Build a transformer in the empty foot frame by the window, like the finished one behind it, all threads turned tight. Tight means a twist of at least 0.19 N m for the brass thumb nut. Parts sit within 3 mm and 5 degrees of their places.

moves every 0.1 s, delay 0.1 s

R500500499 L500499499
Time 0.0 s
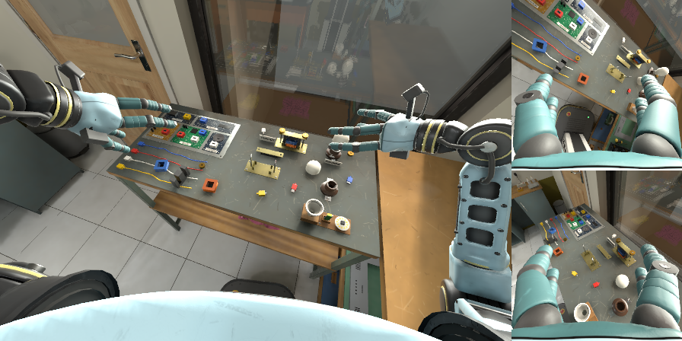C555 R556577334439546564576512564112t519434631i519566631m481566631r481434631e597603243 L437569325526580555590459517112t519566631i519434631m481434631r481566631e373561251

B502503502
B509510509
B518521517
B526531525
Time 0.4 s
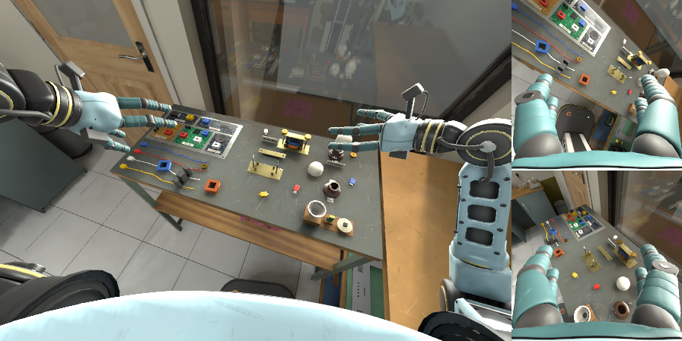C554 R555577334438545565576512564112t519434631i519566631m481566631r481434631e595603245 L437568326525579555590460516112t519566631i519434631m481434631r481566631e371561253

R494500504 B531539531
B536545536
B539548538
B539549539
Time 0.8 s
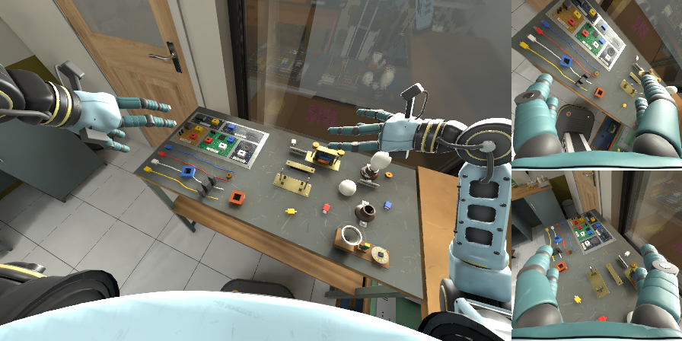C555 R556577334439546564576512564112t519434631i519566631m481566631r481434631e597603243 L437569326526580555590459517112t519566631i519434631m481434631r481566631e373561250

L501499497 B537547537
B534542534
B529535529
B522527522
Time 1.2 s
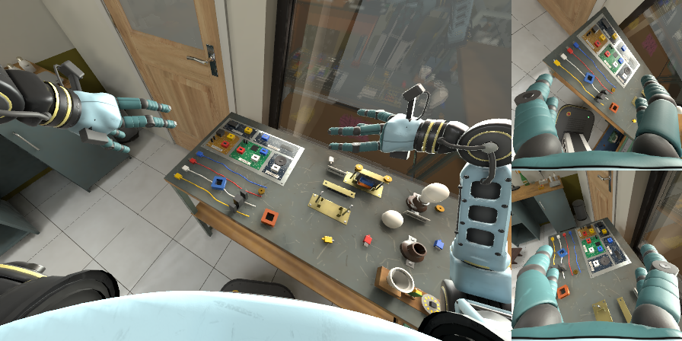C555 R556576333439546564576511564112t519434631i519566631m481566631r481434631e598603241 L438569325526580555590459517112t519566631i519434631m481434631r481566631e374562249

B514517514
L504498496 B506507506
hold
hold
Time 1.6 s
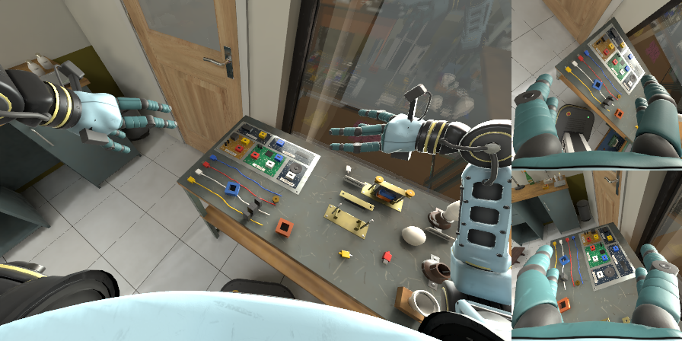C555 R556576333439546564576512564112t519434631i519566631m481566631r481434631e598603241 L438569325526580555590459517112t519566631i519434631m481434631r481566631e374561250

hold
hold
hold
hold
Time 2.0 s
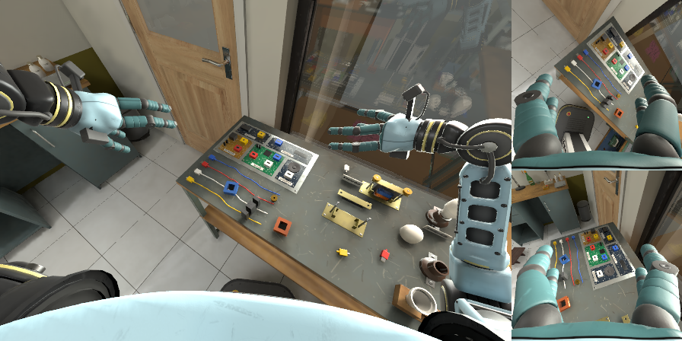C555 R556577334439546564576512564112t519434631i519566631m481566631r481434631e597603242 L438569326526580555590459517112t519566631i519434631m481434631r481566631e373561250

hold
hold
R492508498499502499500t500512500i500488500m500488500r500512500
R482518500498505498500
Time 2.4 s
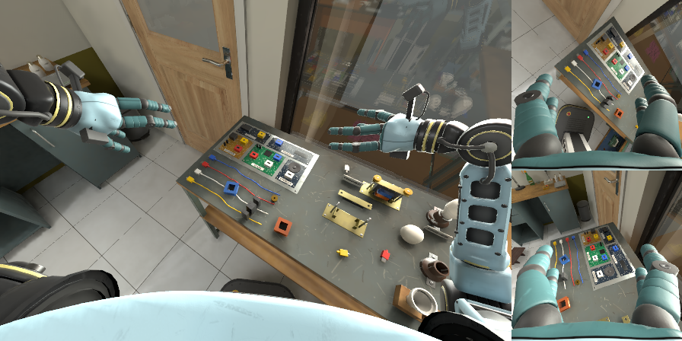C555 R555577334439546565576512564111t519437632i519564632m481564632r481436632e597603242 L437569325526580555590459517112t519566631i519434631m481434631r481566631e373561251

R469529504495512495500t500511500i500489500m500489500r500511500
R461534507491520493500t500510499i500490499m500490499r500510499e482510508
R455536504488526491500t500511500i500490500m500490500r500510500e474511517
R452535498487530491500t500511500i500489500m500489500r500511500e466512525
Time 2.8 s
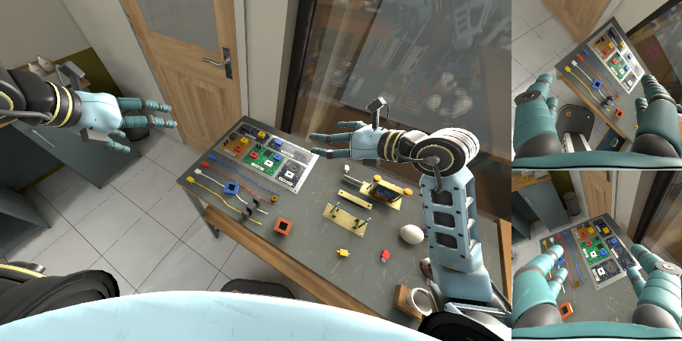C555 R543589336456557570588511546081t519452631i519549631m481549631r481451631e591607244 L437569325526580555590459517112t519566631i519434631m481434631r481566631e373561251

R450532490486531492500t500512500i500489500m500489500r500511500e474502534
R449531484485531494500t500511500i500489500m500489500r500511500e500476556
R455534479483532495500t500510500i500489500m500489500r500511500e510457569
R463539475482534496500t500505500i500496500m500496500r500504500e495458568
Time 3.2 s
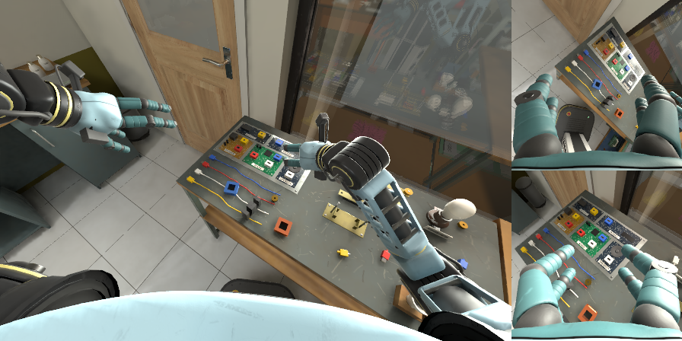C555 R526601332488572568599508509055t519466631i519537631m481537631r481463631e588602261 L438569326526580555590459517112t519566631i519434631m481434631r481566631e373561251

R465542475480535497500t500503500i500495500m500495500r500505500e467473556
R461541477479536499500t500502499i500496499m500496499r500504499e448485544
R455542481479537502500t500509499i500487498m500487498r500513498e439491533
R452542484480537504500t500503499i500496499m500496499r500504499e438492524
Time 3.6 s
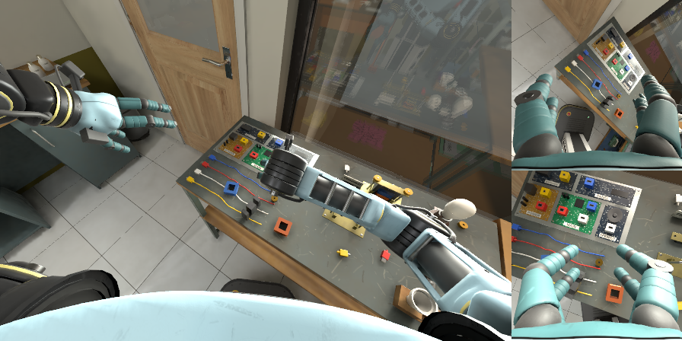C555 R512617324515586548593504464044t519471631i519531631m481531631r481469631e573594277 L438569325526580555590460517112t519566631i519434631m481434631r481566631e373561250

R454542487483530505500t500498500i500501500m500501500r500499500e448490518
R460540489488522505500i500504501m500504501r500496501e462488514
R473534492493512504500e479489510
R486528495e491491507
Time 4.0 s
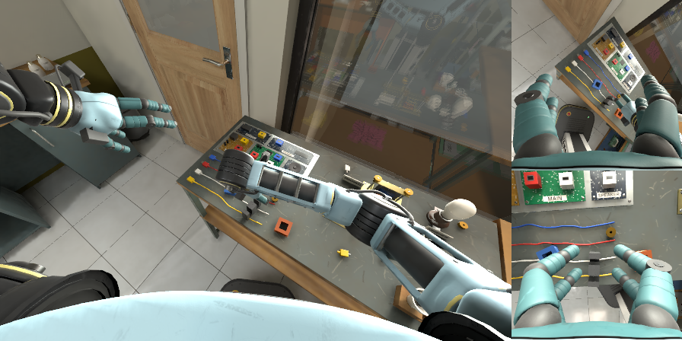C555 R498631320523593528578499438046t519469631i519531631m481531631r481469631e558591283 L438569325526580555590459517112t519566631i519434631m481434631r481566631e374561250

R495518497e499495504
hold
R501502499500500501500
hold
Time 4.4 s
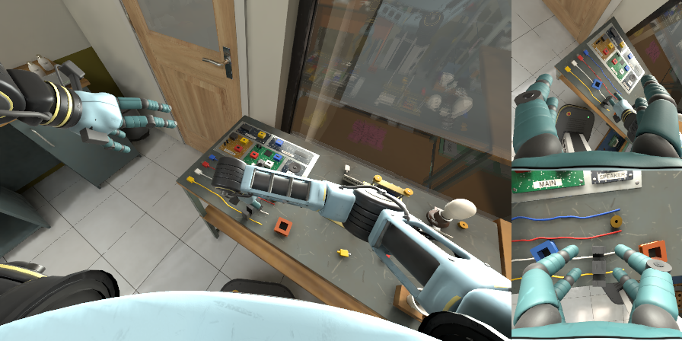C555 R497636319522594526577499437046t519469631i519531631m481531631r481469631e558589284 L438569325526580555590459517112t519566631i519434631m481434631r481566631e373561251

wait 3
R501499498
hold
R501499498
hold
hold
R501500498504500498500e499495503
R501501497507500495500e497489507
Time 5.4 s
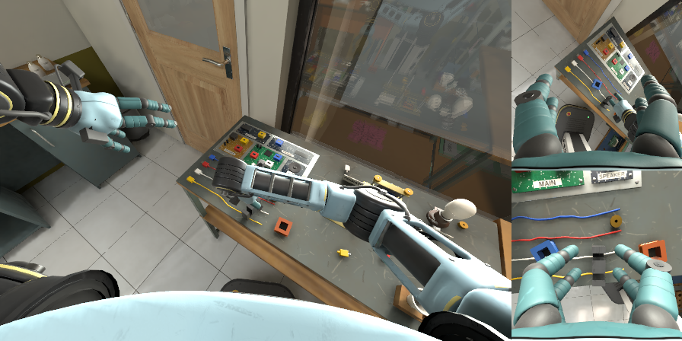C555 R497635319522594527577500437046t519469631i519531631m481531631r481469631e558589284 L438569325526580555590459517112t519566631i519434631m481434631r481566631e373561250

R500501496512500492500e492485510
R500502495514500489500e486484510
R501503496515500488500e483484509
R501504496514500489500e482485507
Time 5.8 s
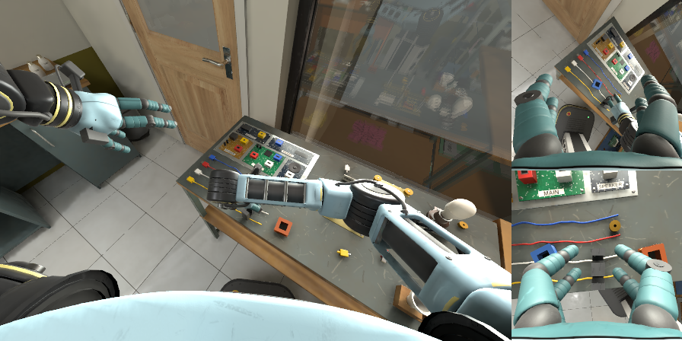C555 R497636318531586539578500437046t519469631i519531631m481531631r481469631e554584288 L438569325526580555590459517112t519566631i519434631m481434631r481566631e373561250

R501512497509500493500e485489505
R501520497505500496500e489492503
R502526498e491495502
R501527499e491496501
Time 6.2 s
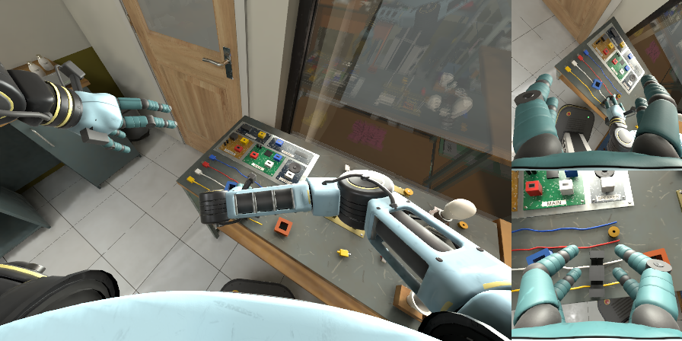C555 R497641318539579548578500437046t519469631i519531631m481531631r481469631e550581289 L438569325526580555590459517112t519566631i519434631m481434631r481566631e374561251

R501523499e493497500
R501518499e494498500
Re497498500
R501504499
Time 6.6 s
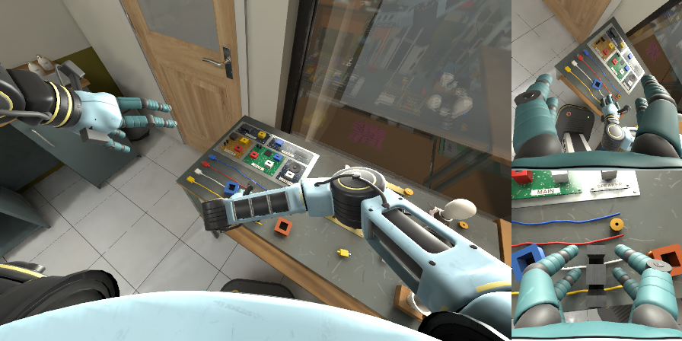C555 R497649318539578548578500437046t519469631i519531631m481531631r481469631e548580289 L438569325526580555590459517112t519566631i519434631m481434631r481566631e374561251

hold
hold
hold
Rt500505501i500494500m500494500r500506500
Rt500511501i500488500m500488500r500512500
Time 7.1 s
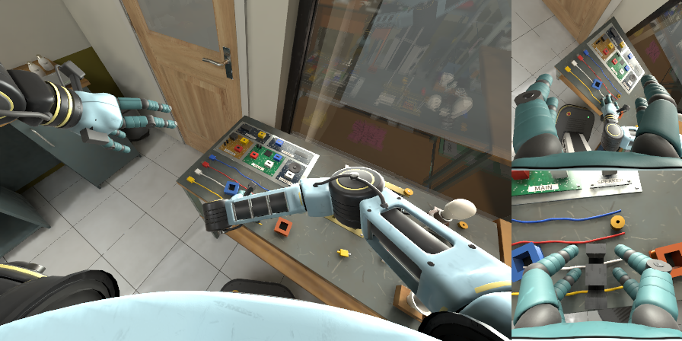C555 R497650318539579548578500437045t519470631i519530631m481530631r481470631e548580289 L438569325526580555590459517112t519566631i519434631m481434631r481566631e374561250

Rt500512500i500488500m500488500r500512500
Rt500513500i500487500m500487500r500513500
Rt500505498i500494498m500494498r500506498
Rt500512495i500483493m500483493r500518493
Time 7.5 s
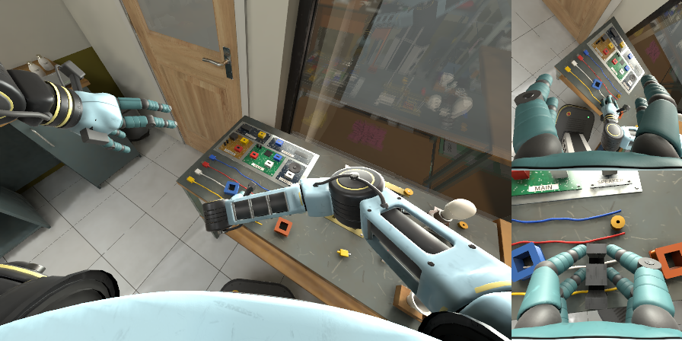C555 R497650318539579548578500437022t519481631i519519631m481519631r481481631e548580289 L438569325526580555590459517112t519566631i519434631m481434631r481566631e374561250

Rt500520490i500469483m500470483r500531483
Rt500525487i500463477m500463477r500538477
Rm500464478r500537477
R501497498i500464478
R501494498r500536478e499492504
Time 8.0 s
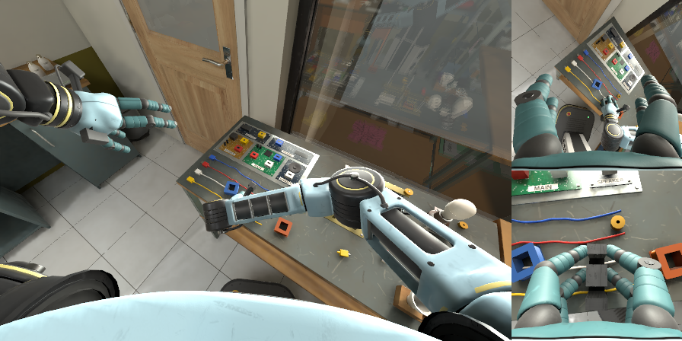C555 R497650318539579548578500437018t519483630i519518630m481517630r481483630e548580289 L438569325526580555590459517112t519566631i519434631m481434631r481566631e374561250

R504485499e503484508
R510477498500498500500e511476512
R528473497500490500500e532466516
R547472494500481500500e555459516
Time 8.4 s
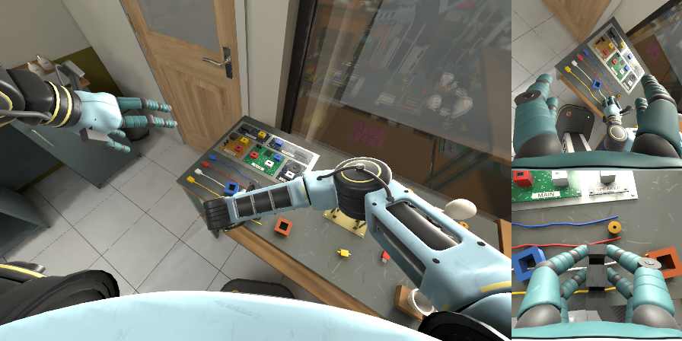C555 R501644317537579550580500440018t519483630i519518630m481517630r481483630e552573292 L438569325526580555590459517112t519566631i519434631m481434631r481566631e374561250

R563473493500469500500e577453509
R569475494499460500500
R569476499499455500500
R568477503499453499500e605448456
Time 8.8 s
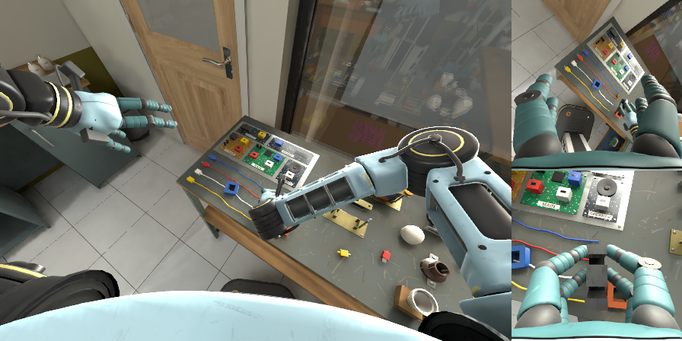C555 R522636317512578561598501480018t519483630i519518630m481517630r481483630e581555292 L438569325526580555590459517112t519566631i519434631m481434631r481566631e373562250

R568478503499454499500e608461429
R568479500499456499500e602476404
R564480495499461500500e583491392
R558482493500466501500e557500396
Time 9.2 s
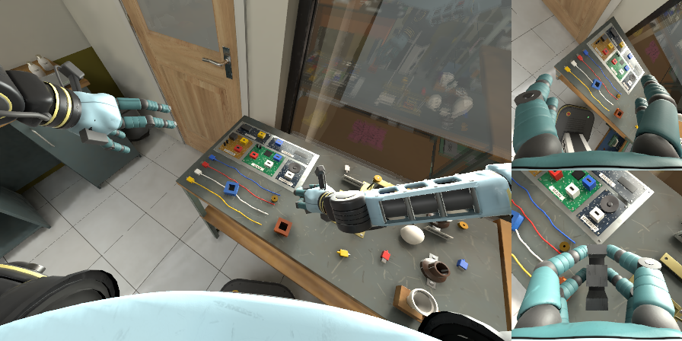C555 R544629317481580557595500532018t519483630i519518630m481517630r481483630e616545263 L437569325526580555590459517112t519566631i519434631m481434631r481566631e373562250

R552483491501469501500e535508408 Le499497500
R546485490501471501500e520515421
R540484489501472501500e510522433
R538485487501473501500
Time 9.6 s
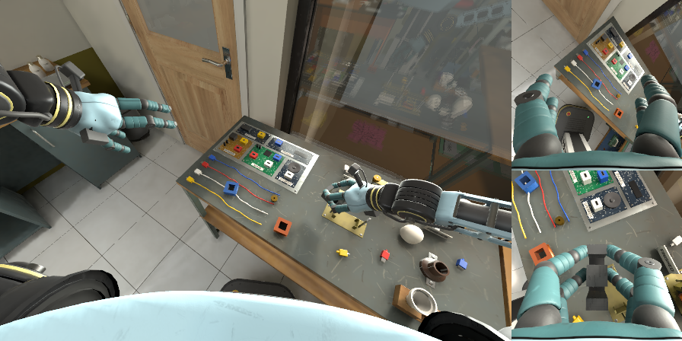C555 R561625314461580546577500564018t519483630i519518630m481517630r481483630e626549234 L437569325526580555590459517112t519566631i519434631m481434631r481566631e373562250

R538490485501474501500
R538496485501477501500
R529505489501484501500
R516512494e502497502
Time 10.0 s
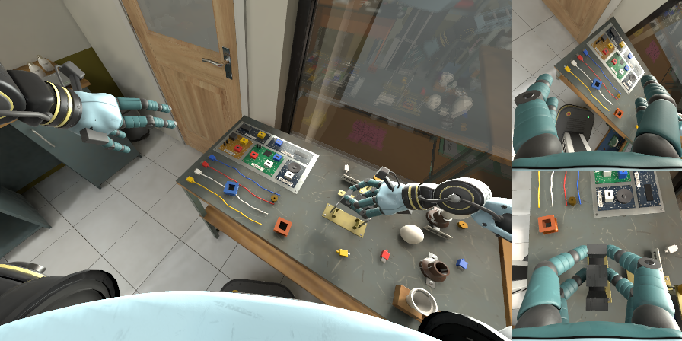C555 R572623309450579536559500581018t519483630i519518630m481517630r481483630e625554223 L437569325526580555590459517112t519566631i519434631m481434631r481566631e373561251

R506512497
R501506498499499499500
Rt500523489
R500498498
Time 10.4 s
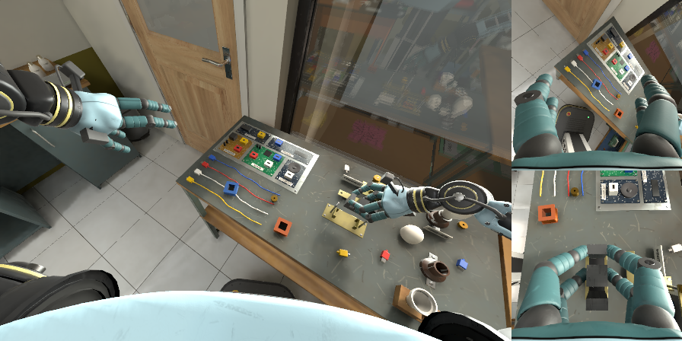C555 R575627308448579533555501584018t519483630i519518630m481517630r481483630e625553223 L437569325526580555590459517112t519566631i519434631m481434631r481566631e373561250

hold
R500499499
R498506499500500499500
R497515499500499498500
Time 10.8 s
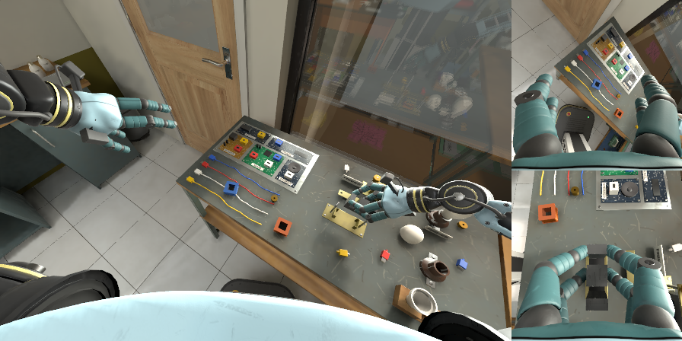C555 R575627309448579533555500584018t519483630i519518630m481517630r481483630e625553224 L437569325526580555590459517112t519566631i519434631m481434631r481566631e373561251

R497524498
R499529498
R500529498501500499500
R500526499e499503516
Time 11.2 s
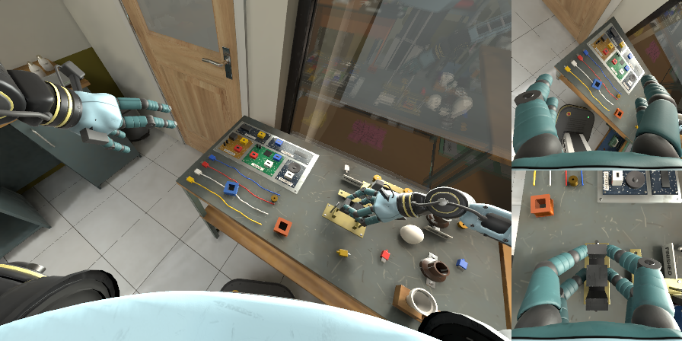C555 R574637308449579533554500584018t519483630i519518630m481517630r481483630e626552230 L437569325526580555590459517112t519566631i519434631m481434631r481566631e373561250

R500517499e499505510
hold
hold
hold
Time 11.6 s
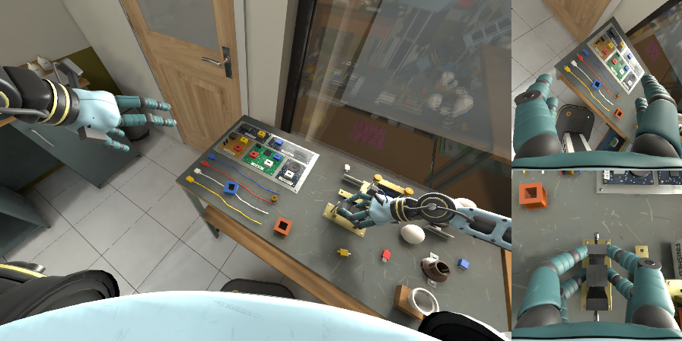C555 R574641309449579534554499584018t519483630i519518630m481517630r481483630e626552232 L437568325526580555590459517112t519566631i519434631m481434631r481566631e373561251

hold
hold
R499498499
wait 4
R499499499499500500500
R499501499
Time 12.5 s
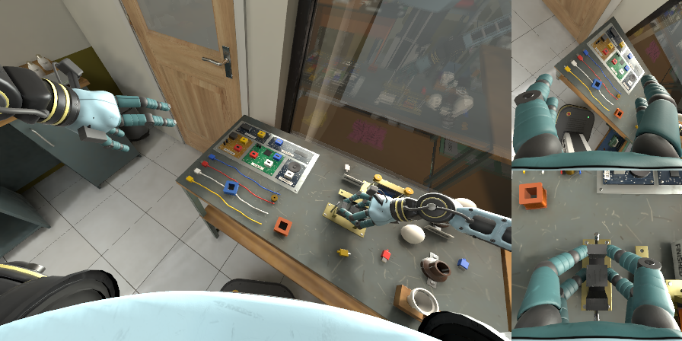C555 R574641309449579534554499584018t519483630i519518630m481517630r481483630e626552233 L437568325526580555590459517112t519566631i519434631m481434631r481566631e373561251

R499503499
R500504499
R500504499
R500504499e499503502
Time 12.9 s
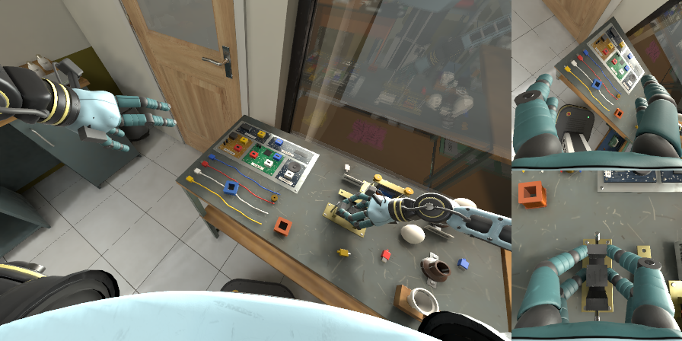C555 R573643309449580533554500584018t519483630i519518630m481517630r481483630e625553234 L437568325526580555590459517112t519566631i519434631m481434631r481566631e373561251

R500504499e499503502
R500505499e499504503
R500505499e499503503
R500505499e499504503
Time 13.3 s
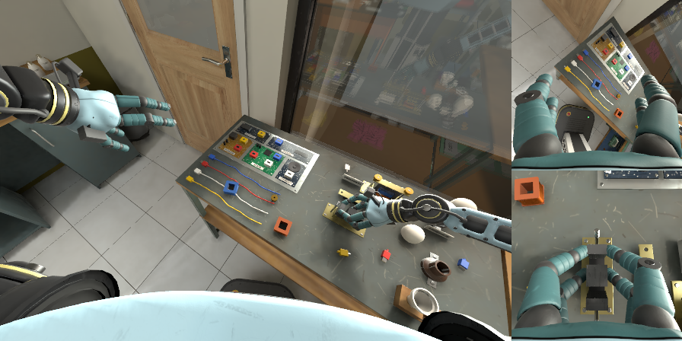C555 R573644309449580533554500584018t519483630i519518630m481517630r481483630e625553235 L437568325526580555590459517112t519566631i519434631m481434631r481566631e373560251

R500505499
R500504499
R500504499
R500503499t500522490i500463477r500536477
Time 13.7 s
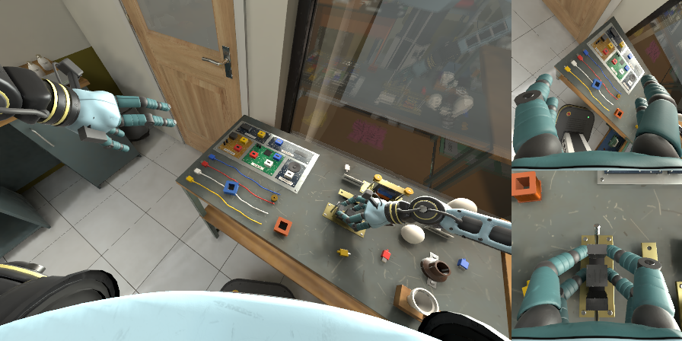C555 R573647309449580533554500584018t519483630i519518630m481517630r481483630e625555236 L437568325526580555590459517112t519566631i519434631m481434631r481566631e373561251

hold
hold
hold
hold
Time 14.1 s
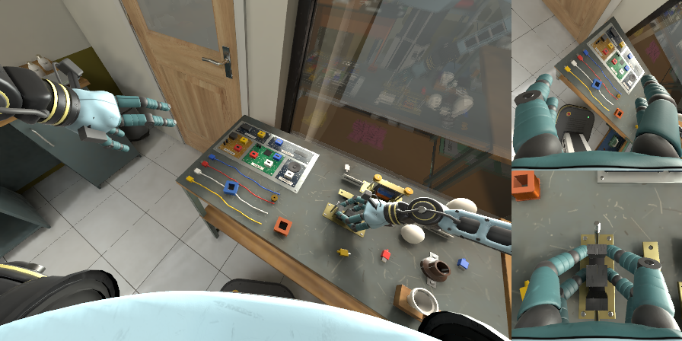C555 R574648309449579533554500584018t519483630i519517630m481517630r481483630e625555237 L437568326526580555590459517112t519566631i519434631m481434631r481566631e373561251

R499501499t500513495i500478490m500478490r500522490
Rt500501499i500498499m500498499r500502499
Rt500498500i500502500m500502500r500498500
Rt500496500i500504500m500504500r500496500
Rt500491500i500509500m500509500r500490500
R500500499t500478501i500522500m500523500r500478500
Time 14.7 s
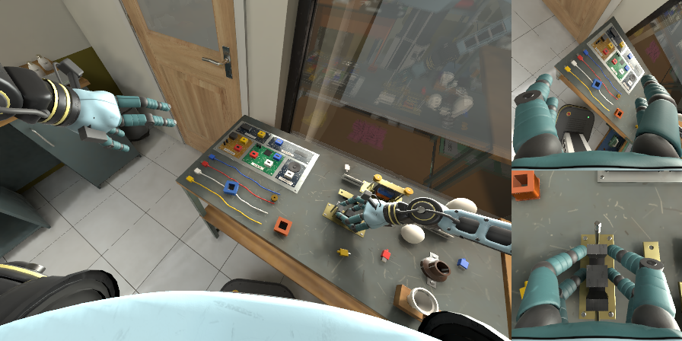C555 R573648309449580533554500584028t519478630i519522631m481522631r481478631e625555237 L437568326526580555590459517112t519566631i519434631m481434631r481566631e373560251

Rt500482501i500519500m500519500r500482500
Ri500513500m500513500
Rr500495500
Ri500501500
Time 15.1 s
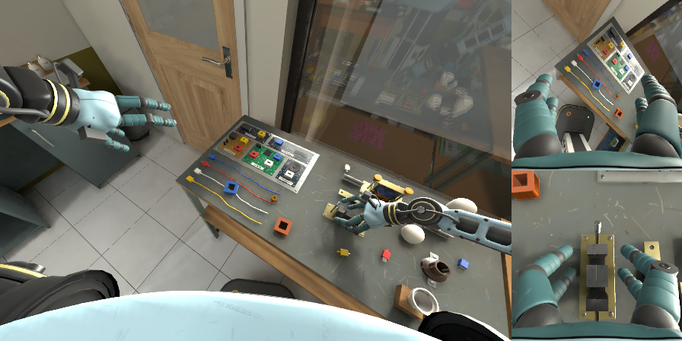C555 R574648309449580533554500584064t519460631i519540631m481540631r481460631e625555237 L437568326526580555590459517112t519566631i519434631m481434631r481566631e373561251

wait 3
R500499499
R500493499
R500482500
R497468499
R490453498500499499500
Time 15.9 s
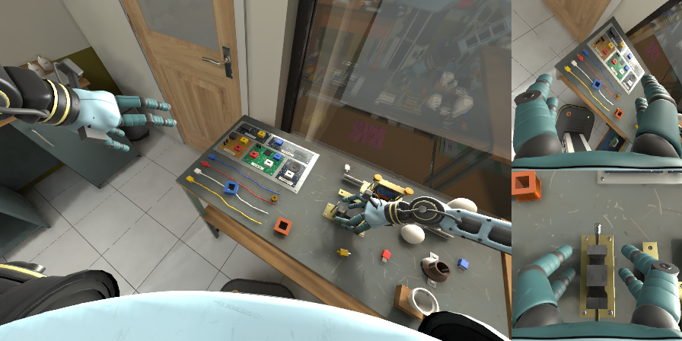C555 R574645309449580533554500584064t519460631i519540631m481540631r481460631e626554234 L437568325526580555590459517112t519566631i519434631m481434631r481566631e373561251

R479449496499498499500
R463454495499496498500
R449469493498495498500
R439487492498495498500
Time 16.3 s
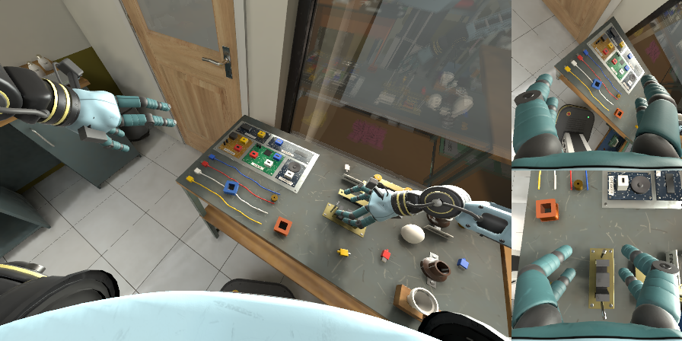C555 R565629308450581531552499586064t519460631i519540631m481540631r481460631e626552231 L437568326526580555590459517112t519566631i519434631m481434631r481566631e373560251

R435501491498496498500
R433510490499496499500
R433513490499496499500
R434514489499496499500
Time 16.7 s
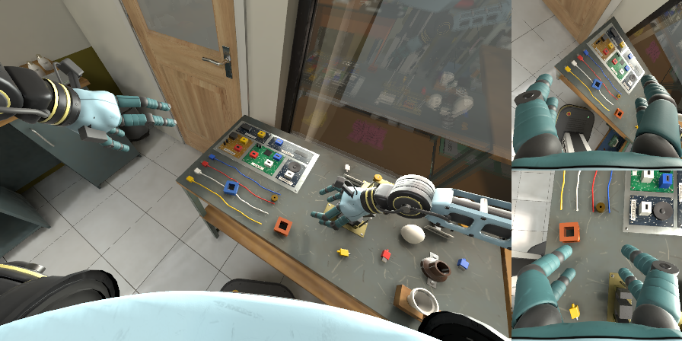C555 R543629305451583526547500588064t519460631i519540631m481540631r481460631e623554248 L437568326526580555590460517112t519566631i519434631m481434631r481566631e373560251

R438517490499497499500
R448523491500498499500
R462527493
R479527495e483517521
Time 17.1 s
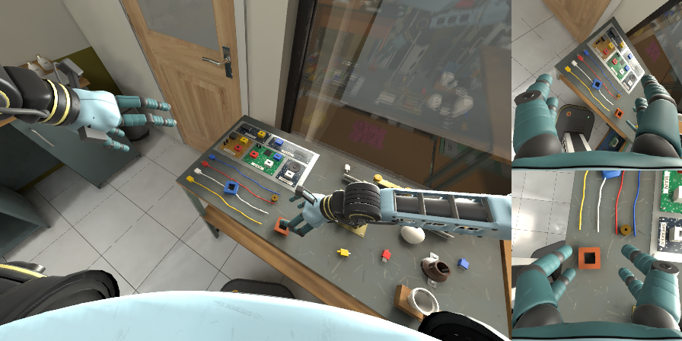C555 R523636302452584524544500590064t519460631i519540631m481540631r481460631e614561265 L438568325526580555590459517112t519566631i519434631m481434631r481566631e373560251

R492521497e490511510
R499512498e496505504
R501505499e498503501
Re500501500
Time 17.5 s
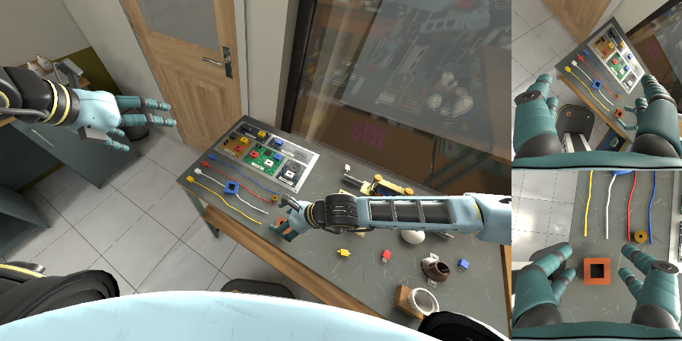C555 R519642301452584524544500590064t519460631i519540631m481540631r481460631e612564268 L438568325526580555590459517112t519566631i519434631m481434631r481566631e373561251

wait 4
R501500499
hold
hold
R502501499502499504500
R503503499504499508500
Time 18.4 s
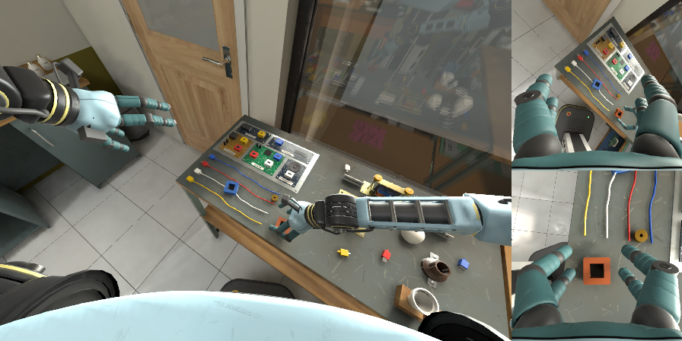C555 R519643301451584524544500590064t519460631i519540631m481540631r481460631e612564267 L438568325526580555590459517112t519566631i519434631m481434631r481566631e373561251

R504506498506500513500
R504508498507500516500
R504513497506500514500
R503517498504500509500
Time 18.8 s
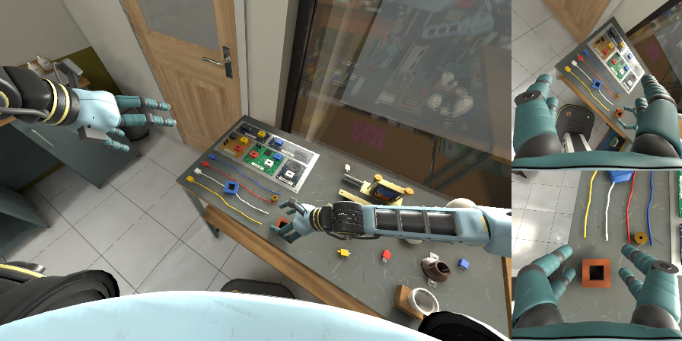C555 R519645301439574529543500590064t519460631i519540631m481540631r481460631e616568260 L437568325526580555590459517112t519566631i519434631m481434631r481566631e373561251

R502518498502500504500
R501517499e497514495
hold
R500505499
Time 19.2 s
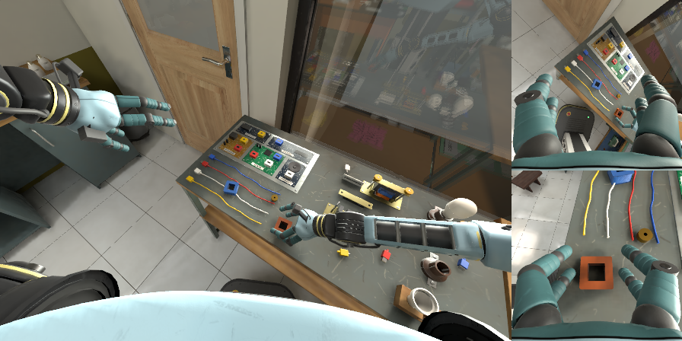C555 R520651301435570531543500590064t519460631i519540631m481540631r481460631e615572258 L437568325526580555590459517112t519566631i519434631m481434631r481566631e373560251

hold
hold
hold
Rt500512500i500488500m500488500r500512500
hold
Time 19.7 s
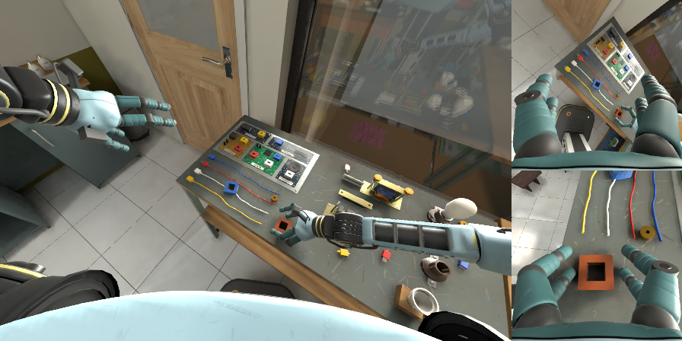C555 R520651301435570531543500590063t519460631i519540631m481540631r481460631e615573258 L437568325526580555590459517112t519566631i519434631m481434631r481566631e373561251

Rt500512500i500488500m500488500r500512500
Rt500502500i500496500m500496500r500504500
Rt500508498i500486497m500485497r500516497
Rt500517494i500473490m500470490r500530489
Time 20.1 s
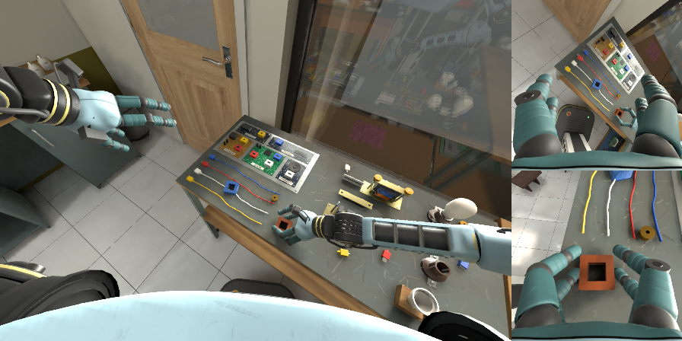C555 R520651301435570531543500590040t519472631i519528631m481531631r481469631e615573258 L437568325526580555590459517112t519566631i519434631m481434631r481566631e373561251

Rt500524490i500464483m500460482r500540482
Rt500515494i500476488m500463484r500537484
R500499499t500488505i500518507m500494500r500505500
R500497499m500494500
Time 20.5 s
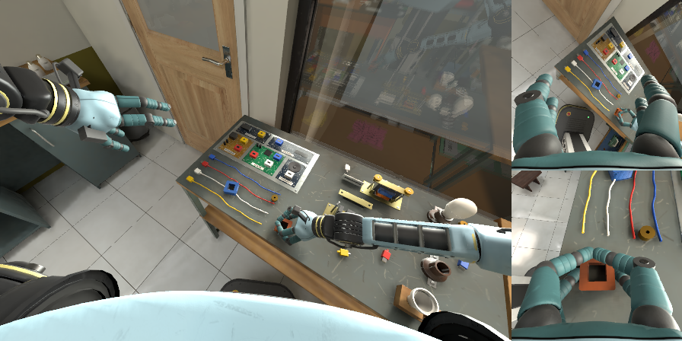C555 R520651301435570531543500590000t519490625i519502621m481530631r481471631e615573257 L437568325526580555590459517112t519566631i519434631m481434631r481566631e373561251

R501491499m500492500r500507500
R502481499m500490500r500509500
R510472500m500489499r500510499
R525465502500501500500m500488498r500512498
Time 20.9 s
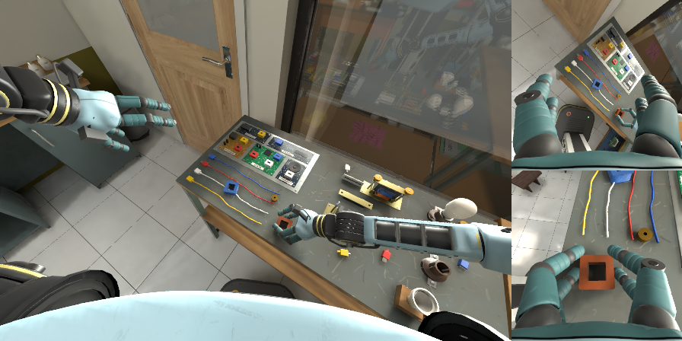C555 R520648301435570531543500590031t519476631i519523631m481530632r481469632e617569257 L437568325526580555590459517112t519566631i519434631m481434631r481566631e373561251

R541464504500502500500m500488498r500513498
R553468506500503500500m500487497r500514497e520457467
R560472508500504500500m500486497r500515497e518470453
R562474509500505501500m500485496r500516496e514485443
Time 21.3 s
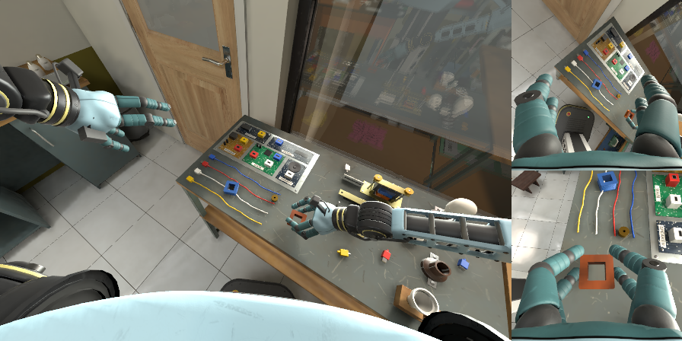C555 R535636303437570532545500589032t519476631i519524631m481530632r481470632e624555246 L437568325526580555590459517112t519566631i519434631m481434631r481566631e373561251

R563474508500504501500m500484496r500517496
R563474507501504501500m500483495r500518495
R563478507501504501500m500482495r500519495
R563485507500504500500m500481495
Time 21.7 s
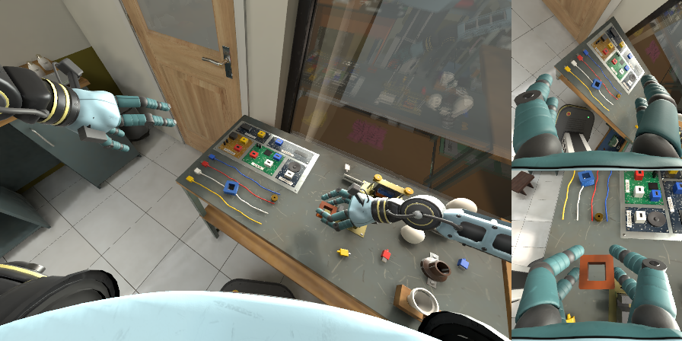C555 R557627306438570536550500587032t519476631i519524631m481530632r481470632e626553227 L437568326526580555590459517112t519566631i519434631m481434631r481566631e373561251

R554501507500504500500m500480494r500520494
R538519505m500479494r500521494
R522530502500503500500m500478494r500522494
R510529500m500477493r500523493
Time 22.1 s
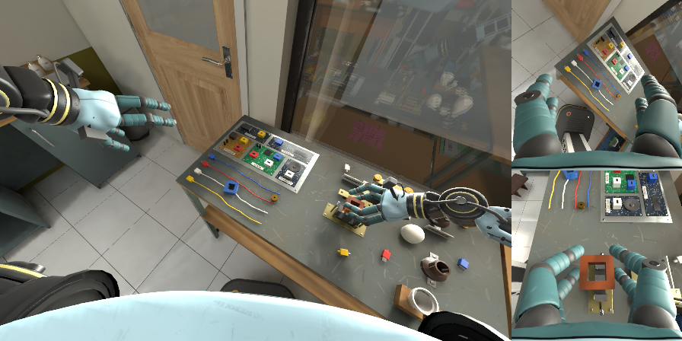C555 R573629308439569538553501585032t519476631i519524631m481530632r481470632e626553225 L437568326526580555590459517112t519566631i519434631m481434631r481566631e373560251

R504521499500501499500m500476493r500524493
Rr500524492
Rm500475492r500525492
Rm500474491r500526491
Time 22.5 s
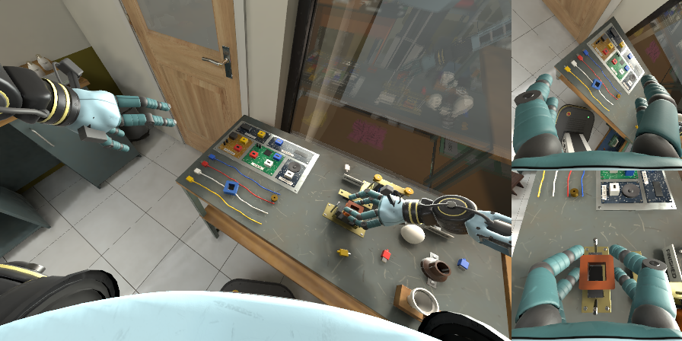C555 R575636308439570539554500584032t519476631i519524631m481530632r481471632e626553227 L437568325526580555590459517112t519566631i519434631m481434631r481566631e373560251

Rm500473491r500527491
Rm500472491
Rm500471490r500528490
R499499499m500470490r500529490
Rr500530489
R498499499m500469489r500531489
Rm500468488r500531488
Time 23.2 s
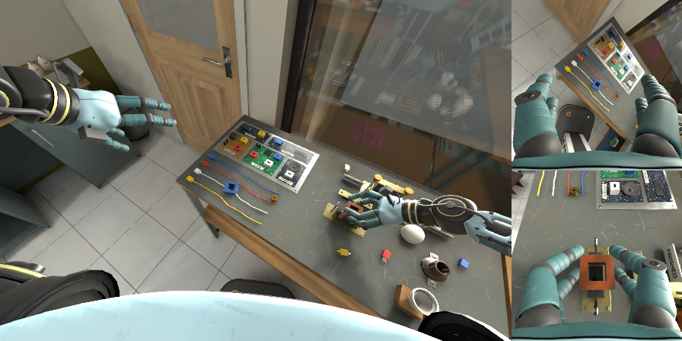C555 R575636308440570539554500584032t519476631i519524631m481530632r481471632e626553227 L437568326526580555590459517112t519566631i519434631m481434631r481566631e373560251

Rm500467488r500532488
R500499499r500533487
Rm500466487
Rm500465486r500534486
Rm500464486r500535486
hold
Rm500463485r500536485
Rm500462484r500537484
Rm500461484
Rm500461483r500538483
Rm500460483r500539483
Rm500459482
Rr500540482
Rm500458481
Rr500541482
hold
Rr500542481
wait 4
R499499499
R498500498501500501500e500500501
R500502497e500500500
R502504497501500501500e500500501
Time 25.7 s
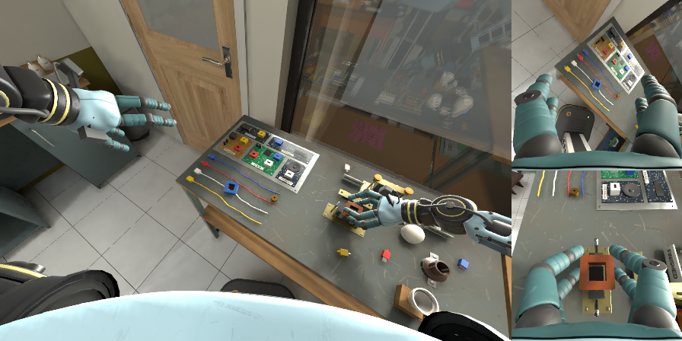C555 R574636308439569539554500584032t519476631i519524631m481529632r481471632e626553227 L437568326526580555590459517112t519566631i519434631m481434631r481566631e373560251

R502505498e499501502
R500506499e497521489 Le500501501
R500507499e496525487 Le500502501
R500507499e496528485 Le500502501
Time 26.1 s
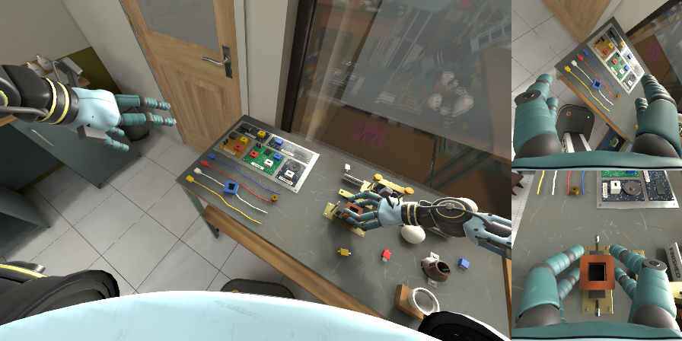C555 R575637308439569540555500584032t519476631i519524631m481529632r481471632e626553227 L437567326526580555590459517112t519566631i519434631m481434631r481566631e373560251

R500507499e495532483 Le500502501
R500507500e500506503 Le500497498
R500507499e493537478 Le499497498
R500507499e493538476 Le499498499
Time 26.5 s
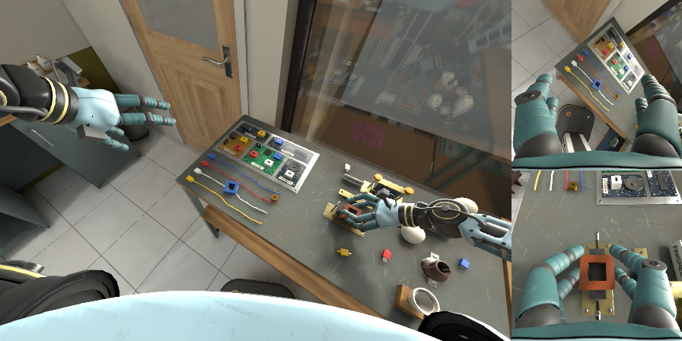C555 R575640308440570539555500584032t519476631i519524631m481529632r481471632e626555229 L437567326526580555590459517112t519566631i519434631m481434631r481566631e373560251

R500507498
R499499500500500500500e498515489
R498493507503501500500e500500501
Re501493506
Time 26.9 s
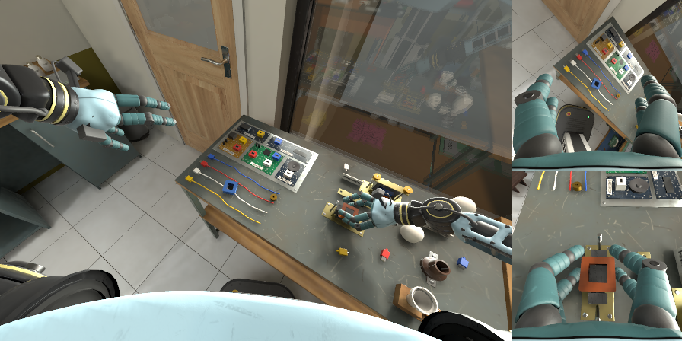C555 R573641309438569537553501585032t519476631i519524631m481530632r481472631e624559227 L437567326525580555590460517112t519566631i519434631m481434631r481566631e371560251

hold
hold
hold
hold
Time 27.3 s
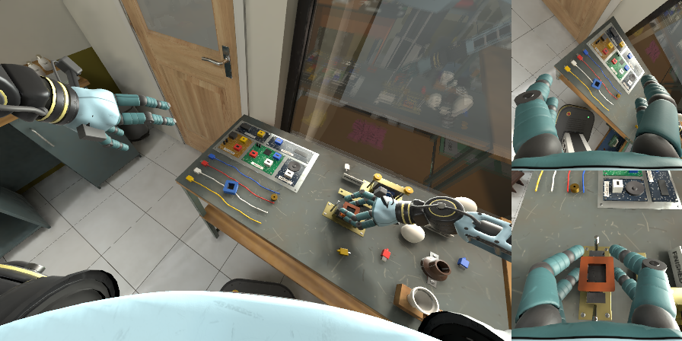C555 R573639310439569539552499585032t519476631i519524631m481529632r481471632e625557229 L437567326526580555590460517112t519566631i519434631m481434631r481566631e372560252

R497487515505500501500e499505499
R503496507503502501500e498512491
R504510494499503501500e498512488
R504518489497503500500r500546481e498512489
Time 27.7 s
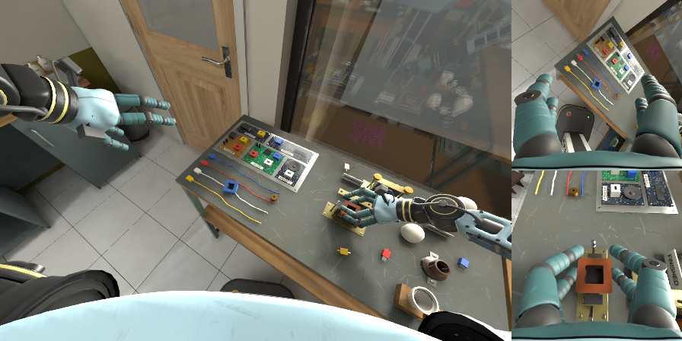C555 R573638311438568540552497585032t519476631i519524631m481525631r481467632e625558229 L437567326526580555590460517112t519566631i519434631m481434631r481566631e372560252

R501516491
R500508496
R500505497
R500504497
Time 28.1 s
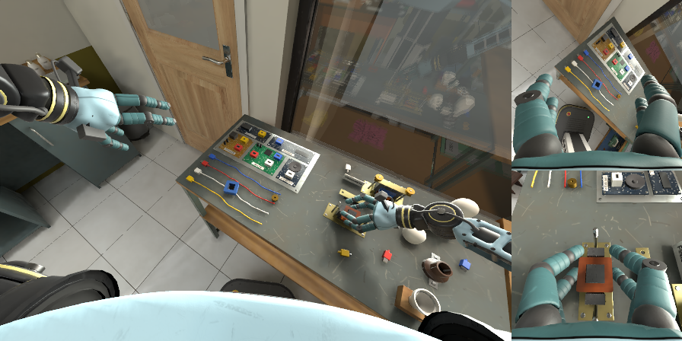C555 R575643308439569540554500584032t519476631i519524631m481527632r481468632e625562225 L437567325526580555590459517112t519566631i519434631m481434631r481566631e373560251

R500505497
R500505497
R501505498
R501505498
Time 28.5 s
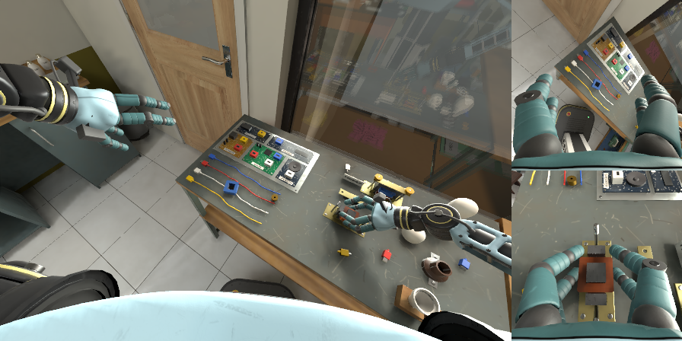C555 R575645308439568540554500584032t519476631i519524631m481528632r481469632e624564224 L437567325526580555590459517112t519566631i519434631m481434631r481566631e373560251

R501505498
R501505497
R501505497
R501505498
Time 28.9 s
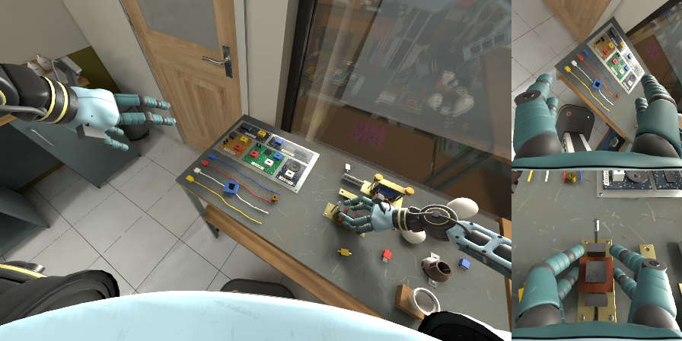C555 R575646308439568540554500584032t519476631i519524631m481528632r481469632e624566224 L437567325526580555590459517112t519566631i519434631m481434631r481566631e373560251

R501506498
hold
hold
R501500500500500500500
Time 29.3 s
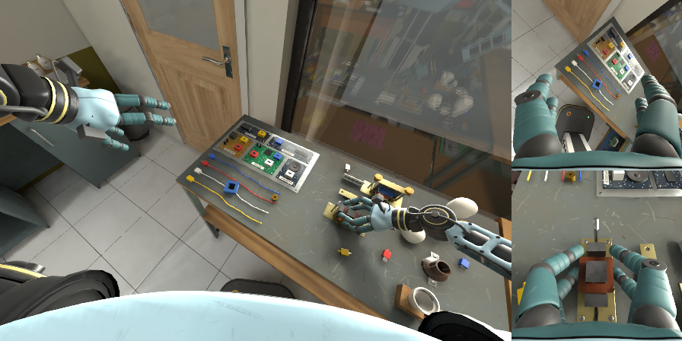C555 R575647309439568540554499584032t519476631i519524631m481528632r481470632e624567225 L438567326526580555590459517112t519566631i519434631m481434631r481566631e373560252

R501500498
hold
R501501498
hold
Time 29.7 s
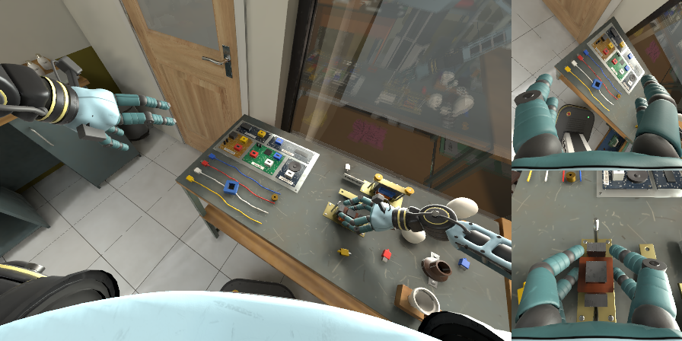C555 R575646308439568540554500584032t519476631i519524631m481528632r481469632e624566224 L437567326526580555590459517112t519566631i519434631m481434631r481566631e373560251

hold
R500500499500500500500
hold
hold
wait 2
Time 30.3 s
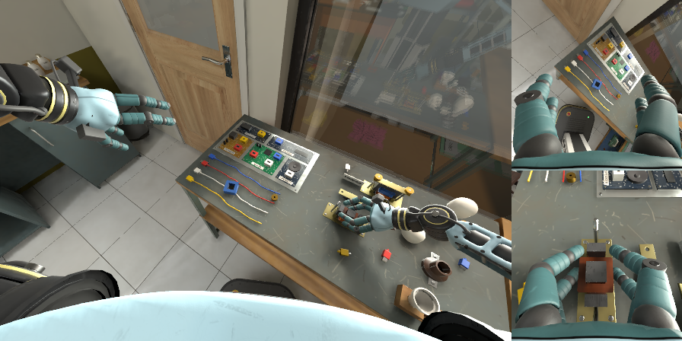C555 R575646308438568540554500584032t519476631i519524631m481528632r481469632e624567224 L437567326526580555590459517112t519566631i519434631m481434631r481566631e373560251

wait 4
Rt500488500i500512500m500470487r500533486
R500500498t500484501i500516501m500475490r500529489
R501501497t500486500i500514500m500477490r500527489
Rm500478492r500525491
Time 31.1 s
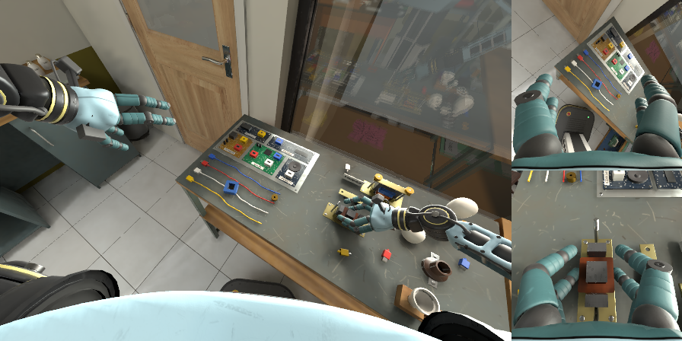C555 R575646308438568540554500584058t519462631i519536631m481529631r481470631e624566224 L437567326526580555590459517112t519566631i519434631m481434631r481566631e373560251

Rm500479493r500523492
Rm500480494r500520493
Ri500501500m500482494r500518494
Rm500484495r500516494
R502500499499500499500m500485495r500515495
Rm500487496r500513496
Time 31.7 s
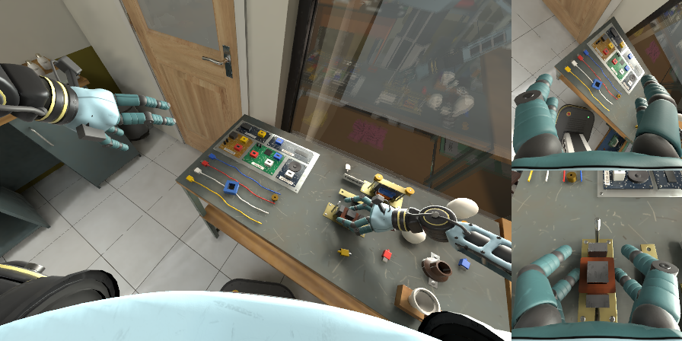C555 R575647308438568540554500584064t519460631i519540631m481530630r481471630e624566224 L438567325526580555590459517112t519566631i519434631m481434631r481566631e373560251

R502499498m500489497r500511497
Rm500491498r500509498
Rm500493499r500508498
Rm500494499r500506499
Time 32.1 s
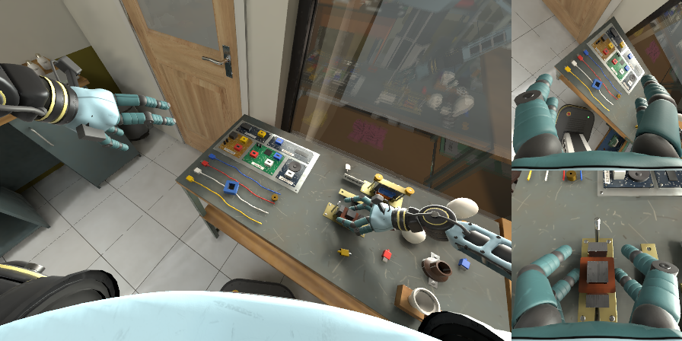C555 R575647308439569539554500584064t519460631i519540631m481531630r481470630e624566224 L437567325526580555590459517112t519566631i519434631m481434631r481566631e373560251

Rm500496500r500504500
Rm500497500r500502500
Rm500499500r500500501
Rm500500501r500499500
Rm500502500r500497500
Rm500503501r500496500
Rm500505500r500494500
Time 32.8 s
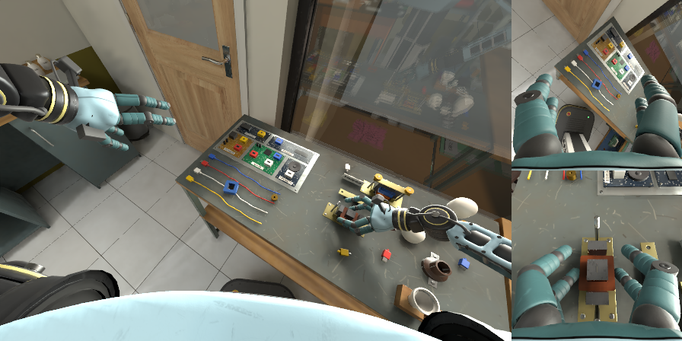C555 R575646308439569539554500584064t519460631i519540631m481533631r481467631e624566225 L437567326526580555590459517112t519566631i519434631m481434631r481566631e373560251

Rm500506500r500494500
Rm500506500r500495500
hold
hold
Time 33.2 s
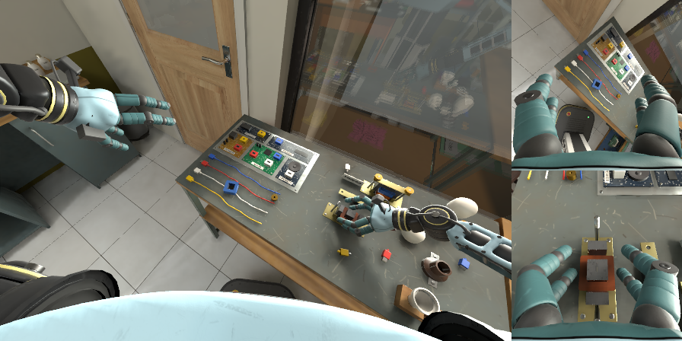C555 R575646308439569539554500584064t519460631i519540631m481539631r481461631e624566225 L437567326526580555590459517112t519566631i519434631m481434631r481566631e373560251

hold
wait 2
R500493499
R500480500
R496464501
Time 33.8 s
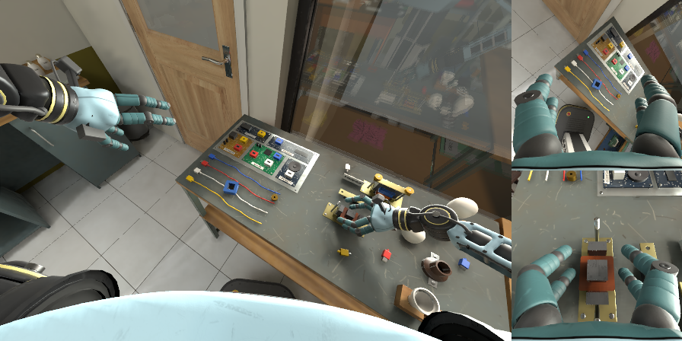C555 R575644308439569539554500584064t519460631i519540631m481540631r481461631e624563225 L437567326526580555590459517112t519566631i519434631m481434631r481566631e373560251

R487448503500498500500
R473446506500496501500
R457455510500493501500
R446471514500493501500
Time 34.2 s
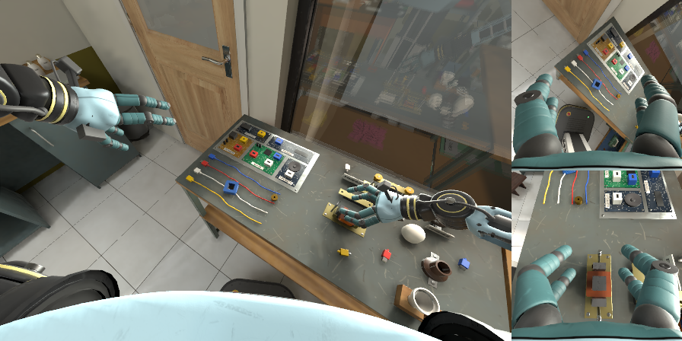C555 R567627310437569536550500586064t519460631i519540631m481540631r481461631e626552228 L437567326526580555590459517112t519566631i519434631m481434631r481566631e373560251

R440489518500493500500
R435500521500494499500
R430507522500493499500
R427509522500493499500
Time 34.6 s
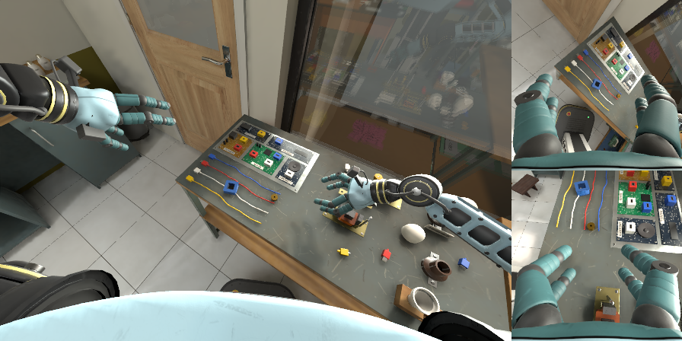C555 R545626317435569531543501590064t519460631i519540631m481540631r481461631e617581233 L437567326526580555590460517112t519566631i519434631m481434631r481566631e372560251

R427510520501493500500e460545546
R428510519501494500500
R430510519501494500500
R430511519500494499500
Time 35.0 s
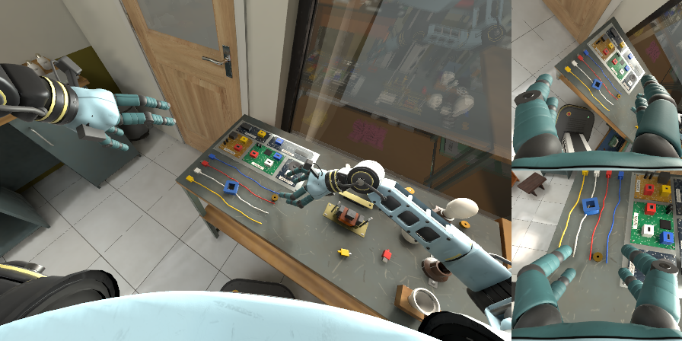C555 R520629324433569526536500593064t519460631i519540631m481540631r481461631e603596249 L438567325526580555590459517112t519566631i519434631m481434631r481566631e373560251

R430511519500493499500
R430511519500494500500
R430512518500494500500
R431512518500495500500
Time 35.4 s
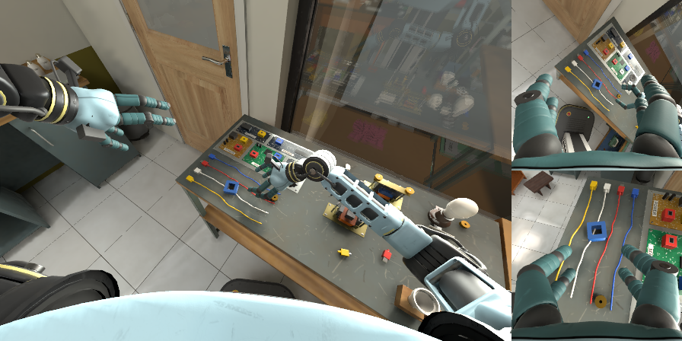C555 R495633332431570520528501596064t519460631i519540631m481540631r481461631e584601264 L438567325526580555590460517112t519566631i519434631m481434631r481566631e373560251

R435512517501496500500e442501528
R445514514e448499520
R464518509e463500510
R482519504e479501503
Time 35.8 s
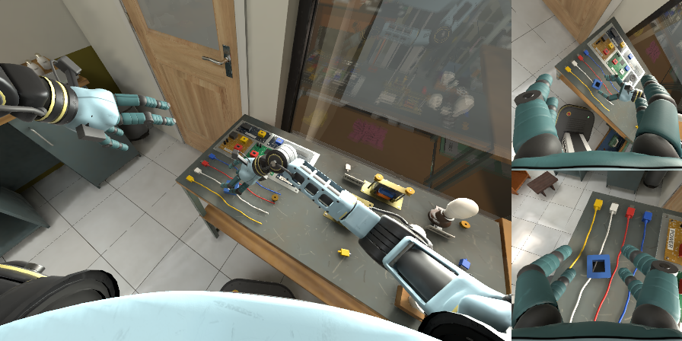C555 R475637337431570517524500597064t519460631i519540631m481540631r481461631e567601273 L438567325526580555590459517112t519566631i519434631m481434631r481566631e373560251

R495515500e491502499
Re496502499
R502502499500500500500
hold
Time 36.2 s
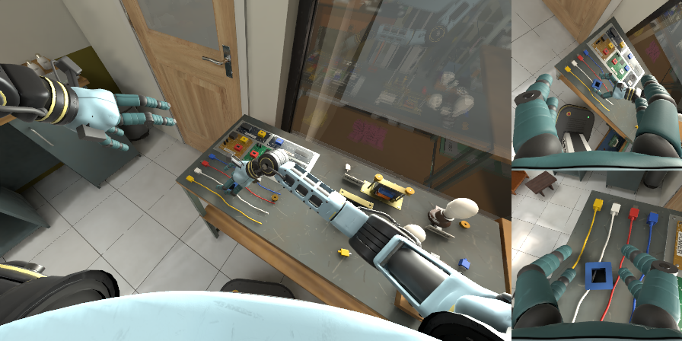C555 R473641338431570517524500597064t519460631i519540631m481540631r481461631e564601273 L438567325526580555590459517112t519566631i519434631m481434631r481566631e373560251

hold
R502507501500499501500e496495499
R503515501
R503520501501499501500
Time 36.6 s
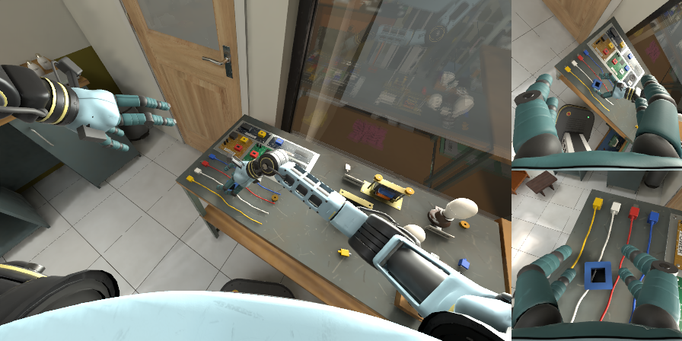C555 R473644338430570516524501597064t519460631i519540631m481540631r481461631e563601272 L438568325526580555590459517112t519566631i519434631m481434631r481566631e373561250

R502520500
R501516499
R501512499
R501508499
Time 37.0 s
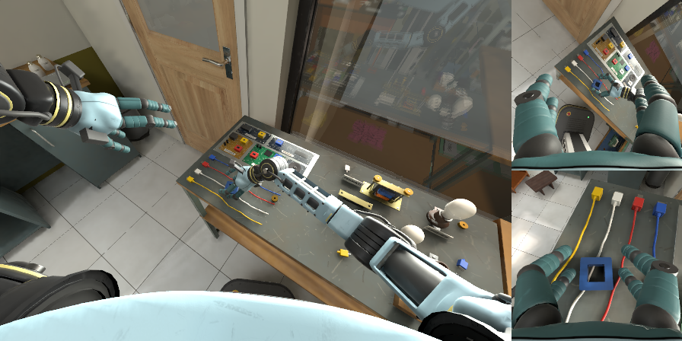C555 R474651338430569517523500597064t519460631i519540631m481540631r481461631e562602272 L438569325526580555590459517112t519566631i519434631m481434631r481566631e373561250

R501503499
hold
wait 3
R502499499
hold
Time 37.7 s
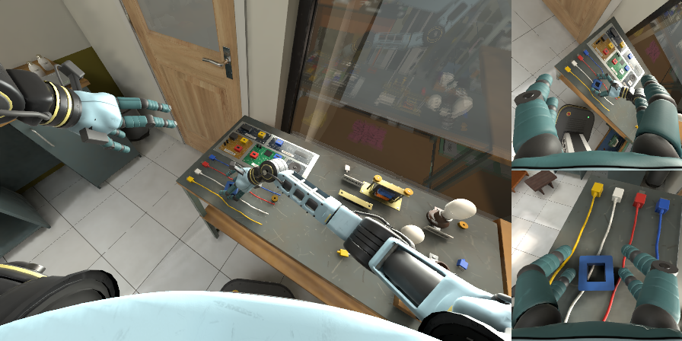C555 R474652338430569517523500597064t519460631i519540631m481540631r481461631e562602271 L438569325526580555590459517112t519566631i519434631m481434631r481566631e373561250

hold
hold
Rt500506500i500494500m500494500r500506500
Rt500512500i500488500m500488500r500512500
Rt500512500i500488500m500488500r500512500
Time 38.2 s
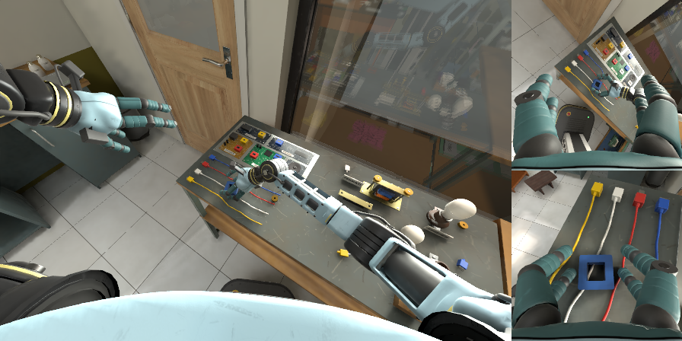C555 R474652338430569517523500597059t519463631i519538631m481538631r481463631e562602271 L438569325526580555590459517112t519566631i519434631m481434631r481566631e373561250

Ri500492500m500492500r500507500
Rt500504499i500491498m500491498r500509498
Rt500512496i500479493m500477493r500523493
Rt500521492i500467486m500463485r500537485
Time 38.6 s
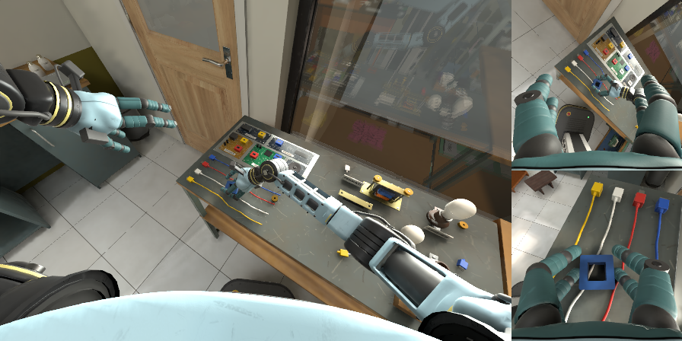C555 R474652338430569517523500597031t519475630i519522629m481530631r481470631e562602271 L438569325526580555590459517112t519566631i519434631m481434631r481566631e373561250

Rt500520492i500469485m500461483r500539483
Rt500509496i500485493m500464485r500536485
Rt500486507i500523510m500494501r500505501
Rr500506501
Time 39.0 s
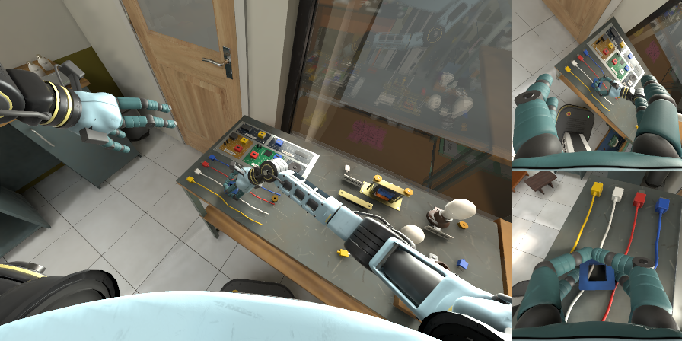C555 R474652338430569517523500597000t519487626i519503623m481530631r481470631e562602271 L438569325526580555590459517112t519566631i519434631m481434631r481566631e373561250

R501498499t500488505m500492500r500508501
R502496499m500490499r500510500
R505487498m500489499r500511499
R511477496m500488498r500512498
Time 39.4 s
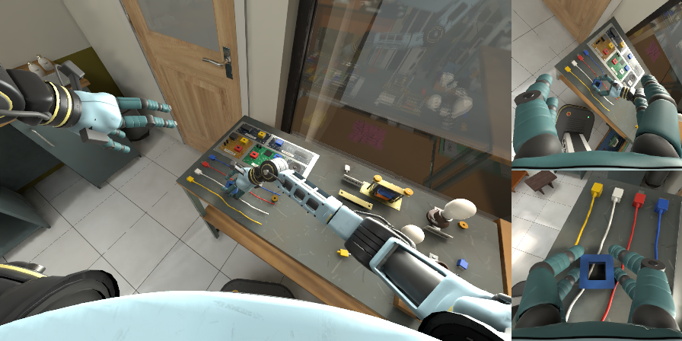C555 R474651338430569517523500597032t519476631i519524631m481530632r481470633e563602271 L438569325526580555590459517112t519566631i519434631m481434631r481566631e373561250

R529474490500501500500m500487497r500513497
R548476485500502500500m500486497r500514497
R562480480500503500500m500485496r500515496e555502474
R568481479500505500500m500484496r500516496e557499468
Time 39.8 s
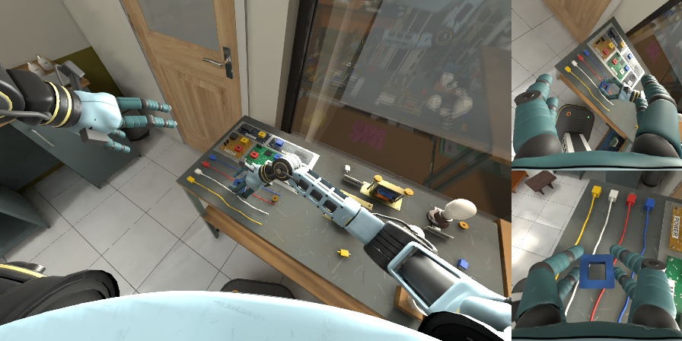C555 R485643335431570518525500597033t519475631i519524631m481530632r481470633e572602269 L438569325526580555590459517112t519566631i519434631m481434631r481566631e374561250

R570482478499506501500m500483496r500517496e556494464
R570483478499507500500m500482495r500518495e555488463
R570483478500507500500r500519495e554482462
R570483478500507500500m500481495r500520494e552477460
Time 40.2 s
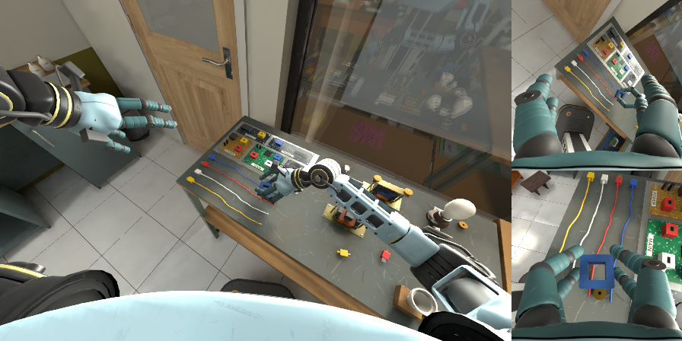C555 R512636327432569525534500594033t519475631i519524631m481530632r481470632e597600253 L437569325526580555590459517112t519566631i519434631m481434631r481566631e373562250

R570483478500507500500m500480494
R570482478499507500500m500479494r500521493
R570482478500506500500m500478493r500522493
R570482479500507500500m500477493r500523493
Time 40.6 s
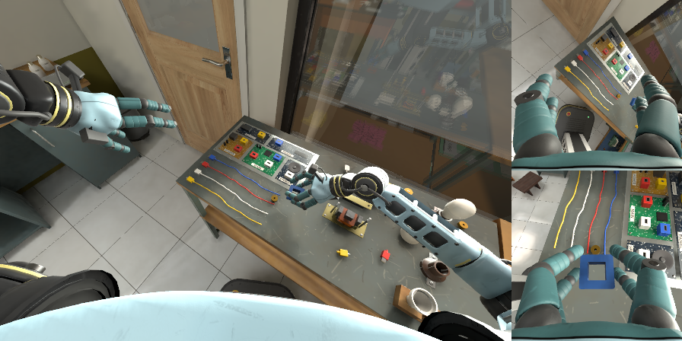C555 R533631321434569530541500591033t519475631i519524631m481530632r481470632e609591242 L437569325526580555590459517112t519566631i519434631m481434631r481566631e373562250

R570483479500507500500m500476493r500524493
R570483478499507500500m500475492r500525492
R569487478500507501500m500474492
R565495480500507500500r500526491
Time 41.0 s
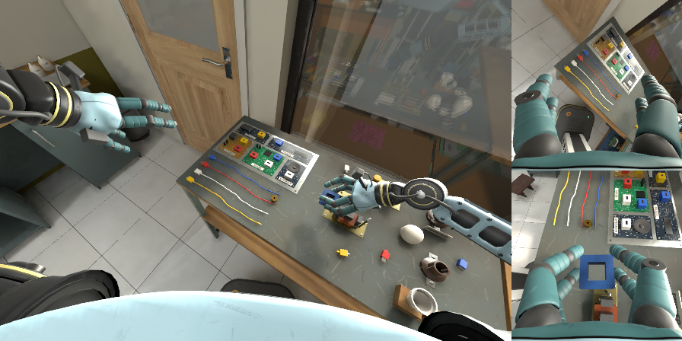C555 R560625312437569535549501587033t519475631i519524631m481530632r481470632e625560228 L437569326526580555590459517112t519566631i519434631m481434631r481566631e373561251

R553513487500506499500m500473491r500527491
R538528492500505498500m500472491r500528491
R520533495m500471490r500529490
R509529496m500470490
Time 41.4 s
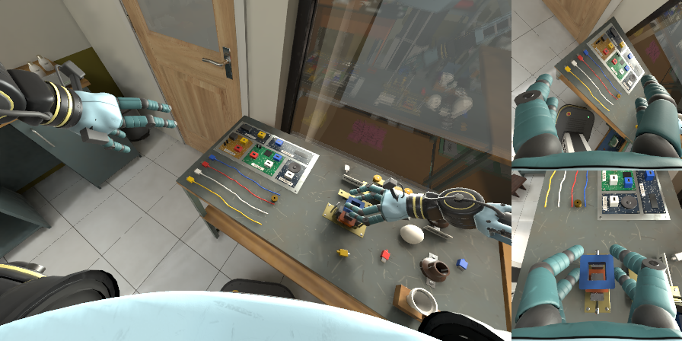C555 R575632309439569539554500584033t519475631i519524631m481530632r481471632e626549228 L437569326526580555590459517112t519566631i519434631m481434631r481566631e373561251

R503518497m500469489r500530489
Rr500531489
Rm500468488r500532489
R499499499m500467488r500533488
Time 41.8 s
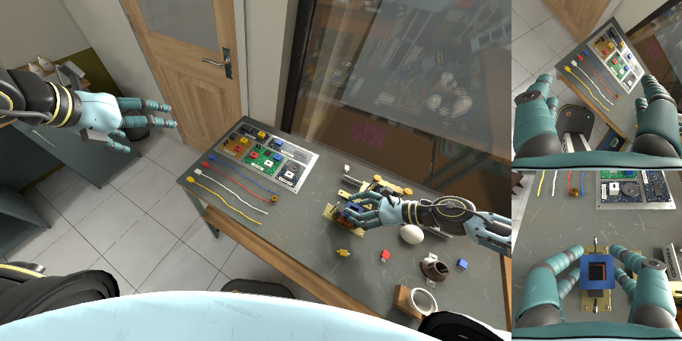C555 R575637308440569539555500584033t519475631i519524631m481530632r481471632e626554227 L437569326526580555590459517112t519566631i519434631m481434631r481566631e373561251

Rm500466487
Rr500534487
Rm500465486r500535487
Rm500464486r500535486
R499499499m500463485r500536486
Rr500537485
Rm500462484
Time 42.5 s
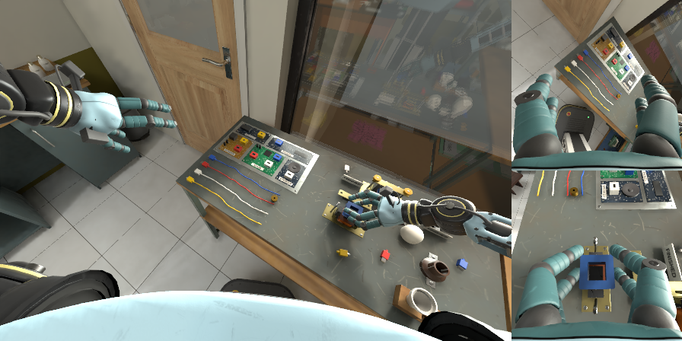C555 R575637308440570539555500584033t519475631i519524631m481529632r481471632e626554227 L437569326526580555590459517112t519566631i519434631m481434631r481566631e373561251

Rm500461483r500538484
Rr500539484
Rm500460482r500540483
hold
R498499499501500501500m500459482r500541482
R497500498501500502500e500502499
R500501496501501502500m500458481r500542482e499508492 Le499499500
R502503497r500542481
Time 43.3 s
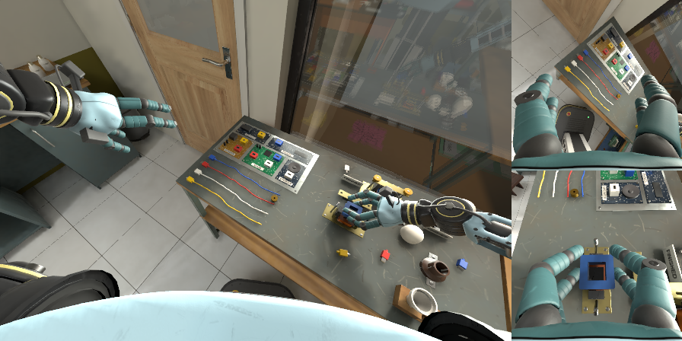C555 R575637308439568539555500584033t519475631i519524631m481529632r481471632e626555227 L437569326526580555590459517112t519566631i519434631m481434631r481566631e373561251

R504505497
R503505498
R501505499
R499505499
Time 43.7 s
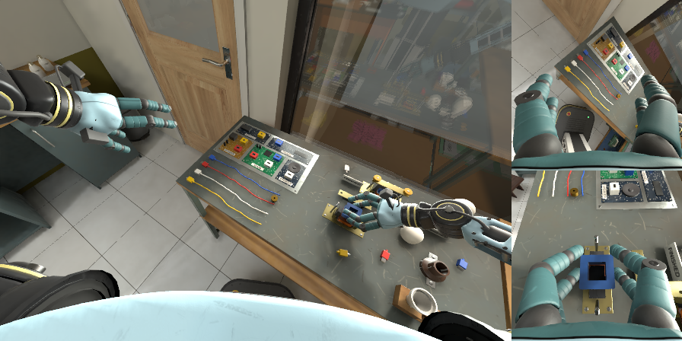C555 R575639308439568540555501583033t519475631i519524631m481529632r481471632e625559224 L437569326526580555590459517112t519566631i519434631m481434631r481566631e373561251

R499505499
R499506499
R500506499
R500506499
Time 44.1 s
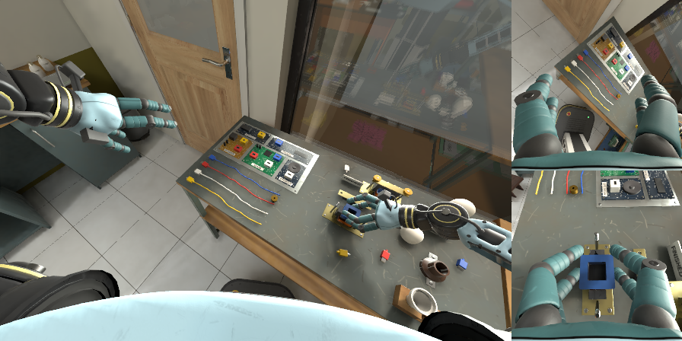C555 R575641308439568540555501583033t519475631i519524631m481529632r481471632e624563223 L437569326526580555590459517112t519566631i519434631m481434631r481566631e373561251

R500505499
R500505499
R500504499
R500503499
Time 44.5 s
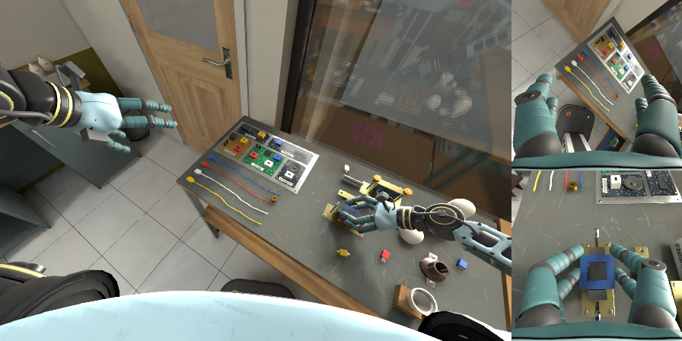C555 R575643308439568540555501583033t519475631i519524631m481529632r481471632e624566222 L437569326526580555590459517112t519566631i519434631m481434631r481566631e373561251

hold
hold
hold
Rt500498500i500502500m500460482r500540482
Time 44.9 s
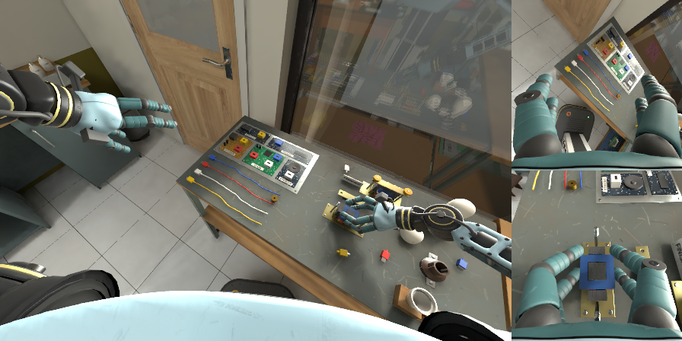C555 R575643308439568540555500583033t519475631i519525631m481529632r481471632e624566222 L437569326526580555590459517112t519566631i519434631m481434631r481566631e373561251

Rt500487500i500514500m500469488r500530488
Rt500487500m500471489r500529489
Rm500472489r500527489
Rm500474490r500526490
Rm500475491r500524491
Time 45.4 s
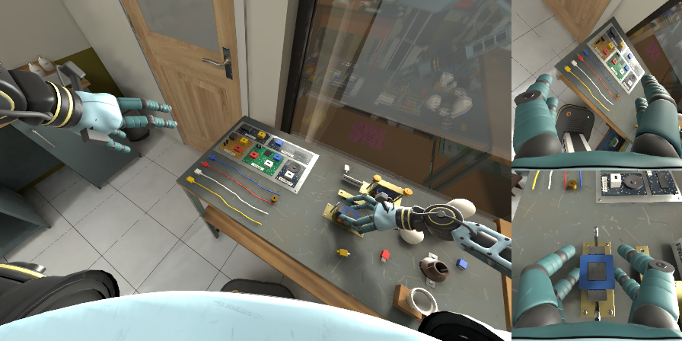C555 R575643308439568540555500583058t519463631i519537631m481529631r481471631e624566222 L437569326526580555590459517112t519566631i519434631m481434631r481566631e373561251

Rm500477491r500523492
Rm500478492r500522493
Rm500480493r500521493
R500499499m500481494r500519494
Rm500483495r500517495
Rm500484496r500516496
Rm500485496r500515496
Rm500487497r500513497
Rm500488498r500512498
Rm500490498r500510498
Rm500491498r500509498
Rm500493499r500507499
Rm500494499r500506499
Rm500495500r500504500
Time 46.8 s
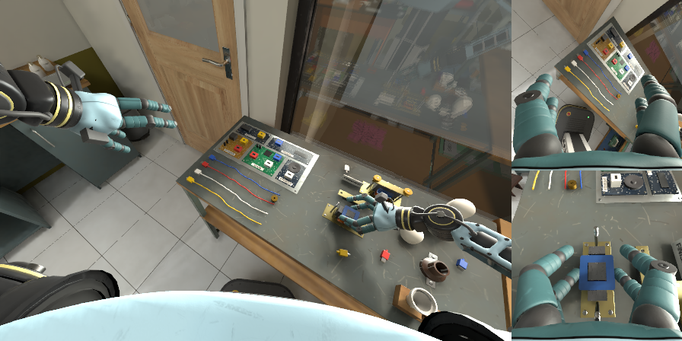C555 R575643308439568540555500583060t519462631i519538631m481532631r481468631e623566222 L437569326526580555590459517112t519566631i519434631m481434631r481566631e373561251

Rm500497500r500503500
Rm500498500r500502500
Rm500499500r500501500
Rm500501500r500499500
Rm500502500r500498500
Rm500503500r500497500
Rm500504500r500496500
Rm500505500r500495500
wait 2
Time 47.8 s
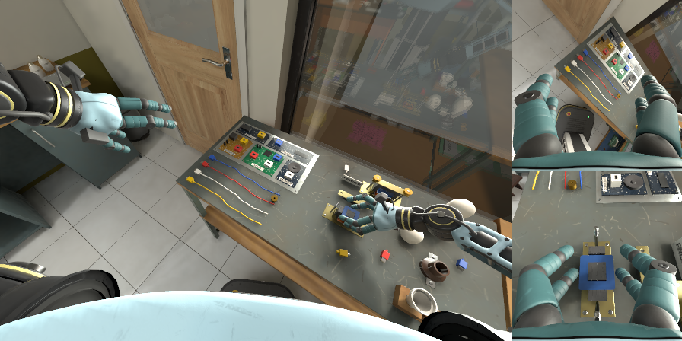C555 R575643308439568540555500583060t519462631i519538631m481537631r481463631e623566222 L437569326526580555590459517112t519566631i519434631m481434631r481566631e373561251

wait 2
R500499499
R501492499
R502481500e505479502
R503474504497499495500e506470512
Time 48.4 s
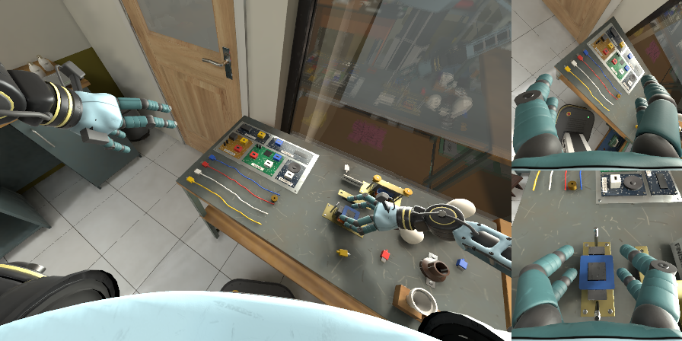C555 R576641308439568541556500583060t519462631i519538631m481537631r481463631e624563222 L437569326526580555590459517112t519566631i519434631m481434631r481566631e373561251

R504474509492499488500e504477515
R509479514488499481500e499507511
R514487518486500477500
R518493521485500475500
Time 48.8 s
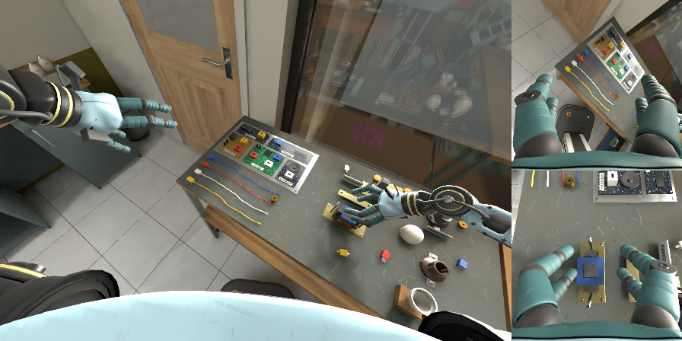C555 R579634312452582530554501584060t519462631i519538631m481538631r481463631e625562226 L437569326526580555590459517112t519566631i519434631m481434631r481566631e373561251

R520498524484500474500
R519501526484500474500
R517503526484500475500
R514508522486499476500
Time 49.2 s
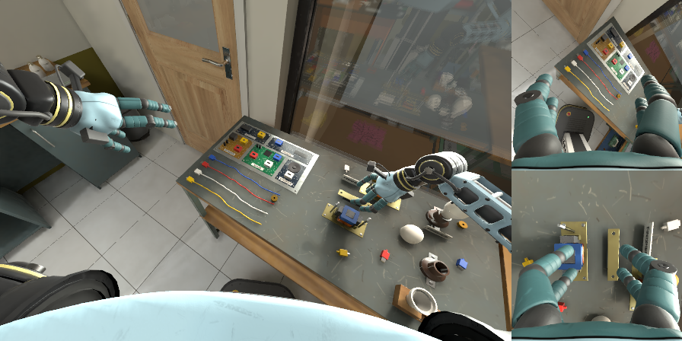C555 R586635320479597513554501584060t519462631i519538631m481538631r481463631e618578239 L437569326526580555590460517112t519566631i519434631m481434631r481566631e373561251

R510514517487499478500
R507518511490499484500
R503520505
R501517501498499496500
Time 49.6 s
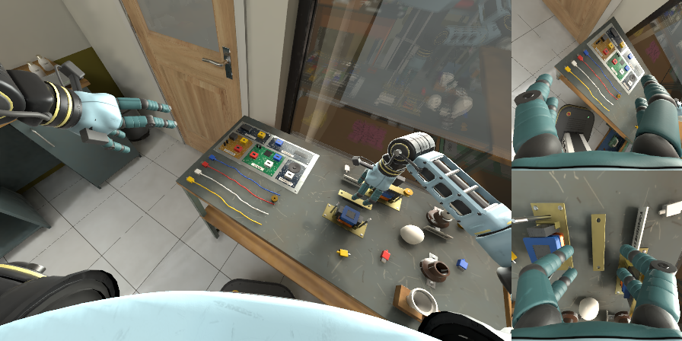C555 R590640325499600500554501584060t519462631i519538631m481538631r481463631e612584251 L437569325526580555590459517112t519566631i519434631m481434631r481566631e373561250

hold
R500504499
hold
hold
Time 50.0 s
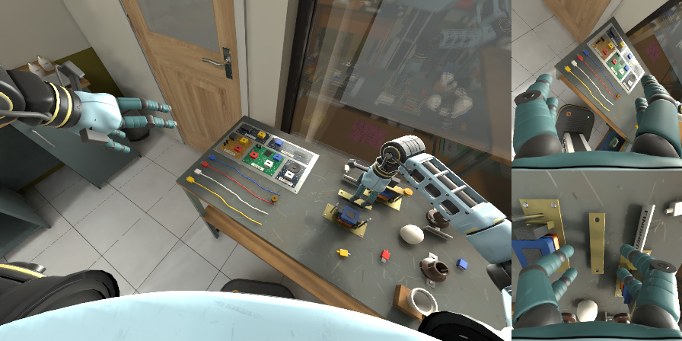C555 R590643325500600500553500585060t519462631i519538631m481538631r481463631e611584252 L437569325526580555590459517112t519566631i519434631m481434631r481566631e373561250

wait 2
R500506499t500505500i500495500m500495500r500505500
R501514499
R501520499t500505500i500495500m500495500r500505500
R500522500t500505500i500495500m500495500r500505500
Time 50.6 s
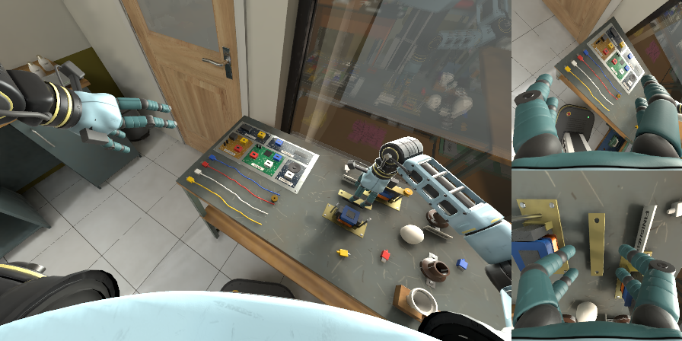C555 R590646325500600500553500585052t519466631i519535631m481534631r481466631e611585252 L437569325526580555590459517112t519566631i519434631m481434631r481566631e373561250

R500520499t500504500i500495500m500495500r500504500
R500517499t500507499i500489498m500489499r500511499
R500514499t500501500i500497500m500498500r500502500
R500511499
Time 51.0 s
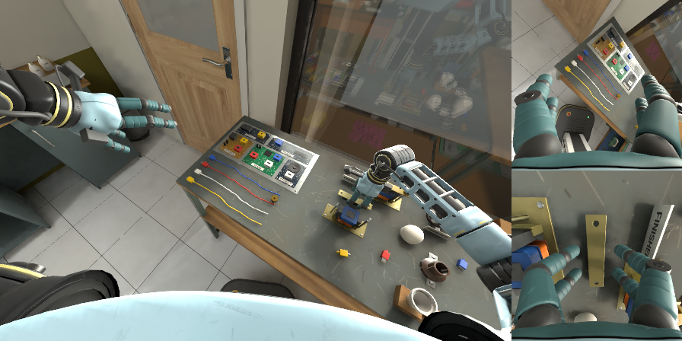C555 R590653325500600500553500585039t519472631i519527631m481527630r481473630e609587252 L437569325526580555590459517112t519566631i519434631m481434631r481566631e373561250

hold
Ri500502500
hold
hold
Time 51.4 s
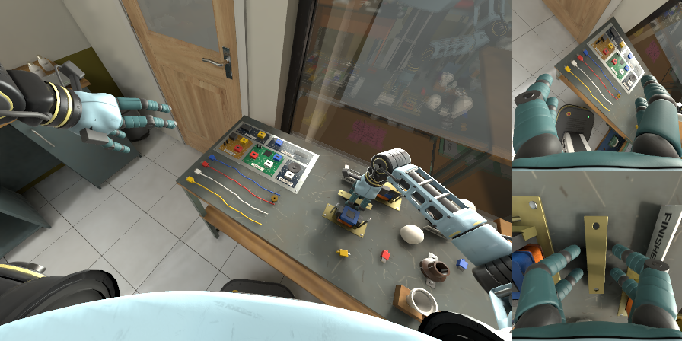C555 R590655325500600500553500585042t519471631i519529631m481529631r481471631e609588252 L437569325526580555590459517112t519566631i519434631m481434631r481566631e373561250

Rt500512500i500488500m500489500r500511500
Ri500488500
Rt500512500i500488500m500489500r500511500
Rt500503499i500496499m500497499r500503499
Rt500510496i500484494m500486495r500515495
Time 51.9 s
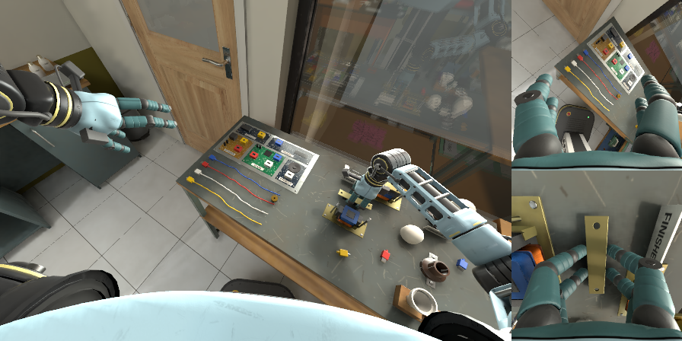C555 R590655325500600500553500585022t519481632i519519632m481519631r481481631e609588252 L437569325526580555590459517112t519566631i519434631m481434631r481566631e373561250

Rt500519490i500470484m500472485r500528485
Rt500525487i500463477m500464479r500536479
hold
hold
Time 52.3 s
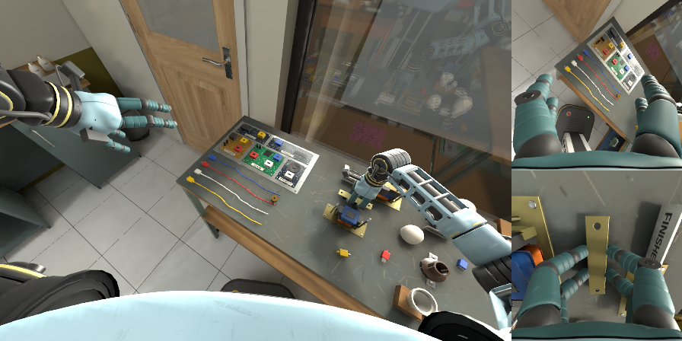C555 R590655325500600500553500585018t519483630i519518630m481518630r481483630e609588252 L437569325526580555590459517112t519566631i519434631m481434631r481566631e373561250

R500497499
R500491499
R500482499
R496470495
R491458488501501500500
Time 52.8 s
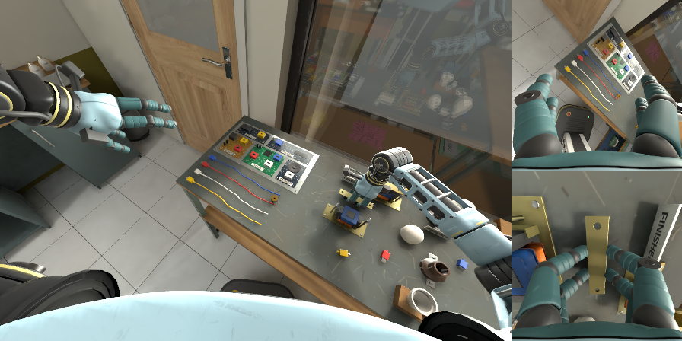C555 R590652325500600500553500585018t519483630i519518630m481518630r481483630e610586251 L437569325526580555590459517112t519566631i519434631m481434631r481566631e373561250

R484455477
R476459466500501501500
R472468460499501501500
R473476461
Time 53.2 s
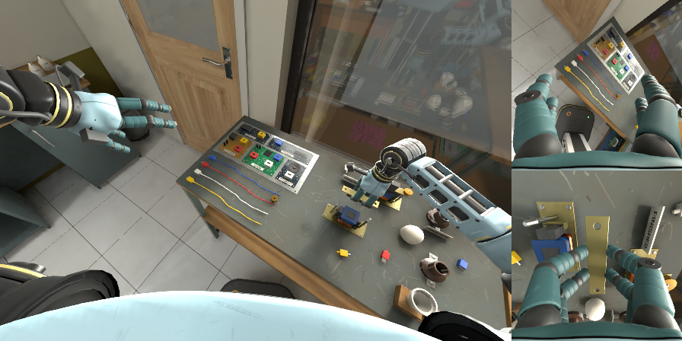C555 R586639319500600501554499584018t519483630i519518630m481518630r481483630e615582247 L437569325526580555590459517112t519566631i519434631m481434631r481566631e373561250

R478487469499501500500
R486499480
R492506489
R497506495
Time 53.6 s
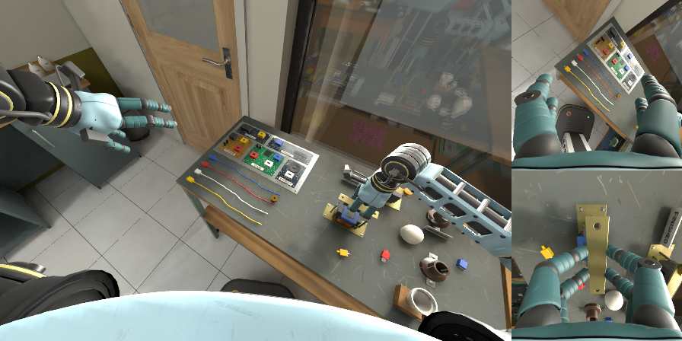C555 R577634308500600501555499584018t519483630i519518630m481518630r481483630e618579242 L437569325526580555590459517112t519566631i519434631m481434631r481566631e373561251

hold
hold
hold
hold
R499499498500499500500t500522489m500465479
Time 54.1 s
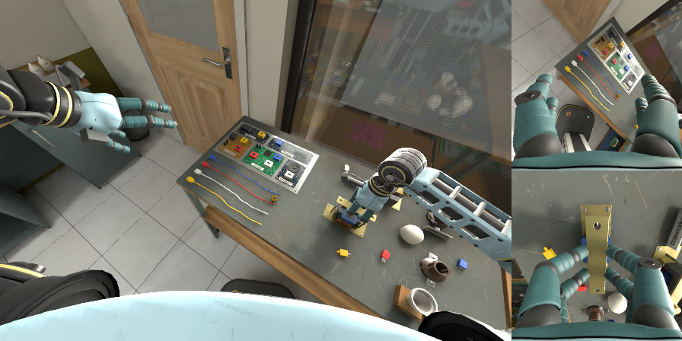C555 R577635307500600500555500583018t519483630i519518630m481518630r481483630e618579242 L437569325526580555590459517112t519566631i519434631m481434631r481566631e373561250

R499500498
R499502498
R500502499
R500503499
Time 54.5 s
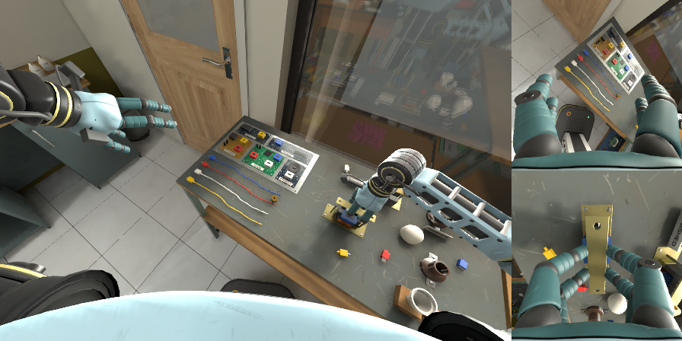C555 R577636307500600500554500584018t519483630i519518630m481518630r481483630e617579242 L437569325526580555590459517112t519566631i519434631m481434631r481566631e373561250

R500503499
R500503499
R500503499
R500503499
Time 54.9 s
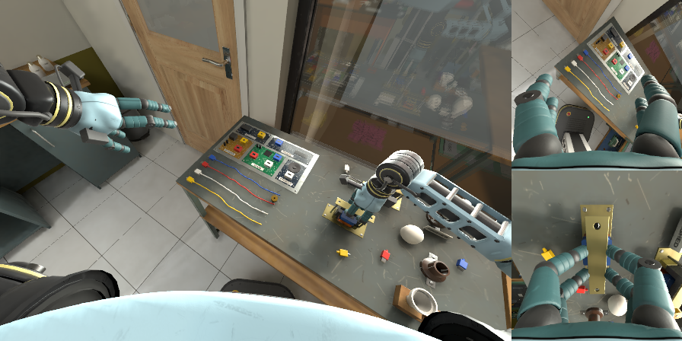C555 R577637307500600500554500584018t519483630i519518630m481518630r481483630e617580242 L437569325526580555590459517112t519566631i519434631m481434631r481566631e373561250

R500504499
R500505499
R500505499
R500505499
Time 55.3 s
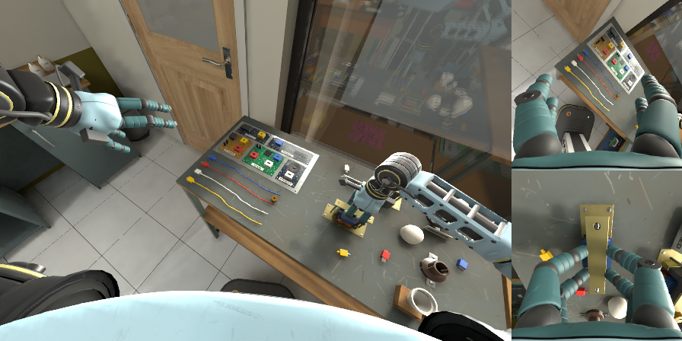C555 R577639307500600500554500584018t519483630i519518630m481518630r481483630e617580242 L437569325526580555590459517112t519566631i519434631m481434631r481566631e373561250

R500504499
R500505499
R500504499
R499503499
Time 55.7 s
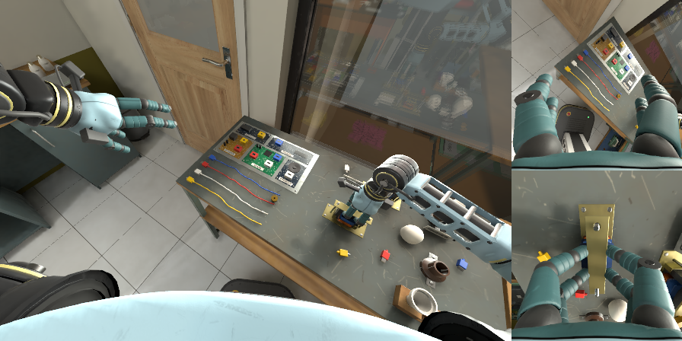C555 R577641307500600500554500584018t519483630i519518630m481517630r481483630e617581242 L437569325526580555590459517112t519566631i519434631m481434631r481566631e373561250

hold
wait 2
R501500499500500500500
R500499499
hold
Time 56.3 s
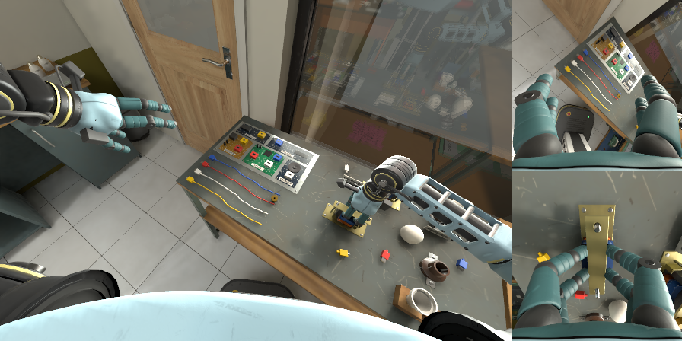C555 R577641307500600500554500584018t519483630i519518630m481517630r481483630e617581242 L437569325526580555590459517112t519566631i519434631m481434631r481566631e373561250

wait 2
R500500499t500519492i500468482m500469483r500530484
Rt500508497i500485494m500486495r500513495
Rt500499500i500501500m500501500r500499500
R501501499t500497500i500503500m500503500r500497500
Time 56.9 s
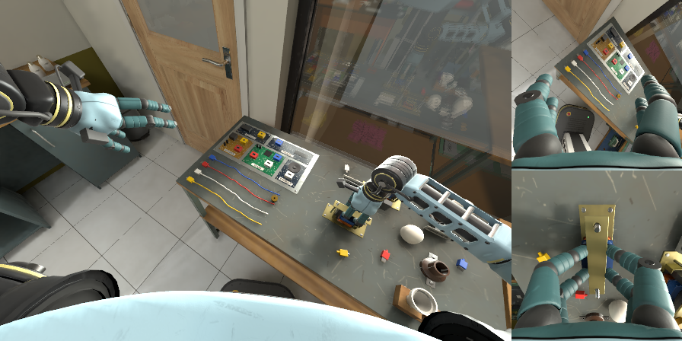C555 R577641307500600500554500584020t519482630i519518630m481518630r481482630e617581242 L437569325526580555590459517112t519566631i519434631m481434631r481566631e373561251

Rt500496500i500505500m500505500r500496500
Rt500493500i500507500m500507500r500493500
Rt500493501m500506501r500493501
R500499499r500495501
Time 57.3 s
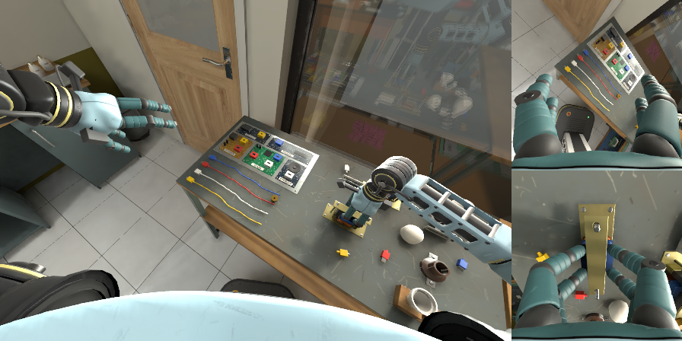C555 R577642307500600500554500584034t519475630i519525631m481525630r481475630e617581242 L437569325526580555590459517112t519566631i519434631m481434631r481566631e373561250

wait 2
Rm500501500
R500499499
R500498499
R499489499
R497477500501500500500
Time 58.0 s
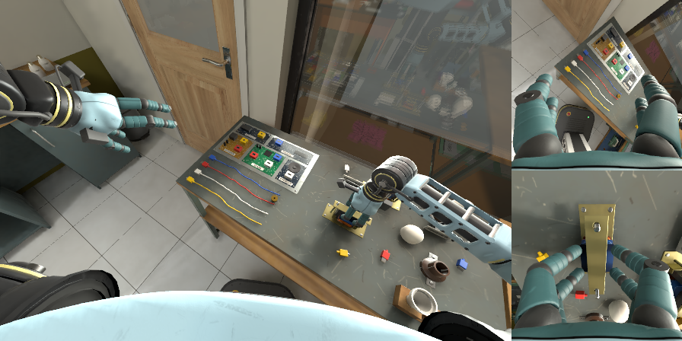C555 R577641307500600500554500584038t519473631i519527631m481527631r481473631e617581242 L437569325526580555590459517112t519566631i519434631m481434631r481566631e373561250

R487469503508498500500
R474469507518496501500
R460479510525495502500
R450492512529494502500
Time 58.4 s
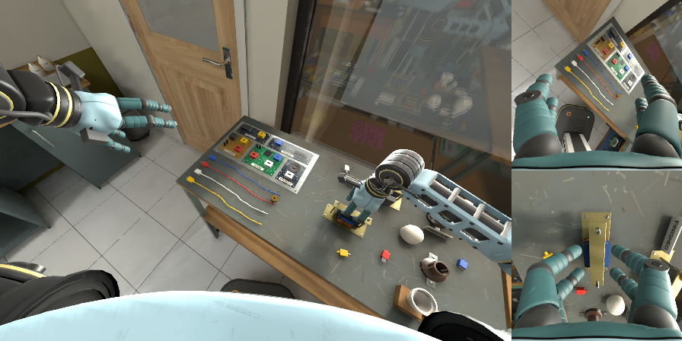C555 R571632309500599513552489585038t519473631i519527631m481527631r481473631e618579241 L437569325526580555590459517112t519566631i519434631m481434631r481566631e373561250

R441502515526494502500
R435506518520494501500
R432507521507494500500
R432508523493493498500e440540554
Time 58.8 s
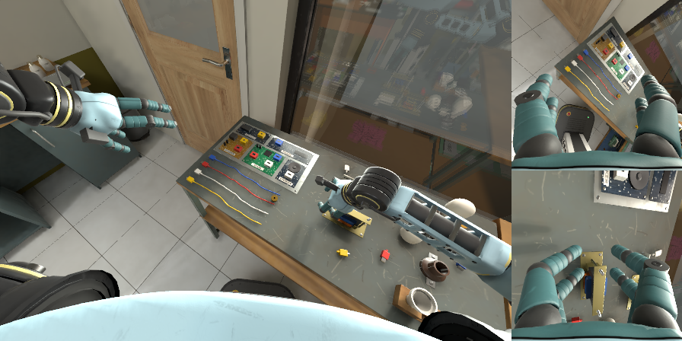C555 R551632316497592540547466582038t519473631i519527631m481527631r481473631e609590247 L437569326526580555590459517112t519566631i519434631m481434631r481566631e373561251

R435508522481493496500e433525565
R439508520474493496500e436503570
R450516516473494496500e446489561
R463526513477495497500e454489544
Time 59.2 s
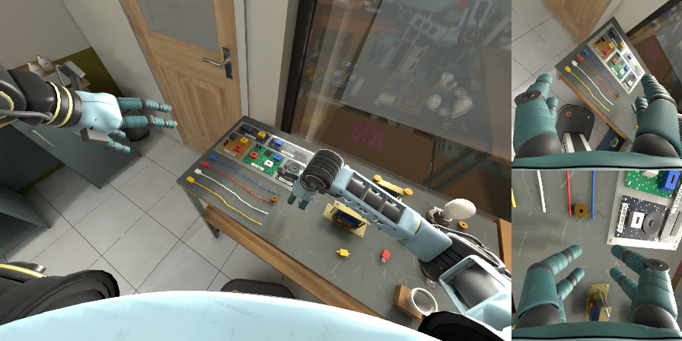C555 R529636323499598518539484591038t519473631i519527631m481527631r481473631e587595270 L438569325526580555590460517112t519566631i519434631m481434631r481566631e373561250

R478531507484497499500
R490529502492499500500
R498520499
hold
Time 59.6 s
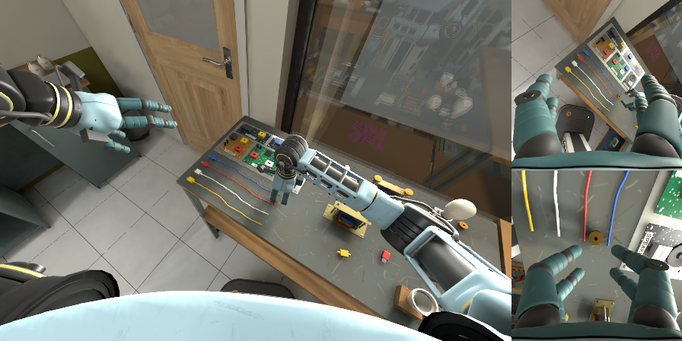C555 R521646325501600499535501594038t519473631i519527631m481527631r481473631e579594275 L438569325526580555590459517112t519566631i519434631m481434631r481566631e373561250

R502503499
hold
hold
hold
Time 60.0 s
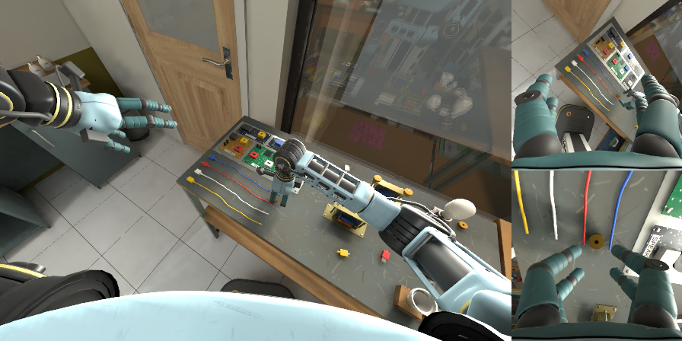C555 R521647325500600499536500593038t519473631i519527631m481527631r481473631e579595275 L438569325526580555590459517112t519566631i519434631m481434631r481566631e373561250

hold
hold
R502500499
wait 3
R500509499
R500518499
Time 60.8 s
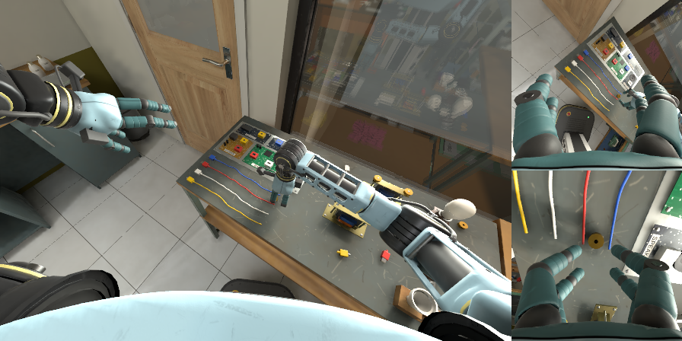C555 R521648325500600500536500593038t519473631i519527631m481527631r481473631e579595275 L438569325526580555590459517112t519566631i519434631m481434631r481566631e373561250

R500521499
R500518498
R501511498
R501505499501500501500
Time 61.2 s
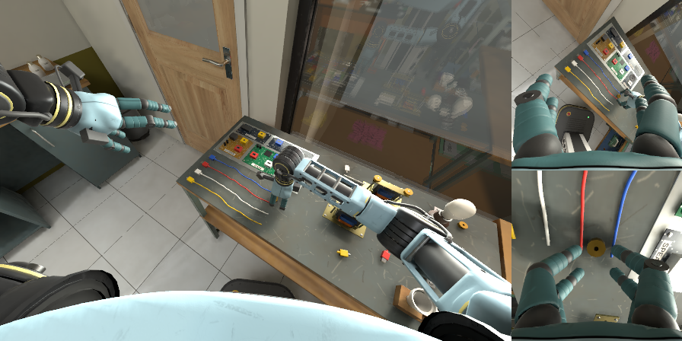C555 R521654325500600499536501593038t519473631i519527631m481527631r481473631e578596274 L438569325526580555590459517112t519566631i519434631m481434631r481566631e373561250

hold
hold
hold
Rt500512500i500489500m500488500r500512500
hold
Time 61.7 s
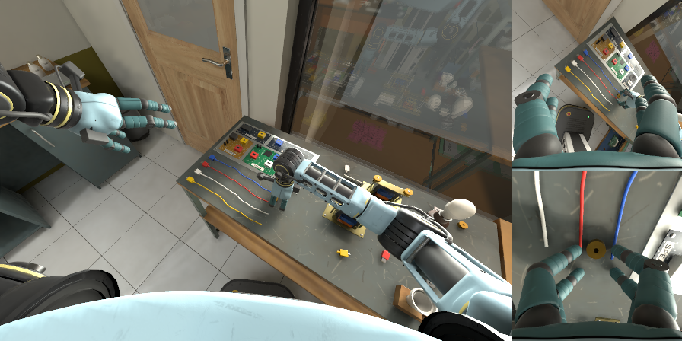C555 R521655325500600500536500593037t519473631i519526631m481527631r481473631e578596274 L438569325526580555590459517112t519566631i519434631m481434631r481566631e373561250

Rt500511500i500489500m500489500r500511500
Rt500502499i500496499m500496499r500504499
Rt500505498i500491497m500494497r500506497
Rt500508496i500487494m500491495r500510495
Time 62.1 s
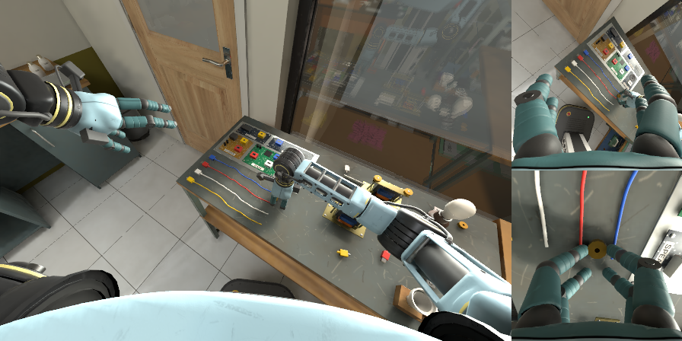C555 R521655325500600500536500593022t519482631i519520631m481515631r481485631e578596274 L438569325526580555590459517112t519566631i519434631m481434631r481566631e373561250

R500499499t500508497i500488495m500492496
R500498499t500509497i500486496m500493498r500508498
R501491499i500486496r500504499
R503481498
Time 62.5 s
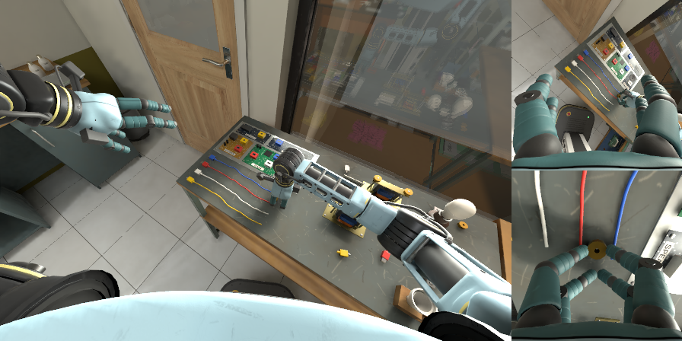C555 R521655325500600500536500593020t519483631i519519631m481508627r481494627e578596274 L438569325526580555590459517112t519566631i519434631m481434631r481566631e373561250

R512471497500496500500
R527464494500490500500e525490497
R543463491500484500500e537487491
R556467488500479500500e546483484
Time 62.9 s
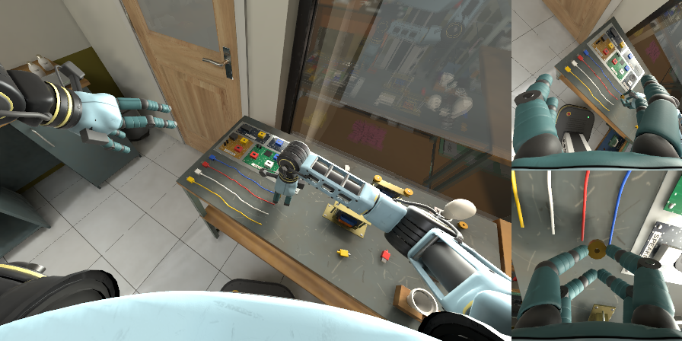C555 R526645324500600500529500596020t519483631i519519631m481507628r481494627e587593273 L438569325526580555590459517112t519566631i519434631m481434631r481566631e374561250

R563471487499476500500e550479480
R565473486499474499500e549476476
R565473486499474499500
R565473486499474499500
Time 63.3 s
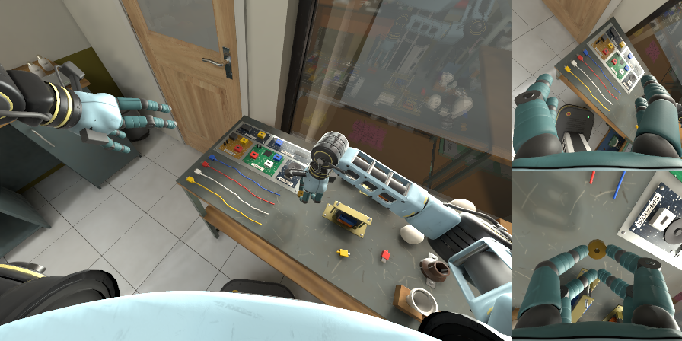C555 R547634320500600501501499600020t519483631i519519631m481507628r481494627e603585265 L437569325526580555590459517112t519566631i519434631m481434631r481566631e373561250

R561479487499477500500
R554488489499480500500
R540500491500486500500
R523510495
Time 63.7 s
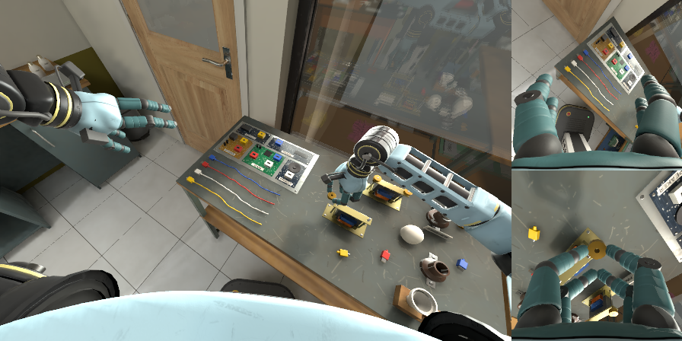C555 R567628316500600500474500597020t519483631i519519631m481507628r481494627e615576254 L437569325526580555590459517112t519566631i519434631m481434631r481566631e373561250

R509514497
R503510499499499499500
hold
R500500499
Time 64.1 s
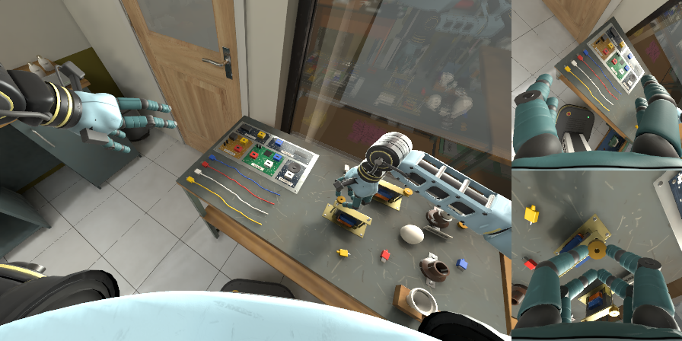C555 R571632315500600500470500595020t519483631i519519631m481507628r481494627e616576253 L437569325526580555590459517112t519566631i519434631m481434631r481566631e373561250

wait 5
R499499499
hold
hold
R500500499
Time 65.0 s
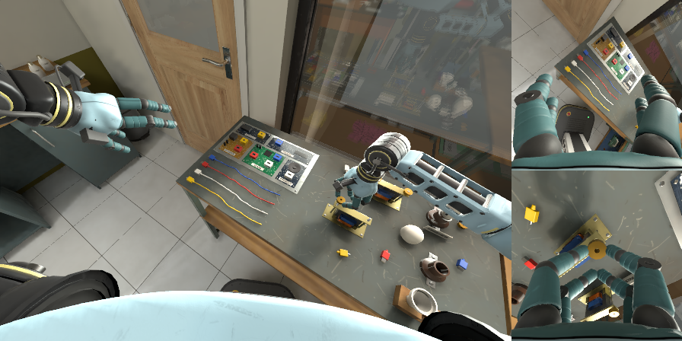C555 R571632315500600500470500595020t519483631i519519631m481507628r481494627e615576253 L437569325526580555590459517112t519566631i519434631m481434631r481566631e373561250

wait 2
Rt500508498i500485494
R500501499
R500502499
R500503499
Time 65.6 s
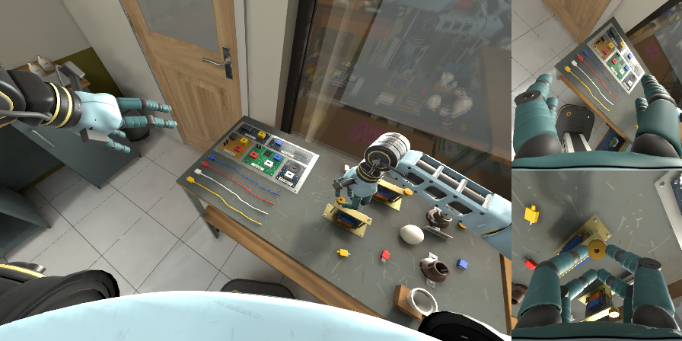C555 R571632315500600500470500595020t519482631i519518631m481507628r481494627e615576253 L437569325526580555590459517112t519566631i519434631m481434631r481566631e373561250

R501503499
R501503499
R500503499
R500503499
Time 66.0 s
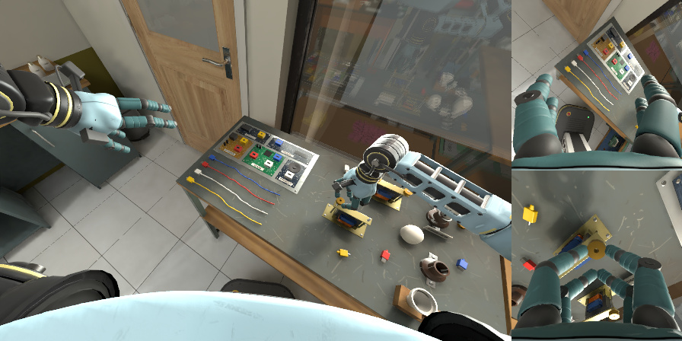C555 R571634315500600500470500595020t519482631i519518630m481507628r481494627e615576253 L437569325526580555590459517112t519566631i519434631m481434631r481566631e373561250

R500504499
R500504499
R500505499
R500504499
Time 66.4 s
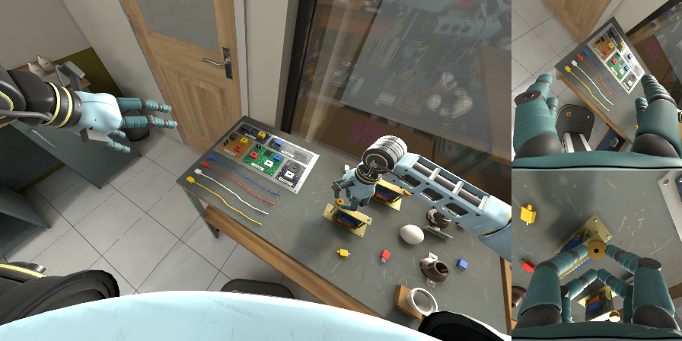C555 R571635315500600500470500595020t519482631i519518630m481507628r481494627e615577253 L437569325526580555590459517112t519566631i519434631m481434631r481566631e373561250

R500504499
R500504499
hold
hold
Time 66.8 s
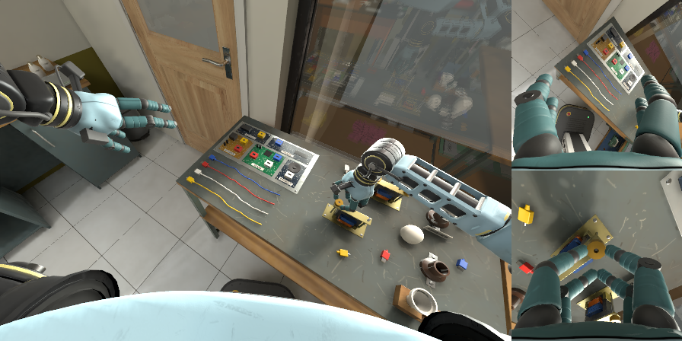C555 R571637315500600500470500595020t519482631i519518630m481507628r481494627e615577253 L437569325526580555590459517112t519566631i519434631m481434631r481566631e373561250

Ri500487496
hold
hold
R500500499
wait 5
R500500498501510500500
R501500496501522500500i500488496m500499500r500501500
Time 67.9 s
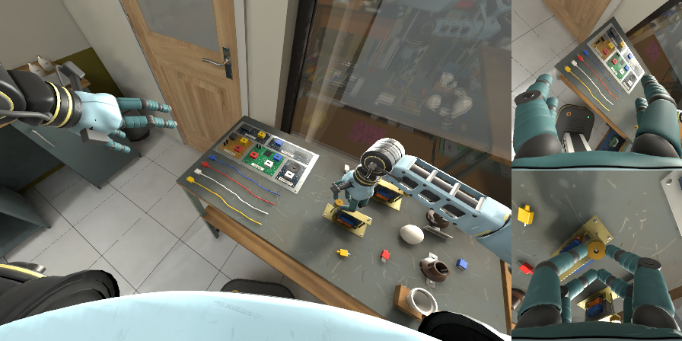C555 R571637315500600500470500595020t519482631i519518631m481507628r481494627e615577253 L437569325526580555590459517112t519566631i519434631m481434631r481566631e373561251

R500501493501541500500
R499501490500556500500t500508498i500489496r500501500
R497501489500567500500m500499500r500500499
R496501489500571500500
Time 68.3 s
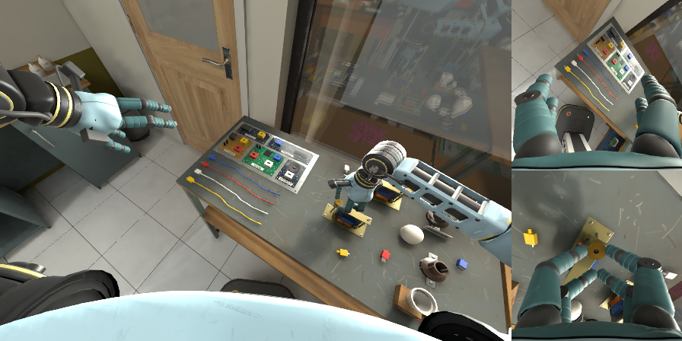C555 R571637313500600500520500598020t518482631i519518631m481508628r481493628e615578251 L437569326526580555590459517112t519566631i519434631m481434631r481566631e373561251

R493501490500572500500t500507498i500490497m500501500r500499500
R491501492500572500500
R490501494500572500500
R489501496500573499500t501508497i500489496m500499499r500501500e490517499
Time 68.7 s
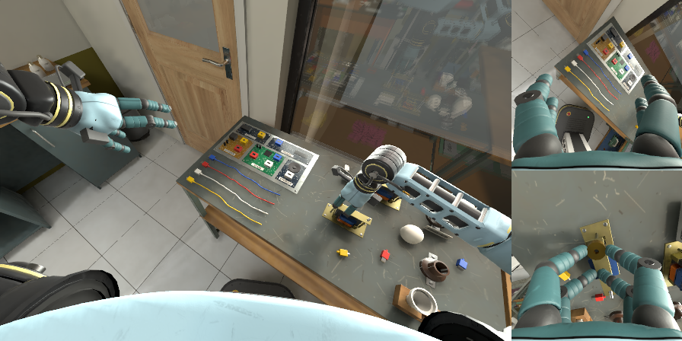C555 R569637310500600500588500548020t518482631i519518631m481508628r481492628e615581249 L437569326526580555590459517112t519566631i519434631m481434631r481566631e373561251

R488501499500573499500i500488496m500498499e487520501
R488501502500573500500t500509497r500502499e485521502
R490501504500572500500t500510497i500485495m500496499r500504499e485520503
R491500506500572500500i500484494m500495498r500505498e483520504
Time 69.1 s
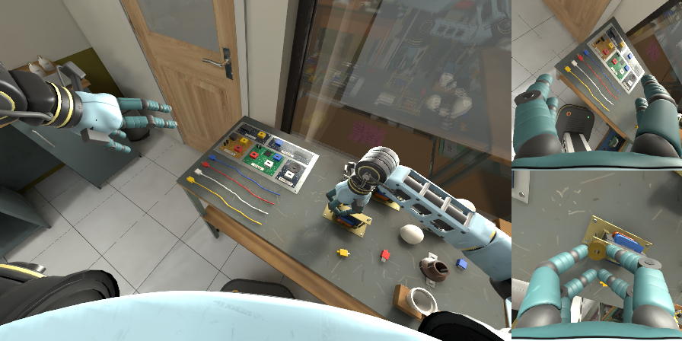C555 R565637310500600500593500464020t518483631i519519631m481507628r481493628e610588249 L438569326526580555590459517112t519566631i519434631m481434631r481566631e373561251

R492500508500572500500i500483494e482521504
R494501509500572500500i500484494m500497498r500503498e484515506
R497501510500572500500t500508498i500485495m500498499r500502499e488509507
R499500511500572500500i500486495e493502509
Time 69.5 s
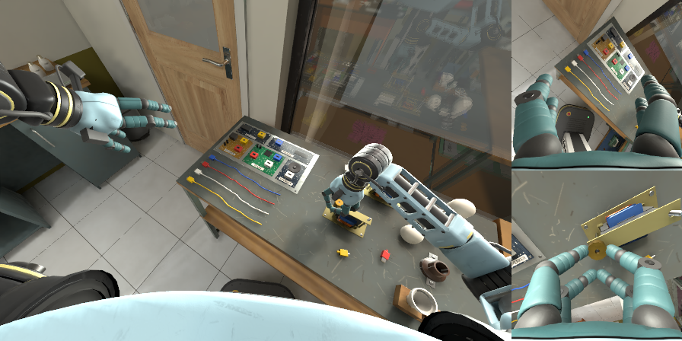C555 R562637312500600500533500405020t518483631i519519631m481507627r481494627e605593251 L438569326526580555590459517112t519566631i519434631m481434631r481566631e373561251

R501500511500572500500t500507498m500499500r500501500e495501508
R504501510500572500500i500487496e497500507
R506501509500572500500t500506498i500488496m500501500r500499500e497501505
R508500508500572500500i500489496m500501500r500499500e498501503
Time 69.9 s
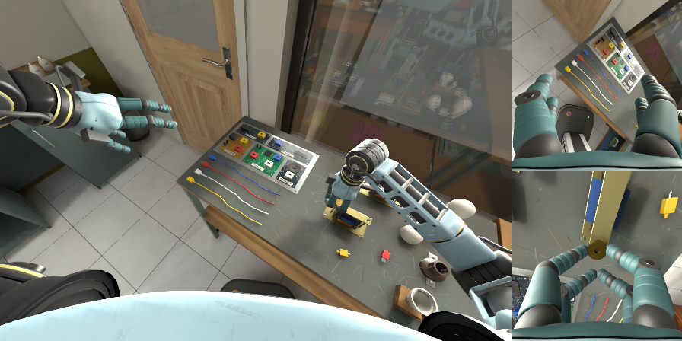C555 R562637316500600500449499414020t518483631i519519631m481507628r481493628e604593253 L438569325526580555590459517112t519566631i519434631m481434631r481566631e373561251

R509500506500572500500e499501501
R511500504500572500500e500500499
R511500501500572500500t500508497i499487495m500498499r500502499e498504495
R511500499500572499500t500509497i499485495m500496499r500504499
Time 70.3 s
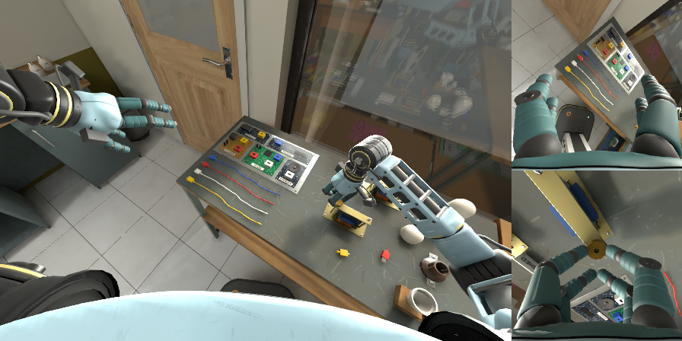C555 R566637319499600500401499484020t518482631i519519631m481508628r481492628e603594253 L437569325526580555590459517112t519566631i519434631m481434631r481566631e373561250

R511500496500572499500t500510497m500496498r500504498
R510500495500568500500i499484494m500495498r500505498
R506500495501548500500m500496498r500504498
Ri499485495m500497499r500503499
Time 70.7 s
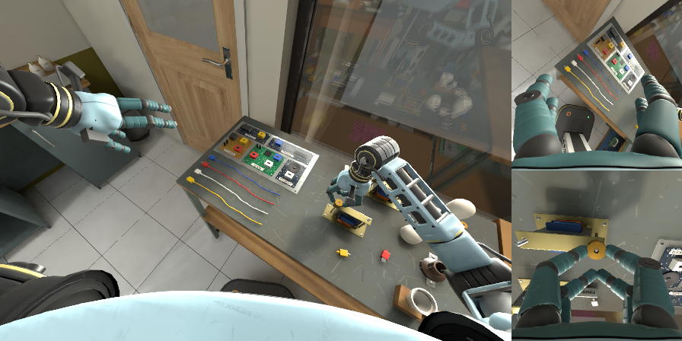C555 R569637318499600500422500563020t518482631i519518631m481507627r481494627e601598249 L437569325526580555590459517112t519566631i519434631m481434631r481566631e373561250

Rt501509497i499486495m500498499r500502499
hold
R500500500500500500500i499488495m500499499r500501499
Rt500507498i499491497m500499500r500501500
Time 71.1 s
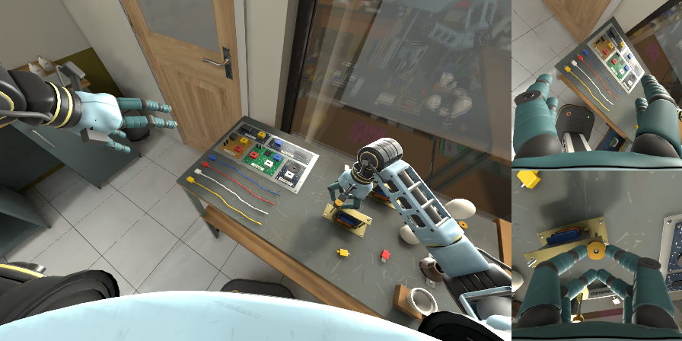C555 R570637317500600500431500572020t519482631i519518631m481507627r481493627e601598249 L437569326526580555590459517112t519566631i519434631m481434631r481566631e373561251

R499500500500495500500t500502499i500497499
R498500500500488500500t500499500i500501500m500501500r500499500
R496501502500469500500t500497500i500503500m500503500r500497500
R493501503500450500500t500495500i500505500m500505500r500495500
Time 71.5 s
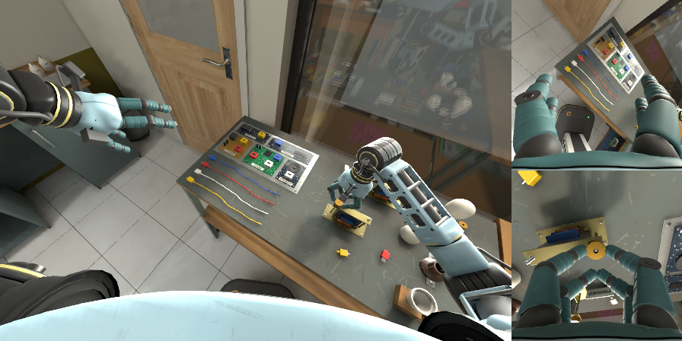C555 R569637317500600500424500565023t519480631i519519631m481508628r481493628e601597250 L437569326526580555590459517112t519566631i519434631m481434631r481566631e373561251

R491500503500436500500i500506500m500511502r500489502
R490500501500431500500i500503501m500511503r500488503
R490500499500430501500t499500500m500510503r500490503
R490500496500431501500t500501500r500493502
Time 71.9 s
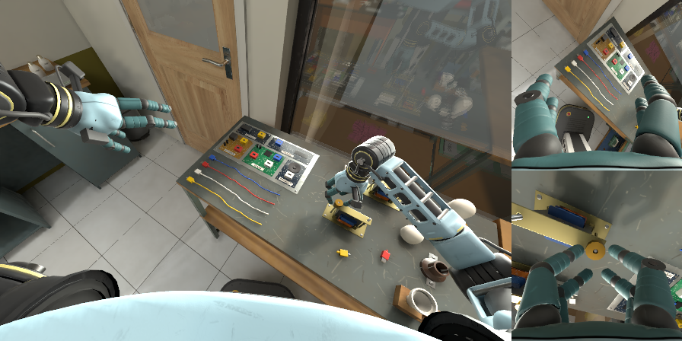C555 R566637318500600500400500496032t519476631i519524631m481518630r481482630e604592253 L437569325526580555590459517112t519566631i519434631m481434631r481566631e373561250

R491499494500431501500i500499500m500504501
R492499492500430500500t500501500
R493499491500430500500
R495499490500430500500
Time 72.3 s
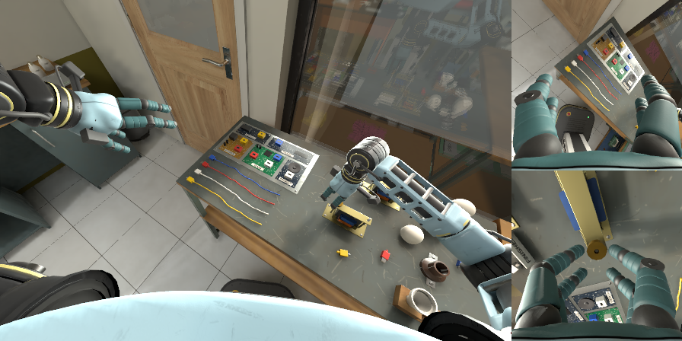C555 R563637317500600500436500423030t519477631i519523631m481522631r481478631e607588255 L437569325526580555590459517112t519566631i519434631m481434631r481566631e373561250

R497500488500430501500
R500500488500430501500
R502500488500430501500
R504499489500431500500
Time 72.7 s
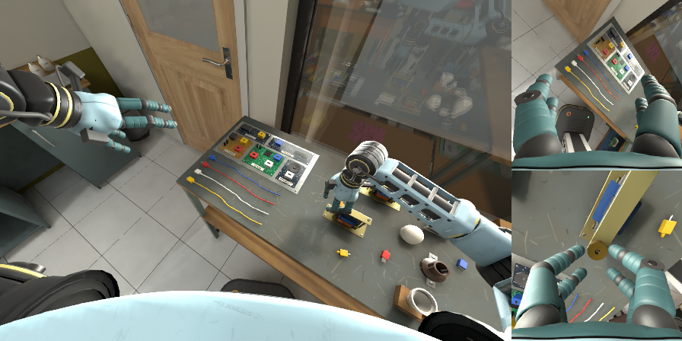C555 R562637313500600500516500401030t519477631i519523631m481523631r481477631e611583254 L437569325526580555590459517112t519566631i519434631m481434631r481566631e373561250

R506499490500431500500
R508499491500430500500
R510500493500430500500
R511500495500430500500
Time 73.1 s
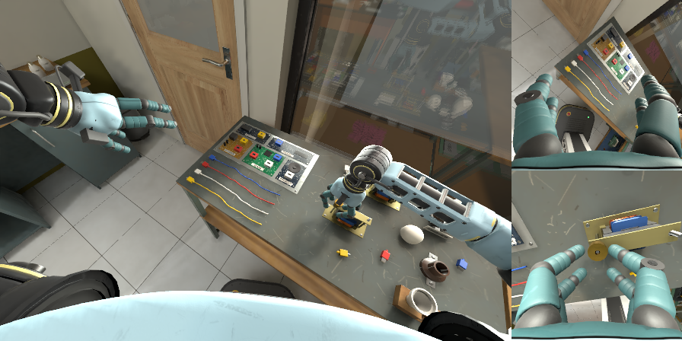C555 R564637310500600500584500446030t519477631i519523631m481523631r481477631e615578252 L437569325526580555590459517112t519566631i519434631m481434631r481566631e373561250

R511500497500430500500
R511499499500430500500
R511499502499430500500
R510499504500434500500
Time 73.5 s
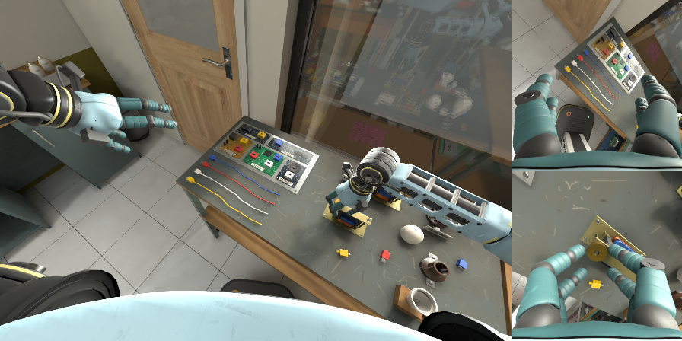C555 R567637309501600500596499528030t519477631i519523631m481523631r481477631e617574251 L437569325526580555590459517112t519566631i519434631m481434631r481566631e373561250

R507500503500454500500
R504500501500476500500
hold
hold
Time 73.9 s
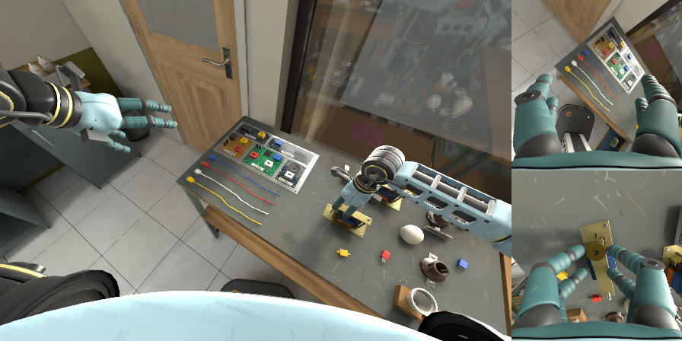C555 R570637310500600500570499571030t519477631i519523631m481523631r481477631e617573251 L437569325526580555590459517112t519566631i519434631m481434631r481566631e373561250

hold
R499499499500502501500t500505500i500494500m500495500r500505500
R499499498500506501500
R498499497500515501500t500505500i500494500m500495500r500505500
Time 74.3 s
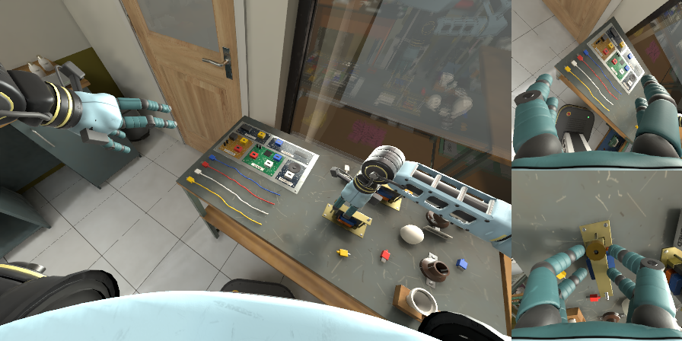C555 R570637310500600500571500571025t519479631i519521631m481521631r481479631e618573251 L437569325526580555590459517112t519566631i519434631m481434631r481566631e373561250

R497499496500527500500t500502499i500496499m500497499r500503499
R494499495500544500500t500507497i500488495m500490496r500510496
R491500495500559500500t500512495i500481492m500483493r500517493
R489500497500569500500t500514495i500479491m500483493r500517493
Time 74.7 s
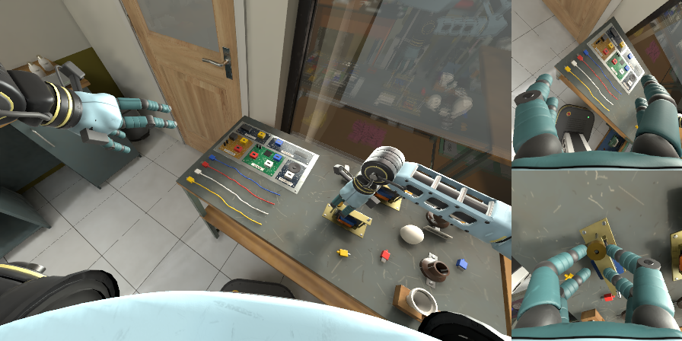C555 R568637309500600500592500540021t518481631i519518631m481514629r481487629e617574251 L437569325526580555590459517112t519566631i519434631m481434631r481566631e373561250

R488499499500572500500t500514495i500479491m500487495r500513495
R488499501500573500500t500514495i500478491
R489499504500573500500
R491499506500573500500i500479491m500493496r500508496
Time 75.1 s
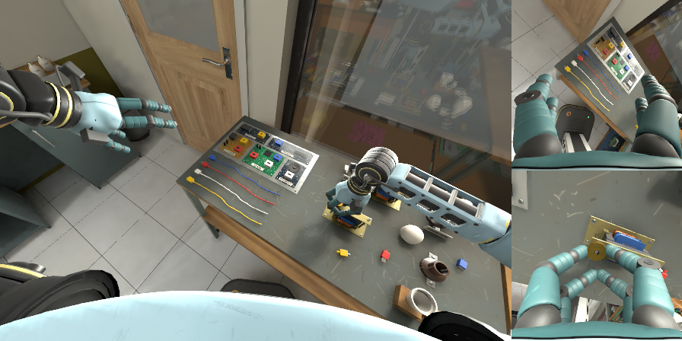C555 R564637310500600500590500456019t518482630i519518631m481506627r481494627e614579252 L437569325526580555590459517112t519566631i519434631m481434631r481566631e373561250

R492499508500573500500t500513496m500493497r500507497e488518505
R494499509500574499500t500512496i500480492m500494497r500506497
R497499510500574499500t500511496i500481492m500495497r500505497
R499499510501573499500i500482493m500496498r500504498
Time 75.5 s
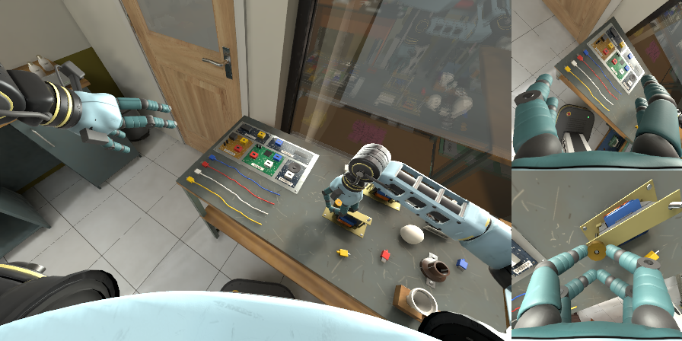C555 R562637313500600500523500403019t518482631i519518631m481506627r481494627e610584254 L437569325526580555590459517112t519566631i519434631m481434631r481566631e373561250

R502499510501573499500t500510496i500483493m500497498r500503498
R504499509501573500500t500510497m500497499
R507499508500573500500
R508499507500573500500t500511496i500481493m500495498r500505498
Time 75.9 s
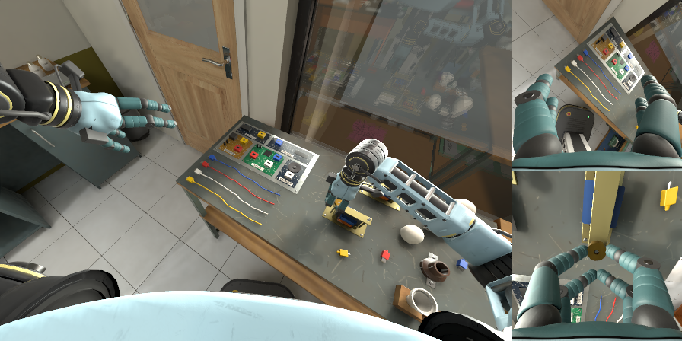C555 R563637316500600500439500421020t518482631i519518631m481507627r481494627e607589254 L437569325526580555590459517112t519566631i519434631m481434631r481566631e373561250

R510499505500573499500
R511499502500573499500e490514494
R511499500500574499500e489515492
R511499497500574500500i500483493m500496498r500504498e489516490
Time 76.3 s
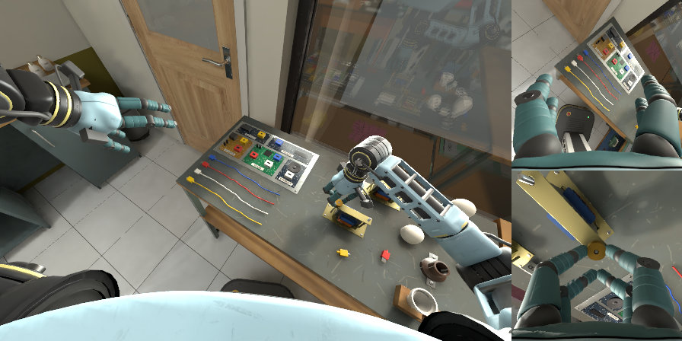C555 R566637318500600500400500497020t518482631i519518631m481506627r481494627e604593252 L437569325526580555590459517112t519566631i519434631m481434631r481566631e373561250

R510499495500569500500
R507499496500548500500t500510497i500484494m500497499r500503499
R503499497500525499500
hold
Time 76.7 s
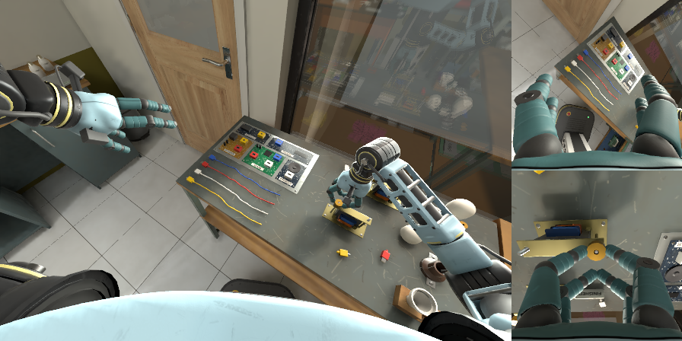C555 R569637317499600500421500562020t518482631i519518631m481506627r481494627e602597250 L437569325526580555590459517112t519566631i519434631m481434631r481566631e373561250

Rm500497499r500503499
Ri499485494m500498499r500502499
R500499499500499500500t500507498i500489496m500499499r500501499
R500499500500495500500t500502500i500496499m500499500r500501500
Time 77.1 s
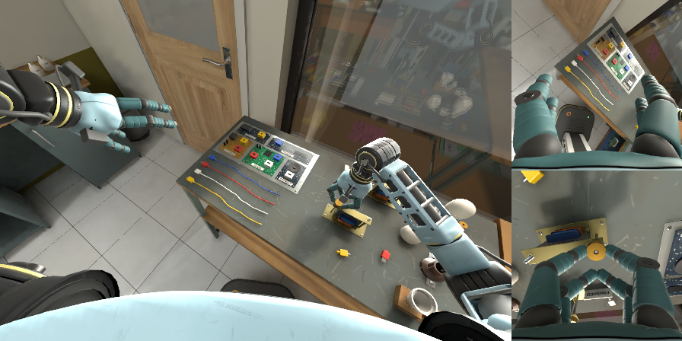C555 R569637317500600500426501567020t518481631i519518631m481507627r481493627e601597249 L437569325526580555590459517112t519566631i519434631m481434631r481566631e373561250

R499499500500488500500t500499500i500501500m500501500r500499500
R496499502500469500500t500497500i500503500m500503500r500497500
R493499502500450501500t500495499i500505499m500505500r500495500
R491499502500437501500t500495500i500505500m500511502r500489502
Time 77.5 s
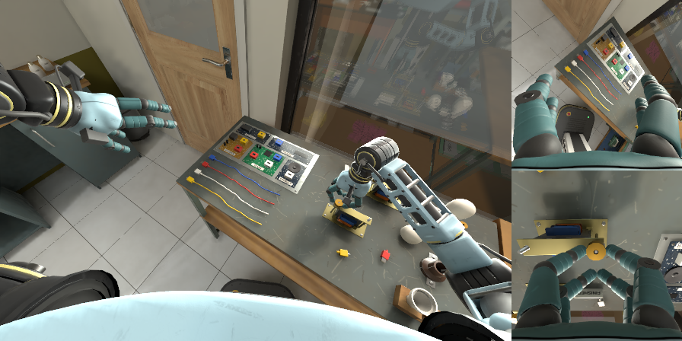C555 R568637318501600500409501540026t518478631i519520631m481509628r481491627e603595251 L437569325526580555590459517112t519566631i519434631m481434631r481566631e373561250

R490500500500432500500t500498500i500503500m500511503r500489503
R490500498500431500500t500501500m500510503r500490503
R490500496500431500500
R491499494500431501500m500504501r500496501
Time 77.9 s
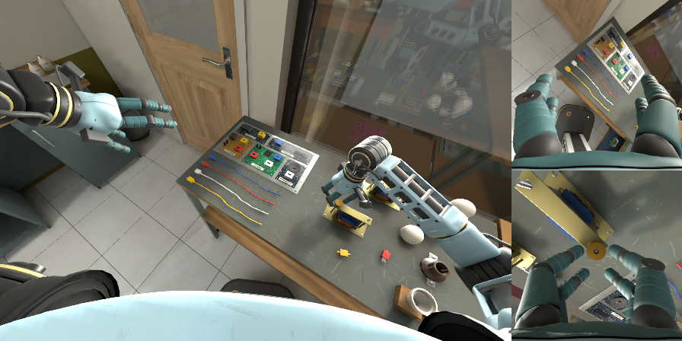C555 R564637318501600500408501460030t518477631i519523631m481520631r481480630e606591254 L437569325526580555590459517112t519566631i519434631m481434631r481566631e373561250

R492499492500431501500
R494499490500431500500
R495500489500431500500m500501500r500499500
R498500488500431500500
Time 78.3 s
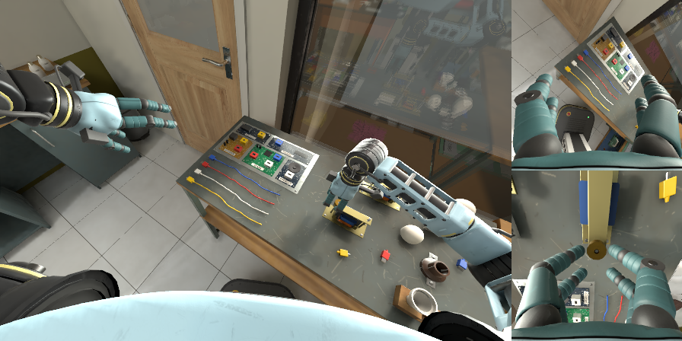C555 R562637315501600500468501405030t518477631i519523631m481522631r481478631e609586255 L437569325526580555590459517112t519566631i519434631m481434631r481566631e373561250

R500500488500431500500
R503499488499430501500
R505499489499430500500
R507499490500431500500
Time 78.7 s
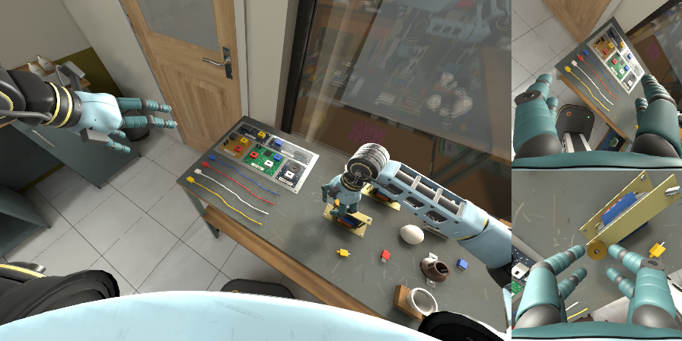C555 R562637311500600500550500413030t518477631i519523631m481523631r481477631e613581254 L437569325526580555590459517112t519566631i519434631m481434631r481566631e373561250

R508500491500431501500
R510500493500431501500
R511500495500431500500
R511499498500431500500
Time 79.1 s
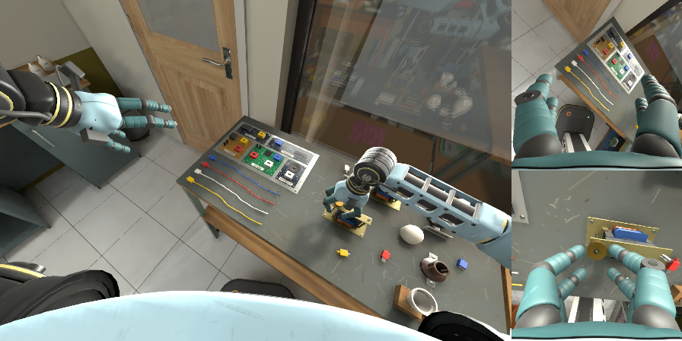C555 R565637309500600500598500479030t518477631i519523631m481523631r481477631e616576252 L437569325526580555590459517112t519566631i519434631m481434631r481566631e373561250

R511499500500431500500
R511499503500431500500
R509499504500434500500
R506500503500454500500
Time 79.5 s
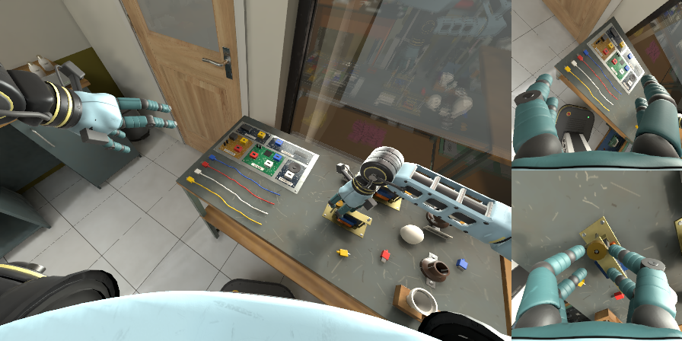C555 R569637310500600500582500558030t518477631i519523631m481523631r481477631e618573251 L437569325526580555590459517112t519566631i519434631m481434631r481566631e373561250

R503500501500476500500
hold
hold
hold
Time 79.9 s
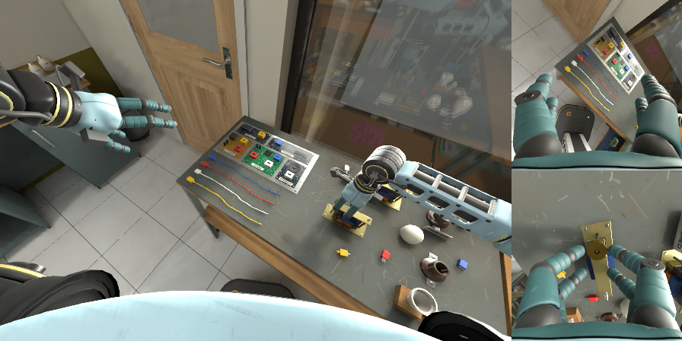C555 R570637310500600500568500574030t518477631i519523631m481523631r481477631e618573251 L437569325526580555590459517112t519566631i519434631m481434631r481566631e373561250

R501499499500502500500t500505500i500495500m500495500r500504500
R501499499500506500500
R499499498500515500500t500505500i500495500r500504500
R497500497500526500500t501500500i500496500m500496500r500504500
R494500496500542500500t500505498i500492497m500493498r500507498
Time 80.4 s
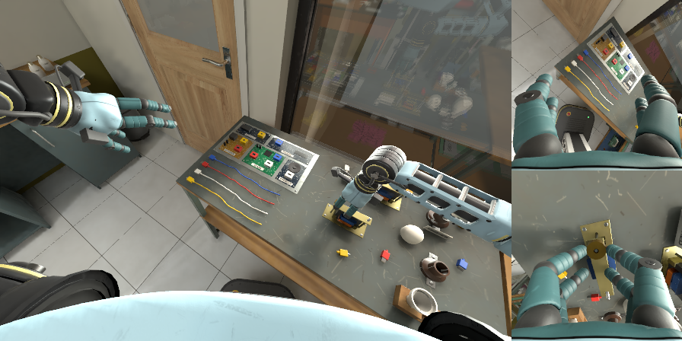C555 R570637310500600500575500566023t518480631i519519631m481518631r481481631e618573251 L437569325526580555590459517112t519566631i519434631m481434631r481566631e373561250

R492500496500555500500t500511496i500485494m500486495r500514495
R490500497500563500500t500515494i500479491m500482492r500518492
R490499498500566500500i500481492
R490499500500567500500t500515495i500480492r500509496
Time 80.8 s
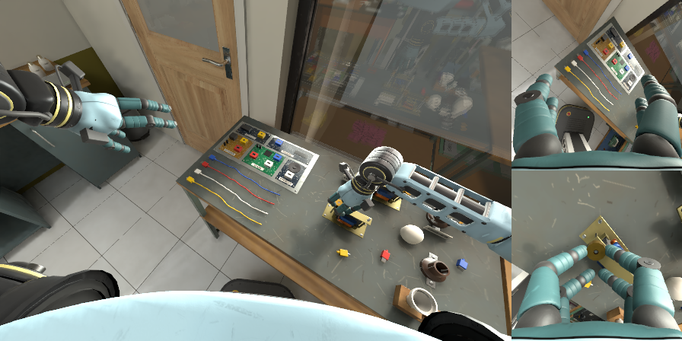C555 R567637309500600500600500507019t518482630i519517631m481506627r481494627e616576251 L437569325526580555590459517112t519566631i519434631m481434631r481566631e373561250

R490499502500567500500i500479491
R491499504500567499500
R492499506500567499500
R494499508500567500500
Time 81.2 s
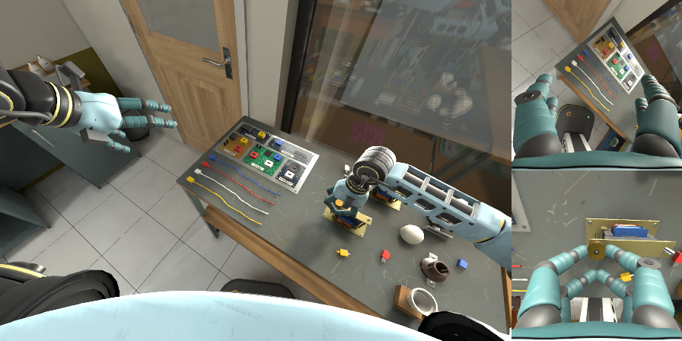C555 R563637310500600500574500433019t518482630i519517631m481506627r481494627e613580253 L437569325526580555590459517112t519566631i519434631m481434631r481566631e373561250

R496499509501568500500
R498499509501567500500t501513495i500480491m500493497r500506497
R500499510500567499500
R502499510500567499500t500512496i500481493m500494498r500505498e488515502
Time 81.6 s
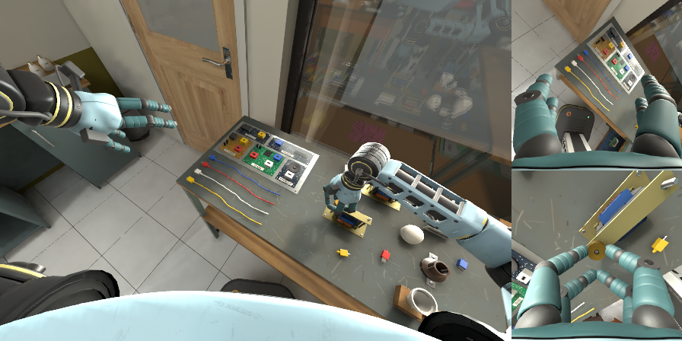C555 R562637314500600500502500400019t518483630i519518631m481506627r481494627e610584255 L437569325526580555590459517112t519566631i519434631m481434631r481566631e373561250

R504499509500567499500t500512496
R506499508501567500500m500495497
R507499506501567500500t500510497i500481493m500496498r500504498
R509499505500567500500i500483494m500497499r500503499
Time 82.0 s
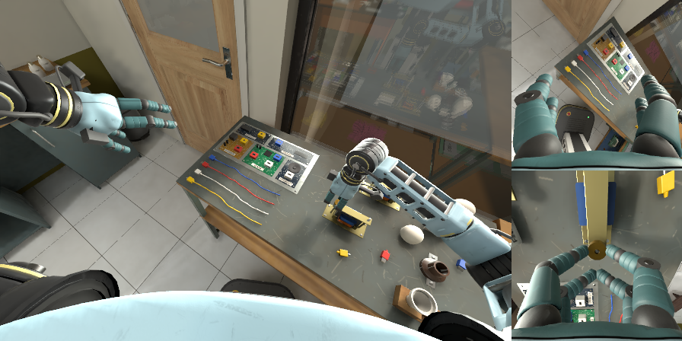C555 R563637317500600500428500430019t518483630i519518631m481506627r481493627e607589254 L437569325526580555590459517112t519566631i519434631m481434631r481566631e373562250

R510499503500567499500t500509497i500484494m500498499r500502499
R510499501500567499500t500509497i500485494m500499499r500501499
R511499499500567499500t500508498i500486495m500499500r500501500
R510499497500567500500i500487495m500499500r500500501
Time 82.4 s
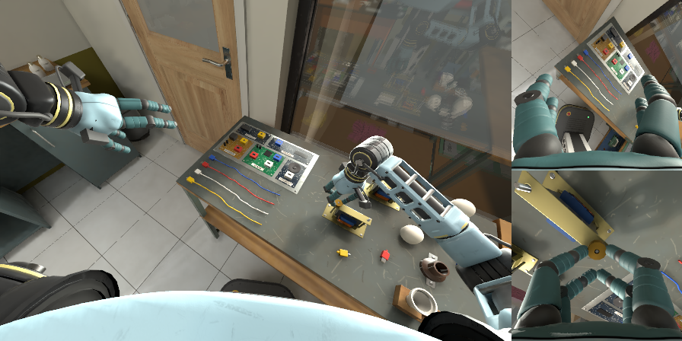C555 R567637318500600500400500504020t518482631i519518631m481507627r481493627e604593252 L437569325526580555590459517112t519566631i519434631m481434631r481566631e373562250

R510499496500563500500m500499500e491514490
R506500496500544500500t500507498i500488496m500501500
R503500497500523500500t500506498i500490497m500502501r500498500
Rt500505498i500491497m500503501r500497500
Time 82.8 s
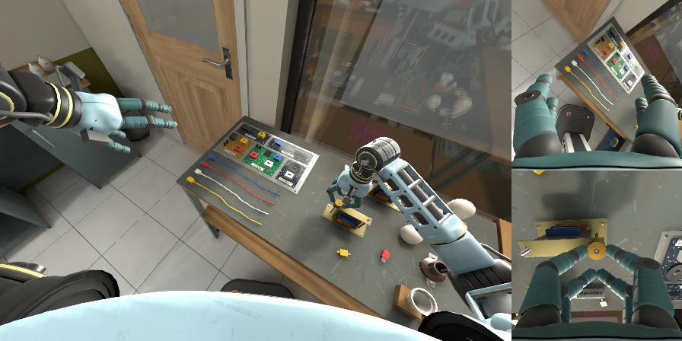C555 R569637317500600500424500565020t518482631i519518631m481507628r481492628e602597250 L437569325526580555590459517112t519566631i519434631m481434631r481566631e373562251

Rt501503499i500494498m500506502r500494501
hold
R500499500500499500500t500503499i500496499m500503501r500498501
R500499500500495500500t500501500i500499500m500498500r500501500
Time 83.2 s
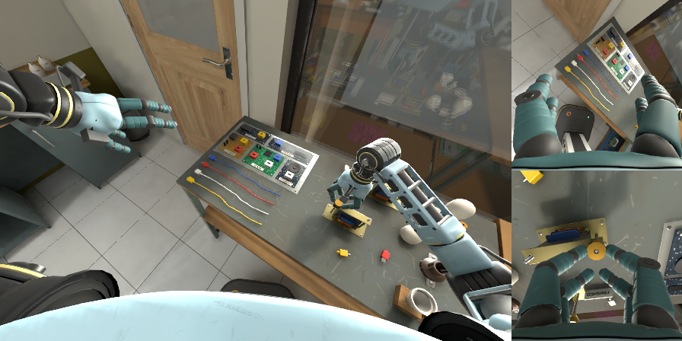C555 R570638317500600500426500567021t519481631i519518631m481512629r481487629e602597249 L437569325526580555590459517112t519566631i519434631m481434631r481566631e373561250

R499499500500487500500t499499500i500501500m500498499r500502499
R496499502500468500500t500497500i500503500m500500499r500499499
R493500503500449500500t500495500i500505500m500504500r500496500
R490500502500436500500m500509501r500492501
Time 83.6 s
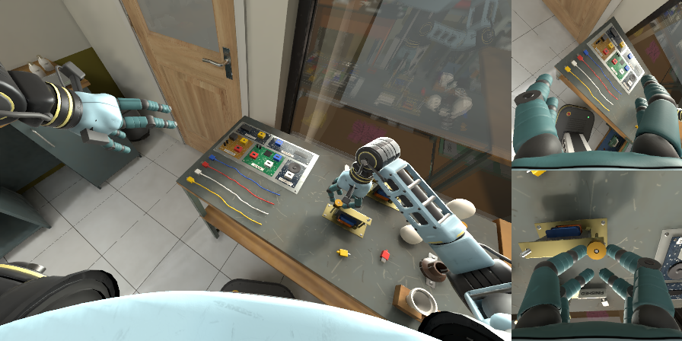C555 R569637318500600500412500548026t518479631i519520632m481511629r481488628e603595251 L437569325526580555590459517112t519566631i519434631m481434631r481566631e373562250

R490500500500431500500t500498500i500502500m500509502r500492502
R489499497500430501500m500508502r500493502
R490499495500430501500t500501499
R491499493500430501500r500497501
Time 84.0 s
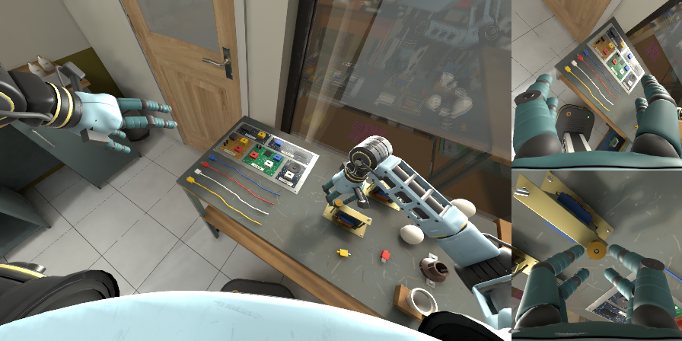C555 R565637318500600500405500468031t518476631i519523632m481520631r481480630e606590254 L437569325526580555590459517112t519566631i519434631m481434631r481566631e373562250

R492499492500430500500t500501500
R494499490500430500500m500501500
R496500489500430501500m500501500
R499500488500430501500r500499500
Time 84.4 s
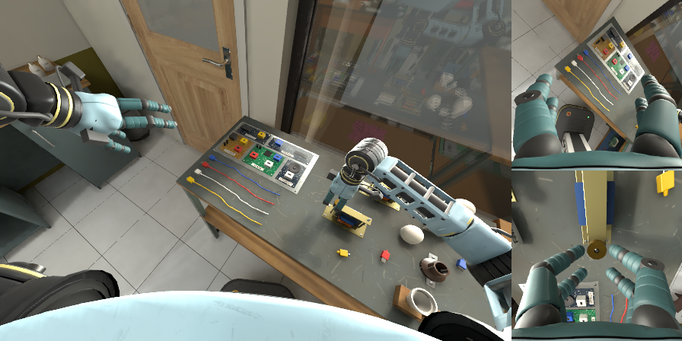C555 R562637315501600500461500408030t518477631i519523632m481522631r481478631e609586255 L437569325526580555590459517112t519566631i519434631m481434631r481566631e373562250

R501500488500430501500
R503499488500430500500
R505499489500429500500
R507499490500429500500
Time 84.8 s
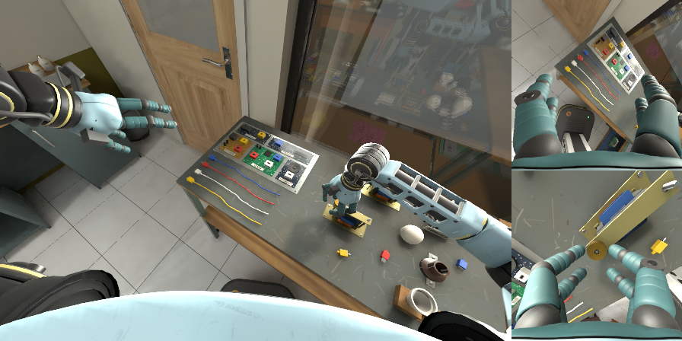C555 R562637312500600500544500410030t518477631i519523632m481523631r481477631e613581254 L437569325526580555590459517112t519566631i519434631m481434631r481566631e373562250

R509500492500430500500
R510500494500430501500
R511500496500430501500
R512499498500429500500
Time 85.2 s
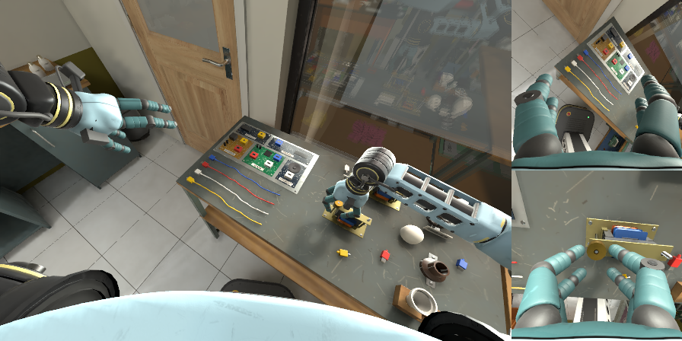C555 R565638309500600500597500474030t518477631i519523632m481523631r481477631e616576252 L437569325526580555590459517112t519566631i519434631m481434631r481566631e373562250

R511499501500429500500
R511499503500430500500
R509500504500434500500
R507500504500453500500
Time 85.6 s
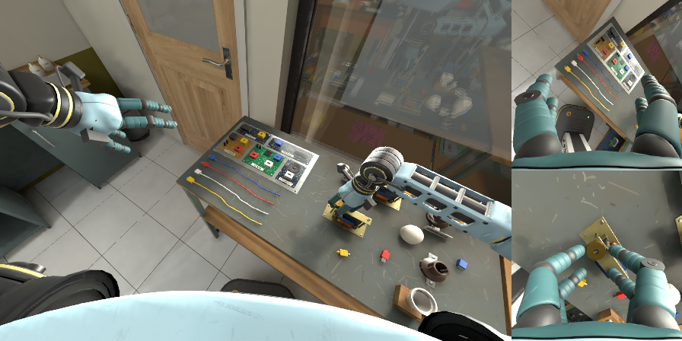C555 R569637310500600500583500556030t518477631i519523632m481523631r481477631e618573251 L437569325526580555590459517112t519566631i519434631m481434631r481566631e373562250

hold
R501499500
hold
R500499499500500500500
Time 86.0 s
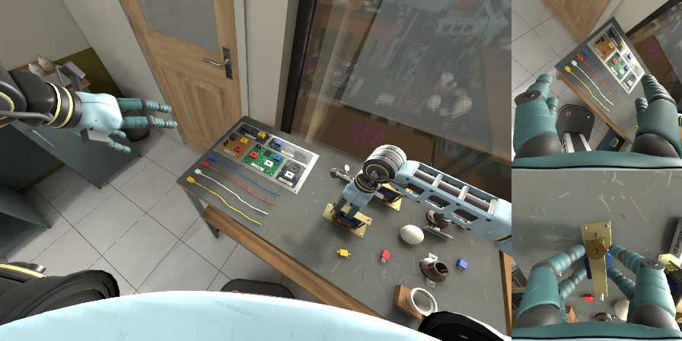C555 R570637311500600500562500578030t518477631i519523632m481523631r481477631e618572251 L437569325526580555590459517112t519566631i519434631m481434631r481566631e373562250

hold
R500500499t500506500i500494500m500495500r500505500
R499500498500502500500
R499500498500505500500t500506500i500494500m500495500
R498500497500515500500t500502499i500498499m500499500r500501500
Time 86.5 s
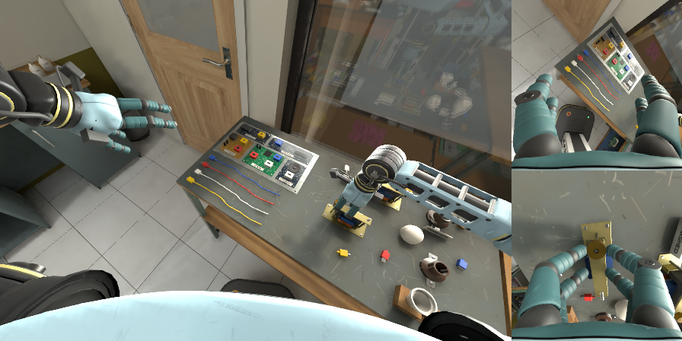C555 R570637311500600500564500577022t518481632i519519632m481518631r481481631e618573252 L437569325526580555590459517112t519566631i519434631m481434631r481566631e373562250

R497500496500527500500t500506497i500490496m500492497r500507497
R494500495500543500500t500511495i500482493m500485494r500515494
R492500495500556499500t500514495i500478491m500481492r500519492
R491499496500564499500r500514494
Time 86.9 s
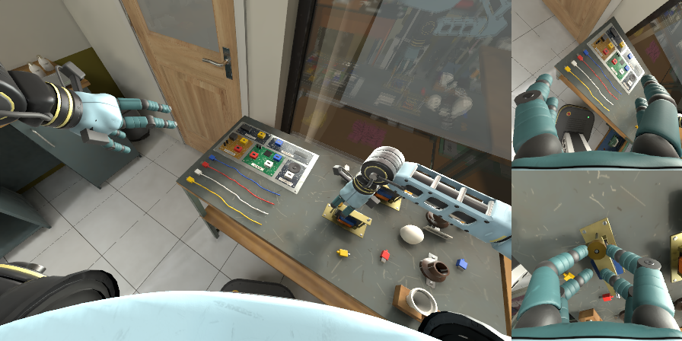C555 R568638309500600499591500542019t518482630i519518631m481506627r481493627e617574251 L437569325526580555590459517112t519566631i519434631m481434631r481566631e373561250

R490499498500567500500t500514495i500478491
R489499500501568500500m500493497r500507497
R490499502501568500500i500479491m500494497
R491499504500568500500i500480492r500506498
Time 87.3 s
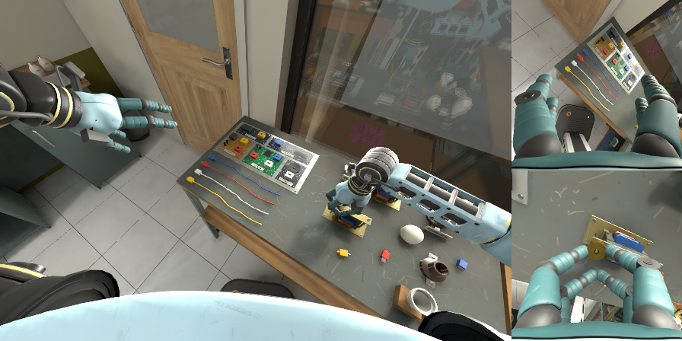C555 R565638309500600500593500463019t518482631i519518631m481506626r481494626e615578252 L437569325526580555590459517112t519566631i519434631m481434631r481566631e373561250

R492499506500568500500
R493499507500568499500t501513496m500495498r500505498
R495499509500568499500
R497499509500568500500t501512496i500481492m500496498r500504498
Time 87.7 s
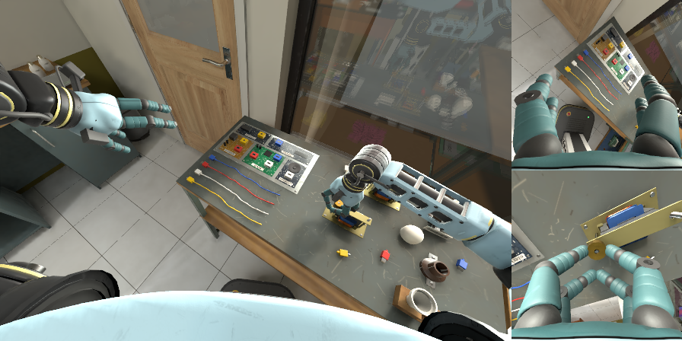C555 R562638312500600499536499407019t518483631i519518631m481506627r481493627e612582254 L437569325526580555590459517112t519566631i519434631m481434631r481566631e373561250

R500499510501568500500t500511496i500482493m500497499r500503499
R502499509501568499500t500510497i500484494m500498500r500501500e489515501
R504500509500568499500t500509497i500485494m500499500
R506499508500568500500t500508497i500486495m500500499r500500499
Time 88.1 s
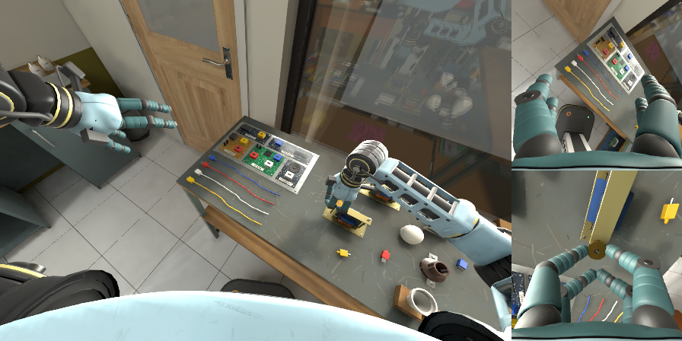C555 R562638316500600500456500410020t518482631i519518631m481506628r481493627e608587255 L437569325526580555590459517112t519566631i519434631m481434631r481566631e373562250

R508499507500568500500i500487495m500501500r500499500
R509499505500568500500t500507498i500488496r500498501
R510499503500567499500t500508497i500486495r500500501
R511499500500567499500t500509497i500484494m500498499r500502499
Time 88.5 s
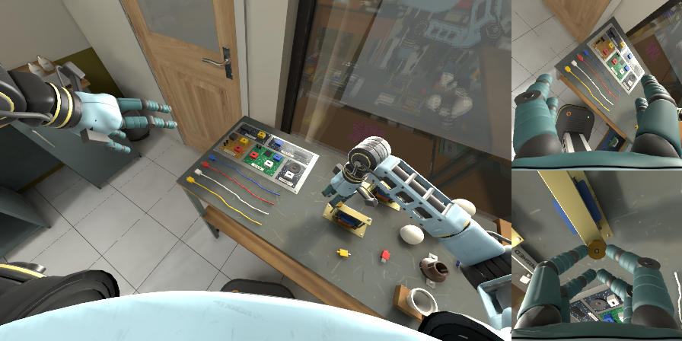C555 R565638318500600500404499471020t518482631i519518631m481507627r481491628e606591253 L437569325526580555590459517112t519566631i519434631m481434631r481566631e373562250

R511499499500568499500
R510499496500568500500i500485494
R509499495500564500500
R506499495500545500500
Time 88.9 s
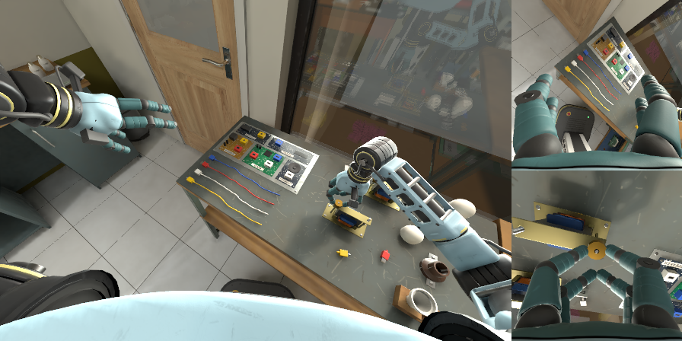C555 R569638318500600500413500550020t518482631i519518631m481507627r481493627e604595250 L437569325526580555590459517112t519566631i519434631m481434631r481566631e373562250

R503499497
R501499498500508499500
R500499499
Ri500484494m500498499r500502499
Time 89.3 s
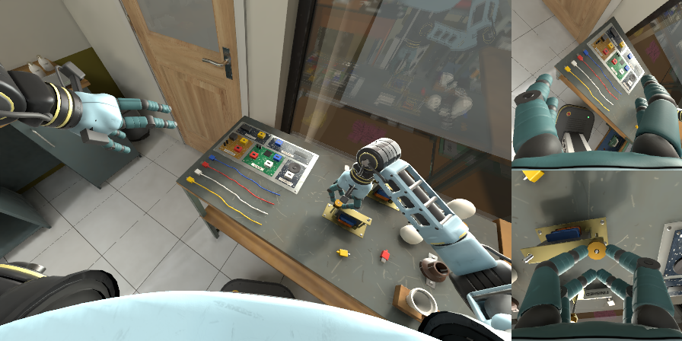C555 R570638317500600500425500567020t518482631i519518631m481507627r481493627e603596250 L437569325526580555590459517112t519566631i519434631m481434631r481566631e373562250

hold
R500499499500499500500t500507498i500488496
R499499499500495500500t500502499i500496499m500499500r500501500
R498499500500487500500t500499500i500501500m500501500r500499500
R496499501500469501500t500497500i500503500m500504501r500496501
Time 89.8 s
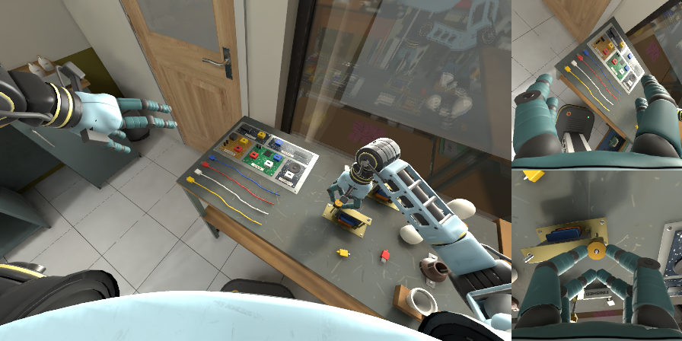C555 R569638317501600500423500564021t518481631i519519631m481507627r481492627e603595250 L437569325526580555590459517112t519566631i519434631m481434631r481566631e373562250

R493499502500450501500t500495500i500505500m500506501r500495501
R491499502500437501500
R490500501500433500500t500498500i500502500m500506501r500494501
R490500499500432500500m500508502r500492502e504491508
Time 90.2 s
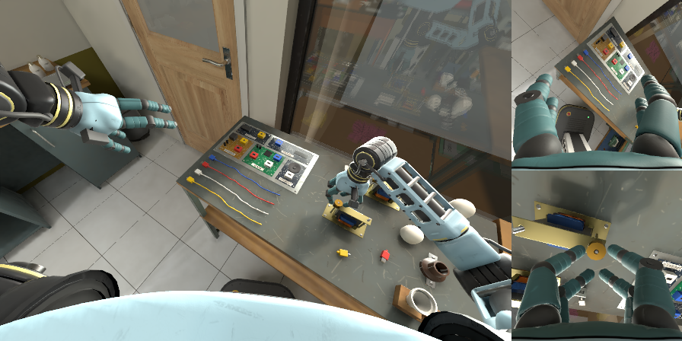C555 R567637318500600500401500510030t518477631i519523632m481512628r481488628e605592253 L437569325526580555590459517112t519566631i519434631m481434631r481566631e373562250

R490500496500431500500m500508502r500492502e505492506
R491499493500431501500m500507502r500493502
R492499491500431501500m500505502
R494499490500431501500r500497501
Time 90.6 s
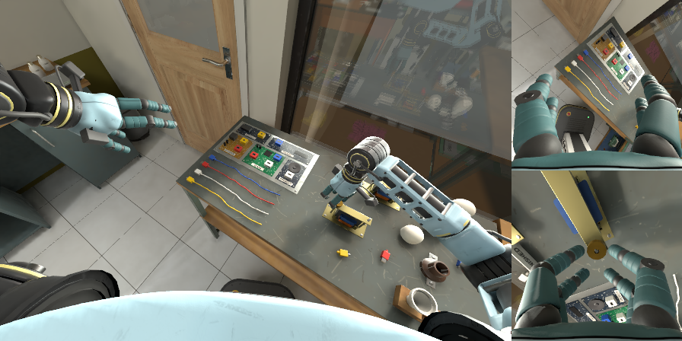C555 R563637317500600500426500433030t518477631i519523632m481520630r481480630e608588255 L437569325526580555590459517112t519566631i519434631m481434631r481566631e373561250

R496500489500431500500m500502501r500498501
R498499489500431500500
R500499488500431500500m500501500
R502499489500431501500
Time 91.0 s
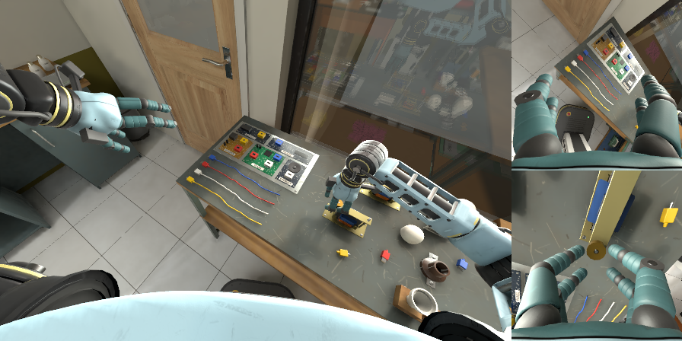C555 R562637314500600500500500400030t518477631i519523632m481522631r481478631e611583254 L437569325526580555590459517112t519566631i519434631m481434631r481566631e373561250

R504500489500431501500
R507500490500431500500
R508500491500431500500
R510499494500431500500
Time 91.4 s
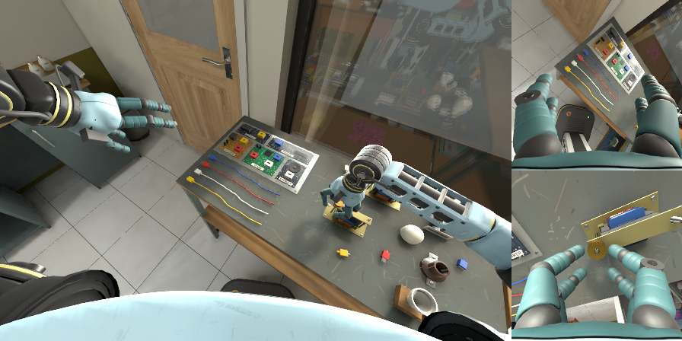C555 R563637310500600500574500433030t518477631i519523632m481523631r481477631e614579253 L437569325526580555590459517112t519566631i519434631m481434631r481566631e373561250

R511499496500432500500
R511499498500432500500
R511500500499431500500
R511500502499431500500
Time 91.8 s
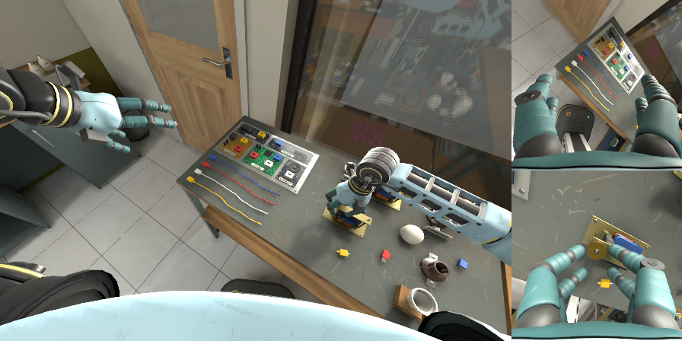C555 R567637309500600500600500509030t518477631i519523632m481523631r481477631e617575251 L437569325526580555590459517112t519566631i519434631m481434631r481566631e373561250

R509499504500435501500
R506499503500454501500
R504499501500476500500
hold
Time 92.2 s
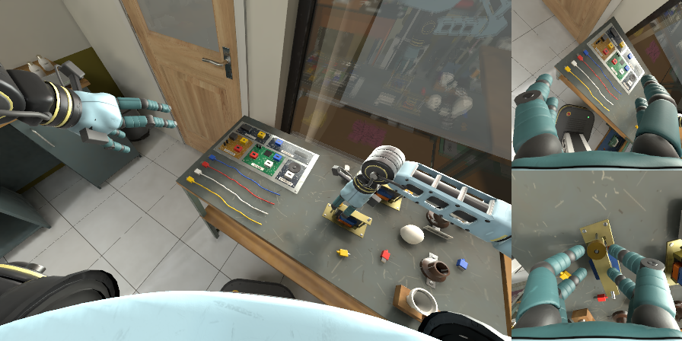C555 R570637310500600500571500571030t518477631i519523632m481523631r481477631e618573251 L437569325526580555590459517112t519566631i519434631m481434631r481566631e373561250

hold
R500500499
Rt500505500i500494500m500495500r500505500
R500500499500502500500
R499500499501506500500t500505500i500494500m500495500r500505500
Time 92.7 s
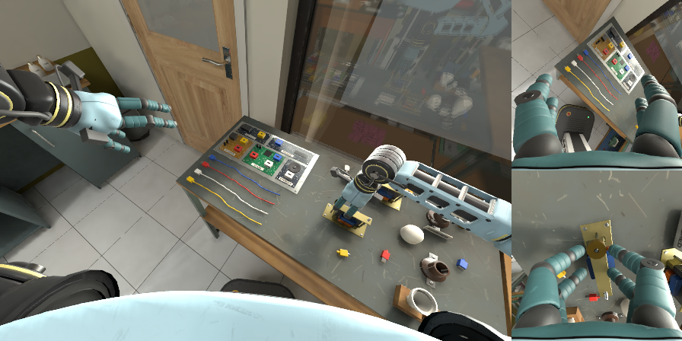C555 R570637310500600500568500573026t518479631i519521632m481521631r481479631e618573252 L437569325526580555590459517112t519566631i519434631m481434631r481566631e373561250

R498500498501515500500t500502499i500495498m500496499r500504499
R496500496501527500500t500507497i500488495m500489496r500511496
R494500495500544500500t500512495i500480491m500483492r500517492
R491499495500559500500t501514495i500479491m500483492r500517492
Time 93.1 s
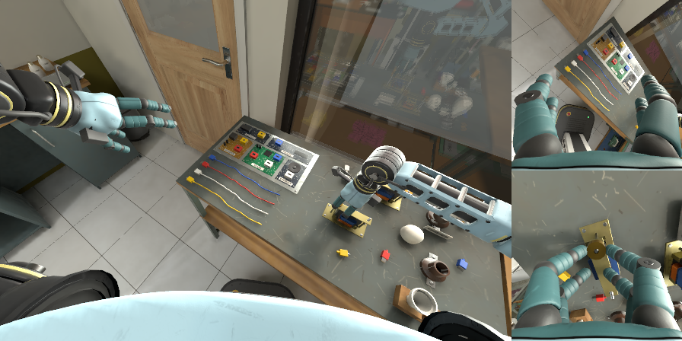C555 R569637310500600500583500556021t518481630i519518631m481513629r481487629e617573251 L437569325526580555590459517112t519566631i519434631m481434631r481566631e373561250

R489499497500568500500t501514495i500478491m500488494r500512494
R488499499500572500500m500492497r500508497
R488499502501573500500
R489499504501574500500
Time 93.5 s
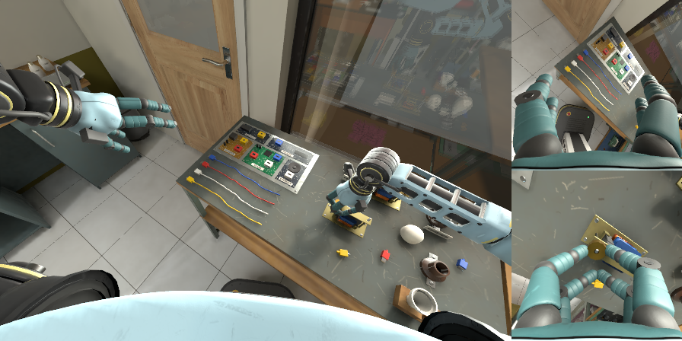C555 R565637309500600500598500479019t519482630i519518631m481506626r481494626e615577252 L437569325526580555590459517112t519566631i519434631m481434631r481566631e373561251

R491499506500574500500
R493499508500573500500
R495499509500573500500
R497499510500573499500
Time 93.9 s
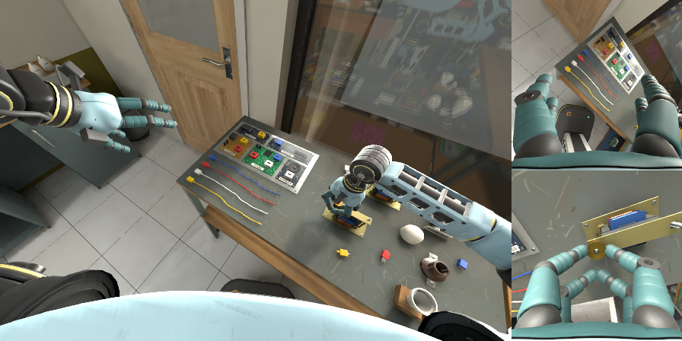C555 R562637311500600499545500411019t519482630i519518631m481506627r481494627e612582254 L437569325526580555590459517112t519566631i519434631m481434631r481566631e373561250

R500499511501573499500
R502499511501573499500
R505499509501573500500
R507499508500573500500
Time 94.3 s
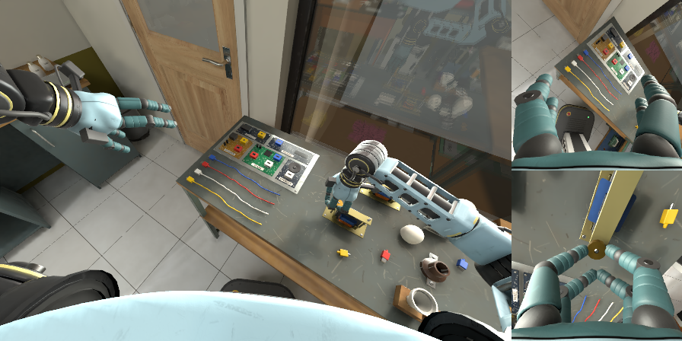C555 R562637315500600500460500408019t519482630i519518631m481506627r481494627e608587255 L437569325526580555590459517112t519566631i519434631m481434631r481566631e373561250

R509499506500573500500t500512496i501479491m500493497r500507497
R510499504500573499500e490514496
R511499502500573499500
R512499499500573499500
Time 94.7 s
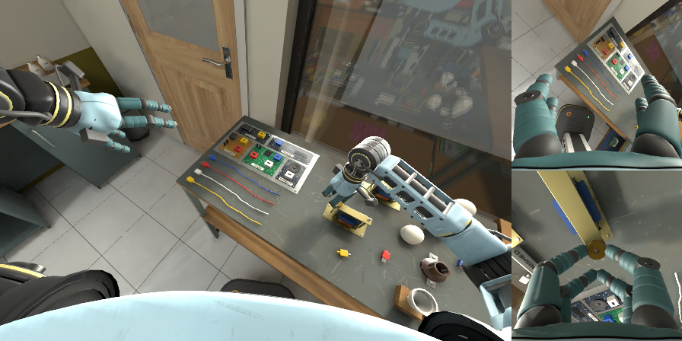C555 R565637318500600500404500473019t519482630i519517631m481506627r481494627e605591253 L437569325526580555590459517112t519566631i519434631m481434631r481566631e373561250

R512499497500573500500i501480492m500494497r500506497
R510499495500569500500t500512496i501481492m500495497
R507499495500549500500t500511496i501481492r500505497
Ri501482493m500495498r500505498
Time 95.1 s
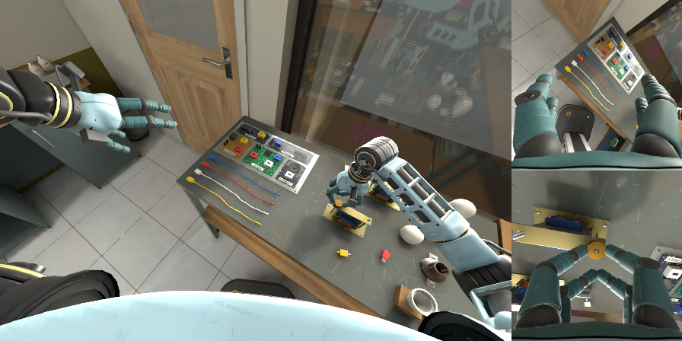C555 R569638317499600500416500555019t519482630i519518631m481506627r481494627e603595250 L437569325526580555590459517112t519566631i519434631m481434631r481566631e373561250

R501498498500508499500i501482493
Rt500512496i501481492r500505497
Ri501481492m500494497
R500499499500500500500t500509497i501485495m500496498r500504498
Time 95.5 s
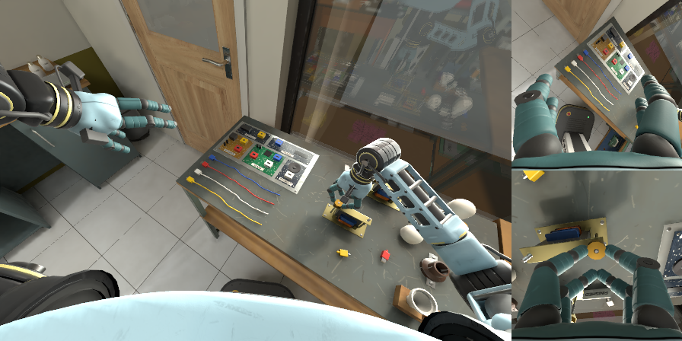C555 R569638317500600500424500565020t519482631i519518631m481506627r481494627e603596249 L437569325526580555590459517112t519566631i519434631m481434631r481566631e373561250

Rt500503499i500495498m500499499r500501499
Rt500499500i500501500m500501500r500499500
R500498499t500497500i500503500m500503501r500497501
Rt500495500i500505500m500505501r500495501
R500499499t500487500i500512500m500518503r500482503
Rt500490500i500510500m500519503r500481503
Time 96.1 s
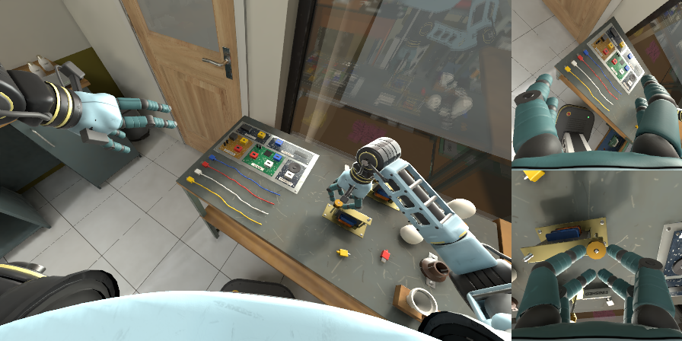C555 R569637317500600500424500565032t519475631i519524631m481513628r481488628e603595250 L437569325526580555590459517112t519566631i519434631m481434631r481566631e373561250

Rt500495500m500516502r500484502
Rm500509501r500490501
Rm500505501
Rr500497501
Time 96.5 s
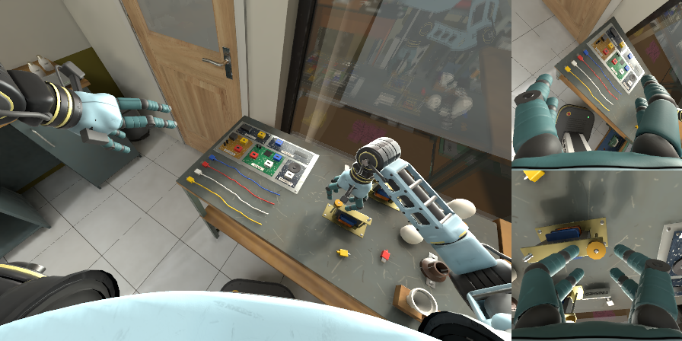C555 R569637317500600500424500565044t519470631i519531631m481528631r481472630e603596250 L437569325526580555590459517112t519566631i519434631m481434631r481566631e373561250

hold
R500497499500499500500m500501500
R499488500499494501500i500499500
R497478501498485502500
R495477502495467503500e505485518
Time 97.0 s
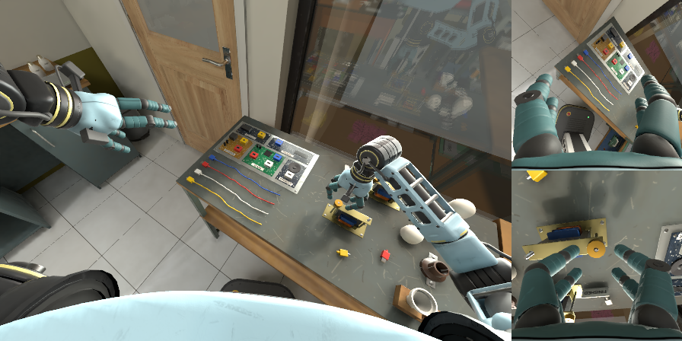C555 R569634318499600499420500560044t519470631i519530631m481530631r481470631e603594251 L437569325526580555590459517112t519566631i519434631m481434631r481566631e373561250

R494481502492450503500e511471526
R494486503490439503500e514459533
R494489502489435502500e511455535
R494490502488434499500e504457535
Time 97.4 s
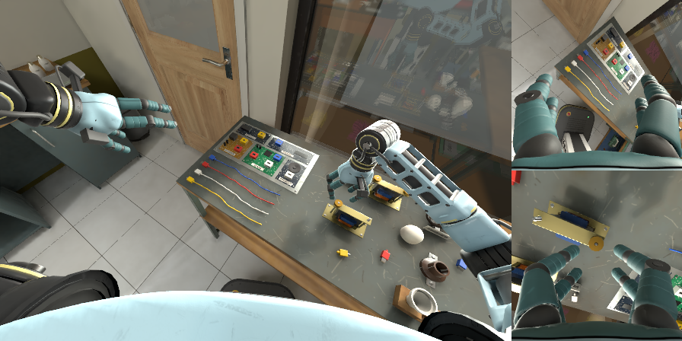C555 R566628318501599488400501498044t519470631i519530631m481530631r481470631e607583261 L437569325526580555590459517112t519566631i519434631m481434631r481566631e373561250

R494490501489434497500e497461534
R494490501490434495500e493465531
R494491501491434493500e492467527
R494491501493433491500e492471522
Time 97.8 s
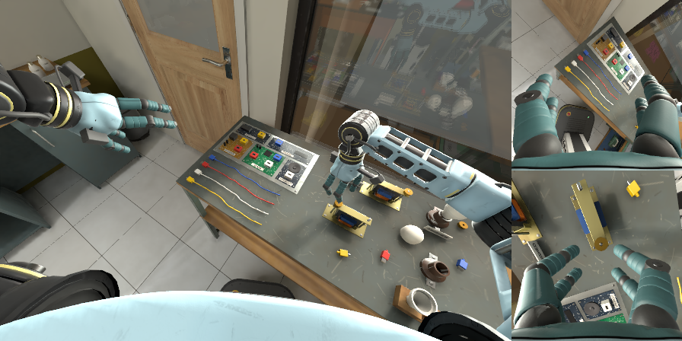C555 R564625319520597483433501426044t519470631i519530631m481530631r481470631e606570272 L437569325526580555590459517112t519566631i519434631m481434631r481566631e373561250

R493491501495433490500e492474518
R493491501497433489500e496478511
R493491502499434488500e500483505
R493491503502434488500e506485498
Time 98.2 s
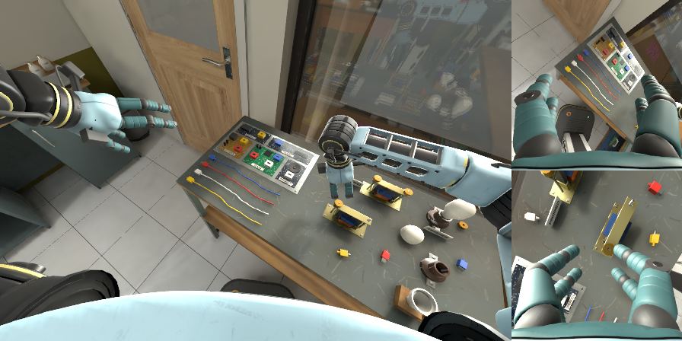C555 R563622320539592504508501400044t519470631i519530631m481530631r481470631e605562277 L438569325526580555590459517112t519566631i519434631m481434631r481566631e373561250

R493491505503435489500e511486492
R494492506505437491500e519485483
R495492507507439492500
R497492506508441494500
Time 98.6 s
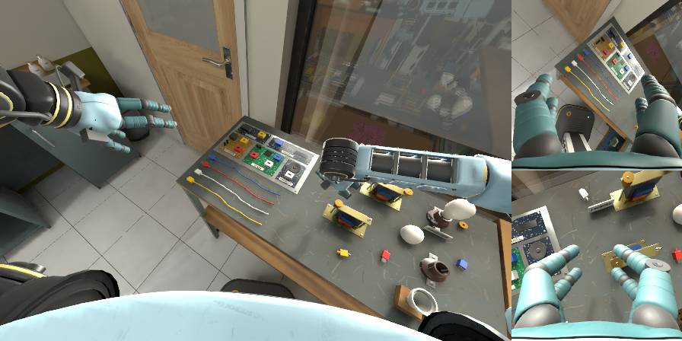C555 R560619324533586539575500434044t519470631i519530631m481530631r481470631e610557272 L438569325526580555590459517112t519566631i519434631m481434631r481566631e373561250

R499492504509443496500
R501493502509445498500
R503493501509447499500
R503494500508449501500
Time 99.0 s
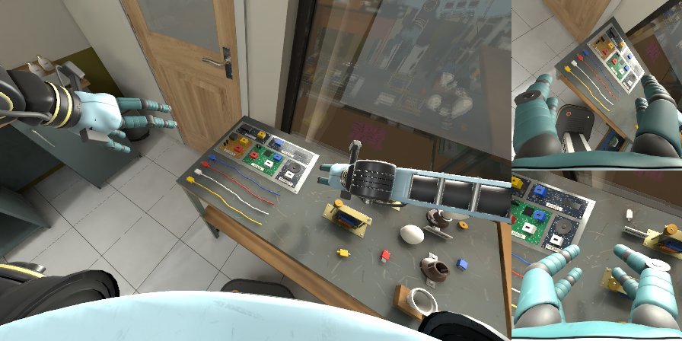C555 R559617326503580560600500496044t519470631i519530631m481530631r481470631e621554255 L437569325526580555590459517112t519566631i519434631m481434631r481566631e373562250

R503494498508451502500
R501492495508454504500
R498491492508458505500
R496489492506466505500
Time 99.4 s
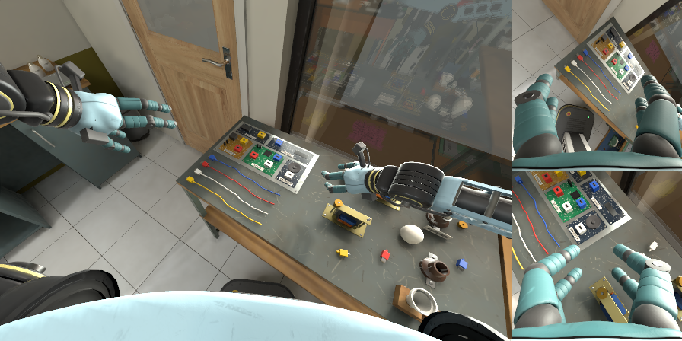C555 R558615324466575557586500551044t519470631i519530631m481530631r481470631e625552238 L437569326526580555590459517112t519566631i519434631m481434631r481566631e373561251

R494488494505475504500
R495491497503486503500
hold
hold
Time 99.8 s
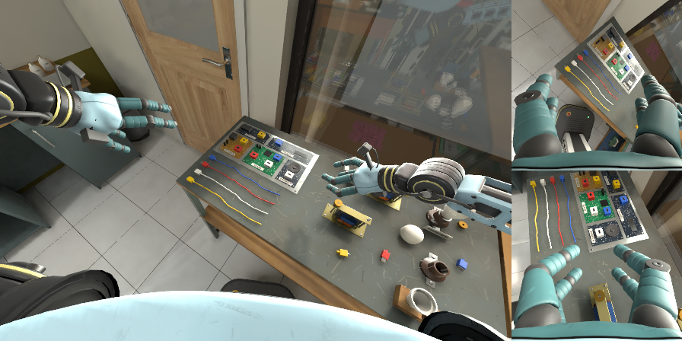C555 R556612323451571551573500569044t519470631i519530631m481530631r481470631e626551235 L437569326526580555590459517112t519566631i519434631m481434631r481566631e373561251

hold
hold
B500496500
B498484500
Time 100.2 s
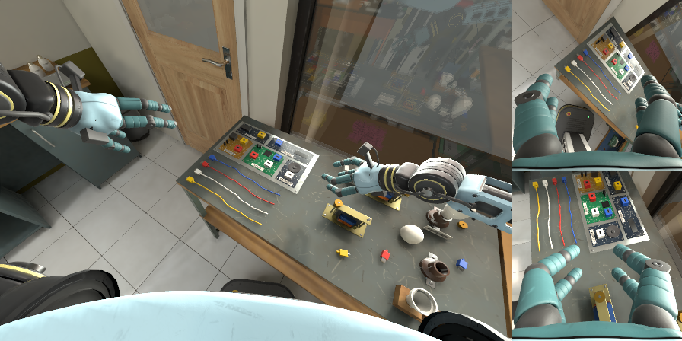C555 R556611323451570551572500569044t519470631i519530631m481530631r481470631e626551235 L438569325526580555590459517112t519566631i519434631m481434631r481566631e373561251

B497469500
B496457500
R508501497 B495455500
B495461500
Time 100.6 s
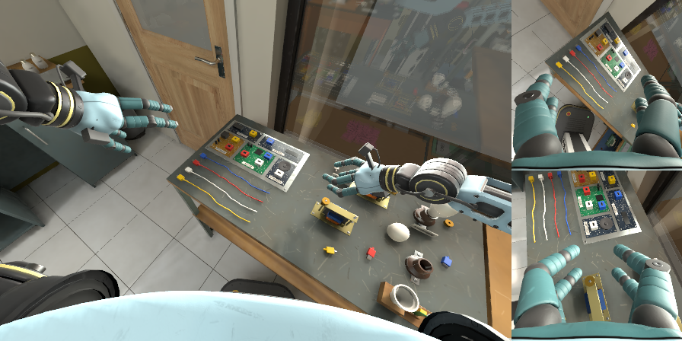C555 R557612322451571551573500569044t519470631i519530631m481530631r481470631e624551235 L438569325526580555590459517112t519566631i519434631m481434631r481566631e372561251

B497474500
hold
hold
hold
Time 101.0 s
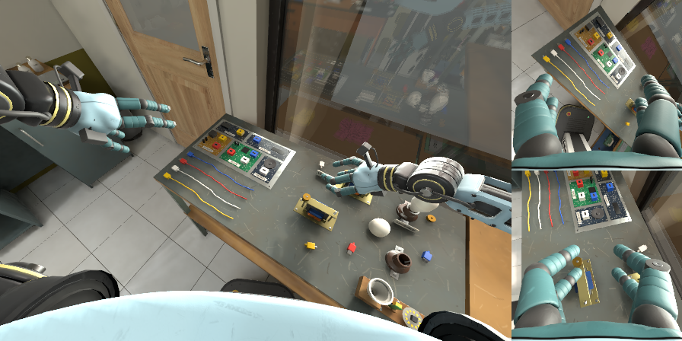C555 R555612323451570551572500569044t519470631i519530631m481530631r481470631e624551236 L436569326526580555590459517112t519566631i519434631m481434631r481566631e372562250

hold
hold
hold
hold
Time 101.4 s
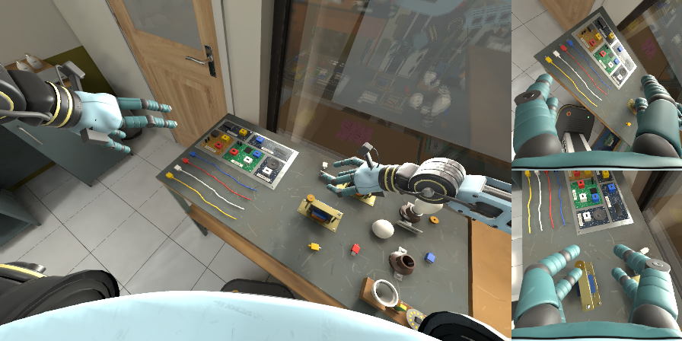C555 R556612323451570551572500569044t519470631i519530631m481530631r481470631e625551235 L437569325526580555590460517112t519566631i519434631m481434631r481566631e373561251

hold
hold
hold
hold
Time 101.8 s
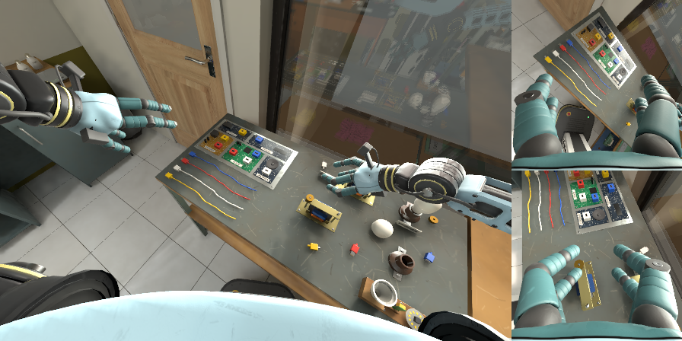C555 R556612323451570551572500569044t519470631i519530631m481530631r481470631e626551235 L438569326526580555590459517112t519566631i519434631m481434631r481566631e373561250

hold
R514499496t500501500i500498499m500498500r500502500
R529499493499501499500t500505499i500492498m500492498r500508498
R548499489496503496500t500502500i500498500m500497500r500503500
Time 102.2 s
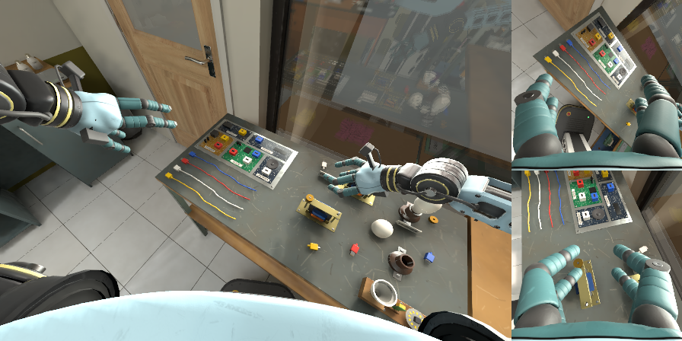C555 R560612322451571551573500569040t519472631i519528631m481528631r481472631e626551231 L437569325526580555590459517112t519566631i519434631m481434631r481566631e373561250

R562498486493504494500t500505500i500492499m500492499r500508499
R570498485490506492500t500500501i500502501m500502501r500498501
R572497485488507490500
R573497486487509489500
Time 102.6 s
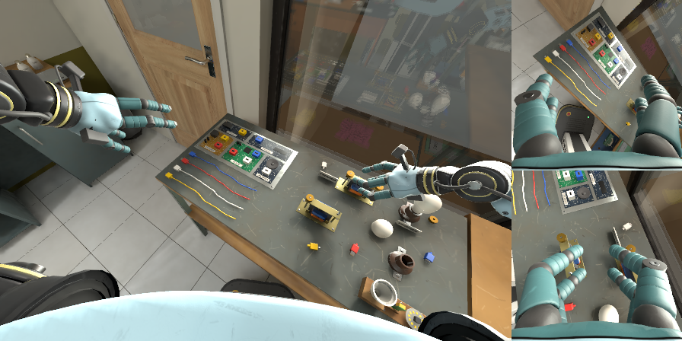C555 R582611317461579546577501564035t519474631i519525631m481525631r481475631e625550220 L437569326526580555590459517112t519566631i519434631m481434631r481566631e373561251

R573497486486509489500t500499500r500498500
R574498485485509489500
R574498485485509489500e499501500
R574498485484509489500e500501505
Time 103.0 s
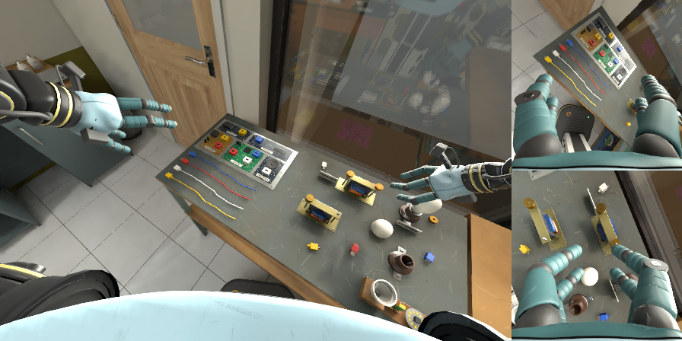C555 R608611312475590535583501556038t519473631i519527631m481527631r481473631e625550217 L437569326526580555590459517112t519566631i519434631m481434631r481566631e373561251

R574498485484509489500e502500511
R574498485484509490500e502499516
R574499486484509490500
R573502486483510490500
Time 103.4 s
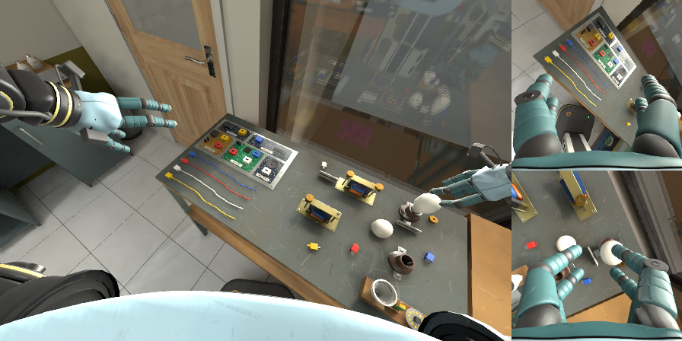C555 R635610307488597520588501547038t519473631i519527631m481527631r481473631e625550221 L437569326526580555590459517112t519566631i519434631m481434631r481566631e373561251

R569509486483510491500
R556525489485508492500
R540539492489506494500
R522541495493503495500
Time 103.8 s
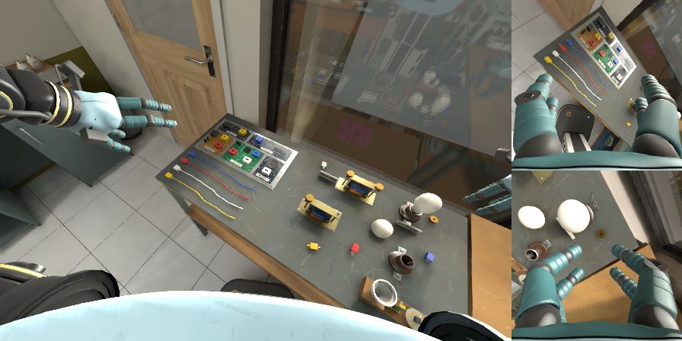C555 R655618302497600503593502538038t519473631i519527631m481527631r481473631e626550232 L437569326526580555590459517112t519566631i519434631m481434631r481566631e373561251

R510533497
R502520498
hold
hold
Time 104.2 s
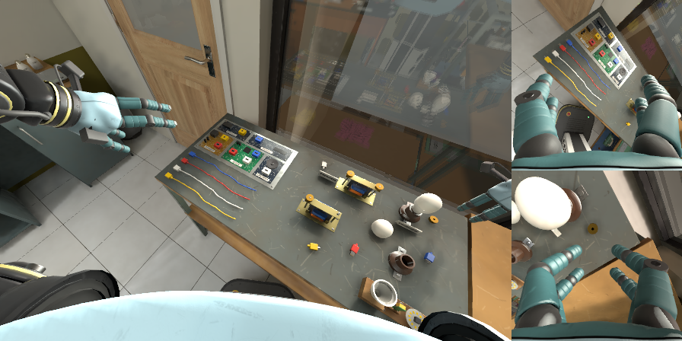C555 R658627302500600500593501537038t519473631i519527631m481527631r481473631e625552235 L437569325526580555590459517112t519566631i519434631m481434631r481566631e373561251

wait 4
R499499500
hold
hold
R494508498501499500500
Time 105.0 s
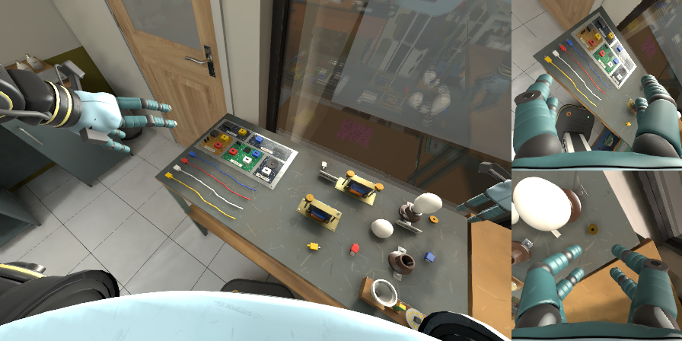C555 R658627302500600500593500536038t519473631i519527631m481527631r481473631e625552235 L437569325526580555590459517112t519566631i519434631m481434631r481566631e373561251

R491516498501498500500
R492524498
R495527498
R498529499e499503511
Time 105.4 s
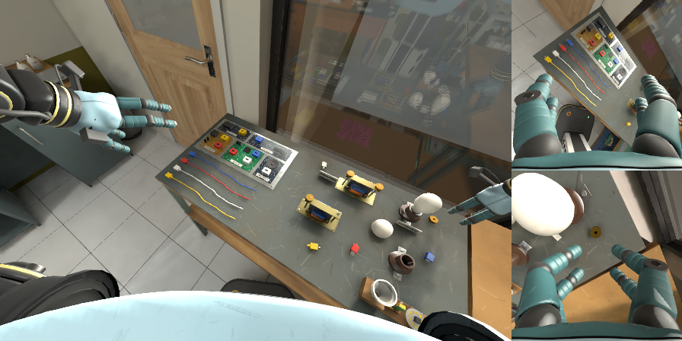C555 R655634302500600500592500538038t519473631i519527631m481527631r481473631e625553236 L437569326526580555590459517112t519566631i519434631m481434631r481566631e373561251

R499530499
R500529500
R500529499
R500528499
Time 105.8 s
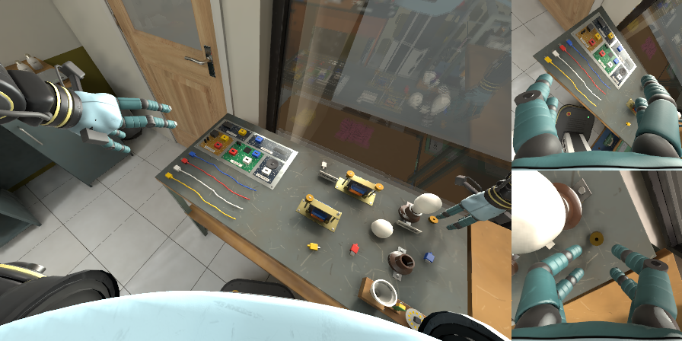C555 R655645302500600500592500538038t519473631i519527631m481527631r481473631e624555241 L437569325526580555590459517112t519566631i519434631m481434631r481566631e373561250

R499527499
R499522499
R499517499
R499509499
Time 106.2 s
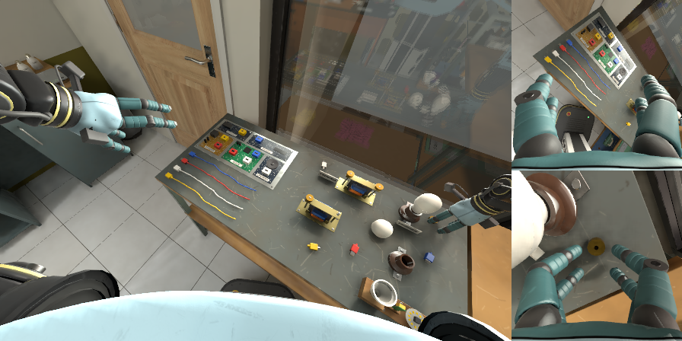C555 R655654302500600500592500538038t519473631i519527631m481527631r481473631e623558245 L437569325526580555590459517112t519566631i519434631m481434631r481566631e373561250

hold
hold
hold
Rt500512500i500488500m500488500r500512500
hold
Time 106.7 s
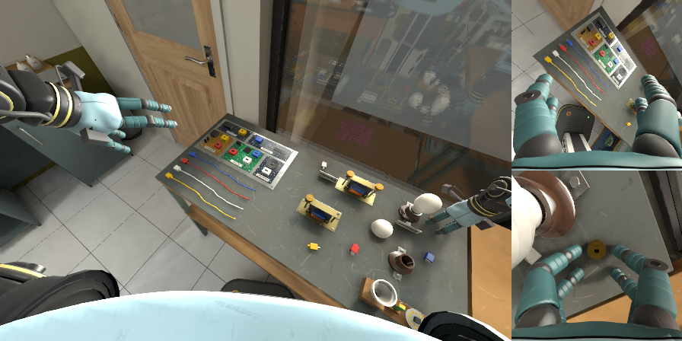C555 R655655302500600500592500538034t519475631i519526631m481525631r481474631e623559245 L437569325526580555590459517112t519566631i519434631m481434631r481566631e373561251

Rt500511500i500488500m500489500r500512500
Rt500503498i500494498m500495498r500505498
Rt500505497i500490496m500493497r500506497
R500500499t500508497i500486494m500491496r500509496
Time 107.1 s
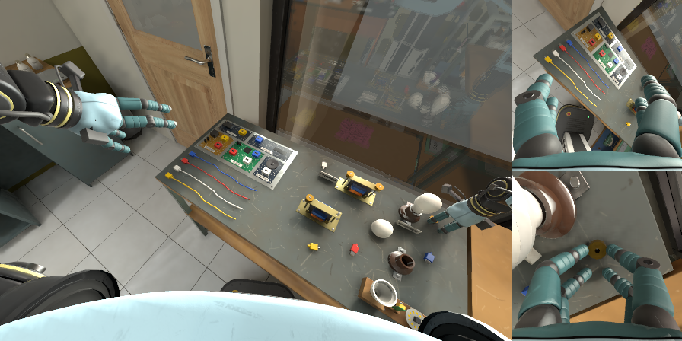C555 R655655302500600501592500538021t519482631i519519632m481514630r481486630e623559245 L437569325526580555590459517112t519566631i519434631m481434631r481566631e373561251

R500499499t500508497r500507497
R499498499t500510497i500486495m500493498r500506498
R499491499m500496499
R499480499m500498499
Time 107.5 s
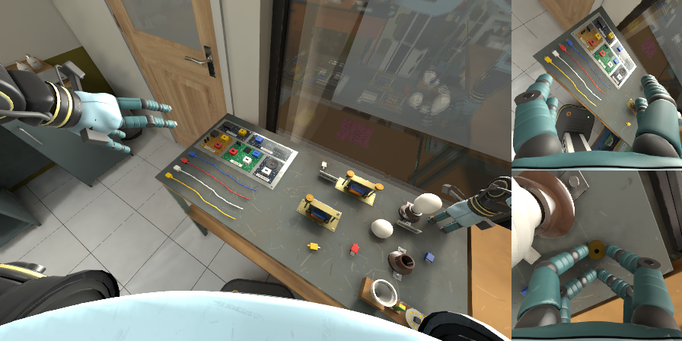C555 R655654302500600500592500538020t519482631i519518631m481507627r481493627e623558244 L437569325526580555590459517112t519566631i519434631m481434631r481566631e373561250

R500465499500498500500
R499449499500496500500
R499437499500491500500
R498430499500485500500
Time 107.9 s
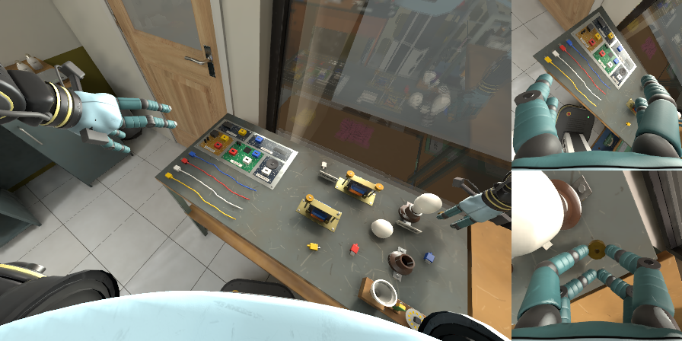C555 R655639302500600501591500542020t519482631i519518631m481507627r481493627e625553237 L437569325526580555590459517112t519566631i519434631m481434631r481566631e373561250

R494428500499477500500
R486429500499469500500
R471439501499463500500
R454454501499459501500
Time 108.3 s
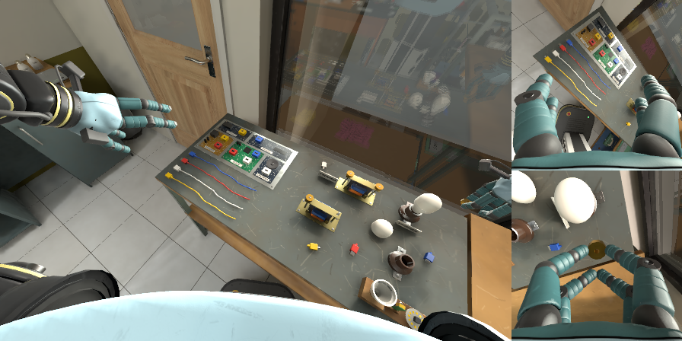C555 R651615302500600501572499570020t519482631i519518631m481507627r481493627e626550230 L437569326526580555590460517112t519566631i519434631m481434631r481566631e373561251

R440474502499459501500
R432492503499462501500
R429507503500466501500
R429516504500469501500
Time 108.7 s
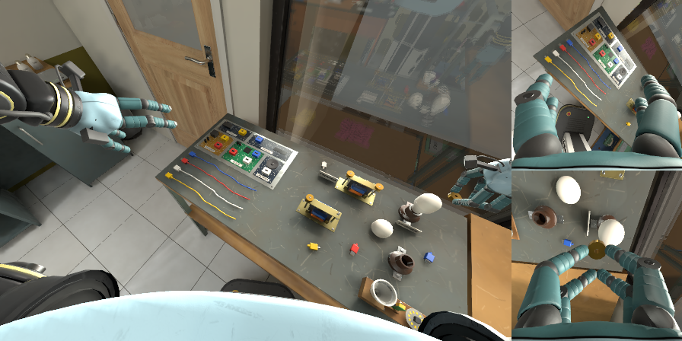C555 R630610303501600500533499594020t519482631i519518631m481507627r481493627e626549227 L437569326526580555590460517112t519566631i519434631m481434631r481566631e373561251

R429521503500470501500
R429522503499471501500
R428522502499471501500
R428522502500472502500e498502530
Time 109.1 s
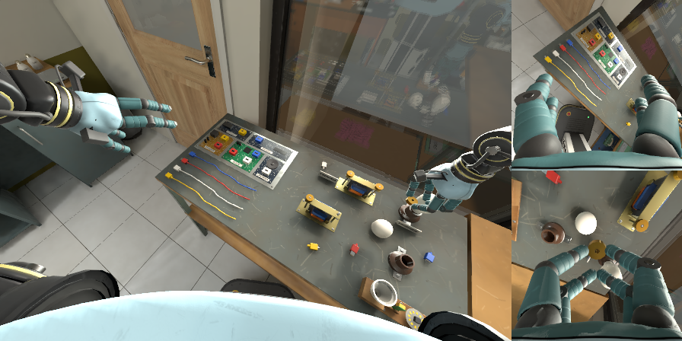C555 R605617305501600500499500600020t519482631i519518631m481507627r481493627e626550232 L437569326526580555590460517112t519566631i519434631m481434631r481566631e373561251

R429522502500473502500e496502536
R430522502500477501500e493503541
R434520502500482501500e490506543
R441518502500488501500e488505542
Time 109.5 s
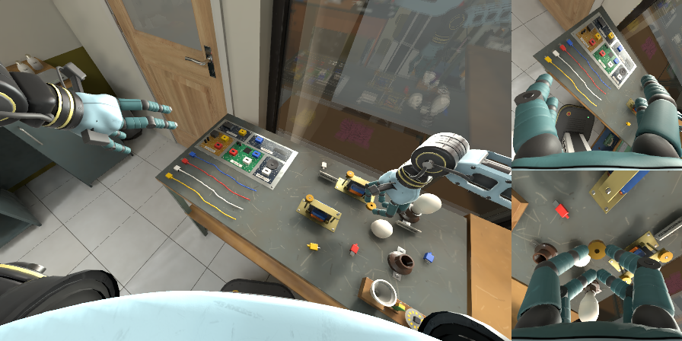C555 R584624306501600500473500596020t519482631i519518631m481507627r481493627e625551242 L437569325526580555590459517112t519566631i519434631m481434631r481566631e373561250

R454518501500492501500
R471519500
R485516499
hold
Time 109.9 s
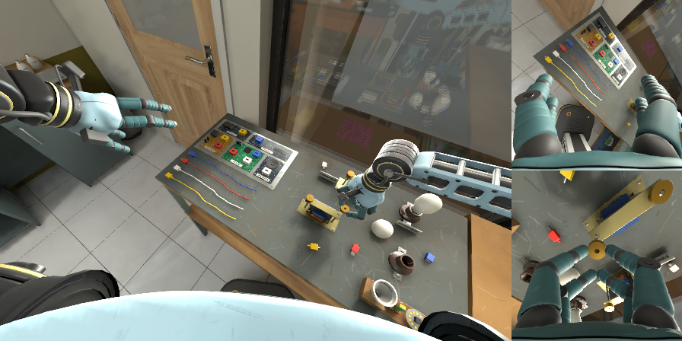C555 R569631307501600500464501593020t519482631i519518631m481507627r481493627e621553255 L437569325526580555590459517112t519566631i519434631m481434631r481566631e373561250

hold
hold
R500500499
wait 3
R501500498
hold
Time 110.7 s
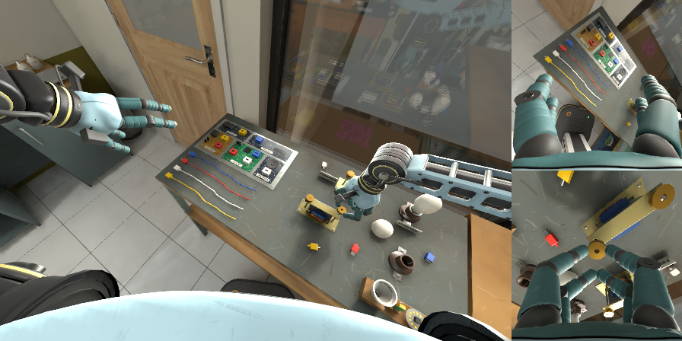C555 R569632307500600500464500593020t519482631i519518631m481507627r481493627e621554255 L437569325526580555590459517112t519566631i519434631m481434631r481566631e373561250

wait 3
R500500499
R499501498
R499503498
R499504498
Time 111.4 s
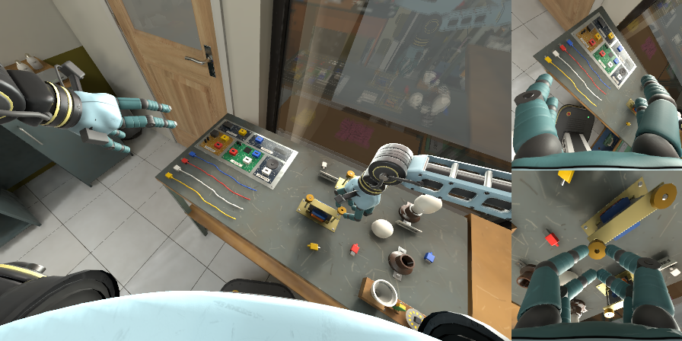C555 R569632306500600500464500593020t519482631i519518631m481507627r481493627e621554255 L437569325526580555590459517112t519566631i519434631m481434631r481566631e373561250

R500504499
R500504499
R500504499
R500504499
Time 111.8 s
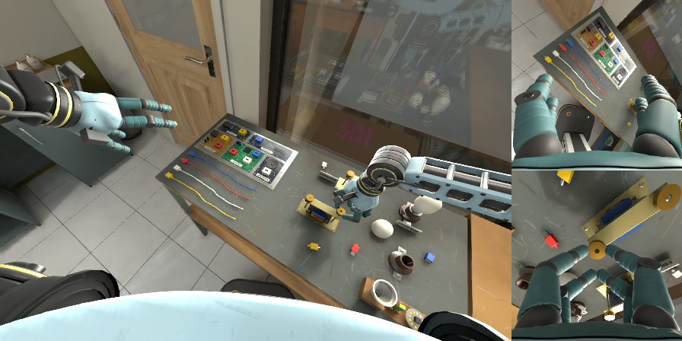C555 R569634306500600500464500593020t519482631i519518631m481507627r481493627e620554256 L437569325526580555590459517112t519566631i519434631m481434631r481566631e373561250

R500504499
R500504499
R500504499
R500504499
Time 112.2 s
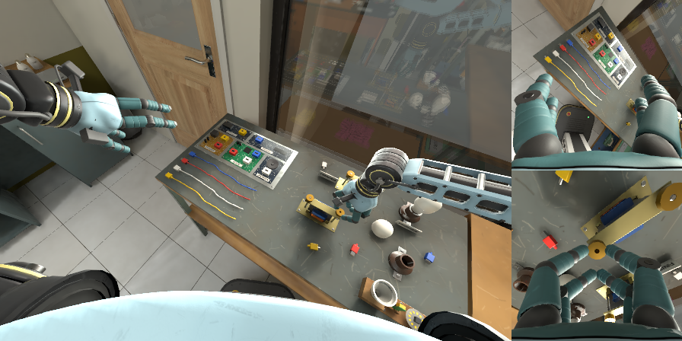C555 R569636306500600500464500593020t519482631i519518631m481507627r481493627e620555256 L437569325526580555590459517112t519566631i519434631m481434631r481566631e373561250

hold
R500501499
hold
hold
R501501498500510500500t500510497i500484494m500497499r500504499
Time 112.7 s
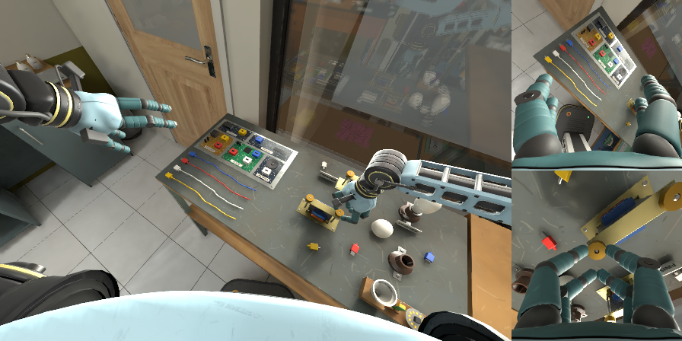C555 R569636306500600500464500593020t519482631i519518631m481507627r481493627e620555256 L437569325526580555590459517112t519566631i519434631m481434631r481566631e373561251

R502501497500522500500i500483493m500496498r500504498
R502501494500540500500
R501501491500556500500i500484494
R499501489500566500500
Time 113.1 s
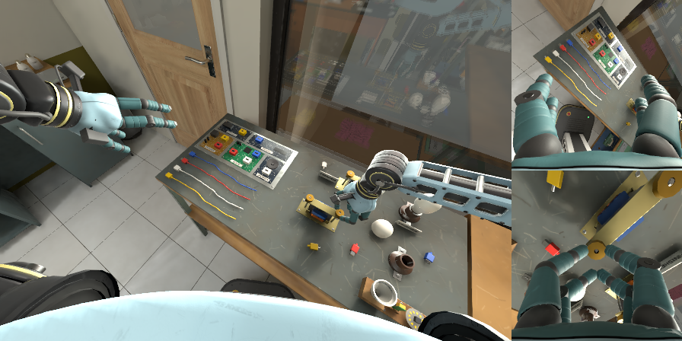C555 R569636305500600500494500600020t519482631i519518631m481506627r481494627e621556254 L438569326526580555590459517112t519566631i519434631m481434631r481566631e373561251

R497501489500570500500
R495501490500571499500e501501498
R493501491500571499500e499500502
R491501493500571499500e499502503
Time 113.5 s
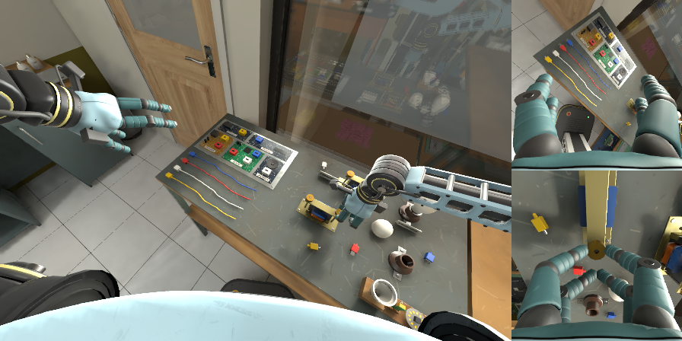C555 R568637302499600500562500579020t519482631i519518631m481506627r481493627e621557253 L437569326526580555590459517112t519566631i519434631m481434631r481566631e373561251

R490501495500571500500e498504504
R490501497500571500500
R489501499500571500500
R490501502500571500500
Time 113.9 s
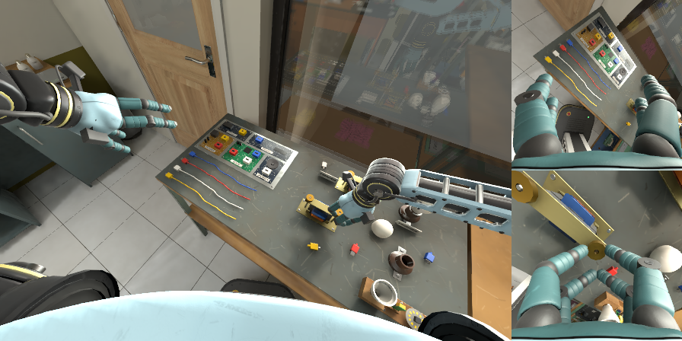C555 R564637300500600500600500495020t519482631i519518631m481506627r481493627e621558254 L437569326526580555590459517112t519566631i519434631m481434631r481566631e373561251

R490501504500571500500
R491501506500571500500
R493501508500571500500e494504511
R495501509500571500500
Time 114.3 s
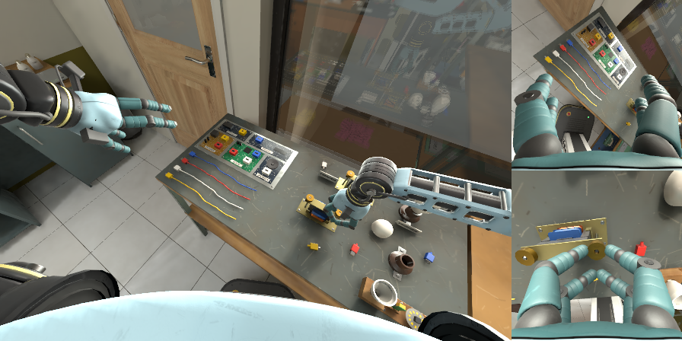C555 R561637302500600500570500429020t519482631i519518631m481506627r481493627e619560256 L438569326526580555590459517112t519566631i519434631m481434631r481566631e373561251

R497501510500571500500
R499501511500571500500
R502501511500570500500
R504501510500570500500
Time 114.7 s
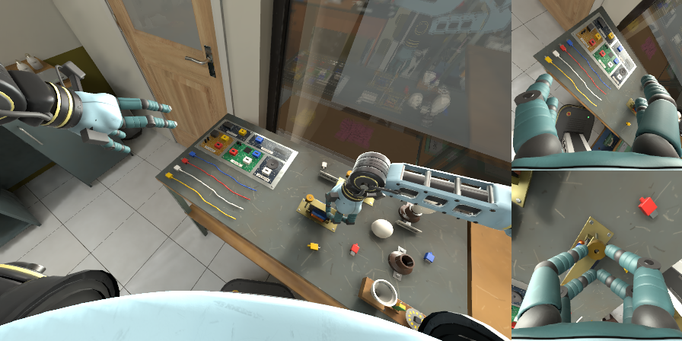C555 R560637306500600500482500402020t519482631i519518631m481506627r481493627e617562260 L438569326526580555590459517112t519566631i519434631m481434631r481566631e373561251

R506501509500571500500
R508501508501571500500e500502499
R510501506501571500500i500484494m500498499r500502499e502499497
R511501503501571500500
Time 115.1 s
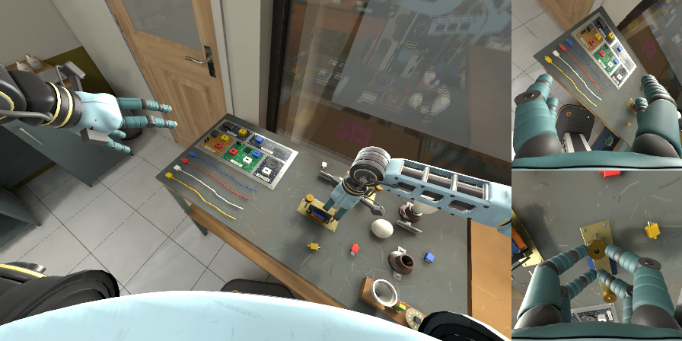C555 R562637309500600499420500439020t519482631i519518631m481506627r481493627e617564259 L437569326526580555590459517112t519566631i519434631m481434631r481566631e373561251

R511501502500568500500
R509501500500553500500
R506500499500536500500
R504501499501524500500
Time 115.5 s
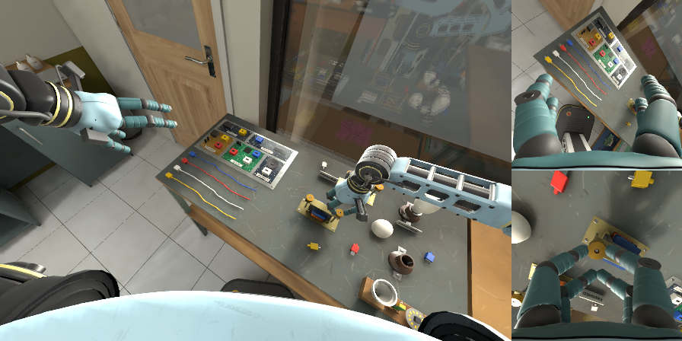C555 R566637310500600499402500519020t519482631i519518631m481507627r481493627e618564257 L437569326526580555590459517112t519566631i519434631m481434631r481566631e373561251

R503501499501519500500
R503501499501518500500
R503500499500517500500
R502500499500517500500
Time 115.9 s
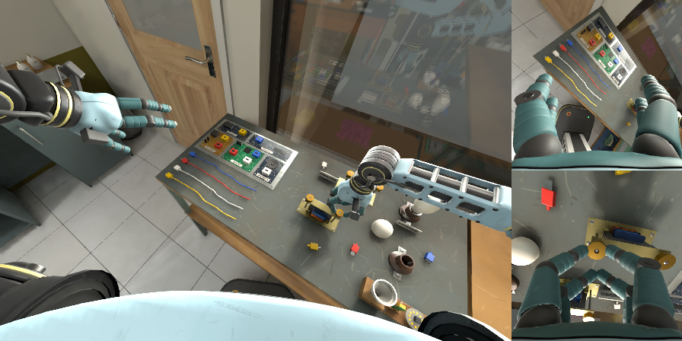C555 R567637309500600500408500539020t519482631i519518631m481507627r481493627e619564256 L437569326526580555590459517112t519566631i519434631m481434631r481566631e373561251

R501501499500516500500e498521491
R502501499501513500500e497526488
hold
Rm500496499r500503499
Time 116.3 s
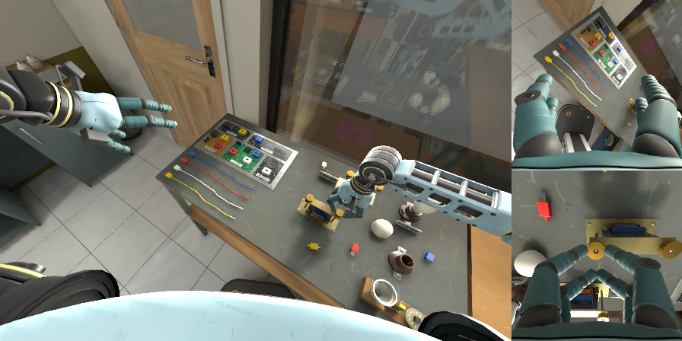C555 R567637309500600499417500556020t519482631i519517631m481507627r481493627e618568254 L437569326526580555590459517112t519566631i519434631m481434631r481566631e373561251

hold
hold
R500501500500495500500t500509497i500487496m500497499
R499501501500487500500t500504499i500495498m500499499r500501499
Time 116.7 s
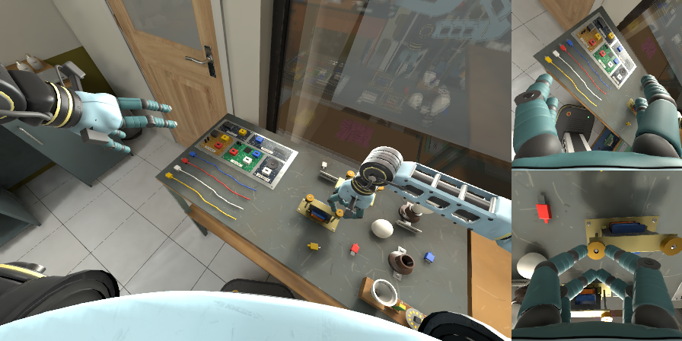C555 R567637309500600500418500558020t519482631i519518631m481506627r481493627e618570253 L438569326526580555590459517112t519566631i519434631m481434631r481566631e373561251

R496501502500467500500t500499500i500501500m500501500r500499500
R492502502501447500500t500497500i500503500m500503500r500497500
R490502501501434500500t500495500i500504500m500505500r500495500
R489501499500429500500t500496500i500504500
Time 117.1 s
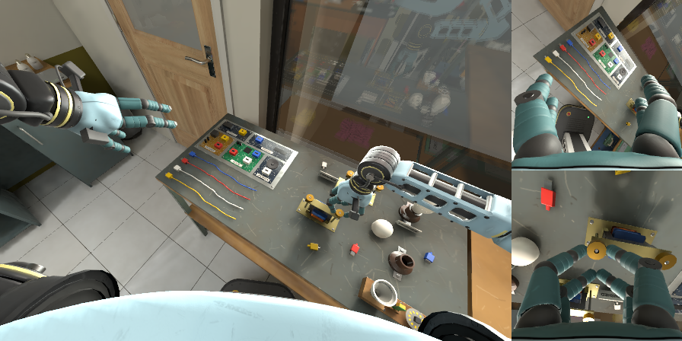C555 R565637310500600500402500518025t519480631i519520631m481508627r481491627e617571255 L437569325526580555590459517112t519566631i519434631m481434631r481566631e373561250

R489500496500427500500t500498500
R489500494500427500500i500501500m500508502r500493502
R491500491500427500500m500509503r500492503
R493500490500427500500m500509503r500491503
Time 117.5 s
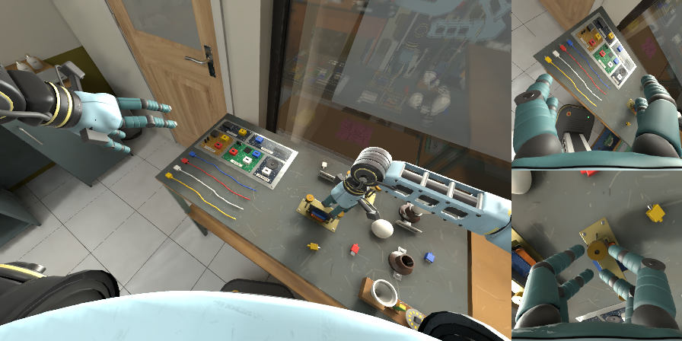C555 R562638309500600500417500445030t519477631i519523631m481512628r481487628e616571256 L437569325526580555590459517112t519566631i519434631m481434631r481566631e373561250

R496499489500427500500m500507502
R498499488500427501500r500496501e504491498
R500500487500427500500e505490497
R502500487500426500500
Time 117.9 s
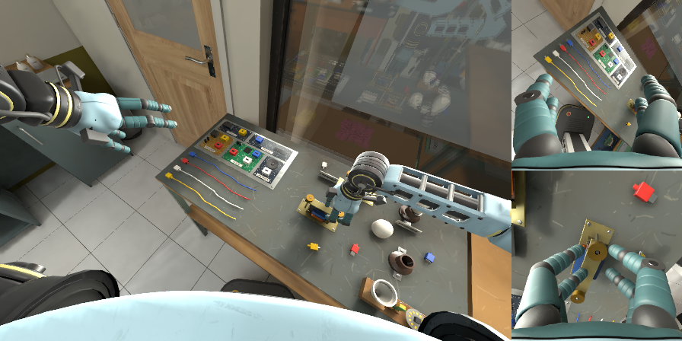C555 R560638305500600500501500400030t519477631i519523631m481522631r481478631e618568256 L437569325526580555590459517112t519566631i519434631m481434631r481566631e373561250

R505500489500427500500
R508499490499427500500
R510499492499427500500
R511500494500427500500
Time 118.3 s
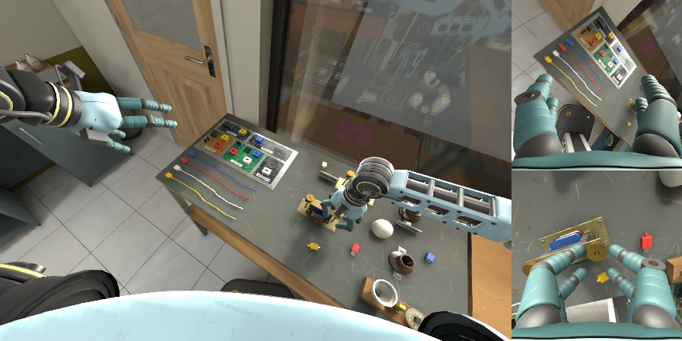C555 R562637301500600500578500438030t519477631i519523631m481522631r481478631e619565253 L437569325526580555590459517112t519566631i519434631m481434631r481566631e373561250

R511500497500427501500
R512500499500427500500
R511500501500427500500
R511500504500427500500e502492499
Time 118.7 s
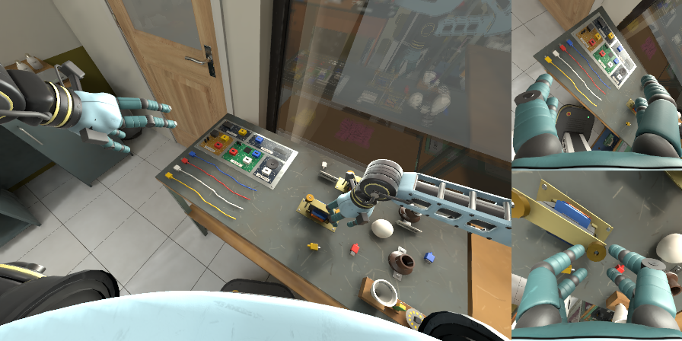C555 R566638301500600500598500521030t519477631i519523631m481522631r481478631e621563251 L437569325526580555590459517112t519566631i519434631m481434631r481566631e373561251

R509499506500426500500
R508499508500426500500
R505499509500426500500
R503500510500427500500
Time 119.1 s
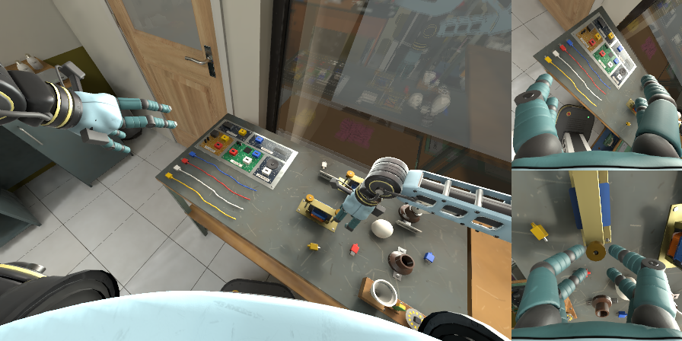C555 R569638303500600500545500589030t519477631i519523631m481522631r481478631e621561251 L437569325526580555590459517112t519566631i519434631m481434631r481566631e373561250

R500500510500427500500
R499500510500431500500
R498499507500451500500
R499499503
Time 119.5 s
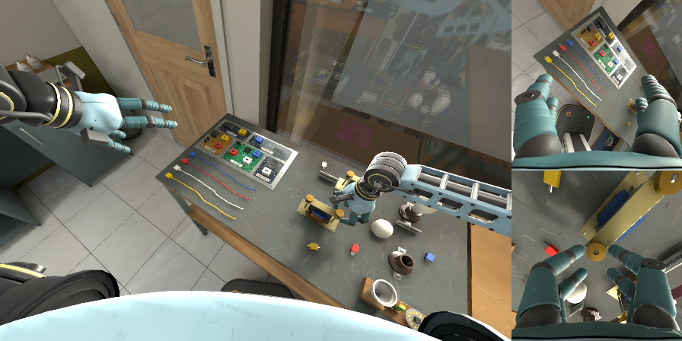C555 R569638307500600500463500593030t519477631i519523631m481522631r481478631e620562254 L437569325526580555590459517112t519566631i519434631m481434631r481566631e373561250

R500499500500492500500
hold
hold
R500500498500502500500t500505500i500495500m500496500r500504500
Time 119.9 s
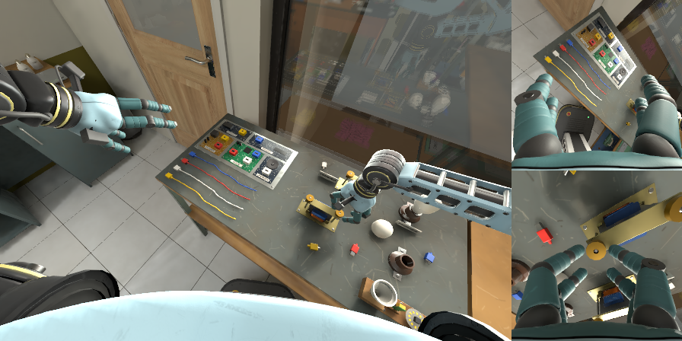C555 R569638307500600500451500587030t519477631i519523631m481522631r481478631e620562254 L437569325526580555590459517112t519566631i519434631m481434631r481566631e373561250

R500499497500506500500
R500499496500515500500t500505500m500496500
R501499495500527500500t500504500i500496500m500496500r500504500
R501499492500543500500t500505498i500492497m500494498r500506498e502498496
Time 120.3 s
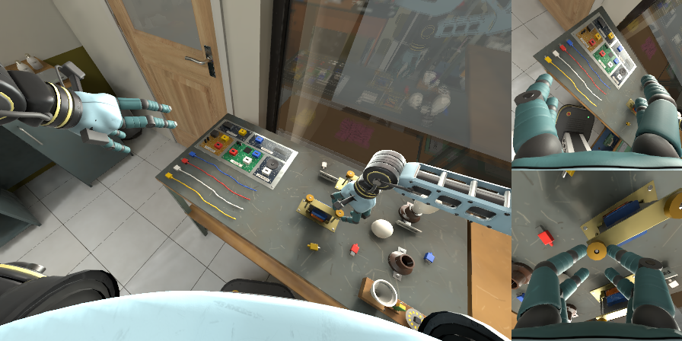C555 R569638307500600500460500592023t519481631i519520631m481519631r481481631e620562253 L437569325526580555590459517112t519566631i519434631m481434631r481566631e373561250

R501499490500558500500t500510496i500484494m500487495r500513495e503497494
R499500489500567500500t500514494i500479491m500482492r500518492
R497500488500570500500t500513495r500514494
R495499489500571500500t500514495i500478491m500490496r500510496
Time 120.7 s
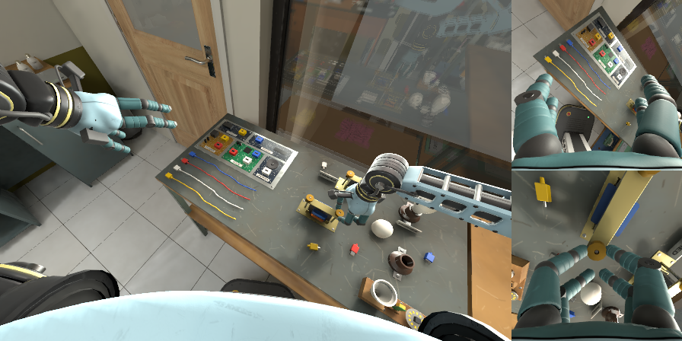C555 R569638303500600500527500596019t519483630i519518631m481506626r481494626e621561251 L437569325526580555590459517112t519566631i519434631m481434631r481566631e373561250

R493499490500571500500m500492497r500508497
R491499492500572500500
R490499494500572499500
R489499496500571500500i500480492m500493497r500507497
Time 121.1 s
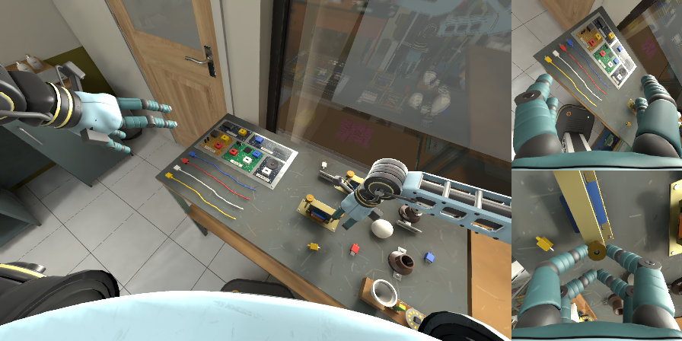C555 R566638301500600500591500542019t519483630i519518631m481506627r481494627e621563251 L437569325526580555590459517112t519566631i519434631m481434631r481566631e373561250

R489499499500571500500e496504508
R489499501500571500500t500512496i500481493m500495498r500505498
R490499503500572500500t500511496i500482493
R491499505500572500500m500496498r500504498
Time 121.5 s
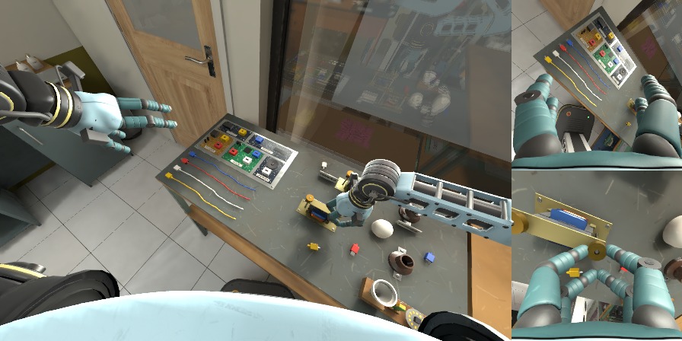C555 R562637301500600500591500459019t519483630i519518631m481506627r481494627e619565253 L437569325526580555590459517112t519566631i519434631m481434631r481566631e373561250

R493499507500571499500t500510497i500483494r500503499
R495499508501571499500i500484494m500497499
R497499509501571499500
R499499510501572500500t500510497i500485495m500498499r500502499
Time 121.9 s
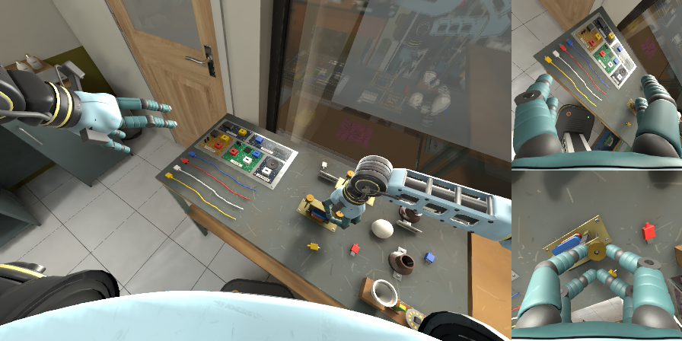C555 R560637303500600500528500404020t519482631i519518631m481506627r481493627e617568255 L437569325526580555590459517112t519566631i519434631m481434631r481566631e373561250

R501499510500572500500t500509497i500486495m500499499r500501499e496505505
R504499510500571500500i500487495e497503504
R506499508500571500500t500508498i500488496m500500499r500500499e498502502
R508499507501571500500i500487496
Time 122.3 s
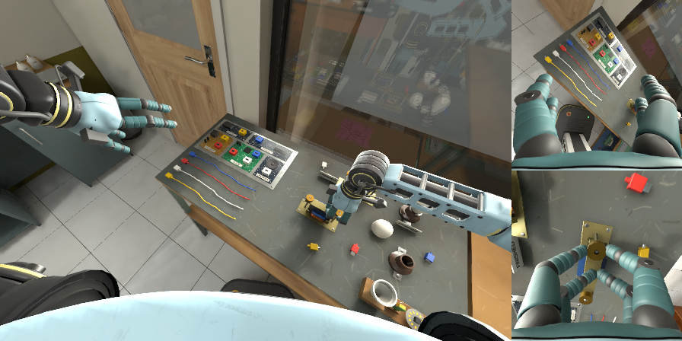C555 R561637307500600499445500417020t519482631i519518631m481507627r481493627e616570256 L437569325526580555590459517112t519566631i519434631m481434631r481566631e373561250

R509499505500571500500t500509497i500486495m500498500r500501500
R510499503500571500500i500485495r500502500
R511499501500571500500
R511499498500572499500i499486495
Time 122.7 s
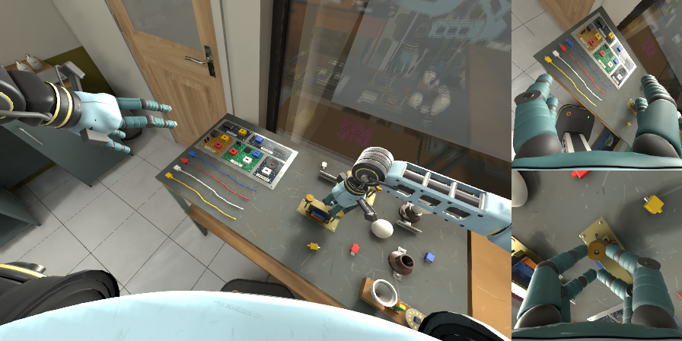C555 R564637309500600500401499487020t518482631i519518631m481507628r481493627e617571255 L437569325526580555590459517112t519566631i519434631m481434631r481566631e373561250

R510499496500568499500t500508497i499487495m500500499r500500499
R507499497500548500500t500507498i499489496m500501500r500499500
Rm500502501r500498501
Ri499489496m500501500r500499500
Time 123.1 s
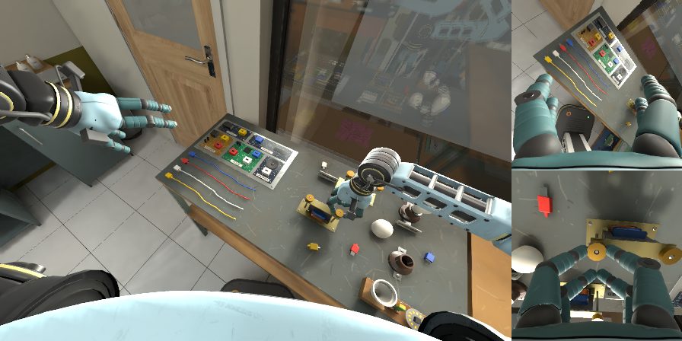C555 R567637309500600500417500555020t518482631i519518631m481508628r481492627e618571252 L437569325526580555590459517112t519566631i519434631m481434631r481566631e373561250

Rt500508497i499488496m500499500r500501500
Ri499488496
Rt500506498i499491497m500499500r500501500
R499499499500495500500t500502500i500497499m500501500r500499500
R498499500500487500500t500499500i500501500m500502500r500498500
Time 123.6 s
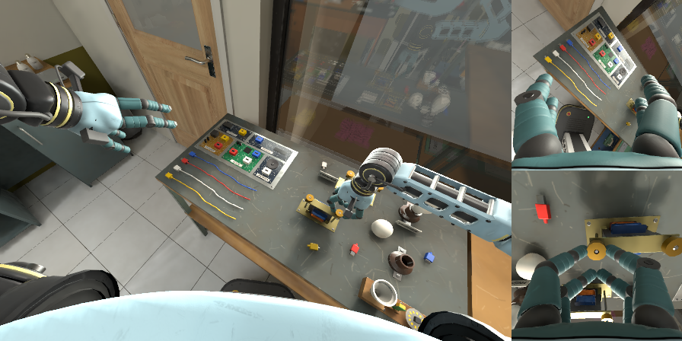C555 R567637309500600500418500558020t518482631i519518631m481507628r481492628e618572252 L437569325526580555590459517112t519566631i519434631m481434631r481566631e373561251

R495499501500467500500t500497500i500503500m500504500r500496500
R492500502500448500500t500495500i500505500m500506501r500494501
R490500501500434500500t500495500i500505500m500510502r500490502
R489499499500429500500t500498500i500502500m500510503r500490503
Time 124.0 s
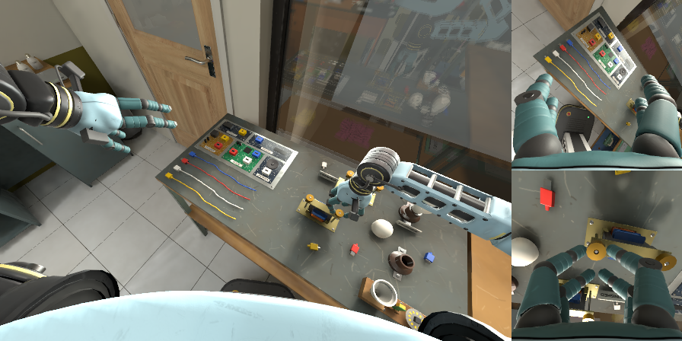C555 R565637309500600500402500518028t518478631i519522631m481512628r481488628e617572254 L437569325526580555590459517112t519566631i519434631m481434631r481566631e373561250

R489499495500427500500m500509502r500492502e498495508
R490499493500427500500r500495502
R492500491500427500500r500497501
R493500490500427500500
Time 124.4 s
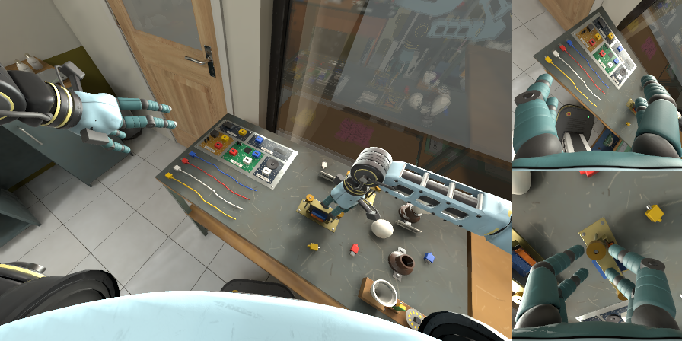C555 R562637308500600500423500436031t518476631i519523631m481521631r481479631e616570256 L437569325526580555590459517112t519566631i519434631m481434631r481566631e373562250

R495500489500427501500r500498500
R498499488500427501500m500501501
R500499488500427500500r500499500
R503499488500427500500m500501500
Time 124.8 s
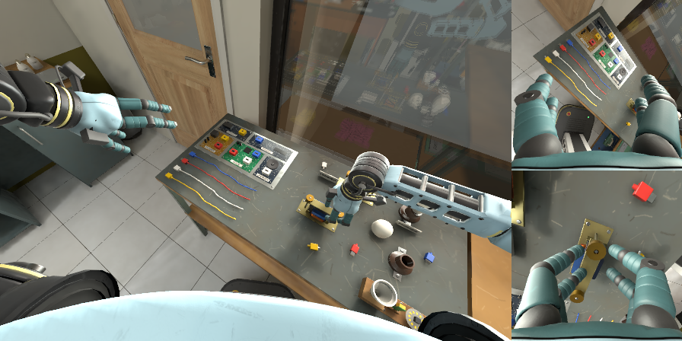C555 R560637305500600500501500400031t518476631i519523631m481523631r481477631e617569255 L437569325526580555590459517112t519566631i519434631m481434631r481566631e373562250

R505500489500427500500
R507500490500427500500e506489494
R509500491500426500500
R511499494500426500500
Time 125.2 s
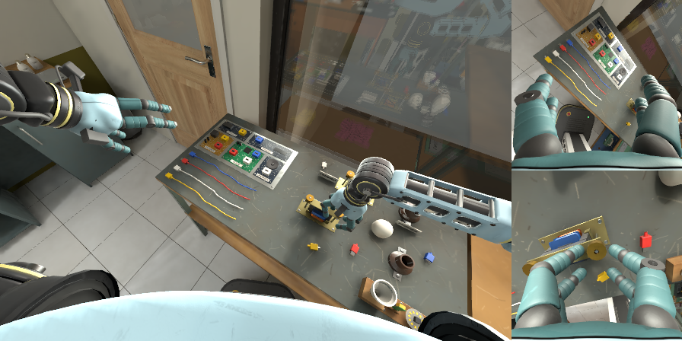C555 R562637301500600500578500438031t518476631i519523631m481523631r481477631e619565253 L437569325526580555590459517112t519566631i519434631m481434631r481566631e373561250

R512500496500427500500
R512500499500427500500
R511500501500427500500
R511499504500427500500
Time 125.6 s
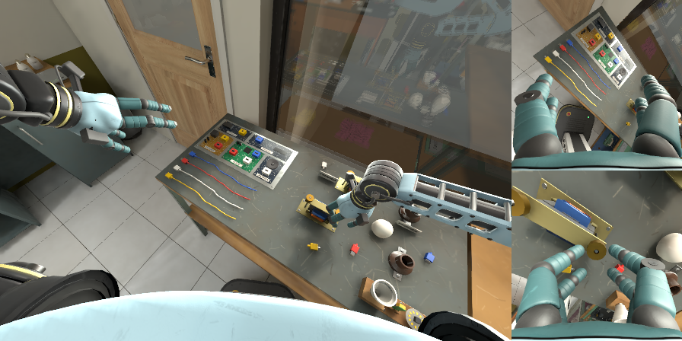C555 R566637300500600500598500521031t518476631i519523631m481523631r481477631e621563250 L437569325526580555590459517112t519566631i519434631m481434631r481566631e373561250

R509499506500427500500
R508499508499427500500
R505500509500427500500e499495506
R503500510500427500500
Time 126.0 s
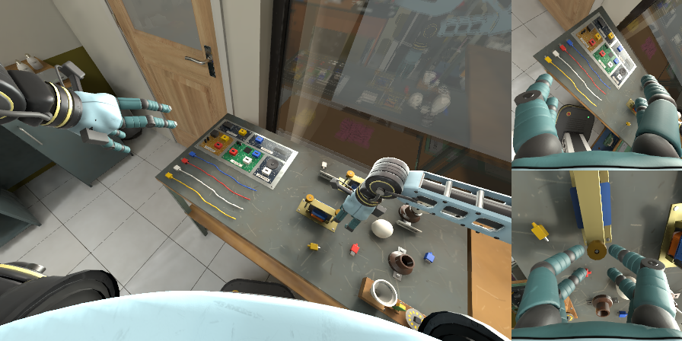C555 R568637302500600500555500583031t518476631i519523631m481523631r481477631e621562250 L437569325526580555590459517112t519566631i519434631m481434631r481566631e373561251

R500500511500426500500
R499499510500430500500
R499499507500451500500
R499500503500475500500
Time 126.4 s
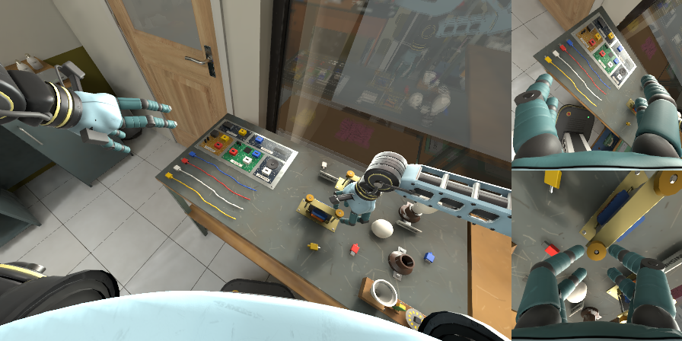C555 R569637306500600500463500593031t518476631i519523631m481523631r481477631e620561254 L437569325526580555590459517112t519566631i519434631m481434631r481566631e373561250

hold
hold
hold
R500499498500502500500t500506500i500494500m500496500r500505500
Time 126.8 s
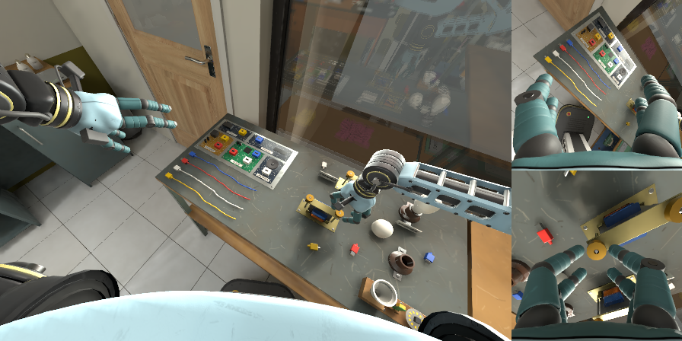C555 R569637307500600500451500587031t518476631i519523631m481523631r481477631e620561254 L437569325526580555590459517112t519566631i519434631m481434631r481566631e373561250

R501498498500506500500
R501498496500515500500t500506500i500494500m500496500r500505500
R502499495500527500500t500501500i500499500m500496500r500504500
R501500492501543500500t500504498i500494498m500496499r500504499
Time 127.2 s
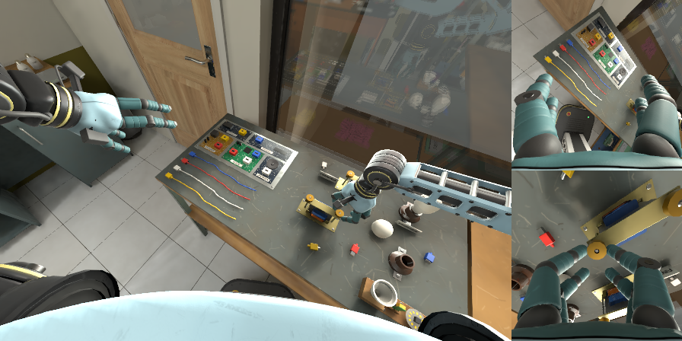C555 R569637306500600500460500592022t518481632i519520632m481519631r481482631e620561254 L437569325526580555590459517112t519566631i519434631m481434631r481566631e373561250

R501500490501558500500t500509496i500486494m500489496r500511495
R499500489500567500500t500514494i500478491m500483493r500518492
R498499488500570500500t500515495i500478491m500484493r500516493e502499495
R495499489500571500500i500477490
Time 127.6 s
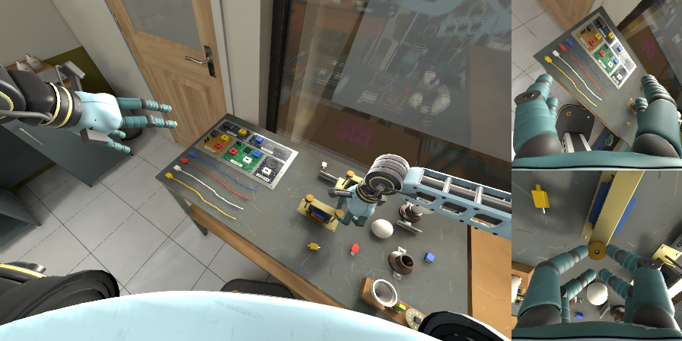C555 R569637303500600500538500593019t518483630i519518631m481507627r481495626e621562251 L437569325526580555590459517112t519566631i519434631m481434631r481566631e373561250

R493499490500571500500m500493497
R491499492500572500500t500513495i500479491m500494497r500506497
R490499494500571500500t500512495i500480492m500495498r500504498
R490499496500571500500t500511496i500482493m500497499r500503499
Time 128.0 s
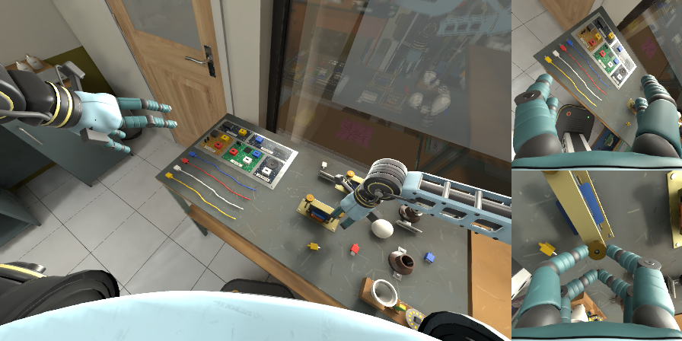C555 R566637300500600500595500532019t518483631i519518631m481507627r481495626e621563251 L437569325526580555590459517112t519566631i519434631m481434631r481566631e373561250

R489499499500571500500r500502499
R489499501500572500500
R490499503500572500500i500483493m500497499e495506509
R491499505500572500500e495505509
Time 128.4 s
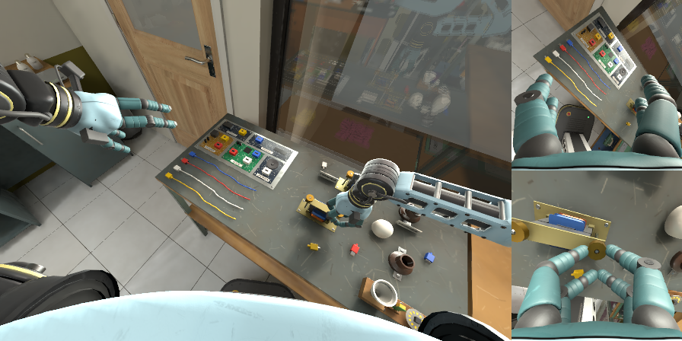C555 R562637301500600499586500449020t518483631i519518631m481507627r481494626e619566253 L437569325526580555590459517112t519566631i519434631m481434631r481566631e373561250

R493499507500571500500
R495499508500571499500
R497499509501571499500
R499499510501572499500
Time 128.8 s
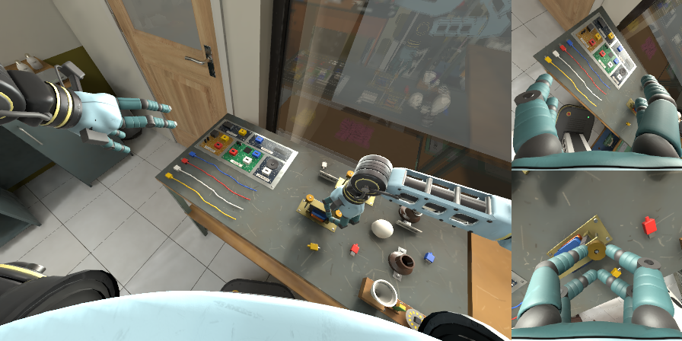C555 R560637304500600499517499401020t518482631i519518631m481507627r481494626e618568255 L437569325526580555590459517112t519566631i519434631m481434631r481566631e373561250

R501499510501572500500
R504499509500571500500
R506499508500571500500e499502501
R508499507500571500500
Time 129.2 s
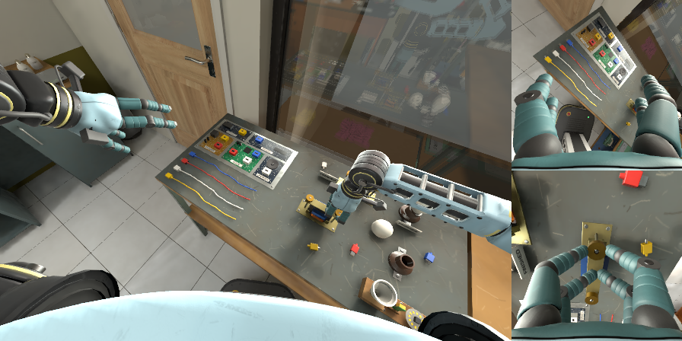C555 R561637308500600500436500423020t518482631i519518631m481507627r481494626e616571256 L437569325526580555590459517112t519566631i519434631m481434631r481566631e373561250

R509499505500571500500
R510499502500571500500
R511499500500572500500
R511499498500572499500
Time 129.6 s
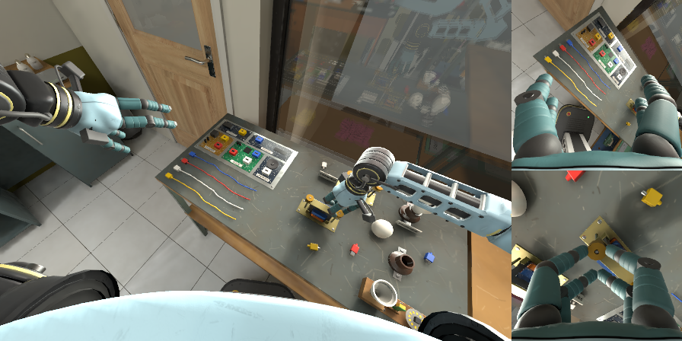C555 R564637309499600500400499498020t518482631i519518631m481507627r481494626e617571254 L437569325526580555590459517112t519566631i519434631m481434631r481566631e373561250

R510499496500567499500
R507498496500547500500
R504498498500525500500
hold
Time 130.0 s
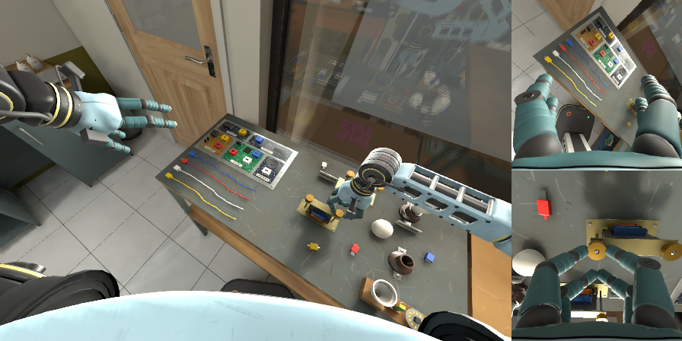C555 R567637308500600500418500557020t518483631i519518631m481507627r481494626e618572252 L437569325526580555590459517112t519566631i519434631m481434631r481566631e373561250

hold
R500499499
R500499499500499500500t500508497i499487495m500498499r500502499
R499499500500495500500t500503499i500495499m500499500r500501500
R498499500500487500500t500499500i500501500m500501500r500499500
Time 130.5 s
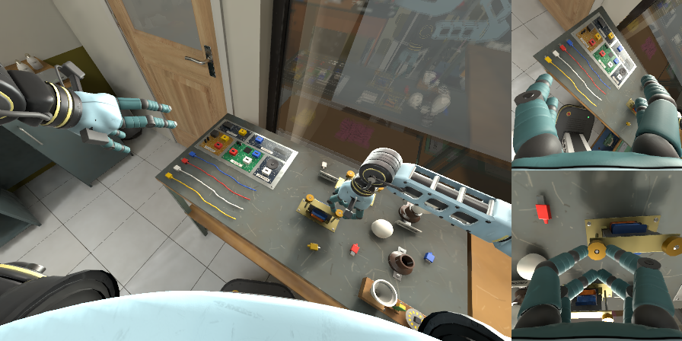C555 R567637308500600500418500558020t518482631i519518631m481507627r481494626e618572252 L437569325526580555590459517112t519566631i519434631m481434631r481566631e373561250

R495499501500467500500t500497500i500503500m500503500r500497500
R492499501500447500500t500495500i500505500m500505500r500495500
R490499500500433500500
R489499499500428500500t500498500i500502500m500507502r500493502
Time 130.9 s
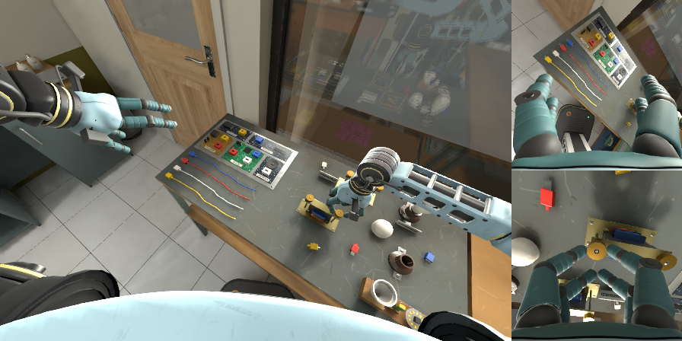C555 R565637309500600500402500518028t518478631i519522631m481511627r481491627e617572254 L437569325526580555590459517112t519566631i519434631m481434631r481566631e373561250

R489499497500427500500m500508503r500491503e498496508
R489500494500427500500m500508503r500491503e499495507
R491500492500427500500m500507502r500492503e500494505
R493500490500427501500
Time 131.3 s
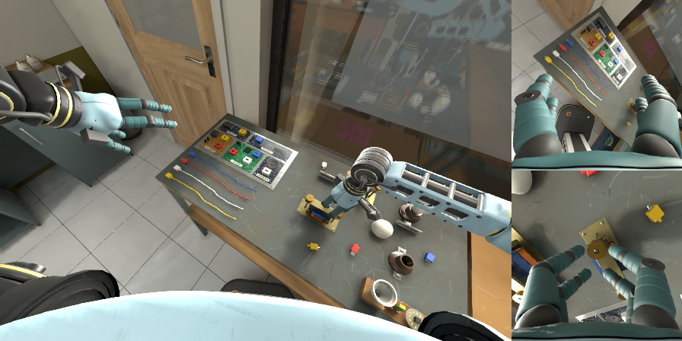C555 R562637308500600500424500436030t518477631i519523631m481519630r481482629e616570256 L437569325526580555590459517112t519566631i519434631m481434631r481566631e373561250

R496499488500427501500m500503501r500496501
R498499487500427500500
R500500487500427500500
R503500488500427500500m500501500
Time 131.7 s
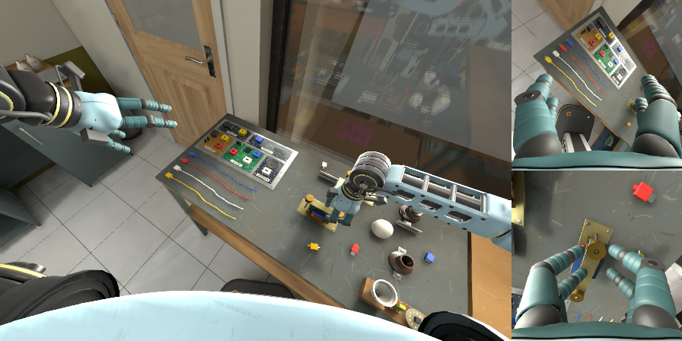C555 R560637304500600500501500400030t518477631i519523631m481522631r481477631e618569255 L437569325526580555590459517112t519566631i519434631m481434631r481566631e373561250

R505500489500427500500
R507499490500427500500
R509499491500427500500
R511499494500427500500e505489494
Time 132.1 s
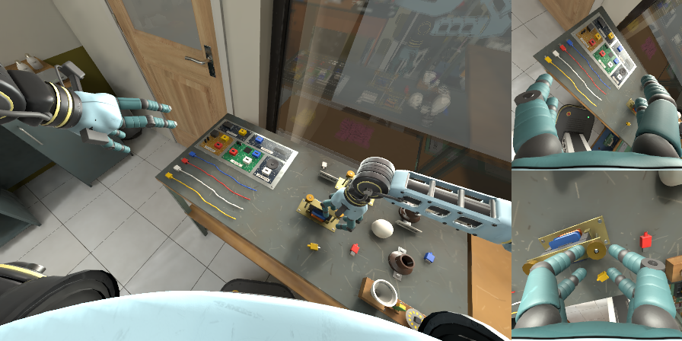C555 R562637301500600500578500438030t518477631i519523631m481523631r481477631e619566252 L437569325526580555590459517112t519566631i519434631m481434631r481566631e373561250

R512500497500427500500
R512500499500427500500
R511500501500427500500
R511499504500427500500
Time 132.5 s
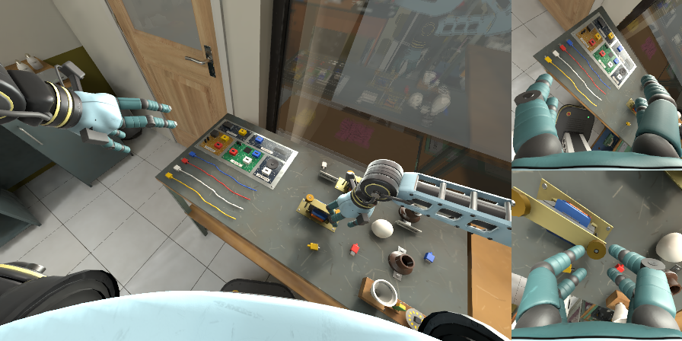C555 R566637300500600500598500521030t518477631i519523631m481523631r481477631e621563250 L437569325526580555590459517112t519566631i519434631m481434631r481566631e373561250

R509499506500426500500
R508500508500427500500
R505500509500427500500
R503500510500427500500e498496508
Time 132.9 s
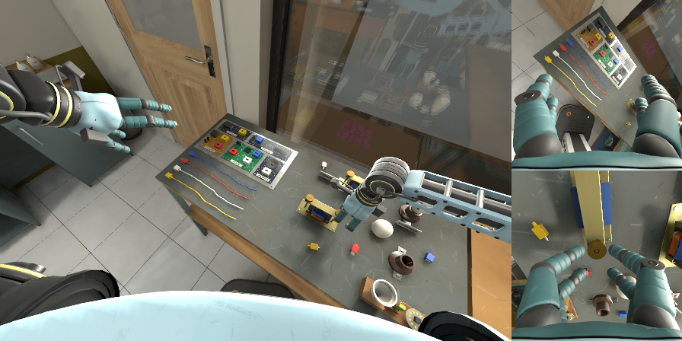C555 R569637303500600500546500589030t518477631i519523631m481523631r481477631e621562251 L437569325526580555590459517112t519566631i519434631m481434631r481566631e373561251

R500499511500426500500
R499499510500430500500
R498499507500451500500
R499500503500475500500
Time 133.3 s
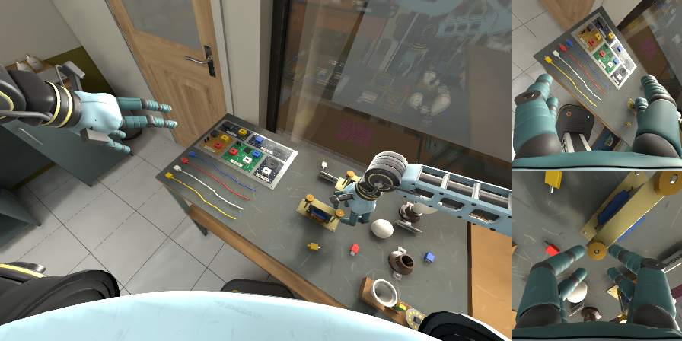C555 R569637306500600500463500593030t518477631i519523631m481523631r481477631e620561254 L437569325526580555590459517112t519566631i519434631m481434631r481566631e373561250

hold
hold
hold
R500499498500502500500t500505500i500494500m500495500r500505500
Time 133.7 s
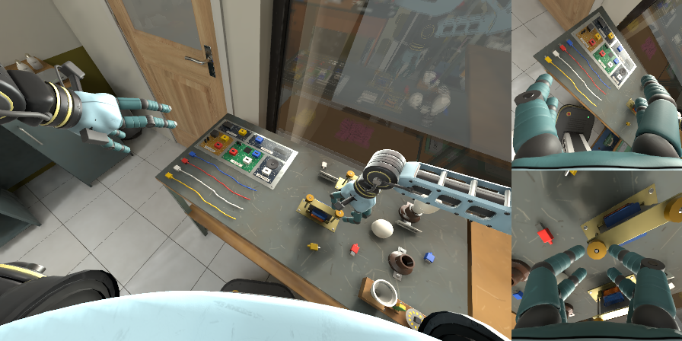C555 R569637307500600500451500587030t518477631i519523631m481523631r481477631e620561254 L437569325526580555590459517112t519566631i519434631m481434631r481566631e373561250

R500500498500506500500
R501500497500515500500t500505500m500495500
R502500495500527500500t501500500i500498500m500499500r500501500
R502500492500543500500t500505498i500491496m500492497r500507497
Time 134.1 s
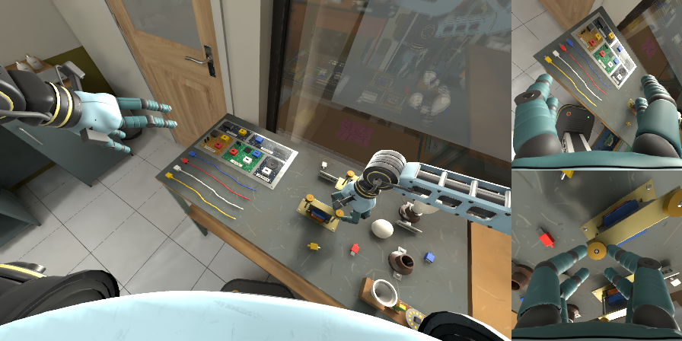C555 R569637306500600500465500594023t518481631i519520632m481518631r481481631e620561253 L437569325526580555590459517112t519566631i519434631m481434631r481566631e373561250

R501499490501558500500t500510496i500483493m500485494r500515494
R500499489501567499500t500514495i500478491m500481492r500519492
R498499488500570500500m500486494r500514494
R495499489500571500500t500514495i500478491e501501497
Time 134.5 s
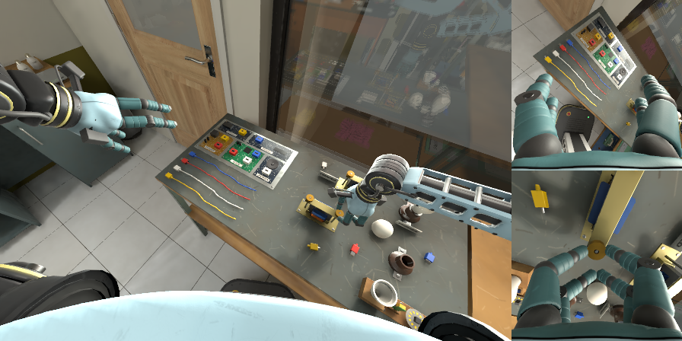C555 R569637303500600500538500593019t518482630i519518631m481506626r481494626e621562251 L437569325526580555590459517112t519566631i519434631m481434631r481566631e373561250

R493499490500571500500i500479491r500508497e500501499
R491499492500571500500e499503501
R490499494500571500500e498504503
R489499496500572500500
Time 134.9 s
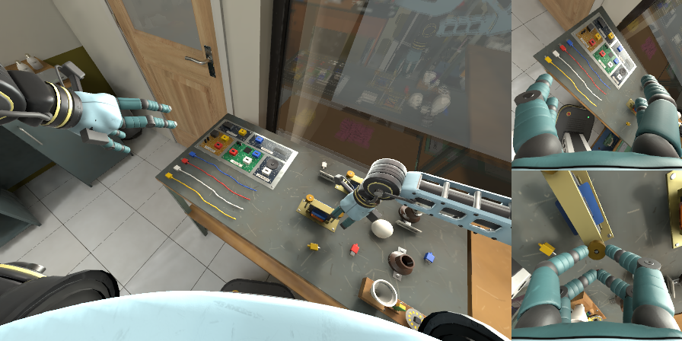C555 R566637300500600500595500532019t518482630i519518631m481506626r481494627e621563251 L437569325526580555590459517112t519566631i519434631m481434631r481566631e373561250

R489499499500572500500
R489499501500572500500
R490499503501571500500
R491499505501571500500
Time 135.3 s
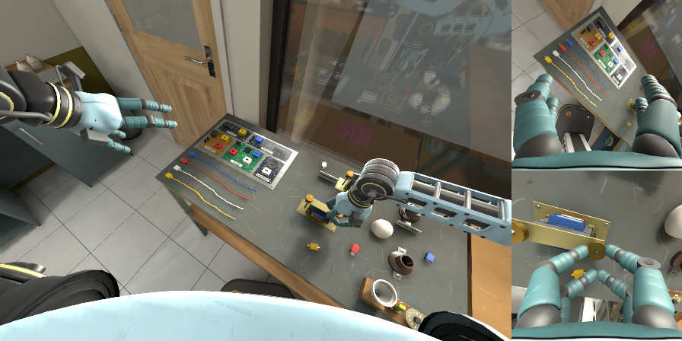C555 R562637301500600499586500449019t518482630i519518631m481506627r481494627e619566253 L437569325526580555590459517112t519566631i519434631m481434631r481566631e373561250

R493499507500571500500
R495499508500571500500e494506509
R497499509500572500500e495505508
R499499510500572499500e496504507
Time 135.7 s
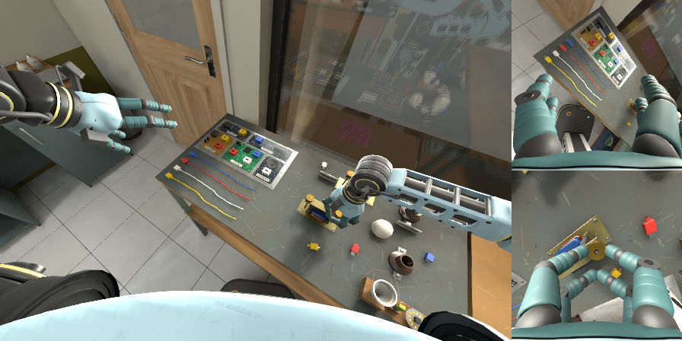C555 R560637304500600499517500401019t518482630i519518631m481506627r481494627e618568255 L437569325526580555590459517112t519566631i519434631m481434631r481566631e373561250

R501499510500571500500
R504499509500571500500
R506499508501571499500
R508499507500572499500
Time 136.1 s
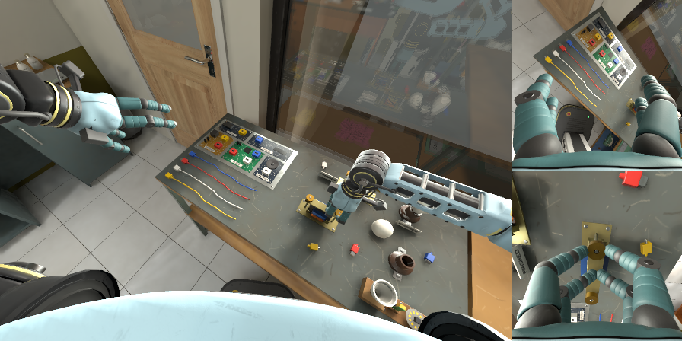C555 R561637308499600500436499423019t518482630i519518631m481506627r481494627e617570256 L437569325526580555590459517112t519566631i519434631m481434631r481566631e373561250

R509499505500571499500
R510499503500571500500
R511499501500571500500
R511499498500572500500
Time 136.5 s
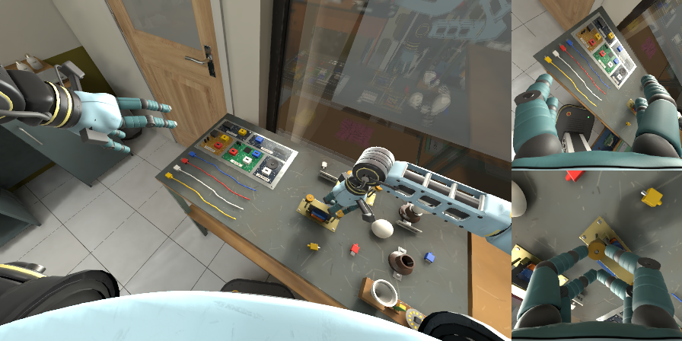C555 R564637309500600500400500498019t518482630i519518631m481506627r481494627e617572254 L437569325526580555590459517112t519566631i519434631m481434631r481566631e373561250

R511499496500568499500
R507498497500547499500
R504499498500524500500
hold
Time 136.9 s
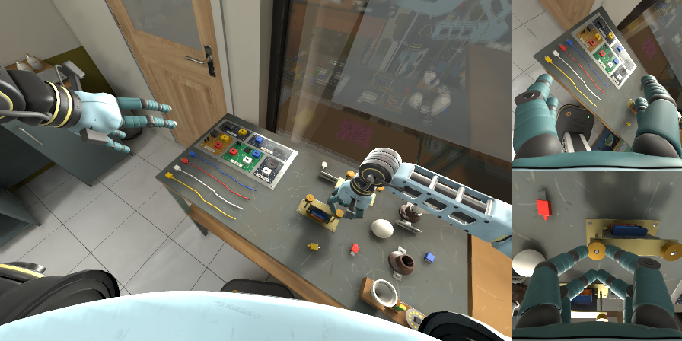C555 R567637309500600500418500557019t518482630i519518631m481506627r481494627e618572252 L437569325526580555590459517112t519566631i519434631m481434631r481566631e373561250

hold
hold
R500499500500495500500t500510497i500484494m500495498r500505498e500496503
R498498500500487500500t500503499i500494498m500498499r500502499
R495497501500469500500t500499500i500501500m500501500r500499500
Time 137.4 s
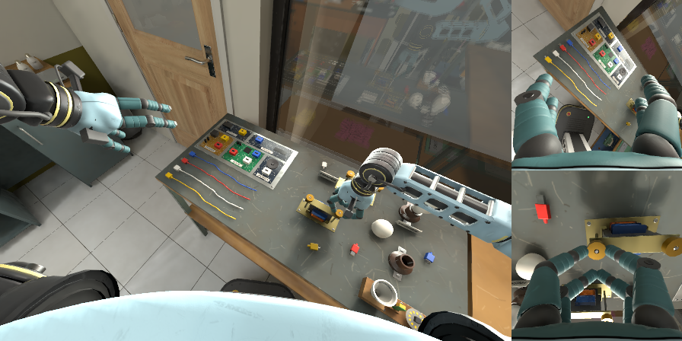C555 R567638309500600500417500555020t518482630i519518631m481506627r481494627e618572252 L437569325526580555590459517112t519566631i519434631m481434631r481566631e373561250

R492496501500451500500t500497500i500503500m500503500r500497500
R490496501500438500500t500497500i500503500m500503500r500497500
R490496499500433500500
R490496497500432500500m500506501r500493501
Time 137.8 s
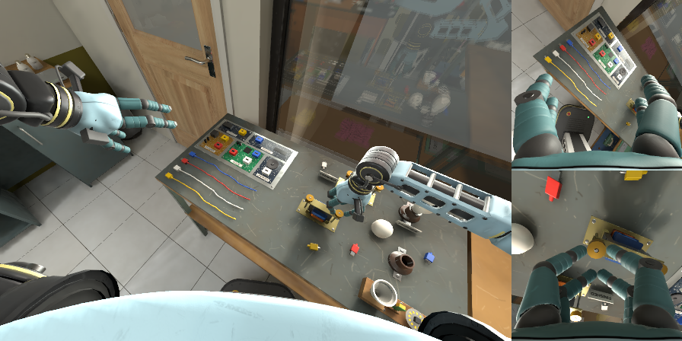C555 R565637309500600500400500501026t518479631i519521631m481509627r481491627e617571255 L437569325526580555590459517112t519566631i519434631m481434631r481566631e373561250

R490496495500432500500m500509503r500491503
R491497493500432500500m500510503r500490503
R493498491500432500500m500508503r500492503
R495499490500432501500e502493501
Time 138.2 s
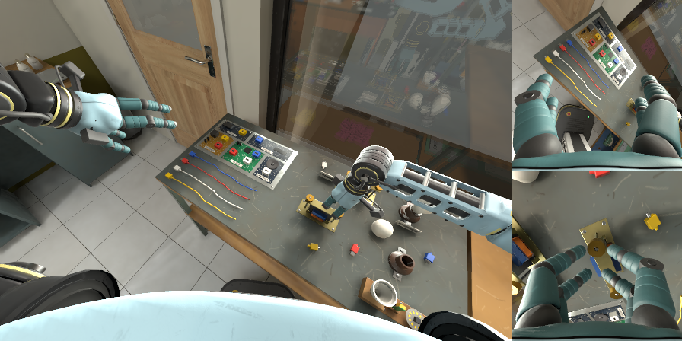C555 R561635308500600500432500427027t518478631i519522631m481518630r481483630e617571256 L437569325526580555590459517112t519566631i519434631m481434631r481566631e373561250

R497500489500432500500m500503501r500497501e503492500
R499499488500432500500
R501499488500432500500
R503499489500432500500m500501500r500499500
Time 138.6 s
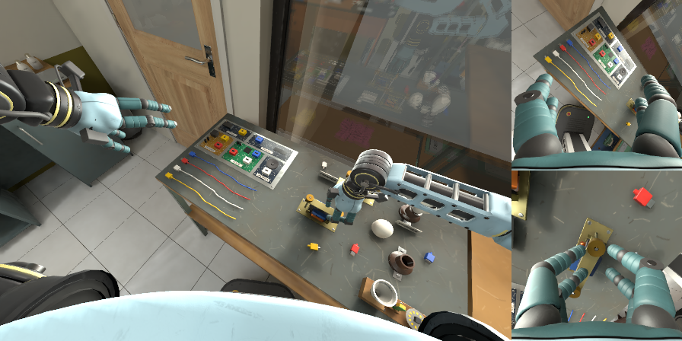C555 R560635304500600500507500400028t518478631i519522631m481521631r481479631e618568255 L437569325526580555590459517112t519566631i519434631m481434631r481566631e373561250

R505500489500432500500
R507500491500432500500
R509500492499432500500
R510500494499432500500
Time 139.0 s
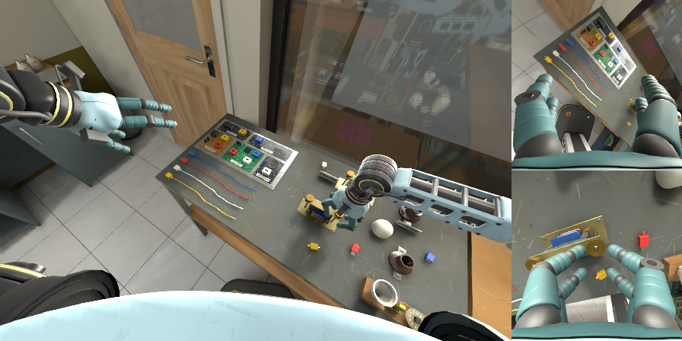C555 R562635301500600500578500438028t518478631i519522631m481522631r481478631e620566253 L437569325526580555590459517112t519566631i519434631m481434631r481566631e373561250

R510500496500432500500
R510500498500432501500
R511499501500431501500e503491496
R511499503500431500500e502491499
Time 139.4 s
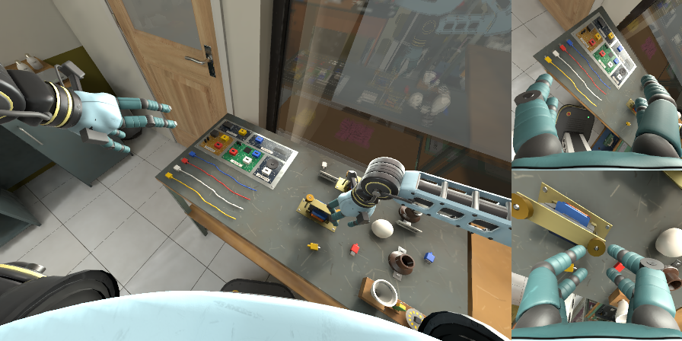C555 R565635300500600500599500515028t518478631i519522631m481522631r481478631e621563250 L437569325526580555590459517112t519566631i519434631m481434631r481566631e373561250

R510499505500432500500
R508500507500432500500
R506499508500432500500
R504500509500432500500
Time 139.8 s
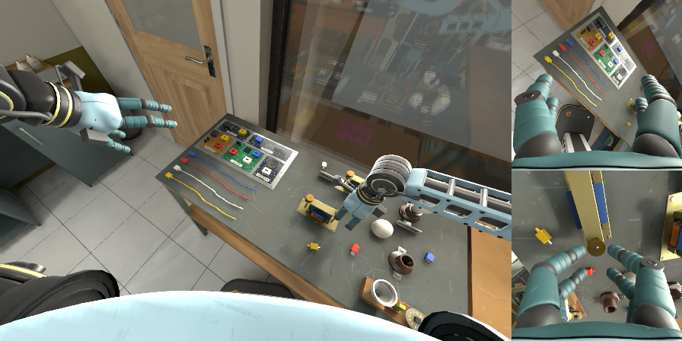C555 R569635302500600500556500583028t518478631i519522631m481522631r481478631e621561250 L437569325526580555590459517112t519566631i519434631m481434631r481566631e373561250

R502499509500436500500
R501500507500455500500
R500500503500476500500
R500500500
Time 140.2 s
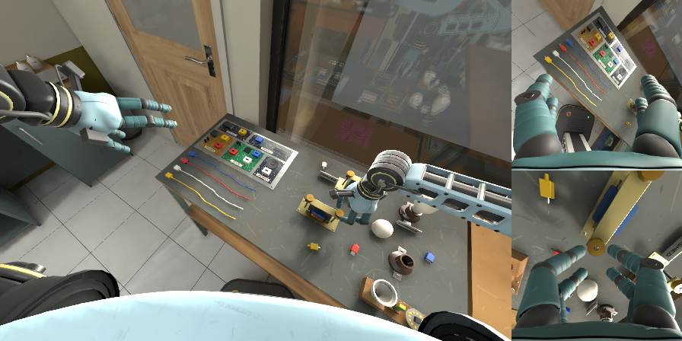C555 R569635305500600500491500600028t518478631i519522631m481522631r481478631e621561252 L437569325526580555590459517112t519566631i519434631m481434631r481566631e373561250

hold
hold
Rt500505500i500494500m500495500r500505500
Ri500496500m500496500r500504500
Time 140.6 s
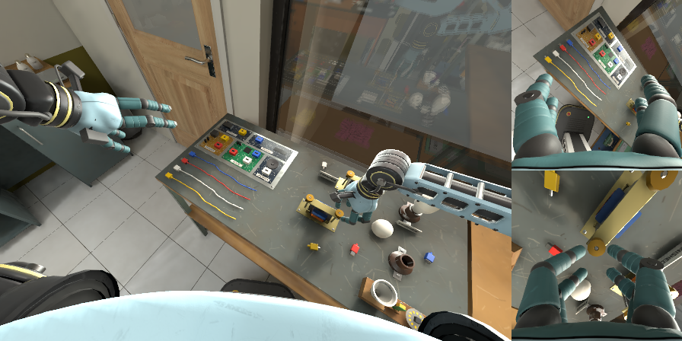C555 R569635305500600500488500599026t518479631i519521631m481521631r481479631e621561252 L437569325526580555590459517112t519566631i519434631m481434631r481566631e373561250

Rt500506498i500489497m500490497r500510497
Rt500503500i500496500m500496500r500504500
Rt500503501i500496501m500497501r500503501
Ri500503501m500498501r500502501
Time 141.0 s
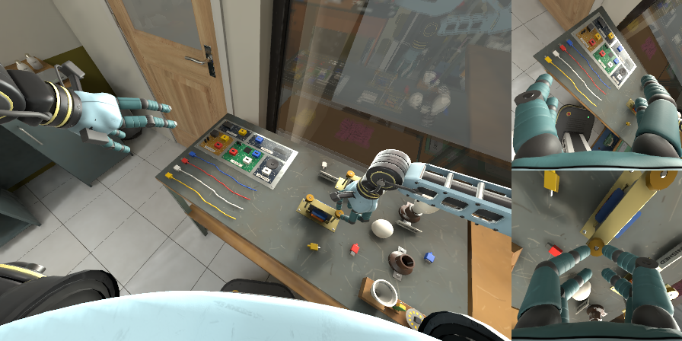C555 R569635305500600500488500599014t518484631i519515631m481515630r481485630e621561252 L437569325526580555590459517112t519566631i519434631m481434631r481566631e373561250

Rt500504501m500497501r500503501
Rt500504499i500494498m500495499r500505499
Rt500513494i500479491m500482492r500518492
Rt500520489i500467482m500472483r500528483
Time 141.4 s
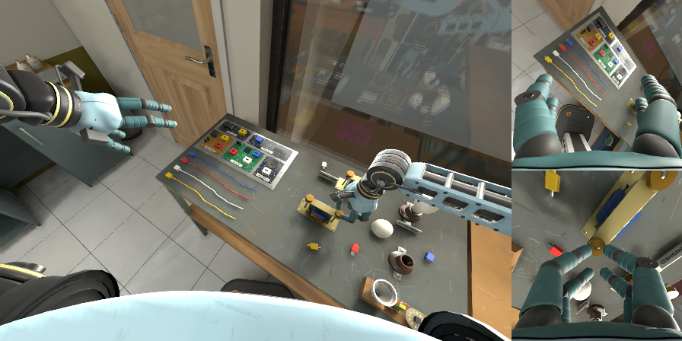C555 R569635306500600500488500599008t518488630i519512630m481508629r481492630e621561252 L437569326526580555590459517112t519566631i519434631m481434631r481566631e373561251

Rt500520489i500468481m500473483r500527483
R501502499t500520490i500469482m500478486r500522486
R501504499
R501506498500503500500
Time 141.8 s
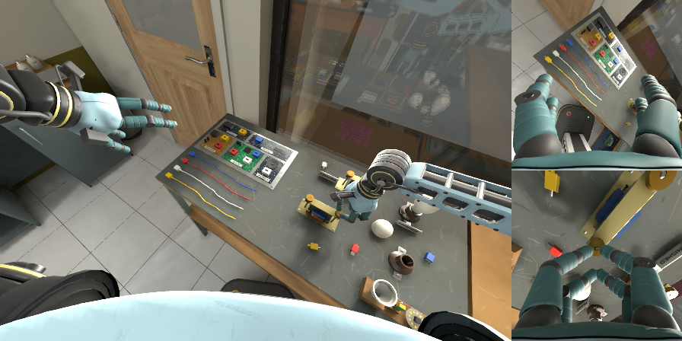C555 R569635306500600500488500599008t518488630i519512630m481505628r481495628e621561252 L438569326526580555590459517112t519566631i519434631m481434631r481566631e373561251

R501508498500507500500
R501510497500514500500
R501511495500522499500
R500511493499537499500
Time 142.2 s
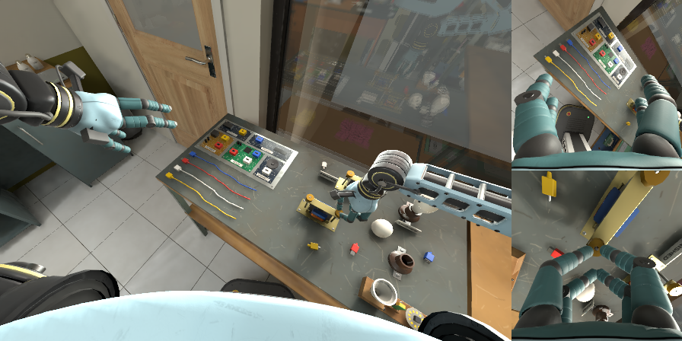C555 R570635306499600501502499600008t517488630i519512630m481505628r481495628e622562252 L438569326526580555590459517112t519566631i519434631m481434631r481566631e373561251

R499511491499551499500
R497511490499561499500
R495511490499565499500e499505500
R493511492498566499500e498505504
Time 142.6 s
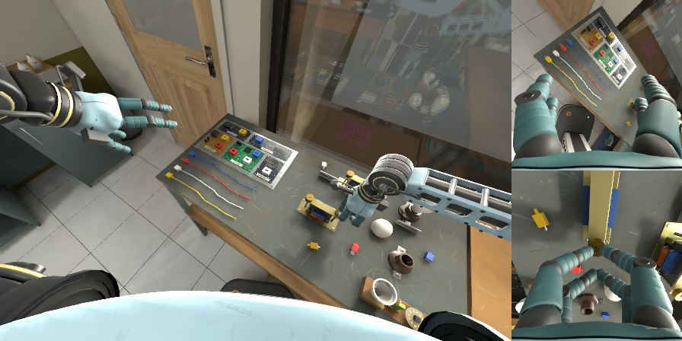C555 R568635303499600502563499577008t517488630i519512630m481505628r481495628e622562250 L438569326526579555590459517112t519566631i519434631m481434631r481566631e373561252

R492511493498566499500e497506506
R491511495498566499500
R490511497498566500500
R490511499497566500500
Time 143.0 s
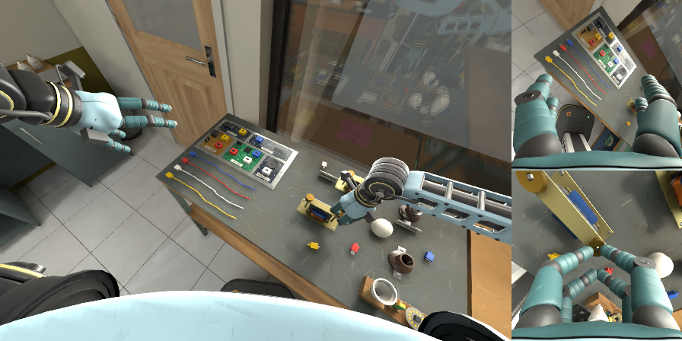C555 R565635301500600502600499509008t517488630i519512630m481505628r481495628e622563251 L438569326526579555590459517112t519566631i519434631m481434631r481566631e373561252

R490511501497566501500
R491511503498566501500
R492511505498566501500
R493511506498566502500
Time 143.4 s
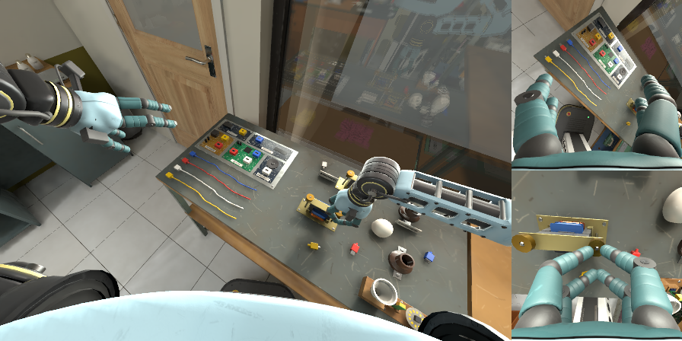C555 R562635302502600502576500436008t517488630i519512630m481505628r481495628e620566254 L438569326526579555590459517112t519566631i519434631m481434631r481566631e374561252

R495511507498564502500m500477486r500523486e494508508
R497511507499553502500
R498511505499540502500
R499511503499524502500
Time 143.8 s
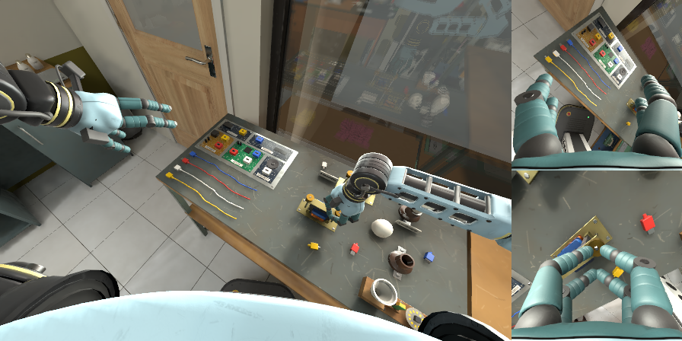C555 R561635305502600501521500402008t517488630i519512630m481505628r481495628e618568257 L438569326526579555590459517112t519566631i519434631m481434631r481566631e374561251

hold
hold
hold
Rm500478486r500522486
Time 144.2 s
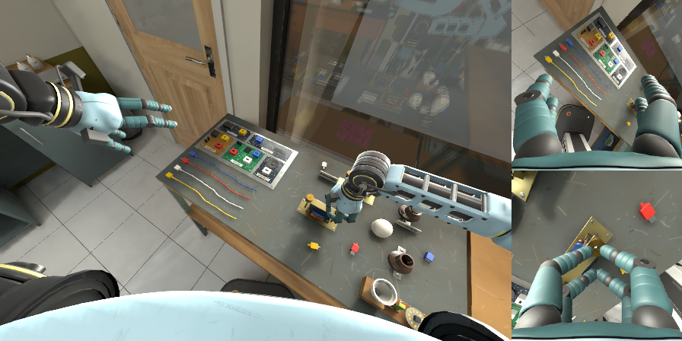C555 R560635305502600500511500401008t517488630i519512630m481505628r481495628e618569257 L438569326526579555590459517112t519566631i519434631m481434631r481566631e373561251

R500511499499501503500
R500511500499509503500
R500511502500520502500
R501511504500533502500
R501511506500543502500
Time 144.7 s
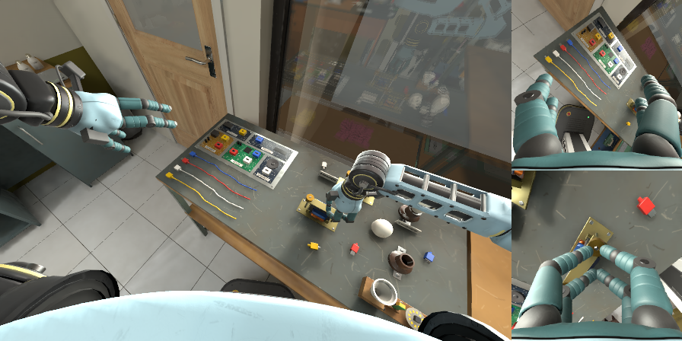C555 R560635306502600501491501400008t517488630i519512630m481505628r481495628e617570257 L438569326526579555590459517112t519566631i519434631m481434631r481566631e373561251

R503511507500549502500
R504511507500552502500
R505510506500552502500
R506510505501552502500
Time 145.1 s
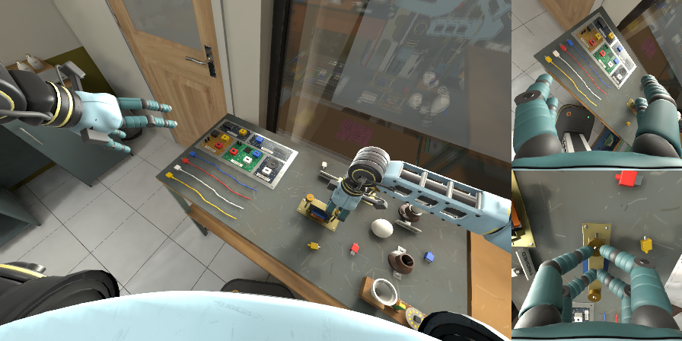C555 R561635308502600500443501418008t517488630i519512630m481505628r481495628e617571258 L438569326526579555590459517112t519566631i519434631m481434631r481566631e374561251

R507510504501552502500
R508510503501552502500
R508511502501552501500e502502494
R508511501501549501500
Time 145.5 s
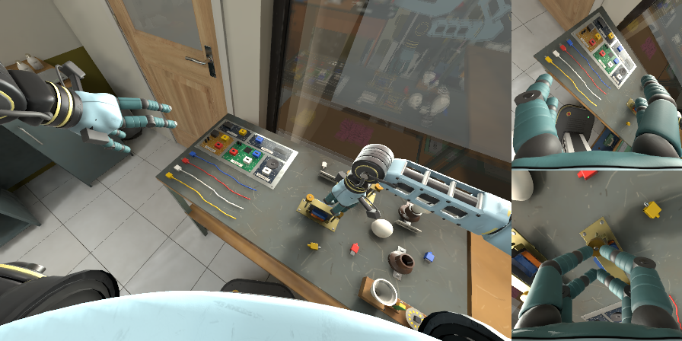C555 R564636310501600499403500474008t517488630i519512630m481505628r481495628e617572256 L438569326526580555590459517112t519566631i519434631m481434631r481566631e373561251

R506510500501535501500
hold
hold
hold
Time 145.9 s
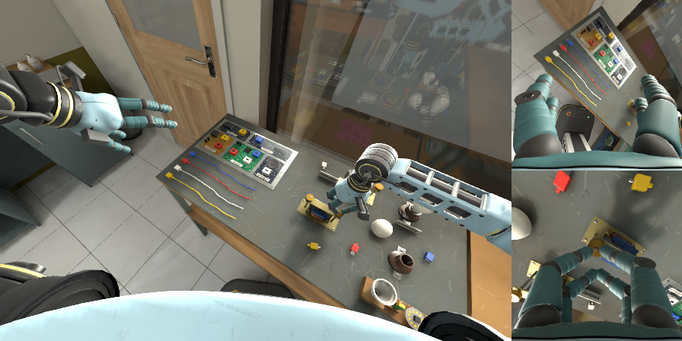C555 R565636310500600499400500504008t517488630i519511630m481505628r481495628e617572255 L438569326526580555590459517112t519566631i519434631m481434631r481566631e373561251

hold
R502510500501511500500
R504510499501521500500
R506510499501530500500
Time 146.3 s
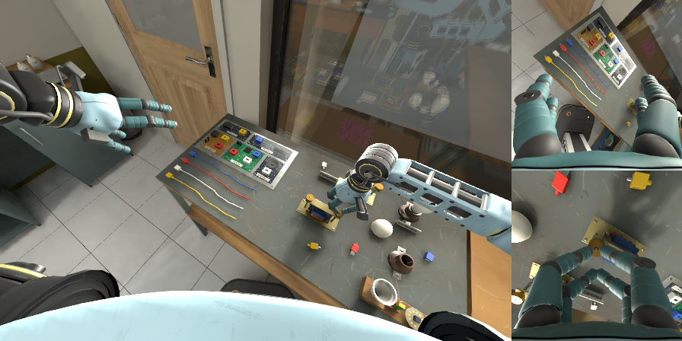C555 R565636310500600499401500514008t517488630i519511630m481505628r481495628e617572255 L438569326526580555590459517112t519566631i519434631m481434631r481566631e373561251

R506510498501534500500
R506510498501531500500
R505510498501525500500
R504510498501521500500
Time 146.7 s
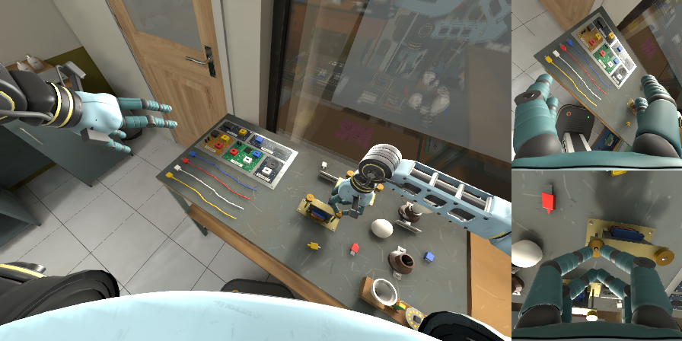C555 R567636310500600499412500547007t516488630i519511630m481505628r481495628e618573253 L438569326526579555590459517112t519566631i519434631m481434631r481566631e374561251

R501510499502518500500e495520491
R502510498501515499500e491532485
R502510499e491529487
R502510499e494517491
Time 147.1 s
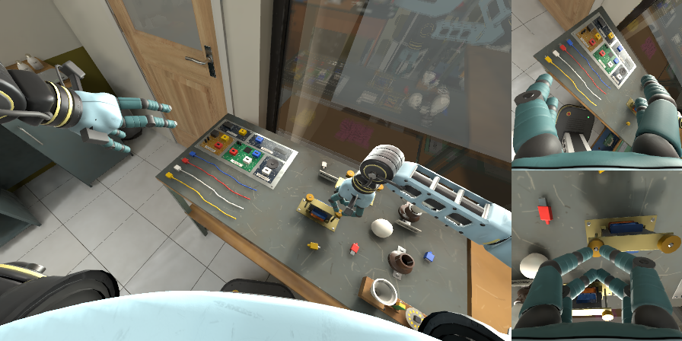C555 R567636309499600499421500561007t516488630i519511630m481505628r481495628e616579250 L437569326526580555590459517112t519566631i519434631m481434631r481566631e373561251

R502510499501503499500
hold
hold
hold
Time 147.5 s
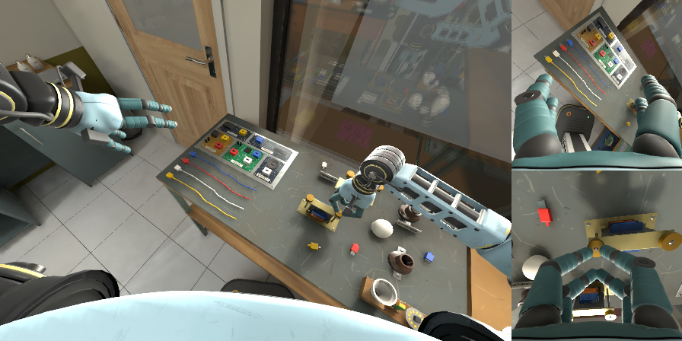C555 R568636309500600500422500562007t516488630i519511630m481505628r481495628e616581250 L438569326526580555590459517112t519566631i519434631m481434631r481566631e374561251

R500510500501493500500
R499510501501485500500
R498510501501482500500
R498510501500483499500
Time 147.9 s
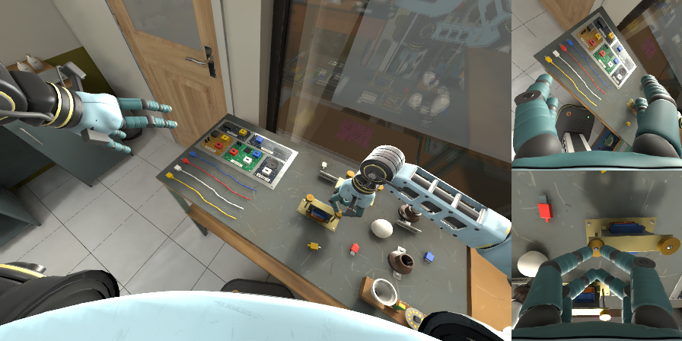C555 R567636310499600500414500552008t517488630i519511630m481505628r481495628e615580250 L438569326526580555590459517112t519566631i519434631m481434631r481566631e373561251

R499510500500489499500t501521490i500469482m500477485r500523485
hold
R500510498501498500500
hold
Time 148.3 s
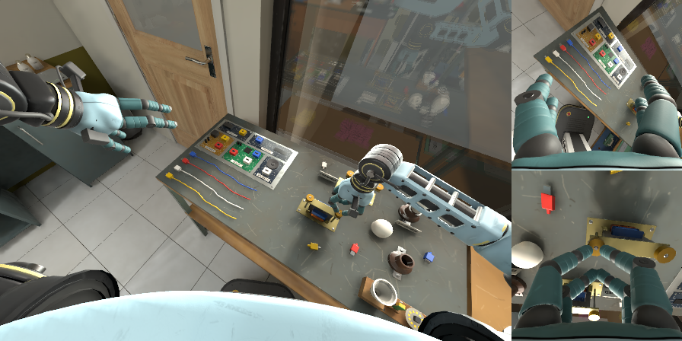C555 R567636310500600499410500544008t519488630i519511630m481505628r481495628e615581251 L438569326526580555590459517112t519566631i519434631m481434631r481566631e373561251

hold
R501511498501507500500
R502511497501515500500
R503510496501522499500
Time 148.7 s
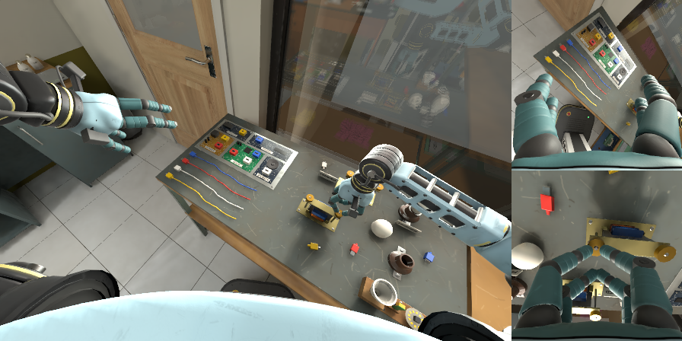C555 R567636310499600499413500550008t518488630i519511630m481505628r481495628e615581250 L438569326526580555590459517112t519566631i519434631m481434631r481566631e373561251

R502510497501523499500e490525488
R503510497501518499500e486531486
Re488525488
hold
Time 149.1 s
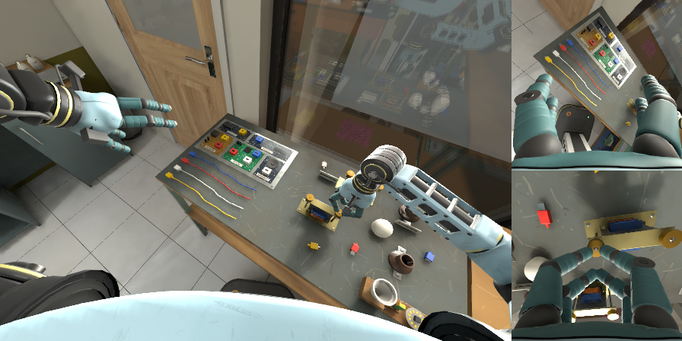C555 R568635309499600500426500567007t516488630i519511630m481505628r481495628e612587247 L438569326526580555590459517112t519566631i519434631m481434631r481566631e373561251

hold
R501510499500502500500
hold
Rt503520490m500478486r500522486
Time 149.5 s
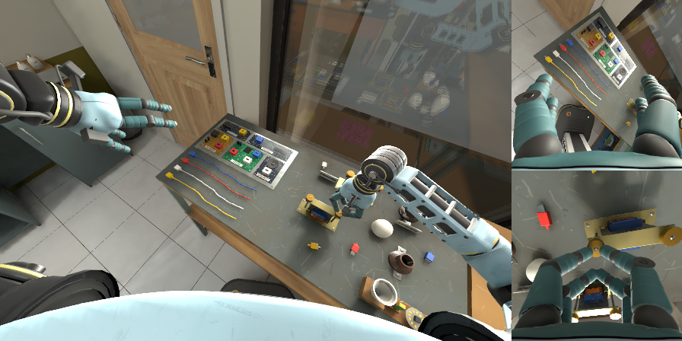C555 R568635309499600500426500568007t516488630i519511630m481505628r481495628e612588247 L438569326526580555590459517112t519566631i519434631m481434631r481566631e373561251

Rt502520490i500470483
R501507499t501514493i500478488m500485491r500515491
R501503499t501502498i500495497m500502499r500498499
R501500499501501499500t501492501i500509501m500515503r500485503
R501497499501500499500t501490502i500512502m500517503r500483503
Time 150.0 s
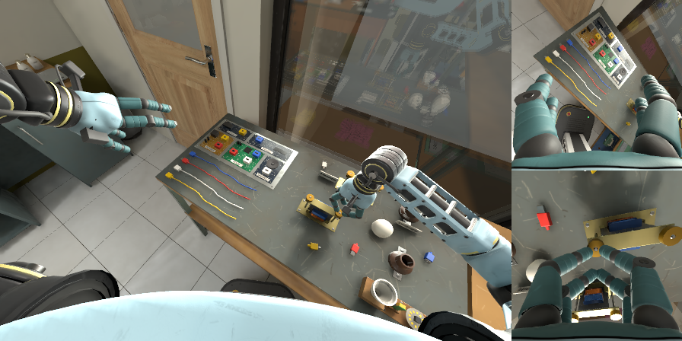C555 R568635308499600499427500568008t516487629i519511629m481508628r481492628e612588246 L438569326526580555590459517112t519566631i519434631m481434631r481566631e373561251

R500489499501493499500t501488502i500514502
R497482499501483499500t502493501i500509501
R494482500500466500500t502499500i500503500
R492486501500450500500m500501500r500499500
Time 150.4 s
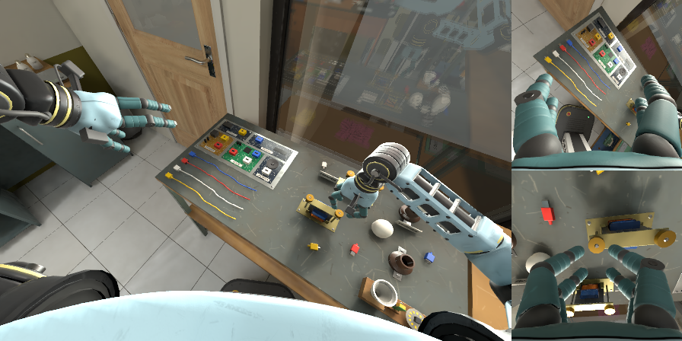C555 R567631308500600500419500558032t518476631i519523631m481522631r481478631e612587247 L437569325526580555590459517112t519566631i519434631m481434631r481566631e373561251

R491492502500440500500i500499500
R490495502500436500500
R488498502500436500500
R487499502500435500500
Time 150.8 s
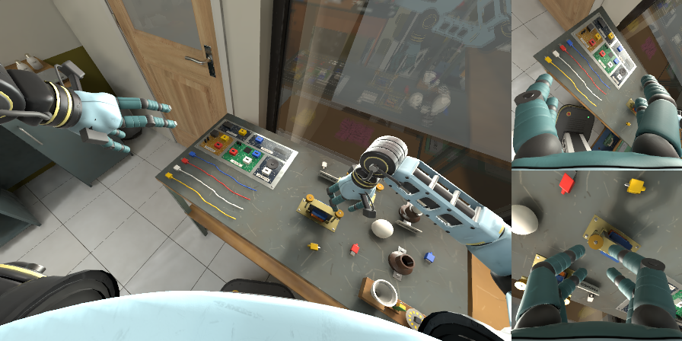C555 R563629309500600500402500482029t519477631i519523631m481522631r481478631e612583251 L437569325526580555590459517112t519566631i519434631m481434631r481566631e373561250

R486500502500435501500
R486500502500435501500
R486500502500435500500
R486500502500435500500
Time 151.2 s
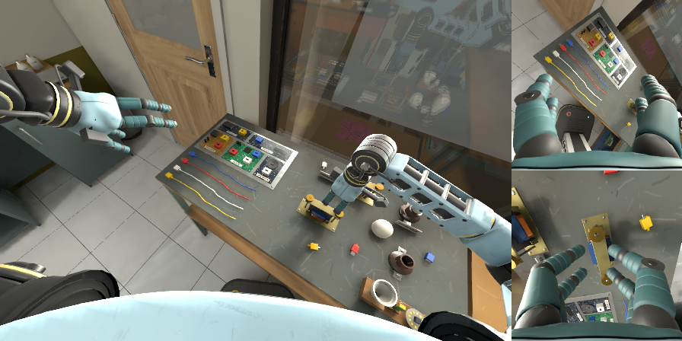C555 R558629310500600500444500417029t519477631i519523631m481522631r481478631e611582256 L437569325526580555590459517112t519566631i519434631m481434631r481566631e373561250

R486500502500435500500
R487500502500435500500
R487500502500435500500
R486500502500435501500
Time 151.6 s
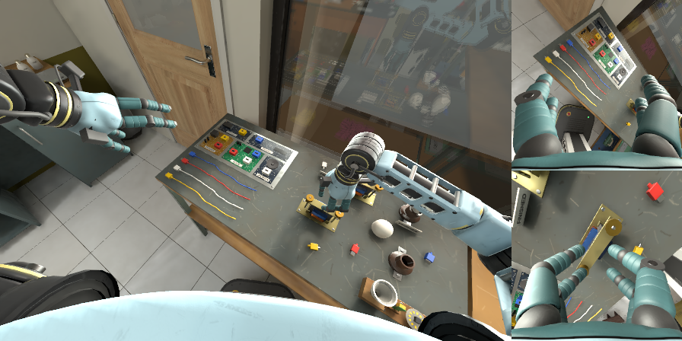C555 R553629312501600500519500402029t519477631i519523631m481522631r481478631e609581260 L437569325526580555590459517112t519566631i519434631m481434631r481566631e373561250

R486500502500436501500
R487500502500436501500
R488501502500435500500
R489502502500435500500
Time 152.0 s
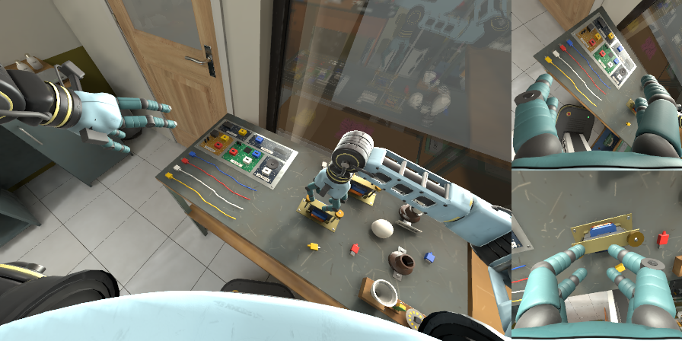C555 R549629313500600499583499444029t519477631i519523631m481522631r481478631e608579265 L437569325526580555590459517112t519566631i519434631m481434631r481566631e373561250

R490505502500437500500
R491507501500442501500
R494512500500455501500
R496516500500471501500
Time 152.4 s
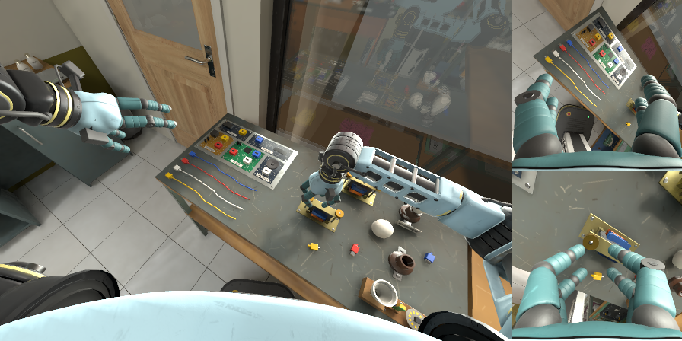C555 R546631313501600499600499504029t519477631i519523631m481522631r481478631e606578267 L438569325526580555590459517112t519566631i519434631m481434631r481566631e373561250

R498514500501485501500
hold
hold
R501500498500500500500
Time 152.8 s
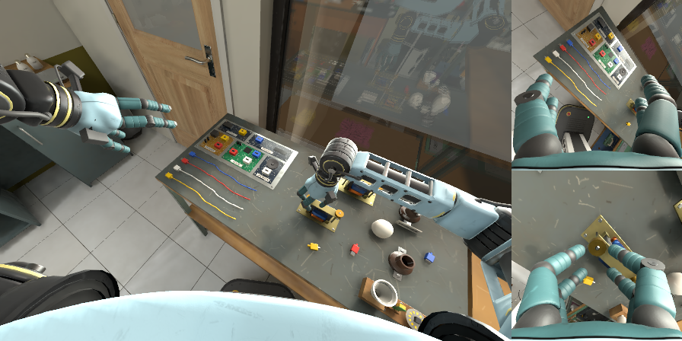C555 R545635314500600500597500524029t519477631i519523631m481522631r481478631e606579267 L437569325526580555590459517112t519566631i519434631m481434631r481566631e373561250

hold
Rt500505500i500495500m500495500r500505500
Rt500507500i500494500m500494500r500506500
Rt500509497i500487496m500487496r500513496
Rt500505500i500495500m500495500r500505500
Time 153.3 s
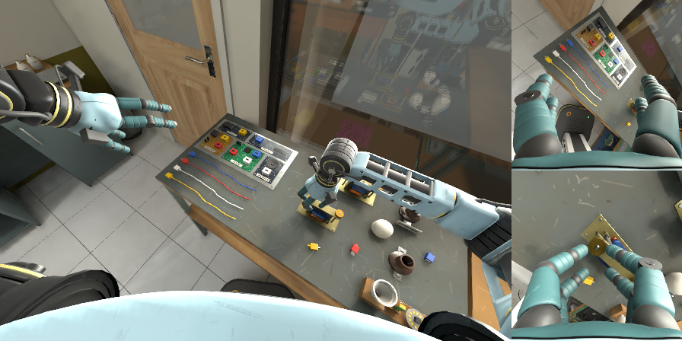C555 R545635314500600500597500523017t519484631i519517631m481516630r481484631e606579267 L437569325526580555590459517112t519566631i519434631m481434631r481566631e373561250

Rt500504501i500496501m500496501r500504501
Ri500499502m500499502r500501502
Rt500503501i500497501m500497501r500503501
Rt500510496i500486495m500487495r500513495
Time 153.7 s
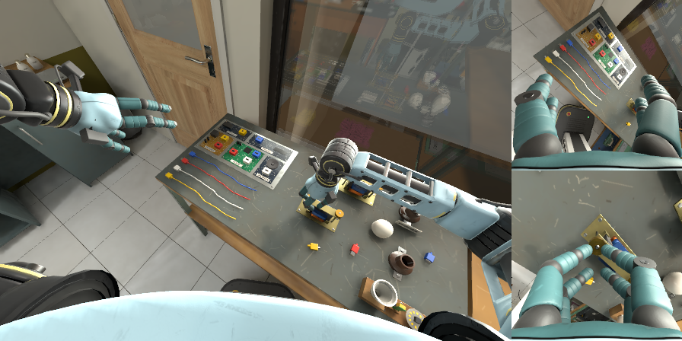C555 R545635314500600500597500523010t519487632i519513631m481512631r481488631e606579267 L438569325526580555590459517112t519566631i519434631m481434631r481566631e373561250

Rt500518491i500475487m500476487r500524487
R501503499t500516492m500479488r500521488
R501505499t500512495i500482492m500489495r500511495
R501507499500503500500t500510496i500485494m500492497r500508497
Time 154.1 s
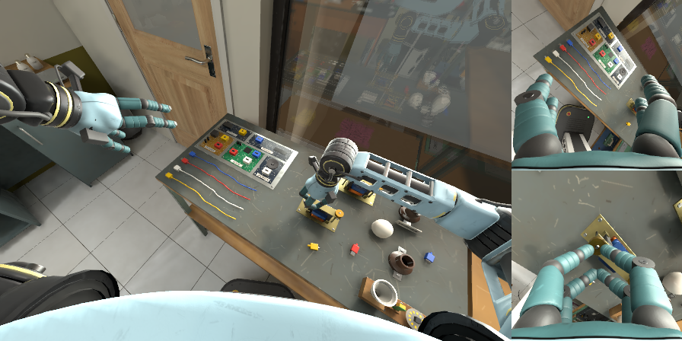C555 R545635314500600500597500523008t519489631i519512631m481505629r481495629e606579268 L438569325526580555590459517112t519566631i519434631m481434631r481566631e373561251

R501509499499506500500t500508497i500487495m500494498r500506498
R499511499499513500500t500507497i500489495m500496498r500504498
R498512499499521500500t500506498i500491497m500497499r500503499
R496512500498535500500m500498499r500502499
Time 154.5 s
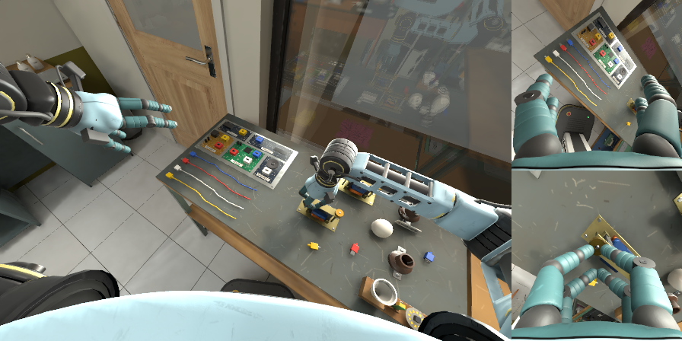C555 R545635315500600501599500514008t519489631i519513631m481506629r481494629e606579268 L438569326526580555590459517112t519566631i519434631m481434631r481566631e374561251

R494512500498548500500t500508497i500488495m500494497r500506497
R493512502498557500500t500509497i500485495m500492496r500508496
R493512503498561501500i500484494m500491495r500509495
R494511505498562501500t500511496i500481493m500489495r500511495
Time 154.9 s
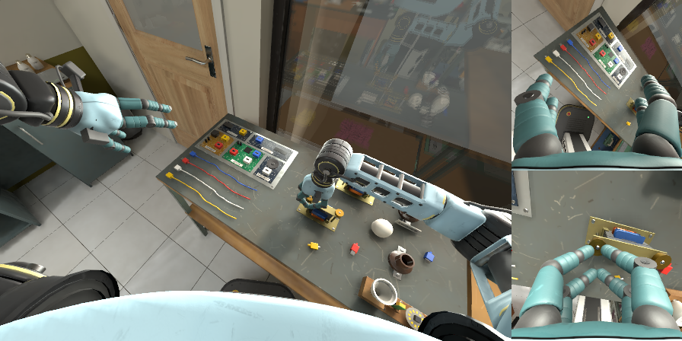C555 R542635315501600502587500451008t518489630i519513630m481506629r481494629e603583269 L438569326526579555590459517112t519566631i519434631m481434631r481566631e374561251

R495511506497562501500t500512495i500481492m500488494r500512494
R497511507498562501500i500480492
R498511507498561502500r500512494e486518496
R499511506499553502500t501513495m500488494
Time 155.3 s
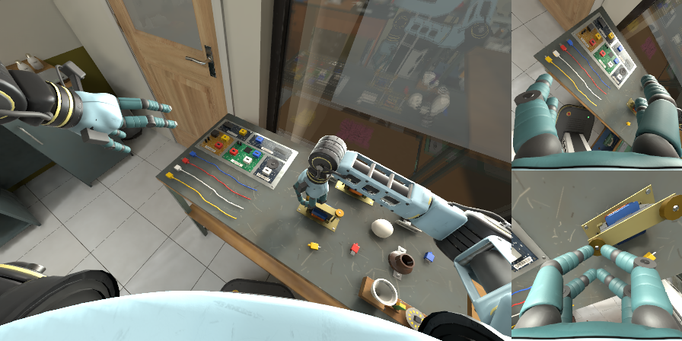C555 R540635317501600501540501408008t518489630i519513630m481506629r481494629e600586269 L438569326526580555590459517112t519566631i519434631m481434631r481566631e374561251

R500511505498541502500i500479491m500487493r500513493
R501511502499525501500r500514493
hold
hold
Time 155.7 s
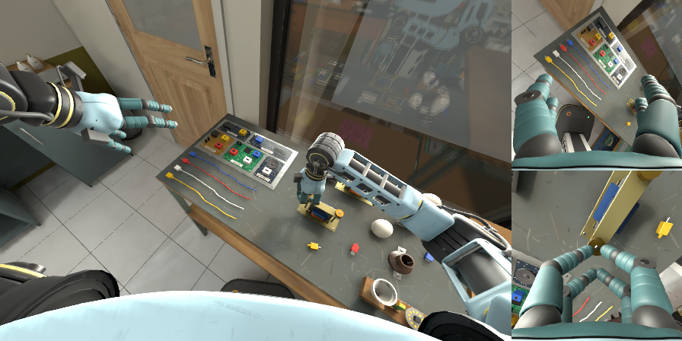C555 R539636319502600501495501400008t518489630i519513630m481506629r481495629e596590269 L438569326526580555590459517112t519566631i519434631m481434631r481566631e374561251

R502511498499502502500
hold
hold
R502511500499510502500
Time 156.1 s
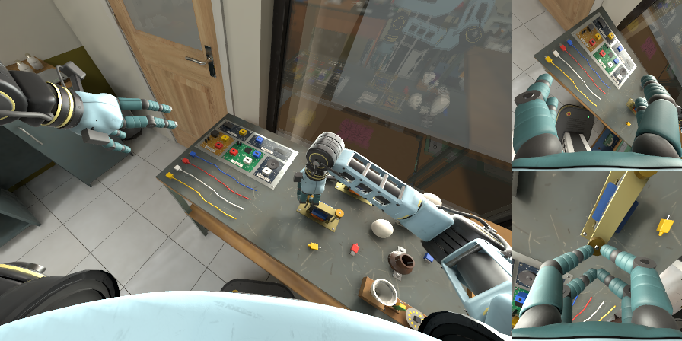C555 R540635320501600501494501400008t518488631i519513630m481506629r481495629e596590269 L438569326526580555590459517112t519566631i519434631m481434631r481566631e374561251

R502511501499521502500
R503511503499534502500
R504511504499543502500
R505511505500549502500
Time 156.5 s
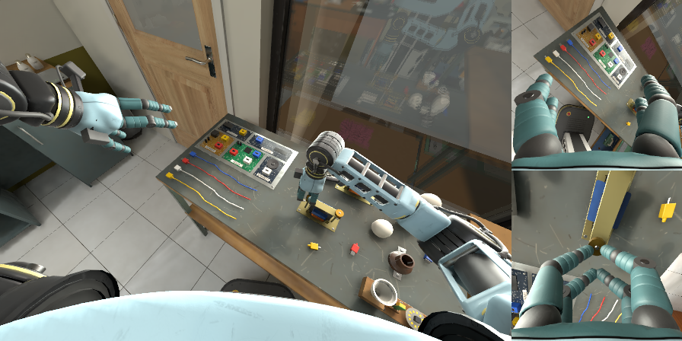C555 R540635321501600500461501408008t518488631i519512630m481506629r481495629e594592269 L438569326526580555590459517112t519566631i519434631m481434631r481566631e374561251

R506511504500551501500e496509494
R507511504500552501500e499506495
R508511503500552502500e500505494
R508511502500552502500e504502495
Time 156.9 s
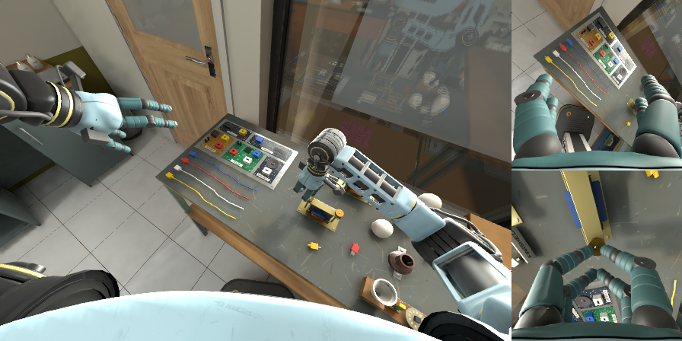C555 R541635323501600500420501440008t518488631i519512630m481506629r481495629e593593268 L438569326526580555590459517112t519566631i519434631m481434631r481566631e374561251

R509511501500552501500e503503493
R509511500501552501500
R508511499501550501500
R506511497501536501500
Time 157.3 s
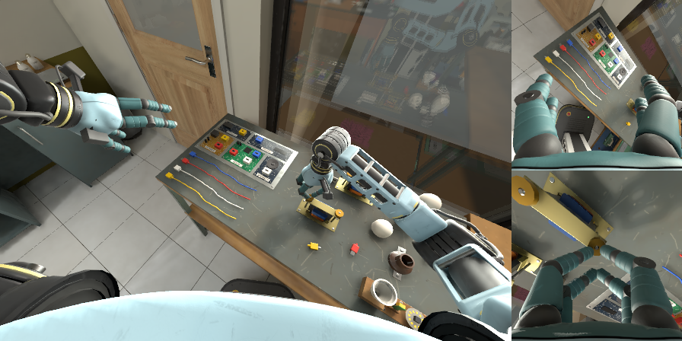C555 R544636324500600500400500504007t516489630i519512630m481506629r481495629e593595267 L438569326526580555590459517112t519566631i519434631m481434631r481566631e373561251

R504511497
hold
hold
hold
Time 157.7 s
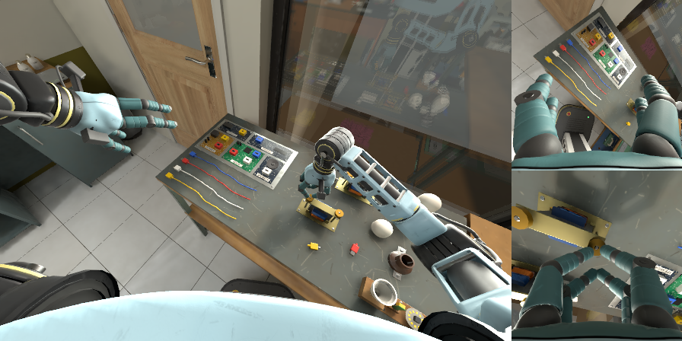C555 R545636324500600500402500519007t516489630i519512630m481506629r481495629e593595266 L438569326526580555590459517112t519566631i519434631m481434631r481566631e373561251

R499511498500494500500
R498511498500486500500
R497511498501482500500
R498511497501484500500
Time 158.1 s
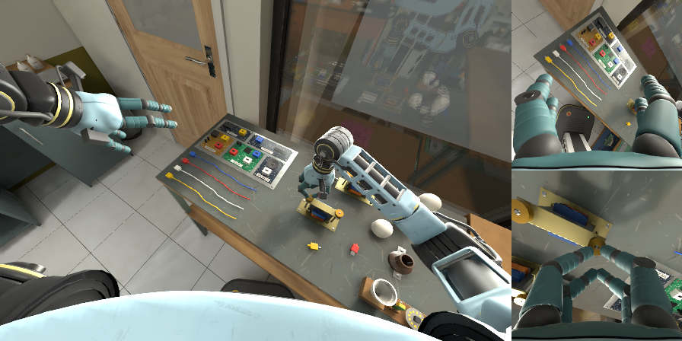C555 R545636324500600500400500506007t518489630i519512630m481506629r481495629e593595267 L438569326526580555590459517112t519566631i519434631m481434631r481566631e373561251

R498511497501489500500
hold
R500511496
hold
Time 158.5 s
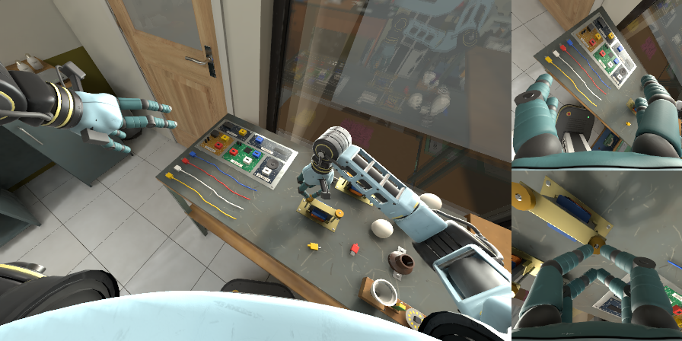C555 R544635324500600500400500497008t519488631i519512630m481506629r481495629e593594267 L438569326526580555590459517112t519566631i519434631m481434631r481566631e373561251

hold
R502511496500507501500
R503511496500515501500
R504511496500522500500
R504511496501524500500
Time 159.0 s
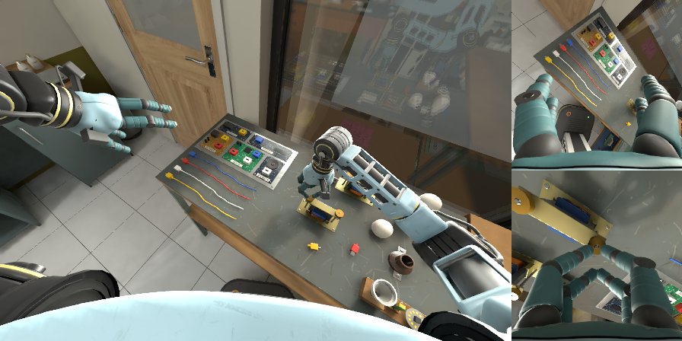C555 R544635324500600500400500505007t518488630i519512630m481506629r481495629e593594267 L438569326526580555590459517112t519566631i519434631m481434631r481566631e373561251

R503511496501518500500
hold
hold
hold
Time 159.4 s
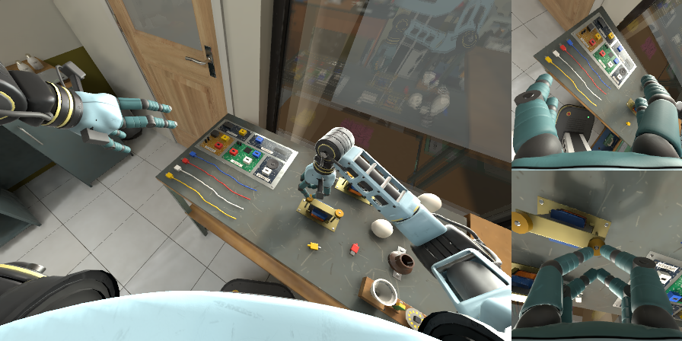C555 R545636324500600500403500526007t516489630i519512630m481506629r481495629e592596266 L438569326526580555590459517112t519566631i519434631m481434631r481566631e373561251

hold
R501507498t501508498i500486495m500492497r500508497
R501504498t501484505i500512505m500518506r500482506
R501501498t501459504i500541504m500549505r500451505
R501497498500500500500t502451502i500551501m500558501r500441501
R503490498499492501500t502455496i500552495m500546497
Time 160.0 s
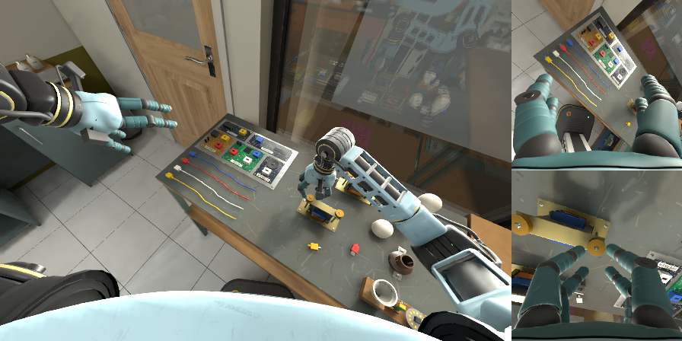C555 R545635323500600500403500526069t517455636i519540636m481541636r481459636e592596265 L438569326526580555590459517112t519566631i519434631m481434631r481566631e373561250

R504481499497480501500t502478495i500527495e511481512
R505481499494463500500i500511497e518464522
R505484499491449499500e517453529
R506488499488440497500e510453529
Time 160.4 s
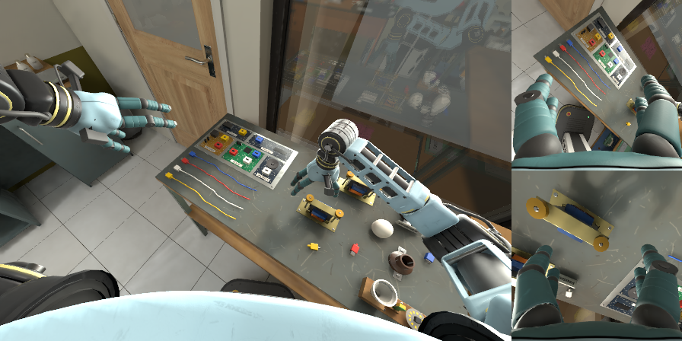C555 R546629323502600494401501489112t519434631i519566631m481565632r481435631e597586271 L437569325526580555590459517112t519566631i519434631m481434631r481566631e373561251

R506490500488437496500e502456528
R505490499489436494500e496461526
R505490499490436492500e494463523
R504490498493435490500e494465519
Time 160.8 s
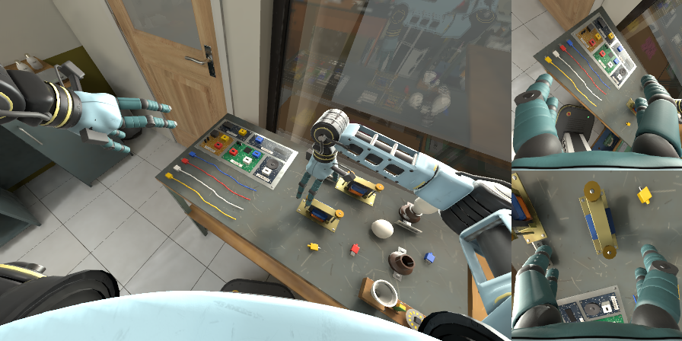C555 R548626322517598487437500422112t519433631i519566631m481566631r481434631e597571280 L437569325526580555590459517112t519566631i519434631m481434631r481566631e373561250

R504490498495435488500e496468514
R504491497497435488500e500474508
R504491497499435487500
R505491498502436488500
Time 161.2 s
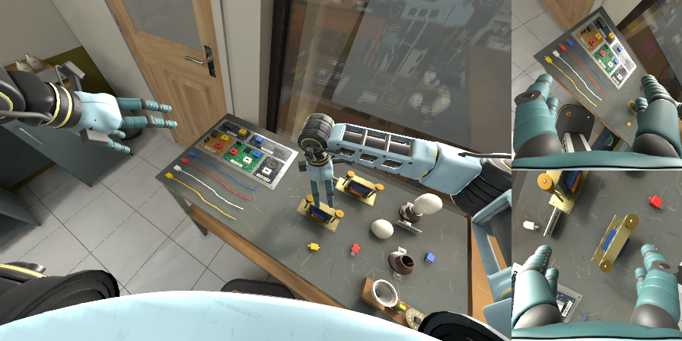C555 R550623322535593505512500401112t519433631i519566631m481566631r481434631e597562283 L438569325526580555590459517112t519566631i519434631m481434631r481566631e373561250

R505491500504436489500
R504491501506437490500
R504491502508439492500
R506492502509442494500
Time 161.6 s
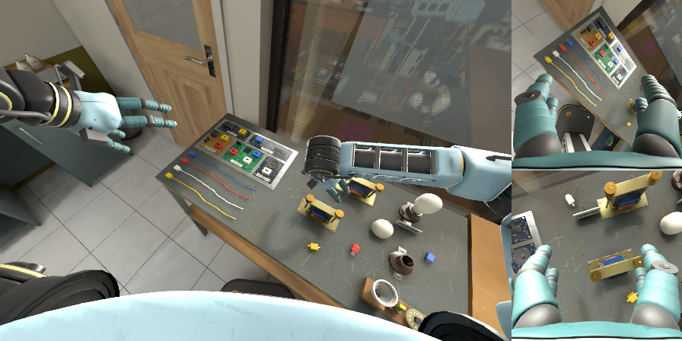C555 R551619324531587538577500437112t519433631i519566631m481566631r481434631e605556278 L438569325526580555590459517112t519566631i519434631m481434631r481566631e373561250

R507492502510444495500
R508493501510447497500
R509493500510448499500
R510493498509450501500
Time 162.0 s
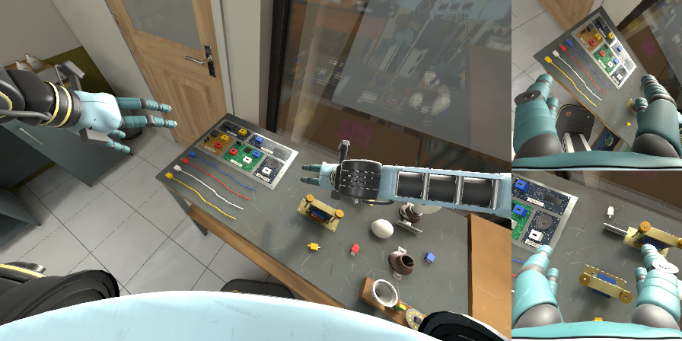C555 R553617325501581559600500498112t519433631i519566631m481566631r481434631e618553260 L437569325526580555590459517112t519566631i519434631m481434631r481566631e373561250

R510493497509452502500
R509492495508455504500
R508492493507459505500
R507489493506467505500
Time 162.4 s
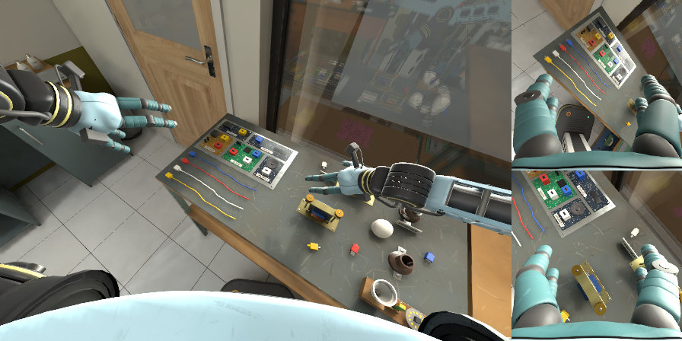C555 R554615323466575556585500552112t519433631i519566631m481566631r481434631e625551241 L437569326526580555590459517112t519566631i519434631m481434631r481566631e373561251

R506489494505477504500
R504491496503487503500
hold
hold
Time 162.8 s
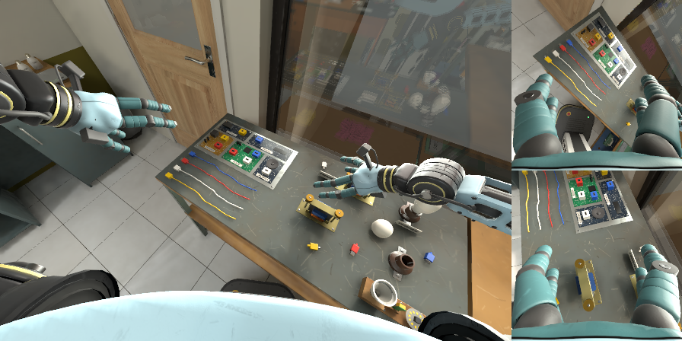C555 R556611322452571551573500569112t519433631i519566631m481566631r481434631e626551234 L437569326526580555590459517112t519566631i519434631m481434631r481566631e373561251

hold
hold
hold
hold
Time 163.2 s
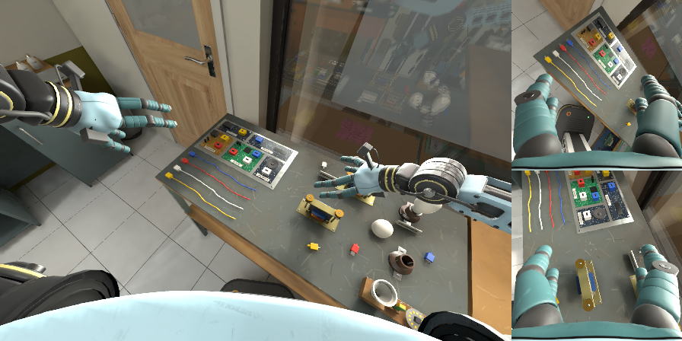C555 R556611322451571551573500569112t519433631i519566631m481566631r481434631e626551234 L437569326526580555590459517112t519566631i519434631m481434631r481566631e373561251

hold
hold
hold
hold
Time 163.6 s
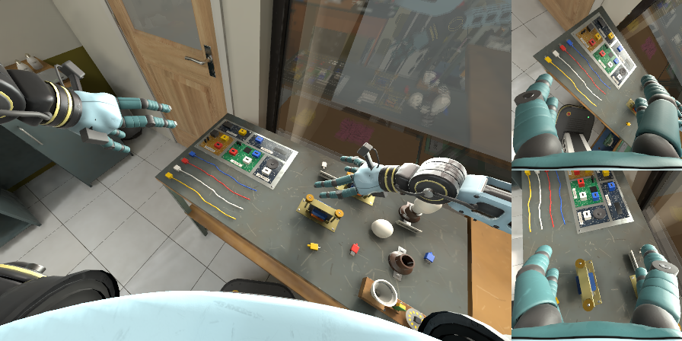C555 R556611322451571551573500569112t519433631i519566631m481566631r481434631e626551234 L437569326526580555590459517112t519566631i519434631m481434631r481566631e373561251

done
